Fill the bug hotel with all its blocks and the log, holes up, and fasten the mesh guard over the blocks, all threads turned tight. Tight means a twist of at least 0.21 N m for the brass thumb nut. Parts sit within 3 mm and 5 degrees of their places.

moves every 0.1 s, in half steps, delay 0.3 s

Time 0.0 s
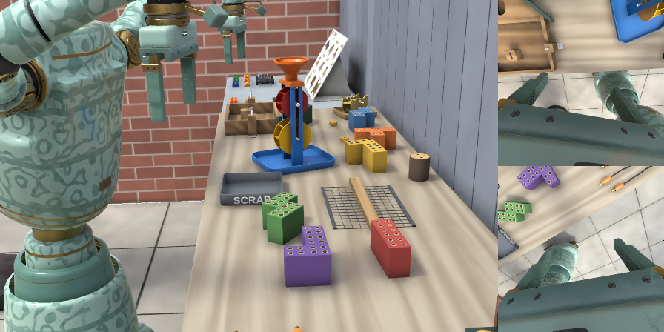C519 R470551468500600500472500404110e404525467 L488566686499600500471500404110e424515719

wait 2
R500500502500498500500
R500502506502494500500
R503506510504490498500 L498498500
R505508514506488498500e498504498 L498498500
R507510517508484497500
R510510523510480497500e498504500
R510514527512476495500e502500500
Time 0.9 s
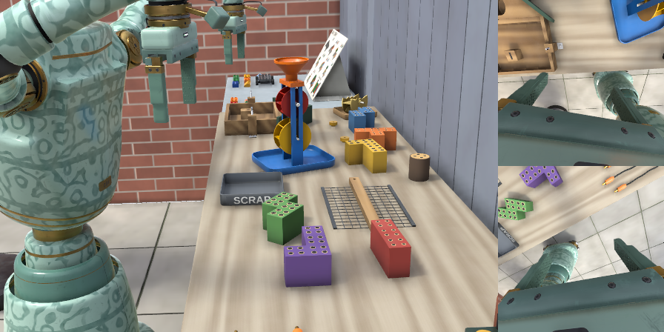C519 R471552470501600501476501403110e404526467 L488566686499600500471500404110e424515719

R513514531513474493500e498504498
R513514539515472491500e502506498
R514514545519472490500e498506498
R516516551523470488500e498512496
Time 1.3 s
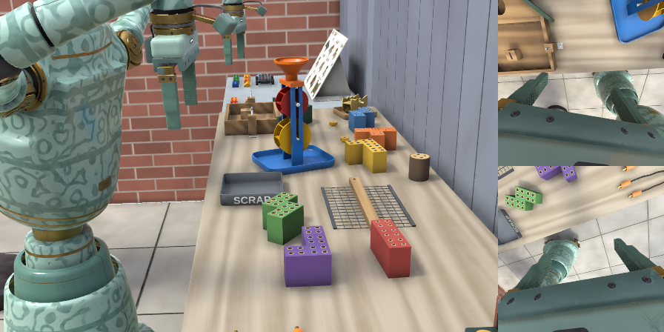C519 R474555475503599510493510401110e405526466 L488566686499600500471500404110e424514719

R519514559527470486500e500514496
R517510565529470484500e504510498
R518504573532472479500e498510496
R520500579536474479500e498514496
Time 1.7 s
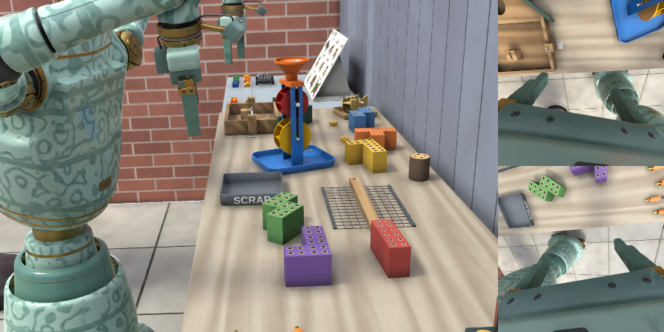C519 R477558484506597523513522403110e405528466 L488566686499600500471500404110e424515719

R520494581540476479500e502514498
R521484583542480477500e502514496
R521476585546486474500e500514494
R521466583550492476500e496512494
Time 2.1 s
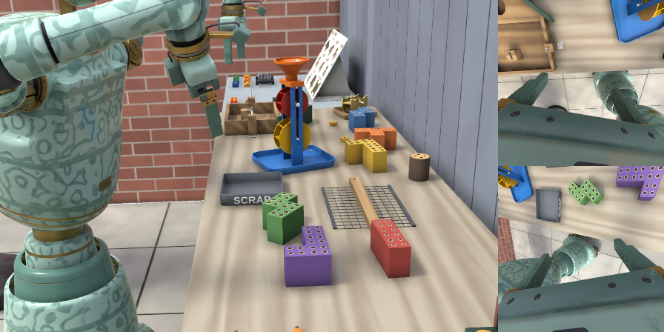C519 R482560502512585550539543418110e406531465 L488566686499600500471500404110e424514719

R524460574552498478500e496514494
R529452566555506480500e496516494
R534446553557512483500e500516496
R539444541555520488500e500516496
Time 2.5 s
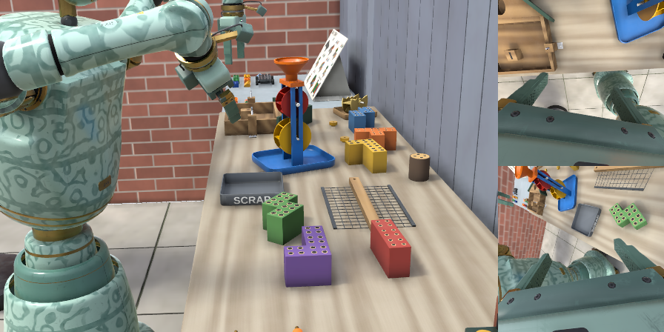C519 R486554519519560577555559441110e406533465 L488566686499600500471500404110e424515719

R546448524554528492500e496518494
R551456508554534498500e496518494
R557466491550538504500e500520496
R562482477545542512500e498518496
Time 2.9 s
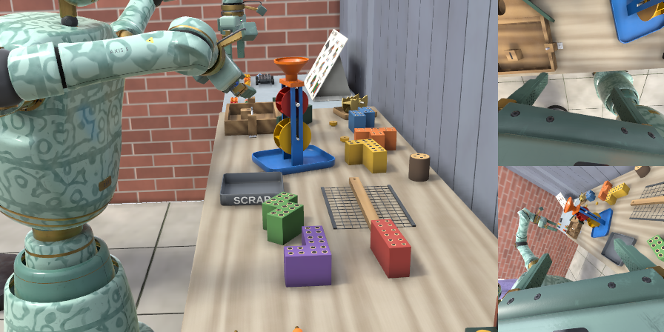C519 R494543530534523591557572461110e406536464 L488566686499600500471500404110e424515719

R566500467542546519500e496514496
R567518455534550523500e496512496
R566534445524554528500e500512498
R561548437515554533500e498508498
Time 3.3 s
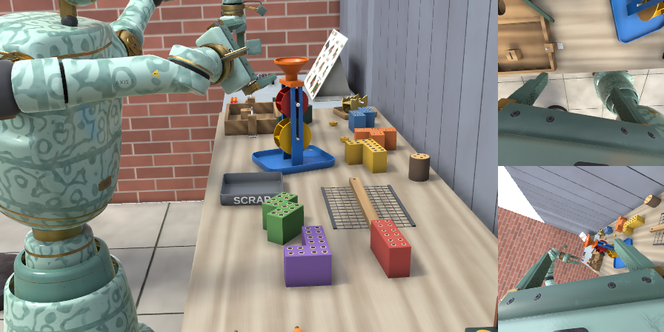C519 R507537527559495581543586474110e406539464 L488566686499600500471500404110e424514719

R549556436503552534500e502502498
R535560439491548537500e504498502
R522560446481540540500e506494504
R508552449475532540500e508490505
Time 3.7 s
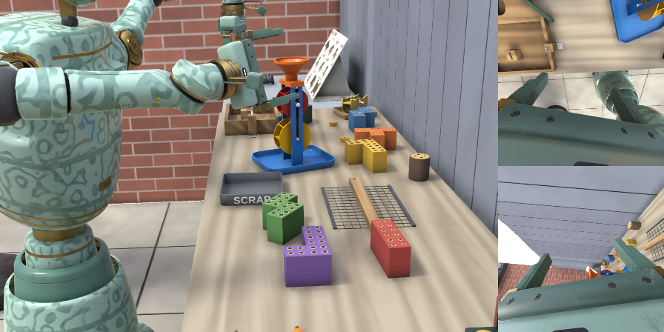C519 R521546515586500551514596477110e406541463 L488566686499600500471500404110e424515719

R491552461471522542500e508490505
R478550470469514543500e508490505
R468548476469508545500e508490505
R456546481472502546500e511486507
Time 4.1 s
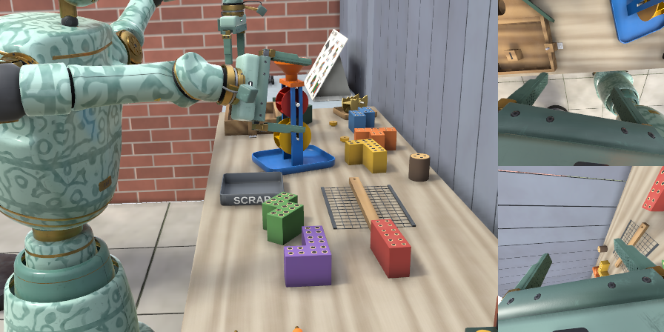C519 R525558504591532525478591464110e407539464 L488566686499600500471500404110e424514719

R447542488472494546500e506486506
R439536493474488546500e504482506
R435530495476484546500e509484507
R432526497477480544500e506488506
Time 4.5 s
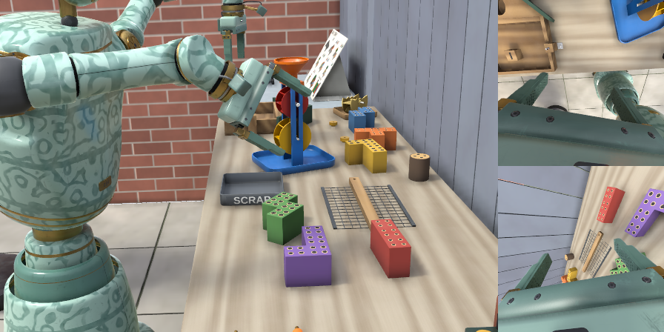C519 R517569499576564511449569448110e408537465 L488566686499600500471500404110e424514719

R432520497481476542500
R434514497483474539500
R436506497485474537500
R440502497487474533500e506492506
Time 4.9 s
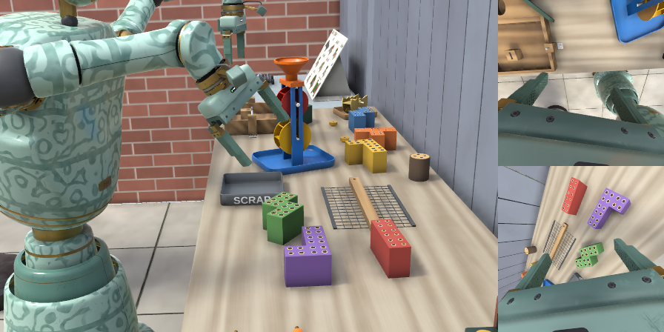C519 R502575498550586506440540431110e409534466 L488566686499600500471500404110e424515719

R444498496488474531500
R450496496490474527500
R456494496492476523500
R462494497494478521500
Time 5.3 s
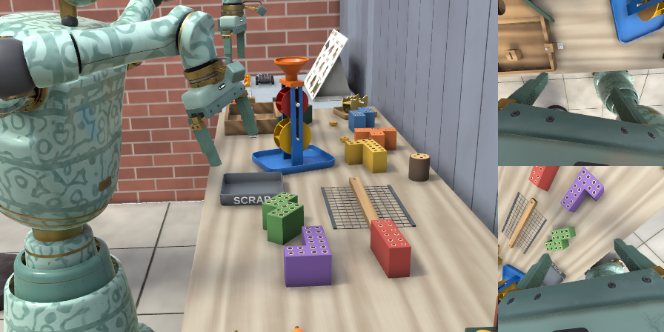C519 R491576498528596504446519418110e409532467 L488566686499600500471500404110e424514719

R468492497495482518500
R474492496497484514500e504500502
R480494496497486510500
R486496497497490508500
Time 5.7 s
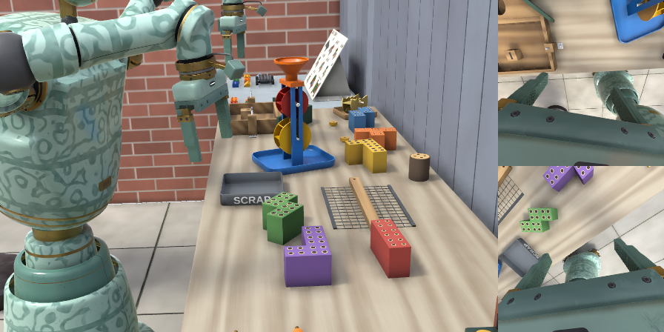C519 R480575497508600502462505408110e410529468 L488566686499600500471500404110e424514719

R490496499498494506500
hold
hold
R498498500500500500500 L495514518
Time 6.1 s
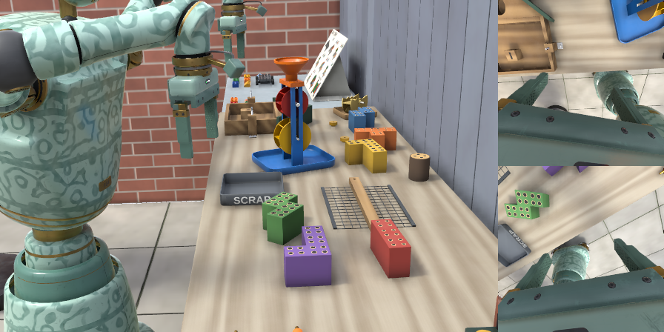C519 R476574497501600500471500404110e410529468 L488566686499600500471500404110e424515719

L491530541
L487546561
L484556574
L481566584
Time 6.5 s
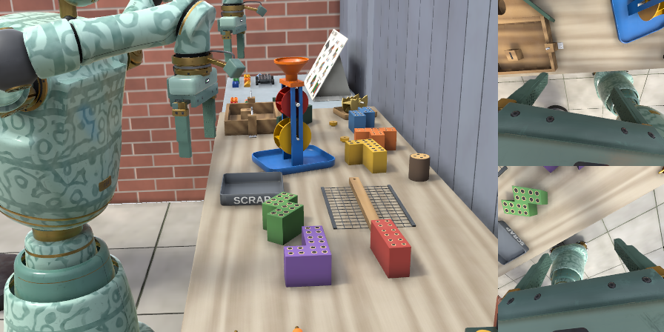C519 R476574496500600500471500404110e410529468 L488568689499600500471499404110e422518721

R500500498 L479572592
L479572594502498500500
L479570590
L482562582504500498500
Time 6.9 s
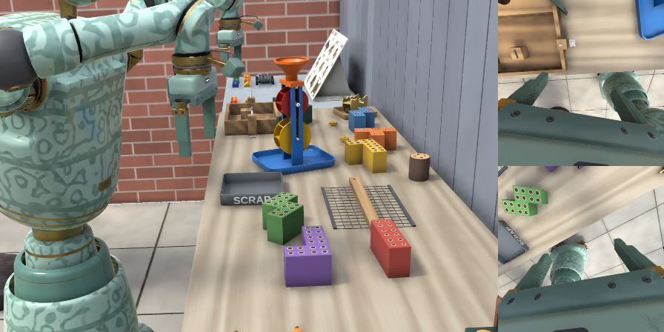C519 R476574497500600500471500404110e410529468 L485579702499600499471499404110e416524724

L484552572
L487542557
L490532545
L494518525
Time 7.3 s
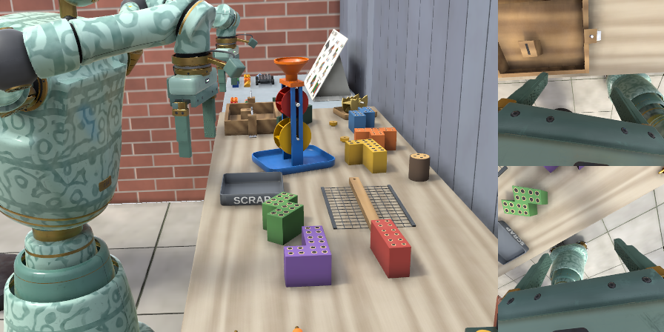C519 R476574497500600500471500404110e410529468 L481596722500600500471500404110e409529726

hold
hold
hold
hold
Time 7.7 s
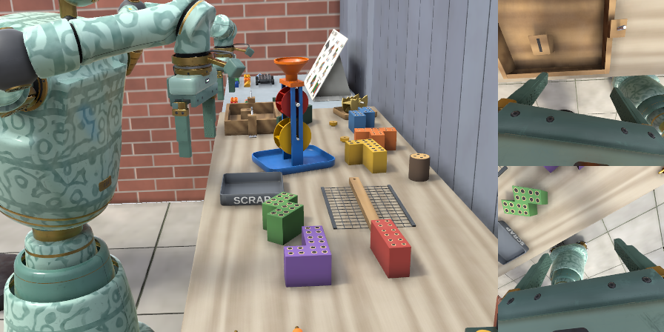C519 R476574497500600500471500404110e410529468 L479602730500600500471500404110e408530727

hold
L515486493
L533470483500500500489e526508502
L548456474e540512503
L560444467498500500486
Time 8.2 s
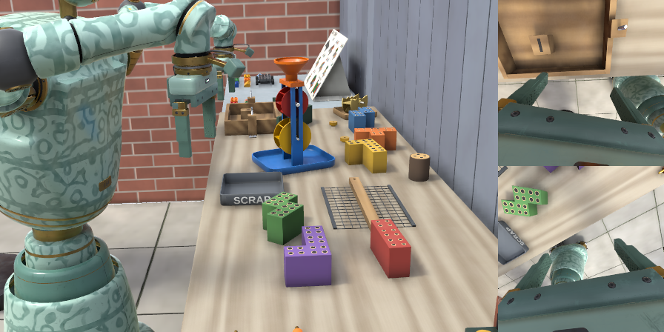C519 R476574497500600500471500404110e410529468 L479602730500600500471500404110e408530727

L569436462
L573434460500500500485
L560448467
L540466477e552540496
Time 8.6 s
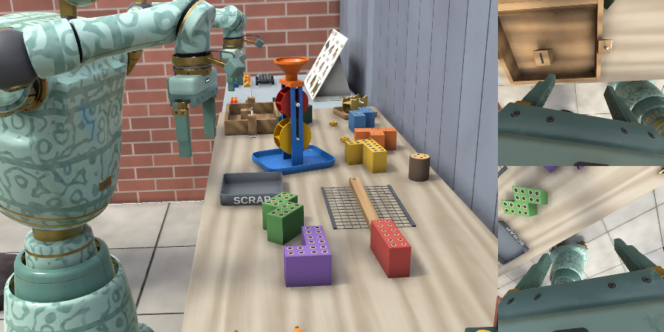C519 R476574497500600500471500404110e410529468 L489592725500600500471500404085e416532727

L529472484500500500500e546542494
L527472484
L525476484498498502500
L525480488e561568481
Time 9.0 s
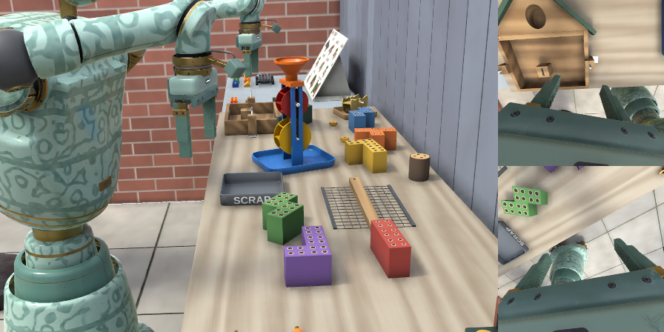C519 R476574496500600500471500404110e410529468 L502581718500600500471500404070e433541726

L525484492e547532482
L523480488e529498488
R498500500 L519480486500502500500e523488490
L519480488e521486490
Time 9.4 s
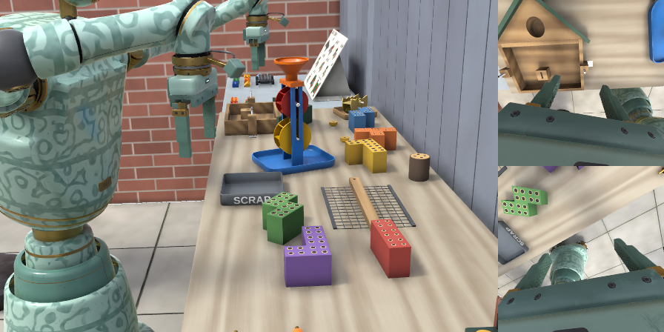C519 R476574497500600500471500404110e410529468 L509575715500600499472499404070e444552722

L521480490e521482490
L521480488e523480488
L531470483e532474479
L542460477
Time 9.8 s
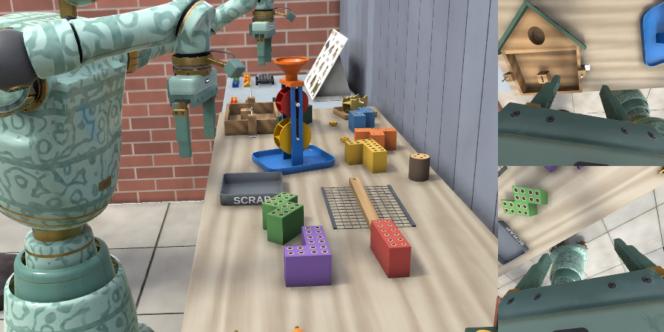C519 R476574497500600500471500404110e410529468 L513571713500600500471500404070e449548719

L544458474
L538464479
L525474488
L510488495
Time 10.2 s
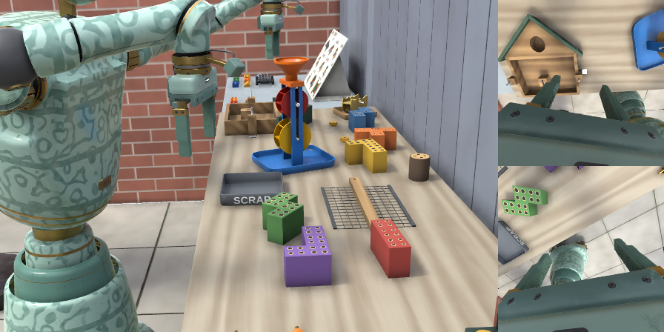C519 R476574497500600500471500404110e410528468 L520565709500600500471500404070e455543715

hold
hold
hold
hold
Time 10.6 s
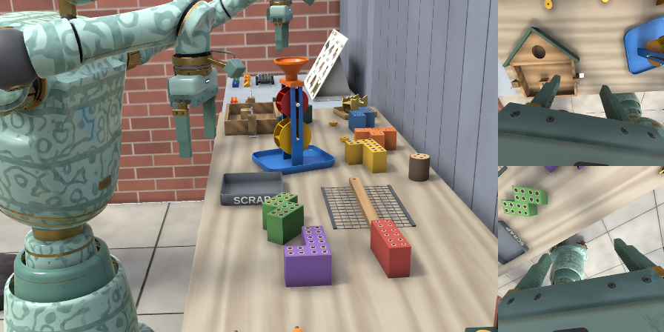C519 R476574497500600500471500404110e410528468 L526560706500600500471500404070e461538710

hold
L496498500
hold
hold
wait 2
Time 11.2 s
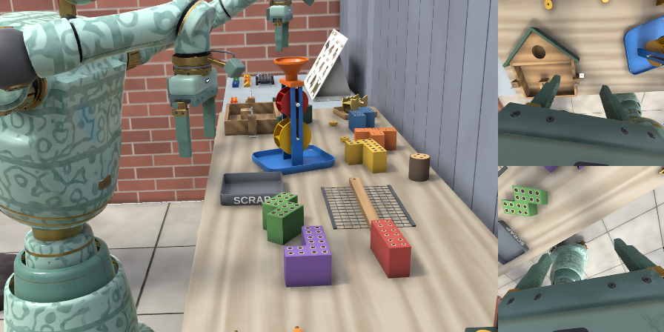C519 R476574497500600500471500404110e410528468 L525560706500600500471500404070e461538710

B501499499
B504497497
B506494494
B508492492
B510490490
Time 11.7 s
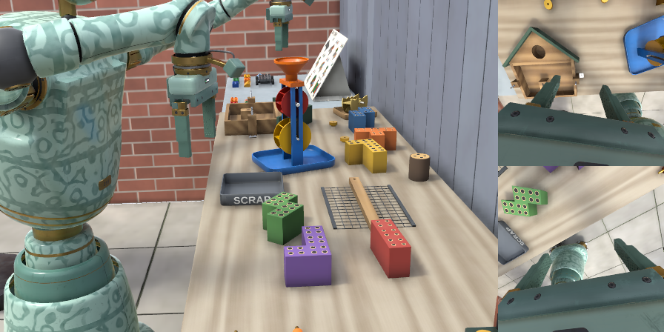C519 R476574496500600500471500404110e410528467 L526560705500600500470500404070e461538709

B512488488
B514487487
B515485485
B517483483
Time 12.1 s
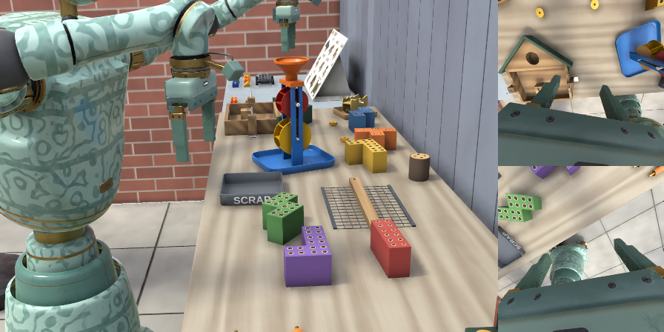C519 R475574487500600500468500405110e409528461 L532560695500600500468500405070e467538701

L498498500 B519481481
B520480480
B521479479
B522478479
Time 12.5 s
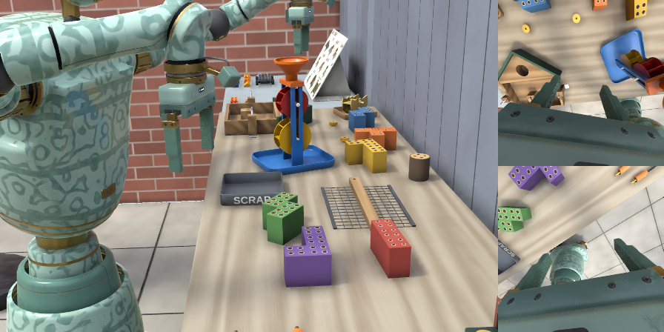C519 R475574475500600500464500407110e407528453 L540560681500600500464500407070e474538691

B523477478
B524476477
B524476476
B524476476
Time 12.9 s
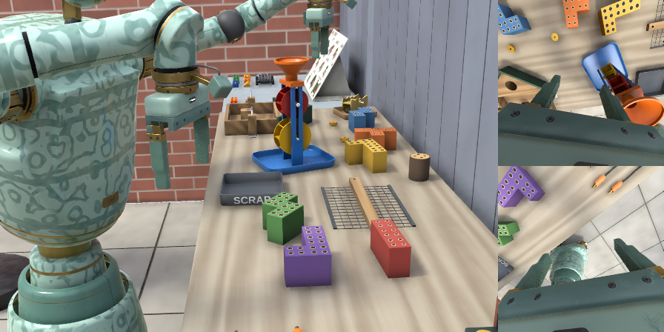C519 R472574455500600500457500409110e403528436 L552560655500600500457500410070e489538668

B524476475
B524475476
B524476476
B524476477
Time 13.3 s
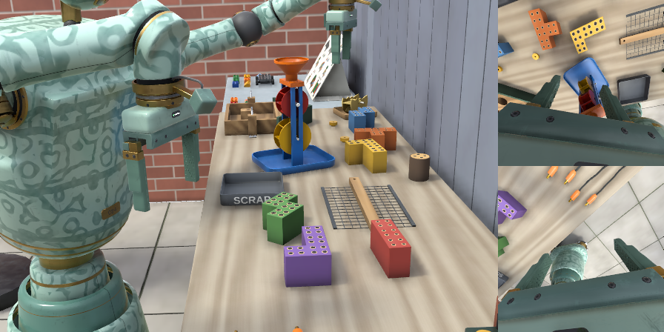C519 R468574434500600500451500413110e398528421 L563560628500600500450500413070e500538646

B523477477
B522478478
B521479479
B520481481
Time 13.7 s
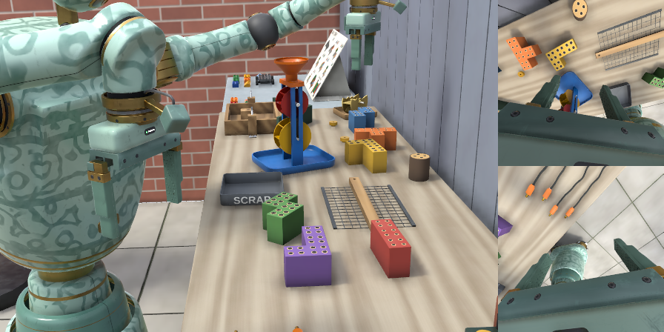C519 R463574414500600500445500417110e392528406 L571560601500600500444500417070e510538624

B518482482
B517483483
B515485485
B513487487
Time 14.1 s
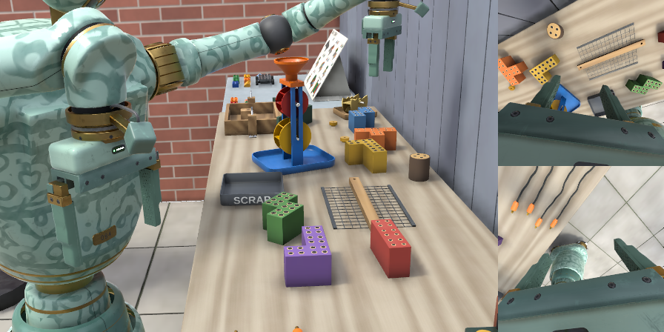C519 R457574398500600500440500420110e386528395 L576560578500600500440500420070e517538604

B511489489
B510491491
B508493493
B505495495
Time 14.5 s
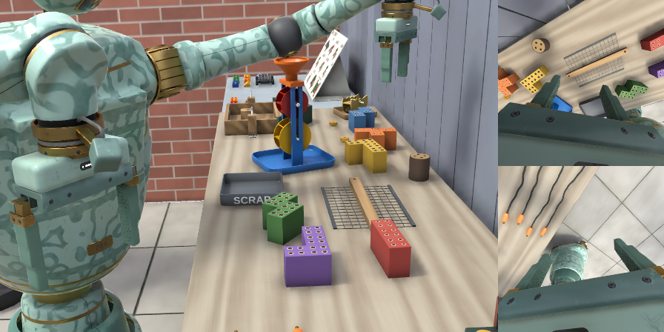C519 R453574388500600500437500423110e381528387 L579560563500600500436500423070e521538591

B503497497
hold
hold
L495512484
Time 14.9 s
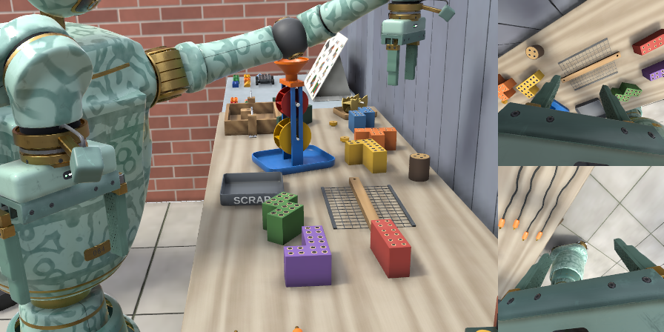C519 R451574383500600500435500424110e379528384 L580560556500600500435500424070e522538586

L487524463500504500500
L481536443500512500500e500506504
L478544431500518500500e500502500
L476552422500528498500
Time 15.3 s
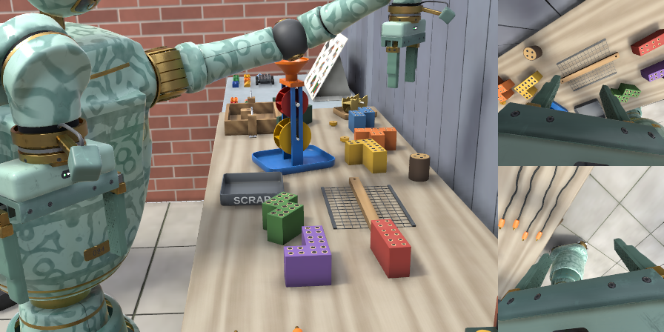C519 R451574383500600500435500424110e379528383 L579563552500600500434500425070e523540585

L471560412498538500500
L471562408498540500500
L471562408498540500500
L468562406500542500500
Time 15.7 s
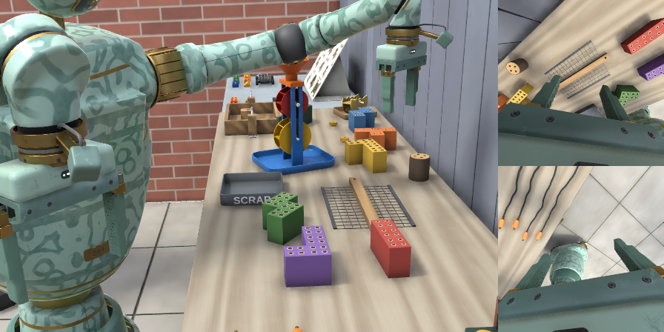C519 R451574383500600500435500424110e380528383 L574572538500600501423501437070e523541585

L468562406500542500500
L471562410498540500500
L471560414498536500500e512540449
L474558424498530500500e510540449
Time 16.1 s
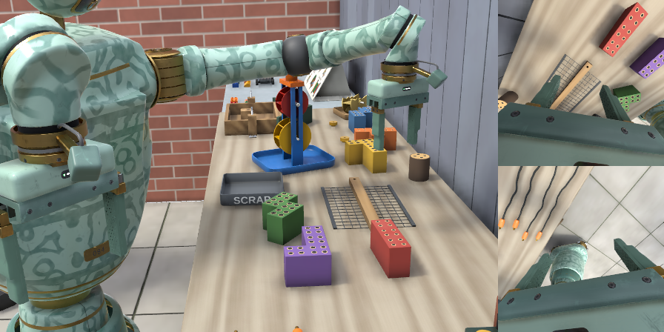C519 R451574383500600500435500424110e380528383 L568586518500600501407500463070e527547577

L479554435500524500500e506534453
L484548453500514498500
L489542469498506498500
L495536484498502500500
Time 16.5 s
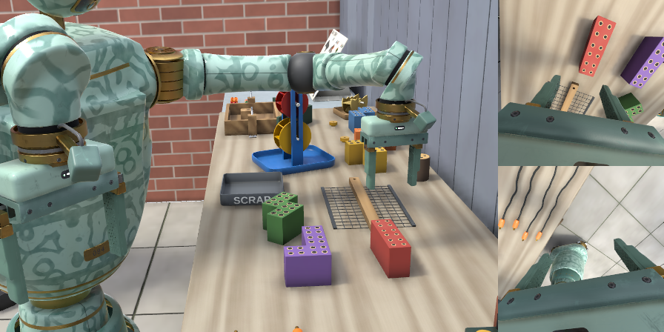C519 R451574383500600500435500424110e380528383 L562601498500600501401500490070e530556563

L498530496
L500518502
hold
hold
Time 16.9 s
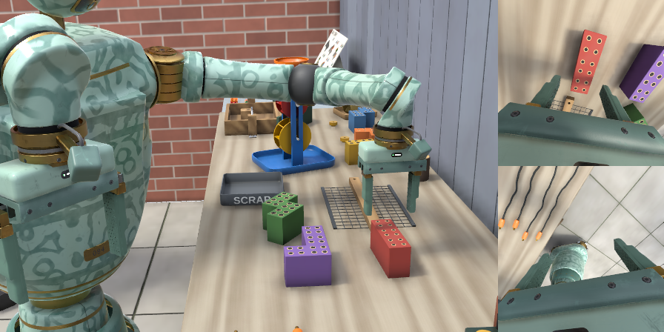C519 R451574383500600500435500424110e380528383 L560609494500600500400500493070e530561560

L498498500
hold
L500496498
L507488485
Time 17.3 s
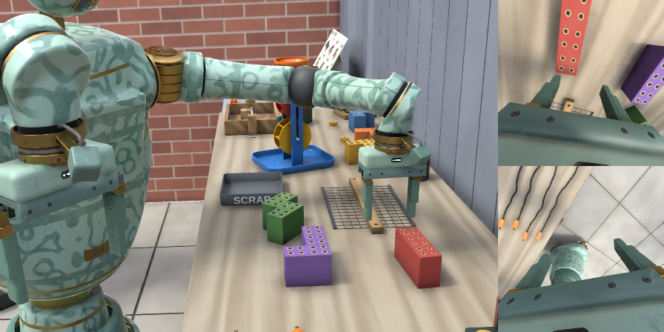C519 R451574383500600500435500424110e379528383 L560610494500600500400500493070e530561560

L516482469
L522476454
L526476446
L522488452502498498500
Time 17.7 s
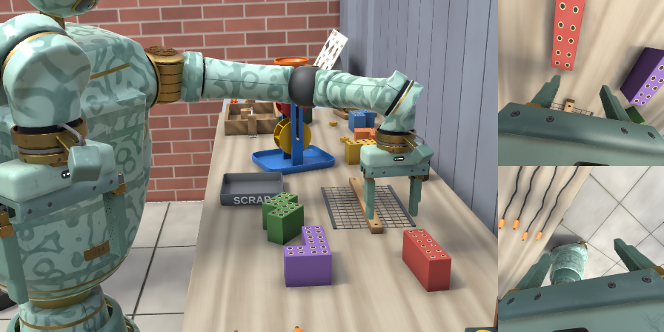C519 R451574383500600500435500424110e379528383 L562608491500600500400500493070e531560556

L517504465
L511518481
L504524494
L500516500
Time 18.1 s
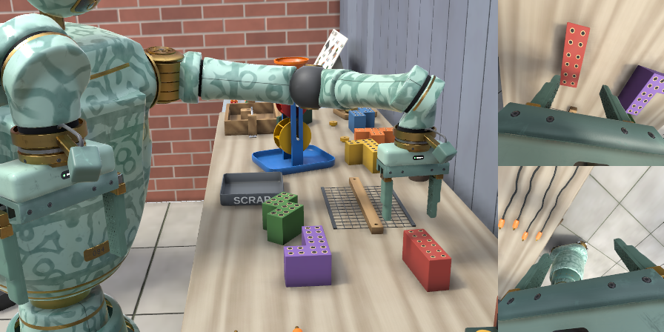C519 R451574383500600500435500424110e380528383 L567606481500600501400500492070e531559543

hold
hold
L514524505498500500500
L529546506498498500500
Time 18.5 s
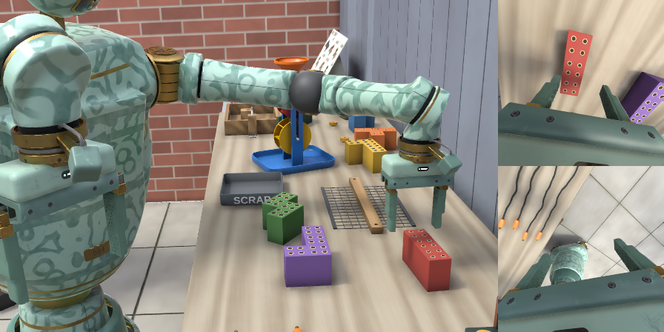C519 R451574383500600500435500424110e380528383 L568609480500600501400500492070e530561542

L522548504
L510534501
L502518502
hold
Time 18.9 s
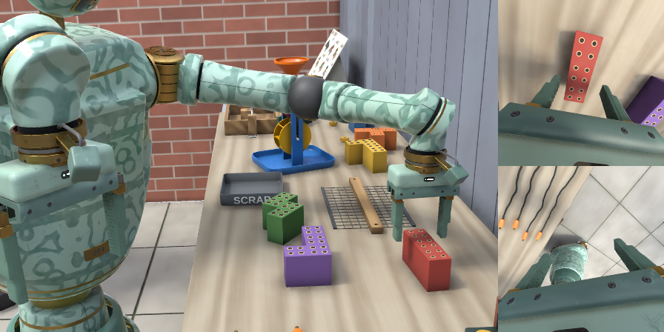C519 R451574383500600500435500424110e379528383 L572617480500600500400500491070e529564540

hold
hold
L498498500500500500460
L498498500500500500460
L498500500500500500471
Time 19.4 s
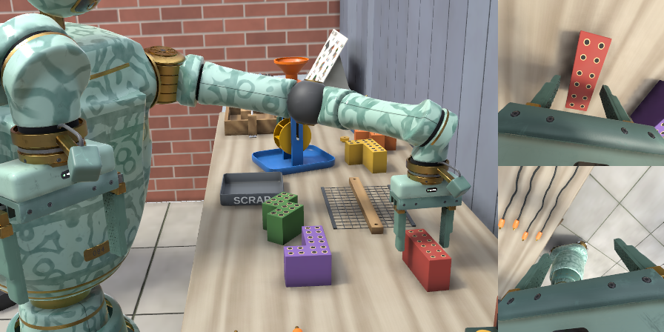C519 R451574383500600500435500424110e379528383 L572619480500600500400500491070e529565540

hold
R504508498500492500495 L500486502
R513526491500478500500 L500462500
R517536487500460500489 L503440516498494500500
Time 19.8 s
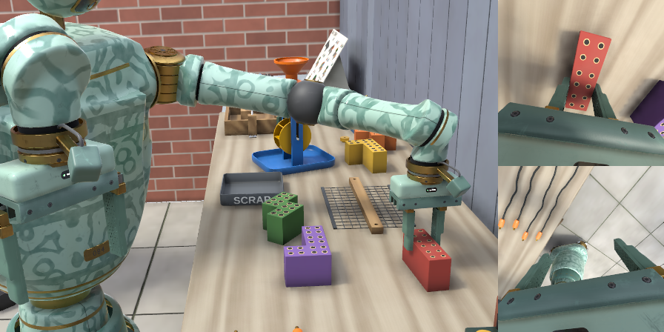C519 R451574383500600500435500424110e380528383 L572619480500600500400500491038e529565539

R517538487500442498500 L507428544500486500500
R517534489500432498490 L514430569500468500500
R517534489498430498500 L516436581500448500500
R517534489498430500490 L519446583500434502500
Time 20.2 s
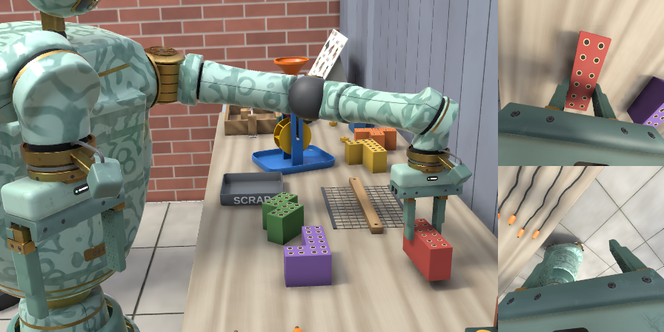C519 R454580381500600501454500411094e383534382 L573611483500600499401500488038e530560544

R515534489498430500500 L516450579500428502500
R517534487500430498494 L514454575500426502500
R517534487500430498500 L514454575500426500500
R515534487498430498500 L516454573500426500500
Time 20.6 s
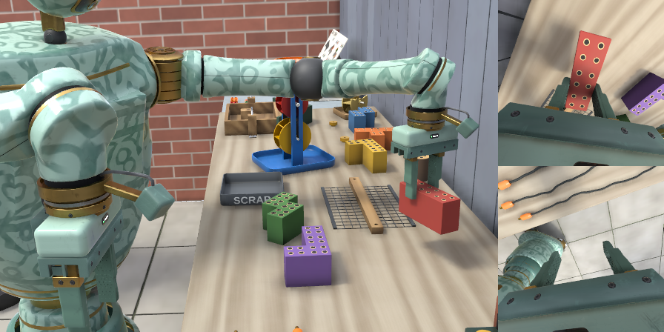C519 R458588378500600500505500400074e387542381 L576598499500600500413500450038e531553558

R515534489498430498500 L516456575500426500500
R517536489500438500500 L514456573500426502500
R519538484500452500500 L514456573500428502500
R515532489498470498500 L516456573500428500500
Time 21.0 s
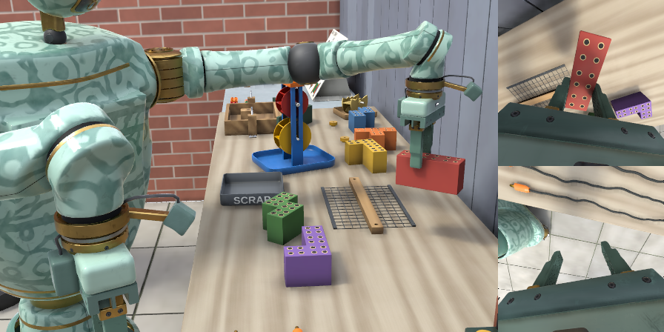C519 R462596375500600500554500416068e391550382 L580589515500600500453500412038e529547568

R506516496 L516456575500426500500
L514456573500426500500
R498498500500500500500 L514456573500428500500
R500498500 L514454575502430502500
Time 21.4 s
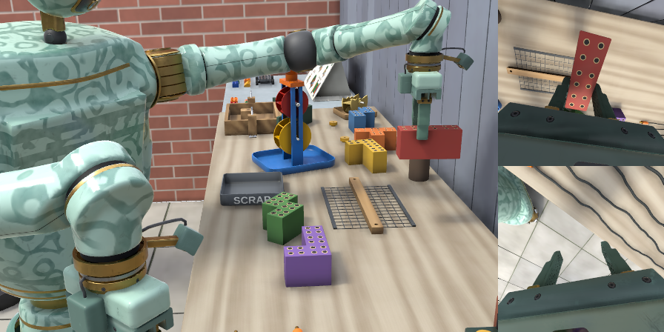C519 R465603373500600500577501436068e394555383 L583581529500600499499499400038e528543574

L514452579502432502500
L516452579500442500500
L516454577500460500500
L513460567502478500500
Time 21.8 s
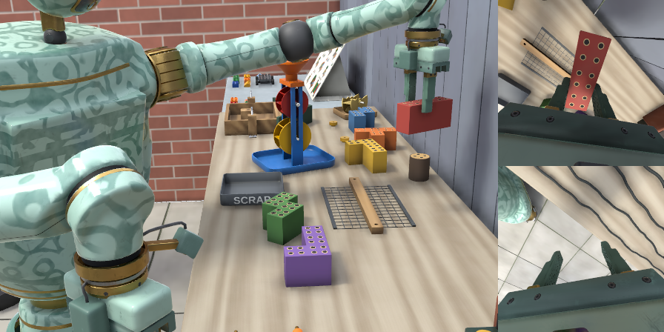C519 R465603373500600500578500437068e394555383 L587570548499600500557500418038e525537579

L510466555
L507476540
hold
hold
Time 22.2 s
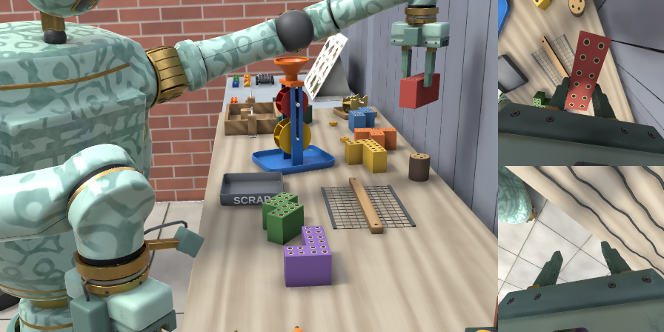C519 R465603373500600500577500437068e394555383 L590561563499600499577500436038e524532578

hold
hold
L498498502
hold
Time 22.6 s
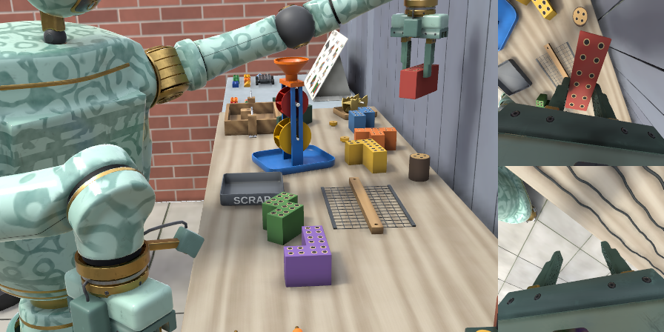C519 R465603373500600500577500437068e394555383 L591559567500600500576500436038e525531577

R498498500
hold
hold
R498498500
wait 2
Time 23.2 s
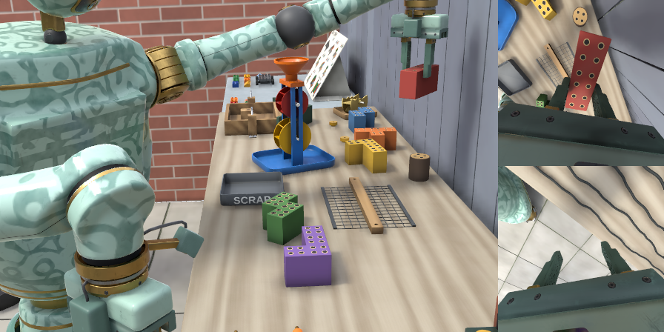C519 R465603373500600500577500437068e394555383 L591559567500600500576500435038e525531577

B498501506
B495504517
B491507530
B488509542
B485511552
B482513560
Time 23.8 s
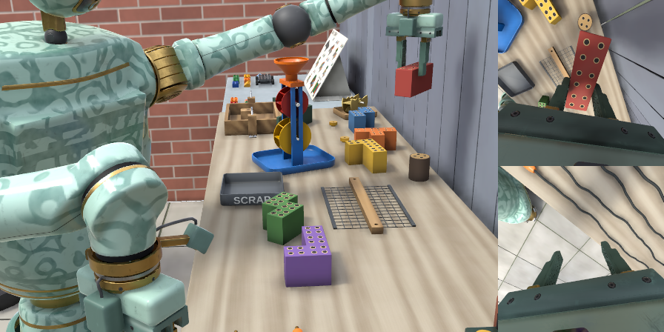C519 R471603378500600500580500440068e400555385 L588559578500600500579501439038e521531585

B479514567
B478515573
B477516576
B477516577
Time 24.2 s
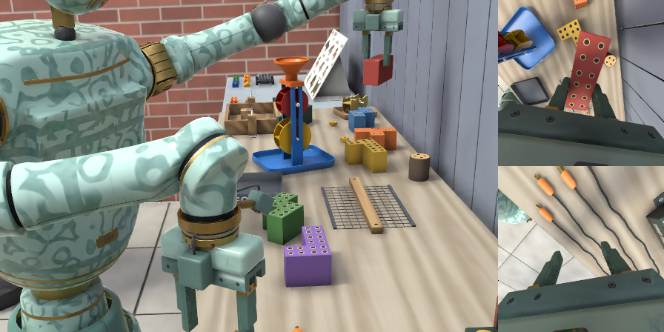C519 R493603403500600500590500456068e421555397 L573559620500600500589500454038e505531616

B477516576
B478516573
B479515568
B481513561
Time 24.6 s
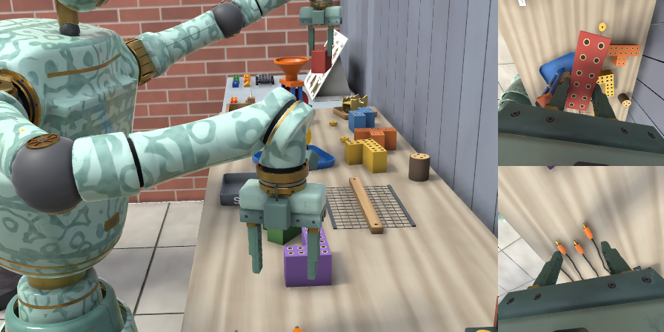C519 R514603441500600500597500477068e445555418 L541559671500600500597500476038e477531650

B484511552
B488509542
R500500498 B492506530
B495504518
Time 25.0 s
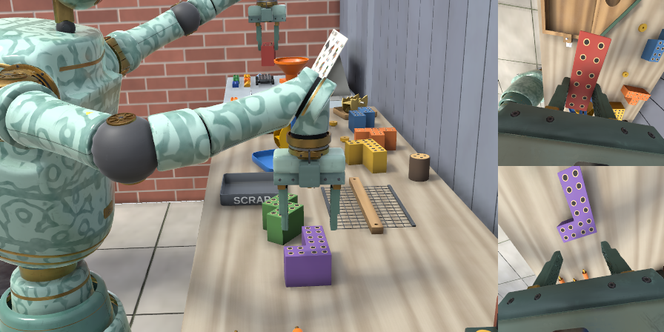C519 R523602474500600500600500496068e461555439 L508559705500600500600500494038e449531673

hold
hold
hold
hold
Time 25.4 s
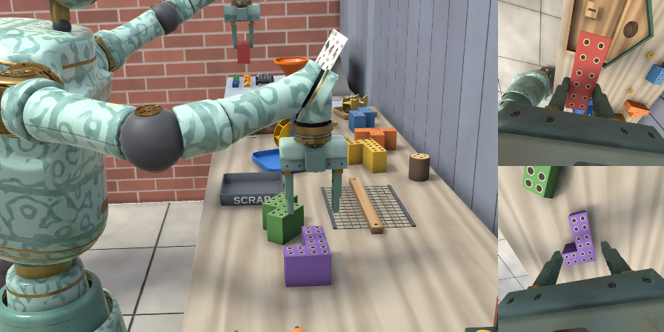C519 R525602485500600500600500502068e465555446 L495559715500600500600500500038e438531679

hold
hold
hold
R503516492 L491518509
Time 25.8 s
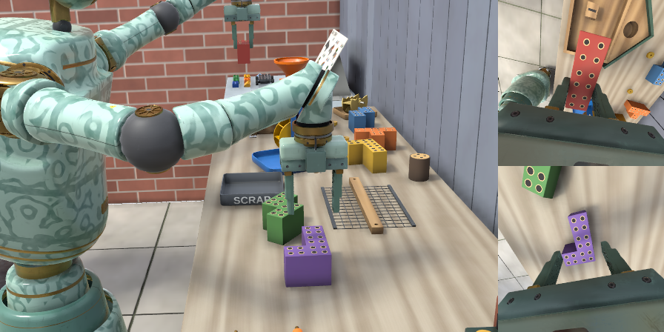C519 R525603485500600500600500502068e465555446 L496559714500600500600500500038e439531679

R507530487 L483540517
R505534492 L476562528
R502528498 L471576534
R498518500 L465586541
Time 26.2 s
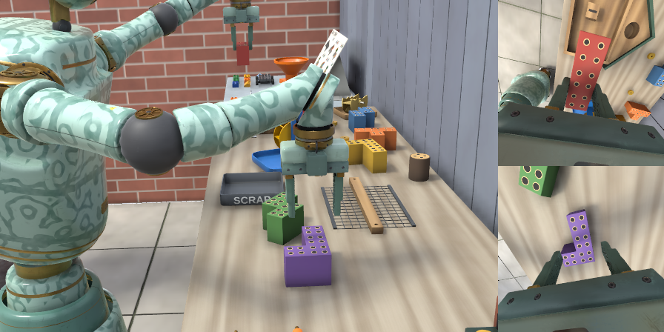C519 R526606483500600500600500502068e465557446 L494563716500600500600500500038e436534681

L463592541502500498500
L469590535
L478582526
L489568513
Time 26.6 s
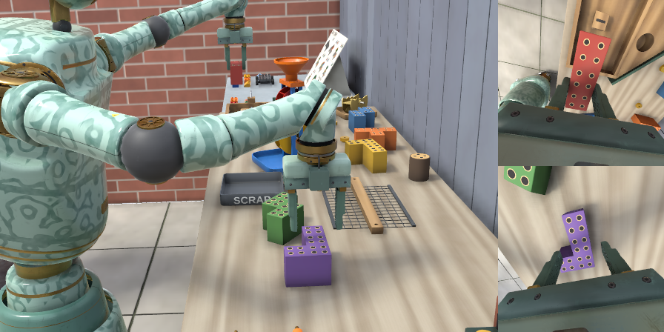C519 R527610483500600500600500502068e465560446 L489579723500600499600500500038e430541685

L494558504502498500500
L498544500
L498532500
L498516500
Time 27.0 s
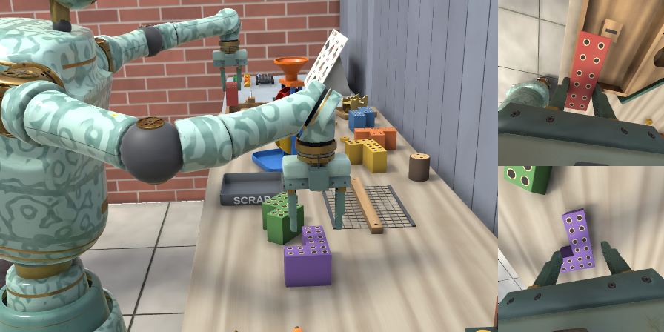C519 R527610483500600500600500502068e464560446 L485599728500600500600500500038e424549688

hold
hold
hold
hold
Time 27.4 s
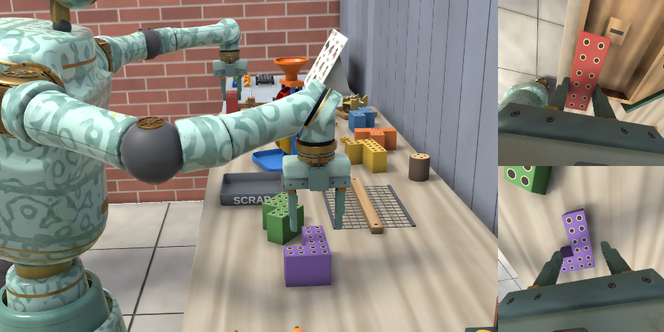C519 R527610483500600500600500502068e464560446 L485604728500600500600500501038e423550688

L502498500
L506500498500502500500
L508504497
L506506498502502502500
L502508498
L500508498
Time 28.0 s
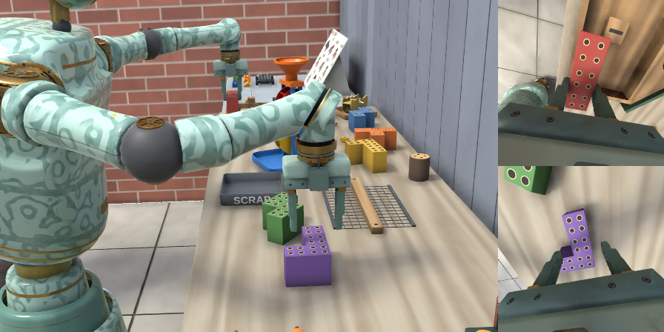C519 R526610483500600500600500502068e464560446 L485604727500600500600500500038e424550688

L498510500
L498510500
L498508500
L500508500
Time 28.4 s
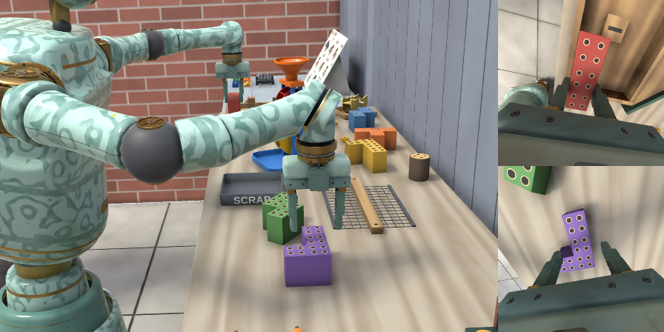C519 R526610483500600500600500502068e464560446 L486606727499600501600501499038e425551687

L498508500
L498510498
L498508498
L498508498
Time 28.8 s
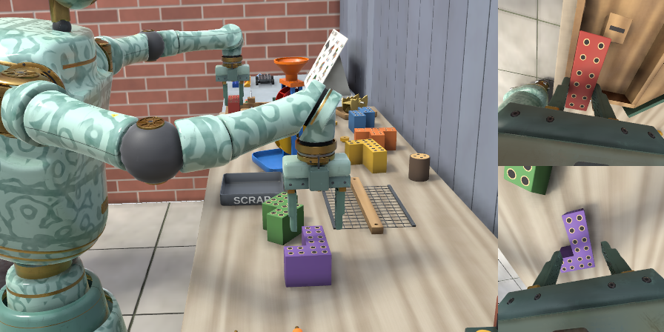C519 R526610483500600500600500502068e464560446 L486608727499600501600501499038e425551687

L498508498
L498510498
L498510498
L498508498
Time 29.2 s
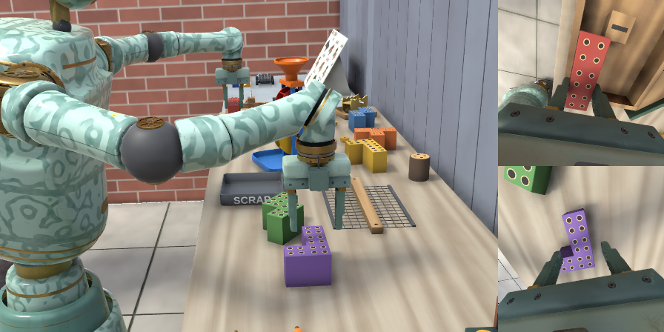C519 R527610483500600500600500502068e464560446 L486611727499600501600501499038e425552688

L498508498
L500510500
L500510500
L498508500
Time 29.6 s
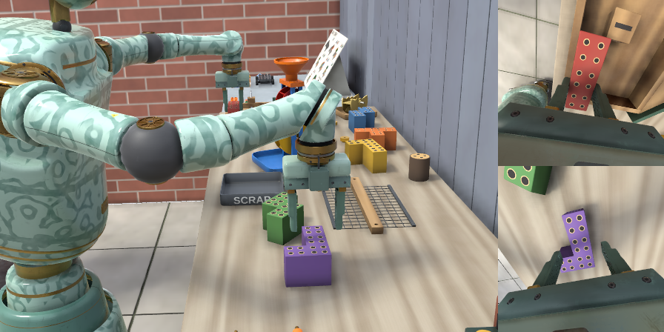C519 R527610483500600500600500502068e464560446 L486613726500600501600500499038e424553688

L498508500
L498508500
L500508500
L500504500
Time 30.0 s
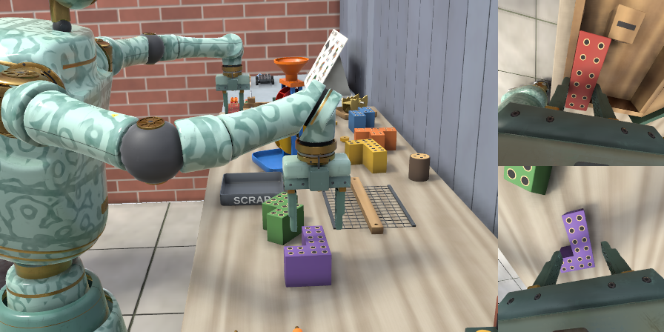C519 R527610483500600500600500502068e464560446 L486616726499600501600501499038e425553687

hold
L498498500
hold
L498500500500500500510
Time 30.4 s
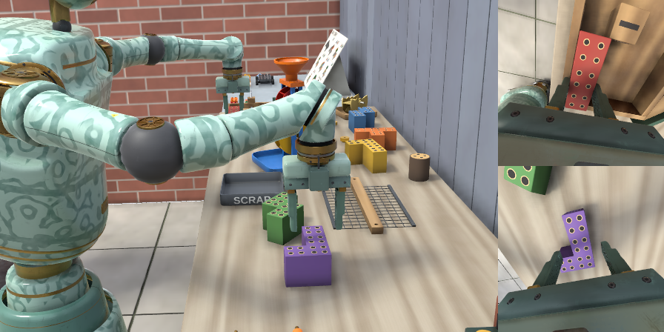C519 R526610483500600500600500502068e464560446 L486618726499600501600501499038e425554687

hold
hold
hold
L500494498
L500476498
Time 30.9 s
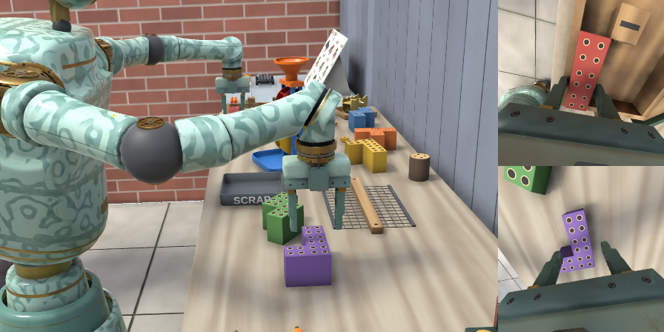C519 R526610483500600500600500502068e464560446 L486618727499600500600501499048e425554687

L498452498500500498509
L496432494
L493424485500500500540
L487446461498500500540
L479474437498500500522
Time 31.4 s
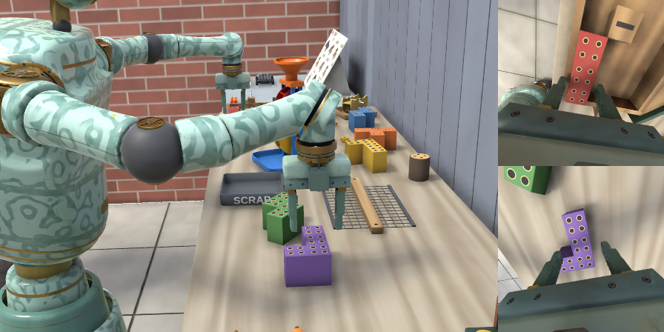C519 R527610483500600500600500502068e464560446 L486613726500600501600500499057e424553688

L475496438
L480506449
L490506471
L495502488
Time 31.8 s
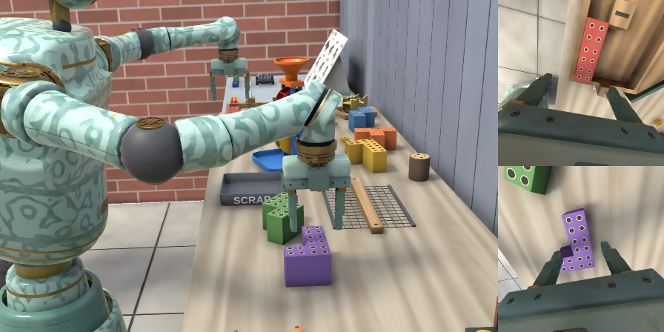C519 R526610483500600500600500502068e464560446 L482601717501600501600500499109e413550690

hold
hold
hold
hold
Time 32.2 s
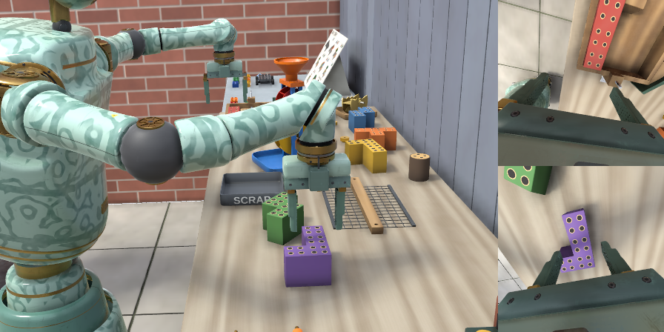C519 R527610483500600500600500502068e464560446 L480602712500600500600500499108e410550691

R500522498500502498500
R500546496
R500548496
R500534498
R498518500
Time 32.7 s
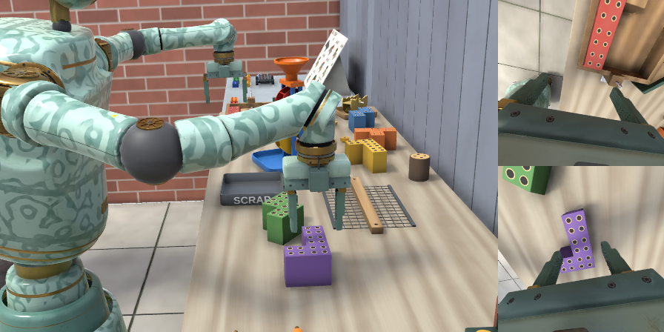C519 R526614483500600500600500501068e464562446 L480602712500600500600500499108e410550691

hold
hold
R500498498
R500498498500500500460
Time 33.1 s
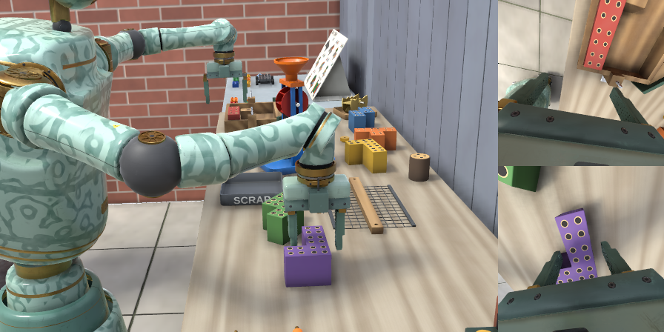C519 R526620482501600500600499501068e464565446 L480602712500600500600500499108e410550691

R500498500500500500460
R500498500500500500470
hold
R498494500 L500498496
R498472500 L504496476500502500500
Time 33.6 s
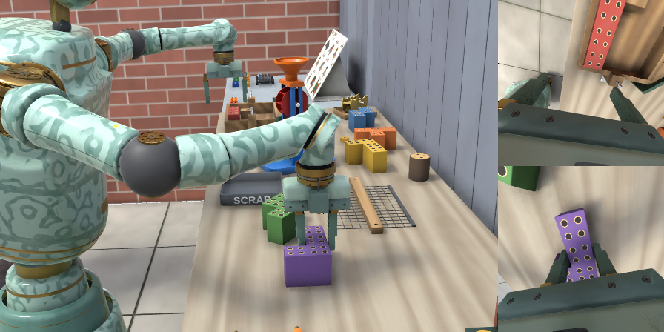C519 R527620482500600500600500501038e464565447 L480602712500600500600500499108e410550691

R500446498 L508494451500504500500
R499418490 L512494429500510500500
R498402478 L515496415500518500500
R497408458 L518498398500532500500
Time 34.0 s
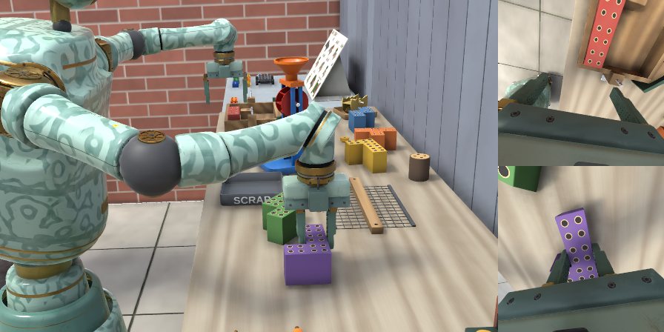C519 R527616482501600500600499501038e464562446 L481602708500600500600500498108e410550691

R497428442498500502500 L519498388498546500500
R497448440 L521498386498558500500
R498460452 L521498390498566500500e536496495
R498476472 L518500394498570500500e543494491
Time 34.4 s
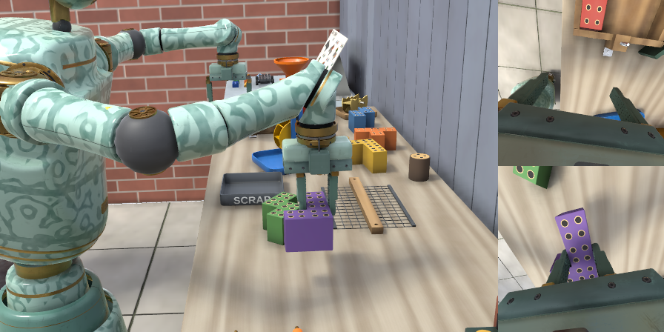C519 R526598476501600500600499501038e462552443 L485601688500600501598500480108e412550690

L518498396498572500500e547496488
L516500398500572500500e551496486
L518500400500572500500
L518498400498572500500
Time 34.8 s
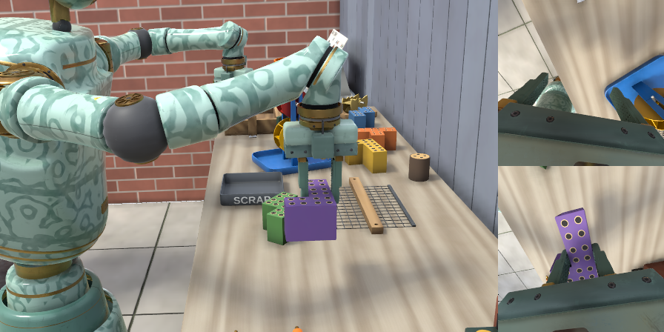C519 R526591467500600500600500501038e461550441 L489601665500600500576500436108e421550689

L518498400498570500500
L516500400500570500500
L516500398500570500500
L516498398498570500500
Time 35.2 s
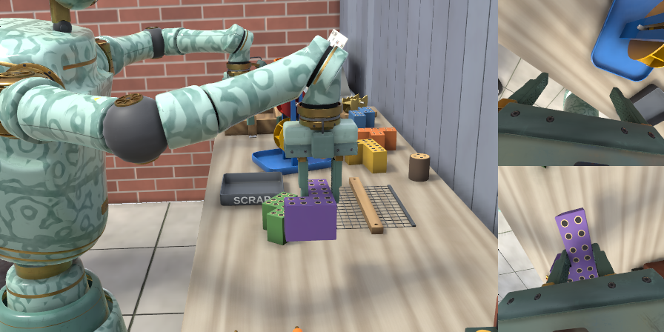C519 R526591467500600499600500501038e461550441 L493601643500600500532500405108e435549684

L516500400498572500500
L516500400498572498500
L518498400498570498500
L516498400500570500500
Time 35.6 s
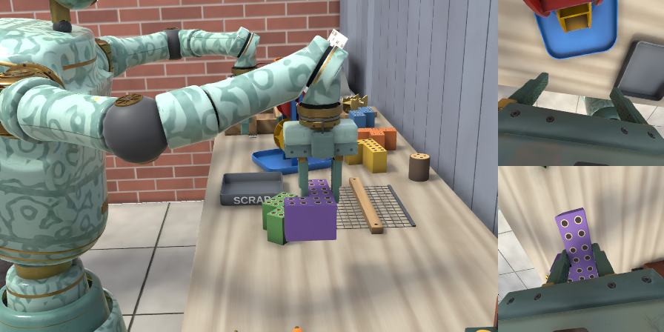C519 R526591467500600499600500501038e461550441 L496601621499600501479500402108e450550674

L516498400500570500500
L516500400498570498500
L516500400498572498500
L516500400500572498500
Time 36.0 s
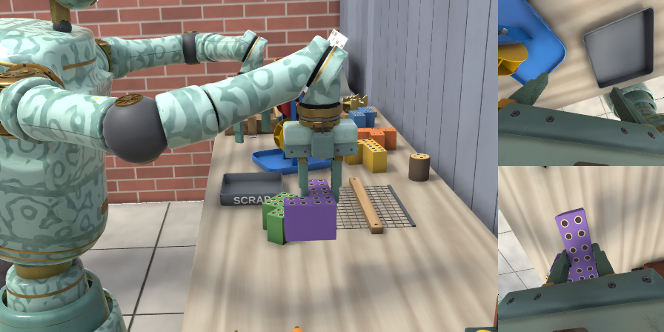C519 R526591467500600499600500501038e461550441 L500601600499600501432500427108e464552659

L516500400500570500500
L516500400498570500500e531526405
L516500400498570498500e524528402
L516500398498570498500e518522396
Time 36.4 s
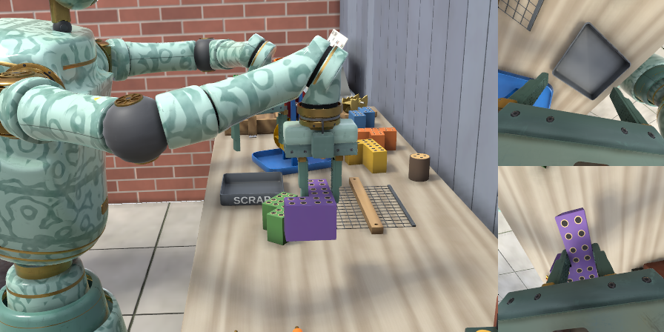C519 R526591467500600499600500501038e461550441 L504601578500600501404500473108e474555640

L518500394500568498500e511518389
L519500392500560498500e503516381
L519502392498550498500
L516504400498536498500
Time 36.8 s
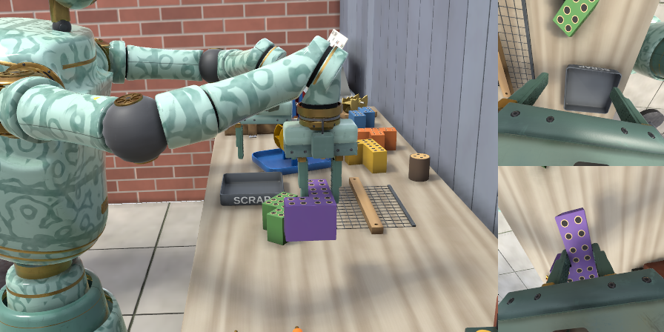C519 R526591467500600499600500501038e461550441 L508601556499600500403499526108e478560617

L513510415500524498500
L513518433500514498500
L510526451500506498500
L506530473
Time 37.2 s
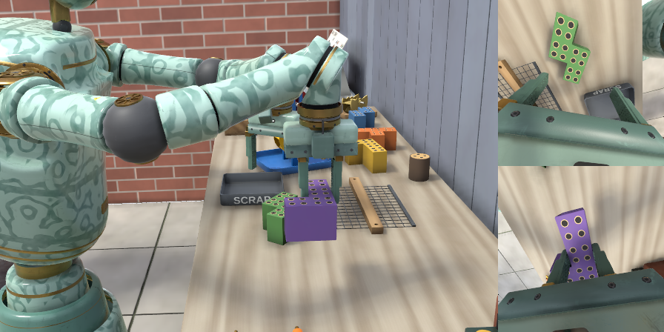C519 R526591467500600499600500501038e461550441 L512602533499600500418499557108e476561592

L503530492498500496500
L502520502
hold
hold
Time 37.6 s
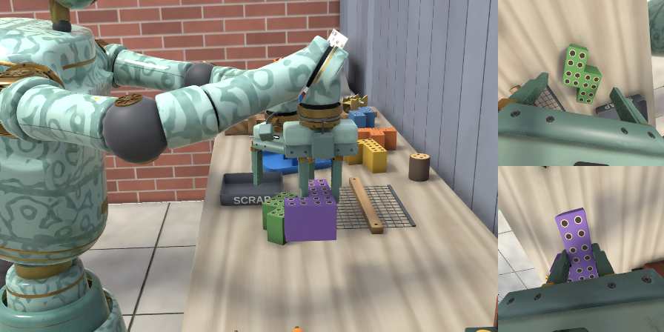C519 R526591467500600499600500501038e461550441 L513608524499600501421499561108e472562583

hold
hold
hold
R498498502 L500498502
hold
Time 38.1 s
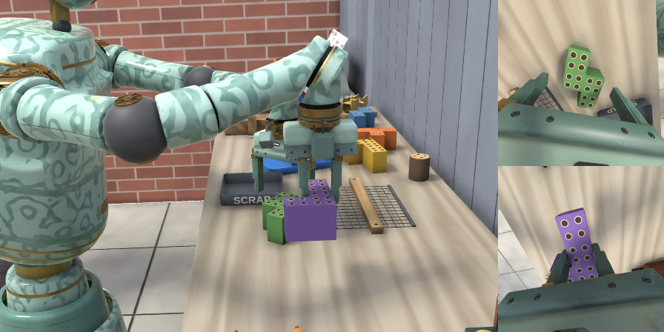C519 R526591467500600499600500501038e461550441 L514610524500600500421500561108e472563584

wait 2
L492522501
L486542501
L488544501500502502500
L496532500
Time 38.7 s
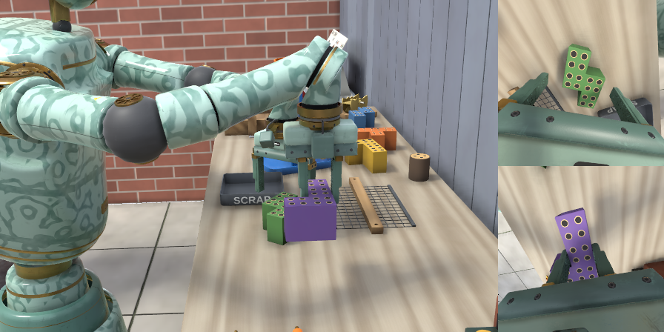C519 R526591467500600499600500501038e461550441 L513611524500600500421500561108e472564584

L498518500
hold
hold
L498498500
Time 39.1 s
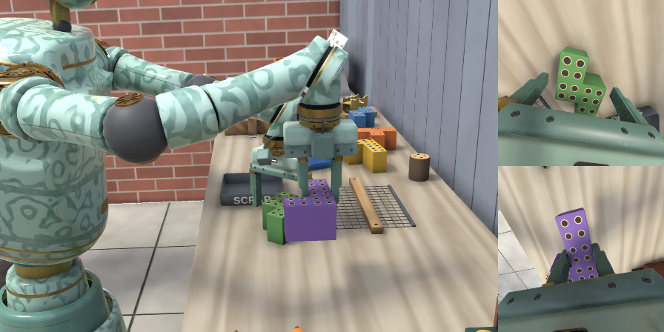C519 R526591467500600499600500501038e461550441 L512619524499600500421500562108e471569584

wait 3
L496498498
hold
L498500500
hold
hold
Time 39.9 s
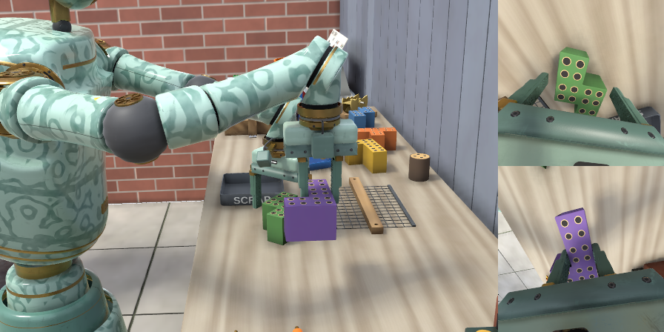C519 R526591468500600499600500501038e461550441 L512619524500600500421500562108e471569584

L498498500500500500460
L498498500500500500460
L498498500500500500463
hold
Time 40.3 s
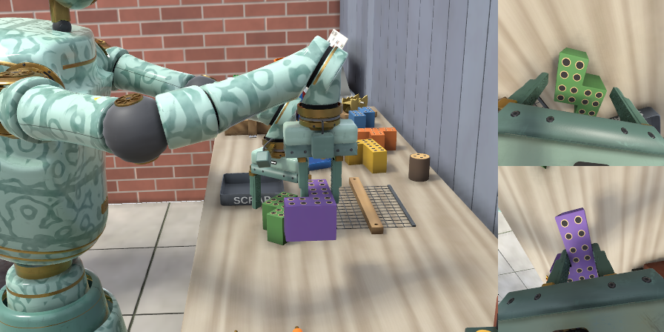C519 R526591468500600499600500501038e461550441 L512619524499600500421500562108e471569584

hold
hold
R498488504500492500500 L500484500
R499470512500478500500 L498462500500498500500
R497460518500462500500 L494438506500486498500
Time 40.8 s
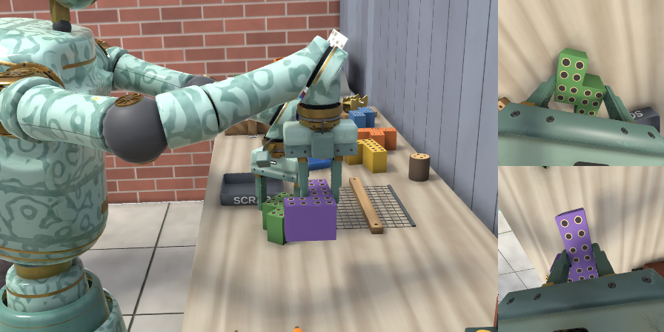C519 R526591468500600499600500501038e461550441 L512619524499600500421500562078e471569584

R497460518500446500500 L487422517500468498500
R499464516500436498500 L478422526500450500500
R499468514500434498500 L471432536500436502500
R497470514500434500500 L463448545502430502500
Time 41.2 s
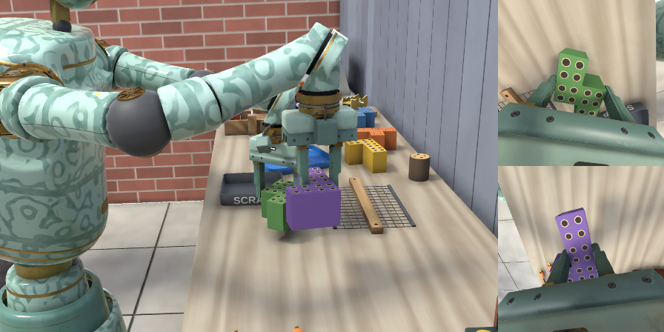C519 R526584471500600500596500528038e462547443 L511608525500600500415501552078e474564588

R497468514500434500500 L456460554502430502500
R497468514500434500500 L452470558500428502500
R497468514500434500500e505480510 L451478560500428502500
R499468514500434498500e503472508 L451484560500428502500
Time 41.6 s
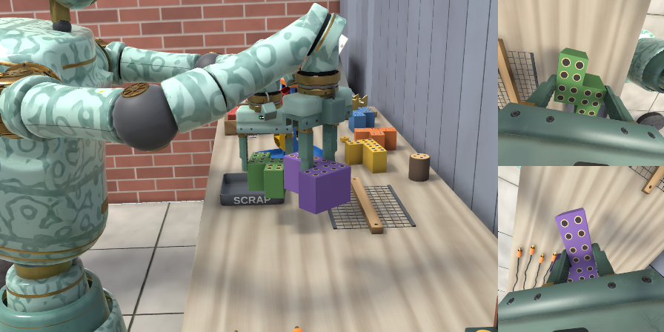C519 R526578474500600500570500571038e464546445 L503597535501600500400501505078e478556602

R499468514500434498500e503472508 L451484560502428502500
R497468514500434500500e503474510 L451484560502432502500
R497470512500434500500e503472510 L451486560500436502500
R497468514500434498500e503472510 L452486556500450502500
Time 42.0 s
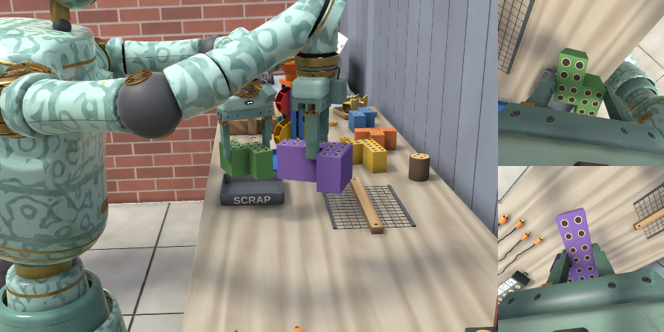C519 R526572477500600500528500596038e465542447 L493593548501600500412501453078e479547619

R497466514500434498500e501472510 L458486550500470502500
R499464516500440498500e503468514 L471490534500486500500
R499460518500454500500e501462518
R497466514500470500500e503472516 L494498504502498502500
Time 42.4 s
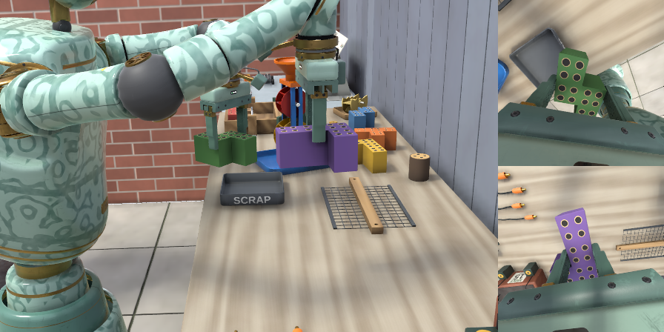C519 R526566479500600501484499599038e465537449 L484591558501600500432500426078e477541630

Re500486506 L498498500
R498494500 L498498500500500500500
L500498500
hold
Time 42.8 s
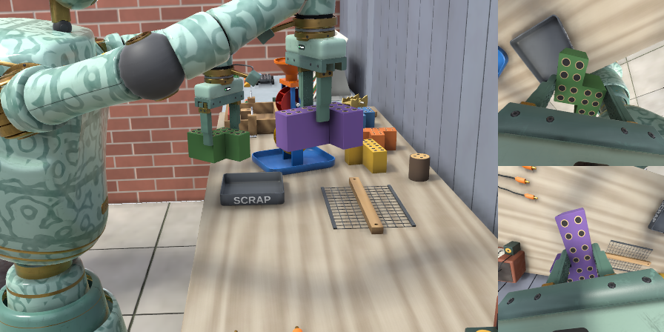C519 R526559483500600501455499589038e466530452 L482590562500600501436500423078e475539634

L498498500 B500500501
B501502503
B503504506
B505505509
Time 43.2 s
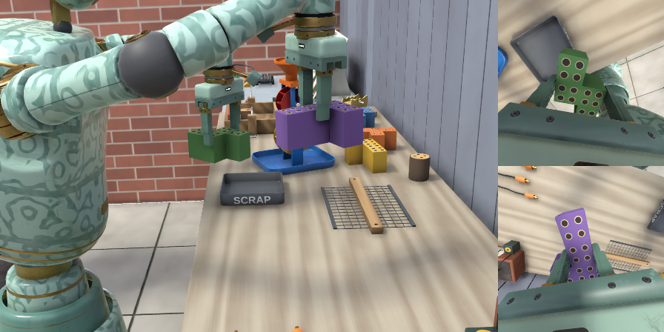C519 R526559482500600501456499590038e466530452 L482590562500600500436500423078e475539634

R500498502498498500500 B506507512
B507509515
B508510518
B510512522
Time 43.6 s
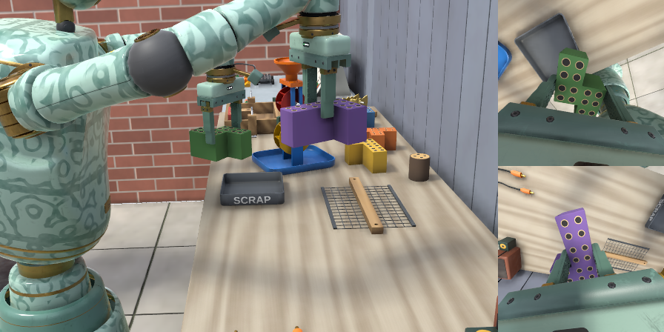C519 R530559488500600500453500588038e470530457 L483590566500600500438500422078e475539639

B511514525
R498498502 B512515527
B513516529
B515518532
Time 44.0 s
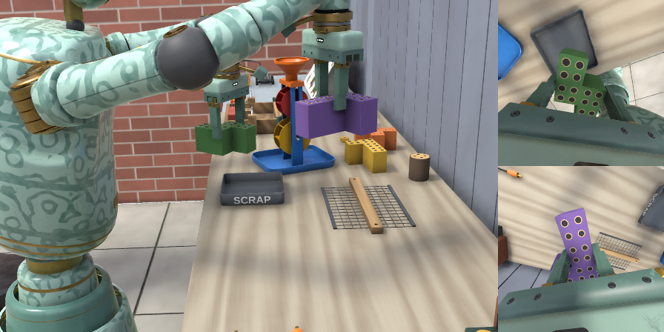C519 R538559504500600500447500585038e480530468 L486590579500600500443500418078e473539650

B516520534
B516521536
B517522538
B518523540
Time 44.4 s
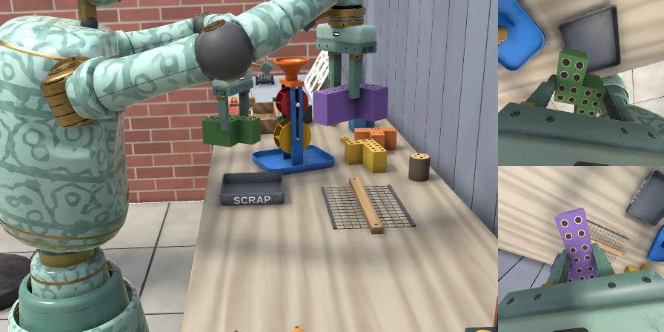C519 R547559527500600500439500579038e494530486 L489590597500600500451500413078e470539667

B519524542
B519525544
B520526545
B521526546
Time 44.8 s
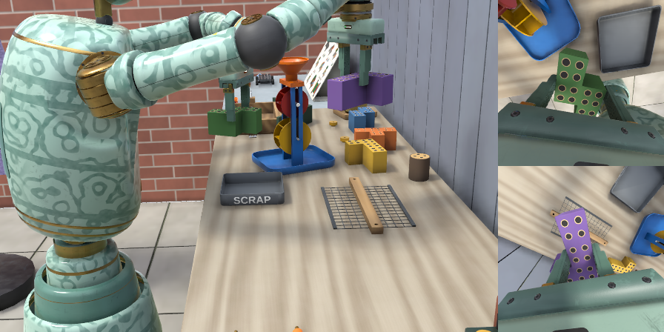C519 R557559558500600500430500572038e508530511 L490590620500600500462500408078e463539688

B521527546
B521527547
B521527548
B521527548
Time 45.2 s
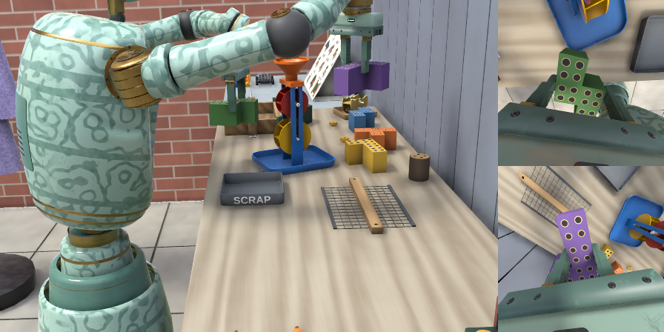C519 R563559595500600500421500561038e521530542 L489590647500600500475500403078e452539710

B521528548
B521528547
B521527547
B521527547
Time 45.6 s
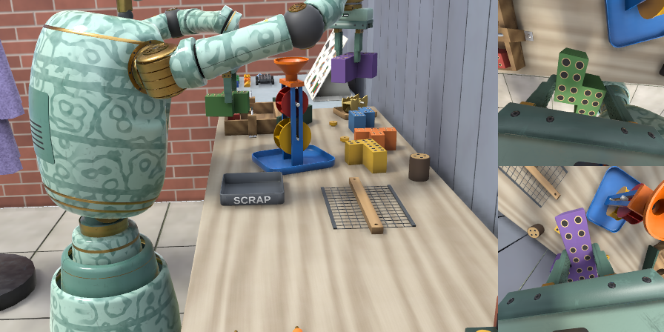C519 R563559634500600500413500549038e530530575 L482590675500600500489500401078e437539732

B521526546
B520526544
B519525543
B519524542
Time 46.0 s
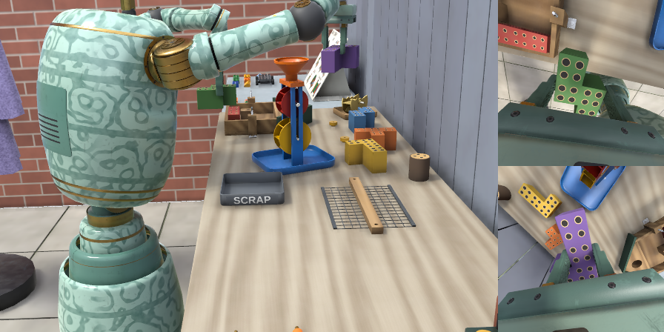C519 R558559672500600500407500536038e534530609 L473590701500600500503500400078e419539751

B518523541
B517522538
B516521536
R498496498502500500500 B516520534
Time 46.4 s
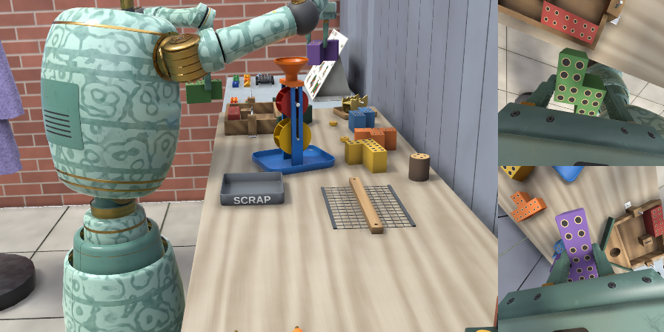C519 R550559705500600500403500524038e533530639 L461590723500600500516500401078e402539765

B515518532
R500498498 B513516530
B512515527
B511514524
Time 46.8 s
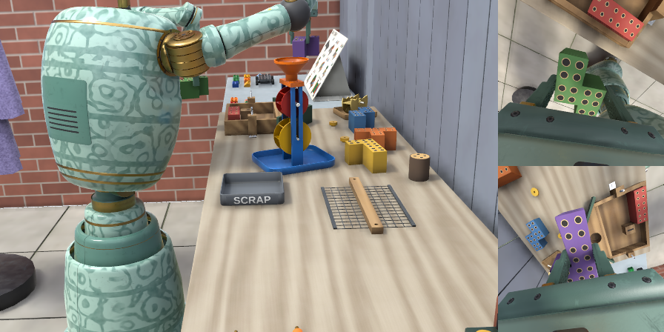C519 R539559731500600500401500514038e530530664 L449590740500600500526500403078e386539776

B510512521
B509510519
B507509516
B505507512
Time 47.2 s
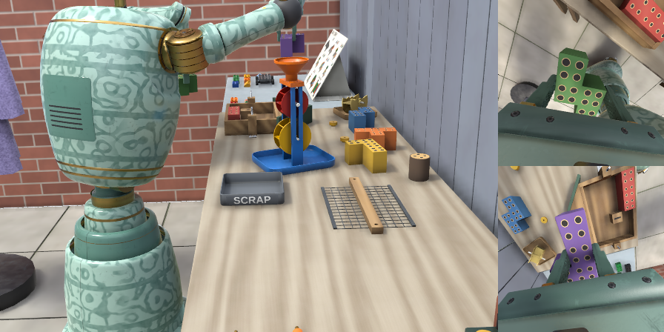C519 R530559749500600500400500506038e526530681 L439591751500600500533500406078e374539782

B504505509
B503504506
hold
hold
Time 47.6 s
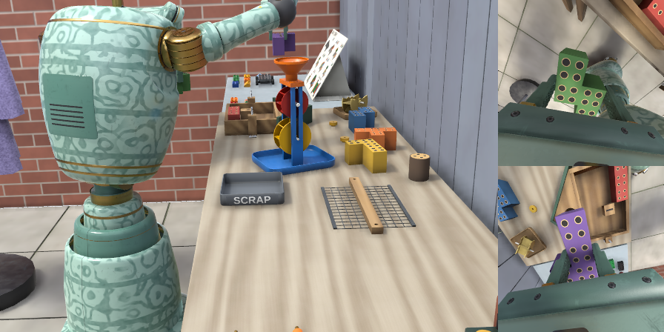C519 R525559757500600500400500503038e524530689 L434590756500600500537500407078e368539784

hold
hold
hold
R478512502 L510498521500506500500
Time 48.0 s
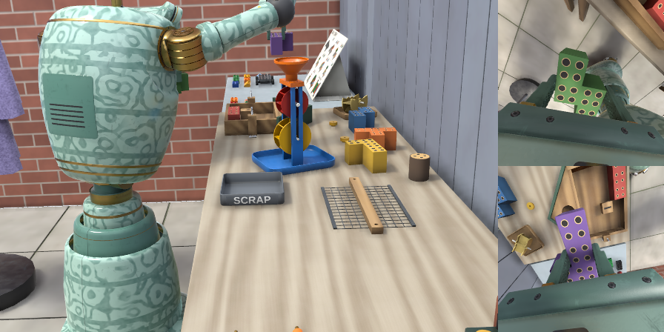C519 R524559759500600500400500502038e523530692 L433590757500600500537500407078e366539785

R456526503 L522498546500516500500
R434542507 L534500570500536500500
R417552511 L541500583502558498500
R404560510 L545500591502568498500
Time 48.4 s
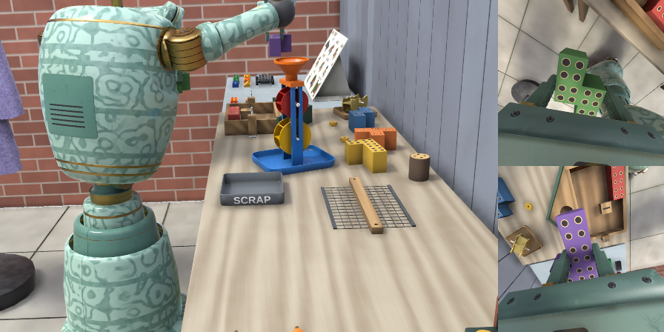C519 R520562759500600500400500502038e523532692 L436590762499600500532500405078e367540785

R400564510 L546500595502572498500e543546491
R406562509 L543500589502568500500e551542484
R418558509500498500500 L541500581502558500500
R436552507 L533498566502540498500
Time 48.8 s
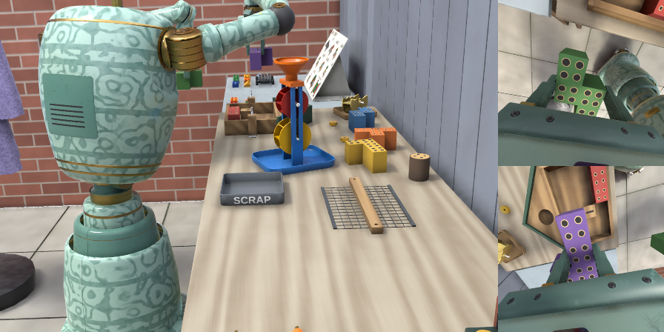C519 R500575762500600500400500502038e522538696 L446590781500600499485499401078e374549784

R456550503 L526500550502522498500
R478542502 L514498529502510500500
R492532499
R498516498 L500496500
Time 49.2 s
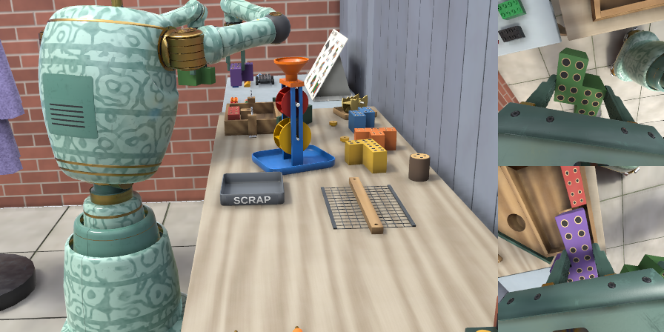C519 R487586764501600500400501501038e520543700 L453591795500600499456499410078e382553781

R500502498500500500500
R500498498
hold
hold
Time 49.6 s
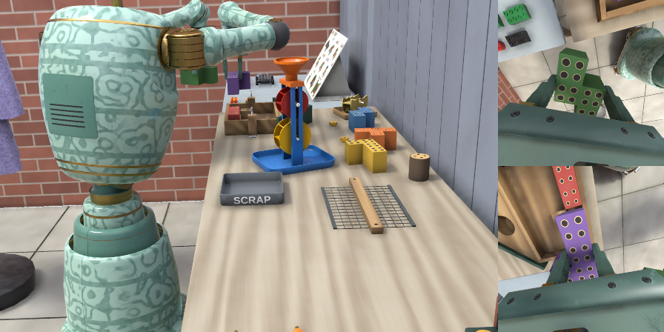C519 R485593764500600500400500501038e519548701 L454591797500600500454500411078e386553779

hold
R500500498
R502504496498500500500
R502506496
R500508498
R500508498
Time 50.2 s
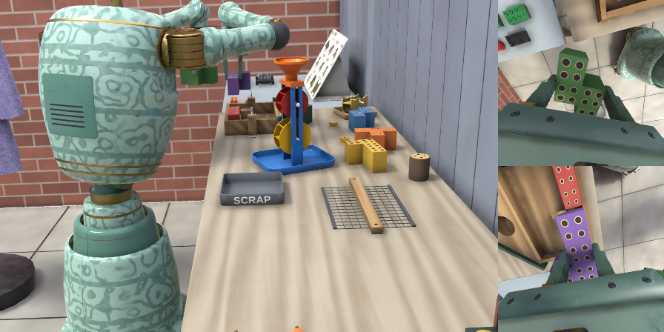C519 R486593764500600500400500501038e520548701 L454591797500600500454500411078e386553779

R500508498
R500508498
R498508498
R498508498
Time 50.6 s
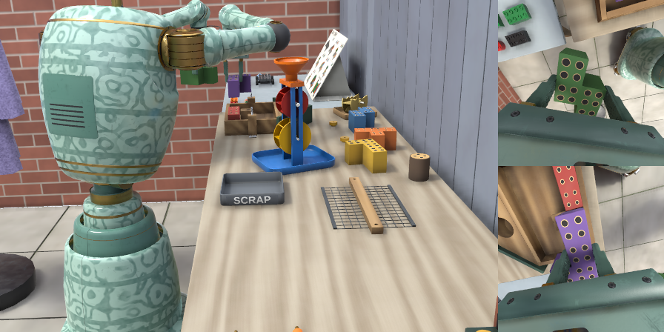C519 R486596763500600499400500501038e520550701 L454591797500600500454500411078e386553779

R498508500
R500510500
R500510498
R500508498
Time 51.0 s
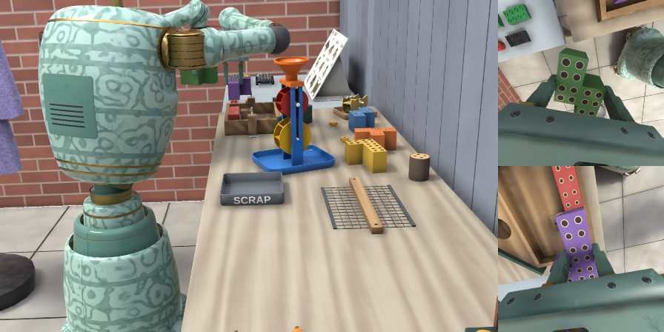C519 R486598763500600499400500501038e520552701 L454591797500600500454500411078e386553779

R500508498
R498508498
R498508498
R500508500
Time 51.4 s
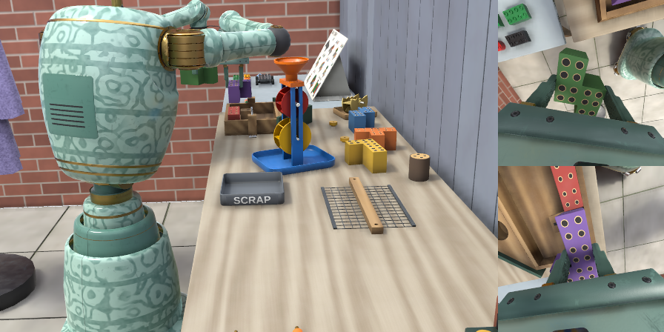C519 R486601763500600499400500501038e520553701 L454591797500600500454500411078e386553779

R500510500
R498510498
R498508498
R500508498
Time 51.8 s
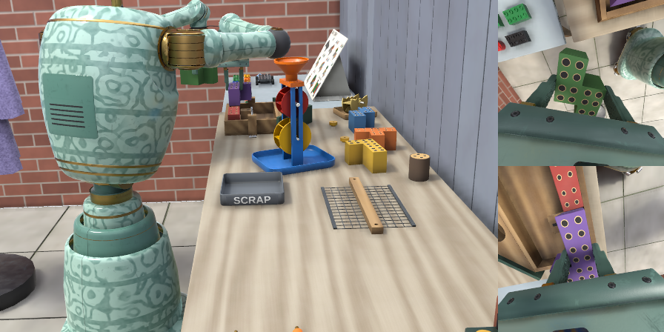C519 R486603764500600499400500501038e520555701 L454591797500600500454500411078e386553779

R500508498
R500508498
R500510498
R500510498
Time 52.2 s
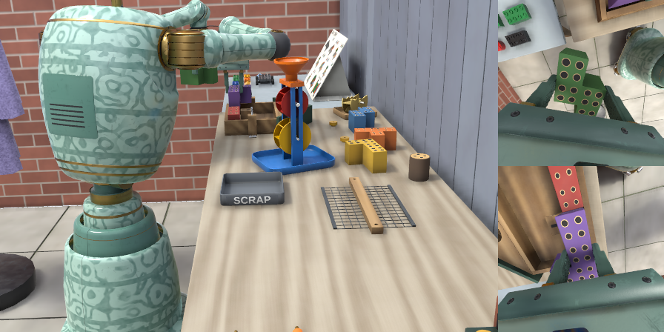C519 R486606763500600499400500501038e520557701 L454591797500600500454500411078e386553779

R498508498
R498508500
R498508500500498500500
R500508500
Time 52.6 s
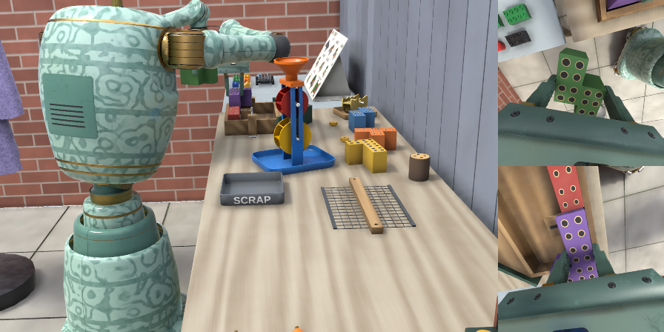C519 R486608763500600499400500501038e520558700 L454591797500600500454500411078e386553779

R500510498
R498510498
R498508498
R498508500
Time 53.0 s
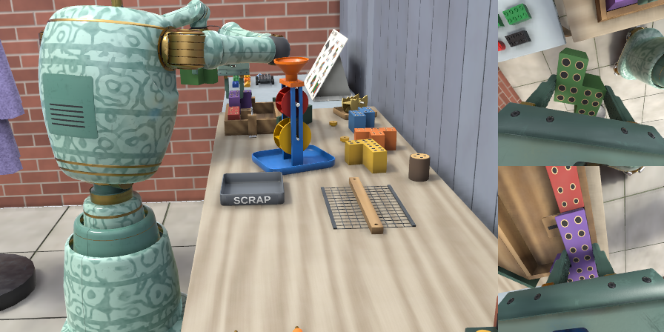C519 R486611763500600499400500500038e519560700 L454591797500600500454500411078e386553779

R500508500
R500508500
R498510498
R498510498
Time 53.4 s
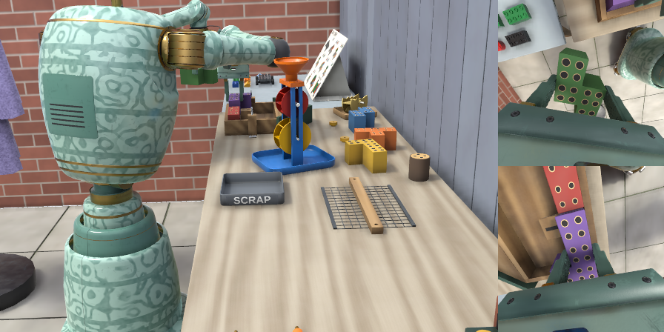C519 R486613764500600499400500500038e519562700 L454591797500600500454500411078e386553779

R500508498
R500508500
R500508498
R498508498
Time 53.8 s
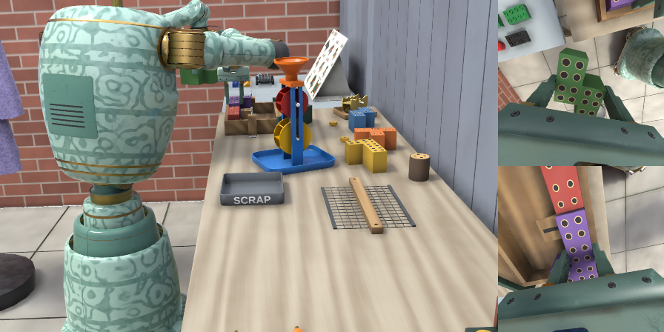C519 R486616764500600499400500500038e519563700 L454591797500600500454500411078e386553779

R500508498
hold
hold
R500500500500500500510
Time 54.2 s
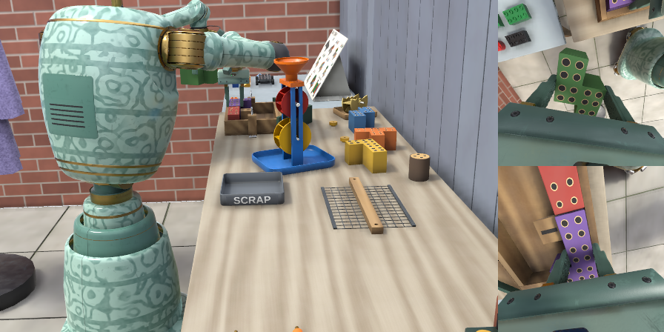C519 R486618764500600499400500500038e519565700 L454591797500600500454500411078e386553779

hold
R498500498
R498484498
R500462498
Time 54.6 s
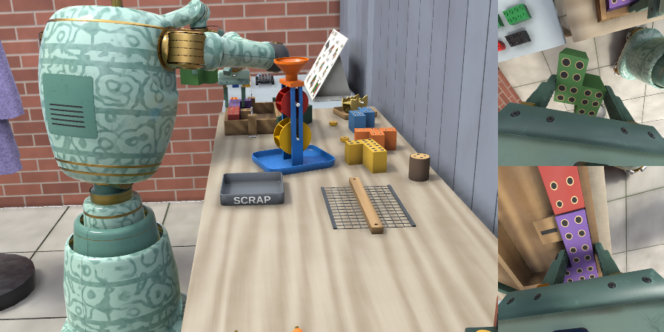C519 R486618764500600498400500500048e519565700 L454591797500600500454500411078e386553779

R500436498
R500414498500502500505
R506402496500518500500
R511402491500540500510
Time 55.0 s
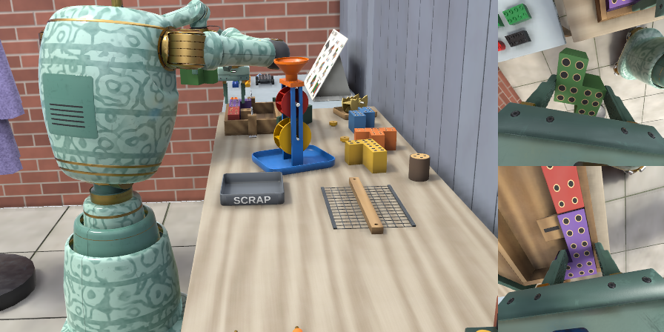C519 R486613764500600499400500500048e519563700 L454591797500600500454500411078e386553779

R517412487500558500500
R525424484500566500506
R531434482498570500500
R536442479498570500506
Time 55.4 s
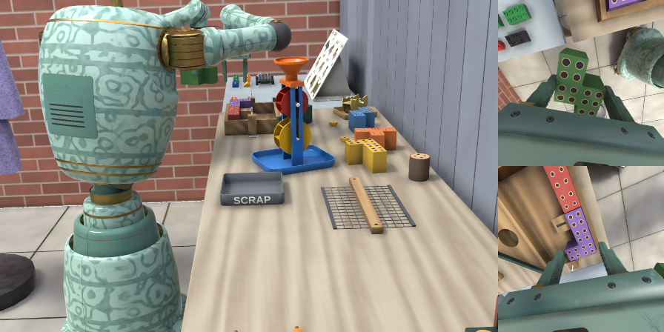C519 R488593763500600500402500520060e521549700 L454591797500600500454500411078e386553779

R542450477500570500500
R548456472500570500506
R552462470500570500500
R556466469500570498500
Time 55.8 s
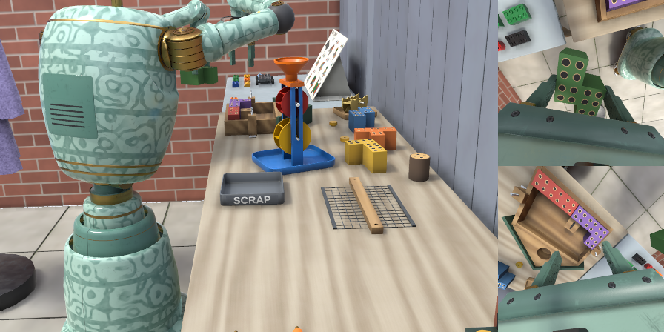C519 R496578758499600500430499572072e523533692 L454591797500600500454500411078e386553779

R556470467498570498500
R558472467498570500500
R558472467500570500500
R558472467500568500503
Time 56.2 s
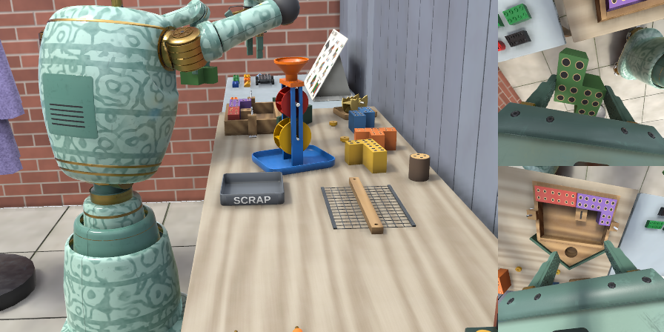C519 R508571751500600500476500597078e526526682 L454591797500600500454500411078e386553779

R558470467500564498500
R559470465500556498500
R556472467500540500500
R548476472498522500500
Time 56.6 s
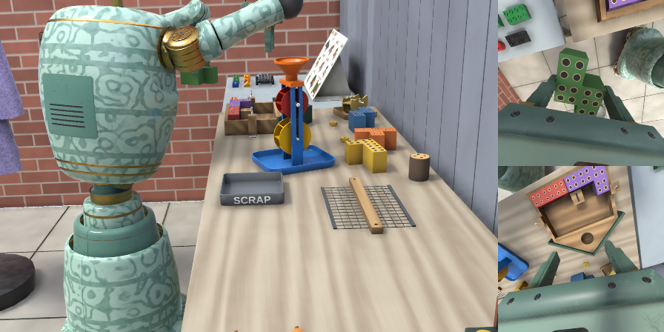C519 R519565745499600501521500598081e527523675 L454591797500600500454500411078e386553779

R533484481498510500500
R513492491
hold
hold
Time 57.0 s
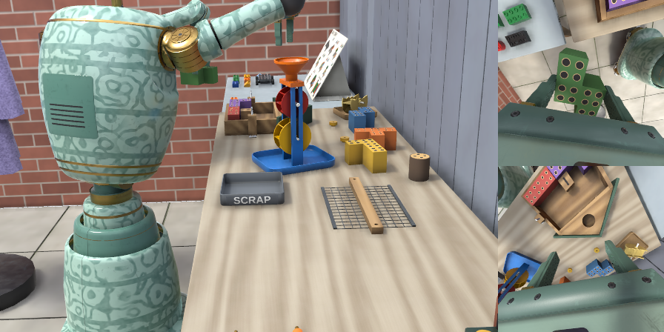C519 R531560739499600500546500589081e528521668 L454591797500600500454500411078e386553779

hold
B500498495
B499494483
B497488466
B496482451
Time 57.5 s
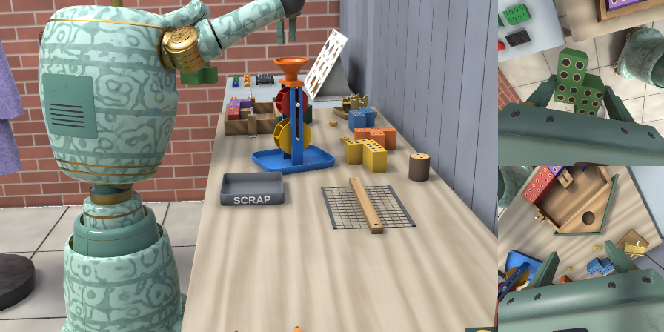C519 R532560738500600500547500588081e528521667 L455591797500600500454500411078e386553779

R504500494502500500500 B495477440
B494475434
B493475432
B494477435
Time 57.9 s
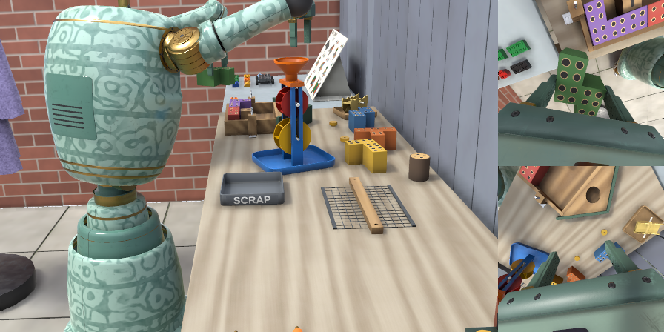C519 R547560713500600500558500581081e534521644 L479591782500600500442500419078e408553774

B495479443
B496483455
R496498502 B498489470
B499495486
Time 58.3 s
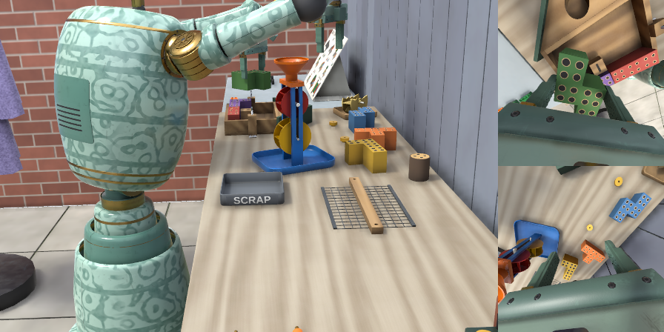C519 R562560675500600501573500569081e536521610 L508591755500600500427500431078e438553761

hold
hold
hold
hold
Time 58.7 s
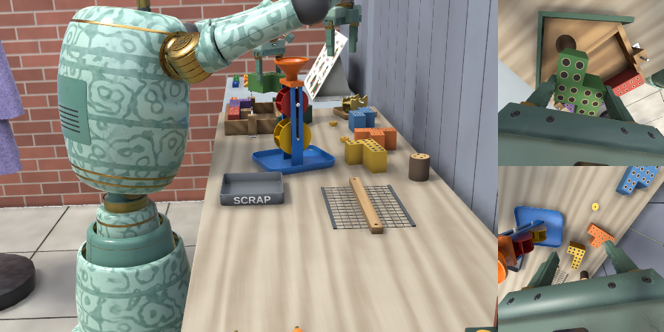C519 R565560664500600501576500564081e535521599 L516591747500600500424500435078e446553757

hold
hold
L492494521500484500500
L483490541500464500500
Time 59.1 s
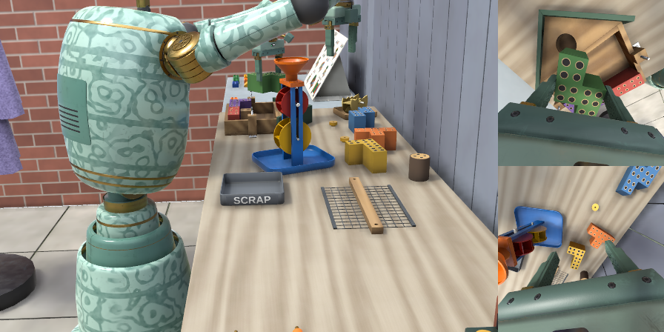C519 R565560664500600500576500565081e535521600 L516591747500600500424500435078e446553757

L478492554500446500500
L478496556500432500500
L478500556500426500500
L478504554500428500500
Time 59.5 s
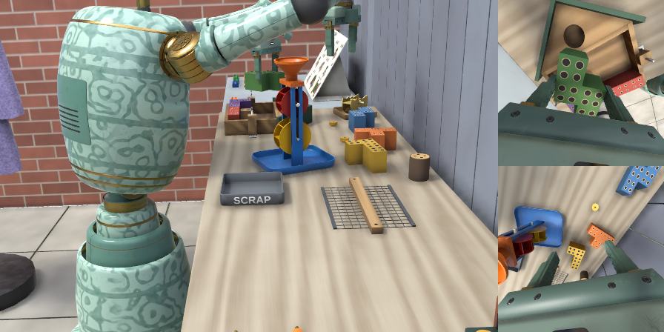C519 R565560664500600500576500565081e535521600 L513590755500600500441500419078e442551761

L483522543502440502500
L488540529502456502500
L493542513500476500500
L496534504
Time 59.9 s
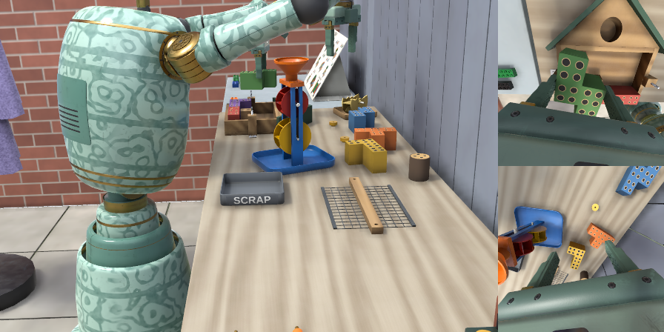C519 R565560664500600500576500565081e535521600 L509592766500600500490500401078e437550765

L498518500
hold
hold
hold
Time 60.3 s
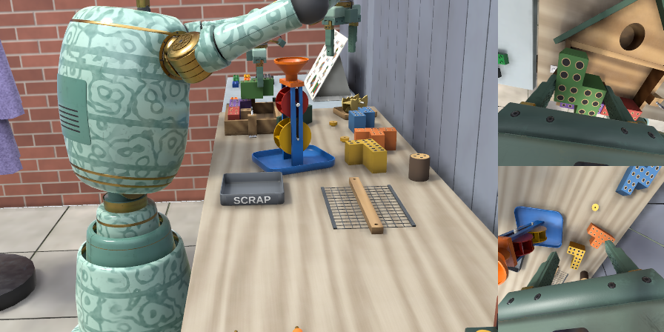C519 R565560664500600500576500565081e535521600 L508600768500600500500500400078e436554766

L498500496
L497502490500502498500
L495504490
L495506492500502500500
L498508496
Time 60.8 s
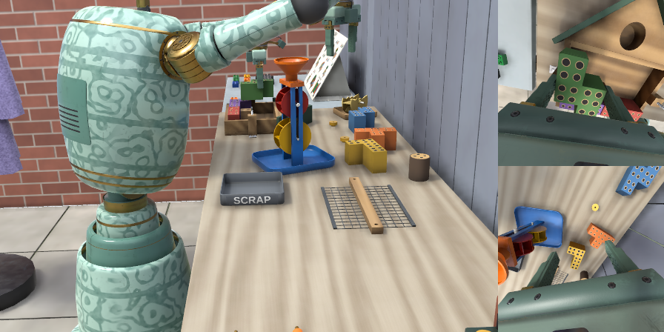C519 R565560664500600500576500565081e535521600 L508600767501600500499500400078e435554767

L500508498
L498508500
L498508500
L498510500
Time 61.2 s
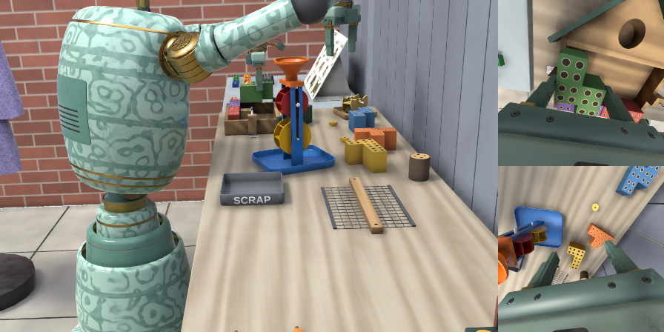C519 R565560664500600500576500565081e535521600 L508602766501600500499500400078e435555767

L500510500
L500508498
L498508498
L498510500
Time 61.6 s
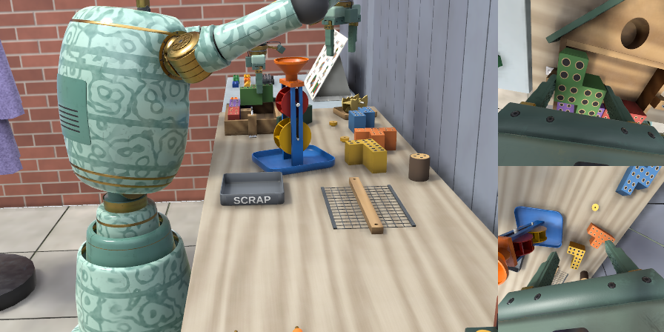C519 R565560664500600500576500565081e535521600 L508605766501600500499500400078e435557767

L498510500
L500508500
L500508498
L498508498
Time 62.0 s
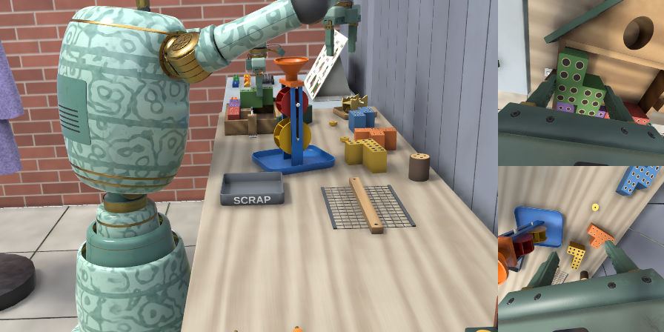C519 R565560664500600500576500565081e535521600 L508608766501600500499500400078e435559767

L498510500
L498510500
L498508500
L498508500
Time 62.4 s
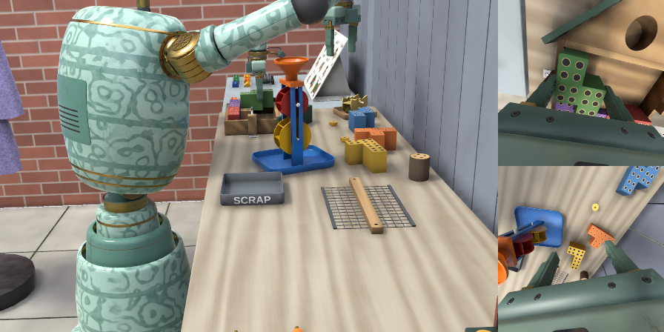C519 R565560664500600500576500565081e535521600 L508610766501600500499500400078e435560767

L498508500
L498510500
L498510500
L500508500502500500500
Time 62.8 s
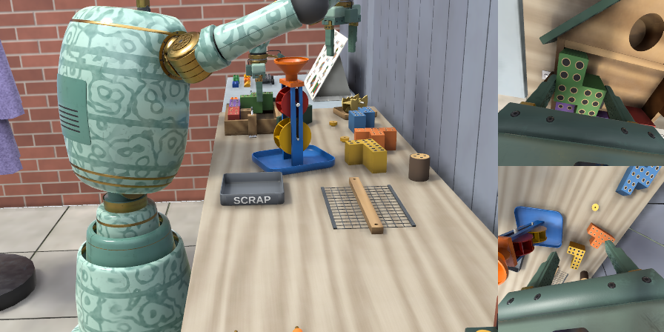C519 R565560664500600500576500565081e535521600 L508612766501600500499500400078e434561767

L500508500
L498510500
L498510500
L498508500
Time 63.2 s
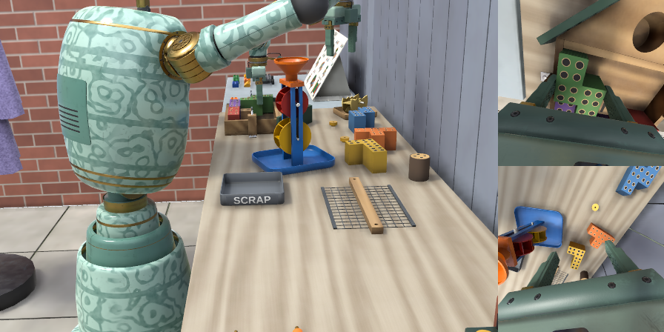C519 R565560664500600500576500565081e535521600 L508615766501600500499500400078e434563766

L500508500
L498510500
L498506500
hold
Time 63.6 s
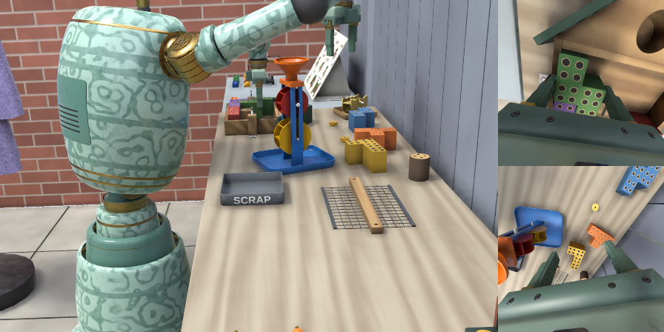C519 R565560664500600500576500565081e535521600 L508617766501600500499500400078e434564766

hold
L500498500
hold
hold
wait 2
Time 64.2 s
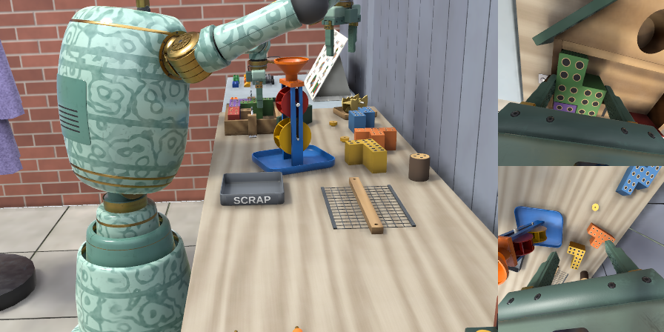C519 R565560664500600500576500565081e535521600 L508617766501600500499500400078e434564766

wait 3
L498498500500500500510
L498498500500500500509
hold
hold
R500500496 L500496498
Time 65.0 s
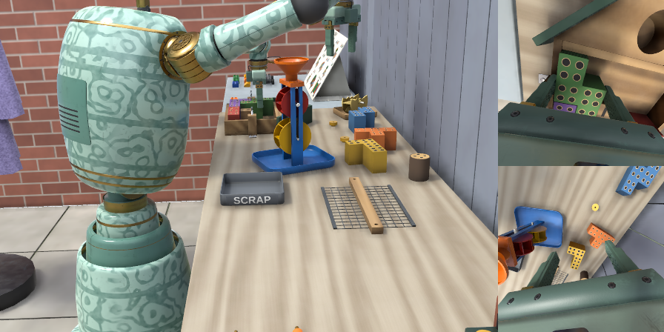C519 R565560664500600500576500565081e535521600 L508617766501600500499500400088e434564766

R511510481500508500500 L500480498
R521522462500518500500 L498458500
R526528452500538500500 L495436510500492500497
R528530450500556500500 L490430523500480500500
R528528452500566500500 L483450537500458500494
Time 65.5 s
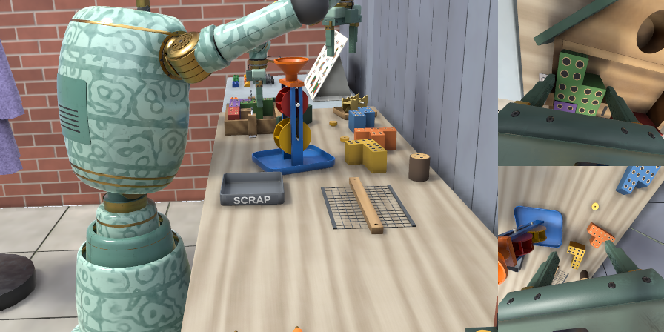C519 R567561661500600500579500561081e535522597 L508615766501600500499500400087e434562767

R526526454500572500500 L478478548500440500486
R526526454500574500500 L476492550498432502500
R525526456500572500500 L476498550498430502500
R527526456500572500500 L478498550500428500500
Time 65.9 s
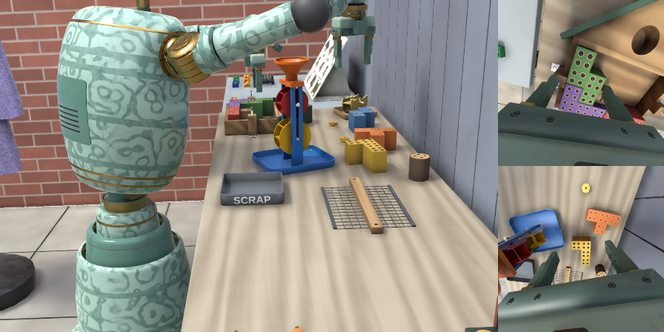C519 R573568650500600500597500523081e535526590 L505603772501600500521500402070e431555770

R527526456500574500500 L476500552500432500500
R524526454500574500500 L476504550500446502500
R524526454500572500500 L479506544500462502500
R527528456500572500500e501524484 L488502525500480500500
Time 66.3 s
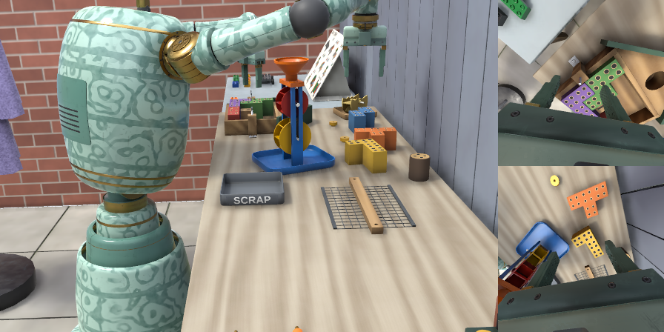C519 R579574641500600500595500468081e533528584 L500603784500600500568500427070e428552772

R527526456498572500500e499526484
R524526454500572500500e499522484
R526526454500572500500e499522486
R530532449500572500500
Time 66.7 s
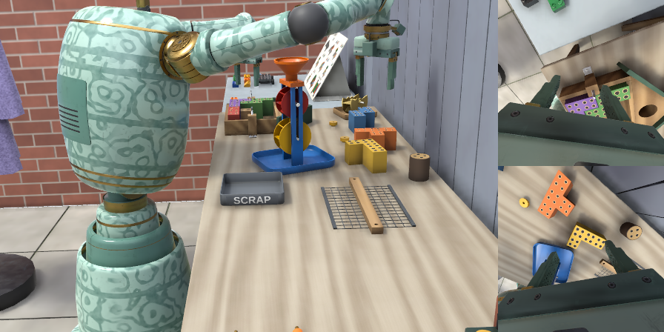C519 R585580631500600500564500423081e533533581 L497604791500600499584500445070e427552773

R535536441500566500500
R544544426500544500500
R549554414500520498500
R549556416500506498500
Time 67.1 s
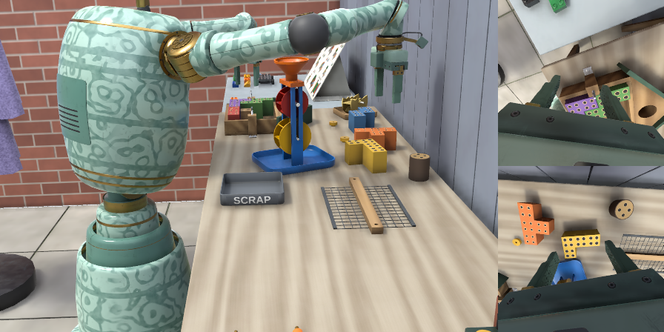C519 R591587621500600500515500401081e533537578 L497604791500600500583500445070e427552773

R544554426
R534548443
R523544460
R513540481
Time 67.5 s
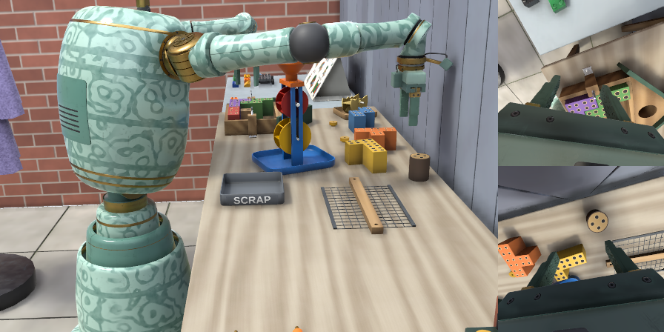C519 R601599603499600500499500400081e534542579 L497604791500600500583500445070e427552773

R506534494
R500520498
hold
hold
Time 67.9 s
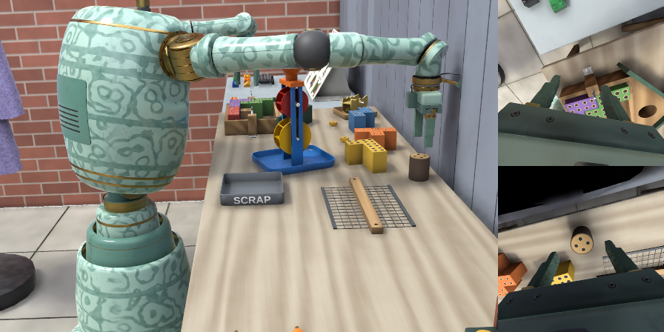C519 R606608596500600500500500400081e535546581 L497604791500600500583500445070e427552773

R500498500
hold
hold
R494524500
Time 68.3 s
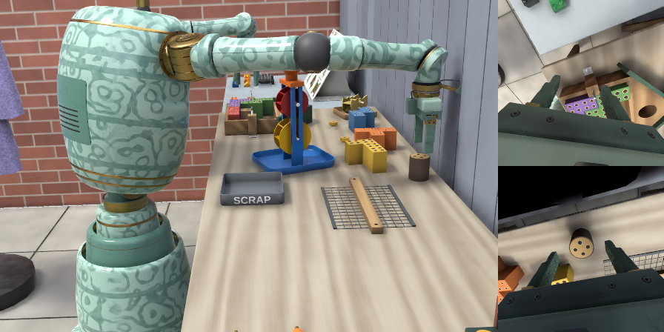C519 R606610596500600500500500400081e535546581 L497604791500600500583500445070e427552773

R490548501
R494550498
R498536500
R498518500
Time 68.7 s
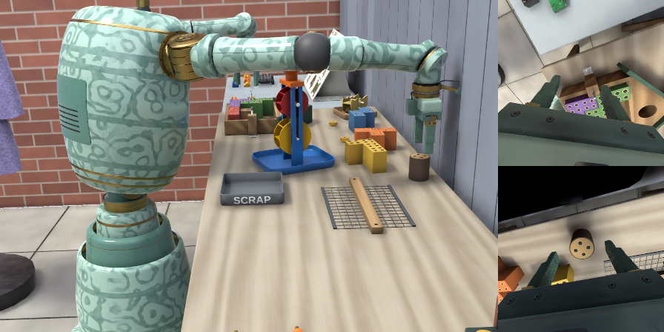C519 R605614596500600500500500400081e535548581 L497604791500600500583500445070e427552773

hold
hold
hold
R500498500500500500460
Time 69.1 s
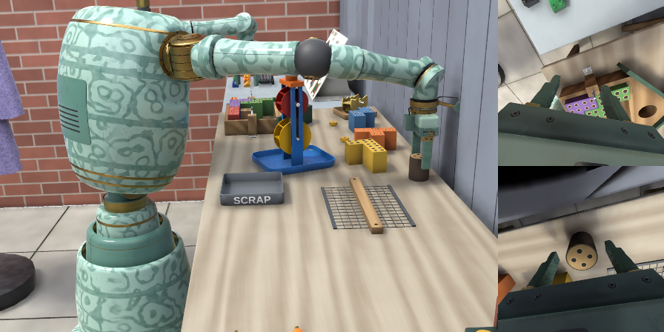C519 R605620596500600500500500400081e536550581 L497604791500600500583500445070e427552773

R500498500500500500460
R498498500500500500474
hold
R500486498e500490500 L493496489
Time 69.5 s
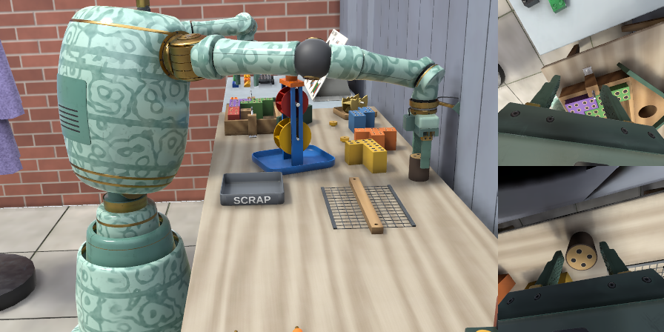C519 R605620596500600500500500400050e536550581 L497604791500600500583500445070e427552773

R500464498e498482496 L485488467
R498438500e495476492 L475486442
R498418498 L465490418
R498400500 L461494409
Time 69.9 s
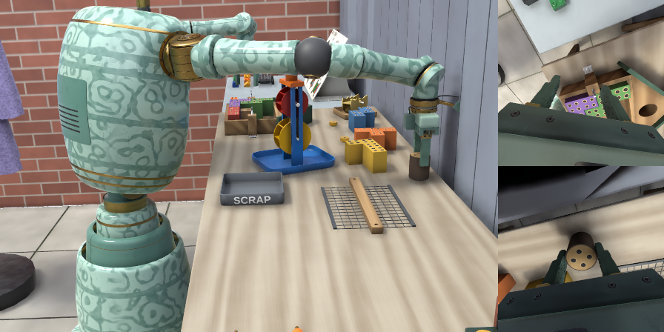C519 R605618596500600500500500400049e536549581 L496603789500600500583500445070e426552773

R496388504 L461498409500500500500
R489384511500498500500 L466502420
R481388518500494500500 L471504434
R478406524500478500500 L480504455
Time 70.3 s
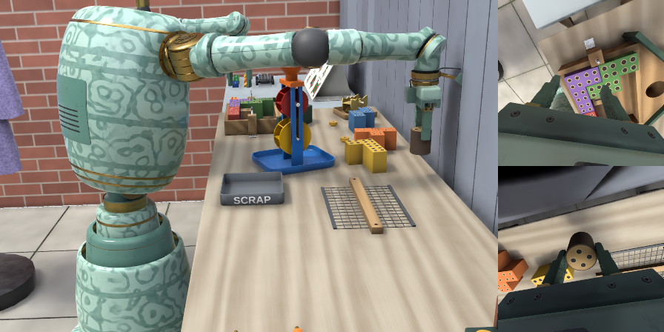C519 R604597596500600500500500400049e534541579 L488602770500600501583500445070e415550778

R476432526500452500500e494476498 L490502479
R476454526498436500500e496480498
R476464524498432500500
R476470526500432500500
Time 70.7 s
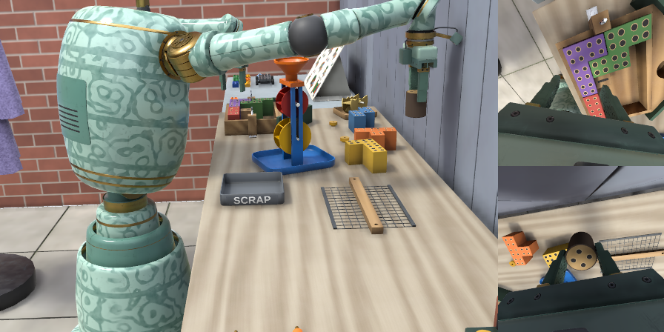C519 R600577601501600501519500402049e532535578 L484603760500600501583500445070e413549779

R474474526500432500500
R474476528500432500500
R474476528500432502500
R474478528500432502500
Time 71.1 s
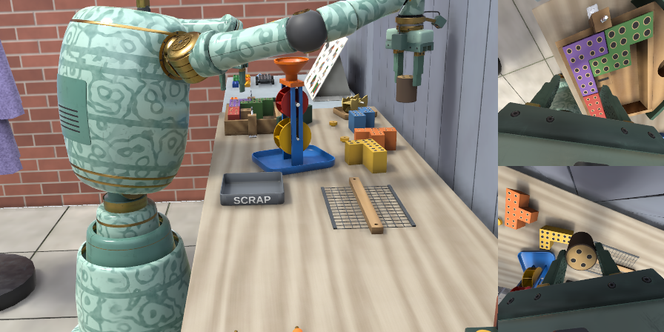C519 R595570606501600500565500424049e531534577 L484603760500600500583500445070e413549779

R474478528500432500500
R472476528500434500500
R472474528500434500500
R472474530500442500500
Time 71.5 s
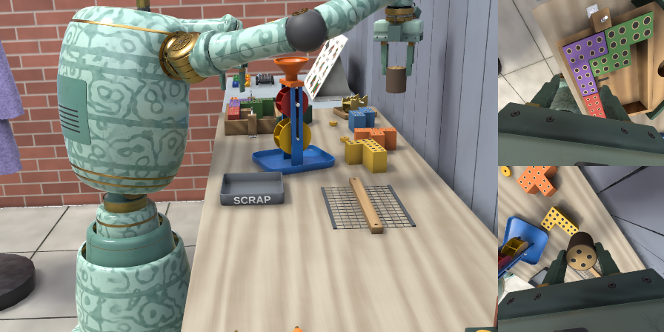C519 R590566612500600500594500466049e531533577 L484603760500600500583500445070e413549779

R470474530500460500500
R476480524500478500500
R489490511500490500500
hold
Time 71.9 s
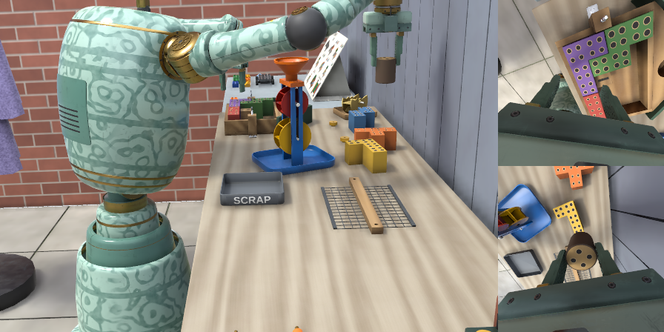C519 R584560619500600500600500507049e531532577 L484603760500600500583500445070e413549779

hold
hold
R498498498 B501501502
B503505507
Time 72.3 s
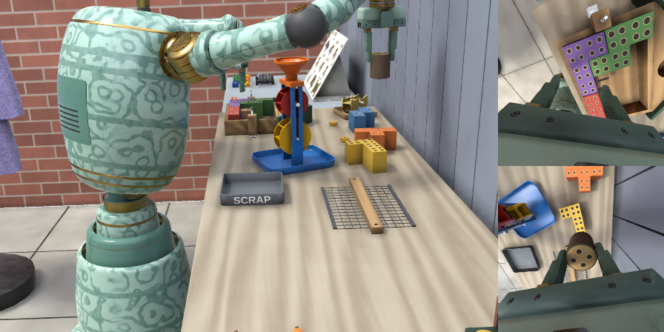C519 R583559621500600500599500511049e531531578 L484603760500600500583500445070e413549779

B507511515
B511517524
B514522531
B516526537
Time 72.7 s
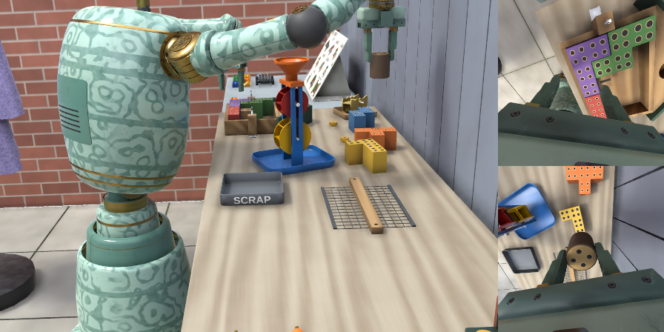C519 R583559626500600501599500513049e532531583 L481602764500600501585501447070e410549782

B518529541
B519531544
B520533547
B520534548
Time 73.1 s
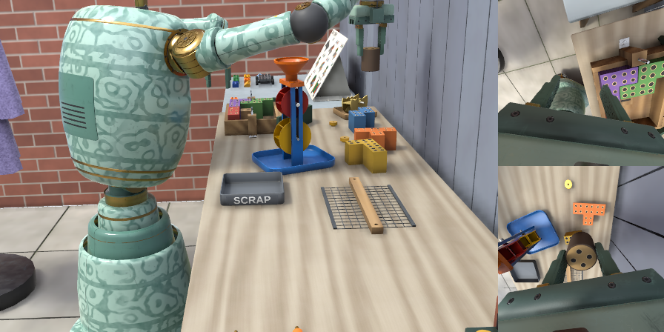C519 R582559654500600500597500522049e535531602 L468603781500600500589500455070e398549791

B520533546
B519530543
B517527539
B514524534
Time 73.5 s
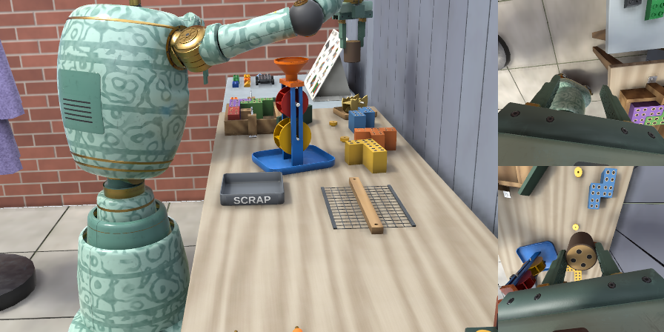C519 R576559695500600500593500536049e537531636 L444603805500600500595500467070e375549805

L500498498 B512520527
B509514520
B505508512
hold
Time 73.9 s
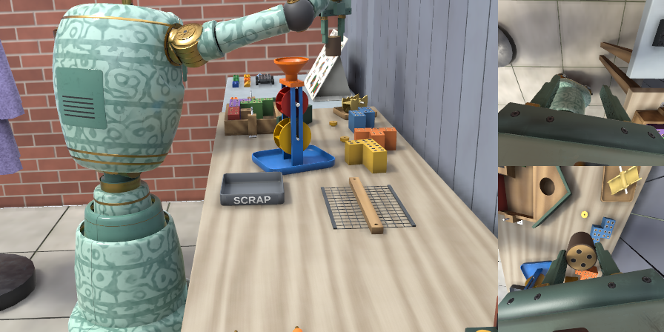C519 R565559729500600500588500547049e533531671 L422603823500600500598500479070e349549815

hold
hold
hold
hold
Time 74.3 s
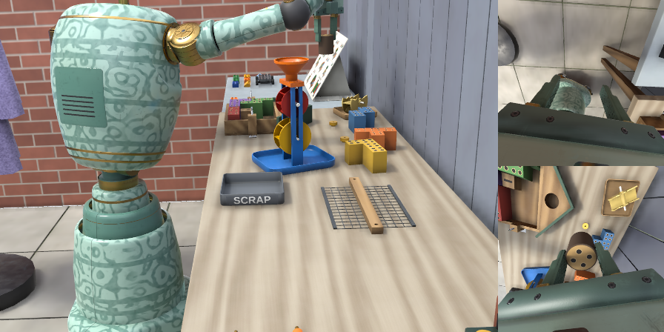C519 R563559735500600500587500549049e532531676 L418603826500600500598500481070e346549816

hold
hold
R486514503
R471532510
R459550515
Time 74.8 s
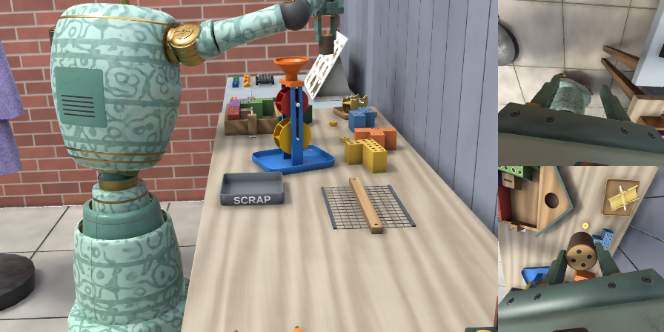C519 R563559735500600500587500549049e532531675 L418603826500600500598500481070e346549816

R449562518
R439574521
R434580523
R432582526
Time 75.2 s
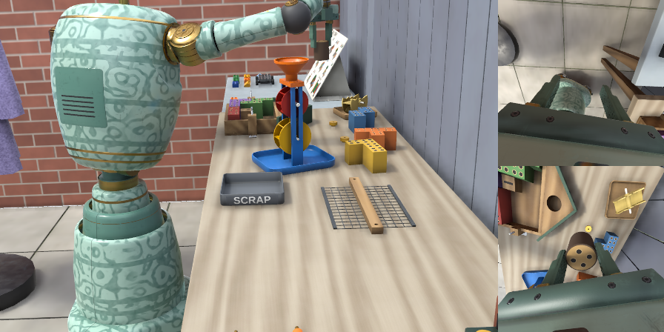C519 R557568737501600500587499548049e533536673 L418603826500600500598500481070e346549816

R436580523
R443574521
R453566516500500502500
R465558513
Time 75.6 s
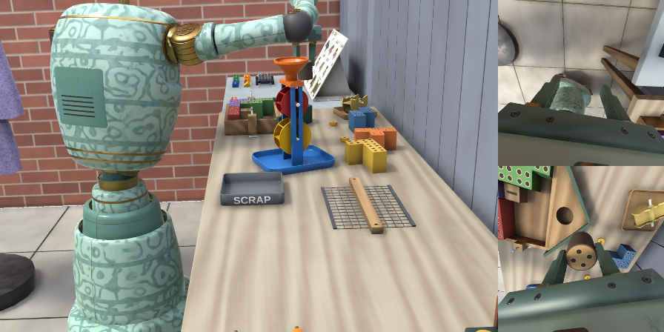C519 R543585743501600500587499549049e534542672 L418603826500600500598500481070e346549816

R477550508
R488540503
R496530500
R500516500
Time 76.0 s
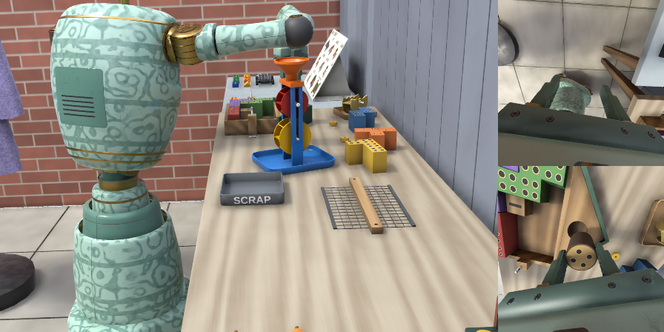C519 R534599746500600500587500549049e534545674 L418603826500600500598500481070e346549816

hold
hold
hold
R498500500
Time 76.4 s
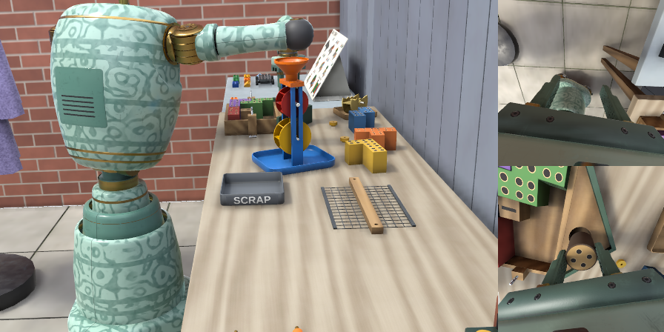C519 R533605747500600500587500549049e535546675 L418603826500600500598500481070e346549816

R496502502500500502500
R494504504
R494508504
R498510502
R500510498
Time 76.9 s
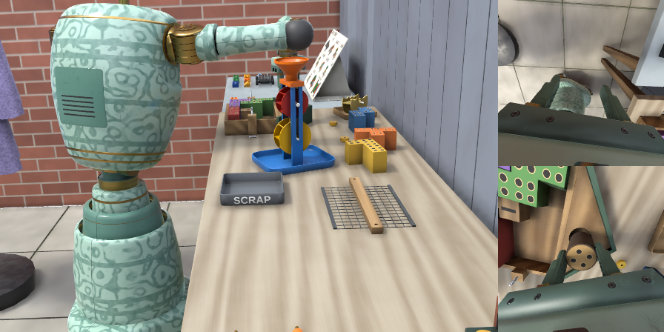C519 R533606747499600500587501549049e535546675 L418603826500600500598500481070e346549816

R500510498
R498510498
R498508500
R500510500
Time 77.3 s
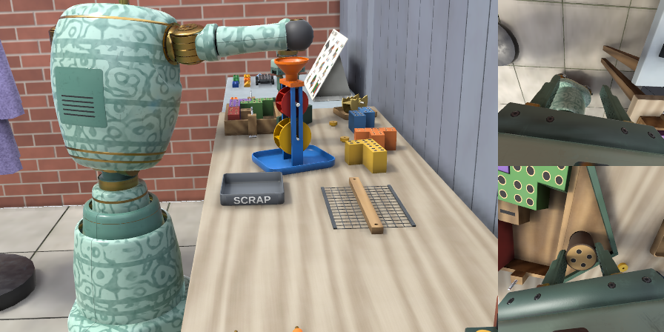C519 R533608748499600500587501549049e535547676 L418603826500600500598500481070e346549816

R500510498
R500510498
R500510498
R498510500e500496502
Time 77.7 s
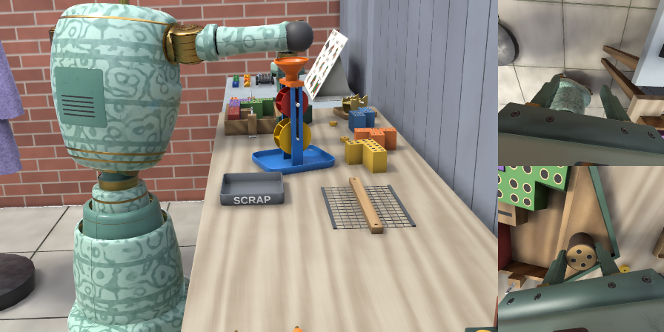C519 R532610748499600500587501549049e535548676 L418603826500600500598500481070e346549816

R498510500
R500508500
R500510498
R500510498
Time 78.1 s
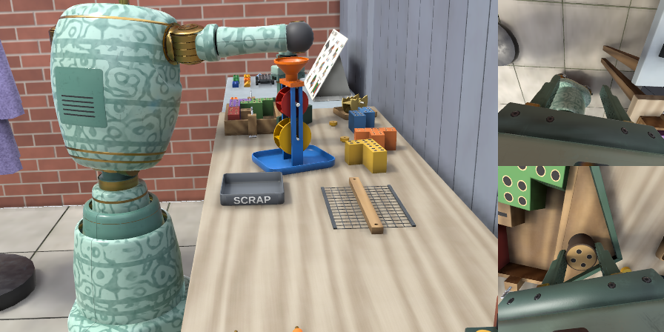C519 R532613748499600500587501549049e535548676 L418603826500600500598500481070e346549816

R498510498
R500508500
R500510500
R498510500
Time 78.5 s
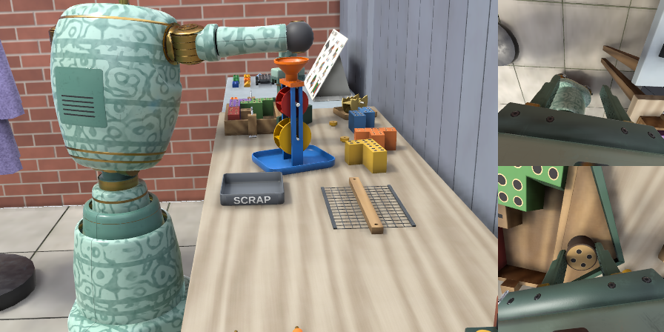C519 R532615747499600500587501549049e535548676 L418603826500600500598500481070e346549816

R498510498
R500506498
hold
hold
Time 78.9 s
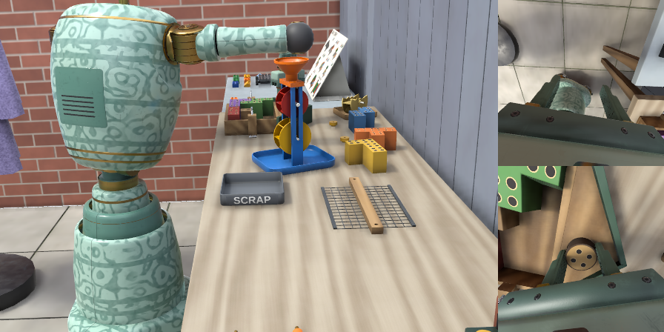C519 R532618748499600500587501549049e535549677 L418603826500600500598500481070e346549816

R500500500500500500500
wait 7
R500500500500500500511
hold
hold
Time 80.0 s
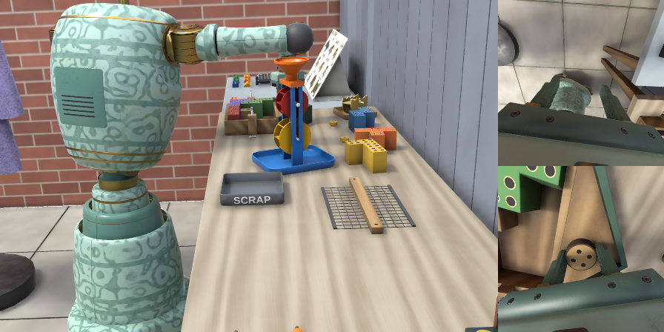C519 R532618748500600500587500549048e535549677 L418603826500600500598500481070e346549816

hold
R500498498
R500482498500500502500
R500460500
R500434500500486500500
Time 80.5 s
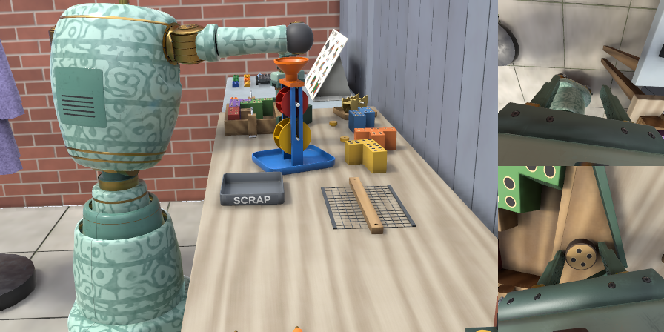C519 R532618747500600500587500549059e535549677 L418603826500600500598500481070e346549816

R500414500500466500504
R500412500500448500500
R502420502500434500503
R504426504500428500500
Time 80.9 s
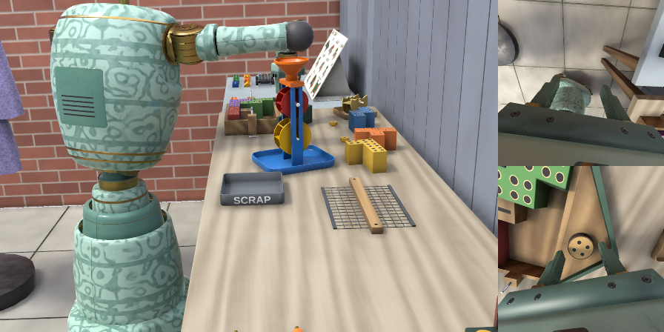C519 R533605748499600500581501559063e535546676 L418603826500600500598500481070e346549816

R507428507500426498503
R509428511500426498500
R513430517500426500500
R518434523500426500500e499472534
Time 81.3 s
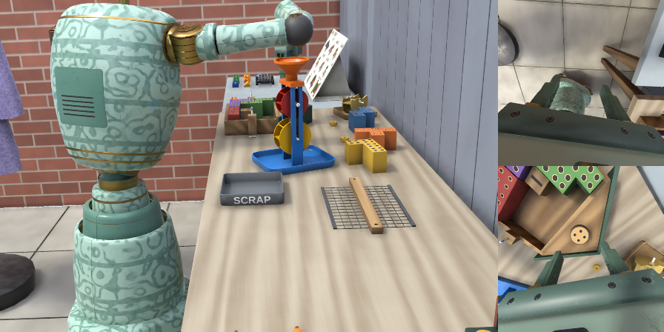C519 R533590748499600500547501588069e534543676 L418603826500600500598500481070e346549816

R522438530502428500500
R525438534502430500500
R527440534502434498500
R525444532500450498500
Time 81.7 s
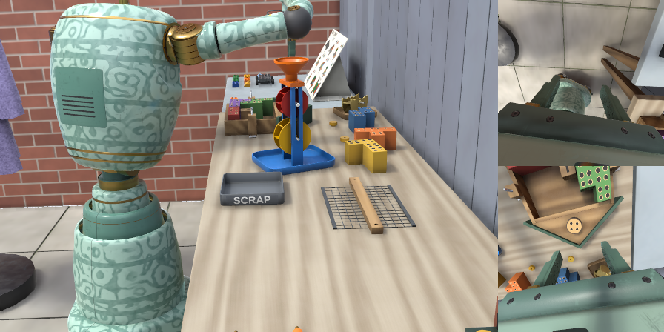C519 R537574754499600500487500599069e534537684 L418603826500600500598500481070e346549816

R520450528500470498500
R514468519
R505486508502496500500
hold
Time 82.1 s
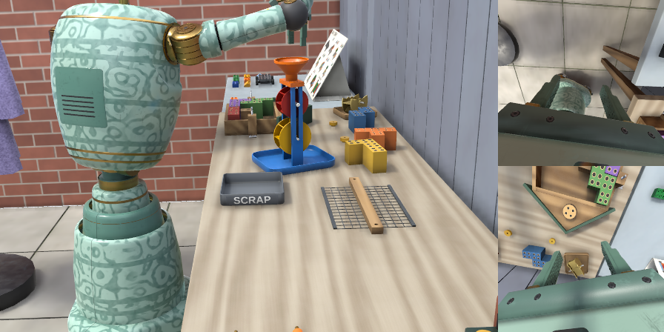C519 R543562761499600500451500587069e532532694 L418603826500600500598500481070e346549816

hold
hold
B498498498
B494494494
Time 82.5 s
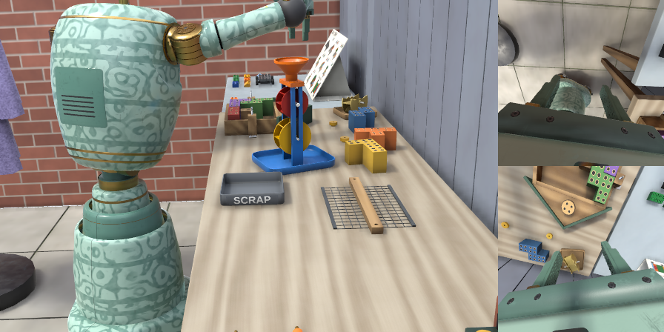C519 R543560762499600500449499586069e531531696 L418603826500600500598500481070e346549816

B490488488
R502498494 B485482482
B479476477
B475472472
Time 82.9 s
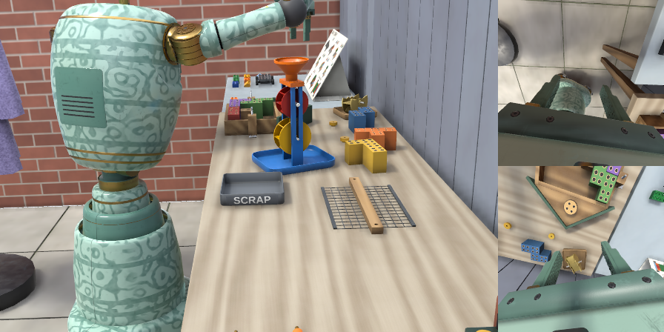C519 R546560756499600500451500587069e533531690 L422603822500600500598500479070e349549814

B471468468
B468465465
B466463463
B465462461
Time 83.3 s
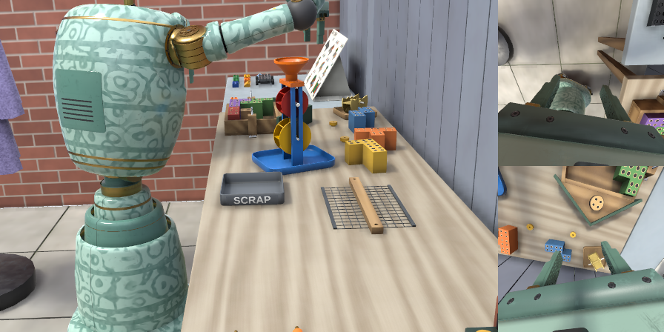C519 R557560729499600500458499591069e538531663 L438603804500600500596500471070e365549802

B464461460
B464461460
B465462461
B467464464
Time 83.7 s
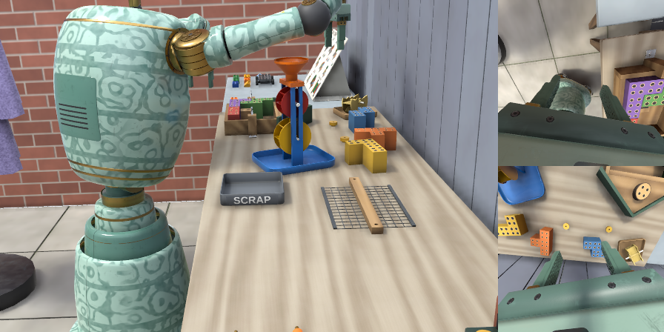C519 R568560688499600501469499595069e542531625 L459603777500600500592500461070e386549783

B470466467
B473470470
B477474473
B481479478
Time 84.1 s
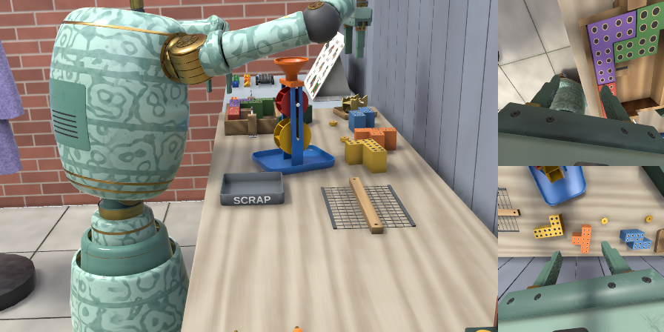C519 R573560652499600501479499598069e541531597 L474603751500600500588500452070e400549767

B486484484
B491490490
hold
hold
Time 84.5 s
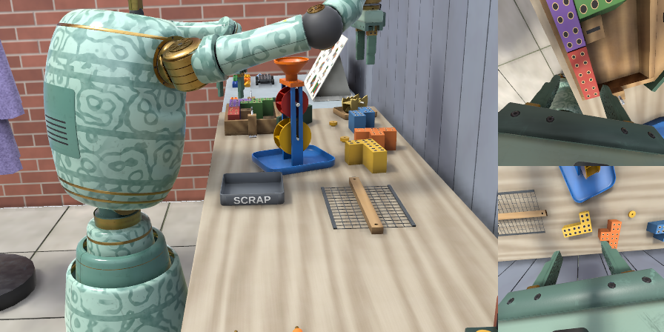C519 R575560623499600501486499599069e538531567 L484602730500600500583500445070e413549750

hold
hold
hold
hold
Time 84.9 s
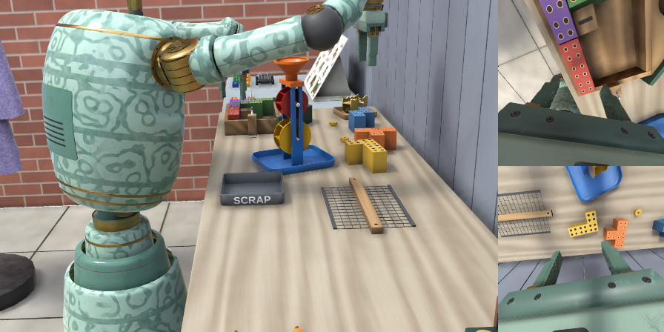C519 R575560622499600501487499599069e538531565 L484603729500600500583500444070e414549748

hold
R494522504
R491548511
R487574517
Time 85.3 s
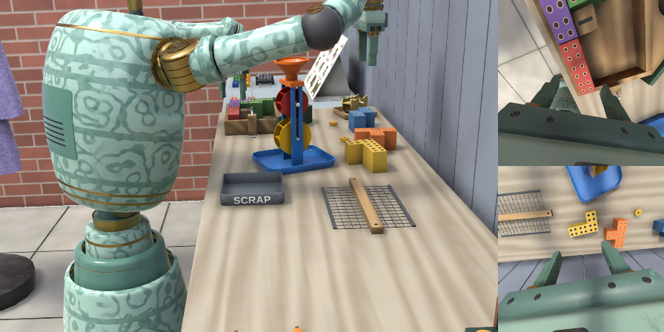C519 R575560621499600501487499599069e538531565 L484603729500600500583500444070e414549748

R484590521
R480604526
R480610528
R482604526500500498500
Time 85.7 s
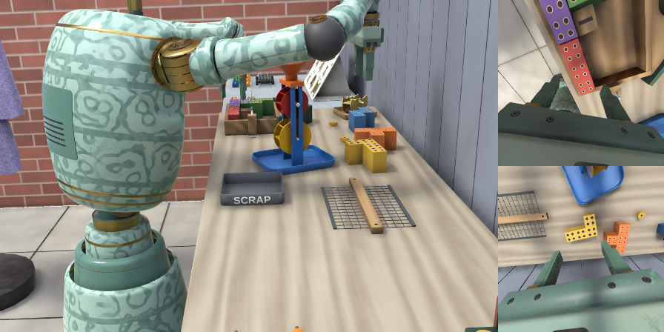C519 R573575625499600500487500599069e539539564 L484603729500600500583500444070e414549748

R484592521
R485578515
R491564511
R494548506
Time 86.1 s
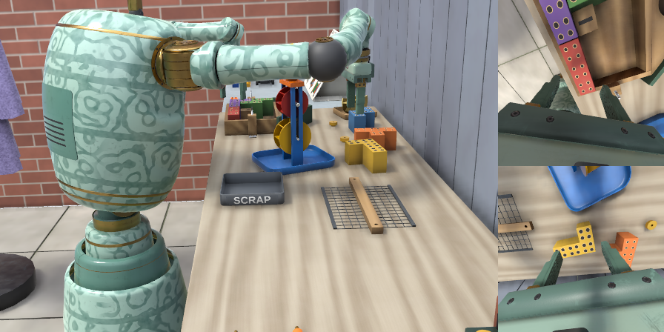C519 R569598630500600500487500599069e540550564 L484603729500600500583500444070e414549748

R498536502
R498518500
hold
hold
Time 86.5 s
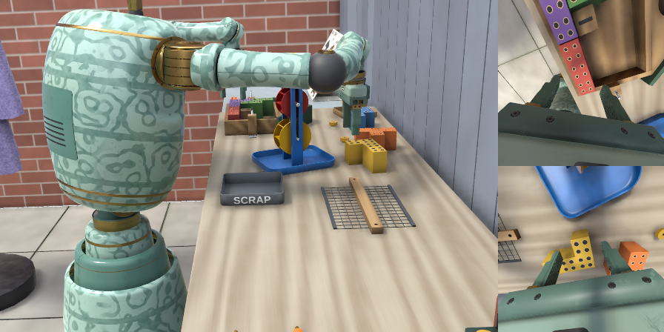C519 R568609632500600500487500599069e540555565 L484603729500600500583500444070e414549748

R500498498
R500502498
R498522498
R496542498
R496546498500500502500
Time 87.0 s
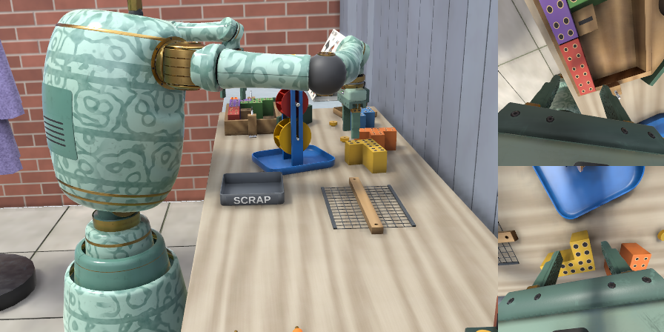C519 R568610632500600500487500599069e540556565 L484603729500600500583500444070e414549748

R498534498
R500518500
hold
hold
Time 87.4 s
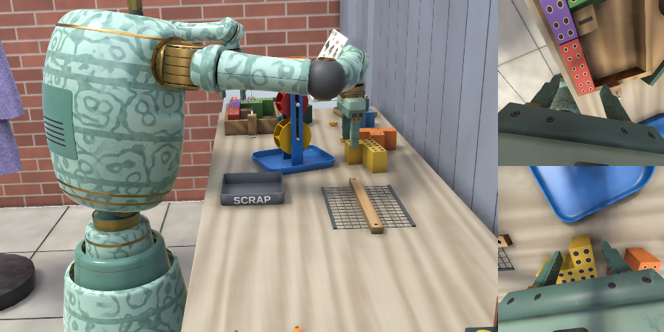C519 R567617632500600500487500599069e540559565 L484603729500600500583500444070e414549748

hold
R498498498500500500460
R498498498500500500460
R498498500500500500470
R500498500
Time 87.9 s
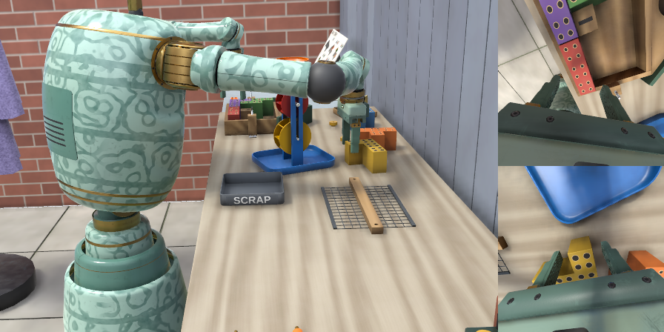C519 R567620632499600500487500599069e540560565 L484603729500600500583500444070e414549748

R500486500 L486496505
R500466498 L465494515
R498438498e502468496 L438492525
R496414500e502456498 L416494535
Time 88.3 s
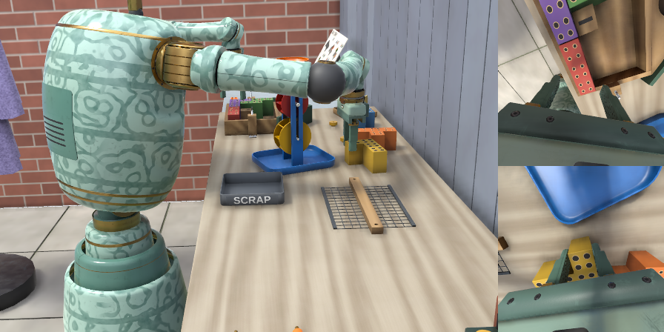C519 R567620632499600500487500599038e540560565 L484603729500600500583500444070e413549749

R493408491500510498500 L407496538
R486416473500528498500 L409500537
R476434456500546500500 L420502532
R470458446498560500500 L434504525
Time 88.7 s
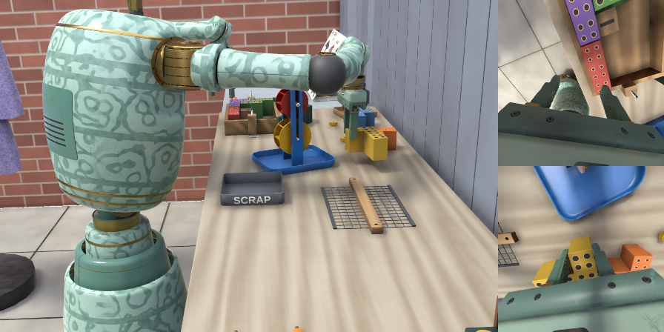C519 R567606632499600500488500599038e540552564 L470602735500600500583500444070e396549753

R467478440498566502500 L455504516
R465488439500568502500 L481502508
R465490437500568500500
R467490436498568500500
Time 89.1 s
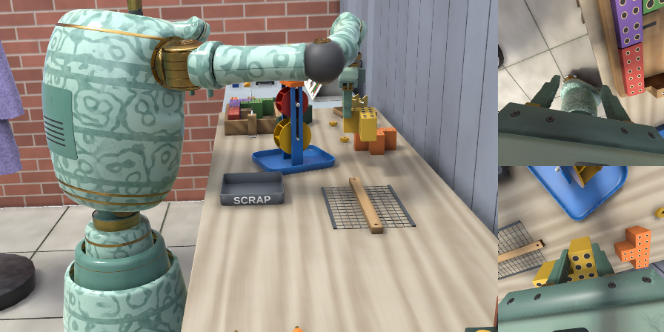C519 R562594622500600500525500597038e537546553 L454602742500600500583500444070e381550753

R467492442498556500500
R470494448498536500500 L498500500
R479494462500518500500
R490496481500508502500
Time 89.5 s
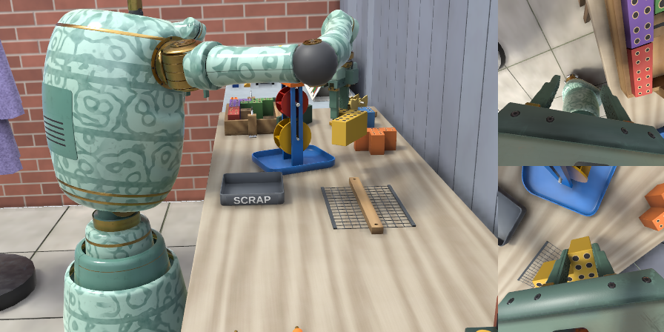C519 R555592609501600501568499574038e530546540 L453602742500600500583500444070e381550753

hold
R500500500498500500500
R498500500
B500502497
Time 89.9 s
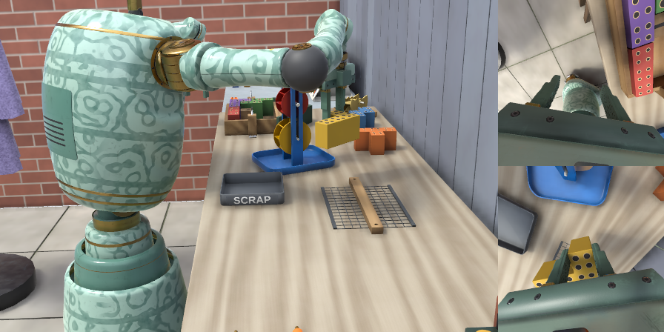C519 R551591603500600501577499564038e527547535 L453603742500600500583500444070e381550753

B500508488
B500517474
B500527461
B500535450
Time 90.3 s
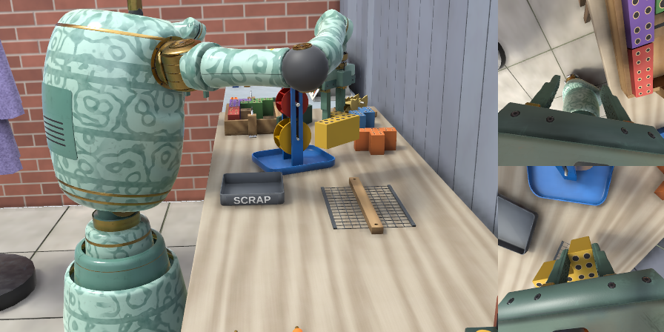C519 R551591602500600500577500564038e525547535 L454603742500600500583500444070e382550754

B500541441
B501546433
B501550427
B501551425
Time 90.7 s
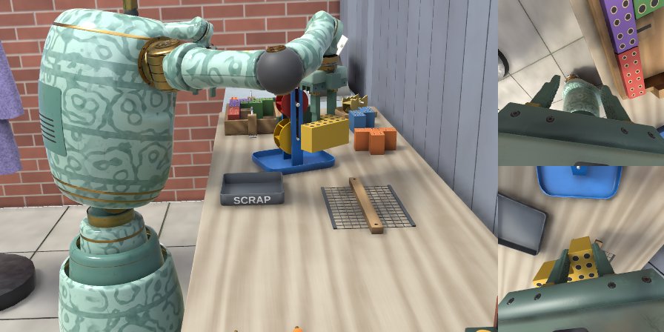C519 R542591595500600500583500556038e511547531 L461603745500600500576500435070e390550763

B501551425
B502550428
B501546432
B501541440
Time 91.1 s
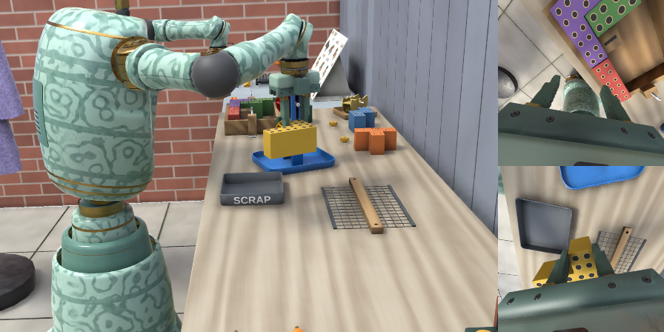C519 R520591582500600500594500534038e470547527 L477603747500600500559500419070e416550784

B500534450
B500527461
B500518474
B500509487
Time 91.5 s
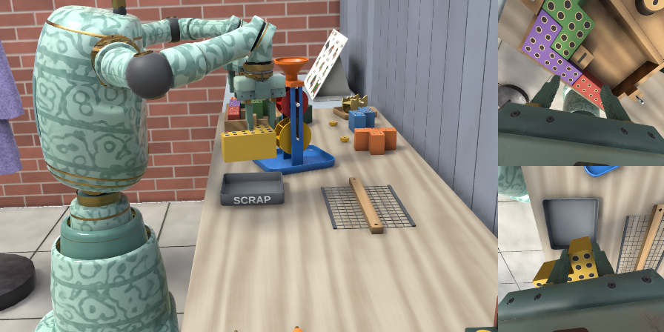C519 R503591577500600500599500517038e448547530 L489603746500600500543500410070e433550792

B500506496
B499513498
B499526495
B499538493
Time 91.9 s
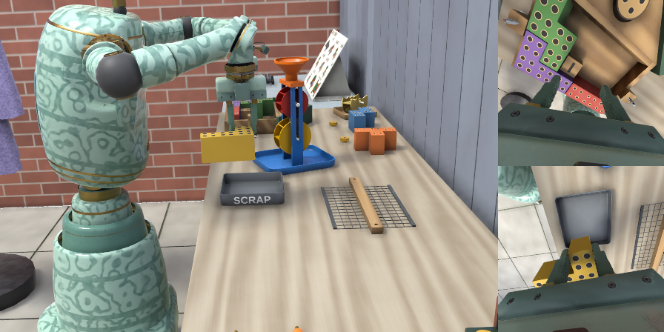C519 R494591575500600500600500509038e435547534 L495603745500600500535500406070e443550796

B499547491
B498553489
L498498500 B498556488
B498556489
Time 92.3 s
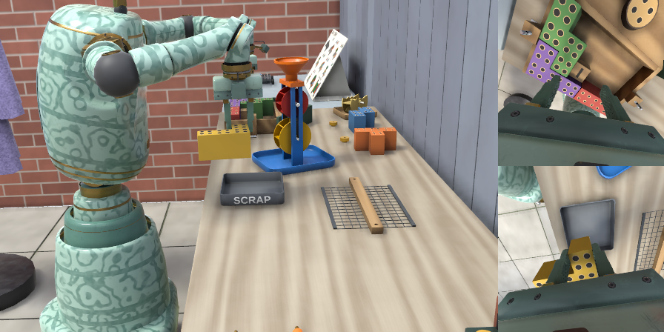C519 R491591585500600500600500507038e431547548 L495603756500600500534500406070e444550810

B498553490
B499547491
B499539492
B499527494
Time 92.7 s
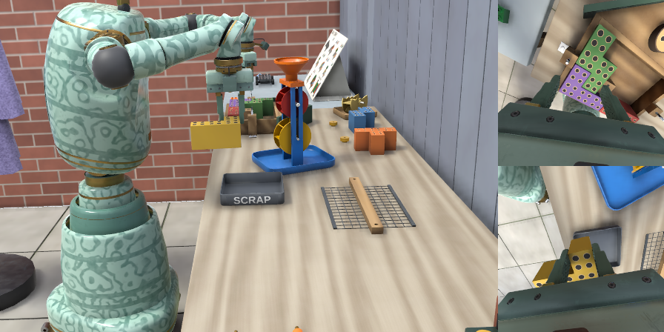C519 R486591606500600500600500504038e425547570 L495603776500600500531500405070e446550831

B499515497
hold
hold
hold
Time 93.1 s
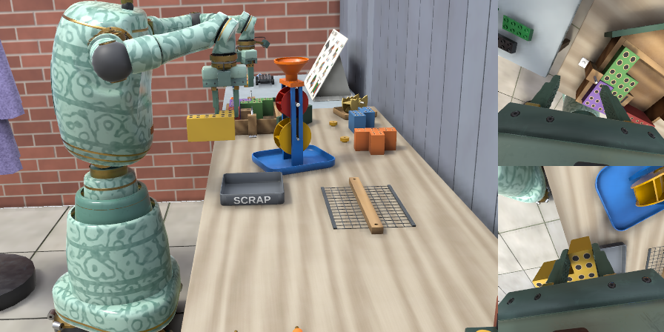C519 R483591619500600500600500501038e422547582 L496603789500600500529500404070e447550843

hold
hold
R504494522
R510490547
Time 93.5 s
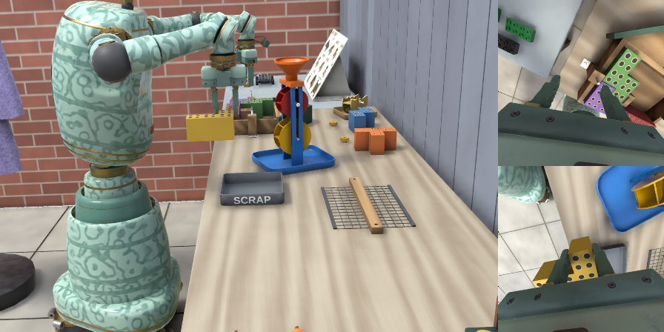C519 R483591619500600500600500501038e422547582 L496603788500600500529500404070e447550843

R516490573
R519494593
R523496607
R525498614
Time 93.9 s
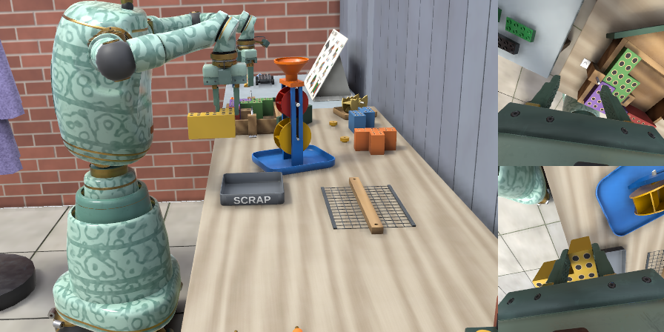C519 R485590625500600500600500501038e429545584 L496602788500600500529500404070e447550843

R526498620
R526498622
R526498620
R527498618500504500500
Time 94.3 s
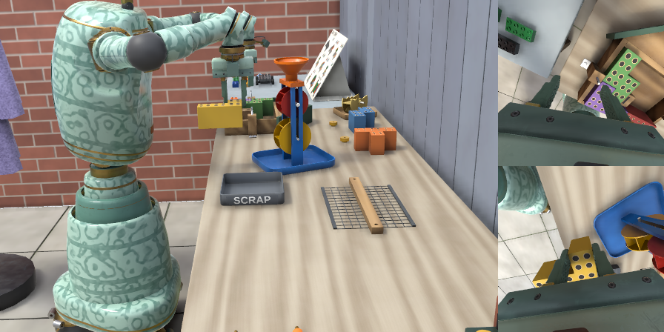C519 R490590649500600500600500501038e448541595 L496603789500600500529500404070e447550843

R525498608502524500500
R522498597502544500500
R518498581500560500500
R516498569500568500500
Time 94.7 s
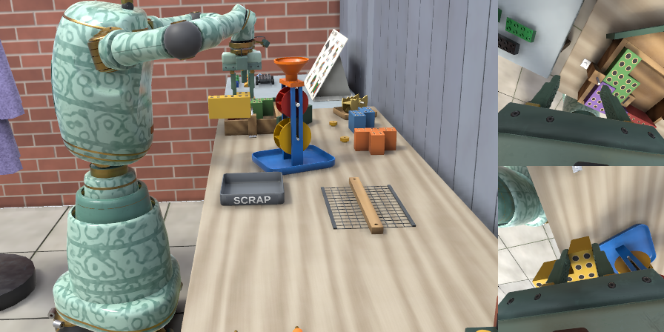C519 R495590672500600499600500500038e462538608 L496603789500600500529500404070e447550843

R515498563500572500500
R515496563500574500500
R515496563500574498500
R513498563500572498500
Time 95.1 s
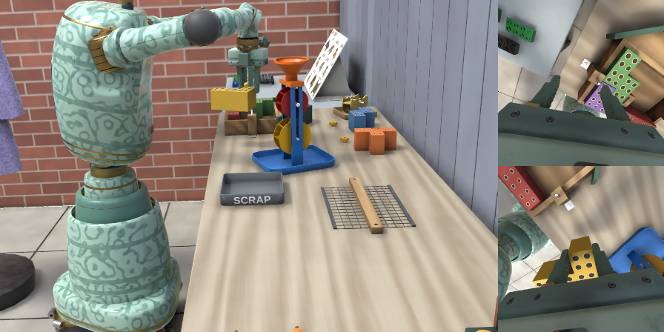C519 R500590692500600500589500454038e472531627 L496603789500600500529500404070e447550843

R515500563500572500500
R515500563500572500500
R515504565500568500500
R515510563500562500500
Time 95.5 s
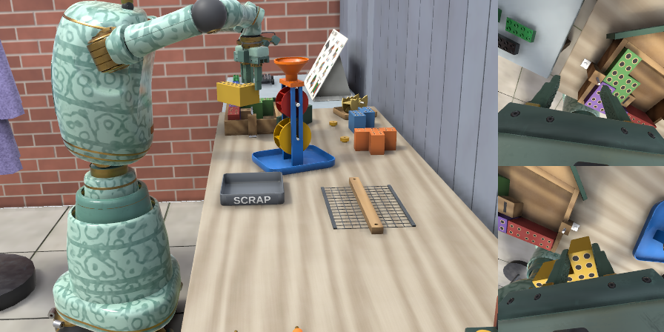C519 R503590706500600499553499415038e475525642 L496603789500600500529500404070e447550843

R512522547502544500500
R508534529502524500500
R505538512502510500500
R500532504
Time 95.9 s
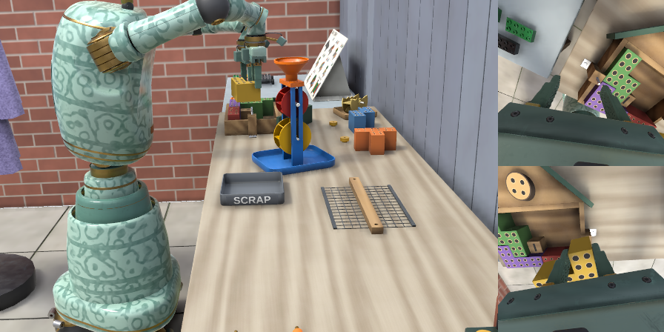C519 R506592720500600499507499400038e476524657 L496603789500600500529500404070e447550843

R498518500
R498504498500500500500
hold
hold
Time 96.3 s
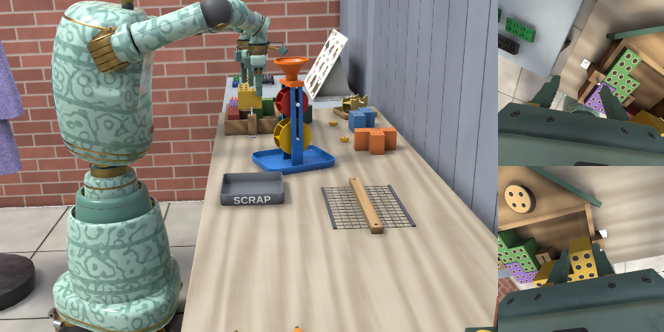C519 R507600722500600500500500400038e478528659 L496603789500600500529500404070e447550843

hold
hold
hold
R500498498
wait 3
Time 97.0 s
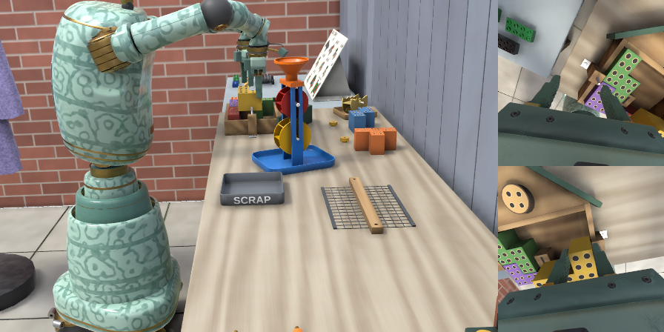C519 R507600722500600500500500400038e478527659 L496603789500600500529500404070e447550843

R500498500
R504500500
R508502499498500498500
R510504499
R506506500
R500508500
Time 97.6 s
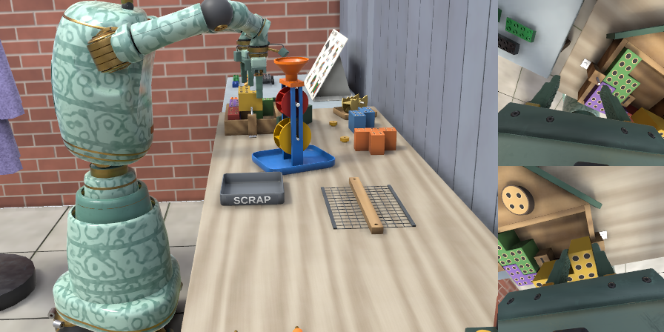C519 R508601722500600500500500400038e478528659 L496603789500600500529500404070e447550843

R498508500
R498508500
R498508500
R498510500
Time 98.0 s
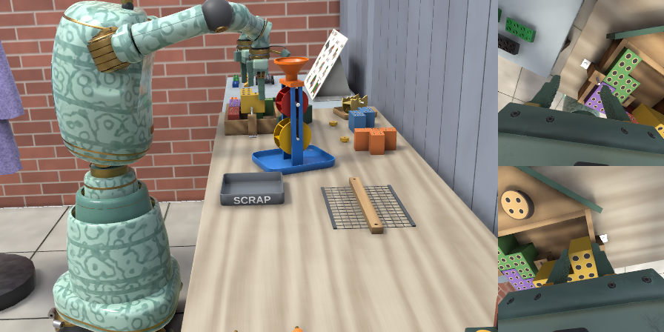C519 R509602722501600499500499400038e478529660 L496603789500600500529500404070e447550843

R498510500
R498510500
R498508500
R498508500
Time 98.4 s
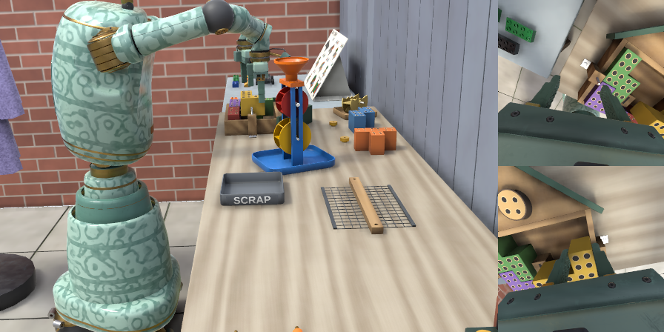C519 R509605722501600499500499400038e479531660 L496603789500600500529500404070e447550843

R498508500
R498510498
R498510498
R498508500
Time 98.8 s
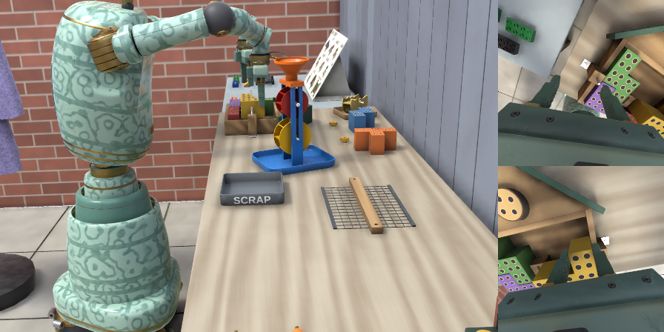C519 R509607722501600499500499400038e479532660 L496603789500600500529500404070e447550843

R496508500
R496508498500502500500
R496508498
R496508498e500500502
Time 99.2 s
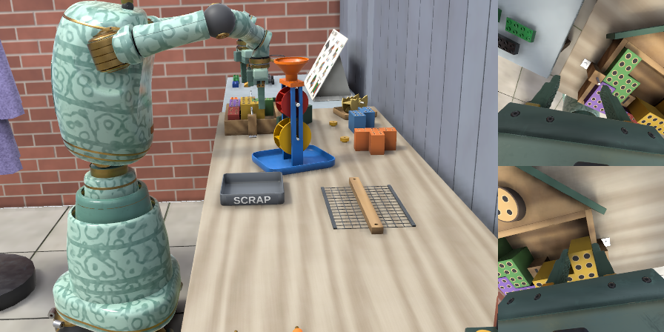C519 R509610722501600499500499400038e479534660 L496603789500600500529500404070e447550843

R496510500e500502502
R496508500e500502500
R498508500
R498508500
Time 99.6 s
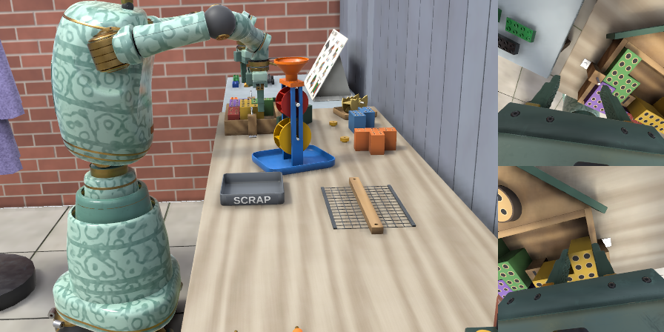C519 R508612721501600498500498400038e479534660 L496603789500600500529500404070e447550843

R498510500
R498510500
R500510498
R500510498
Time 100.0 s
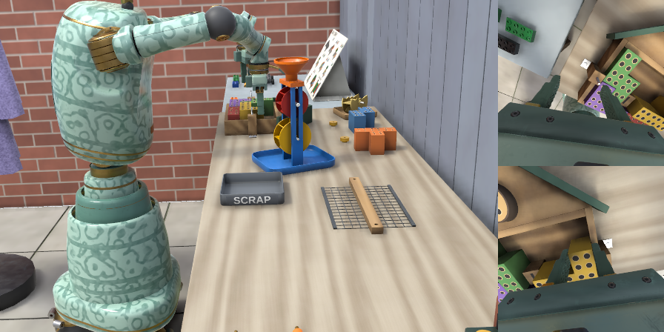C519 R508615722501600498500498400038e480535661 L496603789500600500529500404070e447550843

R498508500
R498504500
hold
hold
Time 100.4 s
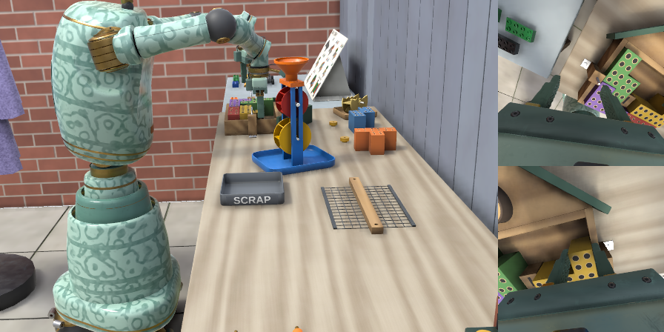C519 R508617721501600498500498400038e480537661 L496603789500600500529500404070e447550843

R498500500500500500510
hold
hold
hold
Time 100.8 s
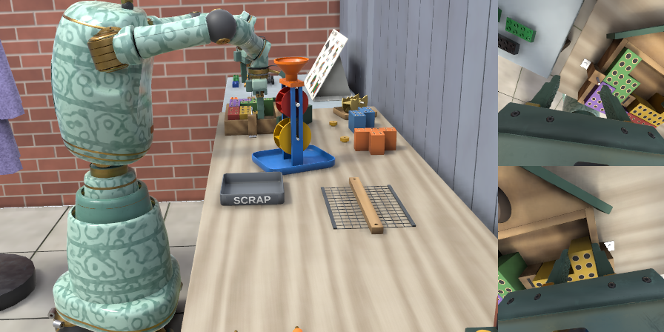C519 R508618722501600498500498400048e480537661 L496603789500600500529500404070e447550843

R500492498 L508498499
R500472498 L528496498
R498450498 L552494494
R495432492 L578494492
R486432475 L594496491
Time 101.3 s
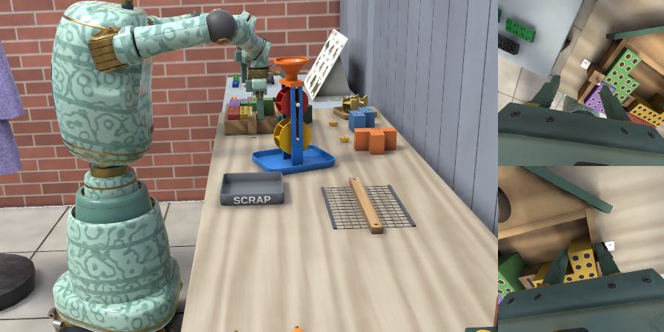C519 R508617721501600498500498400048e480536660 L498602789500600500529500404070e449550842

R467454440 L604498490
R451478414502500502504 L606500490
R444492402 L596500490
R442498402 L582502491
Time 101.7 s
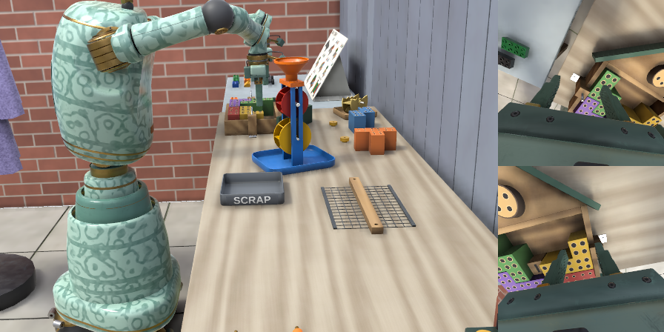C519 R506603718502600499500499400048e477527652 L515602787499600500529500404070e461550831

R444500406 L564504495
R449500414500500502500 L546504496
R454502423 L524502498
R461502435
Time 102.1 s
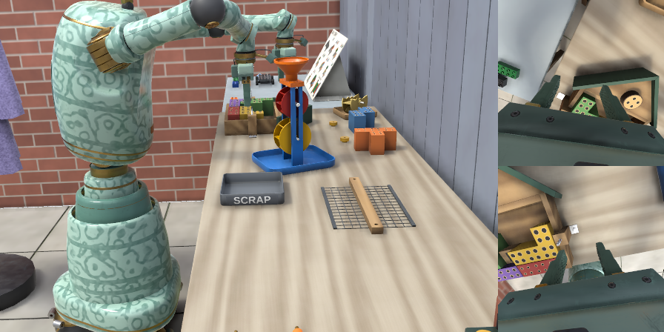C519 R494602697501600500500500400052e471523630 L535602785499600500529500404070e471551816

R468506446
R477506462
R488504481
R496500494
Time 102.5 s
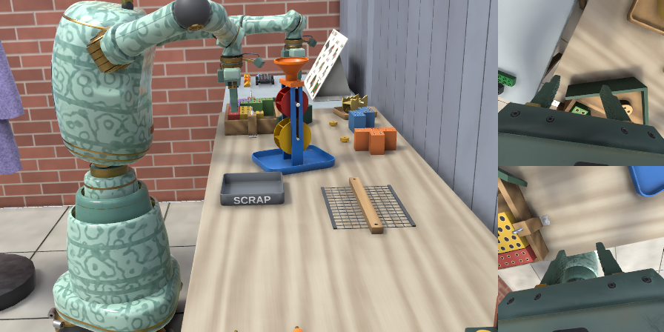C519 R486602682501600501500501400052e463523616 L539603784500600500529500404070e472551813

hold
hold
hold
B502497497
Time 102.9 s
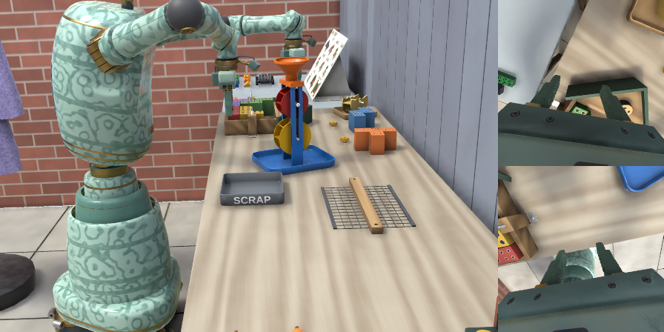C519 R483603678500600500499500400052e461524613 L539603784500600500529500404070e472551813

B504493494
B507490491
B509487488
B511483484
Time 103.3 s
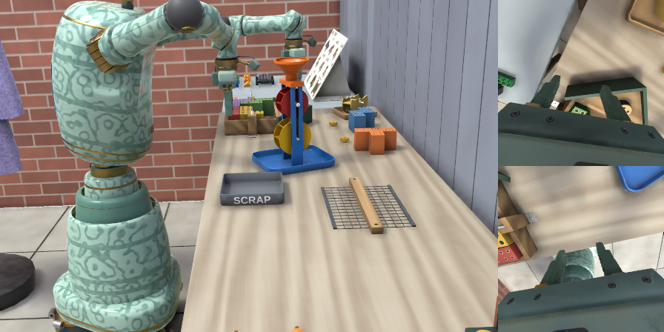C519 R484603676500600500499500400052e461524612 L541603782500600500528500404070e474551811

B513480481
B515477479
B517475477
B518472475
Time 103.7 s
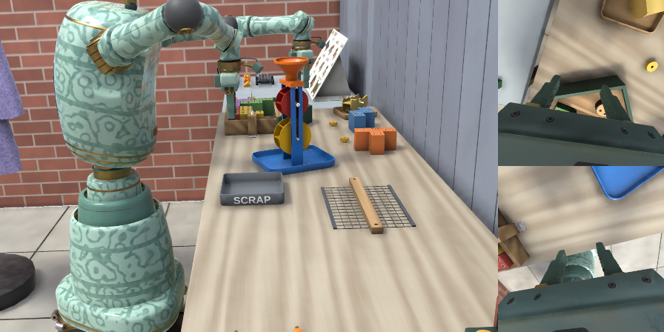C519 R486603664500600500494500400052e461524601 L548603767500600500523500403070e483551799

B519471473
B520469472
B520469471
B520468471
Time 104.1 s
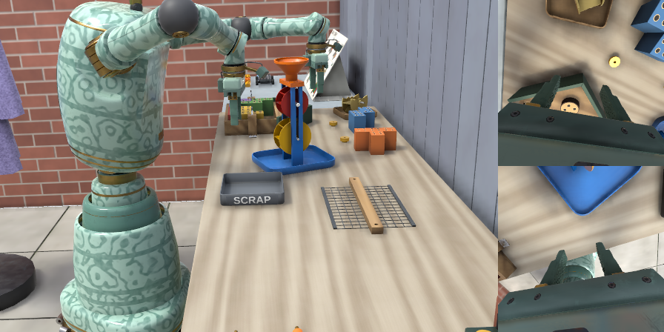C519 R490603644500600500487500401052e460524583 L559603742500600500516500401070e496551779

B521469471
B520469472
B519470472
B519471474
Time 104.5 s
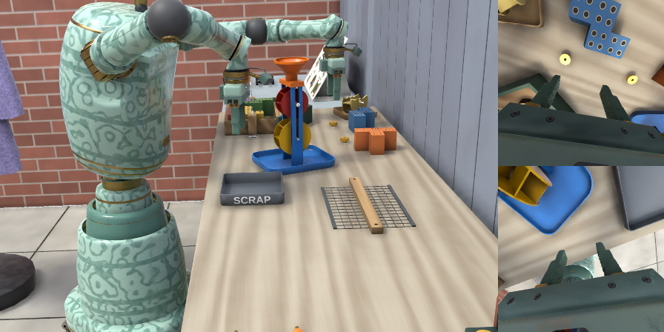C519 R491603621500600500478500402052e456524562 L569603712500600500507500400070e510551755

B518474476
B516476478
B514478480
B512481482
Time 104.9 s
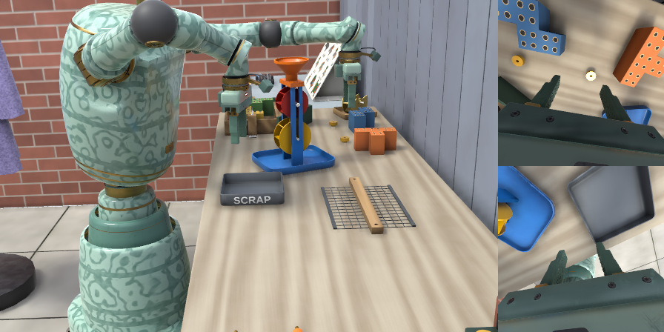C519 R492603599500600500470500405052e452524544 L576603684500600500500500400070e520551732

B510485485
B508488489
B506492493
B503496496
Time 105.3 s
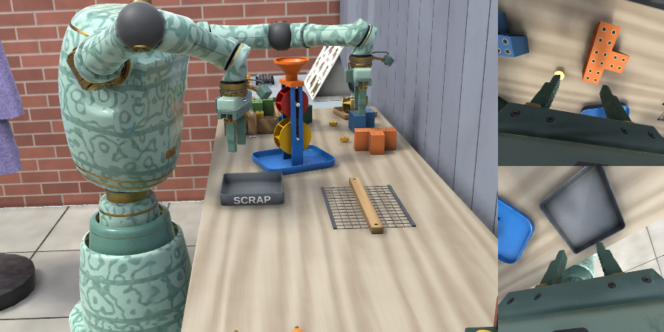C519 R490603585500600500465500406052e447524532 L579603665500600500494500400070e526551715

hold
hold
hold
hold
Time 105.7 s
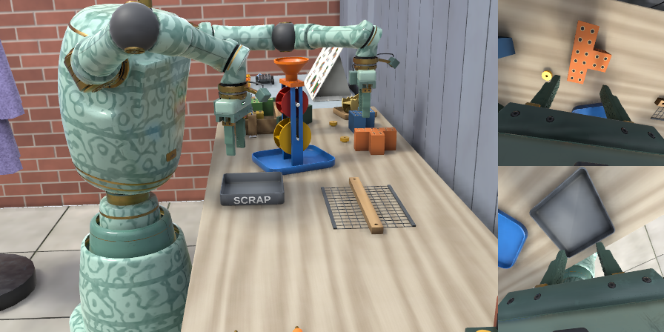C519 R490603581500600500464500407052e446524529 L580603660500600500493500400070e528551711

L500526506
L503554514
L503564512
L500556506
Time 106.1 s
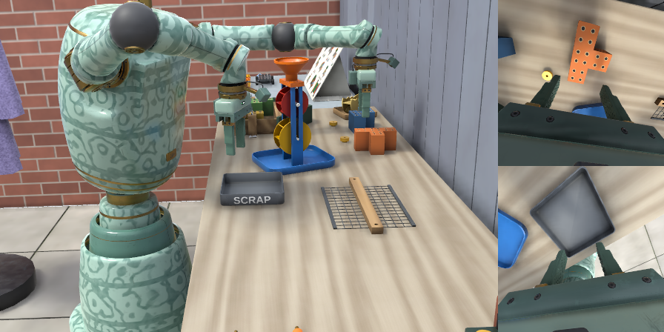C519 R490603581500600500464500407052e446524529 L580605661500600500493500400070e528553711

L498542502
L498532502
L500518500500502500500
hold
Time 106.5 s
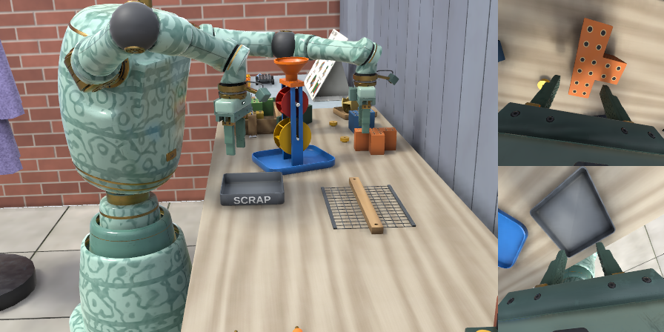C519 R490603581500600500464500407052e446524529 L581617662500600500493500400070e527559712

hold
hold
L498498502500500498460
L498498502500500498460
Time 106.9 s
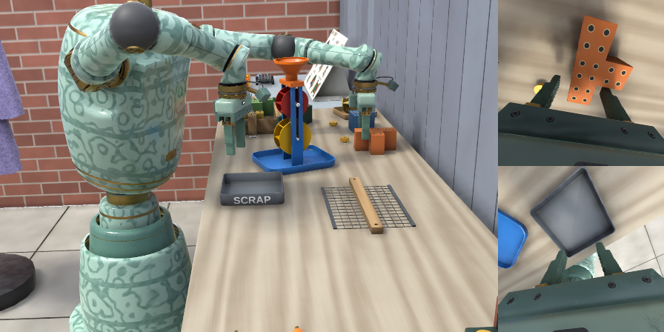C519 R490603581500600500464500407052e446524529 L581619662500600500492500400070e527560711

L500498500500500500471
L500498500
L498494500
L498474500
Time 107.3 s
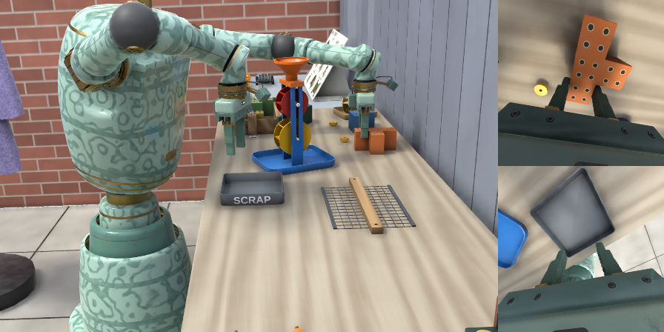C519 R490603581500600500464500407052e446524529 L581619662500600500492500400038e527560712

L500450500
L498426500
L496412502
L492404521500504500500
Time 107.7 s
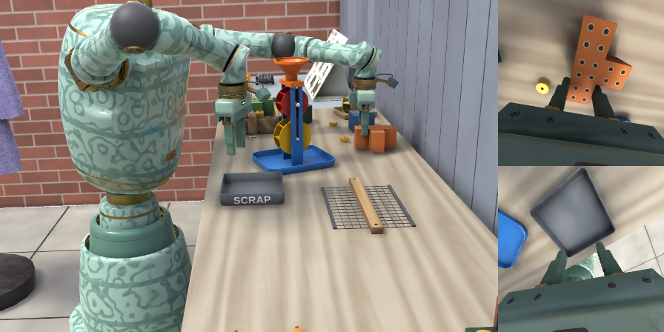C519 R490603581500600500464500407052e446524529 L581614662500600500492500400038e527558712

L483406543500512500500
L474428574500526500500
L464458599500538500500
L457482612500546502500
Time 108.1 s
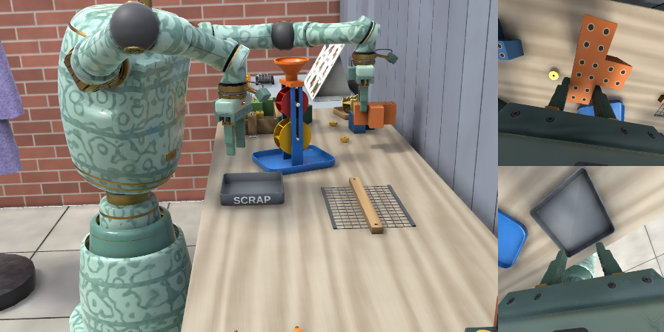C519 R490603581500600500464500407052e446524529 L579595667501600500488500401038e527548718

L453494614500552502500
L449498610500556500500
L440500607500556500500
L432500604500556500500
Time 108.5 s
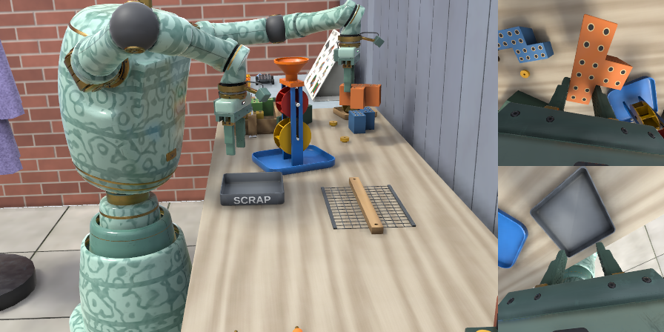C519 R490603581500600500464500407052e446524529 L572590686500600500461500408038e522547734

L424500598502556500500
L417498591502556502500
L410498583500556502500
L404498576500556502500
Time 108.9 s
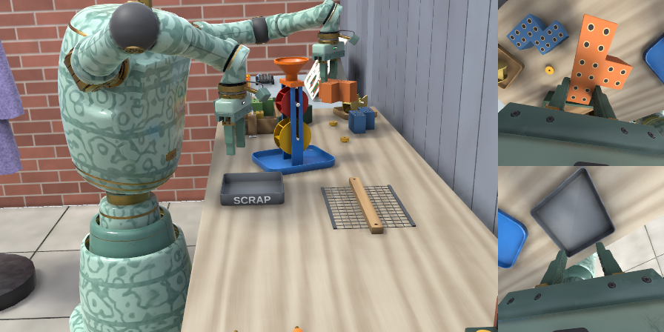C519 R490603581500600500464500407052e446524529 L557590711501600500424501435038e504550760

L399498570500554500500
L397500562500552500500
L398502556500546500500
L408506550500534502500e394496529
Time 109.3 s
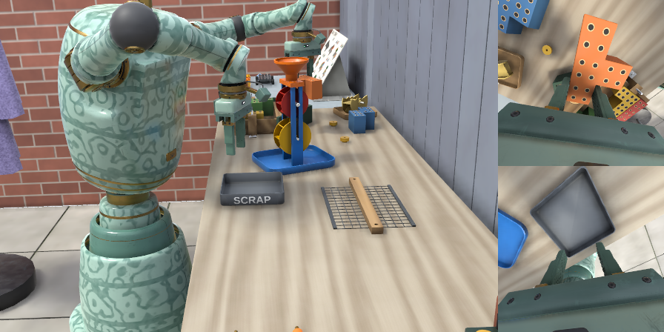C519 R490603581500600500464500407052e446524529 L537590728501600500404501471038e483549775

L421512542500522502500e409508517
L446526528500512502500
L469536517
L487538507
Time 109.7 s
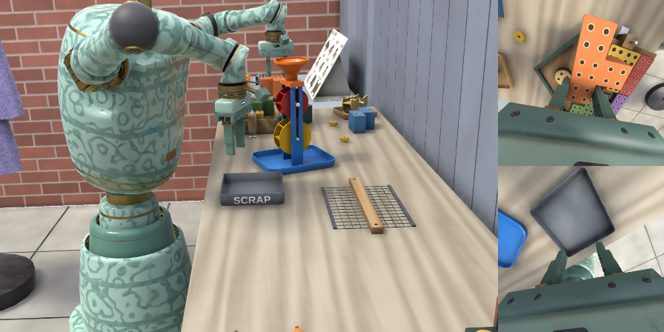C519 R490603581500600500464500407052e446524529 L518591738501600500400501497038e460548782

L496534502500502500500
L498520500
hold
hold
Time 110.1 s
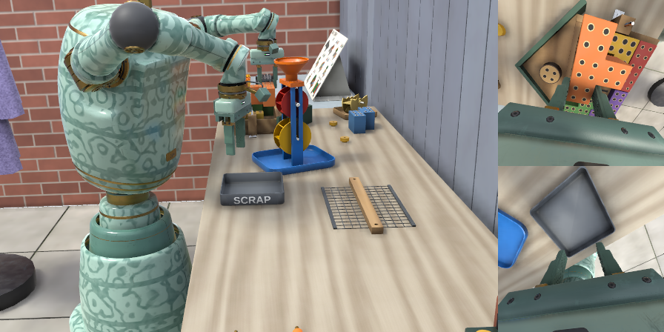C519 R490603581500600500464500407052e446524529 L514600740500600500400500500038e454549782

hold
L500500500
L502504502
L504506502
L502508500
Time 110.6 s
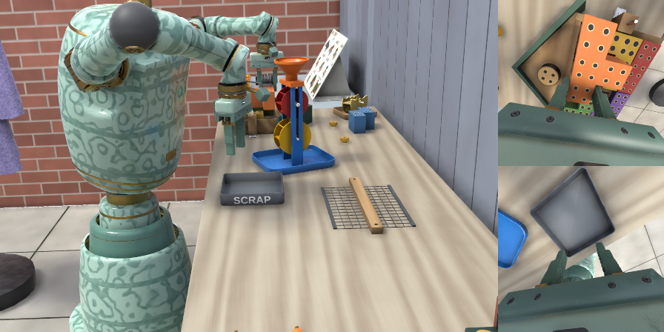C519 R490603581500600500464500407052e446524529 L514601740500600500400500500038e454550782

L500510500
L498510500
L498510500
L498508500
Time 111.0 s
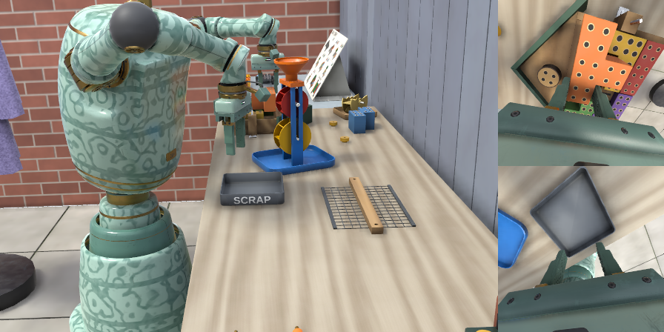C519 R490603581500600500464500407052e446524529 L514603741500600500400500500038e454550782

L498508500
L498510500
L500510500
L500508500
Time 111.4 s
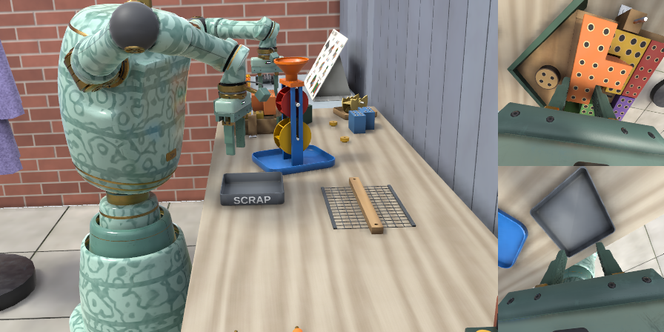C519 R490603581500600500464500407052e446524529 L514605741500600500400500500038e454550782

L500510500
L498510500
L498508500
L500508498500500500500
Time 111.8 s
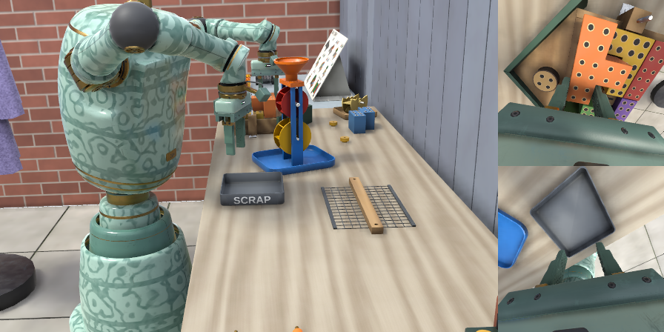C519 R490603581500600500464500407052e446524529 L514607741500600500400500500038e454550782

L500510498
L500510498
L500510498
L500510500e506508498
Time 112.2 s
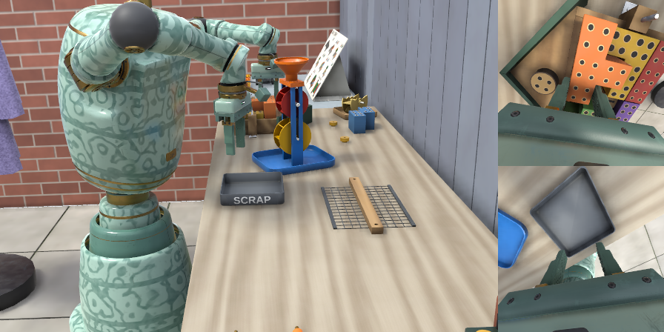C519 R490603581500600500464500407052e446524529 L514610740500600500400500500038e455550782

L500508498e502508500
L500508498500500500500e502506500
L498510498
L500510500
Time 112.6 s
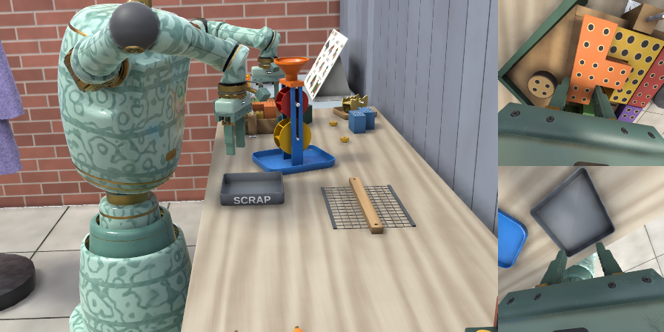C519 R490603581500600500464500407052e446524529 L515613740500600500400500500038e455551782

L498508500
L498508500
L500510500
L500510500
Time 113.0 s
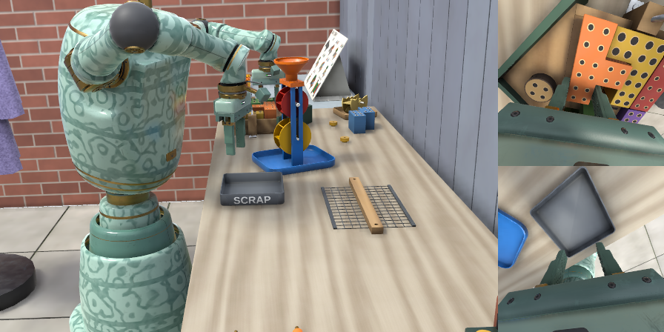C519 R490603581500600500464500407052e446524529 L515615740500600500400500500038e456552782

L498510500
L498508500
hold
hold
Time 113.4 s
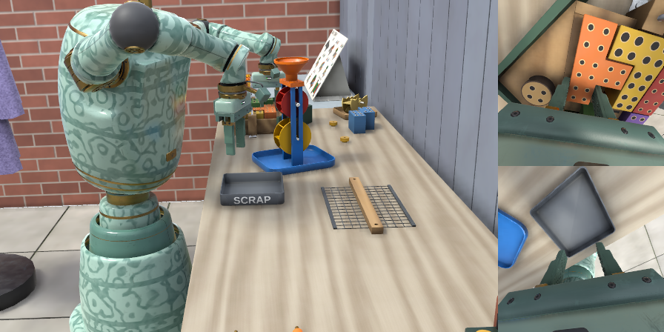C519 R490603581500600500464500407052e446524529 L515618740500600500400500500038e456552782

L500498500
hold
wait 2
L500498500500500500510
L500500500
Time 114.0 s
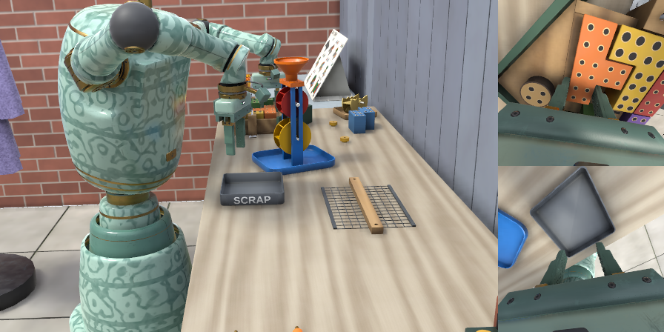C519 R490603581500600500464500407052e446524529 L515618740500600500400500500038e456552782

L498500500
L498486500
L498464500500500500505
L521454492
L557458483500500500517
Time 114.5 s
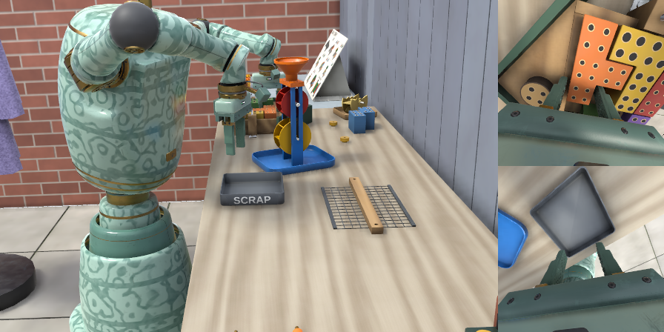C519 R490603581500600500464500407052e446524529 L515618740500600500400500500048e456552782

L590470475
L608482469500498500519
L616490467500496500500
L618492467500496500518
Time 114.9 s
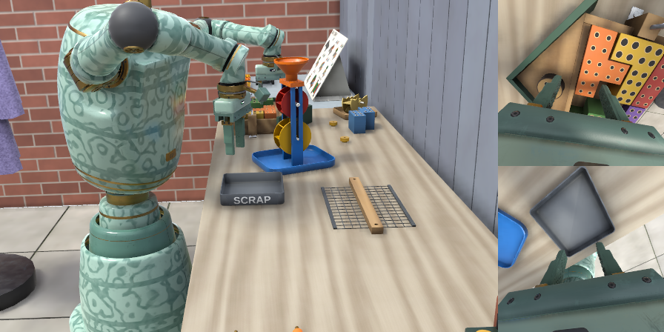C519 R490603581501600500464500407052e446524529 L523609738500600500400500500070e467550781

L618492467500496498500
L618494469e594496440
L618494469500496498500
L618492469
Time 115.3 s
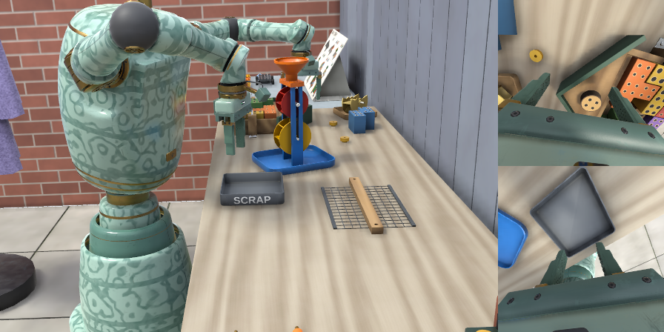C519 R490603581500600500464500407052e446524529 L548607731499600500400499498107e491551771

L608496471
L598498474502498496500
L581502480
L565508485502498498500
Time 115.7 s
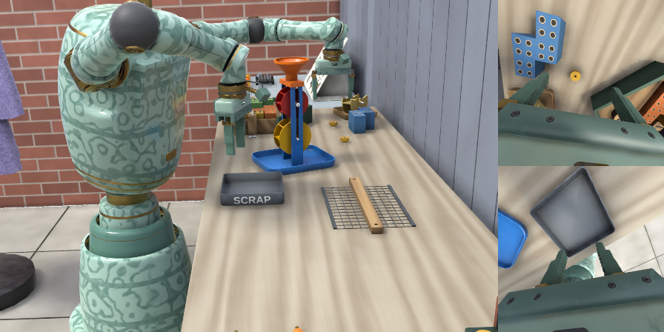C519 R490603581500600500464500407052e446524529 L573605724498600500400498495107e510551754

L541518491
L518528499
L504524504
hold
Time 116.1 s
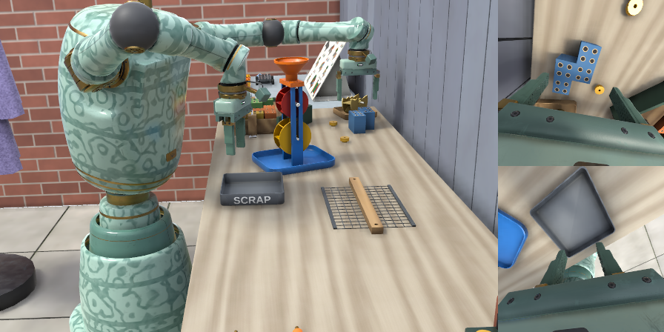C519 R490603581500600500464500407052e446524529 L589606719499600500400499494107e520552738

L500500502500500498500
hold
hold
L498512498
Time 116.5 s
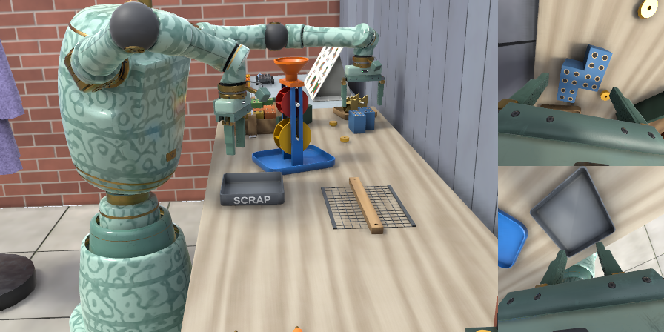C519 R490603581500600500464500407052e446524529 L591611719499600500400499494107e521554738

L500532496500502500500
L500542496
L500536498500502498500
L498522500
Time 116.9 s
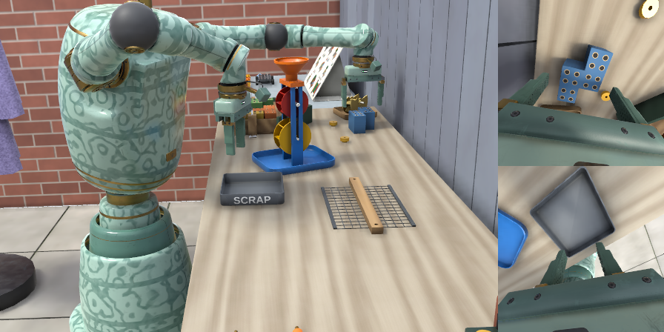C519 R490603581500600500464500407052e446524529 L591613719500600500400500494107e521555737

hold
hold
L500500500500500500460
hold
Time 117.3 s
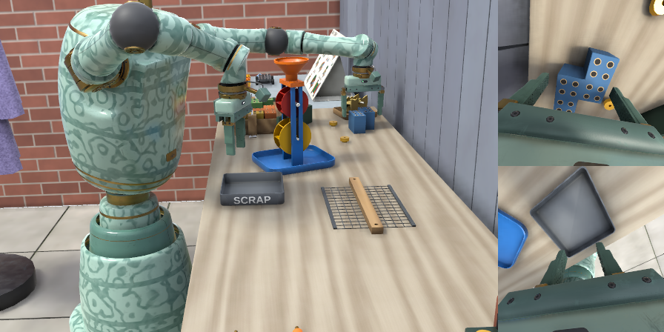C519 R490603581500600500464500407052e446524529 L591619718500600500400500496107e520558738

hold
hold
hold
R503498488500498500500 L498484500
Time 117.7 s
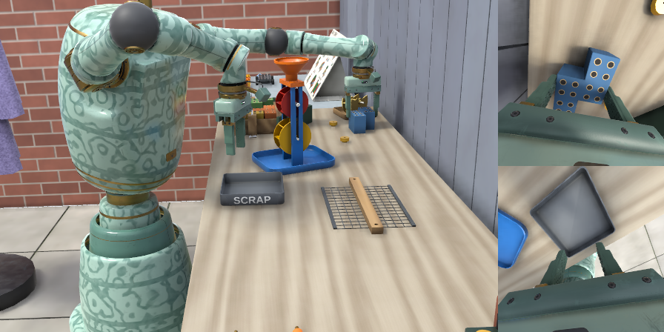C519 R490603581500600500464500407052e446524529 L591619718500600500400500496078e520558737

R511498467500496500500 L498460500
R518500444500486500500 L492434497
R524500428500470500500 L479416494e490458525
R530498417500454498500 L455414488
R531498413500442498500 L426424478498500502500
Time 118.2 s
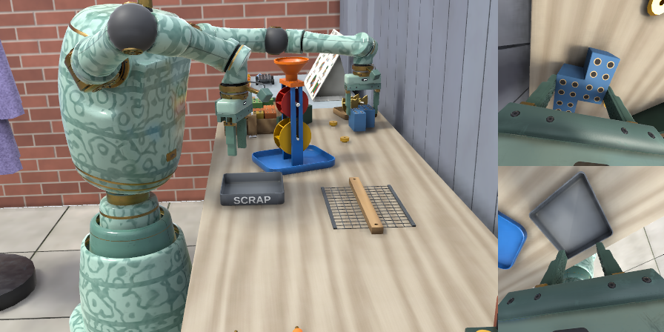C519 R492603576500600500466500406052e443526526 L591614718500600500400500496078e520555739

R531496411498436498500 L406442473
R531498409498432498500 L397458472
R531498411498432500500 L402470474
R533498411498432500500 L410476475
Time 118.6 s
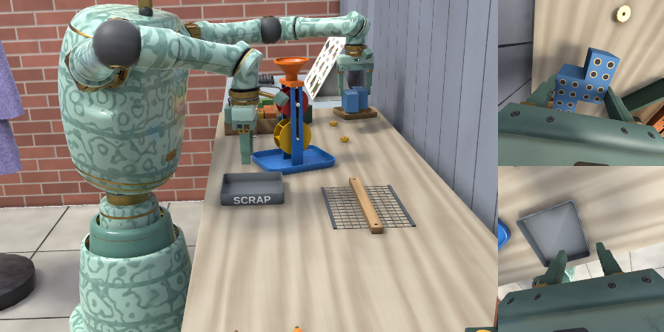C519 R498603558500600501502501400052e437533521 L579598715501600500400501496078e513547751

R533498411498434498500 L424482478
R533498411498434498500 L438484483
R533498411498434498500 L461488489
R533498411498434498500 L482494495
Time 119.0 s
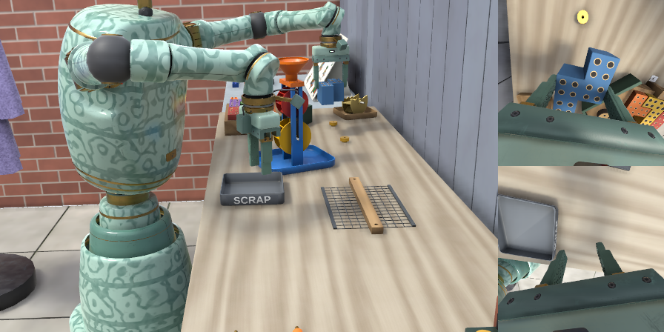C519 R505603539499600501550501414052e436539519 L559592710501600500400501496078e505546760

R531500415498442498500 L496498498500500502500
R530498423498456498500
R525498434498472498500e531506516
R522498446498484498500 L498498500
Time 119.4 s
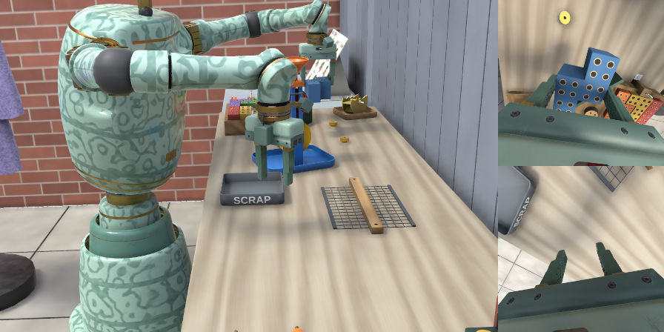C519 R512602520499600501585501447052e441544520 L552590708500600500400500496078e503545761

R515498465
R507498485
hold
hold
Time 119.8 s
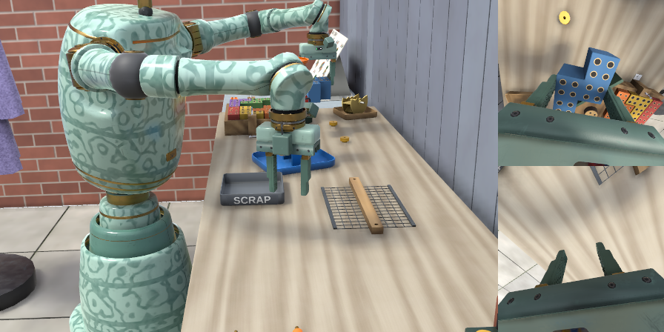C519 R516603506499600501593501464052e447546524 L552590708500600500400500495078e503545761

R500498500
hold
B500500502
B500500511
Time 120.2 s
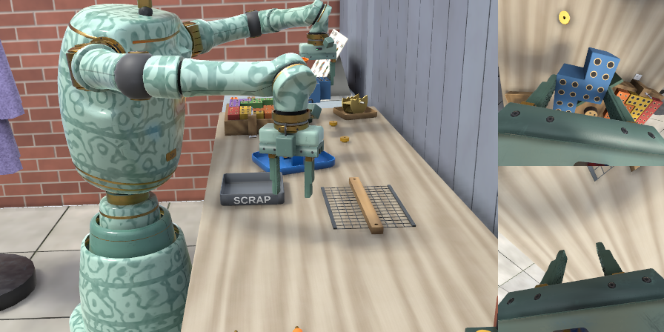C519 R517602506500600500593500464052e447546524 L552590708500600500400500495078e503545761

B500500526
B500500543
B501501556
B501501563
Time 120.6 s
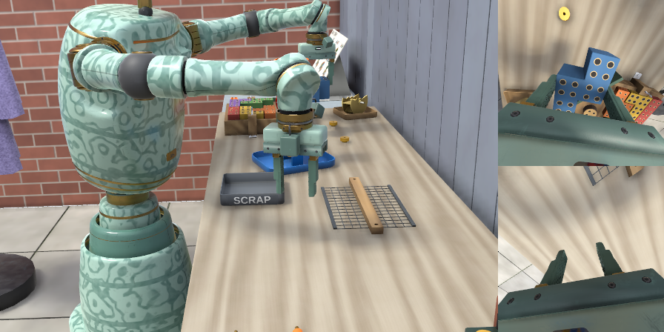C519 R522602509500600500595500467052e452546525 L550590713500600500400500492078e500545765

B501501566
B500500563
B500500555
B500501543
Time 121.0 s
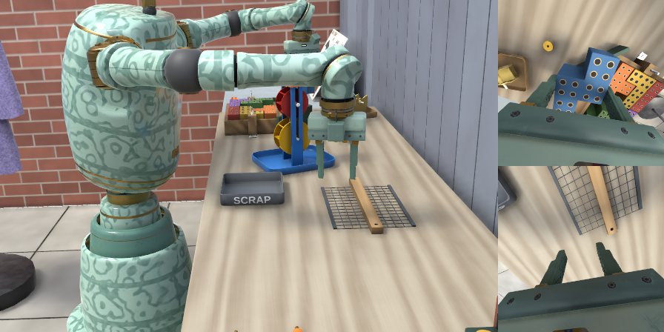C519 R548602534500600500599500485052e476546537 L538590739500600500403500474078e479545780

B501501527
hold
hold
hold
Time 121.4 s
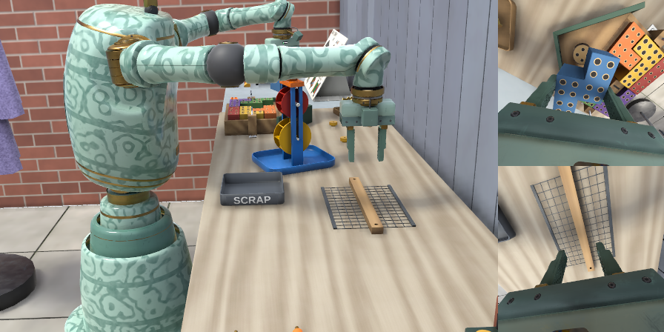C519 R563602554500600499600500498052e491546547 L526590756500600500408500461078e462545789

hold
hold
hold
hold
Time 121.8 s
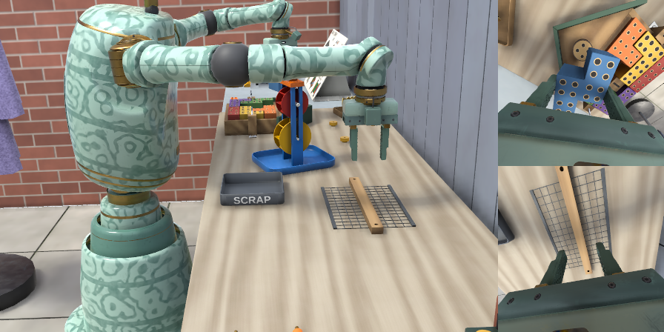C519 R563602554500600500600500498052e491546547 L526590756500600500408500461078e462545789

L479502494500510500500
L459506487500522500500
L442510483500536500500
L436514481500546500500
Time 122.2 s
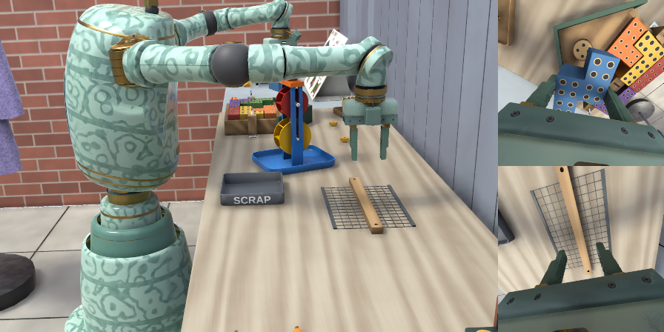C519 R563602554500600500600500498052e491546547 L525591756500600500407500464078e461545790

L445522484500544500500
L459528489500534500500
L477530494500518500500
L492526499
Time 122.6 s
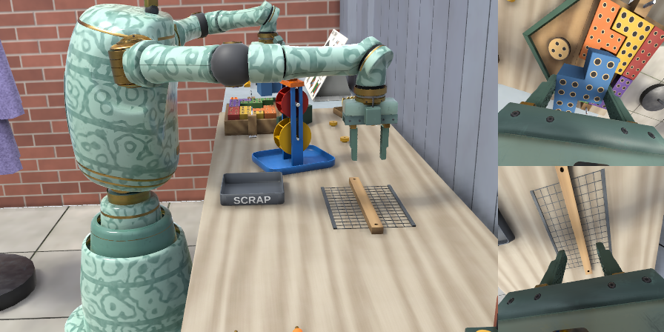C519 R563602554500600500600500498052e491546547 L513594752500600500400500493078e453548793

L498514500
hold
hold
L500498500
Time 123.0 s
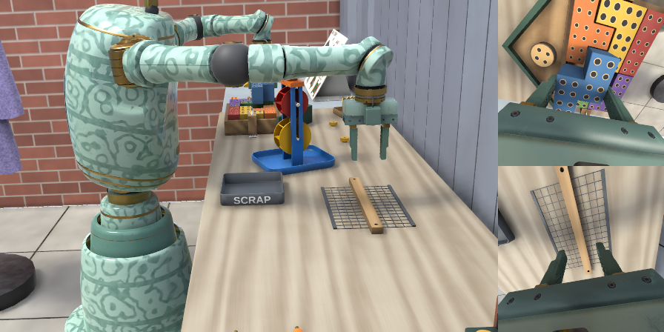C519 R563602554500600500600500498052e491546547 L510600751500600500400500501078e450549793

L498502500
L498506500
L498508500
L498510500
L498510502
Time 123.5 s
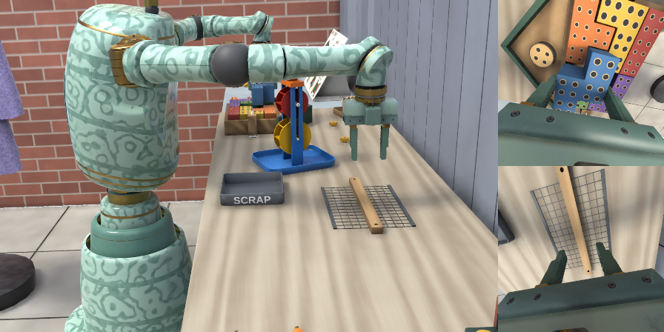C519 R563602554500600500600500498052e491546547 L510601751500600500400500501078e450549793

L498510500
L498508500
L498508500
L500510500
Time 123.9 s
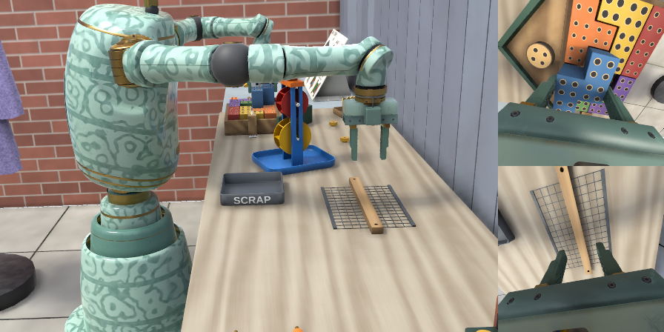C519 R563602554500600500600500498052e491546547 L510603751500600500400500501078e450550793

L500510500
L498508500
L498508500
L498510500
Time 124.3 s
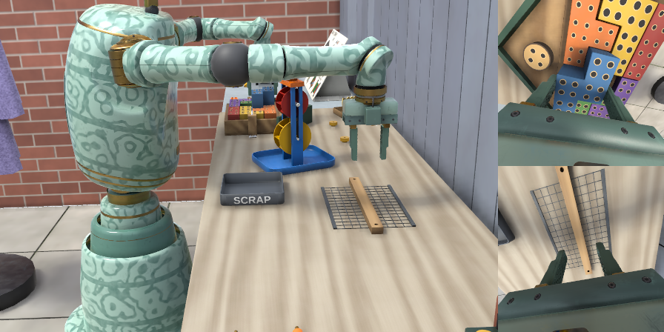C519 R563602554500600500600500498052e491546547 L510606751500600500400500501078e450550793

L500510500
L500508500
L498508500
L498510500
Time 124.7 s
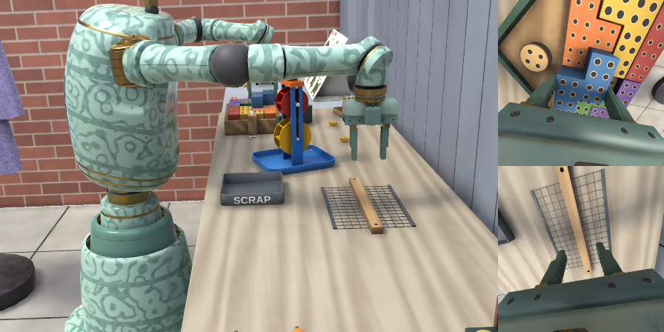C519 R563602554500600500600500498052e491546547 L510608752500600500400500501078e450551793

L498510500
L498510500
L498510500
L500508500
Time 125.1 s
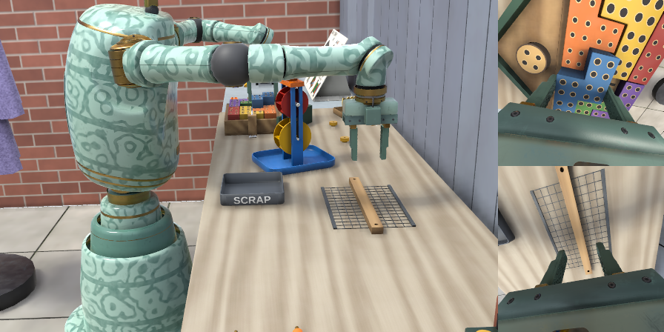C519 R563602554500600500600500498052e491546547 L510611752500600500400500501078e450551793

L500508500
L498510498
L498510498
L498508500
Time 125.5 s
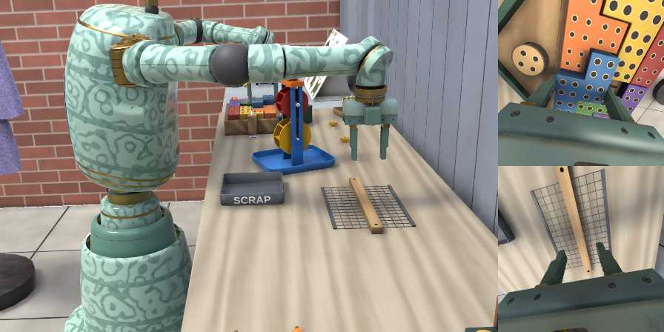C519 R563602554500600500600500498052e491546547 L510613752500600500400500501078e450552793

L500508500
L500510500
L498510500
L498508500
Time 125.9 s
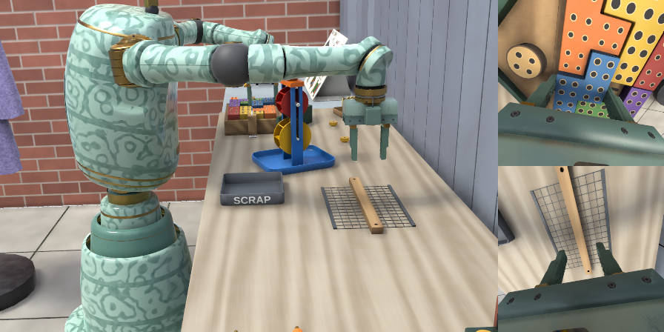C519 R563602554500600500600500498052e491546547 L510616751500600500400500501078e450553793

L498508500
hold
hold
hold
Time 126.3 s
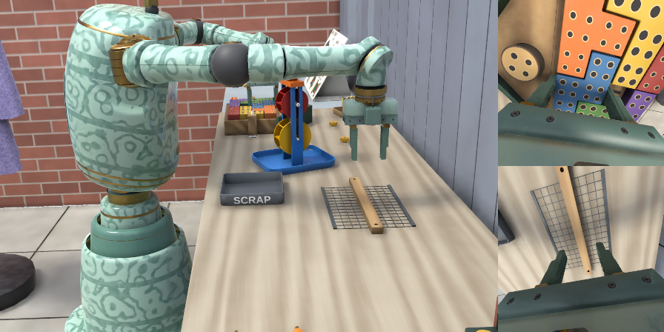C519 R563602554500600500600500498052e491546547 L509618751500600500400500501078e450553793

L500498500
hold
hold
hold
hold
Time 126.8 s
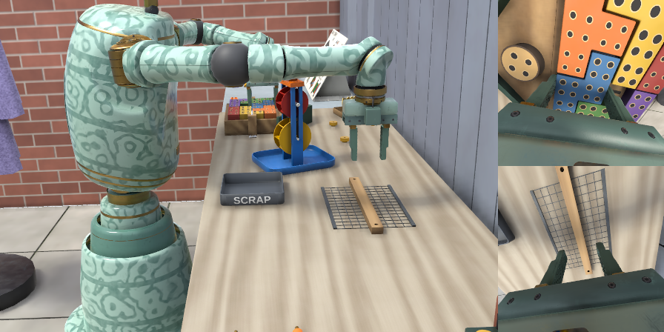C519 R563602554500600500600500498052e491546547 L510618751500600500400500501078e450553793

L498500500500500500510
L498500500500500500509
hold
hold
L500492500
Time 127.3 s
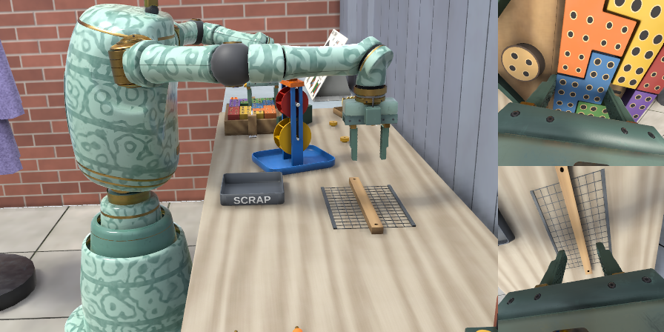C519 R563602554500600500600500498052e491546547 L510618751500600500400500501088e450553793

L500478500
L498464500500502500477
L498452498
L500448498500500500490
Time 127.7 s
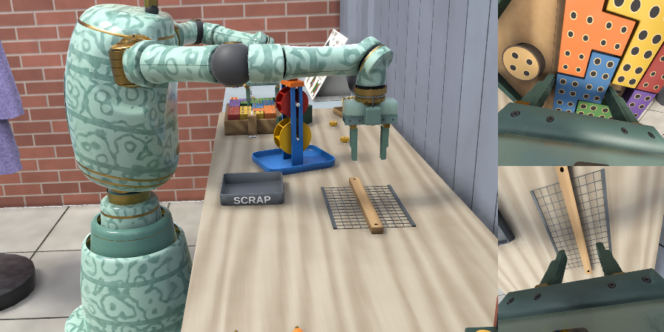C519 R563602554500600500600500498052e491546547 L510616752500600500400500501087e450553793

L500450500500498500490
L498464500500500500490
L498482500
hold
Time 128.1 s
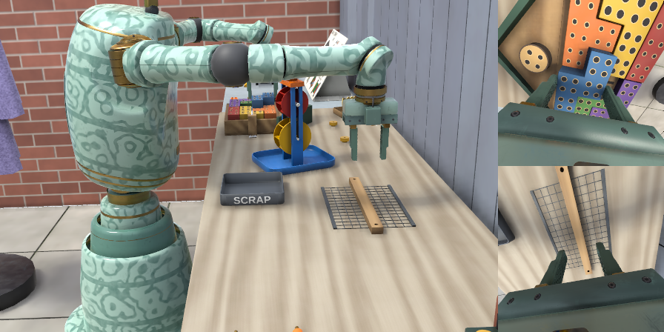C519 R563602554500600500600500498052e491546547 L510606751500600500400500501078e450551794

L500498500
hold
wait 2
R494534502
R490570505
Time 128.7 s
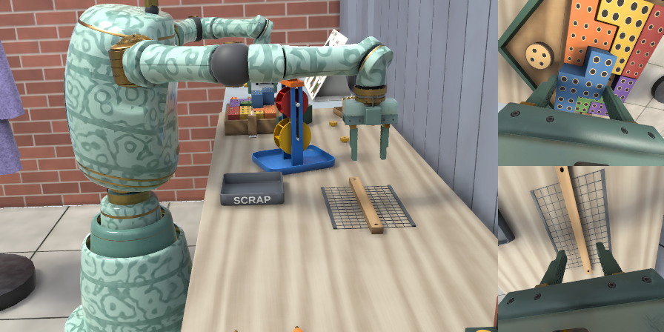C519 R563602554500600500600500498052e491546547 L510604751500600500400500502078e450550794

R492584503
R494576502
R496568502
R498560500
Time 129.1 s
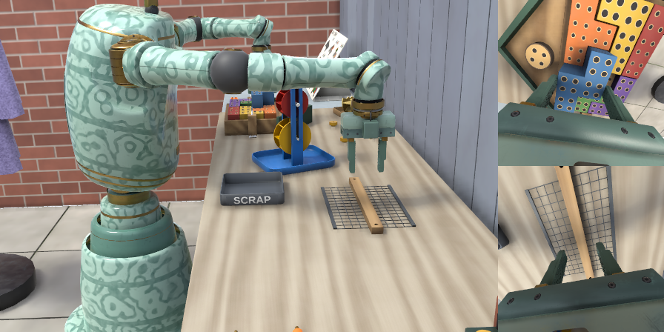C519 R562614555500600500600500498052e491551546 L510604751500600500400500502078e450550794

R498548500
R498534498
R500518500502498498500
hold
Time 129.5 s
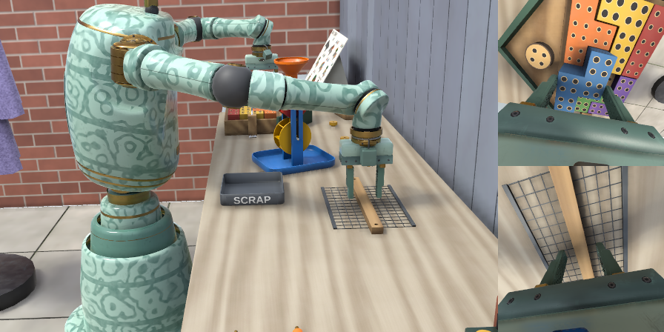C519 R561628555500600499600500498052e491558548 L510604751500600500400500502078e450550794

R498500500500500500500
hold
R500500500500500500503
R500500500500500500503
hold
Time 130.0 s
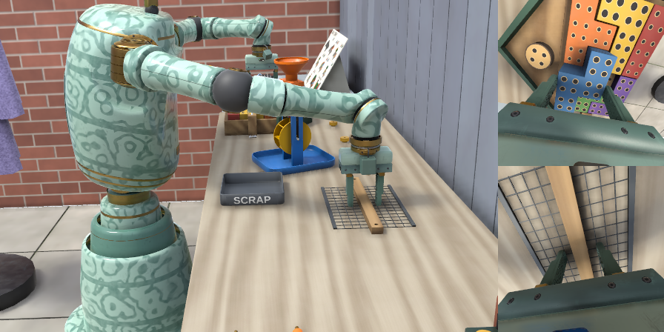C519 R561630555500600500600500499052e491559548 L510604751500600500400500502078e450550794

R498500500500500500460
R498500500500500500460
R500500500500500498460
R500500500500500498489
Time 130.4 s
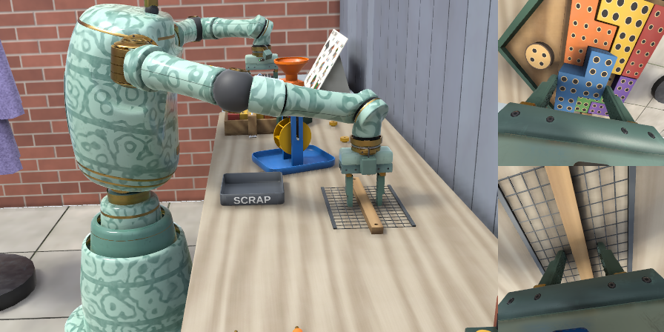C519 R561630555500600500600500499054e491559548 L509604751500600500400500502078e450550794

R500496500
R500476500
R500448498e497468492
R498424498500502500500
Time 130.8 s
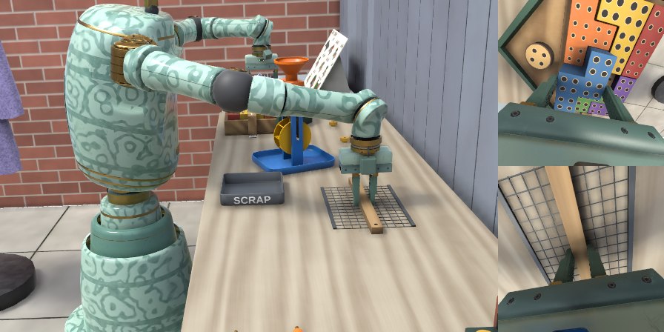C519 R561630555500600500600500499023e491559548 L510604751500600500400500502078e450550794

R496408500500508502500
R498396502500524502500
R498386504500542500500
R496382506500556500500
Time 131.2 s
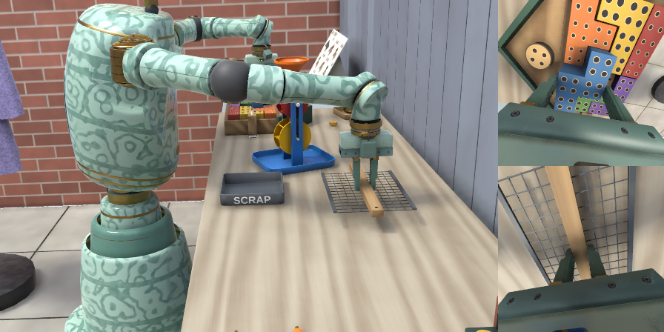C519 R561616555500600500600500496023e490552546 L509604751500600500400500501078e450550793

R495380508502566502500
R493382513502572502500e501430516
R493384517500572500500e500426520
R492384523500572500500e498428528 Le500500500
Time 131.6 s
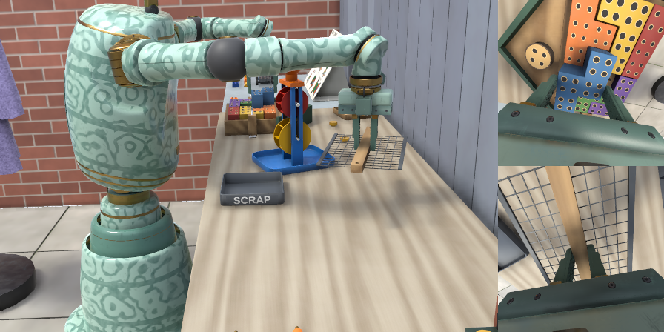C519 R561591556500600500591500458023e489539546 L509604751500600500400500502078e450550793

R490386531500572502500
R485392541500572502500
R483404558500570500500
R476430578500566500500e492450529
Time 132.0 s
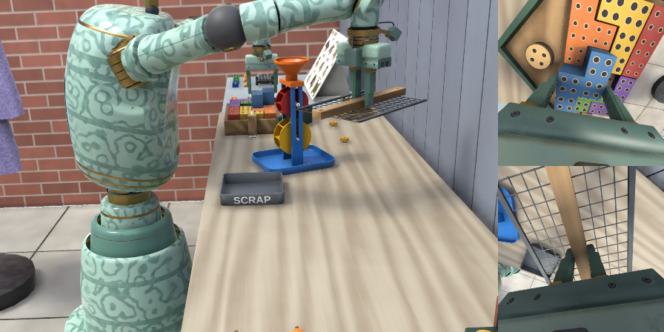C519 R560566561500600500556500417023e489524552 L509604751500600500400500502078e450550794

R470456597500560500500e494466521
R467478609500542500500e497476518
R465494617502524502500
R464500621
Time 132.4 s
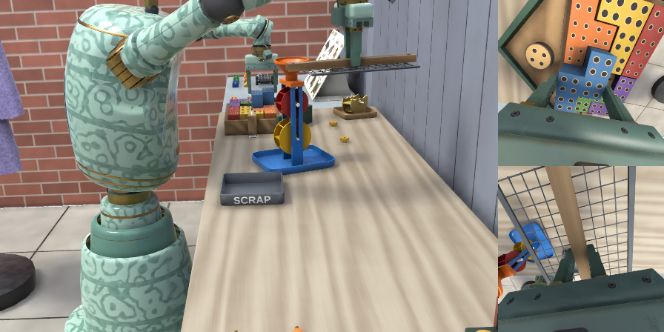C519 R556552574501600499515499401023e488514557 L509604751500600500400500501078e450550793

R464500621
R463500619
R463500619e514486549
R464500621e520496555
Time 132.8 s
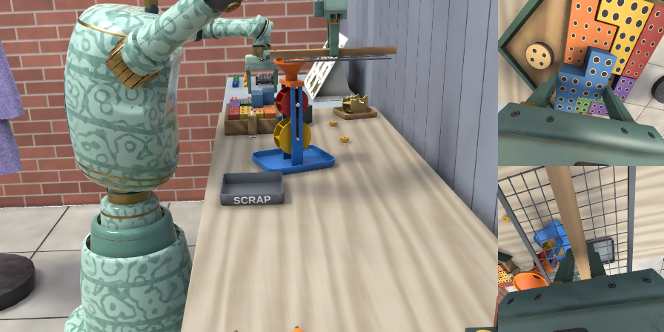C519 R548550603500600499499499400023e488508564 L510604751500600500400500502078e450550793

R464500621e525502560
R463500619e523502566
R465500617e522504572
R465500617e520506581
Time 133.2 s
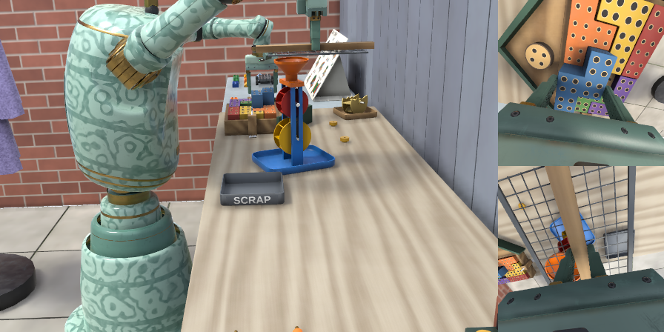C519 R541550625500600500499500400023e490506573 L509604751500600500400500502078e450550794

R465500617e517508585
R467502613e511510587
R468504605e505510586
R473512588e504514574
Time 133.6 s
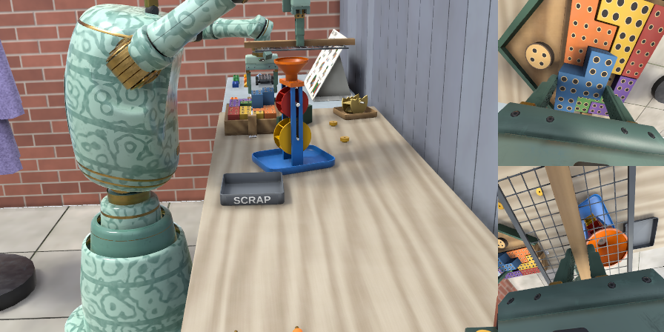C519 R533550654500600500500500400023e495507594 L510604751500600500400500502078e450550793

R479522570e511528557
R487536541e516534529
R495544514
R498528500
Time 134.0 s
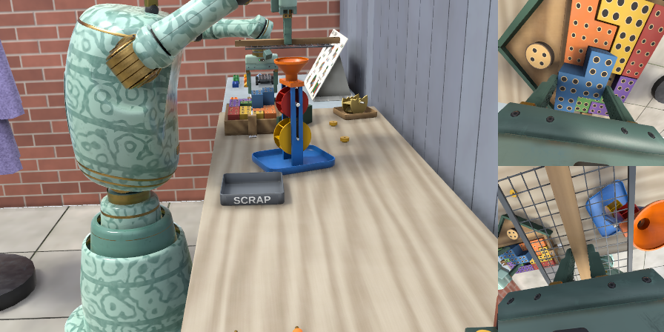C519 R527553674500600500500500400023e496511610 L509604752500600500400500502078e450550793

hold
hold
hold
R500500498
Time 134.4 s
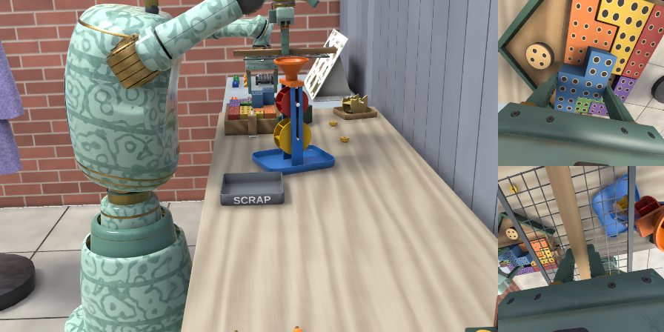C519 R526559676500600500500500400023e499514610 L510604751500600500400500502078e450550793

B500503500
B500508500
B500514500
B500520501
B500525501
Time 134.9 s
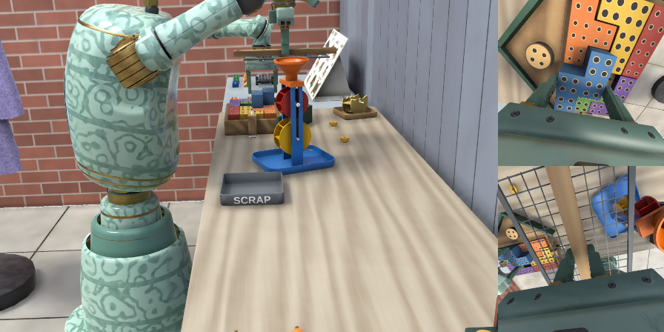C519 R527560676500600500500500400023e499514610 L510604752500600500400500501078e450550794

B500530502
B500535502
B500540502
B500544501
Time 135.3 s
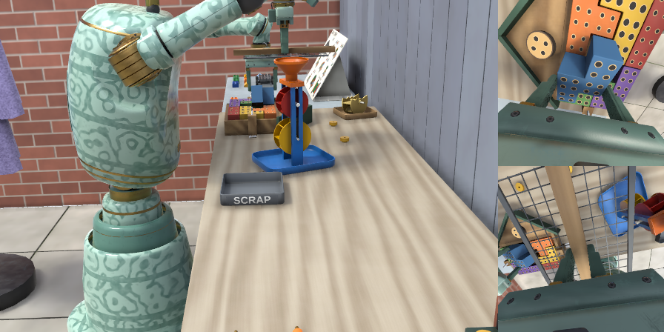C519 R526559685501600501500501400023e499514622 L509602760500600498400500502078e450550805

B500547501
B500550501
B500553501
B500554501
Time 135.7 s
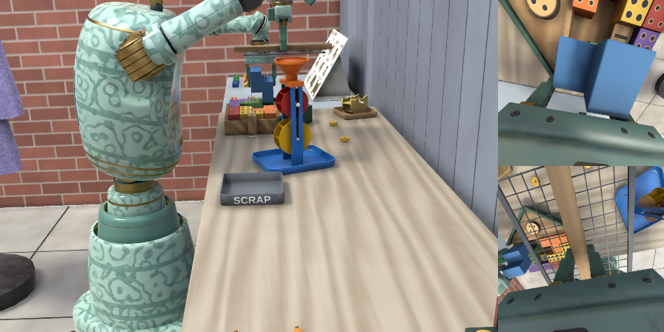C519 R526560704500600500500500400023e499515641 L509603779501600498400501501078e449550824

B500555501
B499556502
B499557502
B500556502
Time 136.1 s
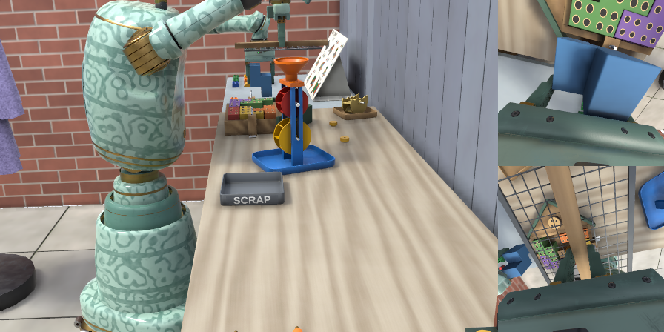C519 R526560728500600500501500400023e499514665 L509604804500600500400500500078e448550848

B500555501
B500552501
B500550501
B500547502
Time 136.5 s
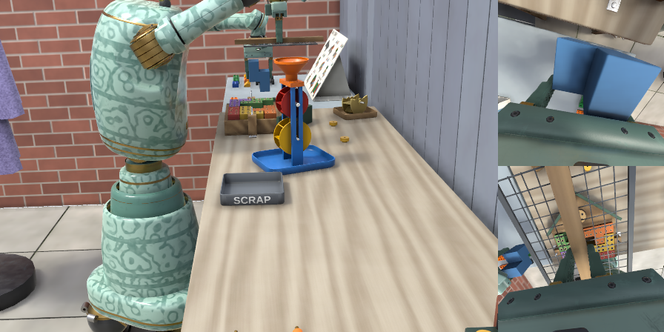C519 R526559753500600500501500400023e499514690 L508604829500600500400500500078e447550873

B500544501
B500540501
B500536501
B500531501
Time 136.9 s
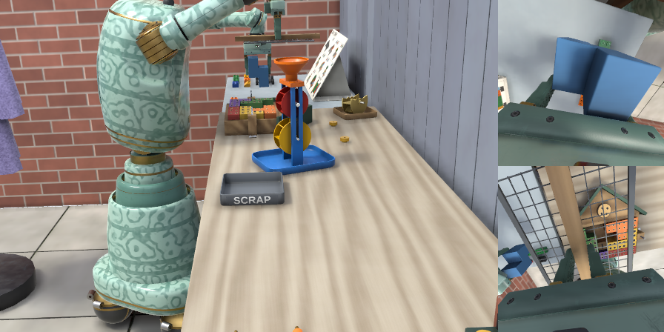C519 R526560775500600500502500400023e499514711 L507604850500600500400500500078e447550893

B500526501
B500520501
B500515500
B500509500
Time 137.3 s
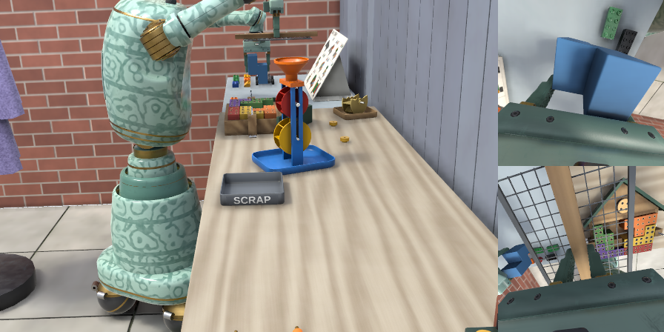C519 R525560791500600500502500400023e499514725 L507604866500600500400500499078e446550907

hold
hold
R498500494
R491510483500496500500
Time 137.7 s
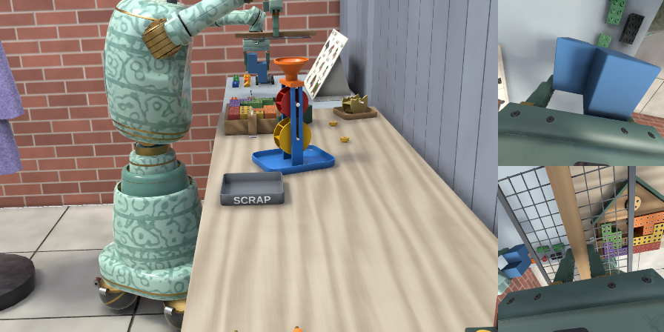C519 R525560796500600500502500400023e499514729 L507604871500600500400500499078e446550912

R481524465500490500500
R472534448500472500500
R467542436500454500500
R467546432500442502500
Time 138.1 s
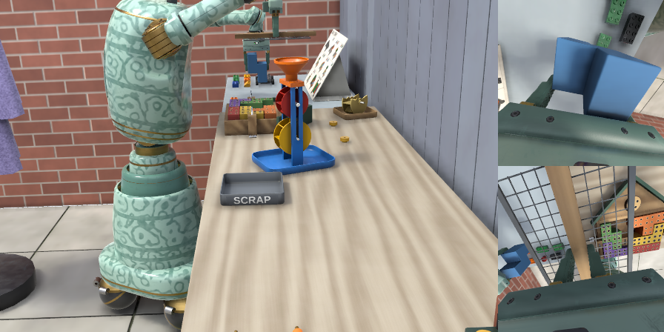C519 R524561794501600500504500400023e500515724 L507604871500600500400500499078e446550912

R467546432498436502500
R467546432498432500500
R465548433500430500500e509564433
R467548432500430500500e505572435
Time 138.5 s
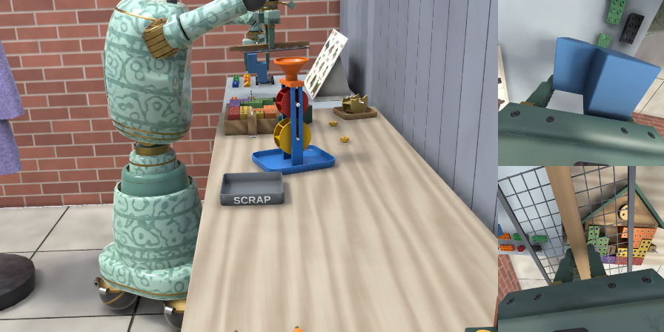C519 R519570782501600501533501406023e504521711 L507604871500600500400500499078e446550912

R467548432498430500500
R467546434498430500500
R467548434498430500500
R469550436498436500500
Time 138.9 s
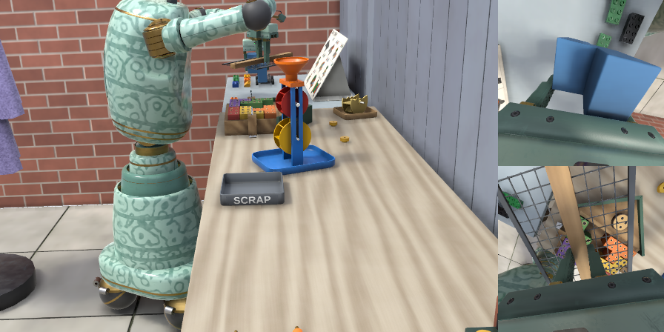C519 R511582766501600501579500439023e505538692 L507604871500600500400500499078e446550912

R469550440498446502500e476568448
R476548452498462502500e477562458
R483546467500478500500
R491540483
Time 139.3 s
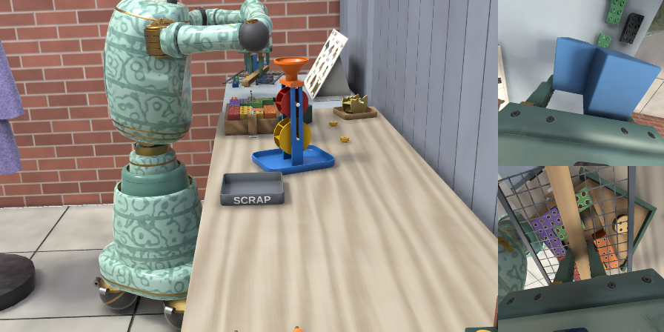C519 R504593752501600501599499484023e501552679 L507604871500600500400500499078e446550912

R496532494500498500500
R498518500
hold
hold
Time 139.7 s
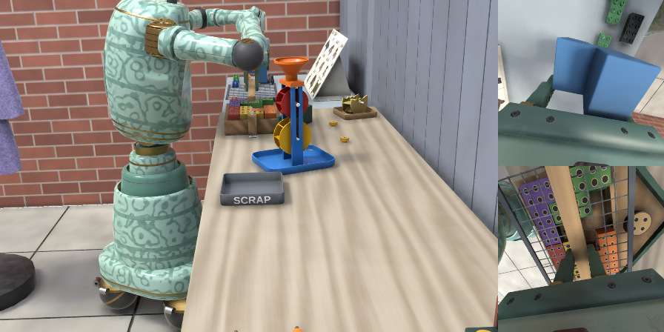C519 R501602746500600500600500499023e498561675 L507604871500600500400500499078e446550912

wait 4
R498498502
hold
hold
hold
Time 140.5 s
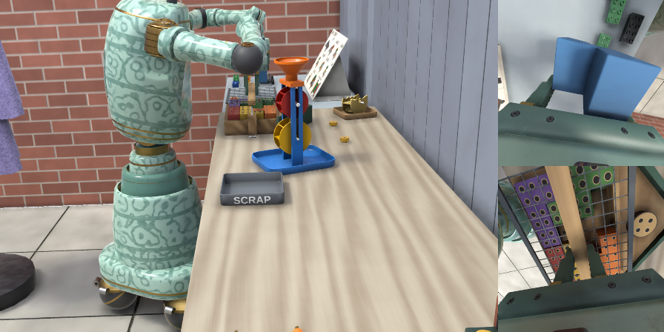C519 R501604746500600500600500499023e498562675 L507604871500600500400500499078e446550912

R498500500
R498504504500498498500
R497506508
R496506506498498500500
R498508502
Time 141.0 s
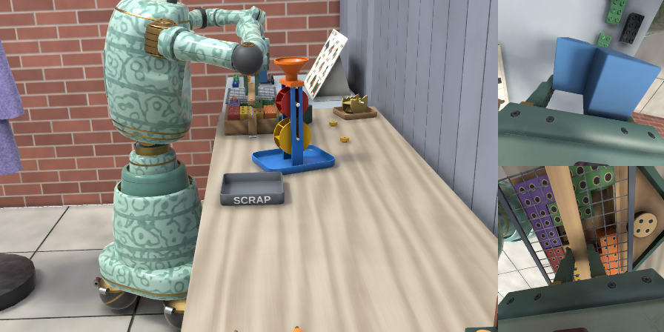C519 R501604747500600500600500499023e498562676 L507604871500600500400500499078e446550912

R500508500
R498510498
R498510498
R498510500
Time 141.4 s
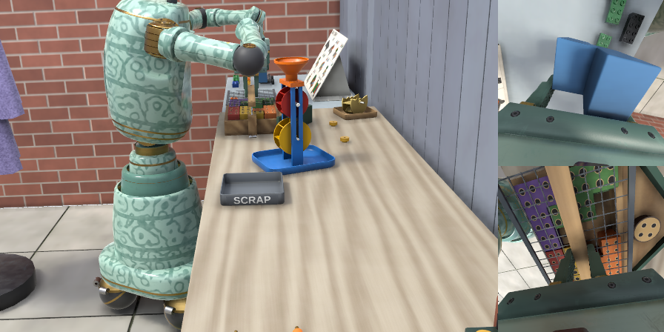C519 R501606747500600499600500500023e499564677 L507604871500600500400500499078e446550912

R500510500
R500510500
R498510500
R498510500
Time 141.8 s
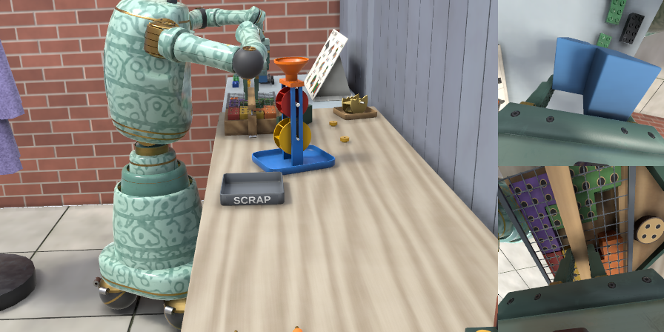C519 R501609747500600499600500500023e498566677 L507604871500600500400500499078e446550912

R498510500
R500508498
R500508498
R498510500
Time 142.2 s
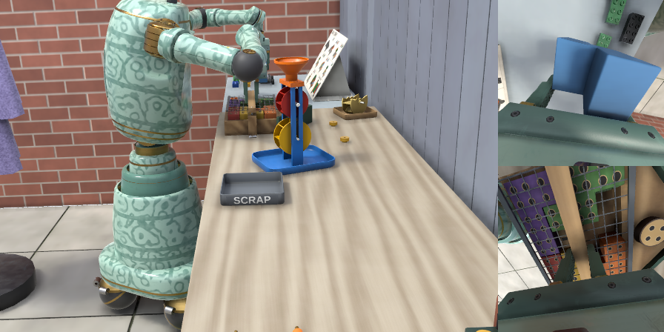C519 R500611747500600499600500500023e498568677 L507604871500600500400500499078e446550912

R498506500
R498498500
hold
hold
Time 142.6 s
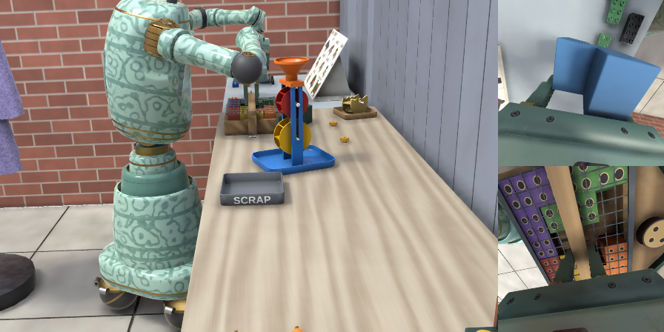C519 R501613747500600499600500500023e497569676 L507604871500600500400500499078e446550912

R500498500
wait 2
R498490500 L498478500
R498480500 L500458498500502500500
R498470500 L509446487500510500500
R500464500 L522444476498520500500
R500462498 L530456468498532500500
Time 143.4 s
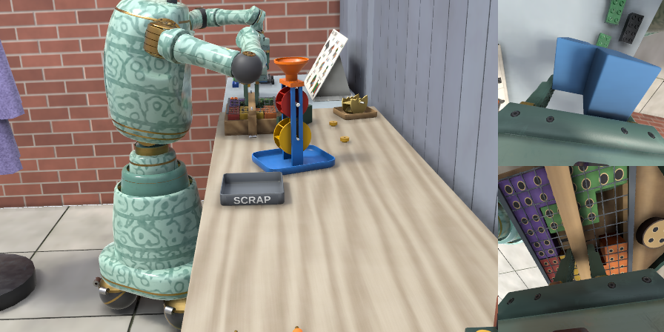C519 R501612747500600499600500500023e498567677 L507601871500600500400500499078e446549912

R500462496 L533470463500540500500
R507466489 L533482463500544500500
R518472478 L531490465500544500500
R535480459 L531494465500544498500
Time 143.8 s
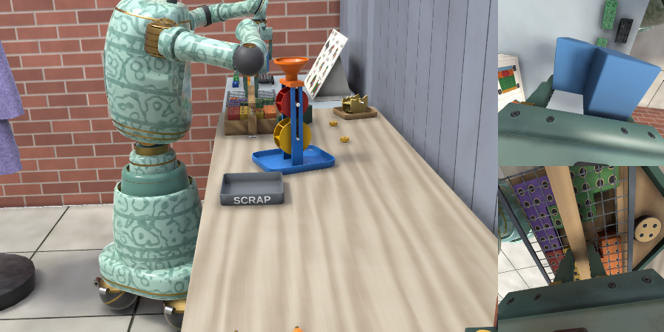C519 R501604747500600499600500500023e499560676 L512591866500600500402500518078e455547909

R548488444e470508456 L531496465498544498500
R555494437 L531498465498544498500
R557498437500500498500 L531498465500544500500
R557500437 L531498465500544500500
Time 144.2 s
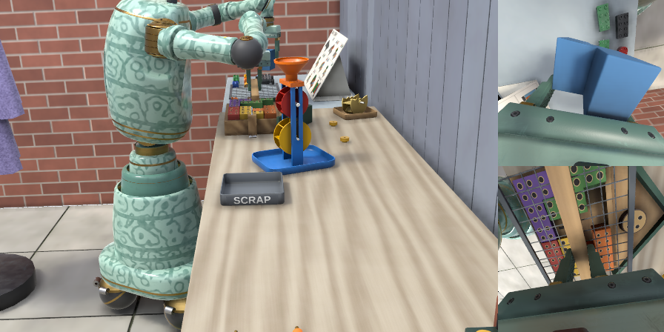C519 R506599741500600500600500500023e495558670 L519589858500600500413500549078e465547904

R555500435 L531498463500544498500
R550498442 L531498465500544498500
R542498452 L531498465500544500500
R533498463 L531498465498544500500
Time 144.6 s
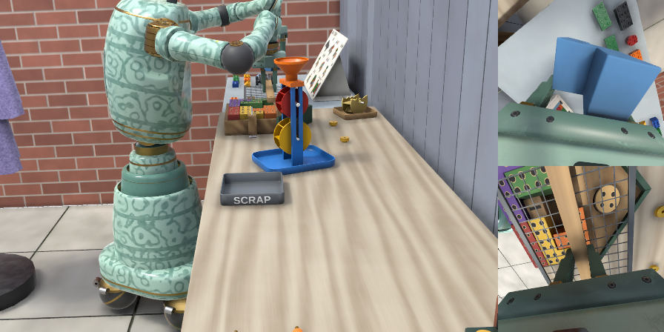C519 R519599727500600500600500500023e489560662 L526589851500600500434500575078e474548899

R524498472 L532498467500544500500
R513498485 L532498467500544498500
R502498496 L531498465500544498500
L535498461500538500500
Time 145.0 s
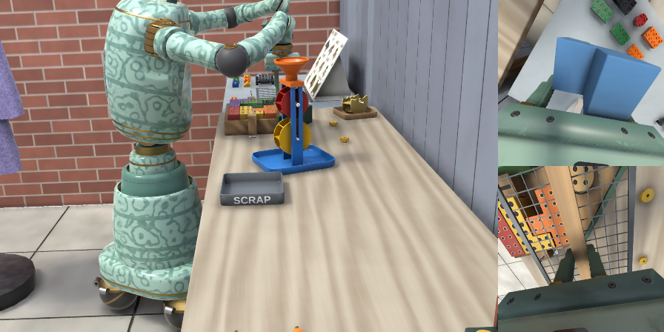C519 R527599717500600500600500500023e487561660 L533589843499600500463500593078e483550892

L537498461500532500500
L531498463498520500500
L524498472500510498500
L513498487
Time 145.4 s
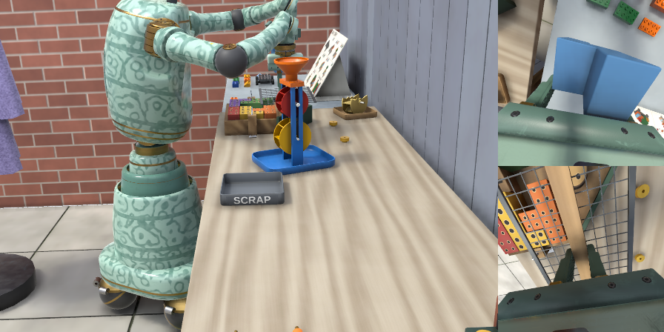C519 R528599716500600499600500500023e487561660 L540589837500600500490500599078e489552886

L502498496500500500500
hold
hold
hold
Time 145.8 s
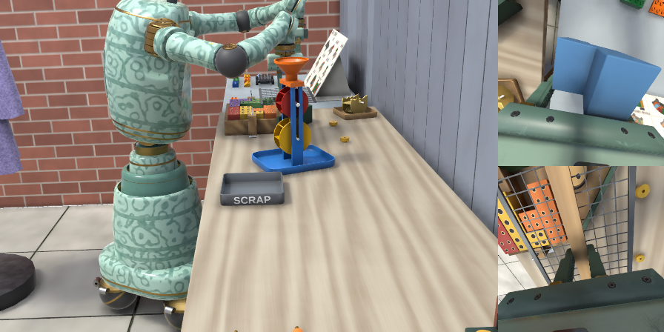C519 R528599716500600500600500500023e487561660 L546589831500600500500500600078e494553879

B494497500
B483491499
B471485498
B461479498
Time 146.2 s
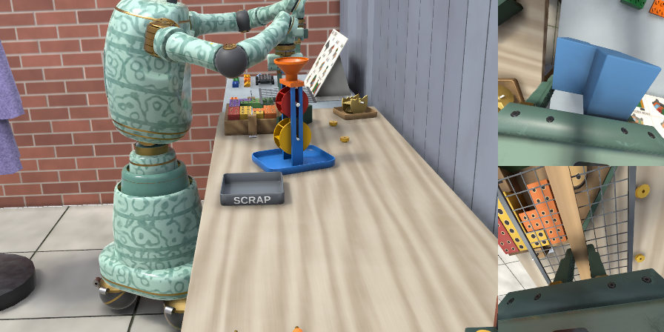C519 R528599716500600499600500500023e486561660 L545589830500600500500500600078e493552879

B454476498
B450474498
B450474497
B452475497
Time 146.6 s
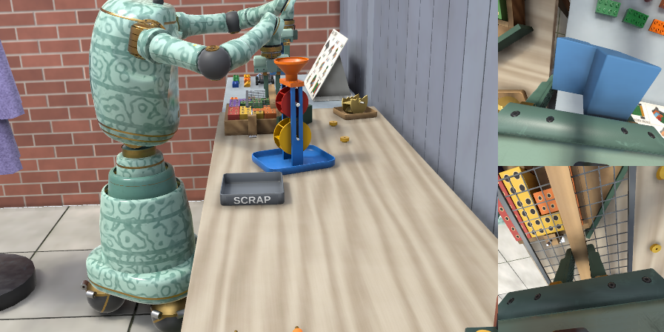C519 R512599707500600500600500500023e469561651 L530589821500600500500500600078e478552870

B458478498
B466482498
B476488499
B488494499
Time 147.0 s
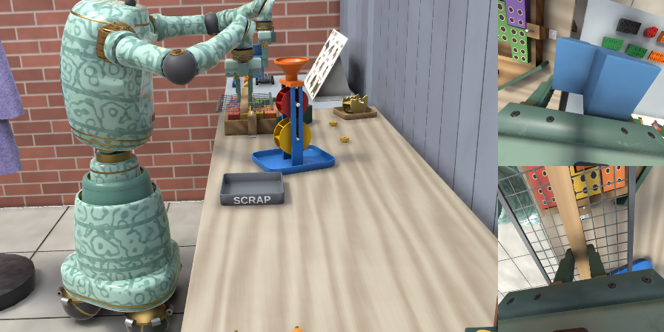C519 R490599694501600500600499499023e448561639 L509589809500600500501500600078e458552858

B497495500
B501489500
B500478500
B499467500
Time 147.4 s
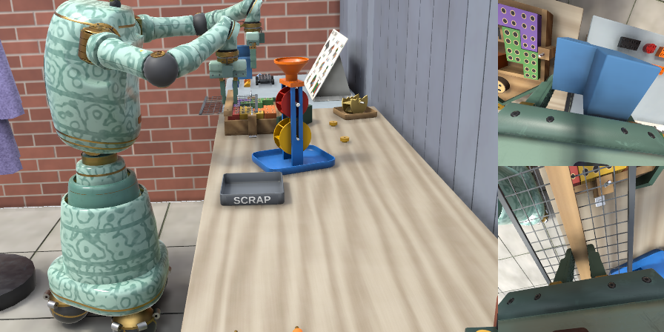C519 R484599691501600500600499499023e441561635 L503589805500600500501500600078e452552854

B499458500
B499451500
B499446500
B499442501
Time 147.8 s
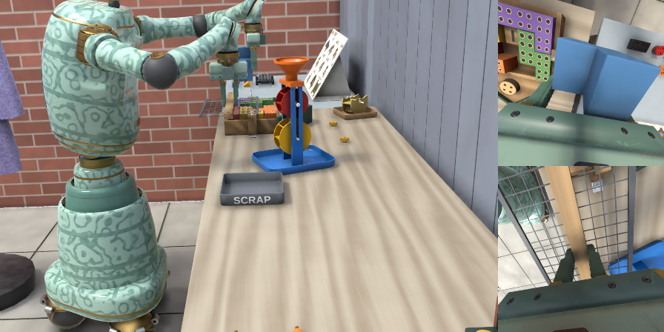C519 R484599678501600499600499499023e441561622 L503589792500600500501500600078e452552841

B499440501
B499440500
B499443500
B499447500
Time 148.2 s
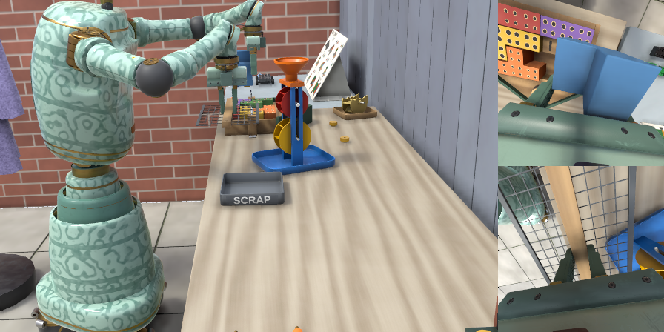C519 R484599653500600500600500499023e441561597 L502589767500600500501500600078e451552816

B500453500
B500460500
B499469500
B499479500
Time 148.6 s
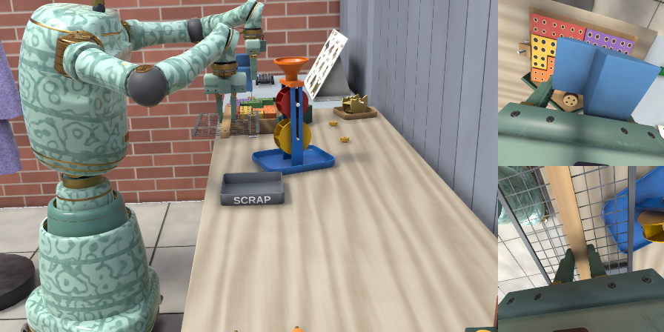C519 R483599630500600500600500499023e441561574 L502589744500600500501500600078e451552793

B500490500
hold
L500500504
hold
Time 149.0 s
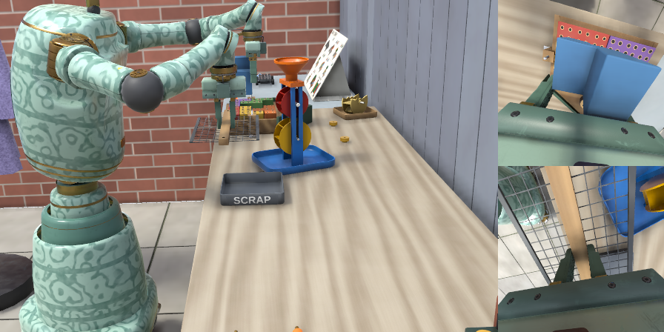C519 R483599620501600500600499499023e440561564 L502589734500600500501500600078e451552783

hold
hold
hold
R498498480 L499498486
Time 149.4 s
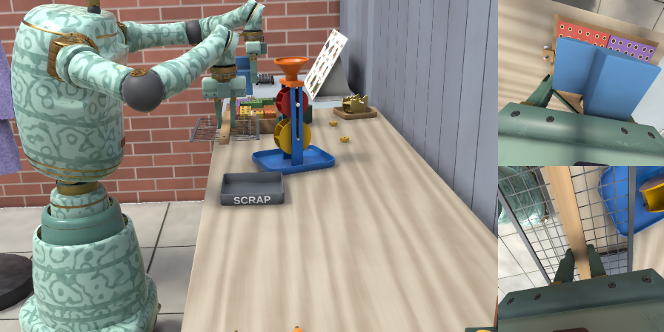C519 R483599620500600500600500499023e441561565 L502589734500600500501500600078e451552783

R499498458 L498498470500500498500
R498498450 L498498450501500490500
R498498454 L501498440501500482500
R499498458 L503498434500500474500
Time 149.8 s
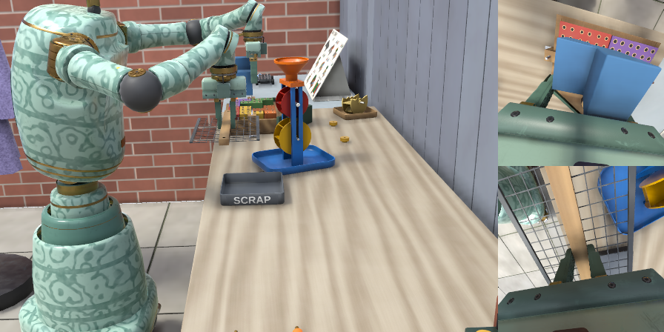C519 R483599616500600500600500499023e438561562 L502589731500600500501500600078e452552782

R499498460 L505498431499500468500
R499498464 L507498431499500462500
R497498468 L507498431499500458500
R498498474 L507496433501500458500
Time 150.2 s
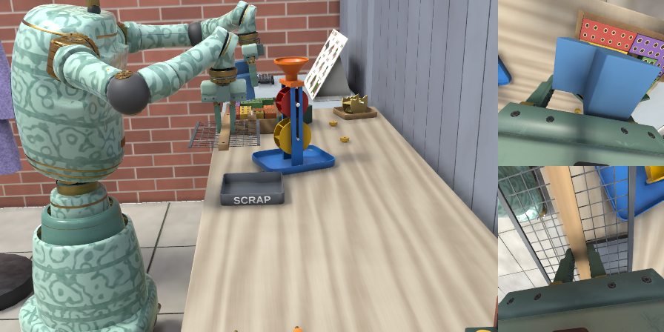C519 R483599607500600500600500499023e434561559 L503589719516599500501499600078e454554778

R498498480 L507496433501500458500
L507498433501500458500e513530459
L505504433501500458500
R500498500 L505512439501500458500
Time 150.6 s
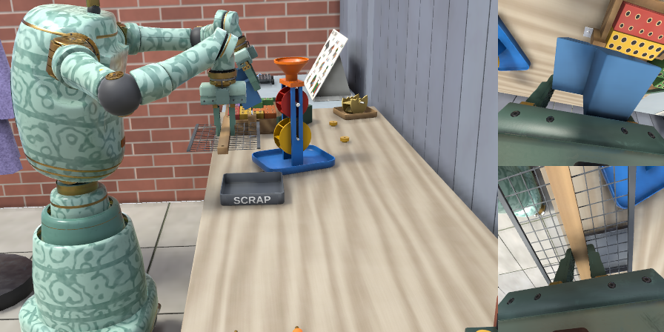C519 R483599601500600500600500499023e430561556 L505589704545589500501499600078e457558772

L504518448500500456500
L505524457500500456500
L503530468501500458500
L504536478501500458500
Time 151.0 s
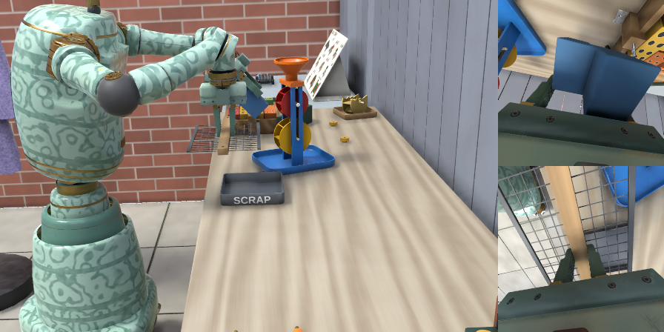C519 R483599600500600500600500499023e429561555 L506591689574567500500500600078e459567761

L503538486501500458500
L504540494500500456500
L502538500501500458500
L500534502501500460500
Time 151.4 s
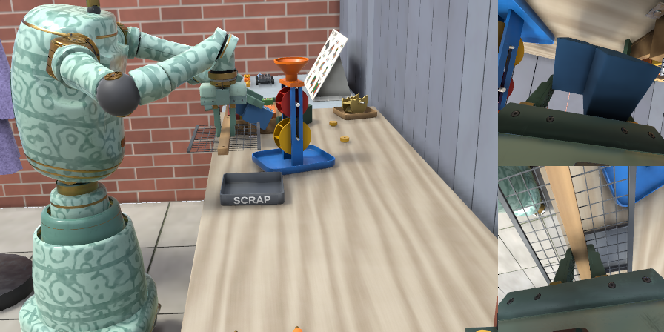C519 R483599600500600500600500499023e429561555 L507597683590545500500500600078e458574757

R498498500 L500530502501500464500
L500530500502500470500
L498528500502500476500
L498524500501500486500
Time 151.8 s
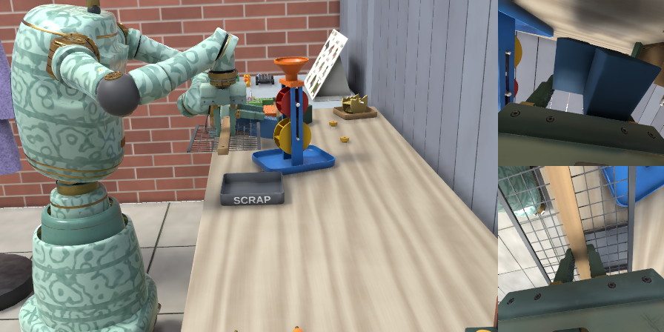C519 R483599600500600500600500499023e429561555 L508606683599512500500501600078e455584754

L498516502
L498508502
hold
hold
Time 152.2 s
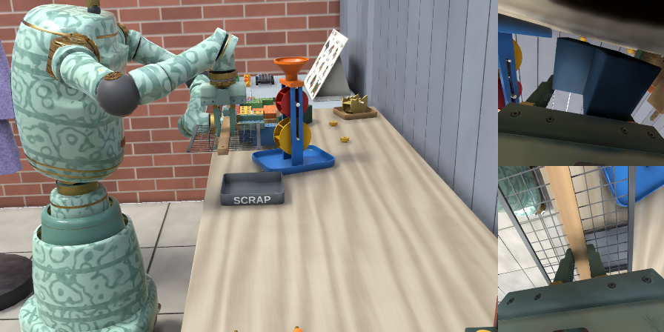C519 R483599600500600500600500499023e429561555 L508612683600501500500500600078e453588752

hold
L498500500
L498504500
L498504500
L500502500
L500502500
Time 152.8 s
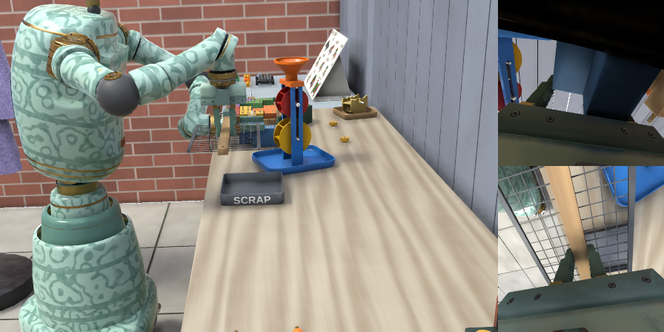C519 R483599600500600500600500499023e429561555 L508613683600501500500500600078e453588752

L500504500
L498498500
hold
hold
hold
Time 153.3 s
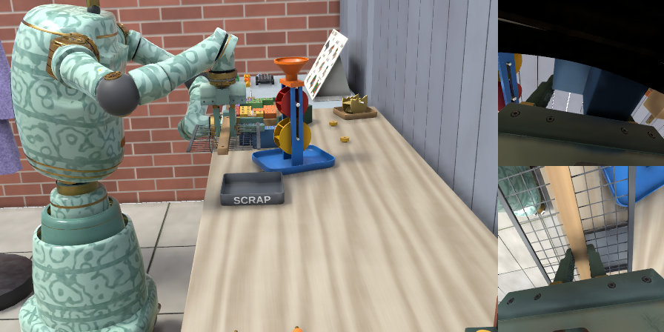C519 R483599600500600500600500499023e429561555 L508613683600501500500501600078e453589752

hold
hold
L500500500500500500528
hold
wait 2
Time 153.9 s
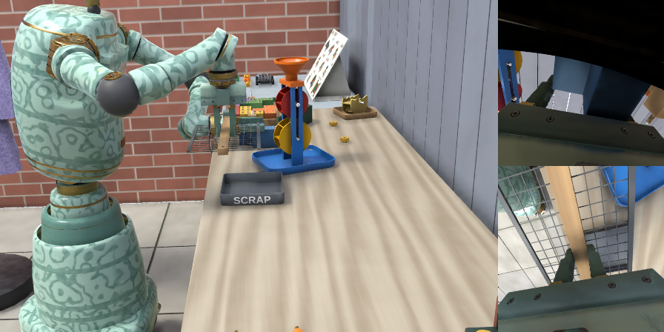C519 R483599600500600500600500499023e429561555 L508613683600501500500501600087e453589752

L500496502500500504500
L500494502499500518500
L502492500501500532500
L502492500500500544500
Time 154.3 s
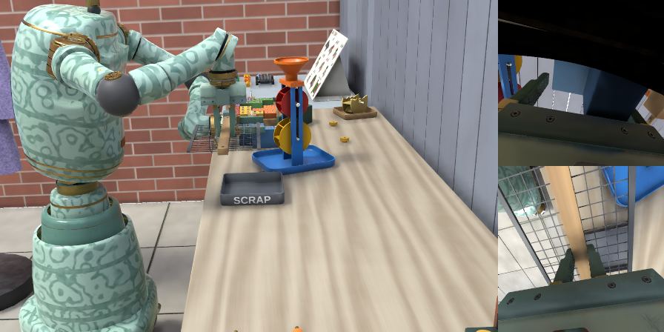C519 R483599600500600500600500499023e429561555 L508613683600501500500500600106e453589751

L500492500498500552500
L498492500499500558500e515462509
L496492500501500558500e516460503
L494492498501500558500e516462499
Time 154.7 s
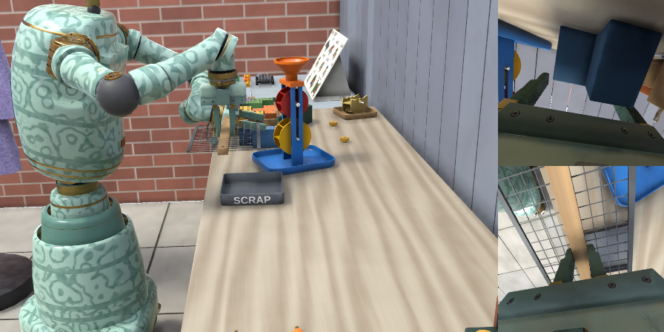C519 R483599600500600500600500499023e429561555 L508612683595532500500500600106e455583755

L492494499499500560500
L490492499499498560500
L488492499499498560500
L488496499499500558500
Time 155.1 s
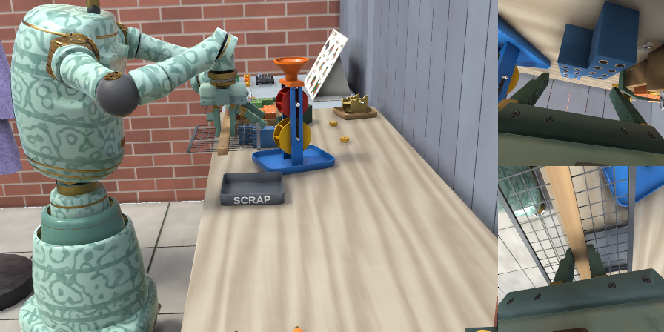C519 R483599600500600500600500499023e429561555 L508610683572569500500500600106e459575755

L488502499499500558500
L488504501499500558500
L486502499498500554500
L488500499500500544500
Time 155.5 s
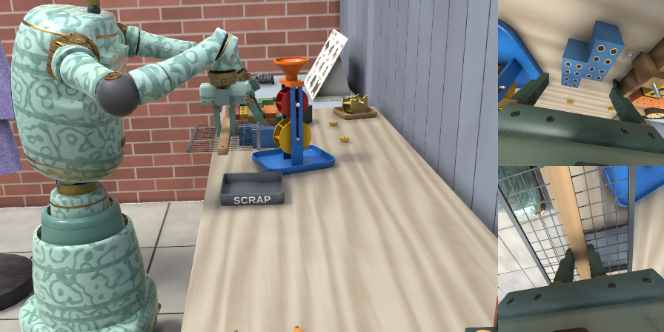C519 R483599600500600499600500499023e429561555 L506610683536593501500499600106e461568750

L492500499499500534500
L496498500499500518500
hold
hold
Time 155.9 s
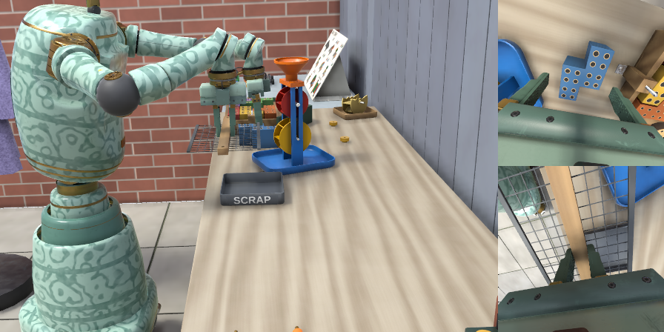C519 R483599600500600500600500499023e429561555 L504610683502600500500500600106e463564743

L494522502
L492544505
L494544504500498500500
L498532502
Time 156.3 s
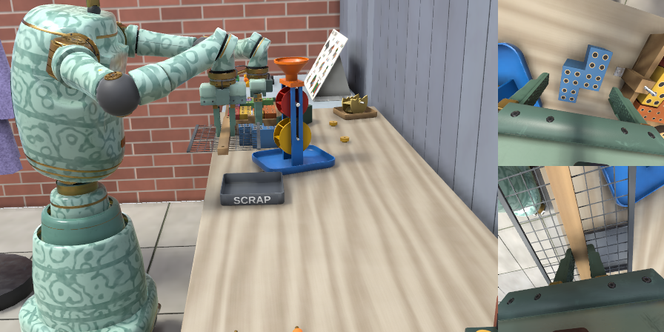C519 R483599600500600500600500499023e429561555 L503612683500600500500500600106e463565743

L498516500
hold
hold
hold
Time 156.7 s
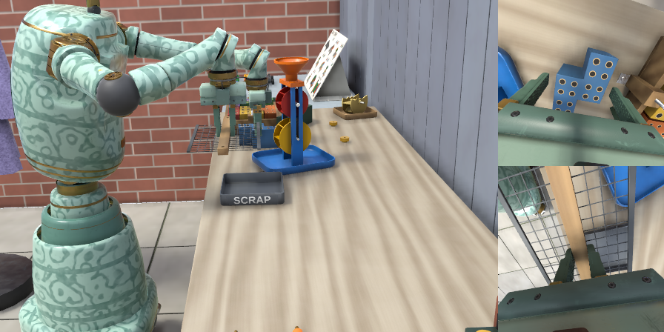C519 R483599600500600500600500499023e429561555 L503619683500600500499500600106e462570743

L500498500500500500460
hold
hold
hold
L498486500
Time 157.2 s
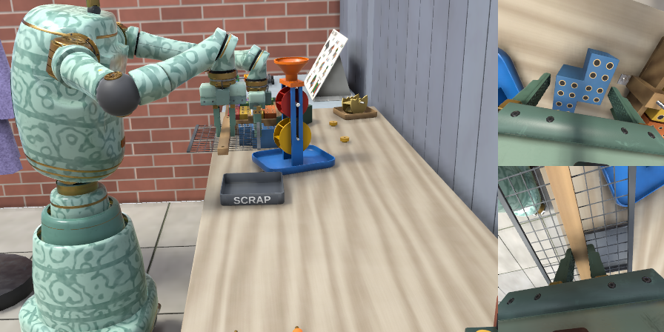C519 R483599600500600500600500499023e429561555 L503619683500600500499500600078e462570743

L498462500
L500434500
L498410500
L499398508498500500500
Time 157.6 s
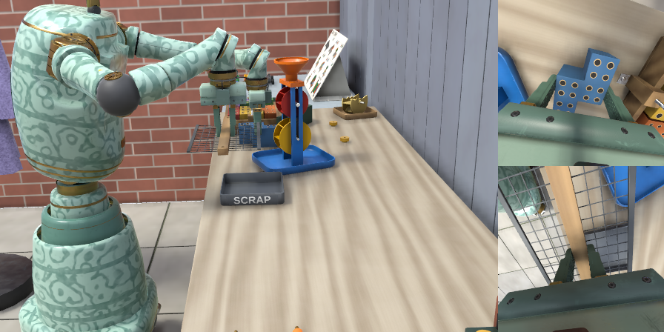C519 R483599600500600500600500499023e429561555 L503617683500600500499500600078e462569743

L502394522498496500500
L504416550500482500500
L507452582500458500500
L510482602500440500500
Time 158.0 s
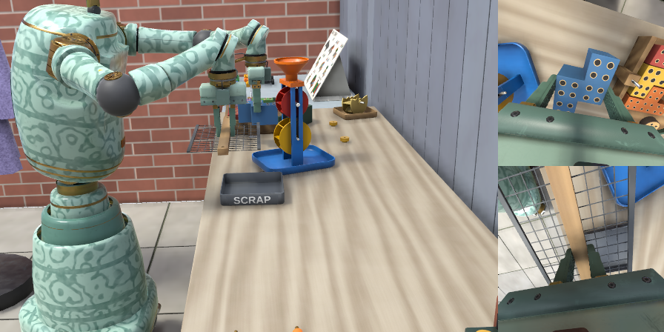C519 R483599600500600500600500499023e429561555 L503596685500600500498500600078e464555746

L510494602500432502500
L508498596500428502500
L507496594500428500500
L508496596500428500500
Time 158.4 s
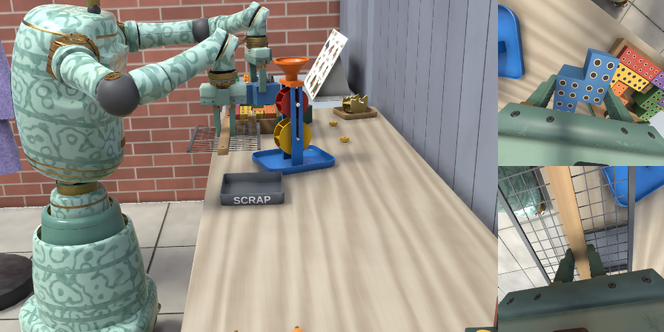C519 R483599600500600500600500499023e429561555 L505590705500600500460500591078e461548762

L507498594500428500500
L509498594500430500500
L507500594500430502500
L507502592502434502500
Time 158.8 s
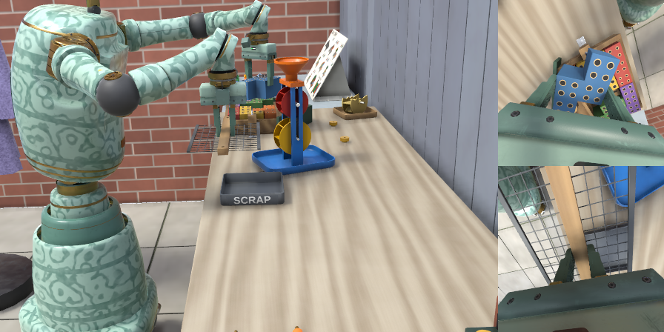C519 R483599600500600500600500499023e429561555 L507590725501600499418501557078e455545776

L507506590502442500500
L506518576500458500500
L504532550500476500500
L502540524502490500500
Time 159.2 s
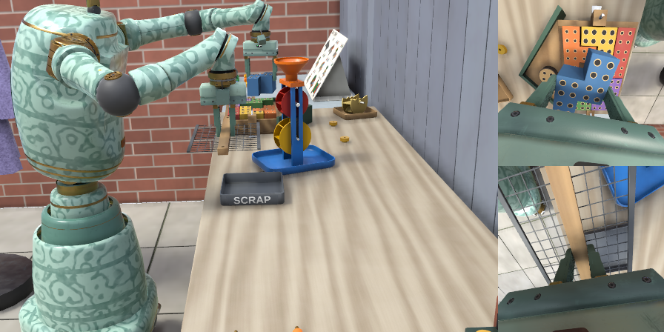C519 R483599600500600500600500499023e429561555 L509591745500600500401500511078e449544786

L501538508
L498526500
L498510500
hold
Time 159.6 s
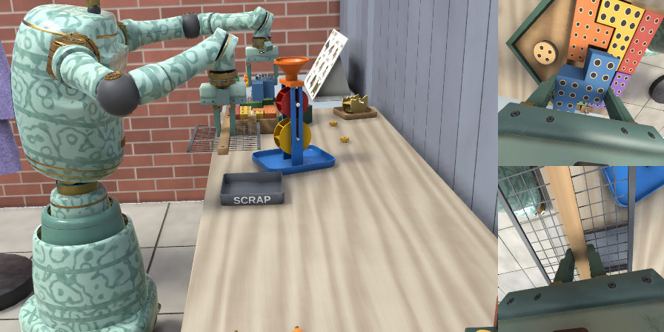C519 R483599600500600500600500499023e429561555 L510599752500600500400500500078e447548789

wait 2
L496500496
L496504494498502500500
L496508496
L498508498500500500500
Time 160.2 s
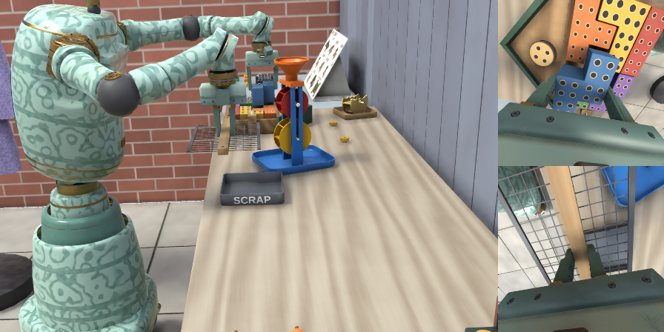C519 R483599600500600500600500499023e429561555 L510601752500600500400500500078e447549789

L498508500
L498508500
L498510500
L500510500
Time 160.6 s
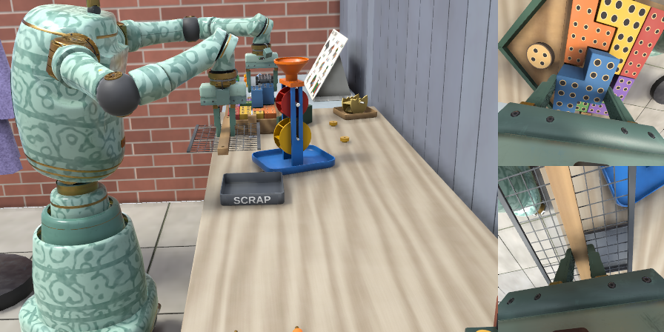C519 R483599600500600500600500499023e429561555 L509603751500600500400500501078e447550789

L500508500
L498508500
L498508500
L498508500
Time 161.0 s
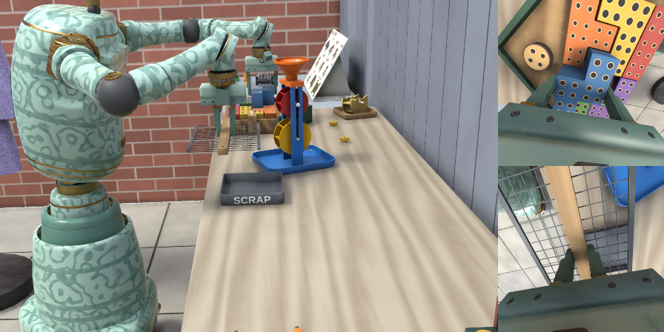C519 R483599600500600500600500499023e429561555 L509605751500600499400500501078e447551789

L498510500
L498510500
L500508500
L500508500
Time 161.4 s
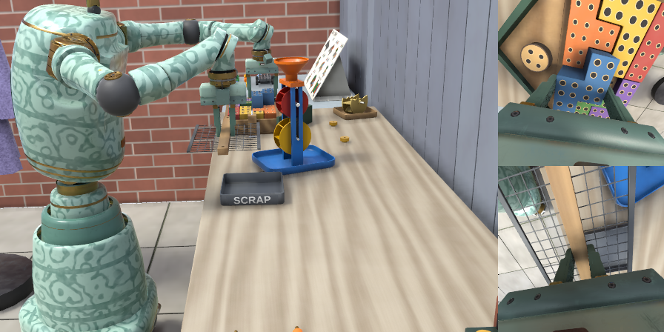C519 R483599600500600500600500499023e429561555 L509608751500600499400500501078e447553789

L498508500
L498510500
L498510500
L498508498
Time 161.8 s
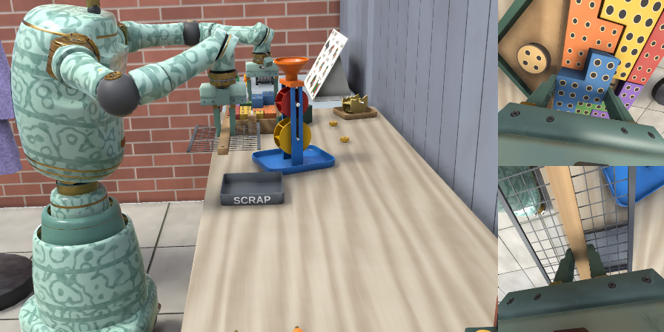C519 R483599600500600500600500499023e429561555 L510610751500600499400500501078e447554789

L498508498
L498508500
L500508500
L500510500
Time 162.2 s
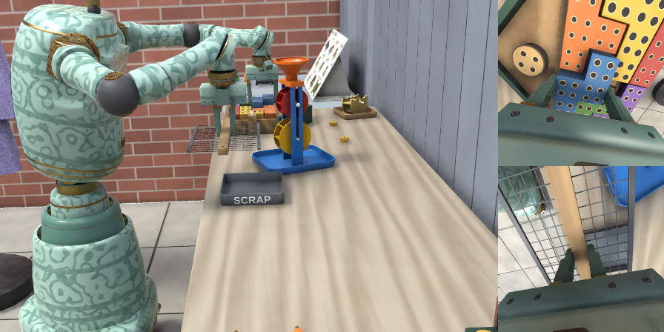C519 R483599600500600500600500499023e429561555 L509613751500600499400500501078e447556789

L498510500
L498508500
L498508500
L498508500
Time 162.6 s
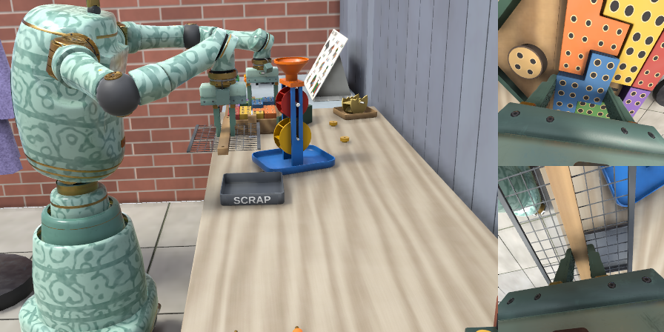C519 R483599600500600500600500499023e429561555 L509615751500600499400500501078e447557789

L500508500
hold
L498502500
hold
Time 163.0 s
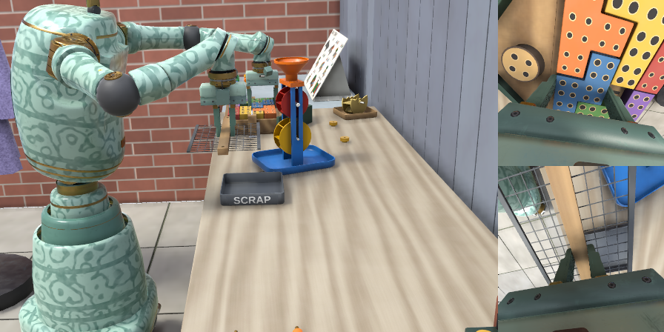C519 R483599600500600500600500499023e429561555 L509618751500600499400500501078e447558789

hold
L500498500
hold
hold
L498498500
hold
L498498500500500500510
L498498500500500500509
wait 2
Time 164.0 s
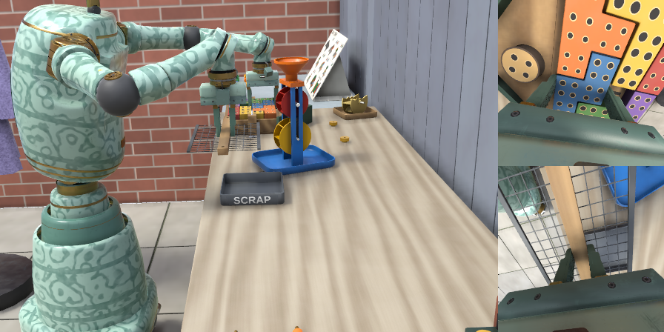C519 R483599600500600500600500499023e429561555 L510618751500600499400500501078e447558789

R499498510 L498490500
R496500530500502500500 L498468500
R496500556500506500500 L495444488
R496502579500512500500 L485428465
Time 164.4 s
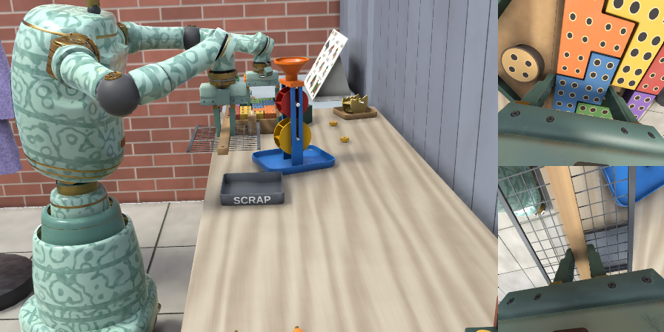C519 R483599600500600500600500499023e430561555 L509617751500600499400500501087e447558789

R496502595500518500500 L473434438
R494502607502524500500 L463460411
R495502611502526500500 L458484401500500502470
R495502611502524502500 L458496407
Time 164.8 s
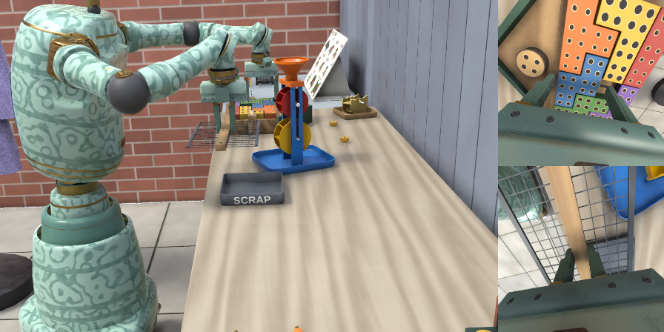C519 R483600614500600499600500492023e438560562 L507605746501600500400501501087e448551788

R496502603502522502500e554498570 L466500420500500500500
R495502591500520500500e543500565 L471504436
R496502577500514500500 L478504454
R497500562502508500500
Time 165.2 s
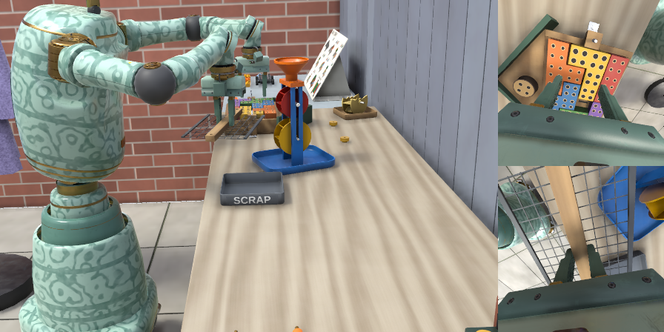C519 R482601637499600500596500474023e451558577 L499602726500600500400500501057e452548781

R498500544 L498500496
R500498520 L500500500
hold
hold
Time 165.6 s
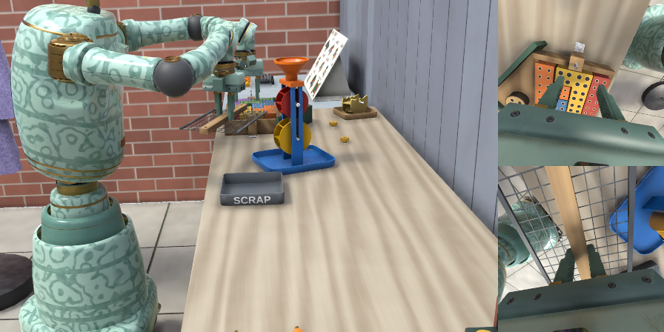C519 R481601653499600500594500465023e457557587 L495603718500600500400500501057e454548779

hold
R498498500
hold
B501501501
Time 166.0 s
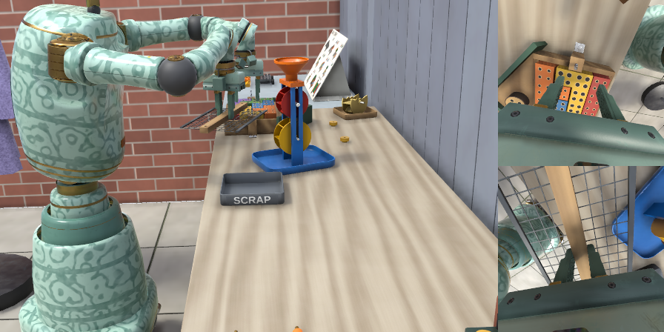C519 R482601654500600500594500465023e457557588 L495603718500600500400500501057e454548779

B503504503
B505508506
B507511508
B510514511
B512516513
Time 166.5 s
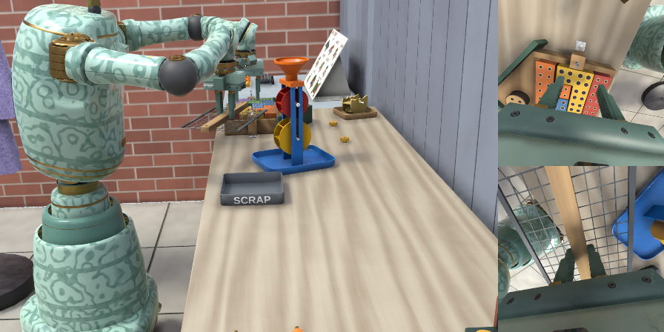C519 R483601657500600500594500466023e459557590 L496603721500600500400500500057e454548781

B513519515
B515522517
B516524518
B518526520
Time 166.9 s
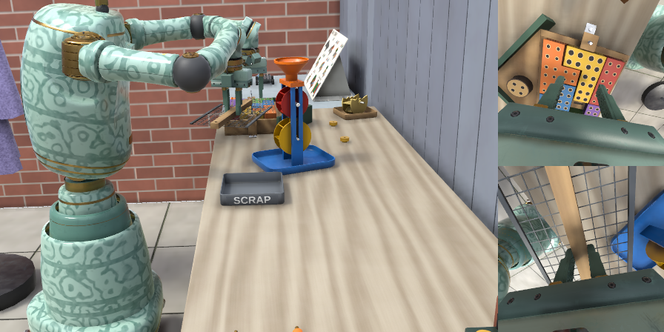C519 R488601669499600500595501469023e467557601 L499603733500600500400500496057e455548792

B519528521
B520529522
B520530523
B521531524
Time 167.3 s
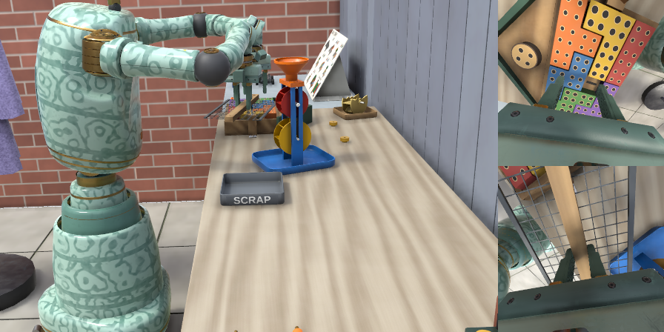C519 R496601688500600500597501475023e479557619 L503603753500600500400500490057e456548808

B521532524
B521531524
B521531524
B520530523
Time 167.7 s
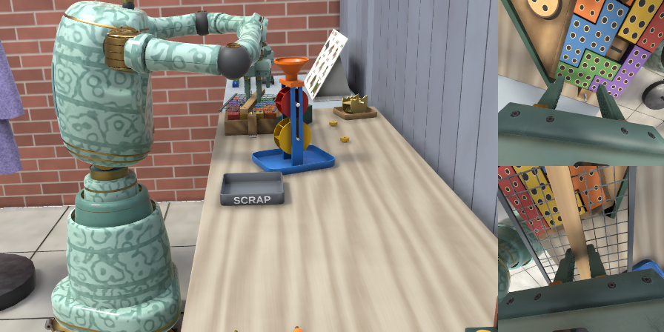C519 R504601711499600500598501482023e492557641 L507603776500600500401500483057e455548828

B519529522
B519527521
B518526520
B516524519
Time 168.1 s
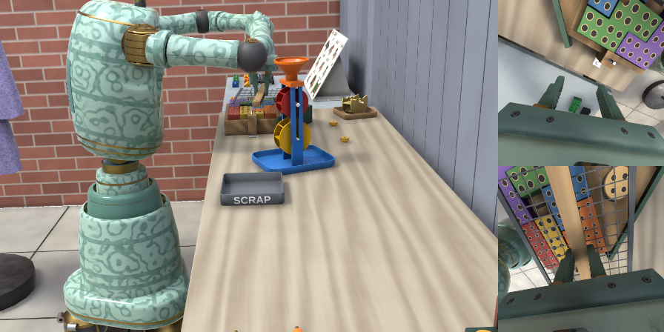C519 R510601734499600500599501489023e503557663 L508603800500600500403500476057e453548848

B515522517
B513519515
B511516512
B509513510
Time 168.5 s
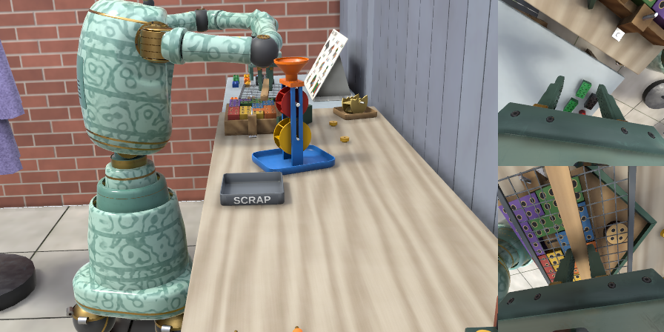C519 R514601754499600500600501495023e511557682 L508603819500600500404500471057e450548864

B507511508
B505508506
hold
hold
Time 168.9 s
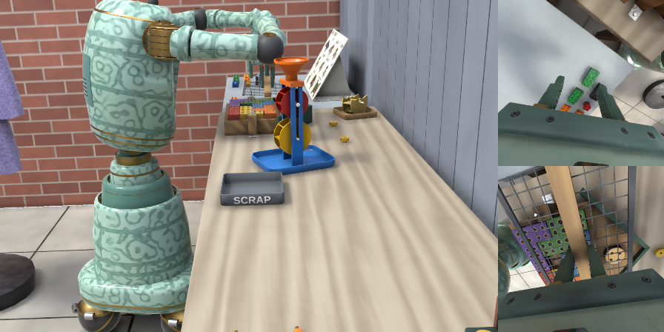C519 R516601764499600500600501498023e515557693 L508603829500600500405500467057e448548872

hold
hold
hold
hold
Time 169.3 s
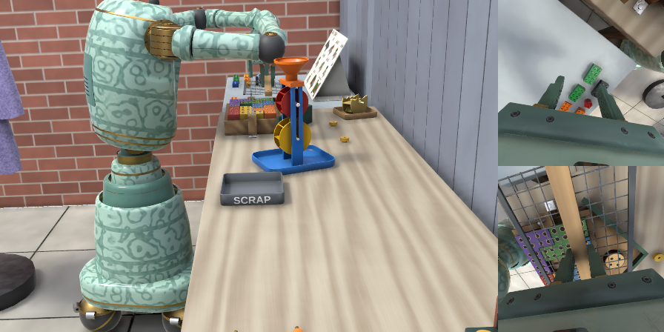C519 R516601766499600500600501498023e515557695 L507603831500600500406500467057e448548874

hold
R482492479
R467486459
R451486442
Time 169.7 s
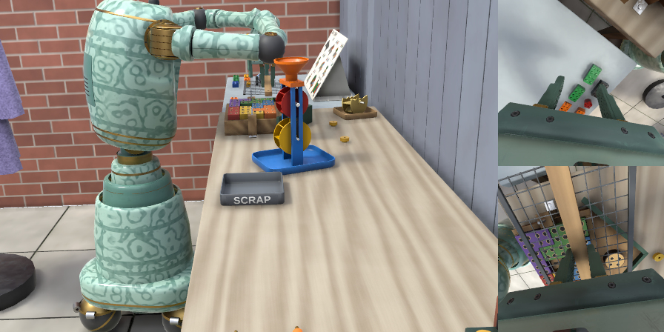C519 R516601766499600500600501498023e515557695 L507603831500600500406500467057e448548874

R442490432
R445498434
R456508445
R473522468
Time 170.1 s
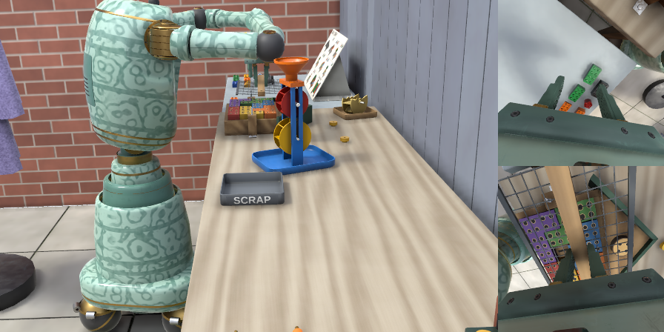C519 R506599755500600501600500498023e514554683 L507603831500600500406500467057e448548874

R489530489e495528492
R498520498
R500506500
R498498500500500498500
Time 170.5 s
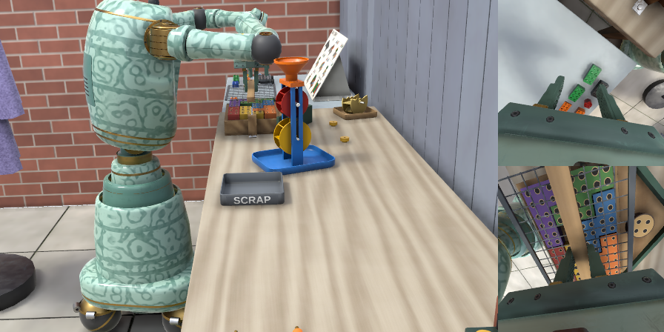C519 R500603747499600500600501498023e511557676 L507603831500600500406500467057e448548874

hold
hold
R500500500500498500500
R500502500
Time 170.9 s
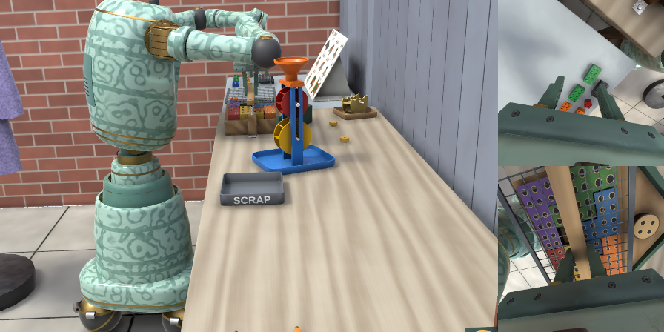C519 R500604747500600500600500498023e511558677 L507603831500600500406500467057e448548874

R500506500500496498500
R500508500
R500510500
R498510500
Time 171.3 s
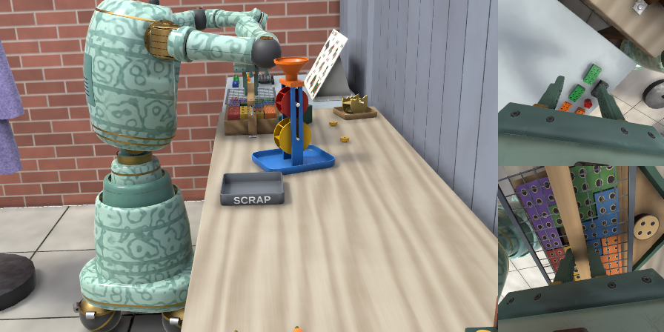C519 R501605747500600500600500499023e511558677 L507603831500600500406500467057e448548874

R498510500
R500508500
R500508500
R498510500
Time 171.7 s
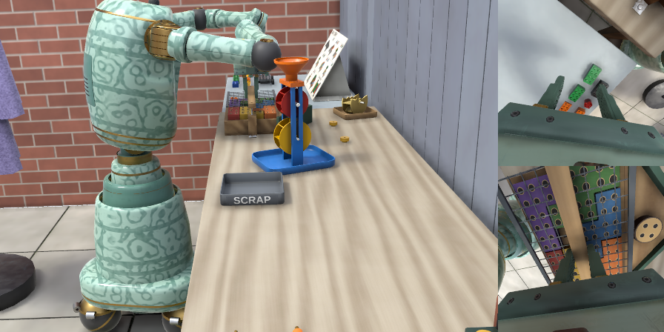C519 R501607748501600500600499501023e511561677 L507603831500600500406500467057e448548874

R498510500
R500510498
R500510498
R498510500
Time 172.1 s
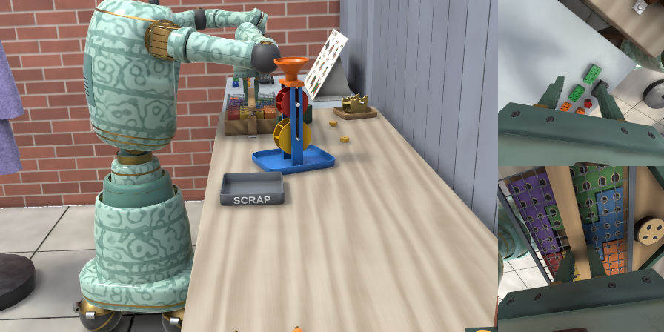C519 R501610748501600500600499501023e511562677 L507603831500600500406500467057e448548874

R498510500
R498508500
R500504500
hold
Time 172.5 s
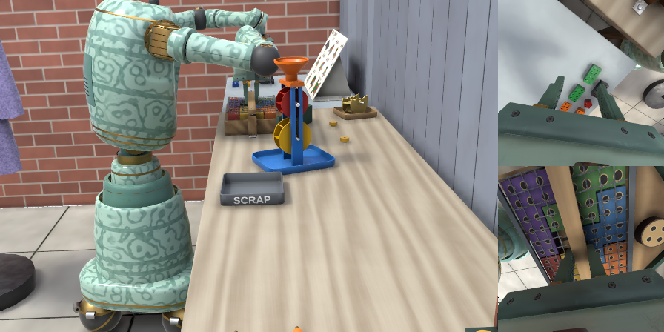C519 R501612747501600500600499501023e510564677 L507603831500600500406500467057e448548874

R500500500500500500500
hold
R500500500500500500510
hold
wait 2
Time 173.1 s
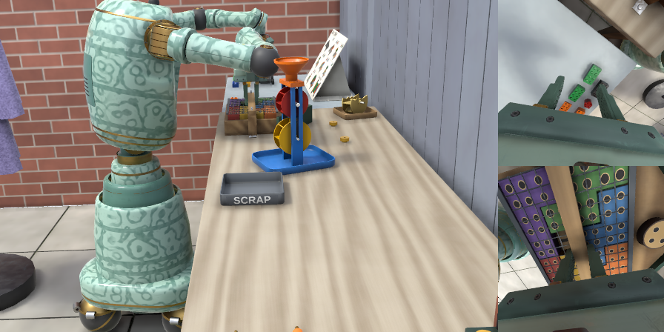C519 R501613747501600500600499501023e510565677 L507603831500600500406500467057e448548874

hold
R498482500
R500460498
R528456494500508500500
R561468487500520500507
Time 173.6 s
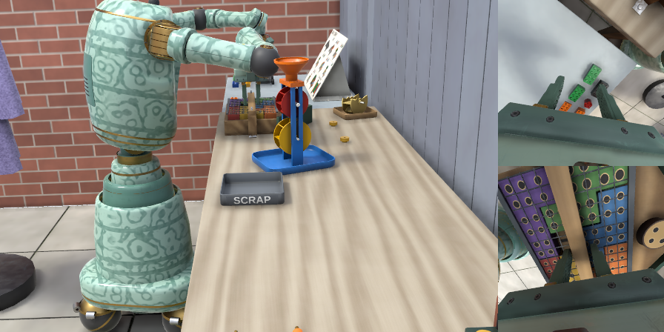C519 R501613747500600500600500501033e511564677 L507603831500600500406500467057e448548874

R581482482500540500500
R585492481500558500505e495492484
R581496482500566500500e495496488
R579498482500568500505
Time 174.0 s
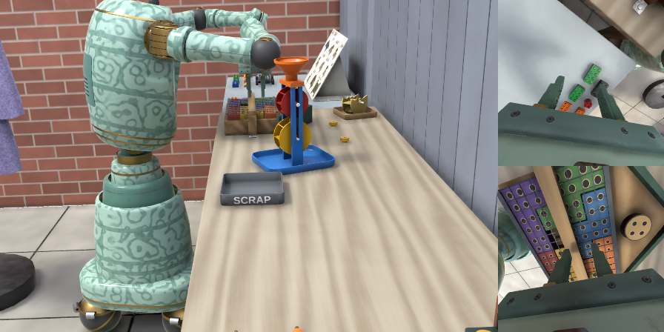C519 R509605746501600500599499490040e510558674 L507603831500600500406500467057e448548874

R579498484500570500500
R577500484500570500505
R577500484500568498500
R577498484500568498500
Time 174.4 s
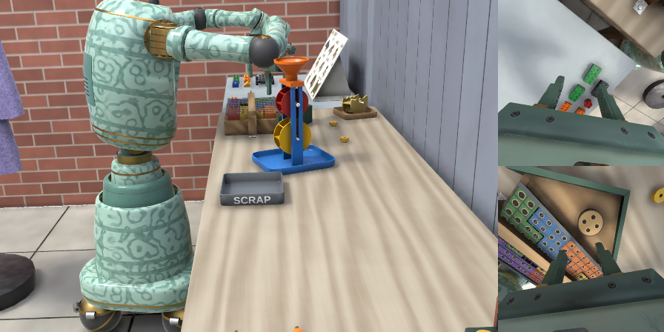C519 R527604742500600500583500444050e510556672 L507603831500600500406500467057e448548874

R577498484500570498500
R577500484500570498500
R577504484500568500500
R577508484500568498503
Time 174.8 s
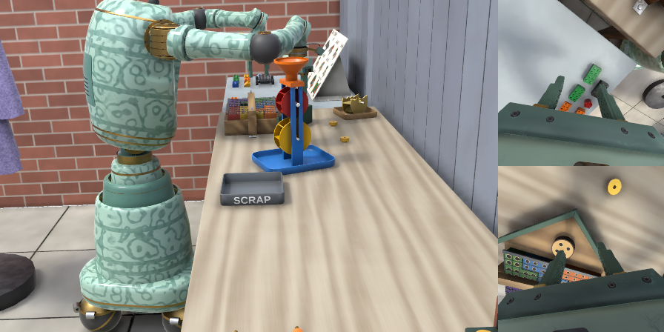C519 R544604738499600500544500410055e511553675 L507603831500600500406500467057e448548874

R575520484500562498500
R571532486500552498500
R550542492500534498500
R526550496500518498500
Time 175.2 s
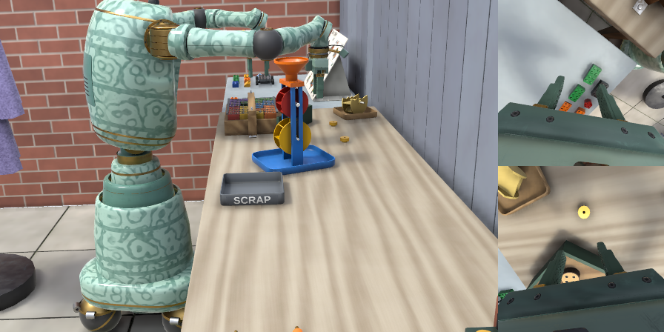C519 R559605735499600500500500400058e513552680 L507603831500600500406500467057e448548874

R508548499
R500538500
R498520500
R498506500
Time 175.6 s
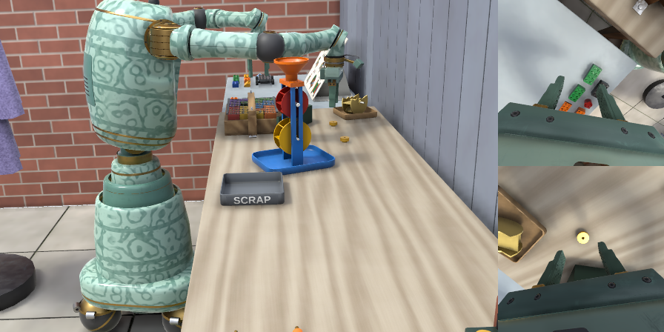C519 R570616732499600500471499404058e514558688 L507603831500600500406500467057e448548874

hold
hold
R498524496502514498500
R495546490502526498500
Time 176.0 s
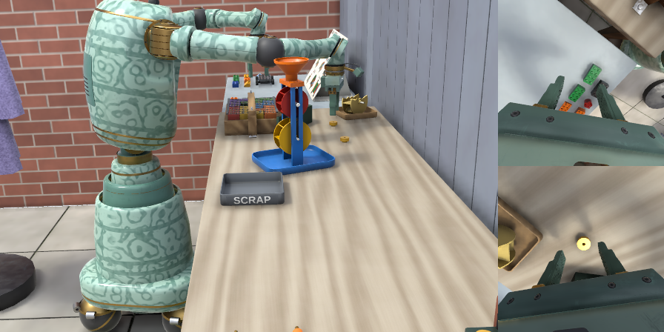C519 R570619732500600500472500404058e514559688 L507603831500600500406500467057e448548874

R497548492500520500500
R498536498500508500500
R498518500
R498504498500502500500
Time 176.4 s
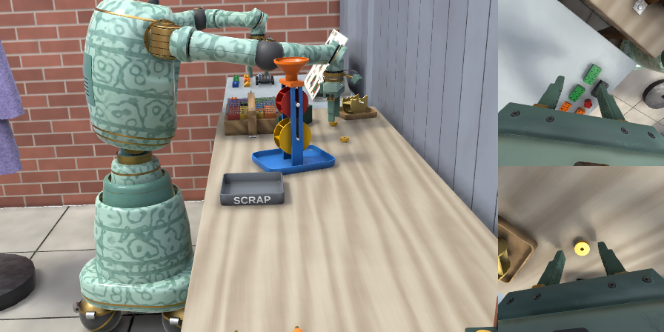C519 R570627731500600500460500408058e513563687 L507603831500600500406500467057e448548874

hold
hold
R500498502500498500460
R500498500500498500460
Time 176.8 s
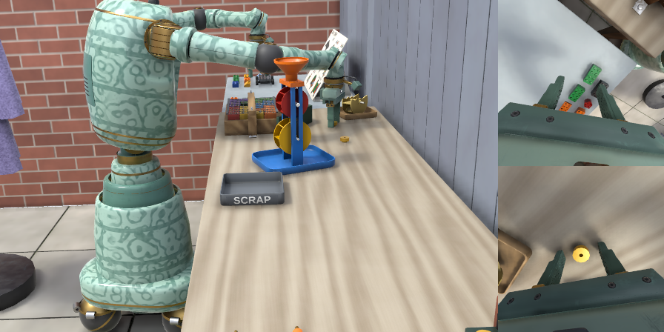C519 R570630731500600500459500409058e513564687 L507603831500600500406500467057e448548874

R498498500500500500468
hold
R498494500 L500498502500502500500
R500476498 L509498517500514500500
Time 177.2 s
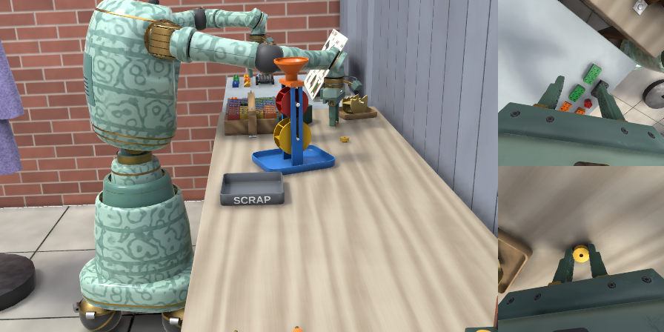C519 R570630731500600500459500409025e513564687 L507603831500600500406500467057e448548874

R500450498 L520498530500528500500
R498424500 L527500538500544500500
R494406502500498500500 L527500540500558498500
R471404512500492500500 L525498540500564498500
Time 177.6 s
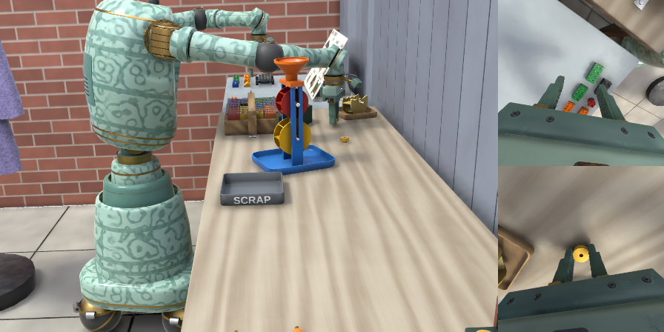C519 R570626731500600500459500409025e513563687 L509603833500600500403500474057e448548874

R442414523500482500500 L525498540502564498500
R412446533500466502500 L527498540502566500500
R390476535498454502500 L527498540500564500500
R379492520498448502500 L527498538500550498500
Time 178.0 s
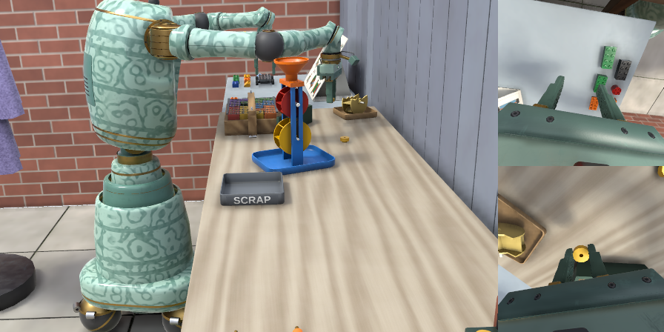C519 R564605734501600500465501406025e513552681 L516603843500600500403500522057e449553872

R377494496500448502500 L525498536502536498500
R385496465500450502500 L514498521502520498500
R399498444498452502500
R419496436498458504500
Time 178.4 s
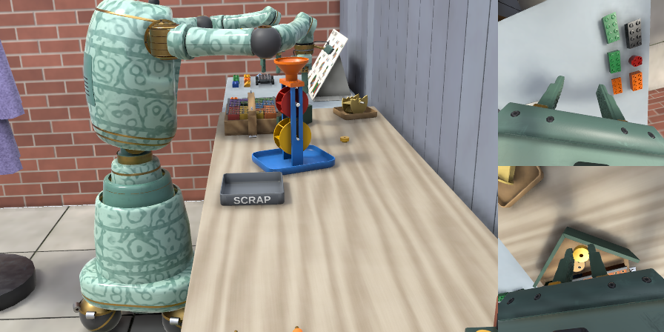C519 R540602738502600500501500400025e510550672 L522602851500600500418500557057e452556870

R435496437500468504500
R447498444500480502500
R460500455
R476500476498496502500
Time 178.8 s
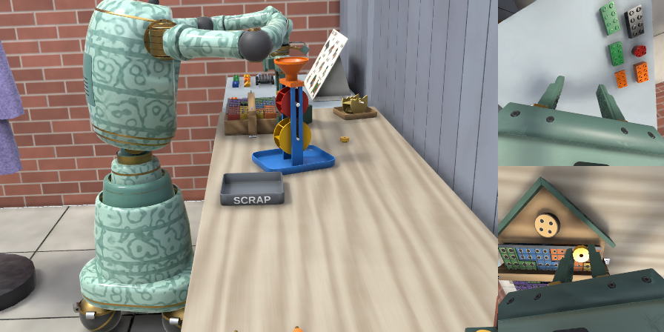C519 R522601725501600501530500405025e501551656 L523602852500600500420500560057e452556869

hold
hold
hold
hold
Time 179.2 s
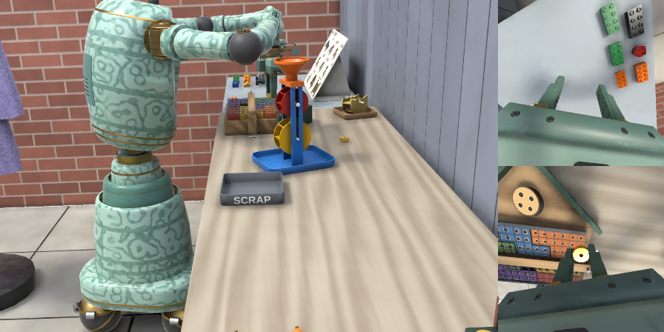C519 R517601719500600500535500406025e497551650 L523602852500600500420500560057e452556869

hold
B499498496
B495491484
B490482467
B486473452
B482468441
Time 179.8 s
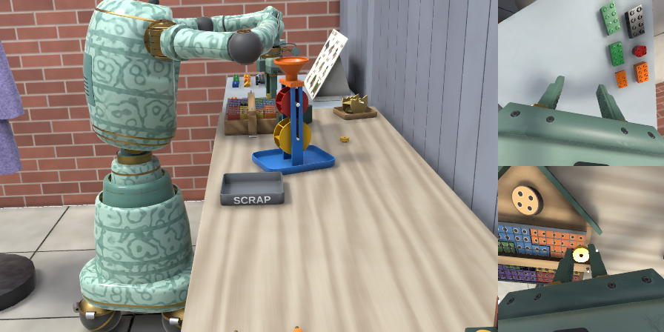C519 R516601718500600500534500406025e495551647 L524603851500600500420500560057e454556867

B480465435
B480465434
L498498500500500500500 B482467438
B484472448
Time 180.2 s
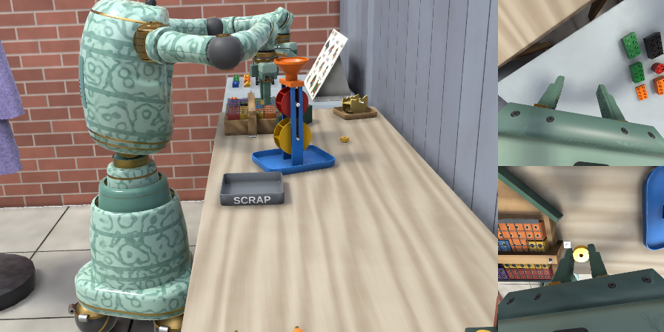C519 R508601686500600500519500402025e473551616 L535603816500600500430500572057e470556840

B489479462
B494488479
R500498504 L500500506 B499496492
B503497494
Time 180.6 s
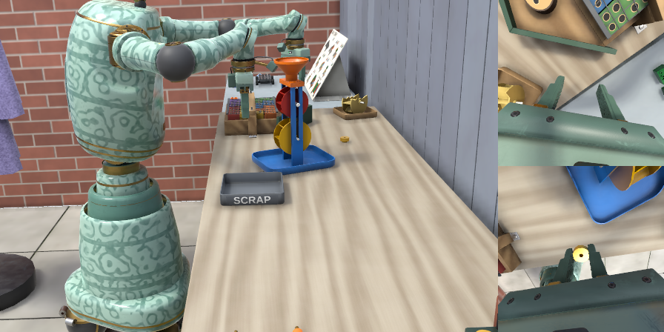C519 R492601651500600501502501400025e449551592 L541602775500600500444500583057e481556813

B507493488
B511489480
B514486473
B517483468
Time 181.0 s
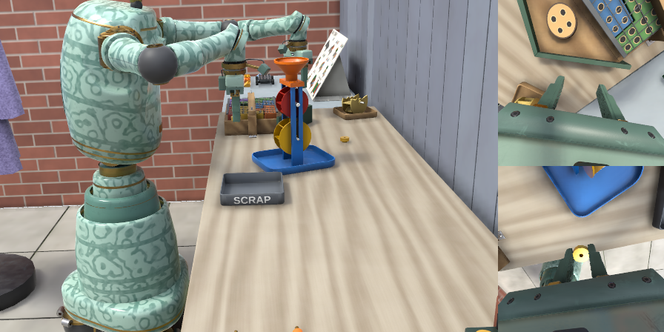C519 R489601646500600500499500400025e446551587 L543602768500600500446500584057e484556808

B519481464
B520479460
B520478458
B521477458
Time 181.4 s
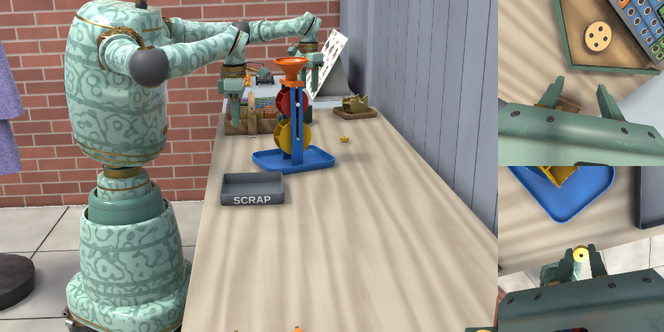C519 R489601633500600500491500400025e442551579 L551602750500600500453500588057e495556796

B521478460
B519479462
B517481465
B516484469
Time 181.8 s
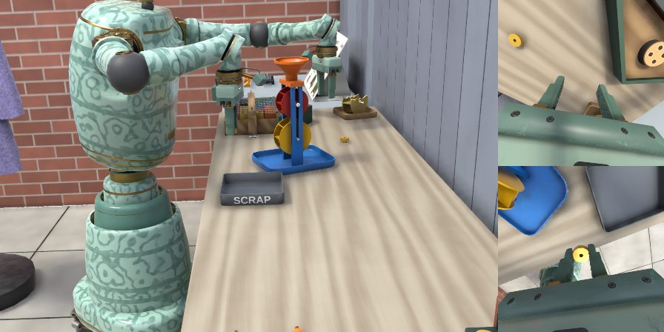C519 R486601608500600500478500403025e430551559 L563602715500600500465500594057e516556765

B513487475
B510490481
B506494488
hold
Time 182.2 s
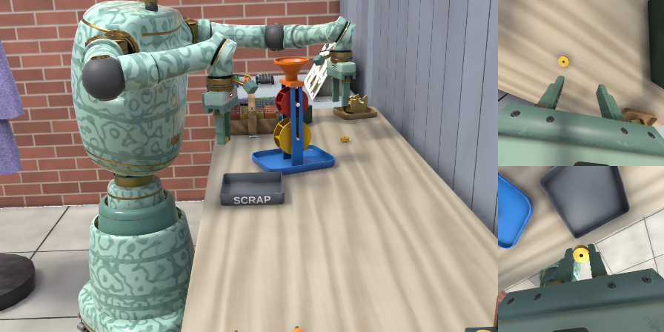C519 R481601590500600500468500405025e421551548 L569602689500600500475500597057e526556745

hold
hold
hold
hold
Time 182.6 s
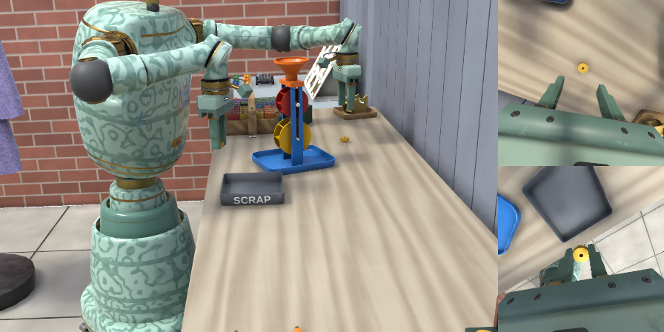C519 R479601585500600500465500406025e419551546 L570602682500600500478500598057e528556741

L498532502500502500500
L496566506
L498578506500502500500
L498572504500502500500
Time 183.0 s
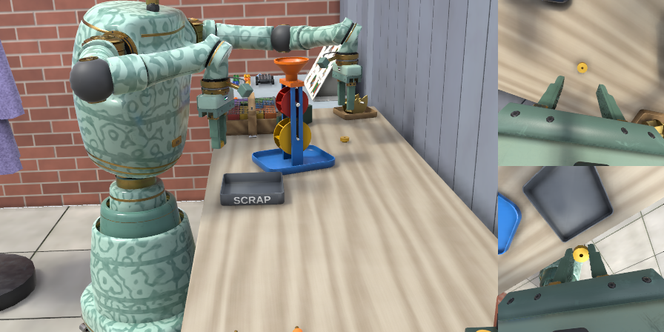C519 R479601585500600500465500406025e419551546 L570603682500600500478500598057e528558741

L498564502502502500500
L498556502
L498546502
L498534500
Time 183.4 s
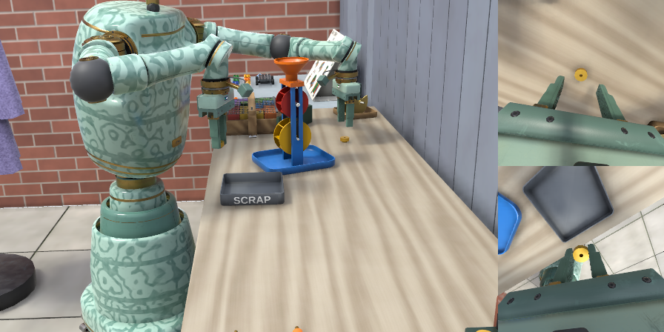C519 R479601585500600500465500406025e419551546 L570619683500600500480500598057e527567741

L500518500
L500504500
hold
hold
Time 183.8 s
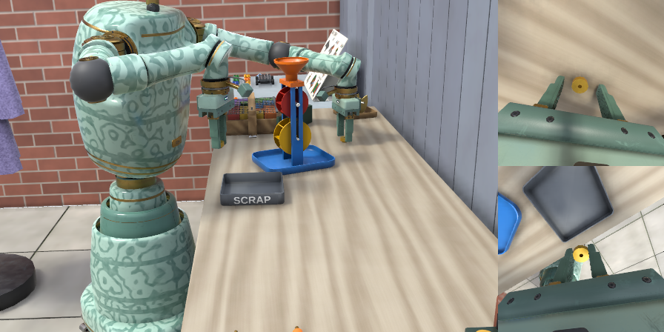C519 R479601585500600500465500406025e419551546 L570628683500600500480499598057e526571740

L498498502500500500460
L498498500500500500460
L500498500500500500469
hold
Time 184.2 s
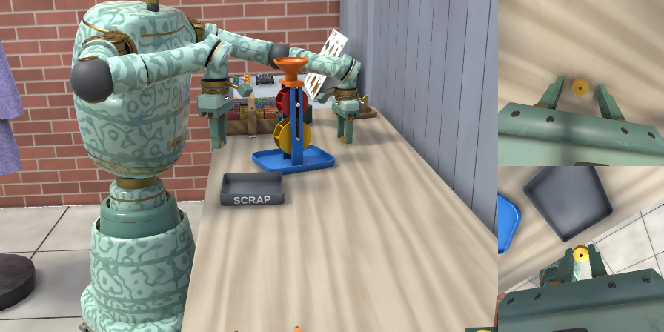C519 R479601585500600500465500406025e419551546 L570629683500600500480500598046e526571740

R498498500500496500500 L500494500
R500498500500472500500 L498474500500496500500
R500498500500446500500 L498452500498488500500
R500500500500434500500 L500442500498466498500
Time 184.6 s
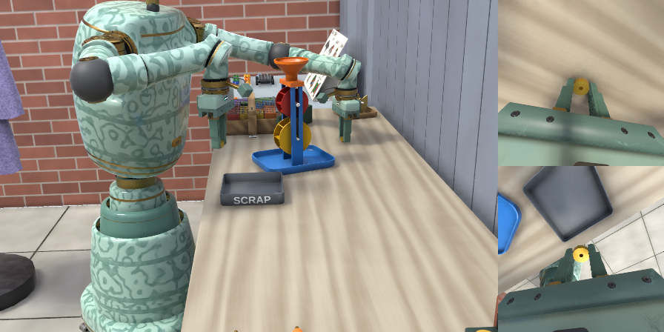C519 R479601585500600500466500406025e419551546 L570628683500600500480499598025e526571740

R500500500500432498500 L498444500500442500500
R500500500500430498500 L500446500500430500500
R500498500498430498500 L500448500500428500500
R500498502498430500500 L498448500500428502500
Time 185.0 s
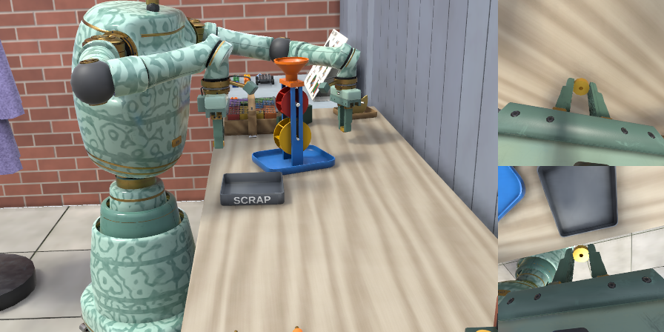C519 R480601585500600500511500401025e419552546 L570618683500600500456501590025e527565742

R500498500500430500500 L498450500500430502500
R500500500500432500500 L500448500500440500500
R500498500500432498500 L500450498500454500500
R500498500500432498500 L498470500500476500500
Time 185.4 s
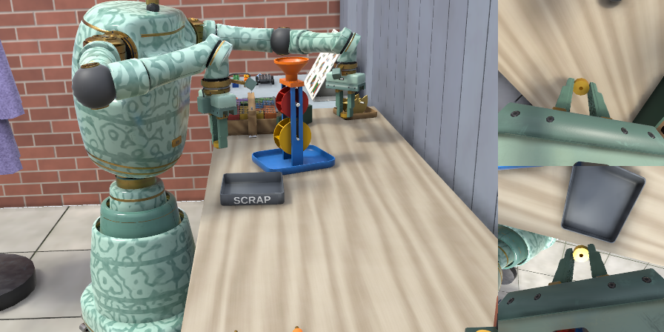C519 R480601585500600500560500420025e420554546 L570607683500600500417500555025e528556743

R500500500500436500500 L498490500500492500500
R500500502500460500500
hold
R498498500
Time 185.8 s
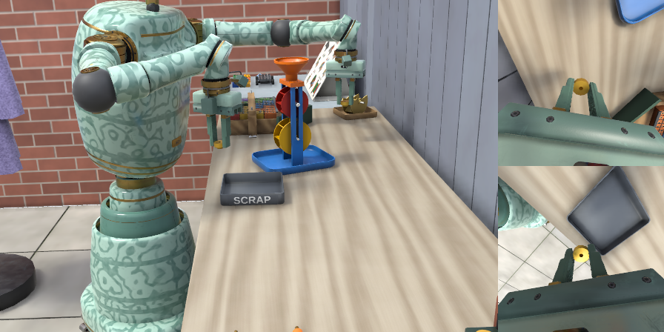C519 R480601585500600500588500453025e420556546 L570600683500600500407501536025e528552743

R498498500500500500500
hold
B499501501
B494504509
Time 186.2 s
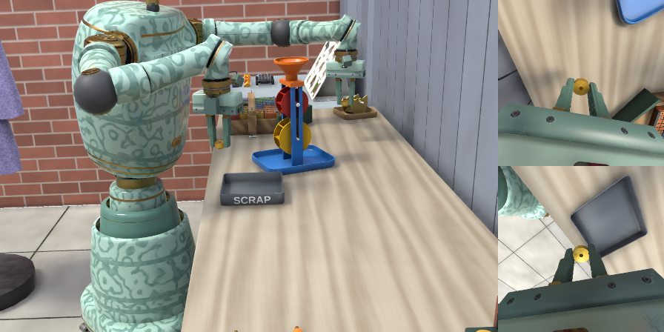C519 R480601585500600500593500464025e420557546 L570600683500600500407500536025e528552743

B484511524
L498496506 B473518541
B463523555
B457526564
B455528567
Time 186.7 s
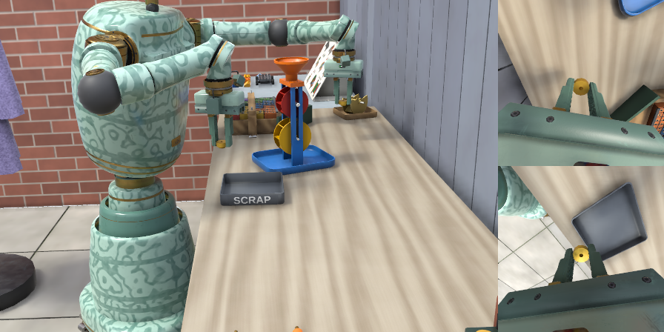C519 R482601592500600501595500469025e425557554 L567601694500600501405500531025e520552757

B456527564
B461524557
B470519545
B481513530
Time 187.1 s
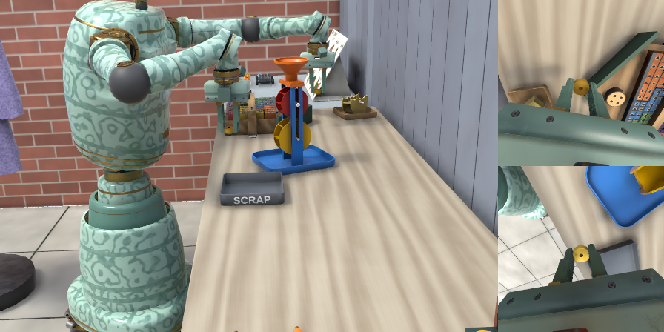C519 R485601626500600500599500487025e437557577 L549600743500600500401501513025e490552795

B492505513
L502500496
hold
hold
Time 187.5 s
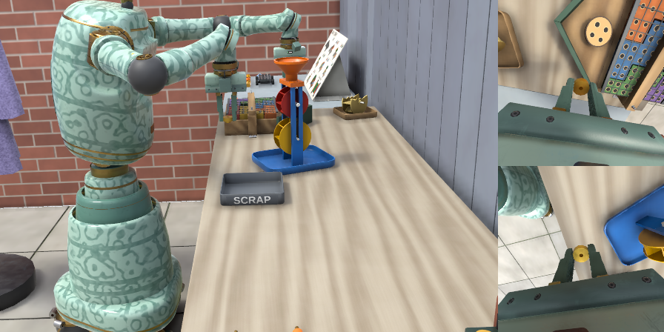C519 R483601647500600500600500499025e441557590 L533600771501600499400501501025e473552812

hold
hold
hold
R503488518500496500500 L484486503500486500500
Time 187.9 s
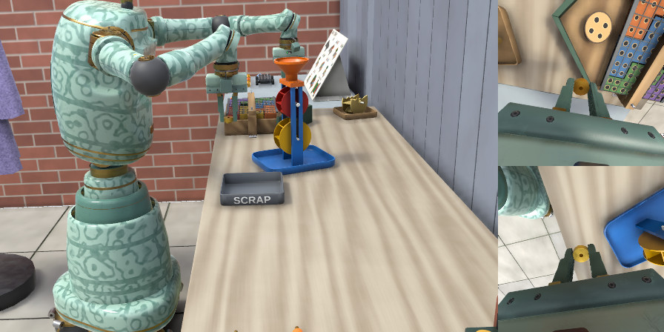C519 R484601646500600500600500499025e441557589 L534600769500600500400500501025e474552811

R507478540500488500500 L469476509500470500500
R513480557500468500500 L461480513500452500500
R515488567500450500500 L461488511500440502500
R518494569500440498500 L465494509500434502500
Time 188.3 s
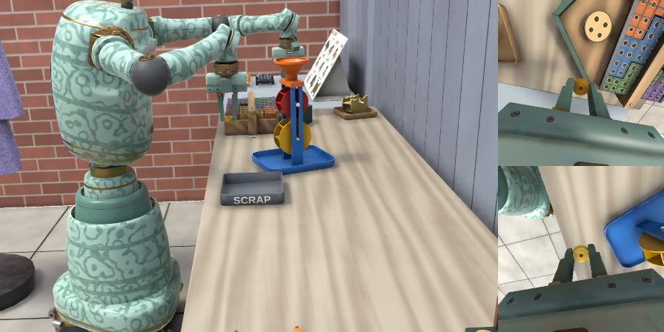C519 R484599649500600500600500501025e445556592 L531599770501600500400501494025e472550814

R515496565500434498500 L465496509500432500500
R515496563500432500500 L465496511498432500500
R515496563502432500500 L465496511498430502500
R515498563502432498500e540526555 L465498509498430502500
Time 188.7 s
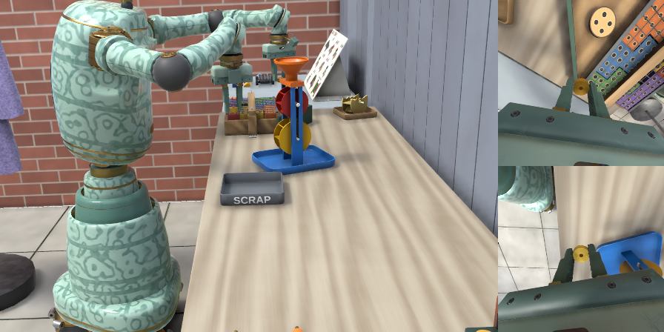C519 R488597663500600500592500539025e457558602 L524597773501600501413501451025e468545821

R513500561500432498500e539528557 L467496509500432500500
R513500561500432498500e535520559 L467498511500432500500
R515498563502432498500e533506556 L465498509500432502500
R515498563502432498500e529504558 L465498509500432502500
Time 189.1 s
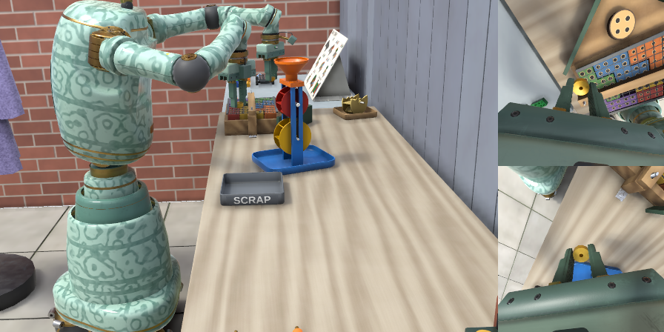C519 R491597677499600500561500579025e466562614 L516597775501600500449500414025e463541827

R515498561500432500500e527502558 L465500509500432502500
R515498561500432500500e525502558 L465500509498432500500
R515500563502432498500e523502558 L463504511498432500500
R515502567502436498500e519508565 L463510511500440500500
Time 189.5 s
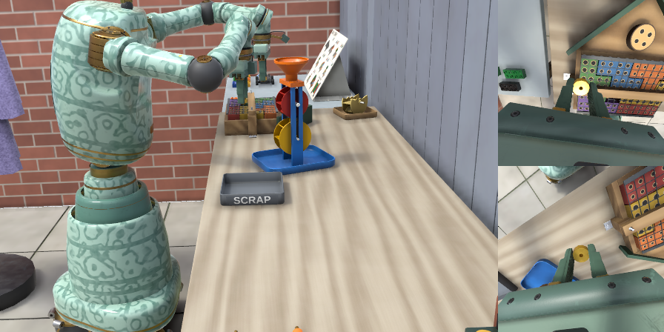C519 R495597690500600500514500599025e473563627 L509597777500600501498501400025e459537831

R515502567502442498500e515508567 L465516509500452502500
R513508561502458498500e511506559 L476524506500472502500
R512516549500476498500 L490528503
R508524527500490498500 L498518500
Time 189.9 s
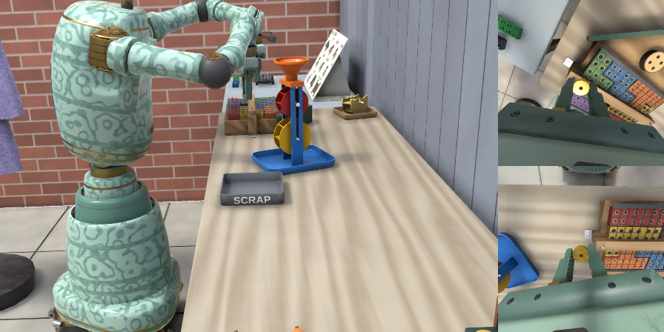C519 R498598705499600500465500594025e477564641 L501599779501600500543500410025e454536835

R503528508502496500500
R498516500502500500500
R498504498
hold
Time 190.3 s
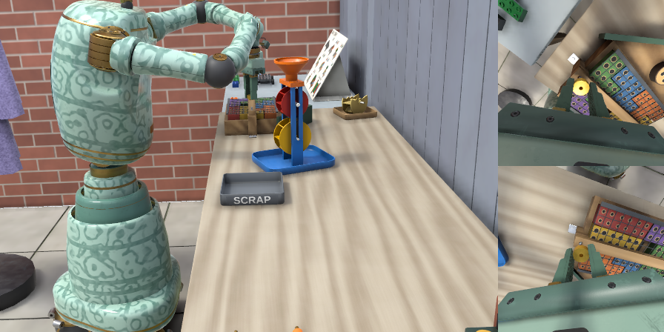C519 R501602713500600499450500586025e477568648 L499603780500600500550500414025e454538836

hold
hold
hold
hold
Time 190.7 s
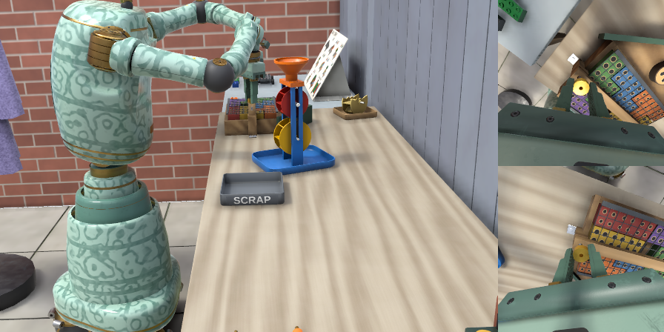C519 R500603713500600500450500587025e477569648 L499603780500600500550500413025e454538836

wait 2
L498502502
L498504504500500498500
L498508504
L498510502
L498510500502500500500
L498508500
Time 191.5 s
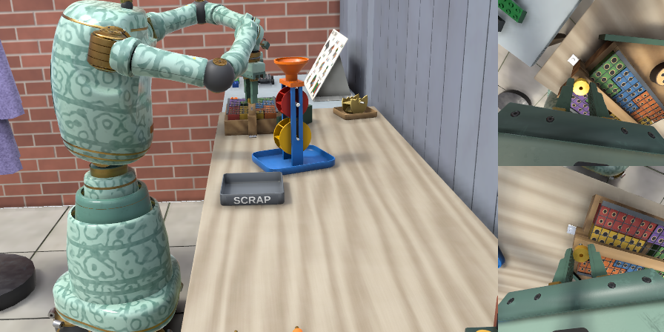C519 R500603713500600500450500587025e477569648 L499604780500600500550500414025e453538836

L500508500
L500506500
L498504500
L498502500
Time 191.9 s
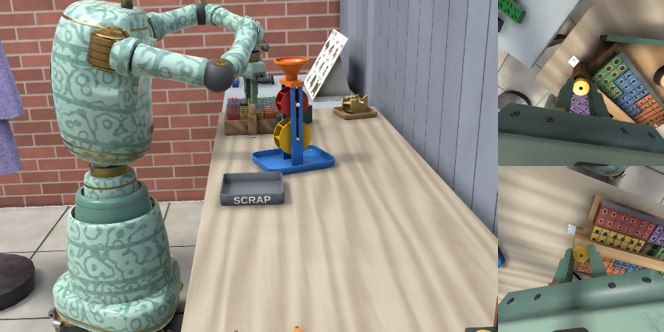C519 R500603713500600500450500587025e477569648 L499607780500600501550501414025e454539836

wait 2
R498500498
R498504496500500498500
R498508496
R498510498500500498500
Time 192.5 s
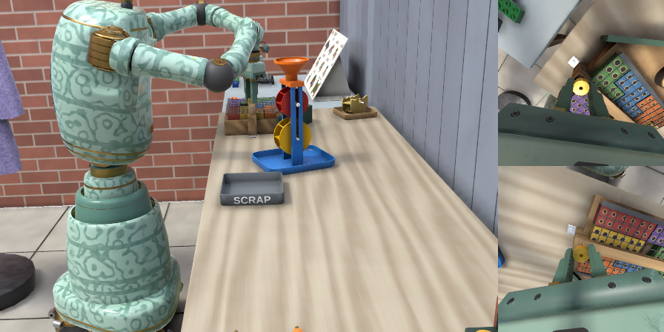C519 R500603713500600500450500587025e477569648 L499607781501600501550500414025e454540836

R498510498
R498510500
R500510500
R500508500
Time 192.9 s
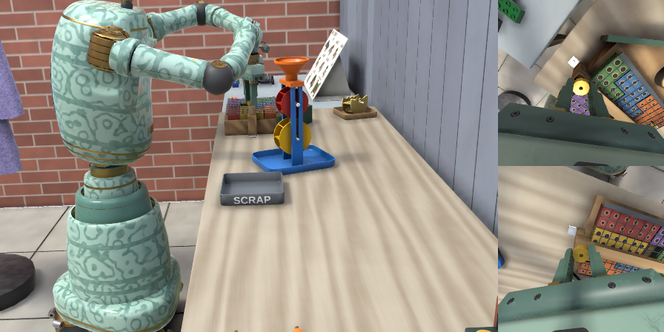C519 R500606712501600500450501587025e477571647 L499607781501600501550500414025e454540836

R500510500
R498506500
R498504498
hold
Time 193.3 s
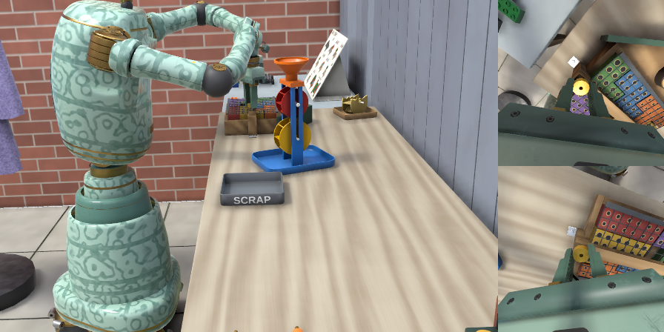C519 R500608713501600500450501586025e476572647 L499607781501600501550500414025e454540836

hold
R500498500
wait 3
R498500498500518500505 L498502500500518500505
R498502498500560500500 L498502500500562500500
R498504498500596502500 L498502500500600500500
R500504498500610502500e505470492 L498502500502616500500
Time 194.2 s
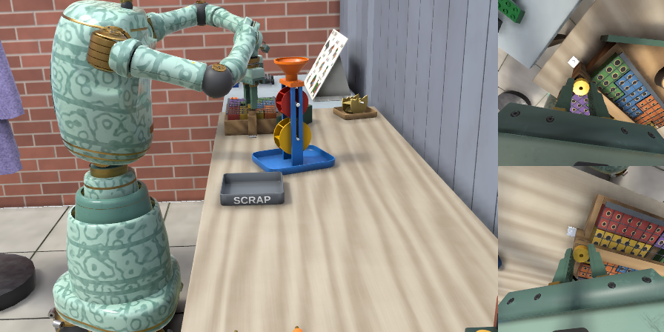C519 R500608713501600500451501587025e476572647 L499607781501600501549500413025e454540836

R500504498500612502500 L498502500502618500500
R500504496500614500500 L498502500502618502500
R500504496500614502500 L498502502502616502500
R498504494500614502500 L498502502502616500500
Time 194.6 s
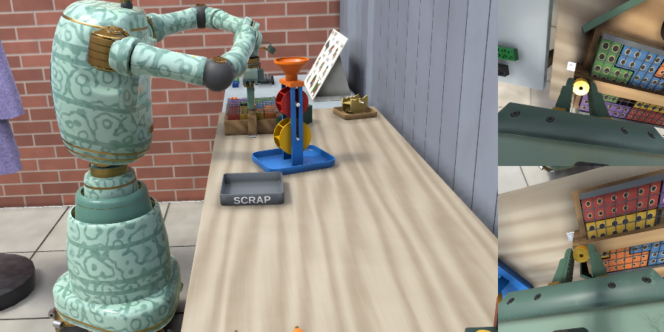C519 R500608713501600500518500598026e478565645 L499607780501600500479501402025e453544837

R498504494500614502500e504472496 L498502502502618500500
R498504494498612502500 L498502502502618500500
R498506494498612502500 L498502502502618500500
R495506492498614502500 L498502502502618500500
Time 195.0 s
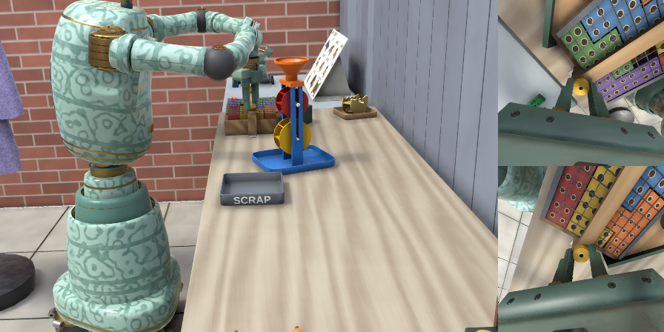C519 R500608713502600501585498552026e479557644 L499607780501600500412501453025e453548837

R495506492500614502500 L498502502502618500500
R493504493500614502500 L498504502502618500500
R494504494498612502500 L498504502502618500500
R494504496498612502500e498468504 L498504502502618500500
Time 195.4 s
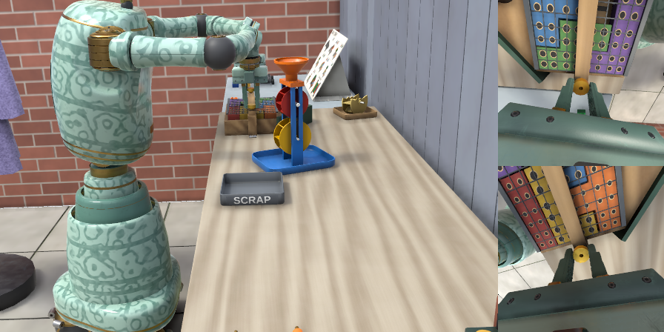C519 R501608713502600500596498472026e479550644 L499607780500600500407500537025e453553837

R494504496500614502500 L498504502502618500500
R494504496500614502500 L498504502502618500500
R494504496500612502500 L498504502502618500500
R494504496500612502500 L498504502502618500500
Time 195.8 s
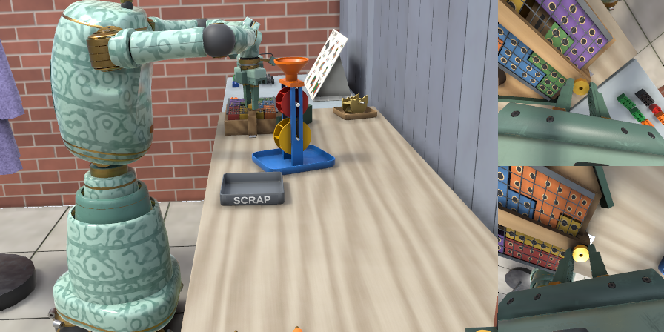C519 R501608713502600500543499410026e479542645 L499607780501600500469500595025e453557837

R494504496500596502500 L498504502502618500500
R494504496500554502500 L496504502502618502500
L496504502502600502500
L496504502500554500500
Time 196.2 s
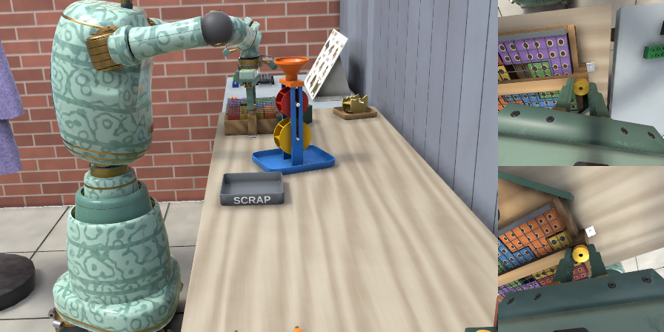C519 R501608713502600500463501407026e478534647 L499607780501600500553499585025e453562836

L496504502500518500500
hold
hold
R498498500500500500500 L498498500500500500500
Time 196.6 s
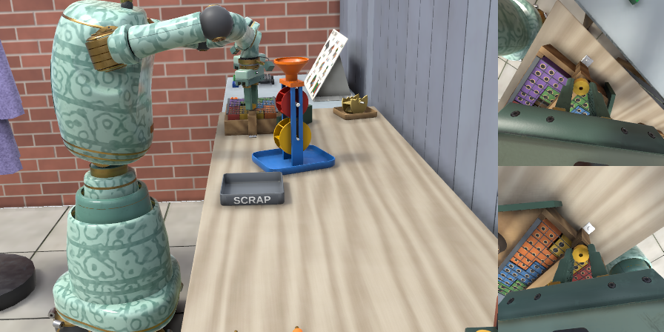C519 R501608713502600500450501413026e478534647 L499607780501600500590499544025e453565836

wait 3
R498500498500498500517 L498500500500498500517
R496500498500490502500 L496502500502490502500
R494502496498474502500 L496504502502474502500
R496502498498440500500 L500502502500438500500
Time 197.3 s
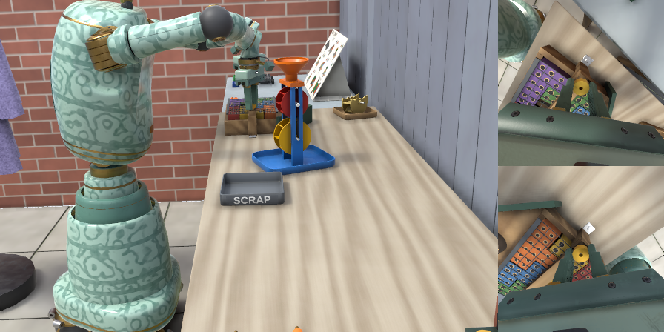C519 R501608713502600500450501413026e478534647 L499607780501600500590499543025e453565836

R498500500500406500500 L500500502500406498500
R500500500500392500500 L500498500500392498500
R500500498498390500500 L500498498500390500500
R500498500498390498500 L500498498498390500500
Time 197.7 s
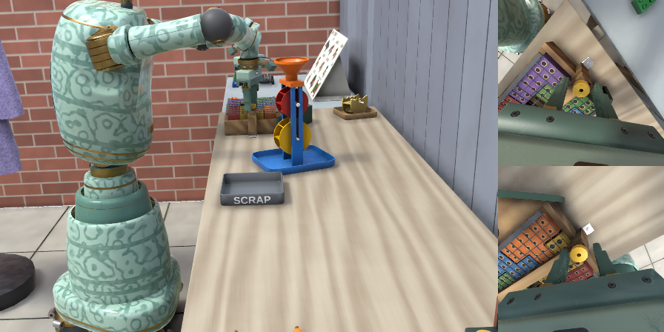C519 R500608713501600499481500402043e478538646 L499608781501600501571499570042e453562836

R500498500500390500500 L498500500500390498500
R498500500500390500500 L498500500500390498500
R498500500498390500500 L500498498500390500500
R498500500498390498500 L500498500498390500500
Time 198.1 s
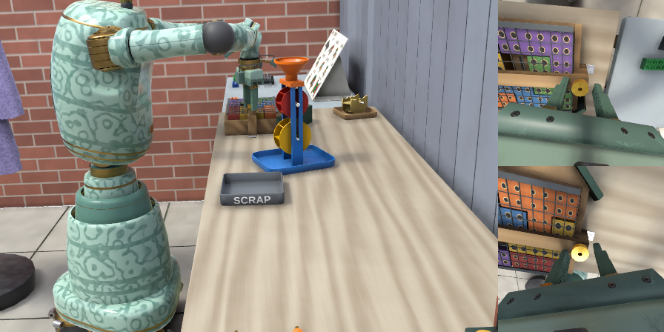C519 R500608713501600499551499414043e479544644 L499608780500600501507499600042e453559837

R500500500500390498500 L500498500500390500500
R500498500500392500500e498540500 L498498500500390500500
R498498500498392500500 L498498498500390498500
R498500500498390498500 L500500500500390498500
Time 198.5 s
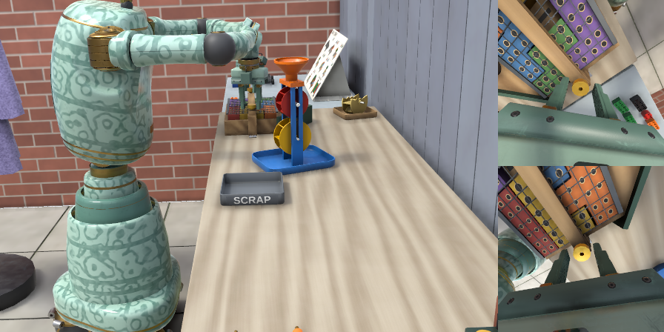C519 R500609713501600500599499489043e479553644 L499608781500600500424500565042e453554837

R498500500500390498500 L500500500498392500500
R500500500500390500500 L498498498498392500500
R500498500498390500500e495536508 L498498498500390500500
R498498500498390498500 L500498500500390500500
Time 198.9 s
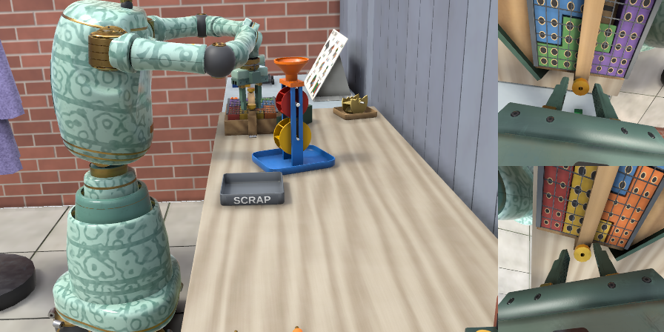C519 R500608713501600499576499565043e478560644 L499608781501600501401501489042e453550837

R498500500500390498500 L500498500498390500500
R500500500500390500500 L498498500498390500500
R500500500498390500500e493536513 L498498500500390500500
R498498500498392498500 L500500498500390500500
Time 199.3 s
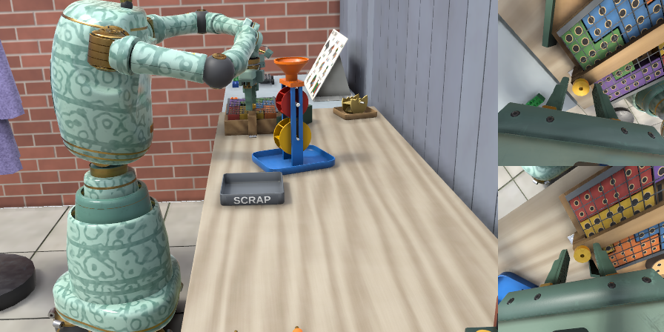C519 R500608713501600499514501599043e477566645 L499608780501600501432501426042e454547837

R500500500500392498500 L500500498500390500500
R500500500500390498500e498508502 L500498500498390498500
R498500500498390500500e502496498 L498498500498390498500e500474498
R498498498498390500500e500498500 L498498500498390500500
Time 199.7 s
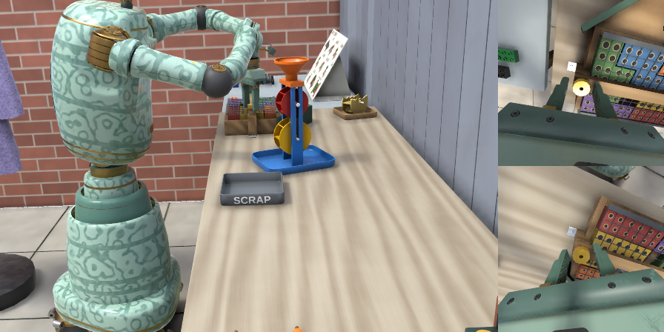C519 R500608713501600499429501571043e475575648 L499608780500600501519501402042e454543836

R498498498500398500500 L500498498500400500500
R498498500500434500500 L500498498500434500500
R500500500500480500480 L498498500500478500480
R500500500500540500500 L498500502500540500500
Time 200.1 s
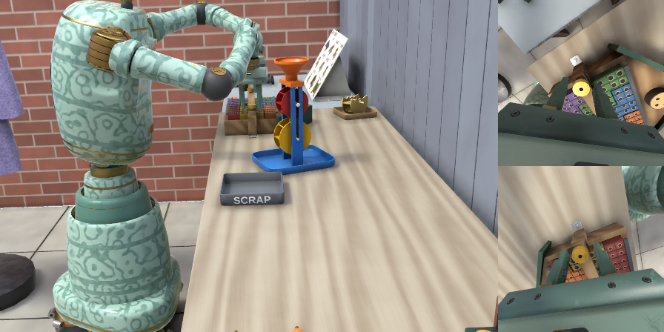C519 R500609712501600499400501497043e475576648 L499608781501600501584500446042e454537836

R496500500500588500500 L498500500500590500500
R494500500500612500500 L498500500500612500500
R496500500502616502500e507468487 L498500500500614500500
R496500500502616502495 L498500500502614500495
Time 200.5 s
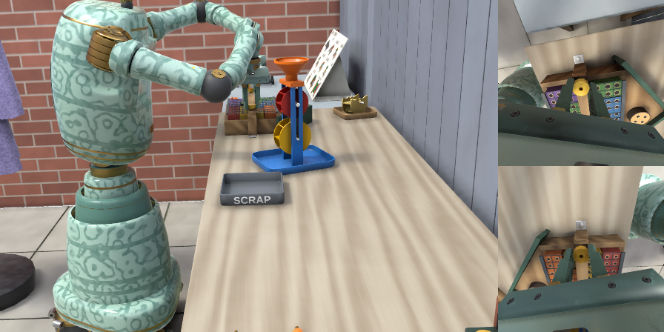C519 R501609712501600500400501498026e476573648 L499608781500600501583500445025e454539836

R496500500500616500500 L498500500502614500500
R498500498500614500500 L498500500502614500500
R498500498502614502500 L498500500502612500500
R498500498500614500500e504470494 L498500500502612500500
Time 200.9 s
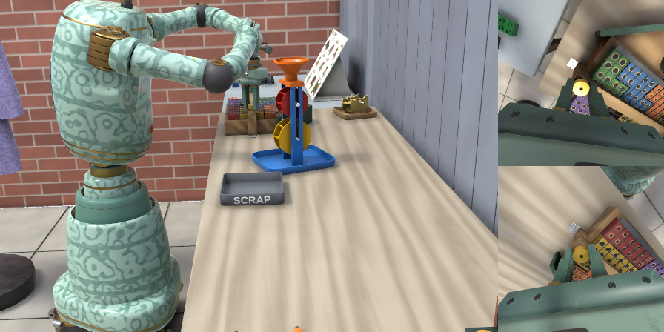C519 R500609713501600500433501574026e477566645 L499608780501600501513501401025e454543837

R498500498500614500500 L498500502502612500500
R498500498500614500500 L498500502502614500500
R498500496500614502500 L498500502502614500500
R498500496500614502500 L498502502502612500500
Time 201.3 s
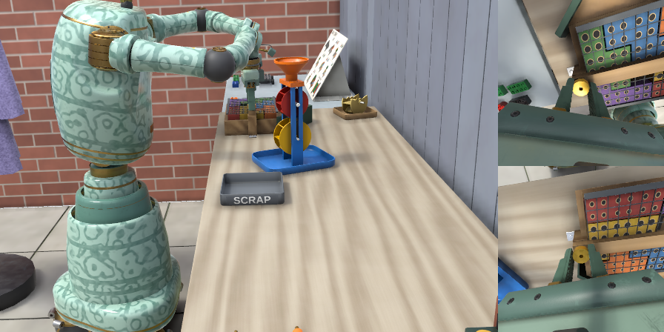C519 R500609713502600500511500599026e478559644 L499608780501600500435501424025e453547837

R498500494500614500500 L498502502502612500500
R496500494500614500500 L498502502502614500500
R496502494500614502500 L498502502502614500500
R496502494500614502500 L498502502502612500500
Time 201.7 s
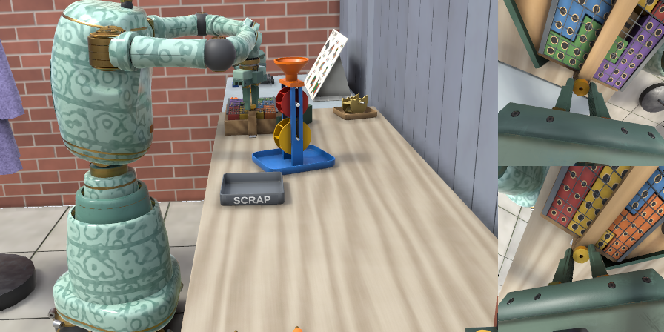C519 R500609713501600500582499558026e479550644 L499608780501600500400501499025e453552837

R494502494500614502500 L498502504502612500500
R494502494500614502500 L498502502502612500500
R494502494498614502500 L498502502502614500500
R494502494498614502500 L498502502502614500500
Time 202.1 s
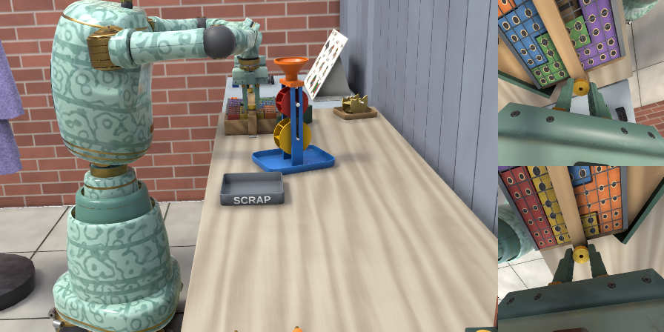C519 R501609713502600500597498477026e479543645 L499608780500600500433500574025e453556837

R494502494500614502500 L498502502502612500500
R492502495500614502500 L498502502502612500500
R492502495500612502500 L498502502502612500500
R492502495500614502500 L496502502500614500500
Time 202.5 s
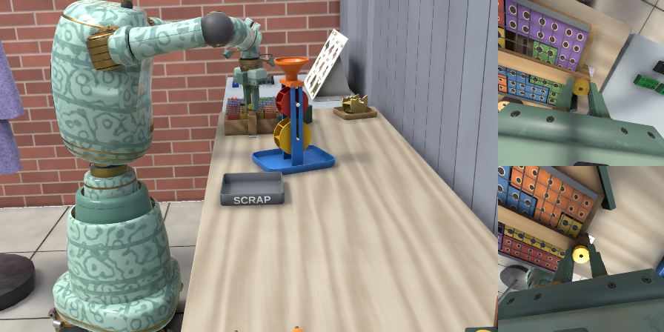C519 R501609713502600500547499412026e478534647 L499608780500600500511500599025e453560837

R494502496500604502500 L496502502500604500500
R494502496500562502500 L496502502502562500500
hold
hold
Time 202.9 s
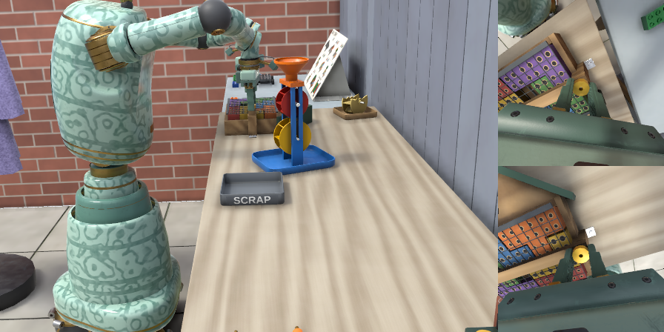C519 R501609713502600500466501406026e476527650 L499608780500600500581500559025e453565836

L498498500500500500500
hold
hold
hold
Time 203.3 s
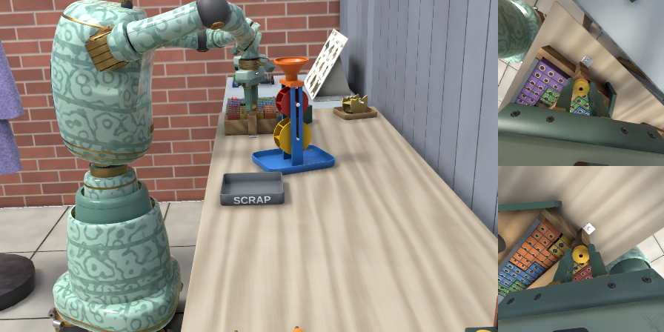C519 R501609713502600500450501413026e476526651 L499608780501600500590499543025e453565836

hold
L498498500500500500500
hold
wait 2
R494500496498498502517 L498498500500496500517
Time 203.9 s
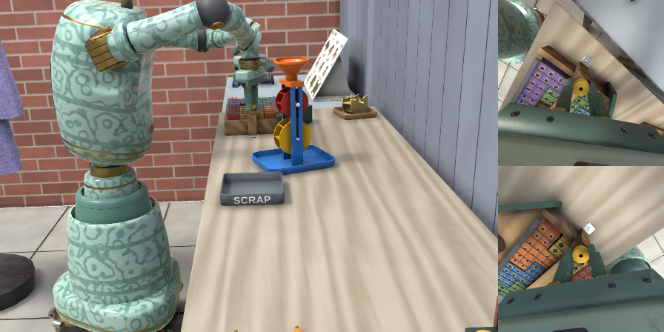C519 R501609713502600500450501413026e476526651 L499608780501600500591499542025e453565836

R494500496498490502500 L498500502502486500500
R496498496498472500500 L496500502502468500500
R498498498500434500500 L498500500500434500500
R498498500500404500500 L500500500500406498500
R500498500500392500500 L500498498500392498500
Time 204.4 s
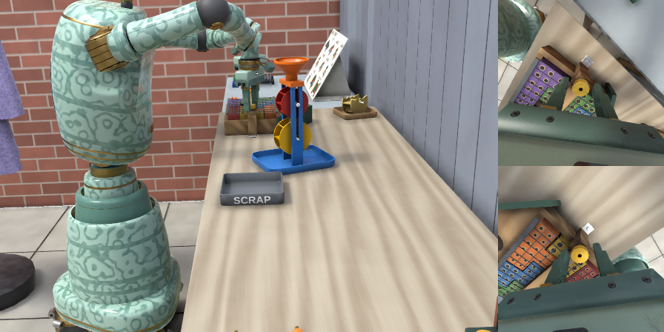C519 R500609713501600499455500410043e476527650 L499608780501600501587499549042e453565836

R500500500498390500500 L498498498500390500500
R500500500498390500500 L498498500498390500500
R500500500500390498500 L500500500498390498500
R498498500500390498500 L500500500500390498500
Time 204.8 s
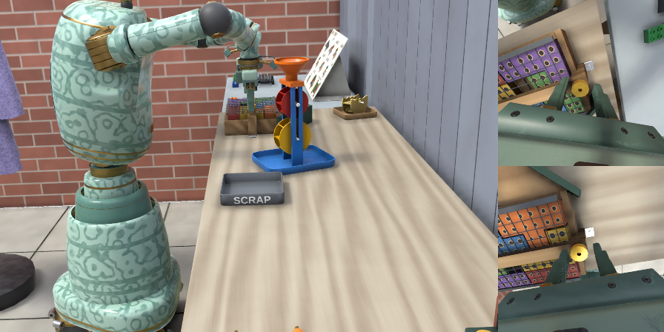C519 R500608712501600500524500403043e478535647 L499608780501600501535499594042e453560837

R498498500498390500500 L500498500500390500500
R498500500498390500500 L498498500500390500500
R500500500500390500500 L498498500500390500500
R500500500500390500500 L498498498500390500500
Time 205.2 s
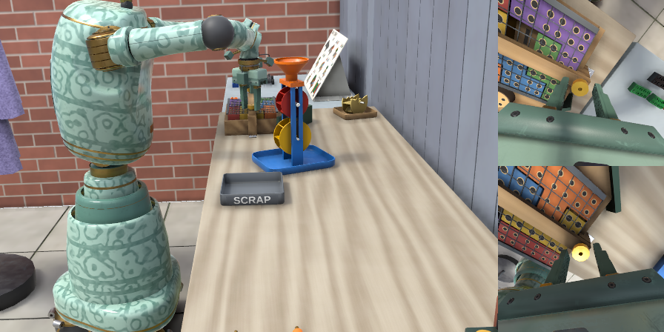C519 R500608712501600500587499452043e479542645 L499608780501600501455500589042e453556837

R498498500498392498500 L500498498498390500500
R498498500498392498500 L500500500498390500500
R500498500500390500500 L498500500500390500500
R500500500500390500500 L498498500500390500500
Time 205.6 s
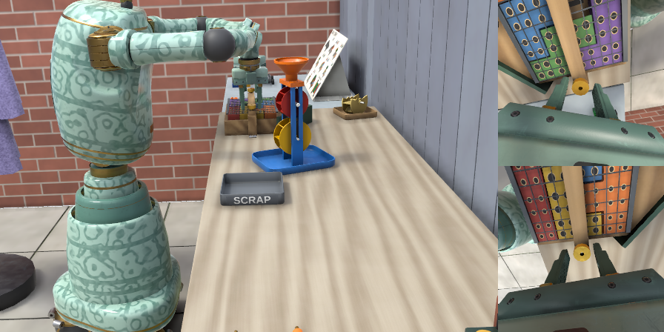C519 R500609712501600500595499531043e479550644 L499608780501600501404500528042e453552837

R498500500500390498500 L500498498500392500500
R498500502498390498500 L500498500500390500500
R500500500498390500500 L500498500500390498500
R500498500500390500500 L500498500500390498500
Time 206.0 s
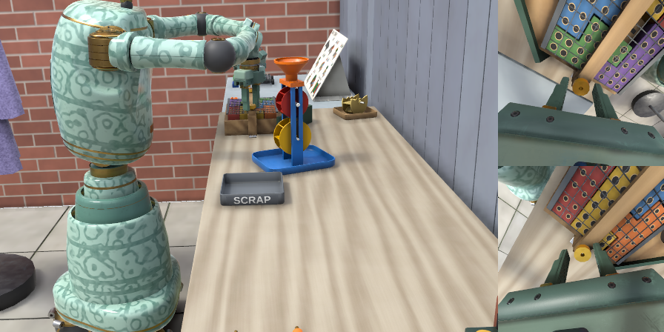C519 R500609712501600500542500591043e479557644 L499608780500600501414501448042e453549837

R498498500500390498500 L498498498498390500500
R498498500500390498500e495538508 L498498498498390500500
R498500500498390500500 L498500500498390500500
R500500500498392500500 L500500500500390500500
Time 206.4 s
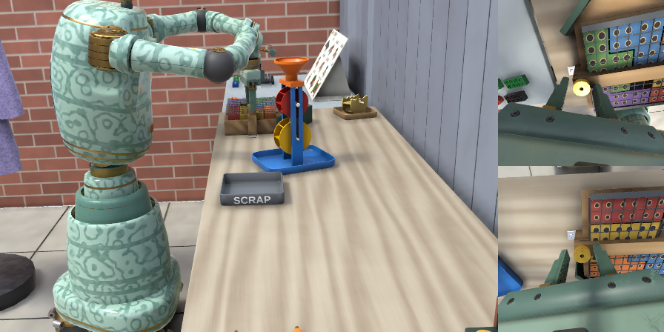C519 R500609713501600500461500592043e478564645 L499608781501600501480501402042e454545837

R500500500498392498500 L500498500500390500500e502474494
R498498500500390498500 L498498498500390498500
R498498498500402500500e491534513 L498498498498402498500
R500500500500438500500 L500500500498438500500
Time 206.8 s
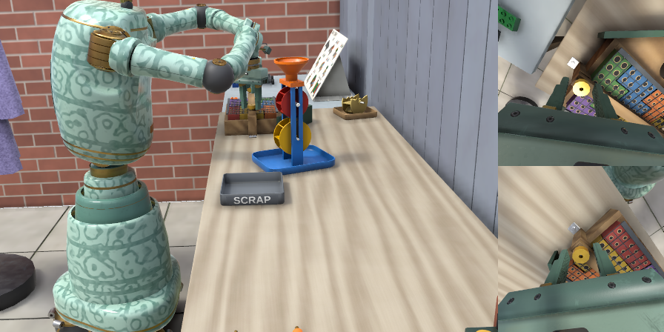C519 R500609713501600499406501535043e476571647 L499608781500600501558501419042e454540836

R500500500500484500480 L500498502500486500480
R498500500500546500500 L498498500500546500500
R498500500500594500500 L498498500500592500500
R496500500500612500500 L498500498502612500500
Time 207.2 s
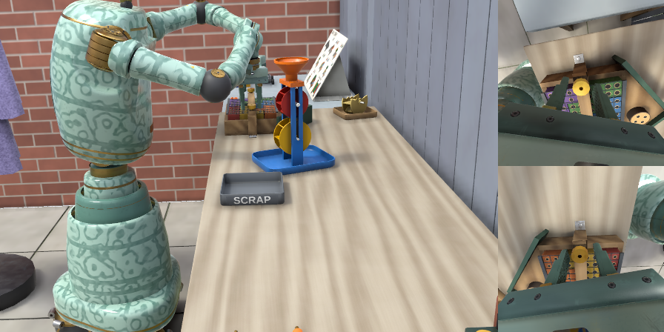C519 R500609712501600500402501478043e475576649 L499608780501600501593500463042e454538836

R496500500500614502500e509466489 L498500500502614500500
R496500500502614502495 L498500500500612500495
R498500500502614500500 L498500500500614500500
R498500500500614500500 L498500500502614500500
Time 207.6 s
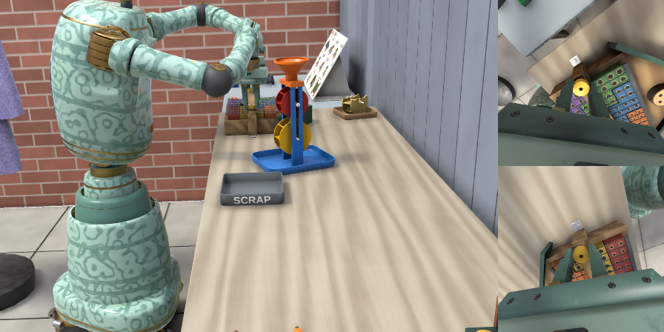C519 R500609712502600499405502532026e476571647 L499608781501600501560500420025e454541836

R498500498500614502500 L498500500502612502500
R498500498500614502500e504468494 L498500500502612502500
R498500498500612500500 L498500502502614500500
R498500496500612500500 L498500502502614500500
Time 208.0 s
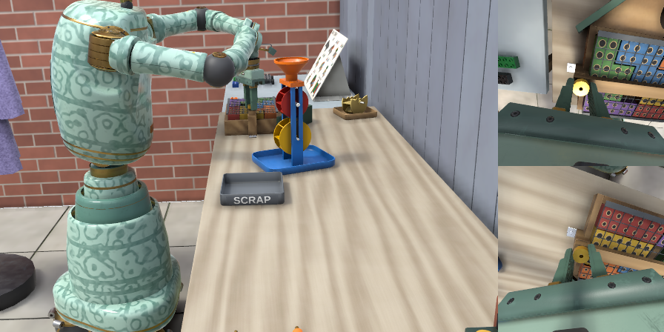C519 R500609713501600500471501596026e478561644 L499608780501600500469501405025e454546837

R498500496500614500500 L498500502502612500500
R498500496500614500500 L498500502502612500500
R498500494500612502500 L498500502502612500500
R498500494500612502500 L498500502502612500500
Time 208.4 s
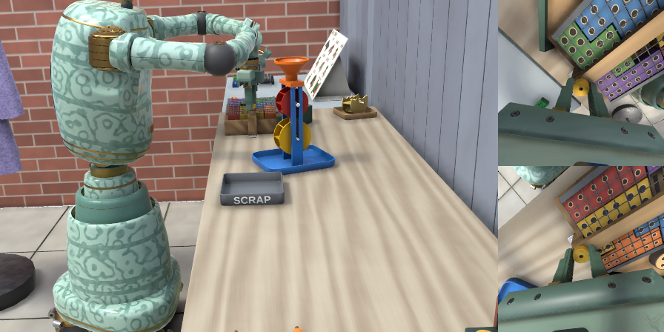C519 R500609713501600500553499585026e479554644 L499608780501600500408501460025e453551837

R496500494500614502500 L498500502502614500500
R495500492498614500500 L498500504502614500500
R495500492498612502500 L498502504502612500500e498512500
R494500494500612502500e498472506 L498502504502612500500
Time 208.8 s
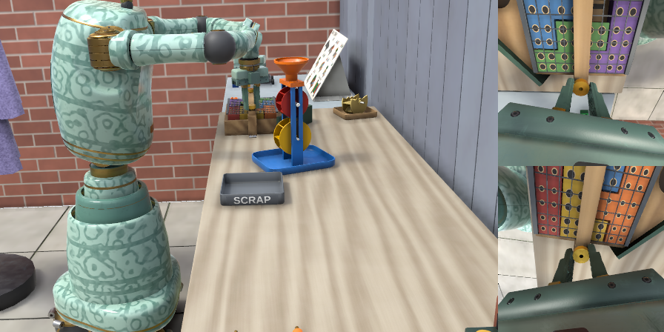C519 R501609713501600500599499517026e479546644 L499608780501600500409501542025e453555837

R494500496500614500500 L498502502502614500500
R494502496500612502500 L498502502502614500500
R494502494500612502500 L498502502502612500500
R494502494500612502500 L498502502502612500500
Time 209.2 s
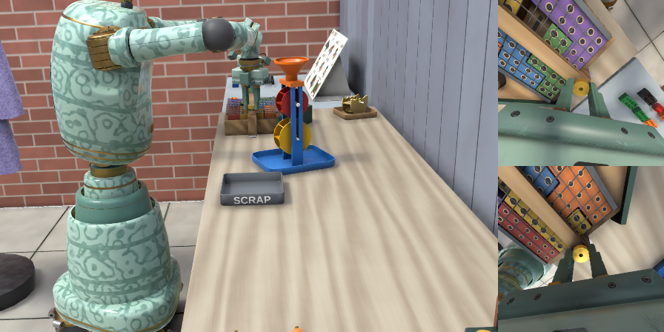C519 R501609713502600500578499437026e478539645 L499608780500600500471500596025e453558837

R494502494498612502500 L498502502502612500500
R494502494498614502500 L498502502502614500500
R494502494500600502500 L498502502502600500500
R494502494500556502500 L496502502502556500500
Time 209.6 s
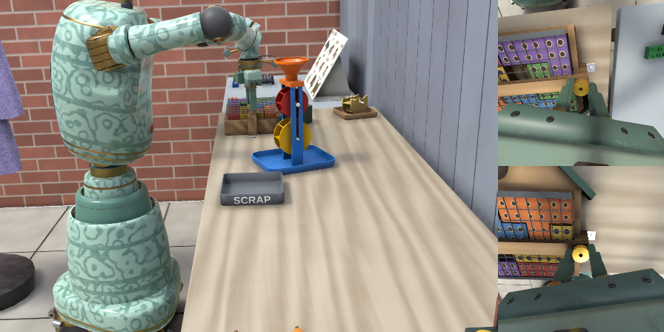C519 R501609713502600500505500400026e477531648 L499608780500600500552500585025e453563836

R494502494498518502500 L496502502500518500500
hold
hold
R498498500500500500500 L498498500500500500500
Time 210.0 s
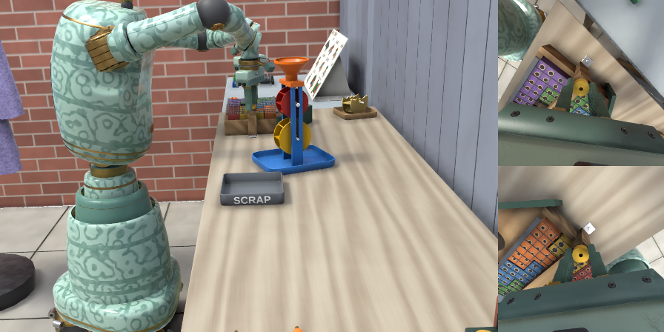C519 R501609713502600501451501413026e476526650 L499608780501600500590499544025e453565836

hold
hold
hold
R498498498500496500517 L498498500500498500517
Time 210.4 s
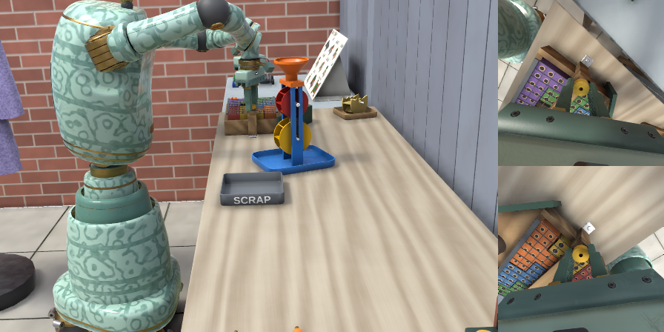C519 R501609713502600501449501414026e476526650 L499608780501600500591499542025e453565836

R496498496498488500500 L498500500502490500500
R494500496498476500500 L496500502502474500500
R496500498498442500500 L498500500500442500500
R500500500498408500500 L500500500500410500500
R500500500500394500500 L500498500500394500500
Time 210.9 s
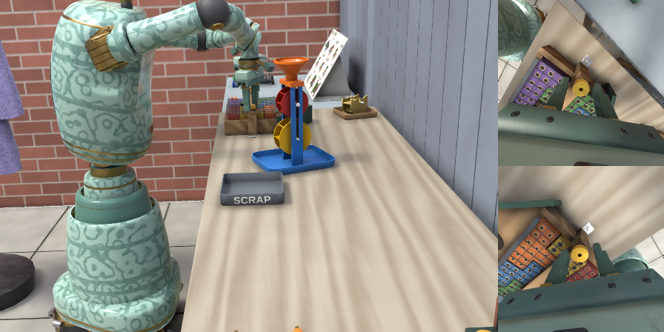C519 R500609713501600500457500410043e476527650 L499608780501600501586499551042e453565836

R498500498500390500500 L498498498500390500500
R498498500498390500500 L498498498500390498500
R500498500498390500500 L500498500500390498500
R500500500500390500500 L500498500500390500500
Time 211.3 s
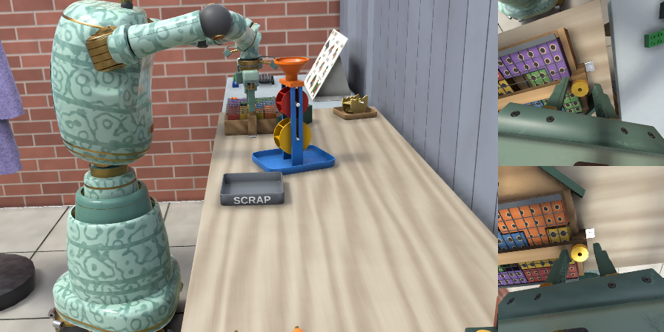C519 R500609712501600500530499404043e478535646 L499608780500600501530499595042e453560837

R498500500500390500500 L500500500500390500500
R498498500498390498500 L500500500500390498500
R498498500498390498500 L498498500500390498500
R500500500500390500500 L498498500498390500500
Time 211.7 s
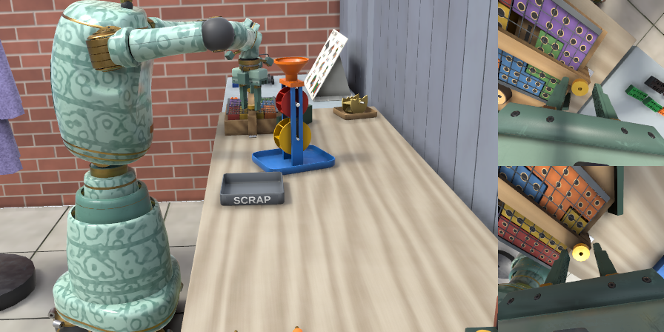C519 R500609712501600500590499457043e479543644 L499608780500600501450499587042e453556837

R500500500500390500500 L498498498498390500500
R500500500498392500500 L500498500500390500500
R498498500498392498500 L500498500500390500500
R498498500500390498500 L498500498500390500500
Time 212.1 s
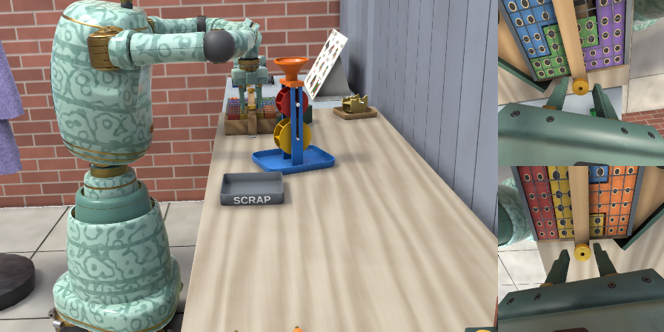C519 R500609712501600500593499537043e479550644 L499608780501600501402500522042e453552837

R498500500500390500500 L498498498500390500500
R500500500498390500500 L500498500498390498500
R500498500498390498500 L500498500498390498500
R498498500500390498500 L498498500500390500500
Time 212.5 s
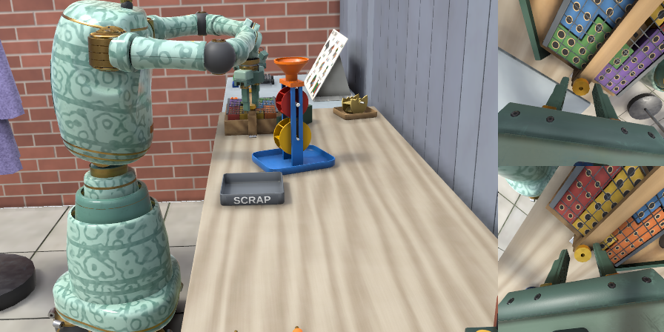C519 R500609712501600500545500589043e479555644 L499608780500600501412501452042e454550837

R498500500500390500500 L498498498500390500500
R500500500498390500500e495540510 L500500500498390500500
R500498500498390500500 L500500500498390500500
R498498500500392500500 L500498500500390500500e502476496
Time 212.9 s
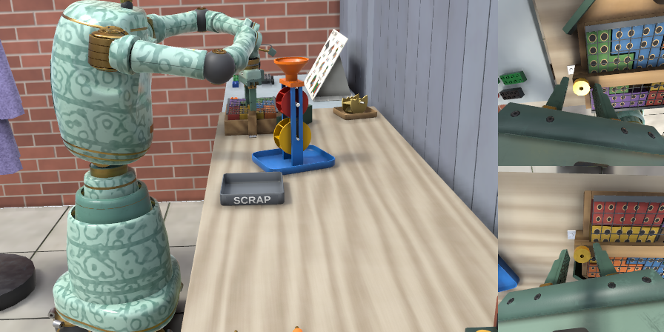C519 R500609712501600500456501590043e478564645 L499608780501600501486501401042e454545837

R498500500500392498500 L498498498500392500500
R498500500500390498500 L498498498498392498500
R500500500498396500500 L500498500498396498500
R500498500498430500500 L500498500500428500500
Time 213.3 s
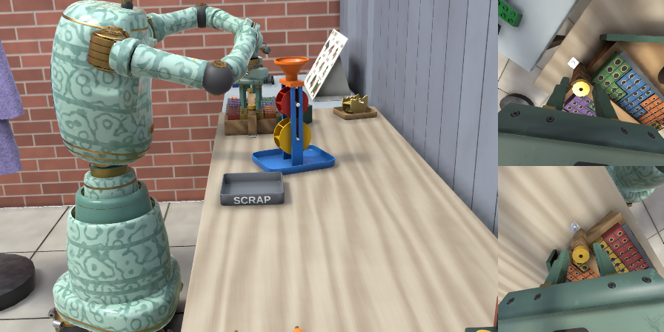C519 R500609712501600500408501539043e477570646 L499608781500600501555501416042e454542836

R498500500500474500480 L498498500500474500480
R498498500500534500500e500496498 L498500500500536500500
R498498500500586500500 L498500500500586500500
R494500500502610500500 L498500500502608500500
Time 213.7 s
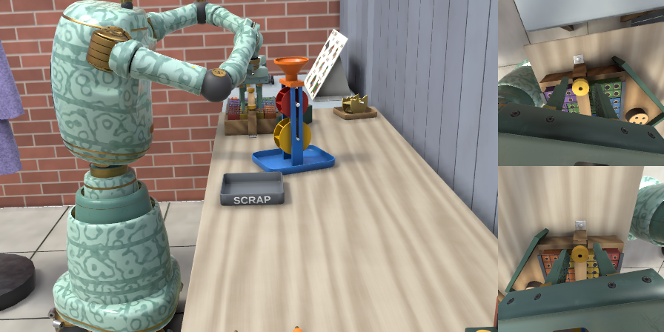C519 R500609712501600500403501477029e475576649 L499608780501600501593500464031e454538836

R496500500502614500500 L498500500502614500500
R496500500502616502495 L498500500500614500495
R496500500500616502500e507466491 L498500500500614502500
R498500498500616502500 L498500500502614502500
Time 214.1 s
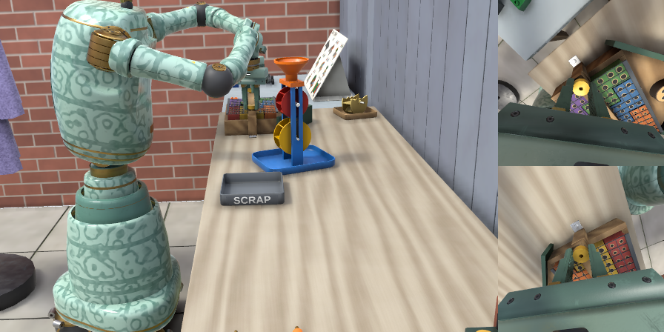C519 R500609713502600500411502547026e477570646 L499608780501600501546500411025e454542837

R498500498500614502500 L498500500502612500500
R498500498500614500500 L498500500500612500500
R498500498500614500500 L498500502502612500500
R498500496500614500500 L498500502502614500500
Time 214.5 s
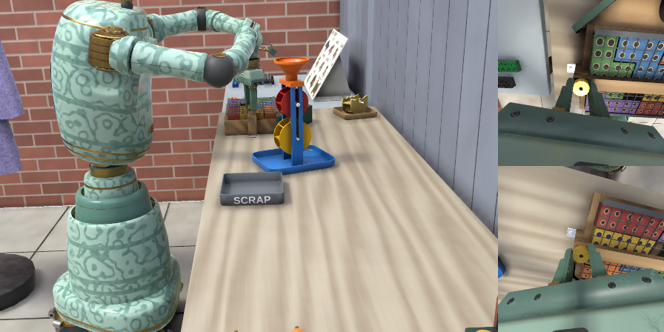C519 R500609713501600500477501597026e478562645 L499608780501600501463501407025e454546837

R498500496502614500500e502470496 L498500502502614500500
R498500496500616502500 L498500502502612500500
R498500494500614502500 L498502502502612500500
R498500494500614500500 L498502502502612500500
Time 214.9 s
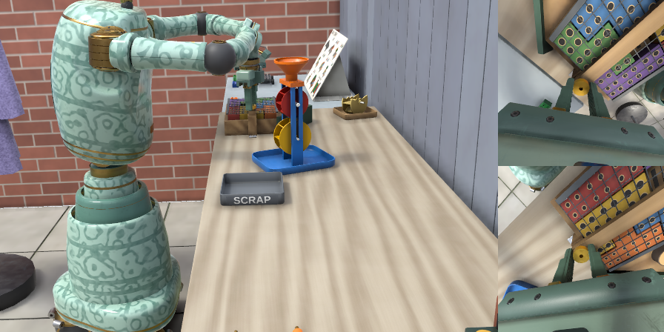C519 R500609713502600500557499582026e479555644 L499608780501600500406501466025e453550837

R496500494500614500500 L498502502502612500500
R496500494500614502500 L498502502502614500500
R496500494500614502500 L498502502502614500500e500510500
R493500493498614502500 L498502502502612500500
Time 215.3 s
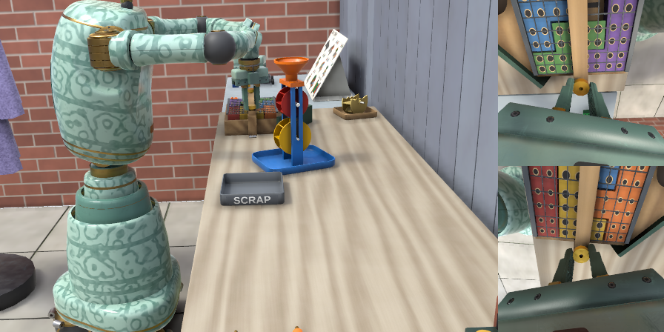C519 R501609713502600500598498521026e479549644 L499608780500600500407500538025e453553837

R493500493498614502500 L498502502502612500500
R494500494500614502500 L498502502502614500500
R494500496500614502500 L498502502502614500500
R494500496500614502500 L498502502502612500500
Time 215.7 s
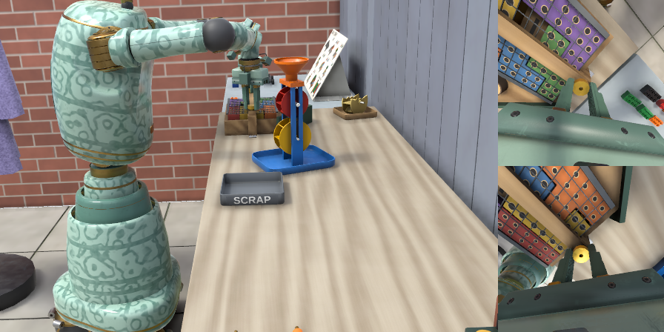C519 R501609713502600500574499433026e479539646 L499608780500600500477500597025e453557837

R494500496500614502500 L498502502502612500500
R494502494500614502500 L496502502502614500500
R494502494500606502500 L496502502500606500500
R496500494498568500500 L496502502500566500500
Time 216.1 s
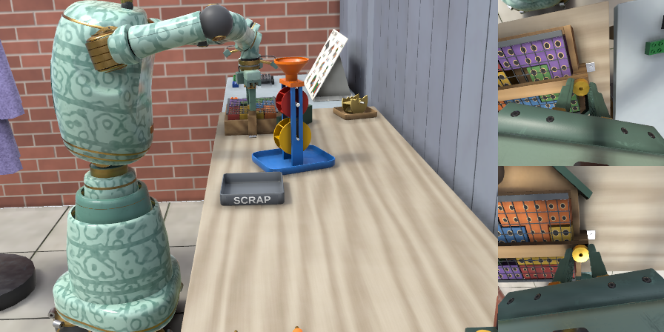C519 R501609713502600500499500400026e477531648 L499608780500600500557499582025e453562836

R496500494498526500500 L496502502502524500500
hold
hold
R498498500500500500500 L498498500500500500500
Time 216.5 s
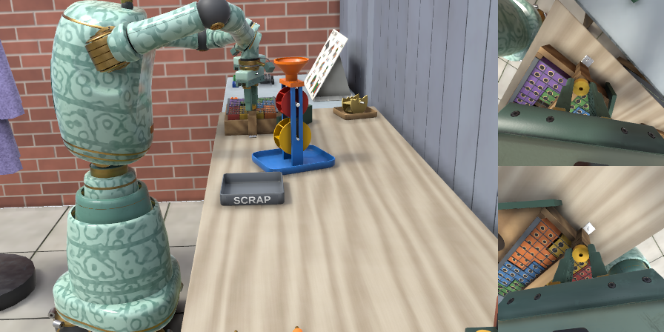C519 R501609713502600500450501413026e476526651 L499608780501600500590499543025e453565836

hold
hold
hold
L498498500500500500500
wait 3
R498498500500498500517 L498498500500498500517
R496498498498490500500 L498500502502488500500
R496500494498474500500 L498502502502472500500
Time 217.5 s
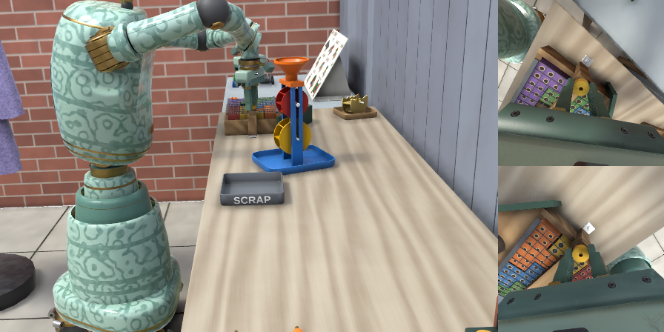C519 R501609713502600500450501414026e476526651 L499608780501600500590499543025e453565836

R498500496500438500500 L498500500500438500500
R500500498500406500500 L498500500498406500500
R498500500498392500500 L498498500500394500500
R498500500498390500500 L500498500500392500500
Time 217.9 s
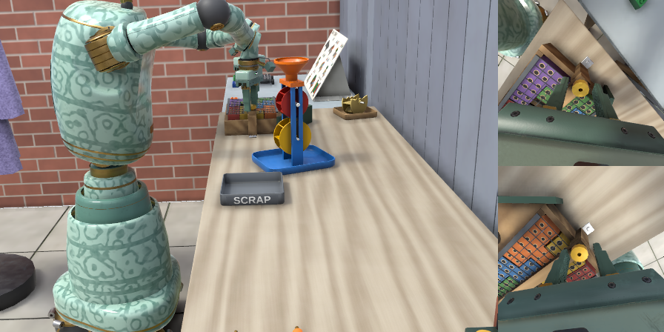C519 R500609713502600500472500404043e477528649 L499608781501600501577499563042e453563836

R500498500498390500500 L500498500500390498500
R500498500500390500500 L500498498500390498500
R498500500500390500500 L498498498500390500500
R498500500498390500500 L498498500500390500500
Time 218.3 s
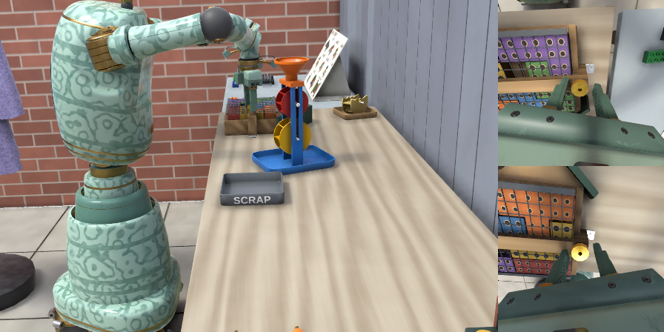C519 R500609713501600499541499409043e478534647 L499608781500600501518499598042e453560837

R500498500498390498500 L500498500500390498500
R500498500500392500500 L500498500498390498500
R498500500500392500500 L498498500498390500500
R498500500498390498500 L498500500500390500500
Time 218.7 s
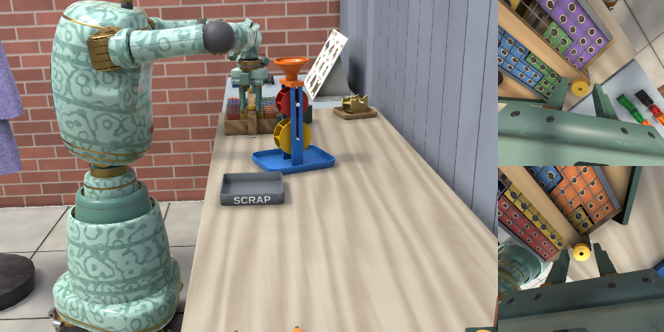C519 R500609713501600499595499469043e479543645 L499608780501600501440500580042e453556837

R500498500498390498500 L500500498500390500500
R498498500500390500500 L500498498500390500500
R498500500500390500500 L500498500500390500500
R500500500498390498500 L498498500498390500500
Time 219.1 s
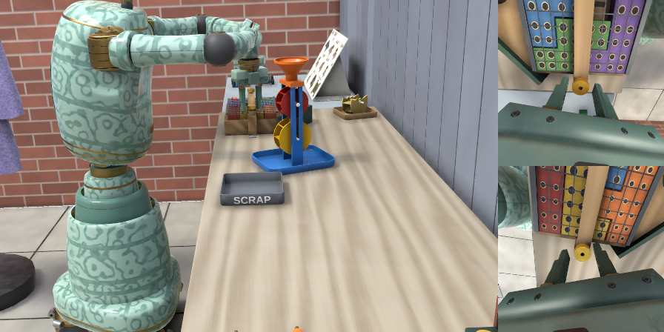C519 R500609713501600499582499557043e479552644 L499608781501600501400501500042e453551837

R500500500498390498500 L498498500498390498500
R498498500500390500500 L500498500500390500500
R498498500500390500500 L500500498500390500500
R500500500498390498500 L500498498500390500500
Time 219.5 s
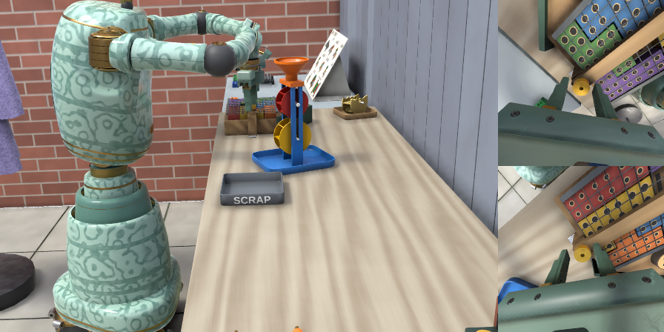C519 R500609713501600499524500597043e479557644 L499608781501600500425501433042e453549837

R500500500498392498500e495540508 L498498500498390498500
R498498500500392500500 L498498500498390498500e498474498
R498498500500390500500 L498498500498392500500
R498500500498390498500 L500498498500392500500
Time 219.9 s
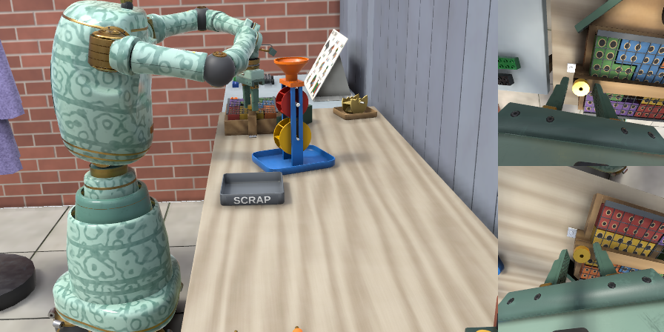C519 R500609713501600499437502577043e478566645 L499608781501600501509501400042e454544837

R498502500498390498500 L500500498500390500500
R500498500498400500500 L500498500498398500500
R500498500500434500500e495524510 L498498500498432500500
R498500500500478500480 L498498500500478500480
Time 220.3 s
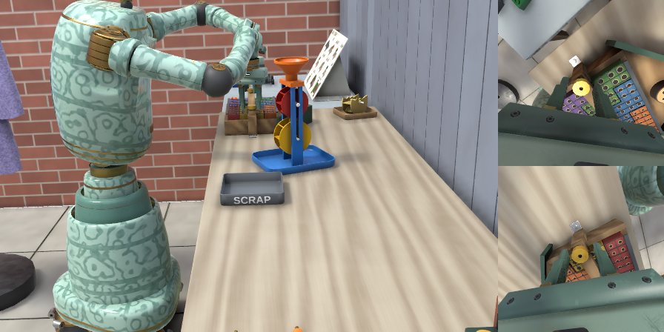C519 R500609713502600499400502506043e476574648 L499608780501600501579500438042e454539836

R498500500500542500500 L500500500500540500500
R496498500500592502500 L500498500500588500500
R496498500502614500500 L498498500500608498500
R496500500502618500495e507468487 L498500500502612498500
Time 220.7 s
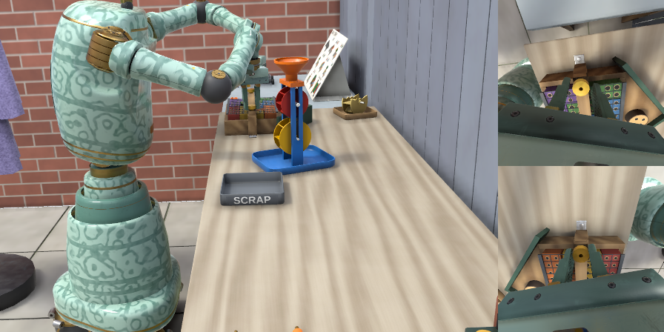C519 R501609713501600499401501490026e476575648 L499608781500600501588500453025e454538836

R496500498502618502500 L498500500502610500495
R496500498500618502500 L498500500502610502500
R496500498500618502500 L498500500502610502500
R498500498500618502500 L498500500502610500500
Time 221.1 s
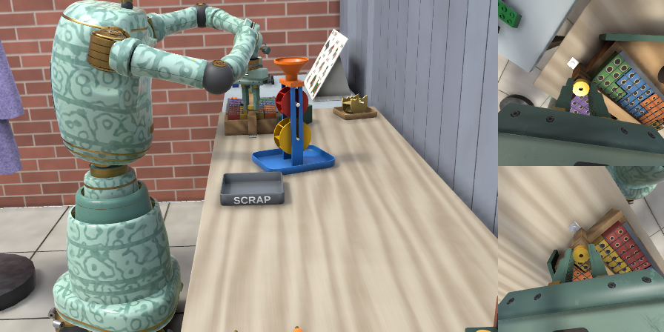C519 R500609713502600500426501568026e477568646 L499608780501600501526500403025e454543837

R498500498500618502500e504468494 L498500502500610500500
R498500498500618500500 L498500502502612500500
R498500496500618500500 L498500502502612500500
R498500496500616500500 L498500502502610500490
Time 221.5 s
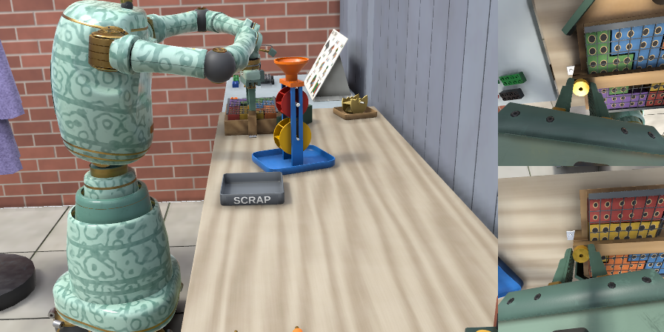C519 R500609713501600500504500600026e478560644 L499608780501600500447500415025e454547837

R498500496500616502500 L498500502502610500500
R496500496502618502490 L498500504502610500500
R496500494500618500500 L498500504502610500500
R496500494500618502500 L498500504502610500500
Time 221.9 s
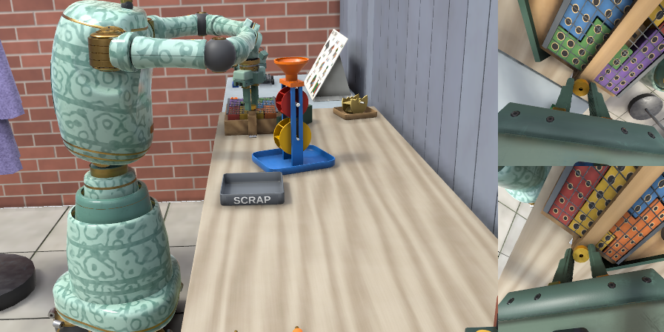C519 R500609713501600500578499563026e479552644 L499608780501600500402501482025e453551837

R496500494500618502500 L498500504502610500500
R494500494500618502500 L498500504502606500500
R494502494498618502500 L498500504502586498500
R494502494500612502500 L498500504502568498500
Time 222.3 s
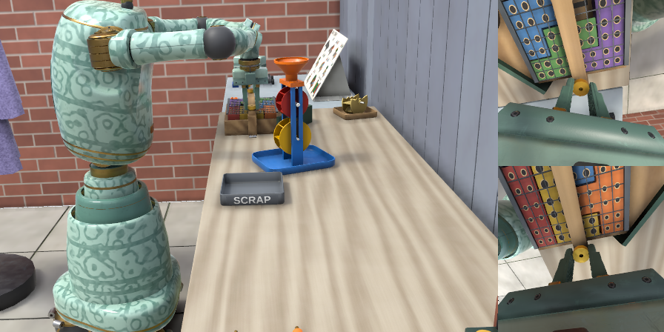C519 R501609713502600500598498481025e479544645 L499608780500600500420500560025e453555837

R494502494500592502500 L498500504502562500500
R494502494500570502500 L498500504502558500500e500502500
R492502495498546502500 L498500502502536500500
R492502495498530502500
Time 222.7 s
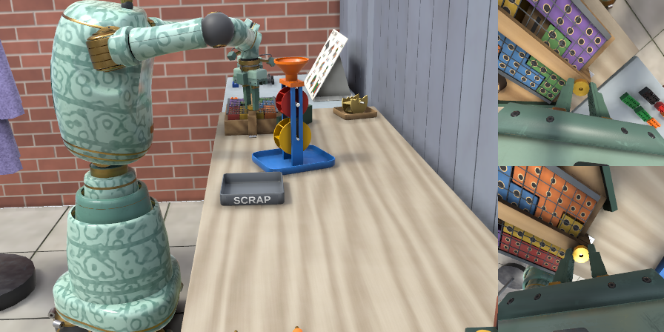C519 R501609713502600500556499417025e478536646 L499608780500600500464500593025e453558837

R492502495498524504500
R492502497500522504500
R494502496500524502500
R494502496498522502500
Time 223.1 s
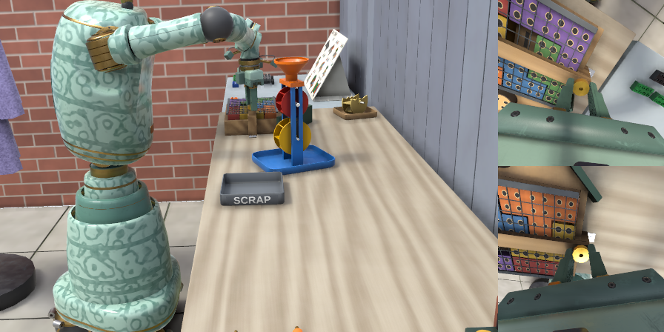C519 R501609713502600500535499406025e478534647 L499608780500600500479500598025e453558837

R494502496498514502500
hold
hold
R498498500500500500500 L498498500500500500500
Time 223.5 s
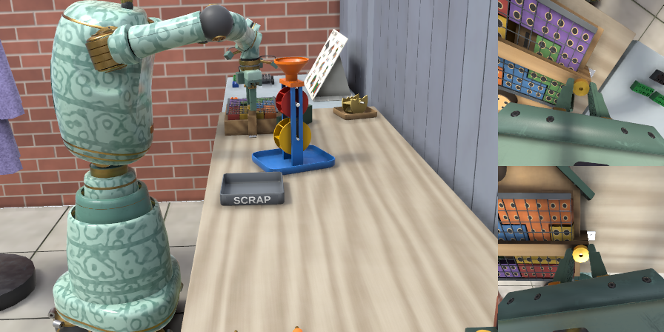C519 R501609713502600500523499403026e478533648 L499608780500600500479500598025e453558837

hold
hold
hold
R498498500500500500500
hold
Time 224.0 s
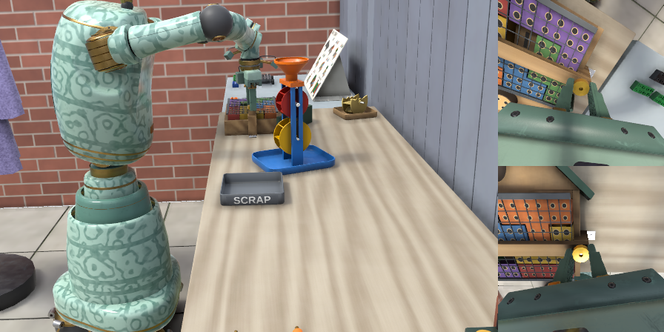C519 R501609713502600500524499403025e478533648 L499608780500600500479500598025e453558837

hold
hold
R498498500500502500511 L498498500500500500511
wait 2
R498484498500504500500 L500484500502502500500
R496462496500506500526 L498462502502502498526
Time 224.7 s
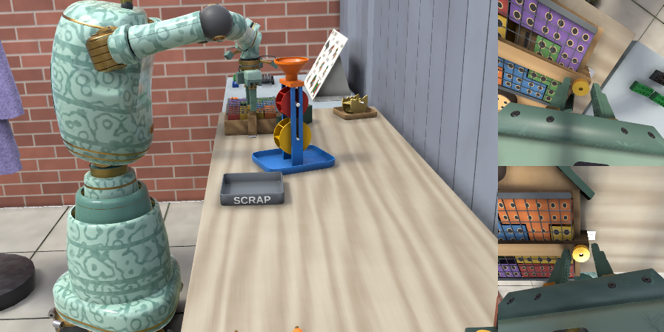C519 R501609713502600500523499403036e478533648 L499608780500600500478500598036e453558837

R494436494 L494434502
R491414493498500502540 L490412505500500500540
R479404484498500502540 L481404512500500502540
R464406473500500502518 L466406525498500502518
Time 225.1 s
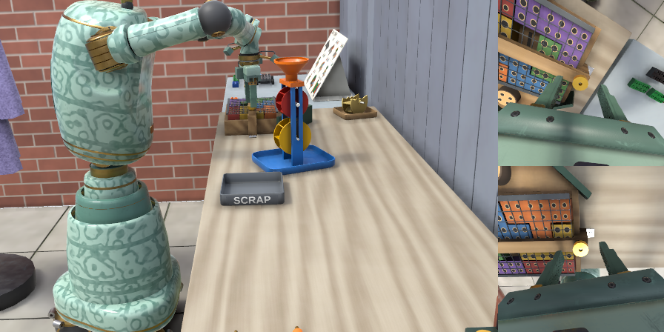C519 R500601713502600500520500402062e476528647 L499601781501600501479499598062e453553838

R451420464 L453420536
R447440460 L447438542
R451458462498500502500 L453456538
R459466467 L460466531
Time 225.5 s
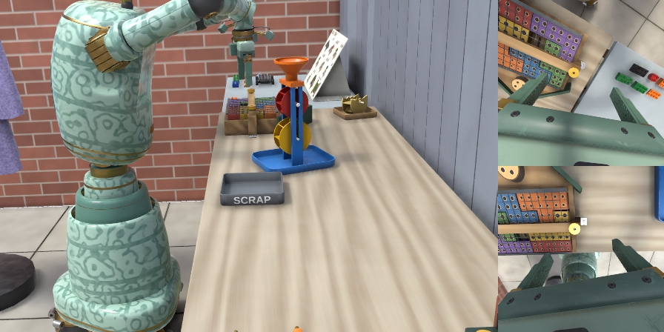C519 R493582707501600500521500402110e470515640 L492581786501600500479500598110e448543841

R474478480 L474478520
R489492491 L489492509
R498500498 L498500502
hold
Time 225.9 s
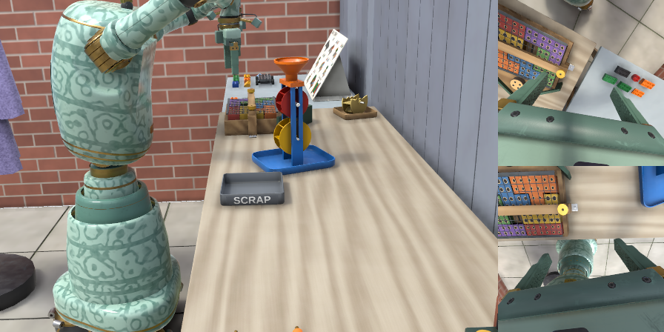C519 R485574701500600500521500402110e464510632 L484573793501600501479500598110e439540846

hold
hold
hold
hold
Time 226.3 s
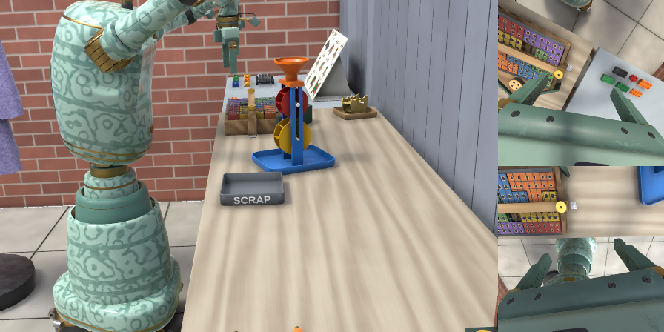C519 R485574701500600500521500402110e464510632 L484574793500600501479499598110e439540846

hold
hold
hold
hold
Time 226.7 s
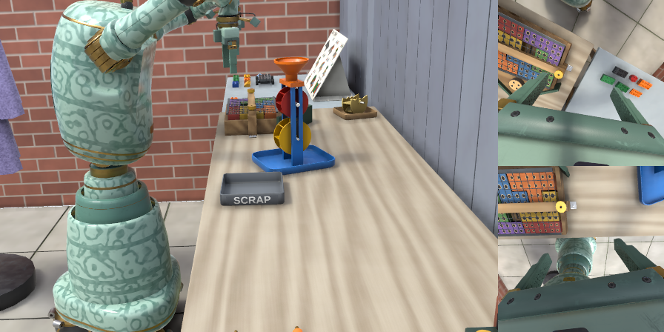C519 R485574701500600500521500402110e464510632 L484574793500600501479499598110e439540846

hold
hold
hold
hold
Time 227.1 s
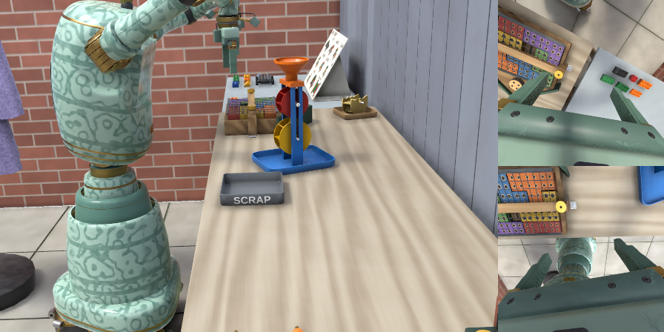C519 R485574701500600500521500402110e464510632 L484574793500600501479499598110e439540846

done
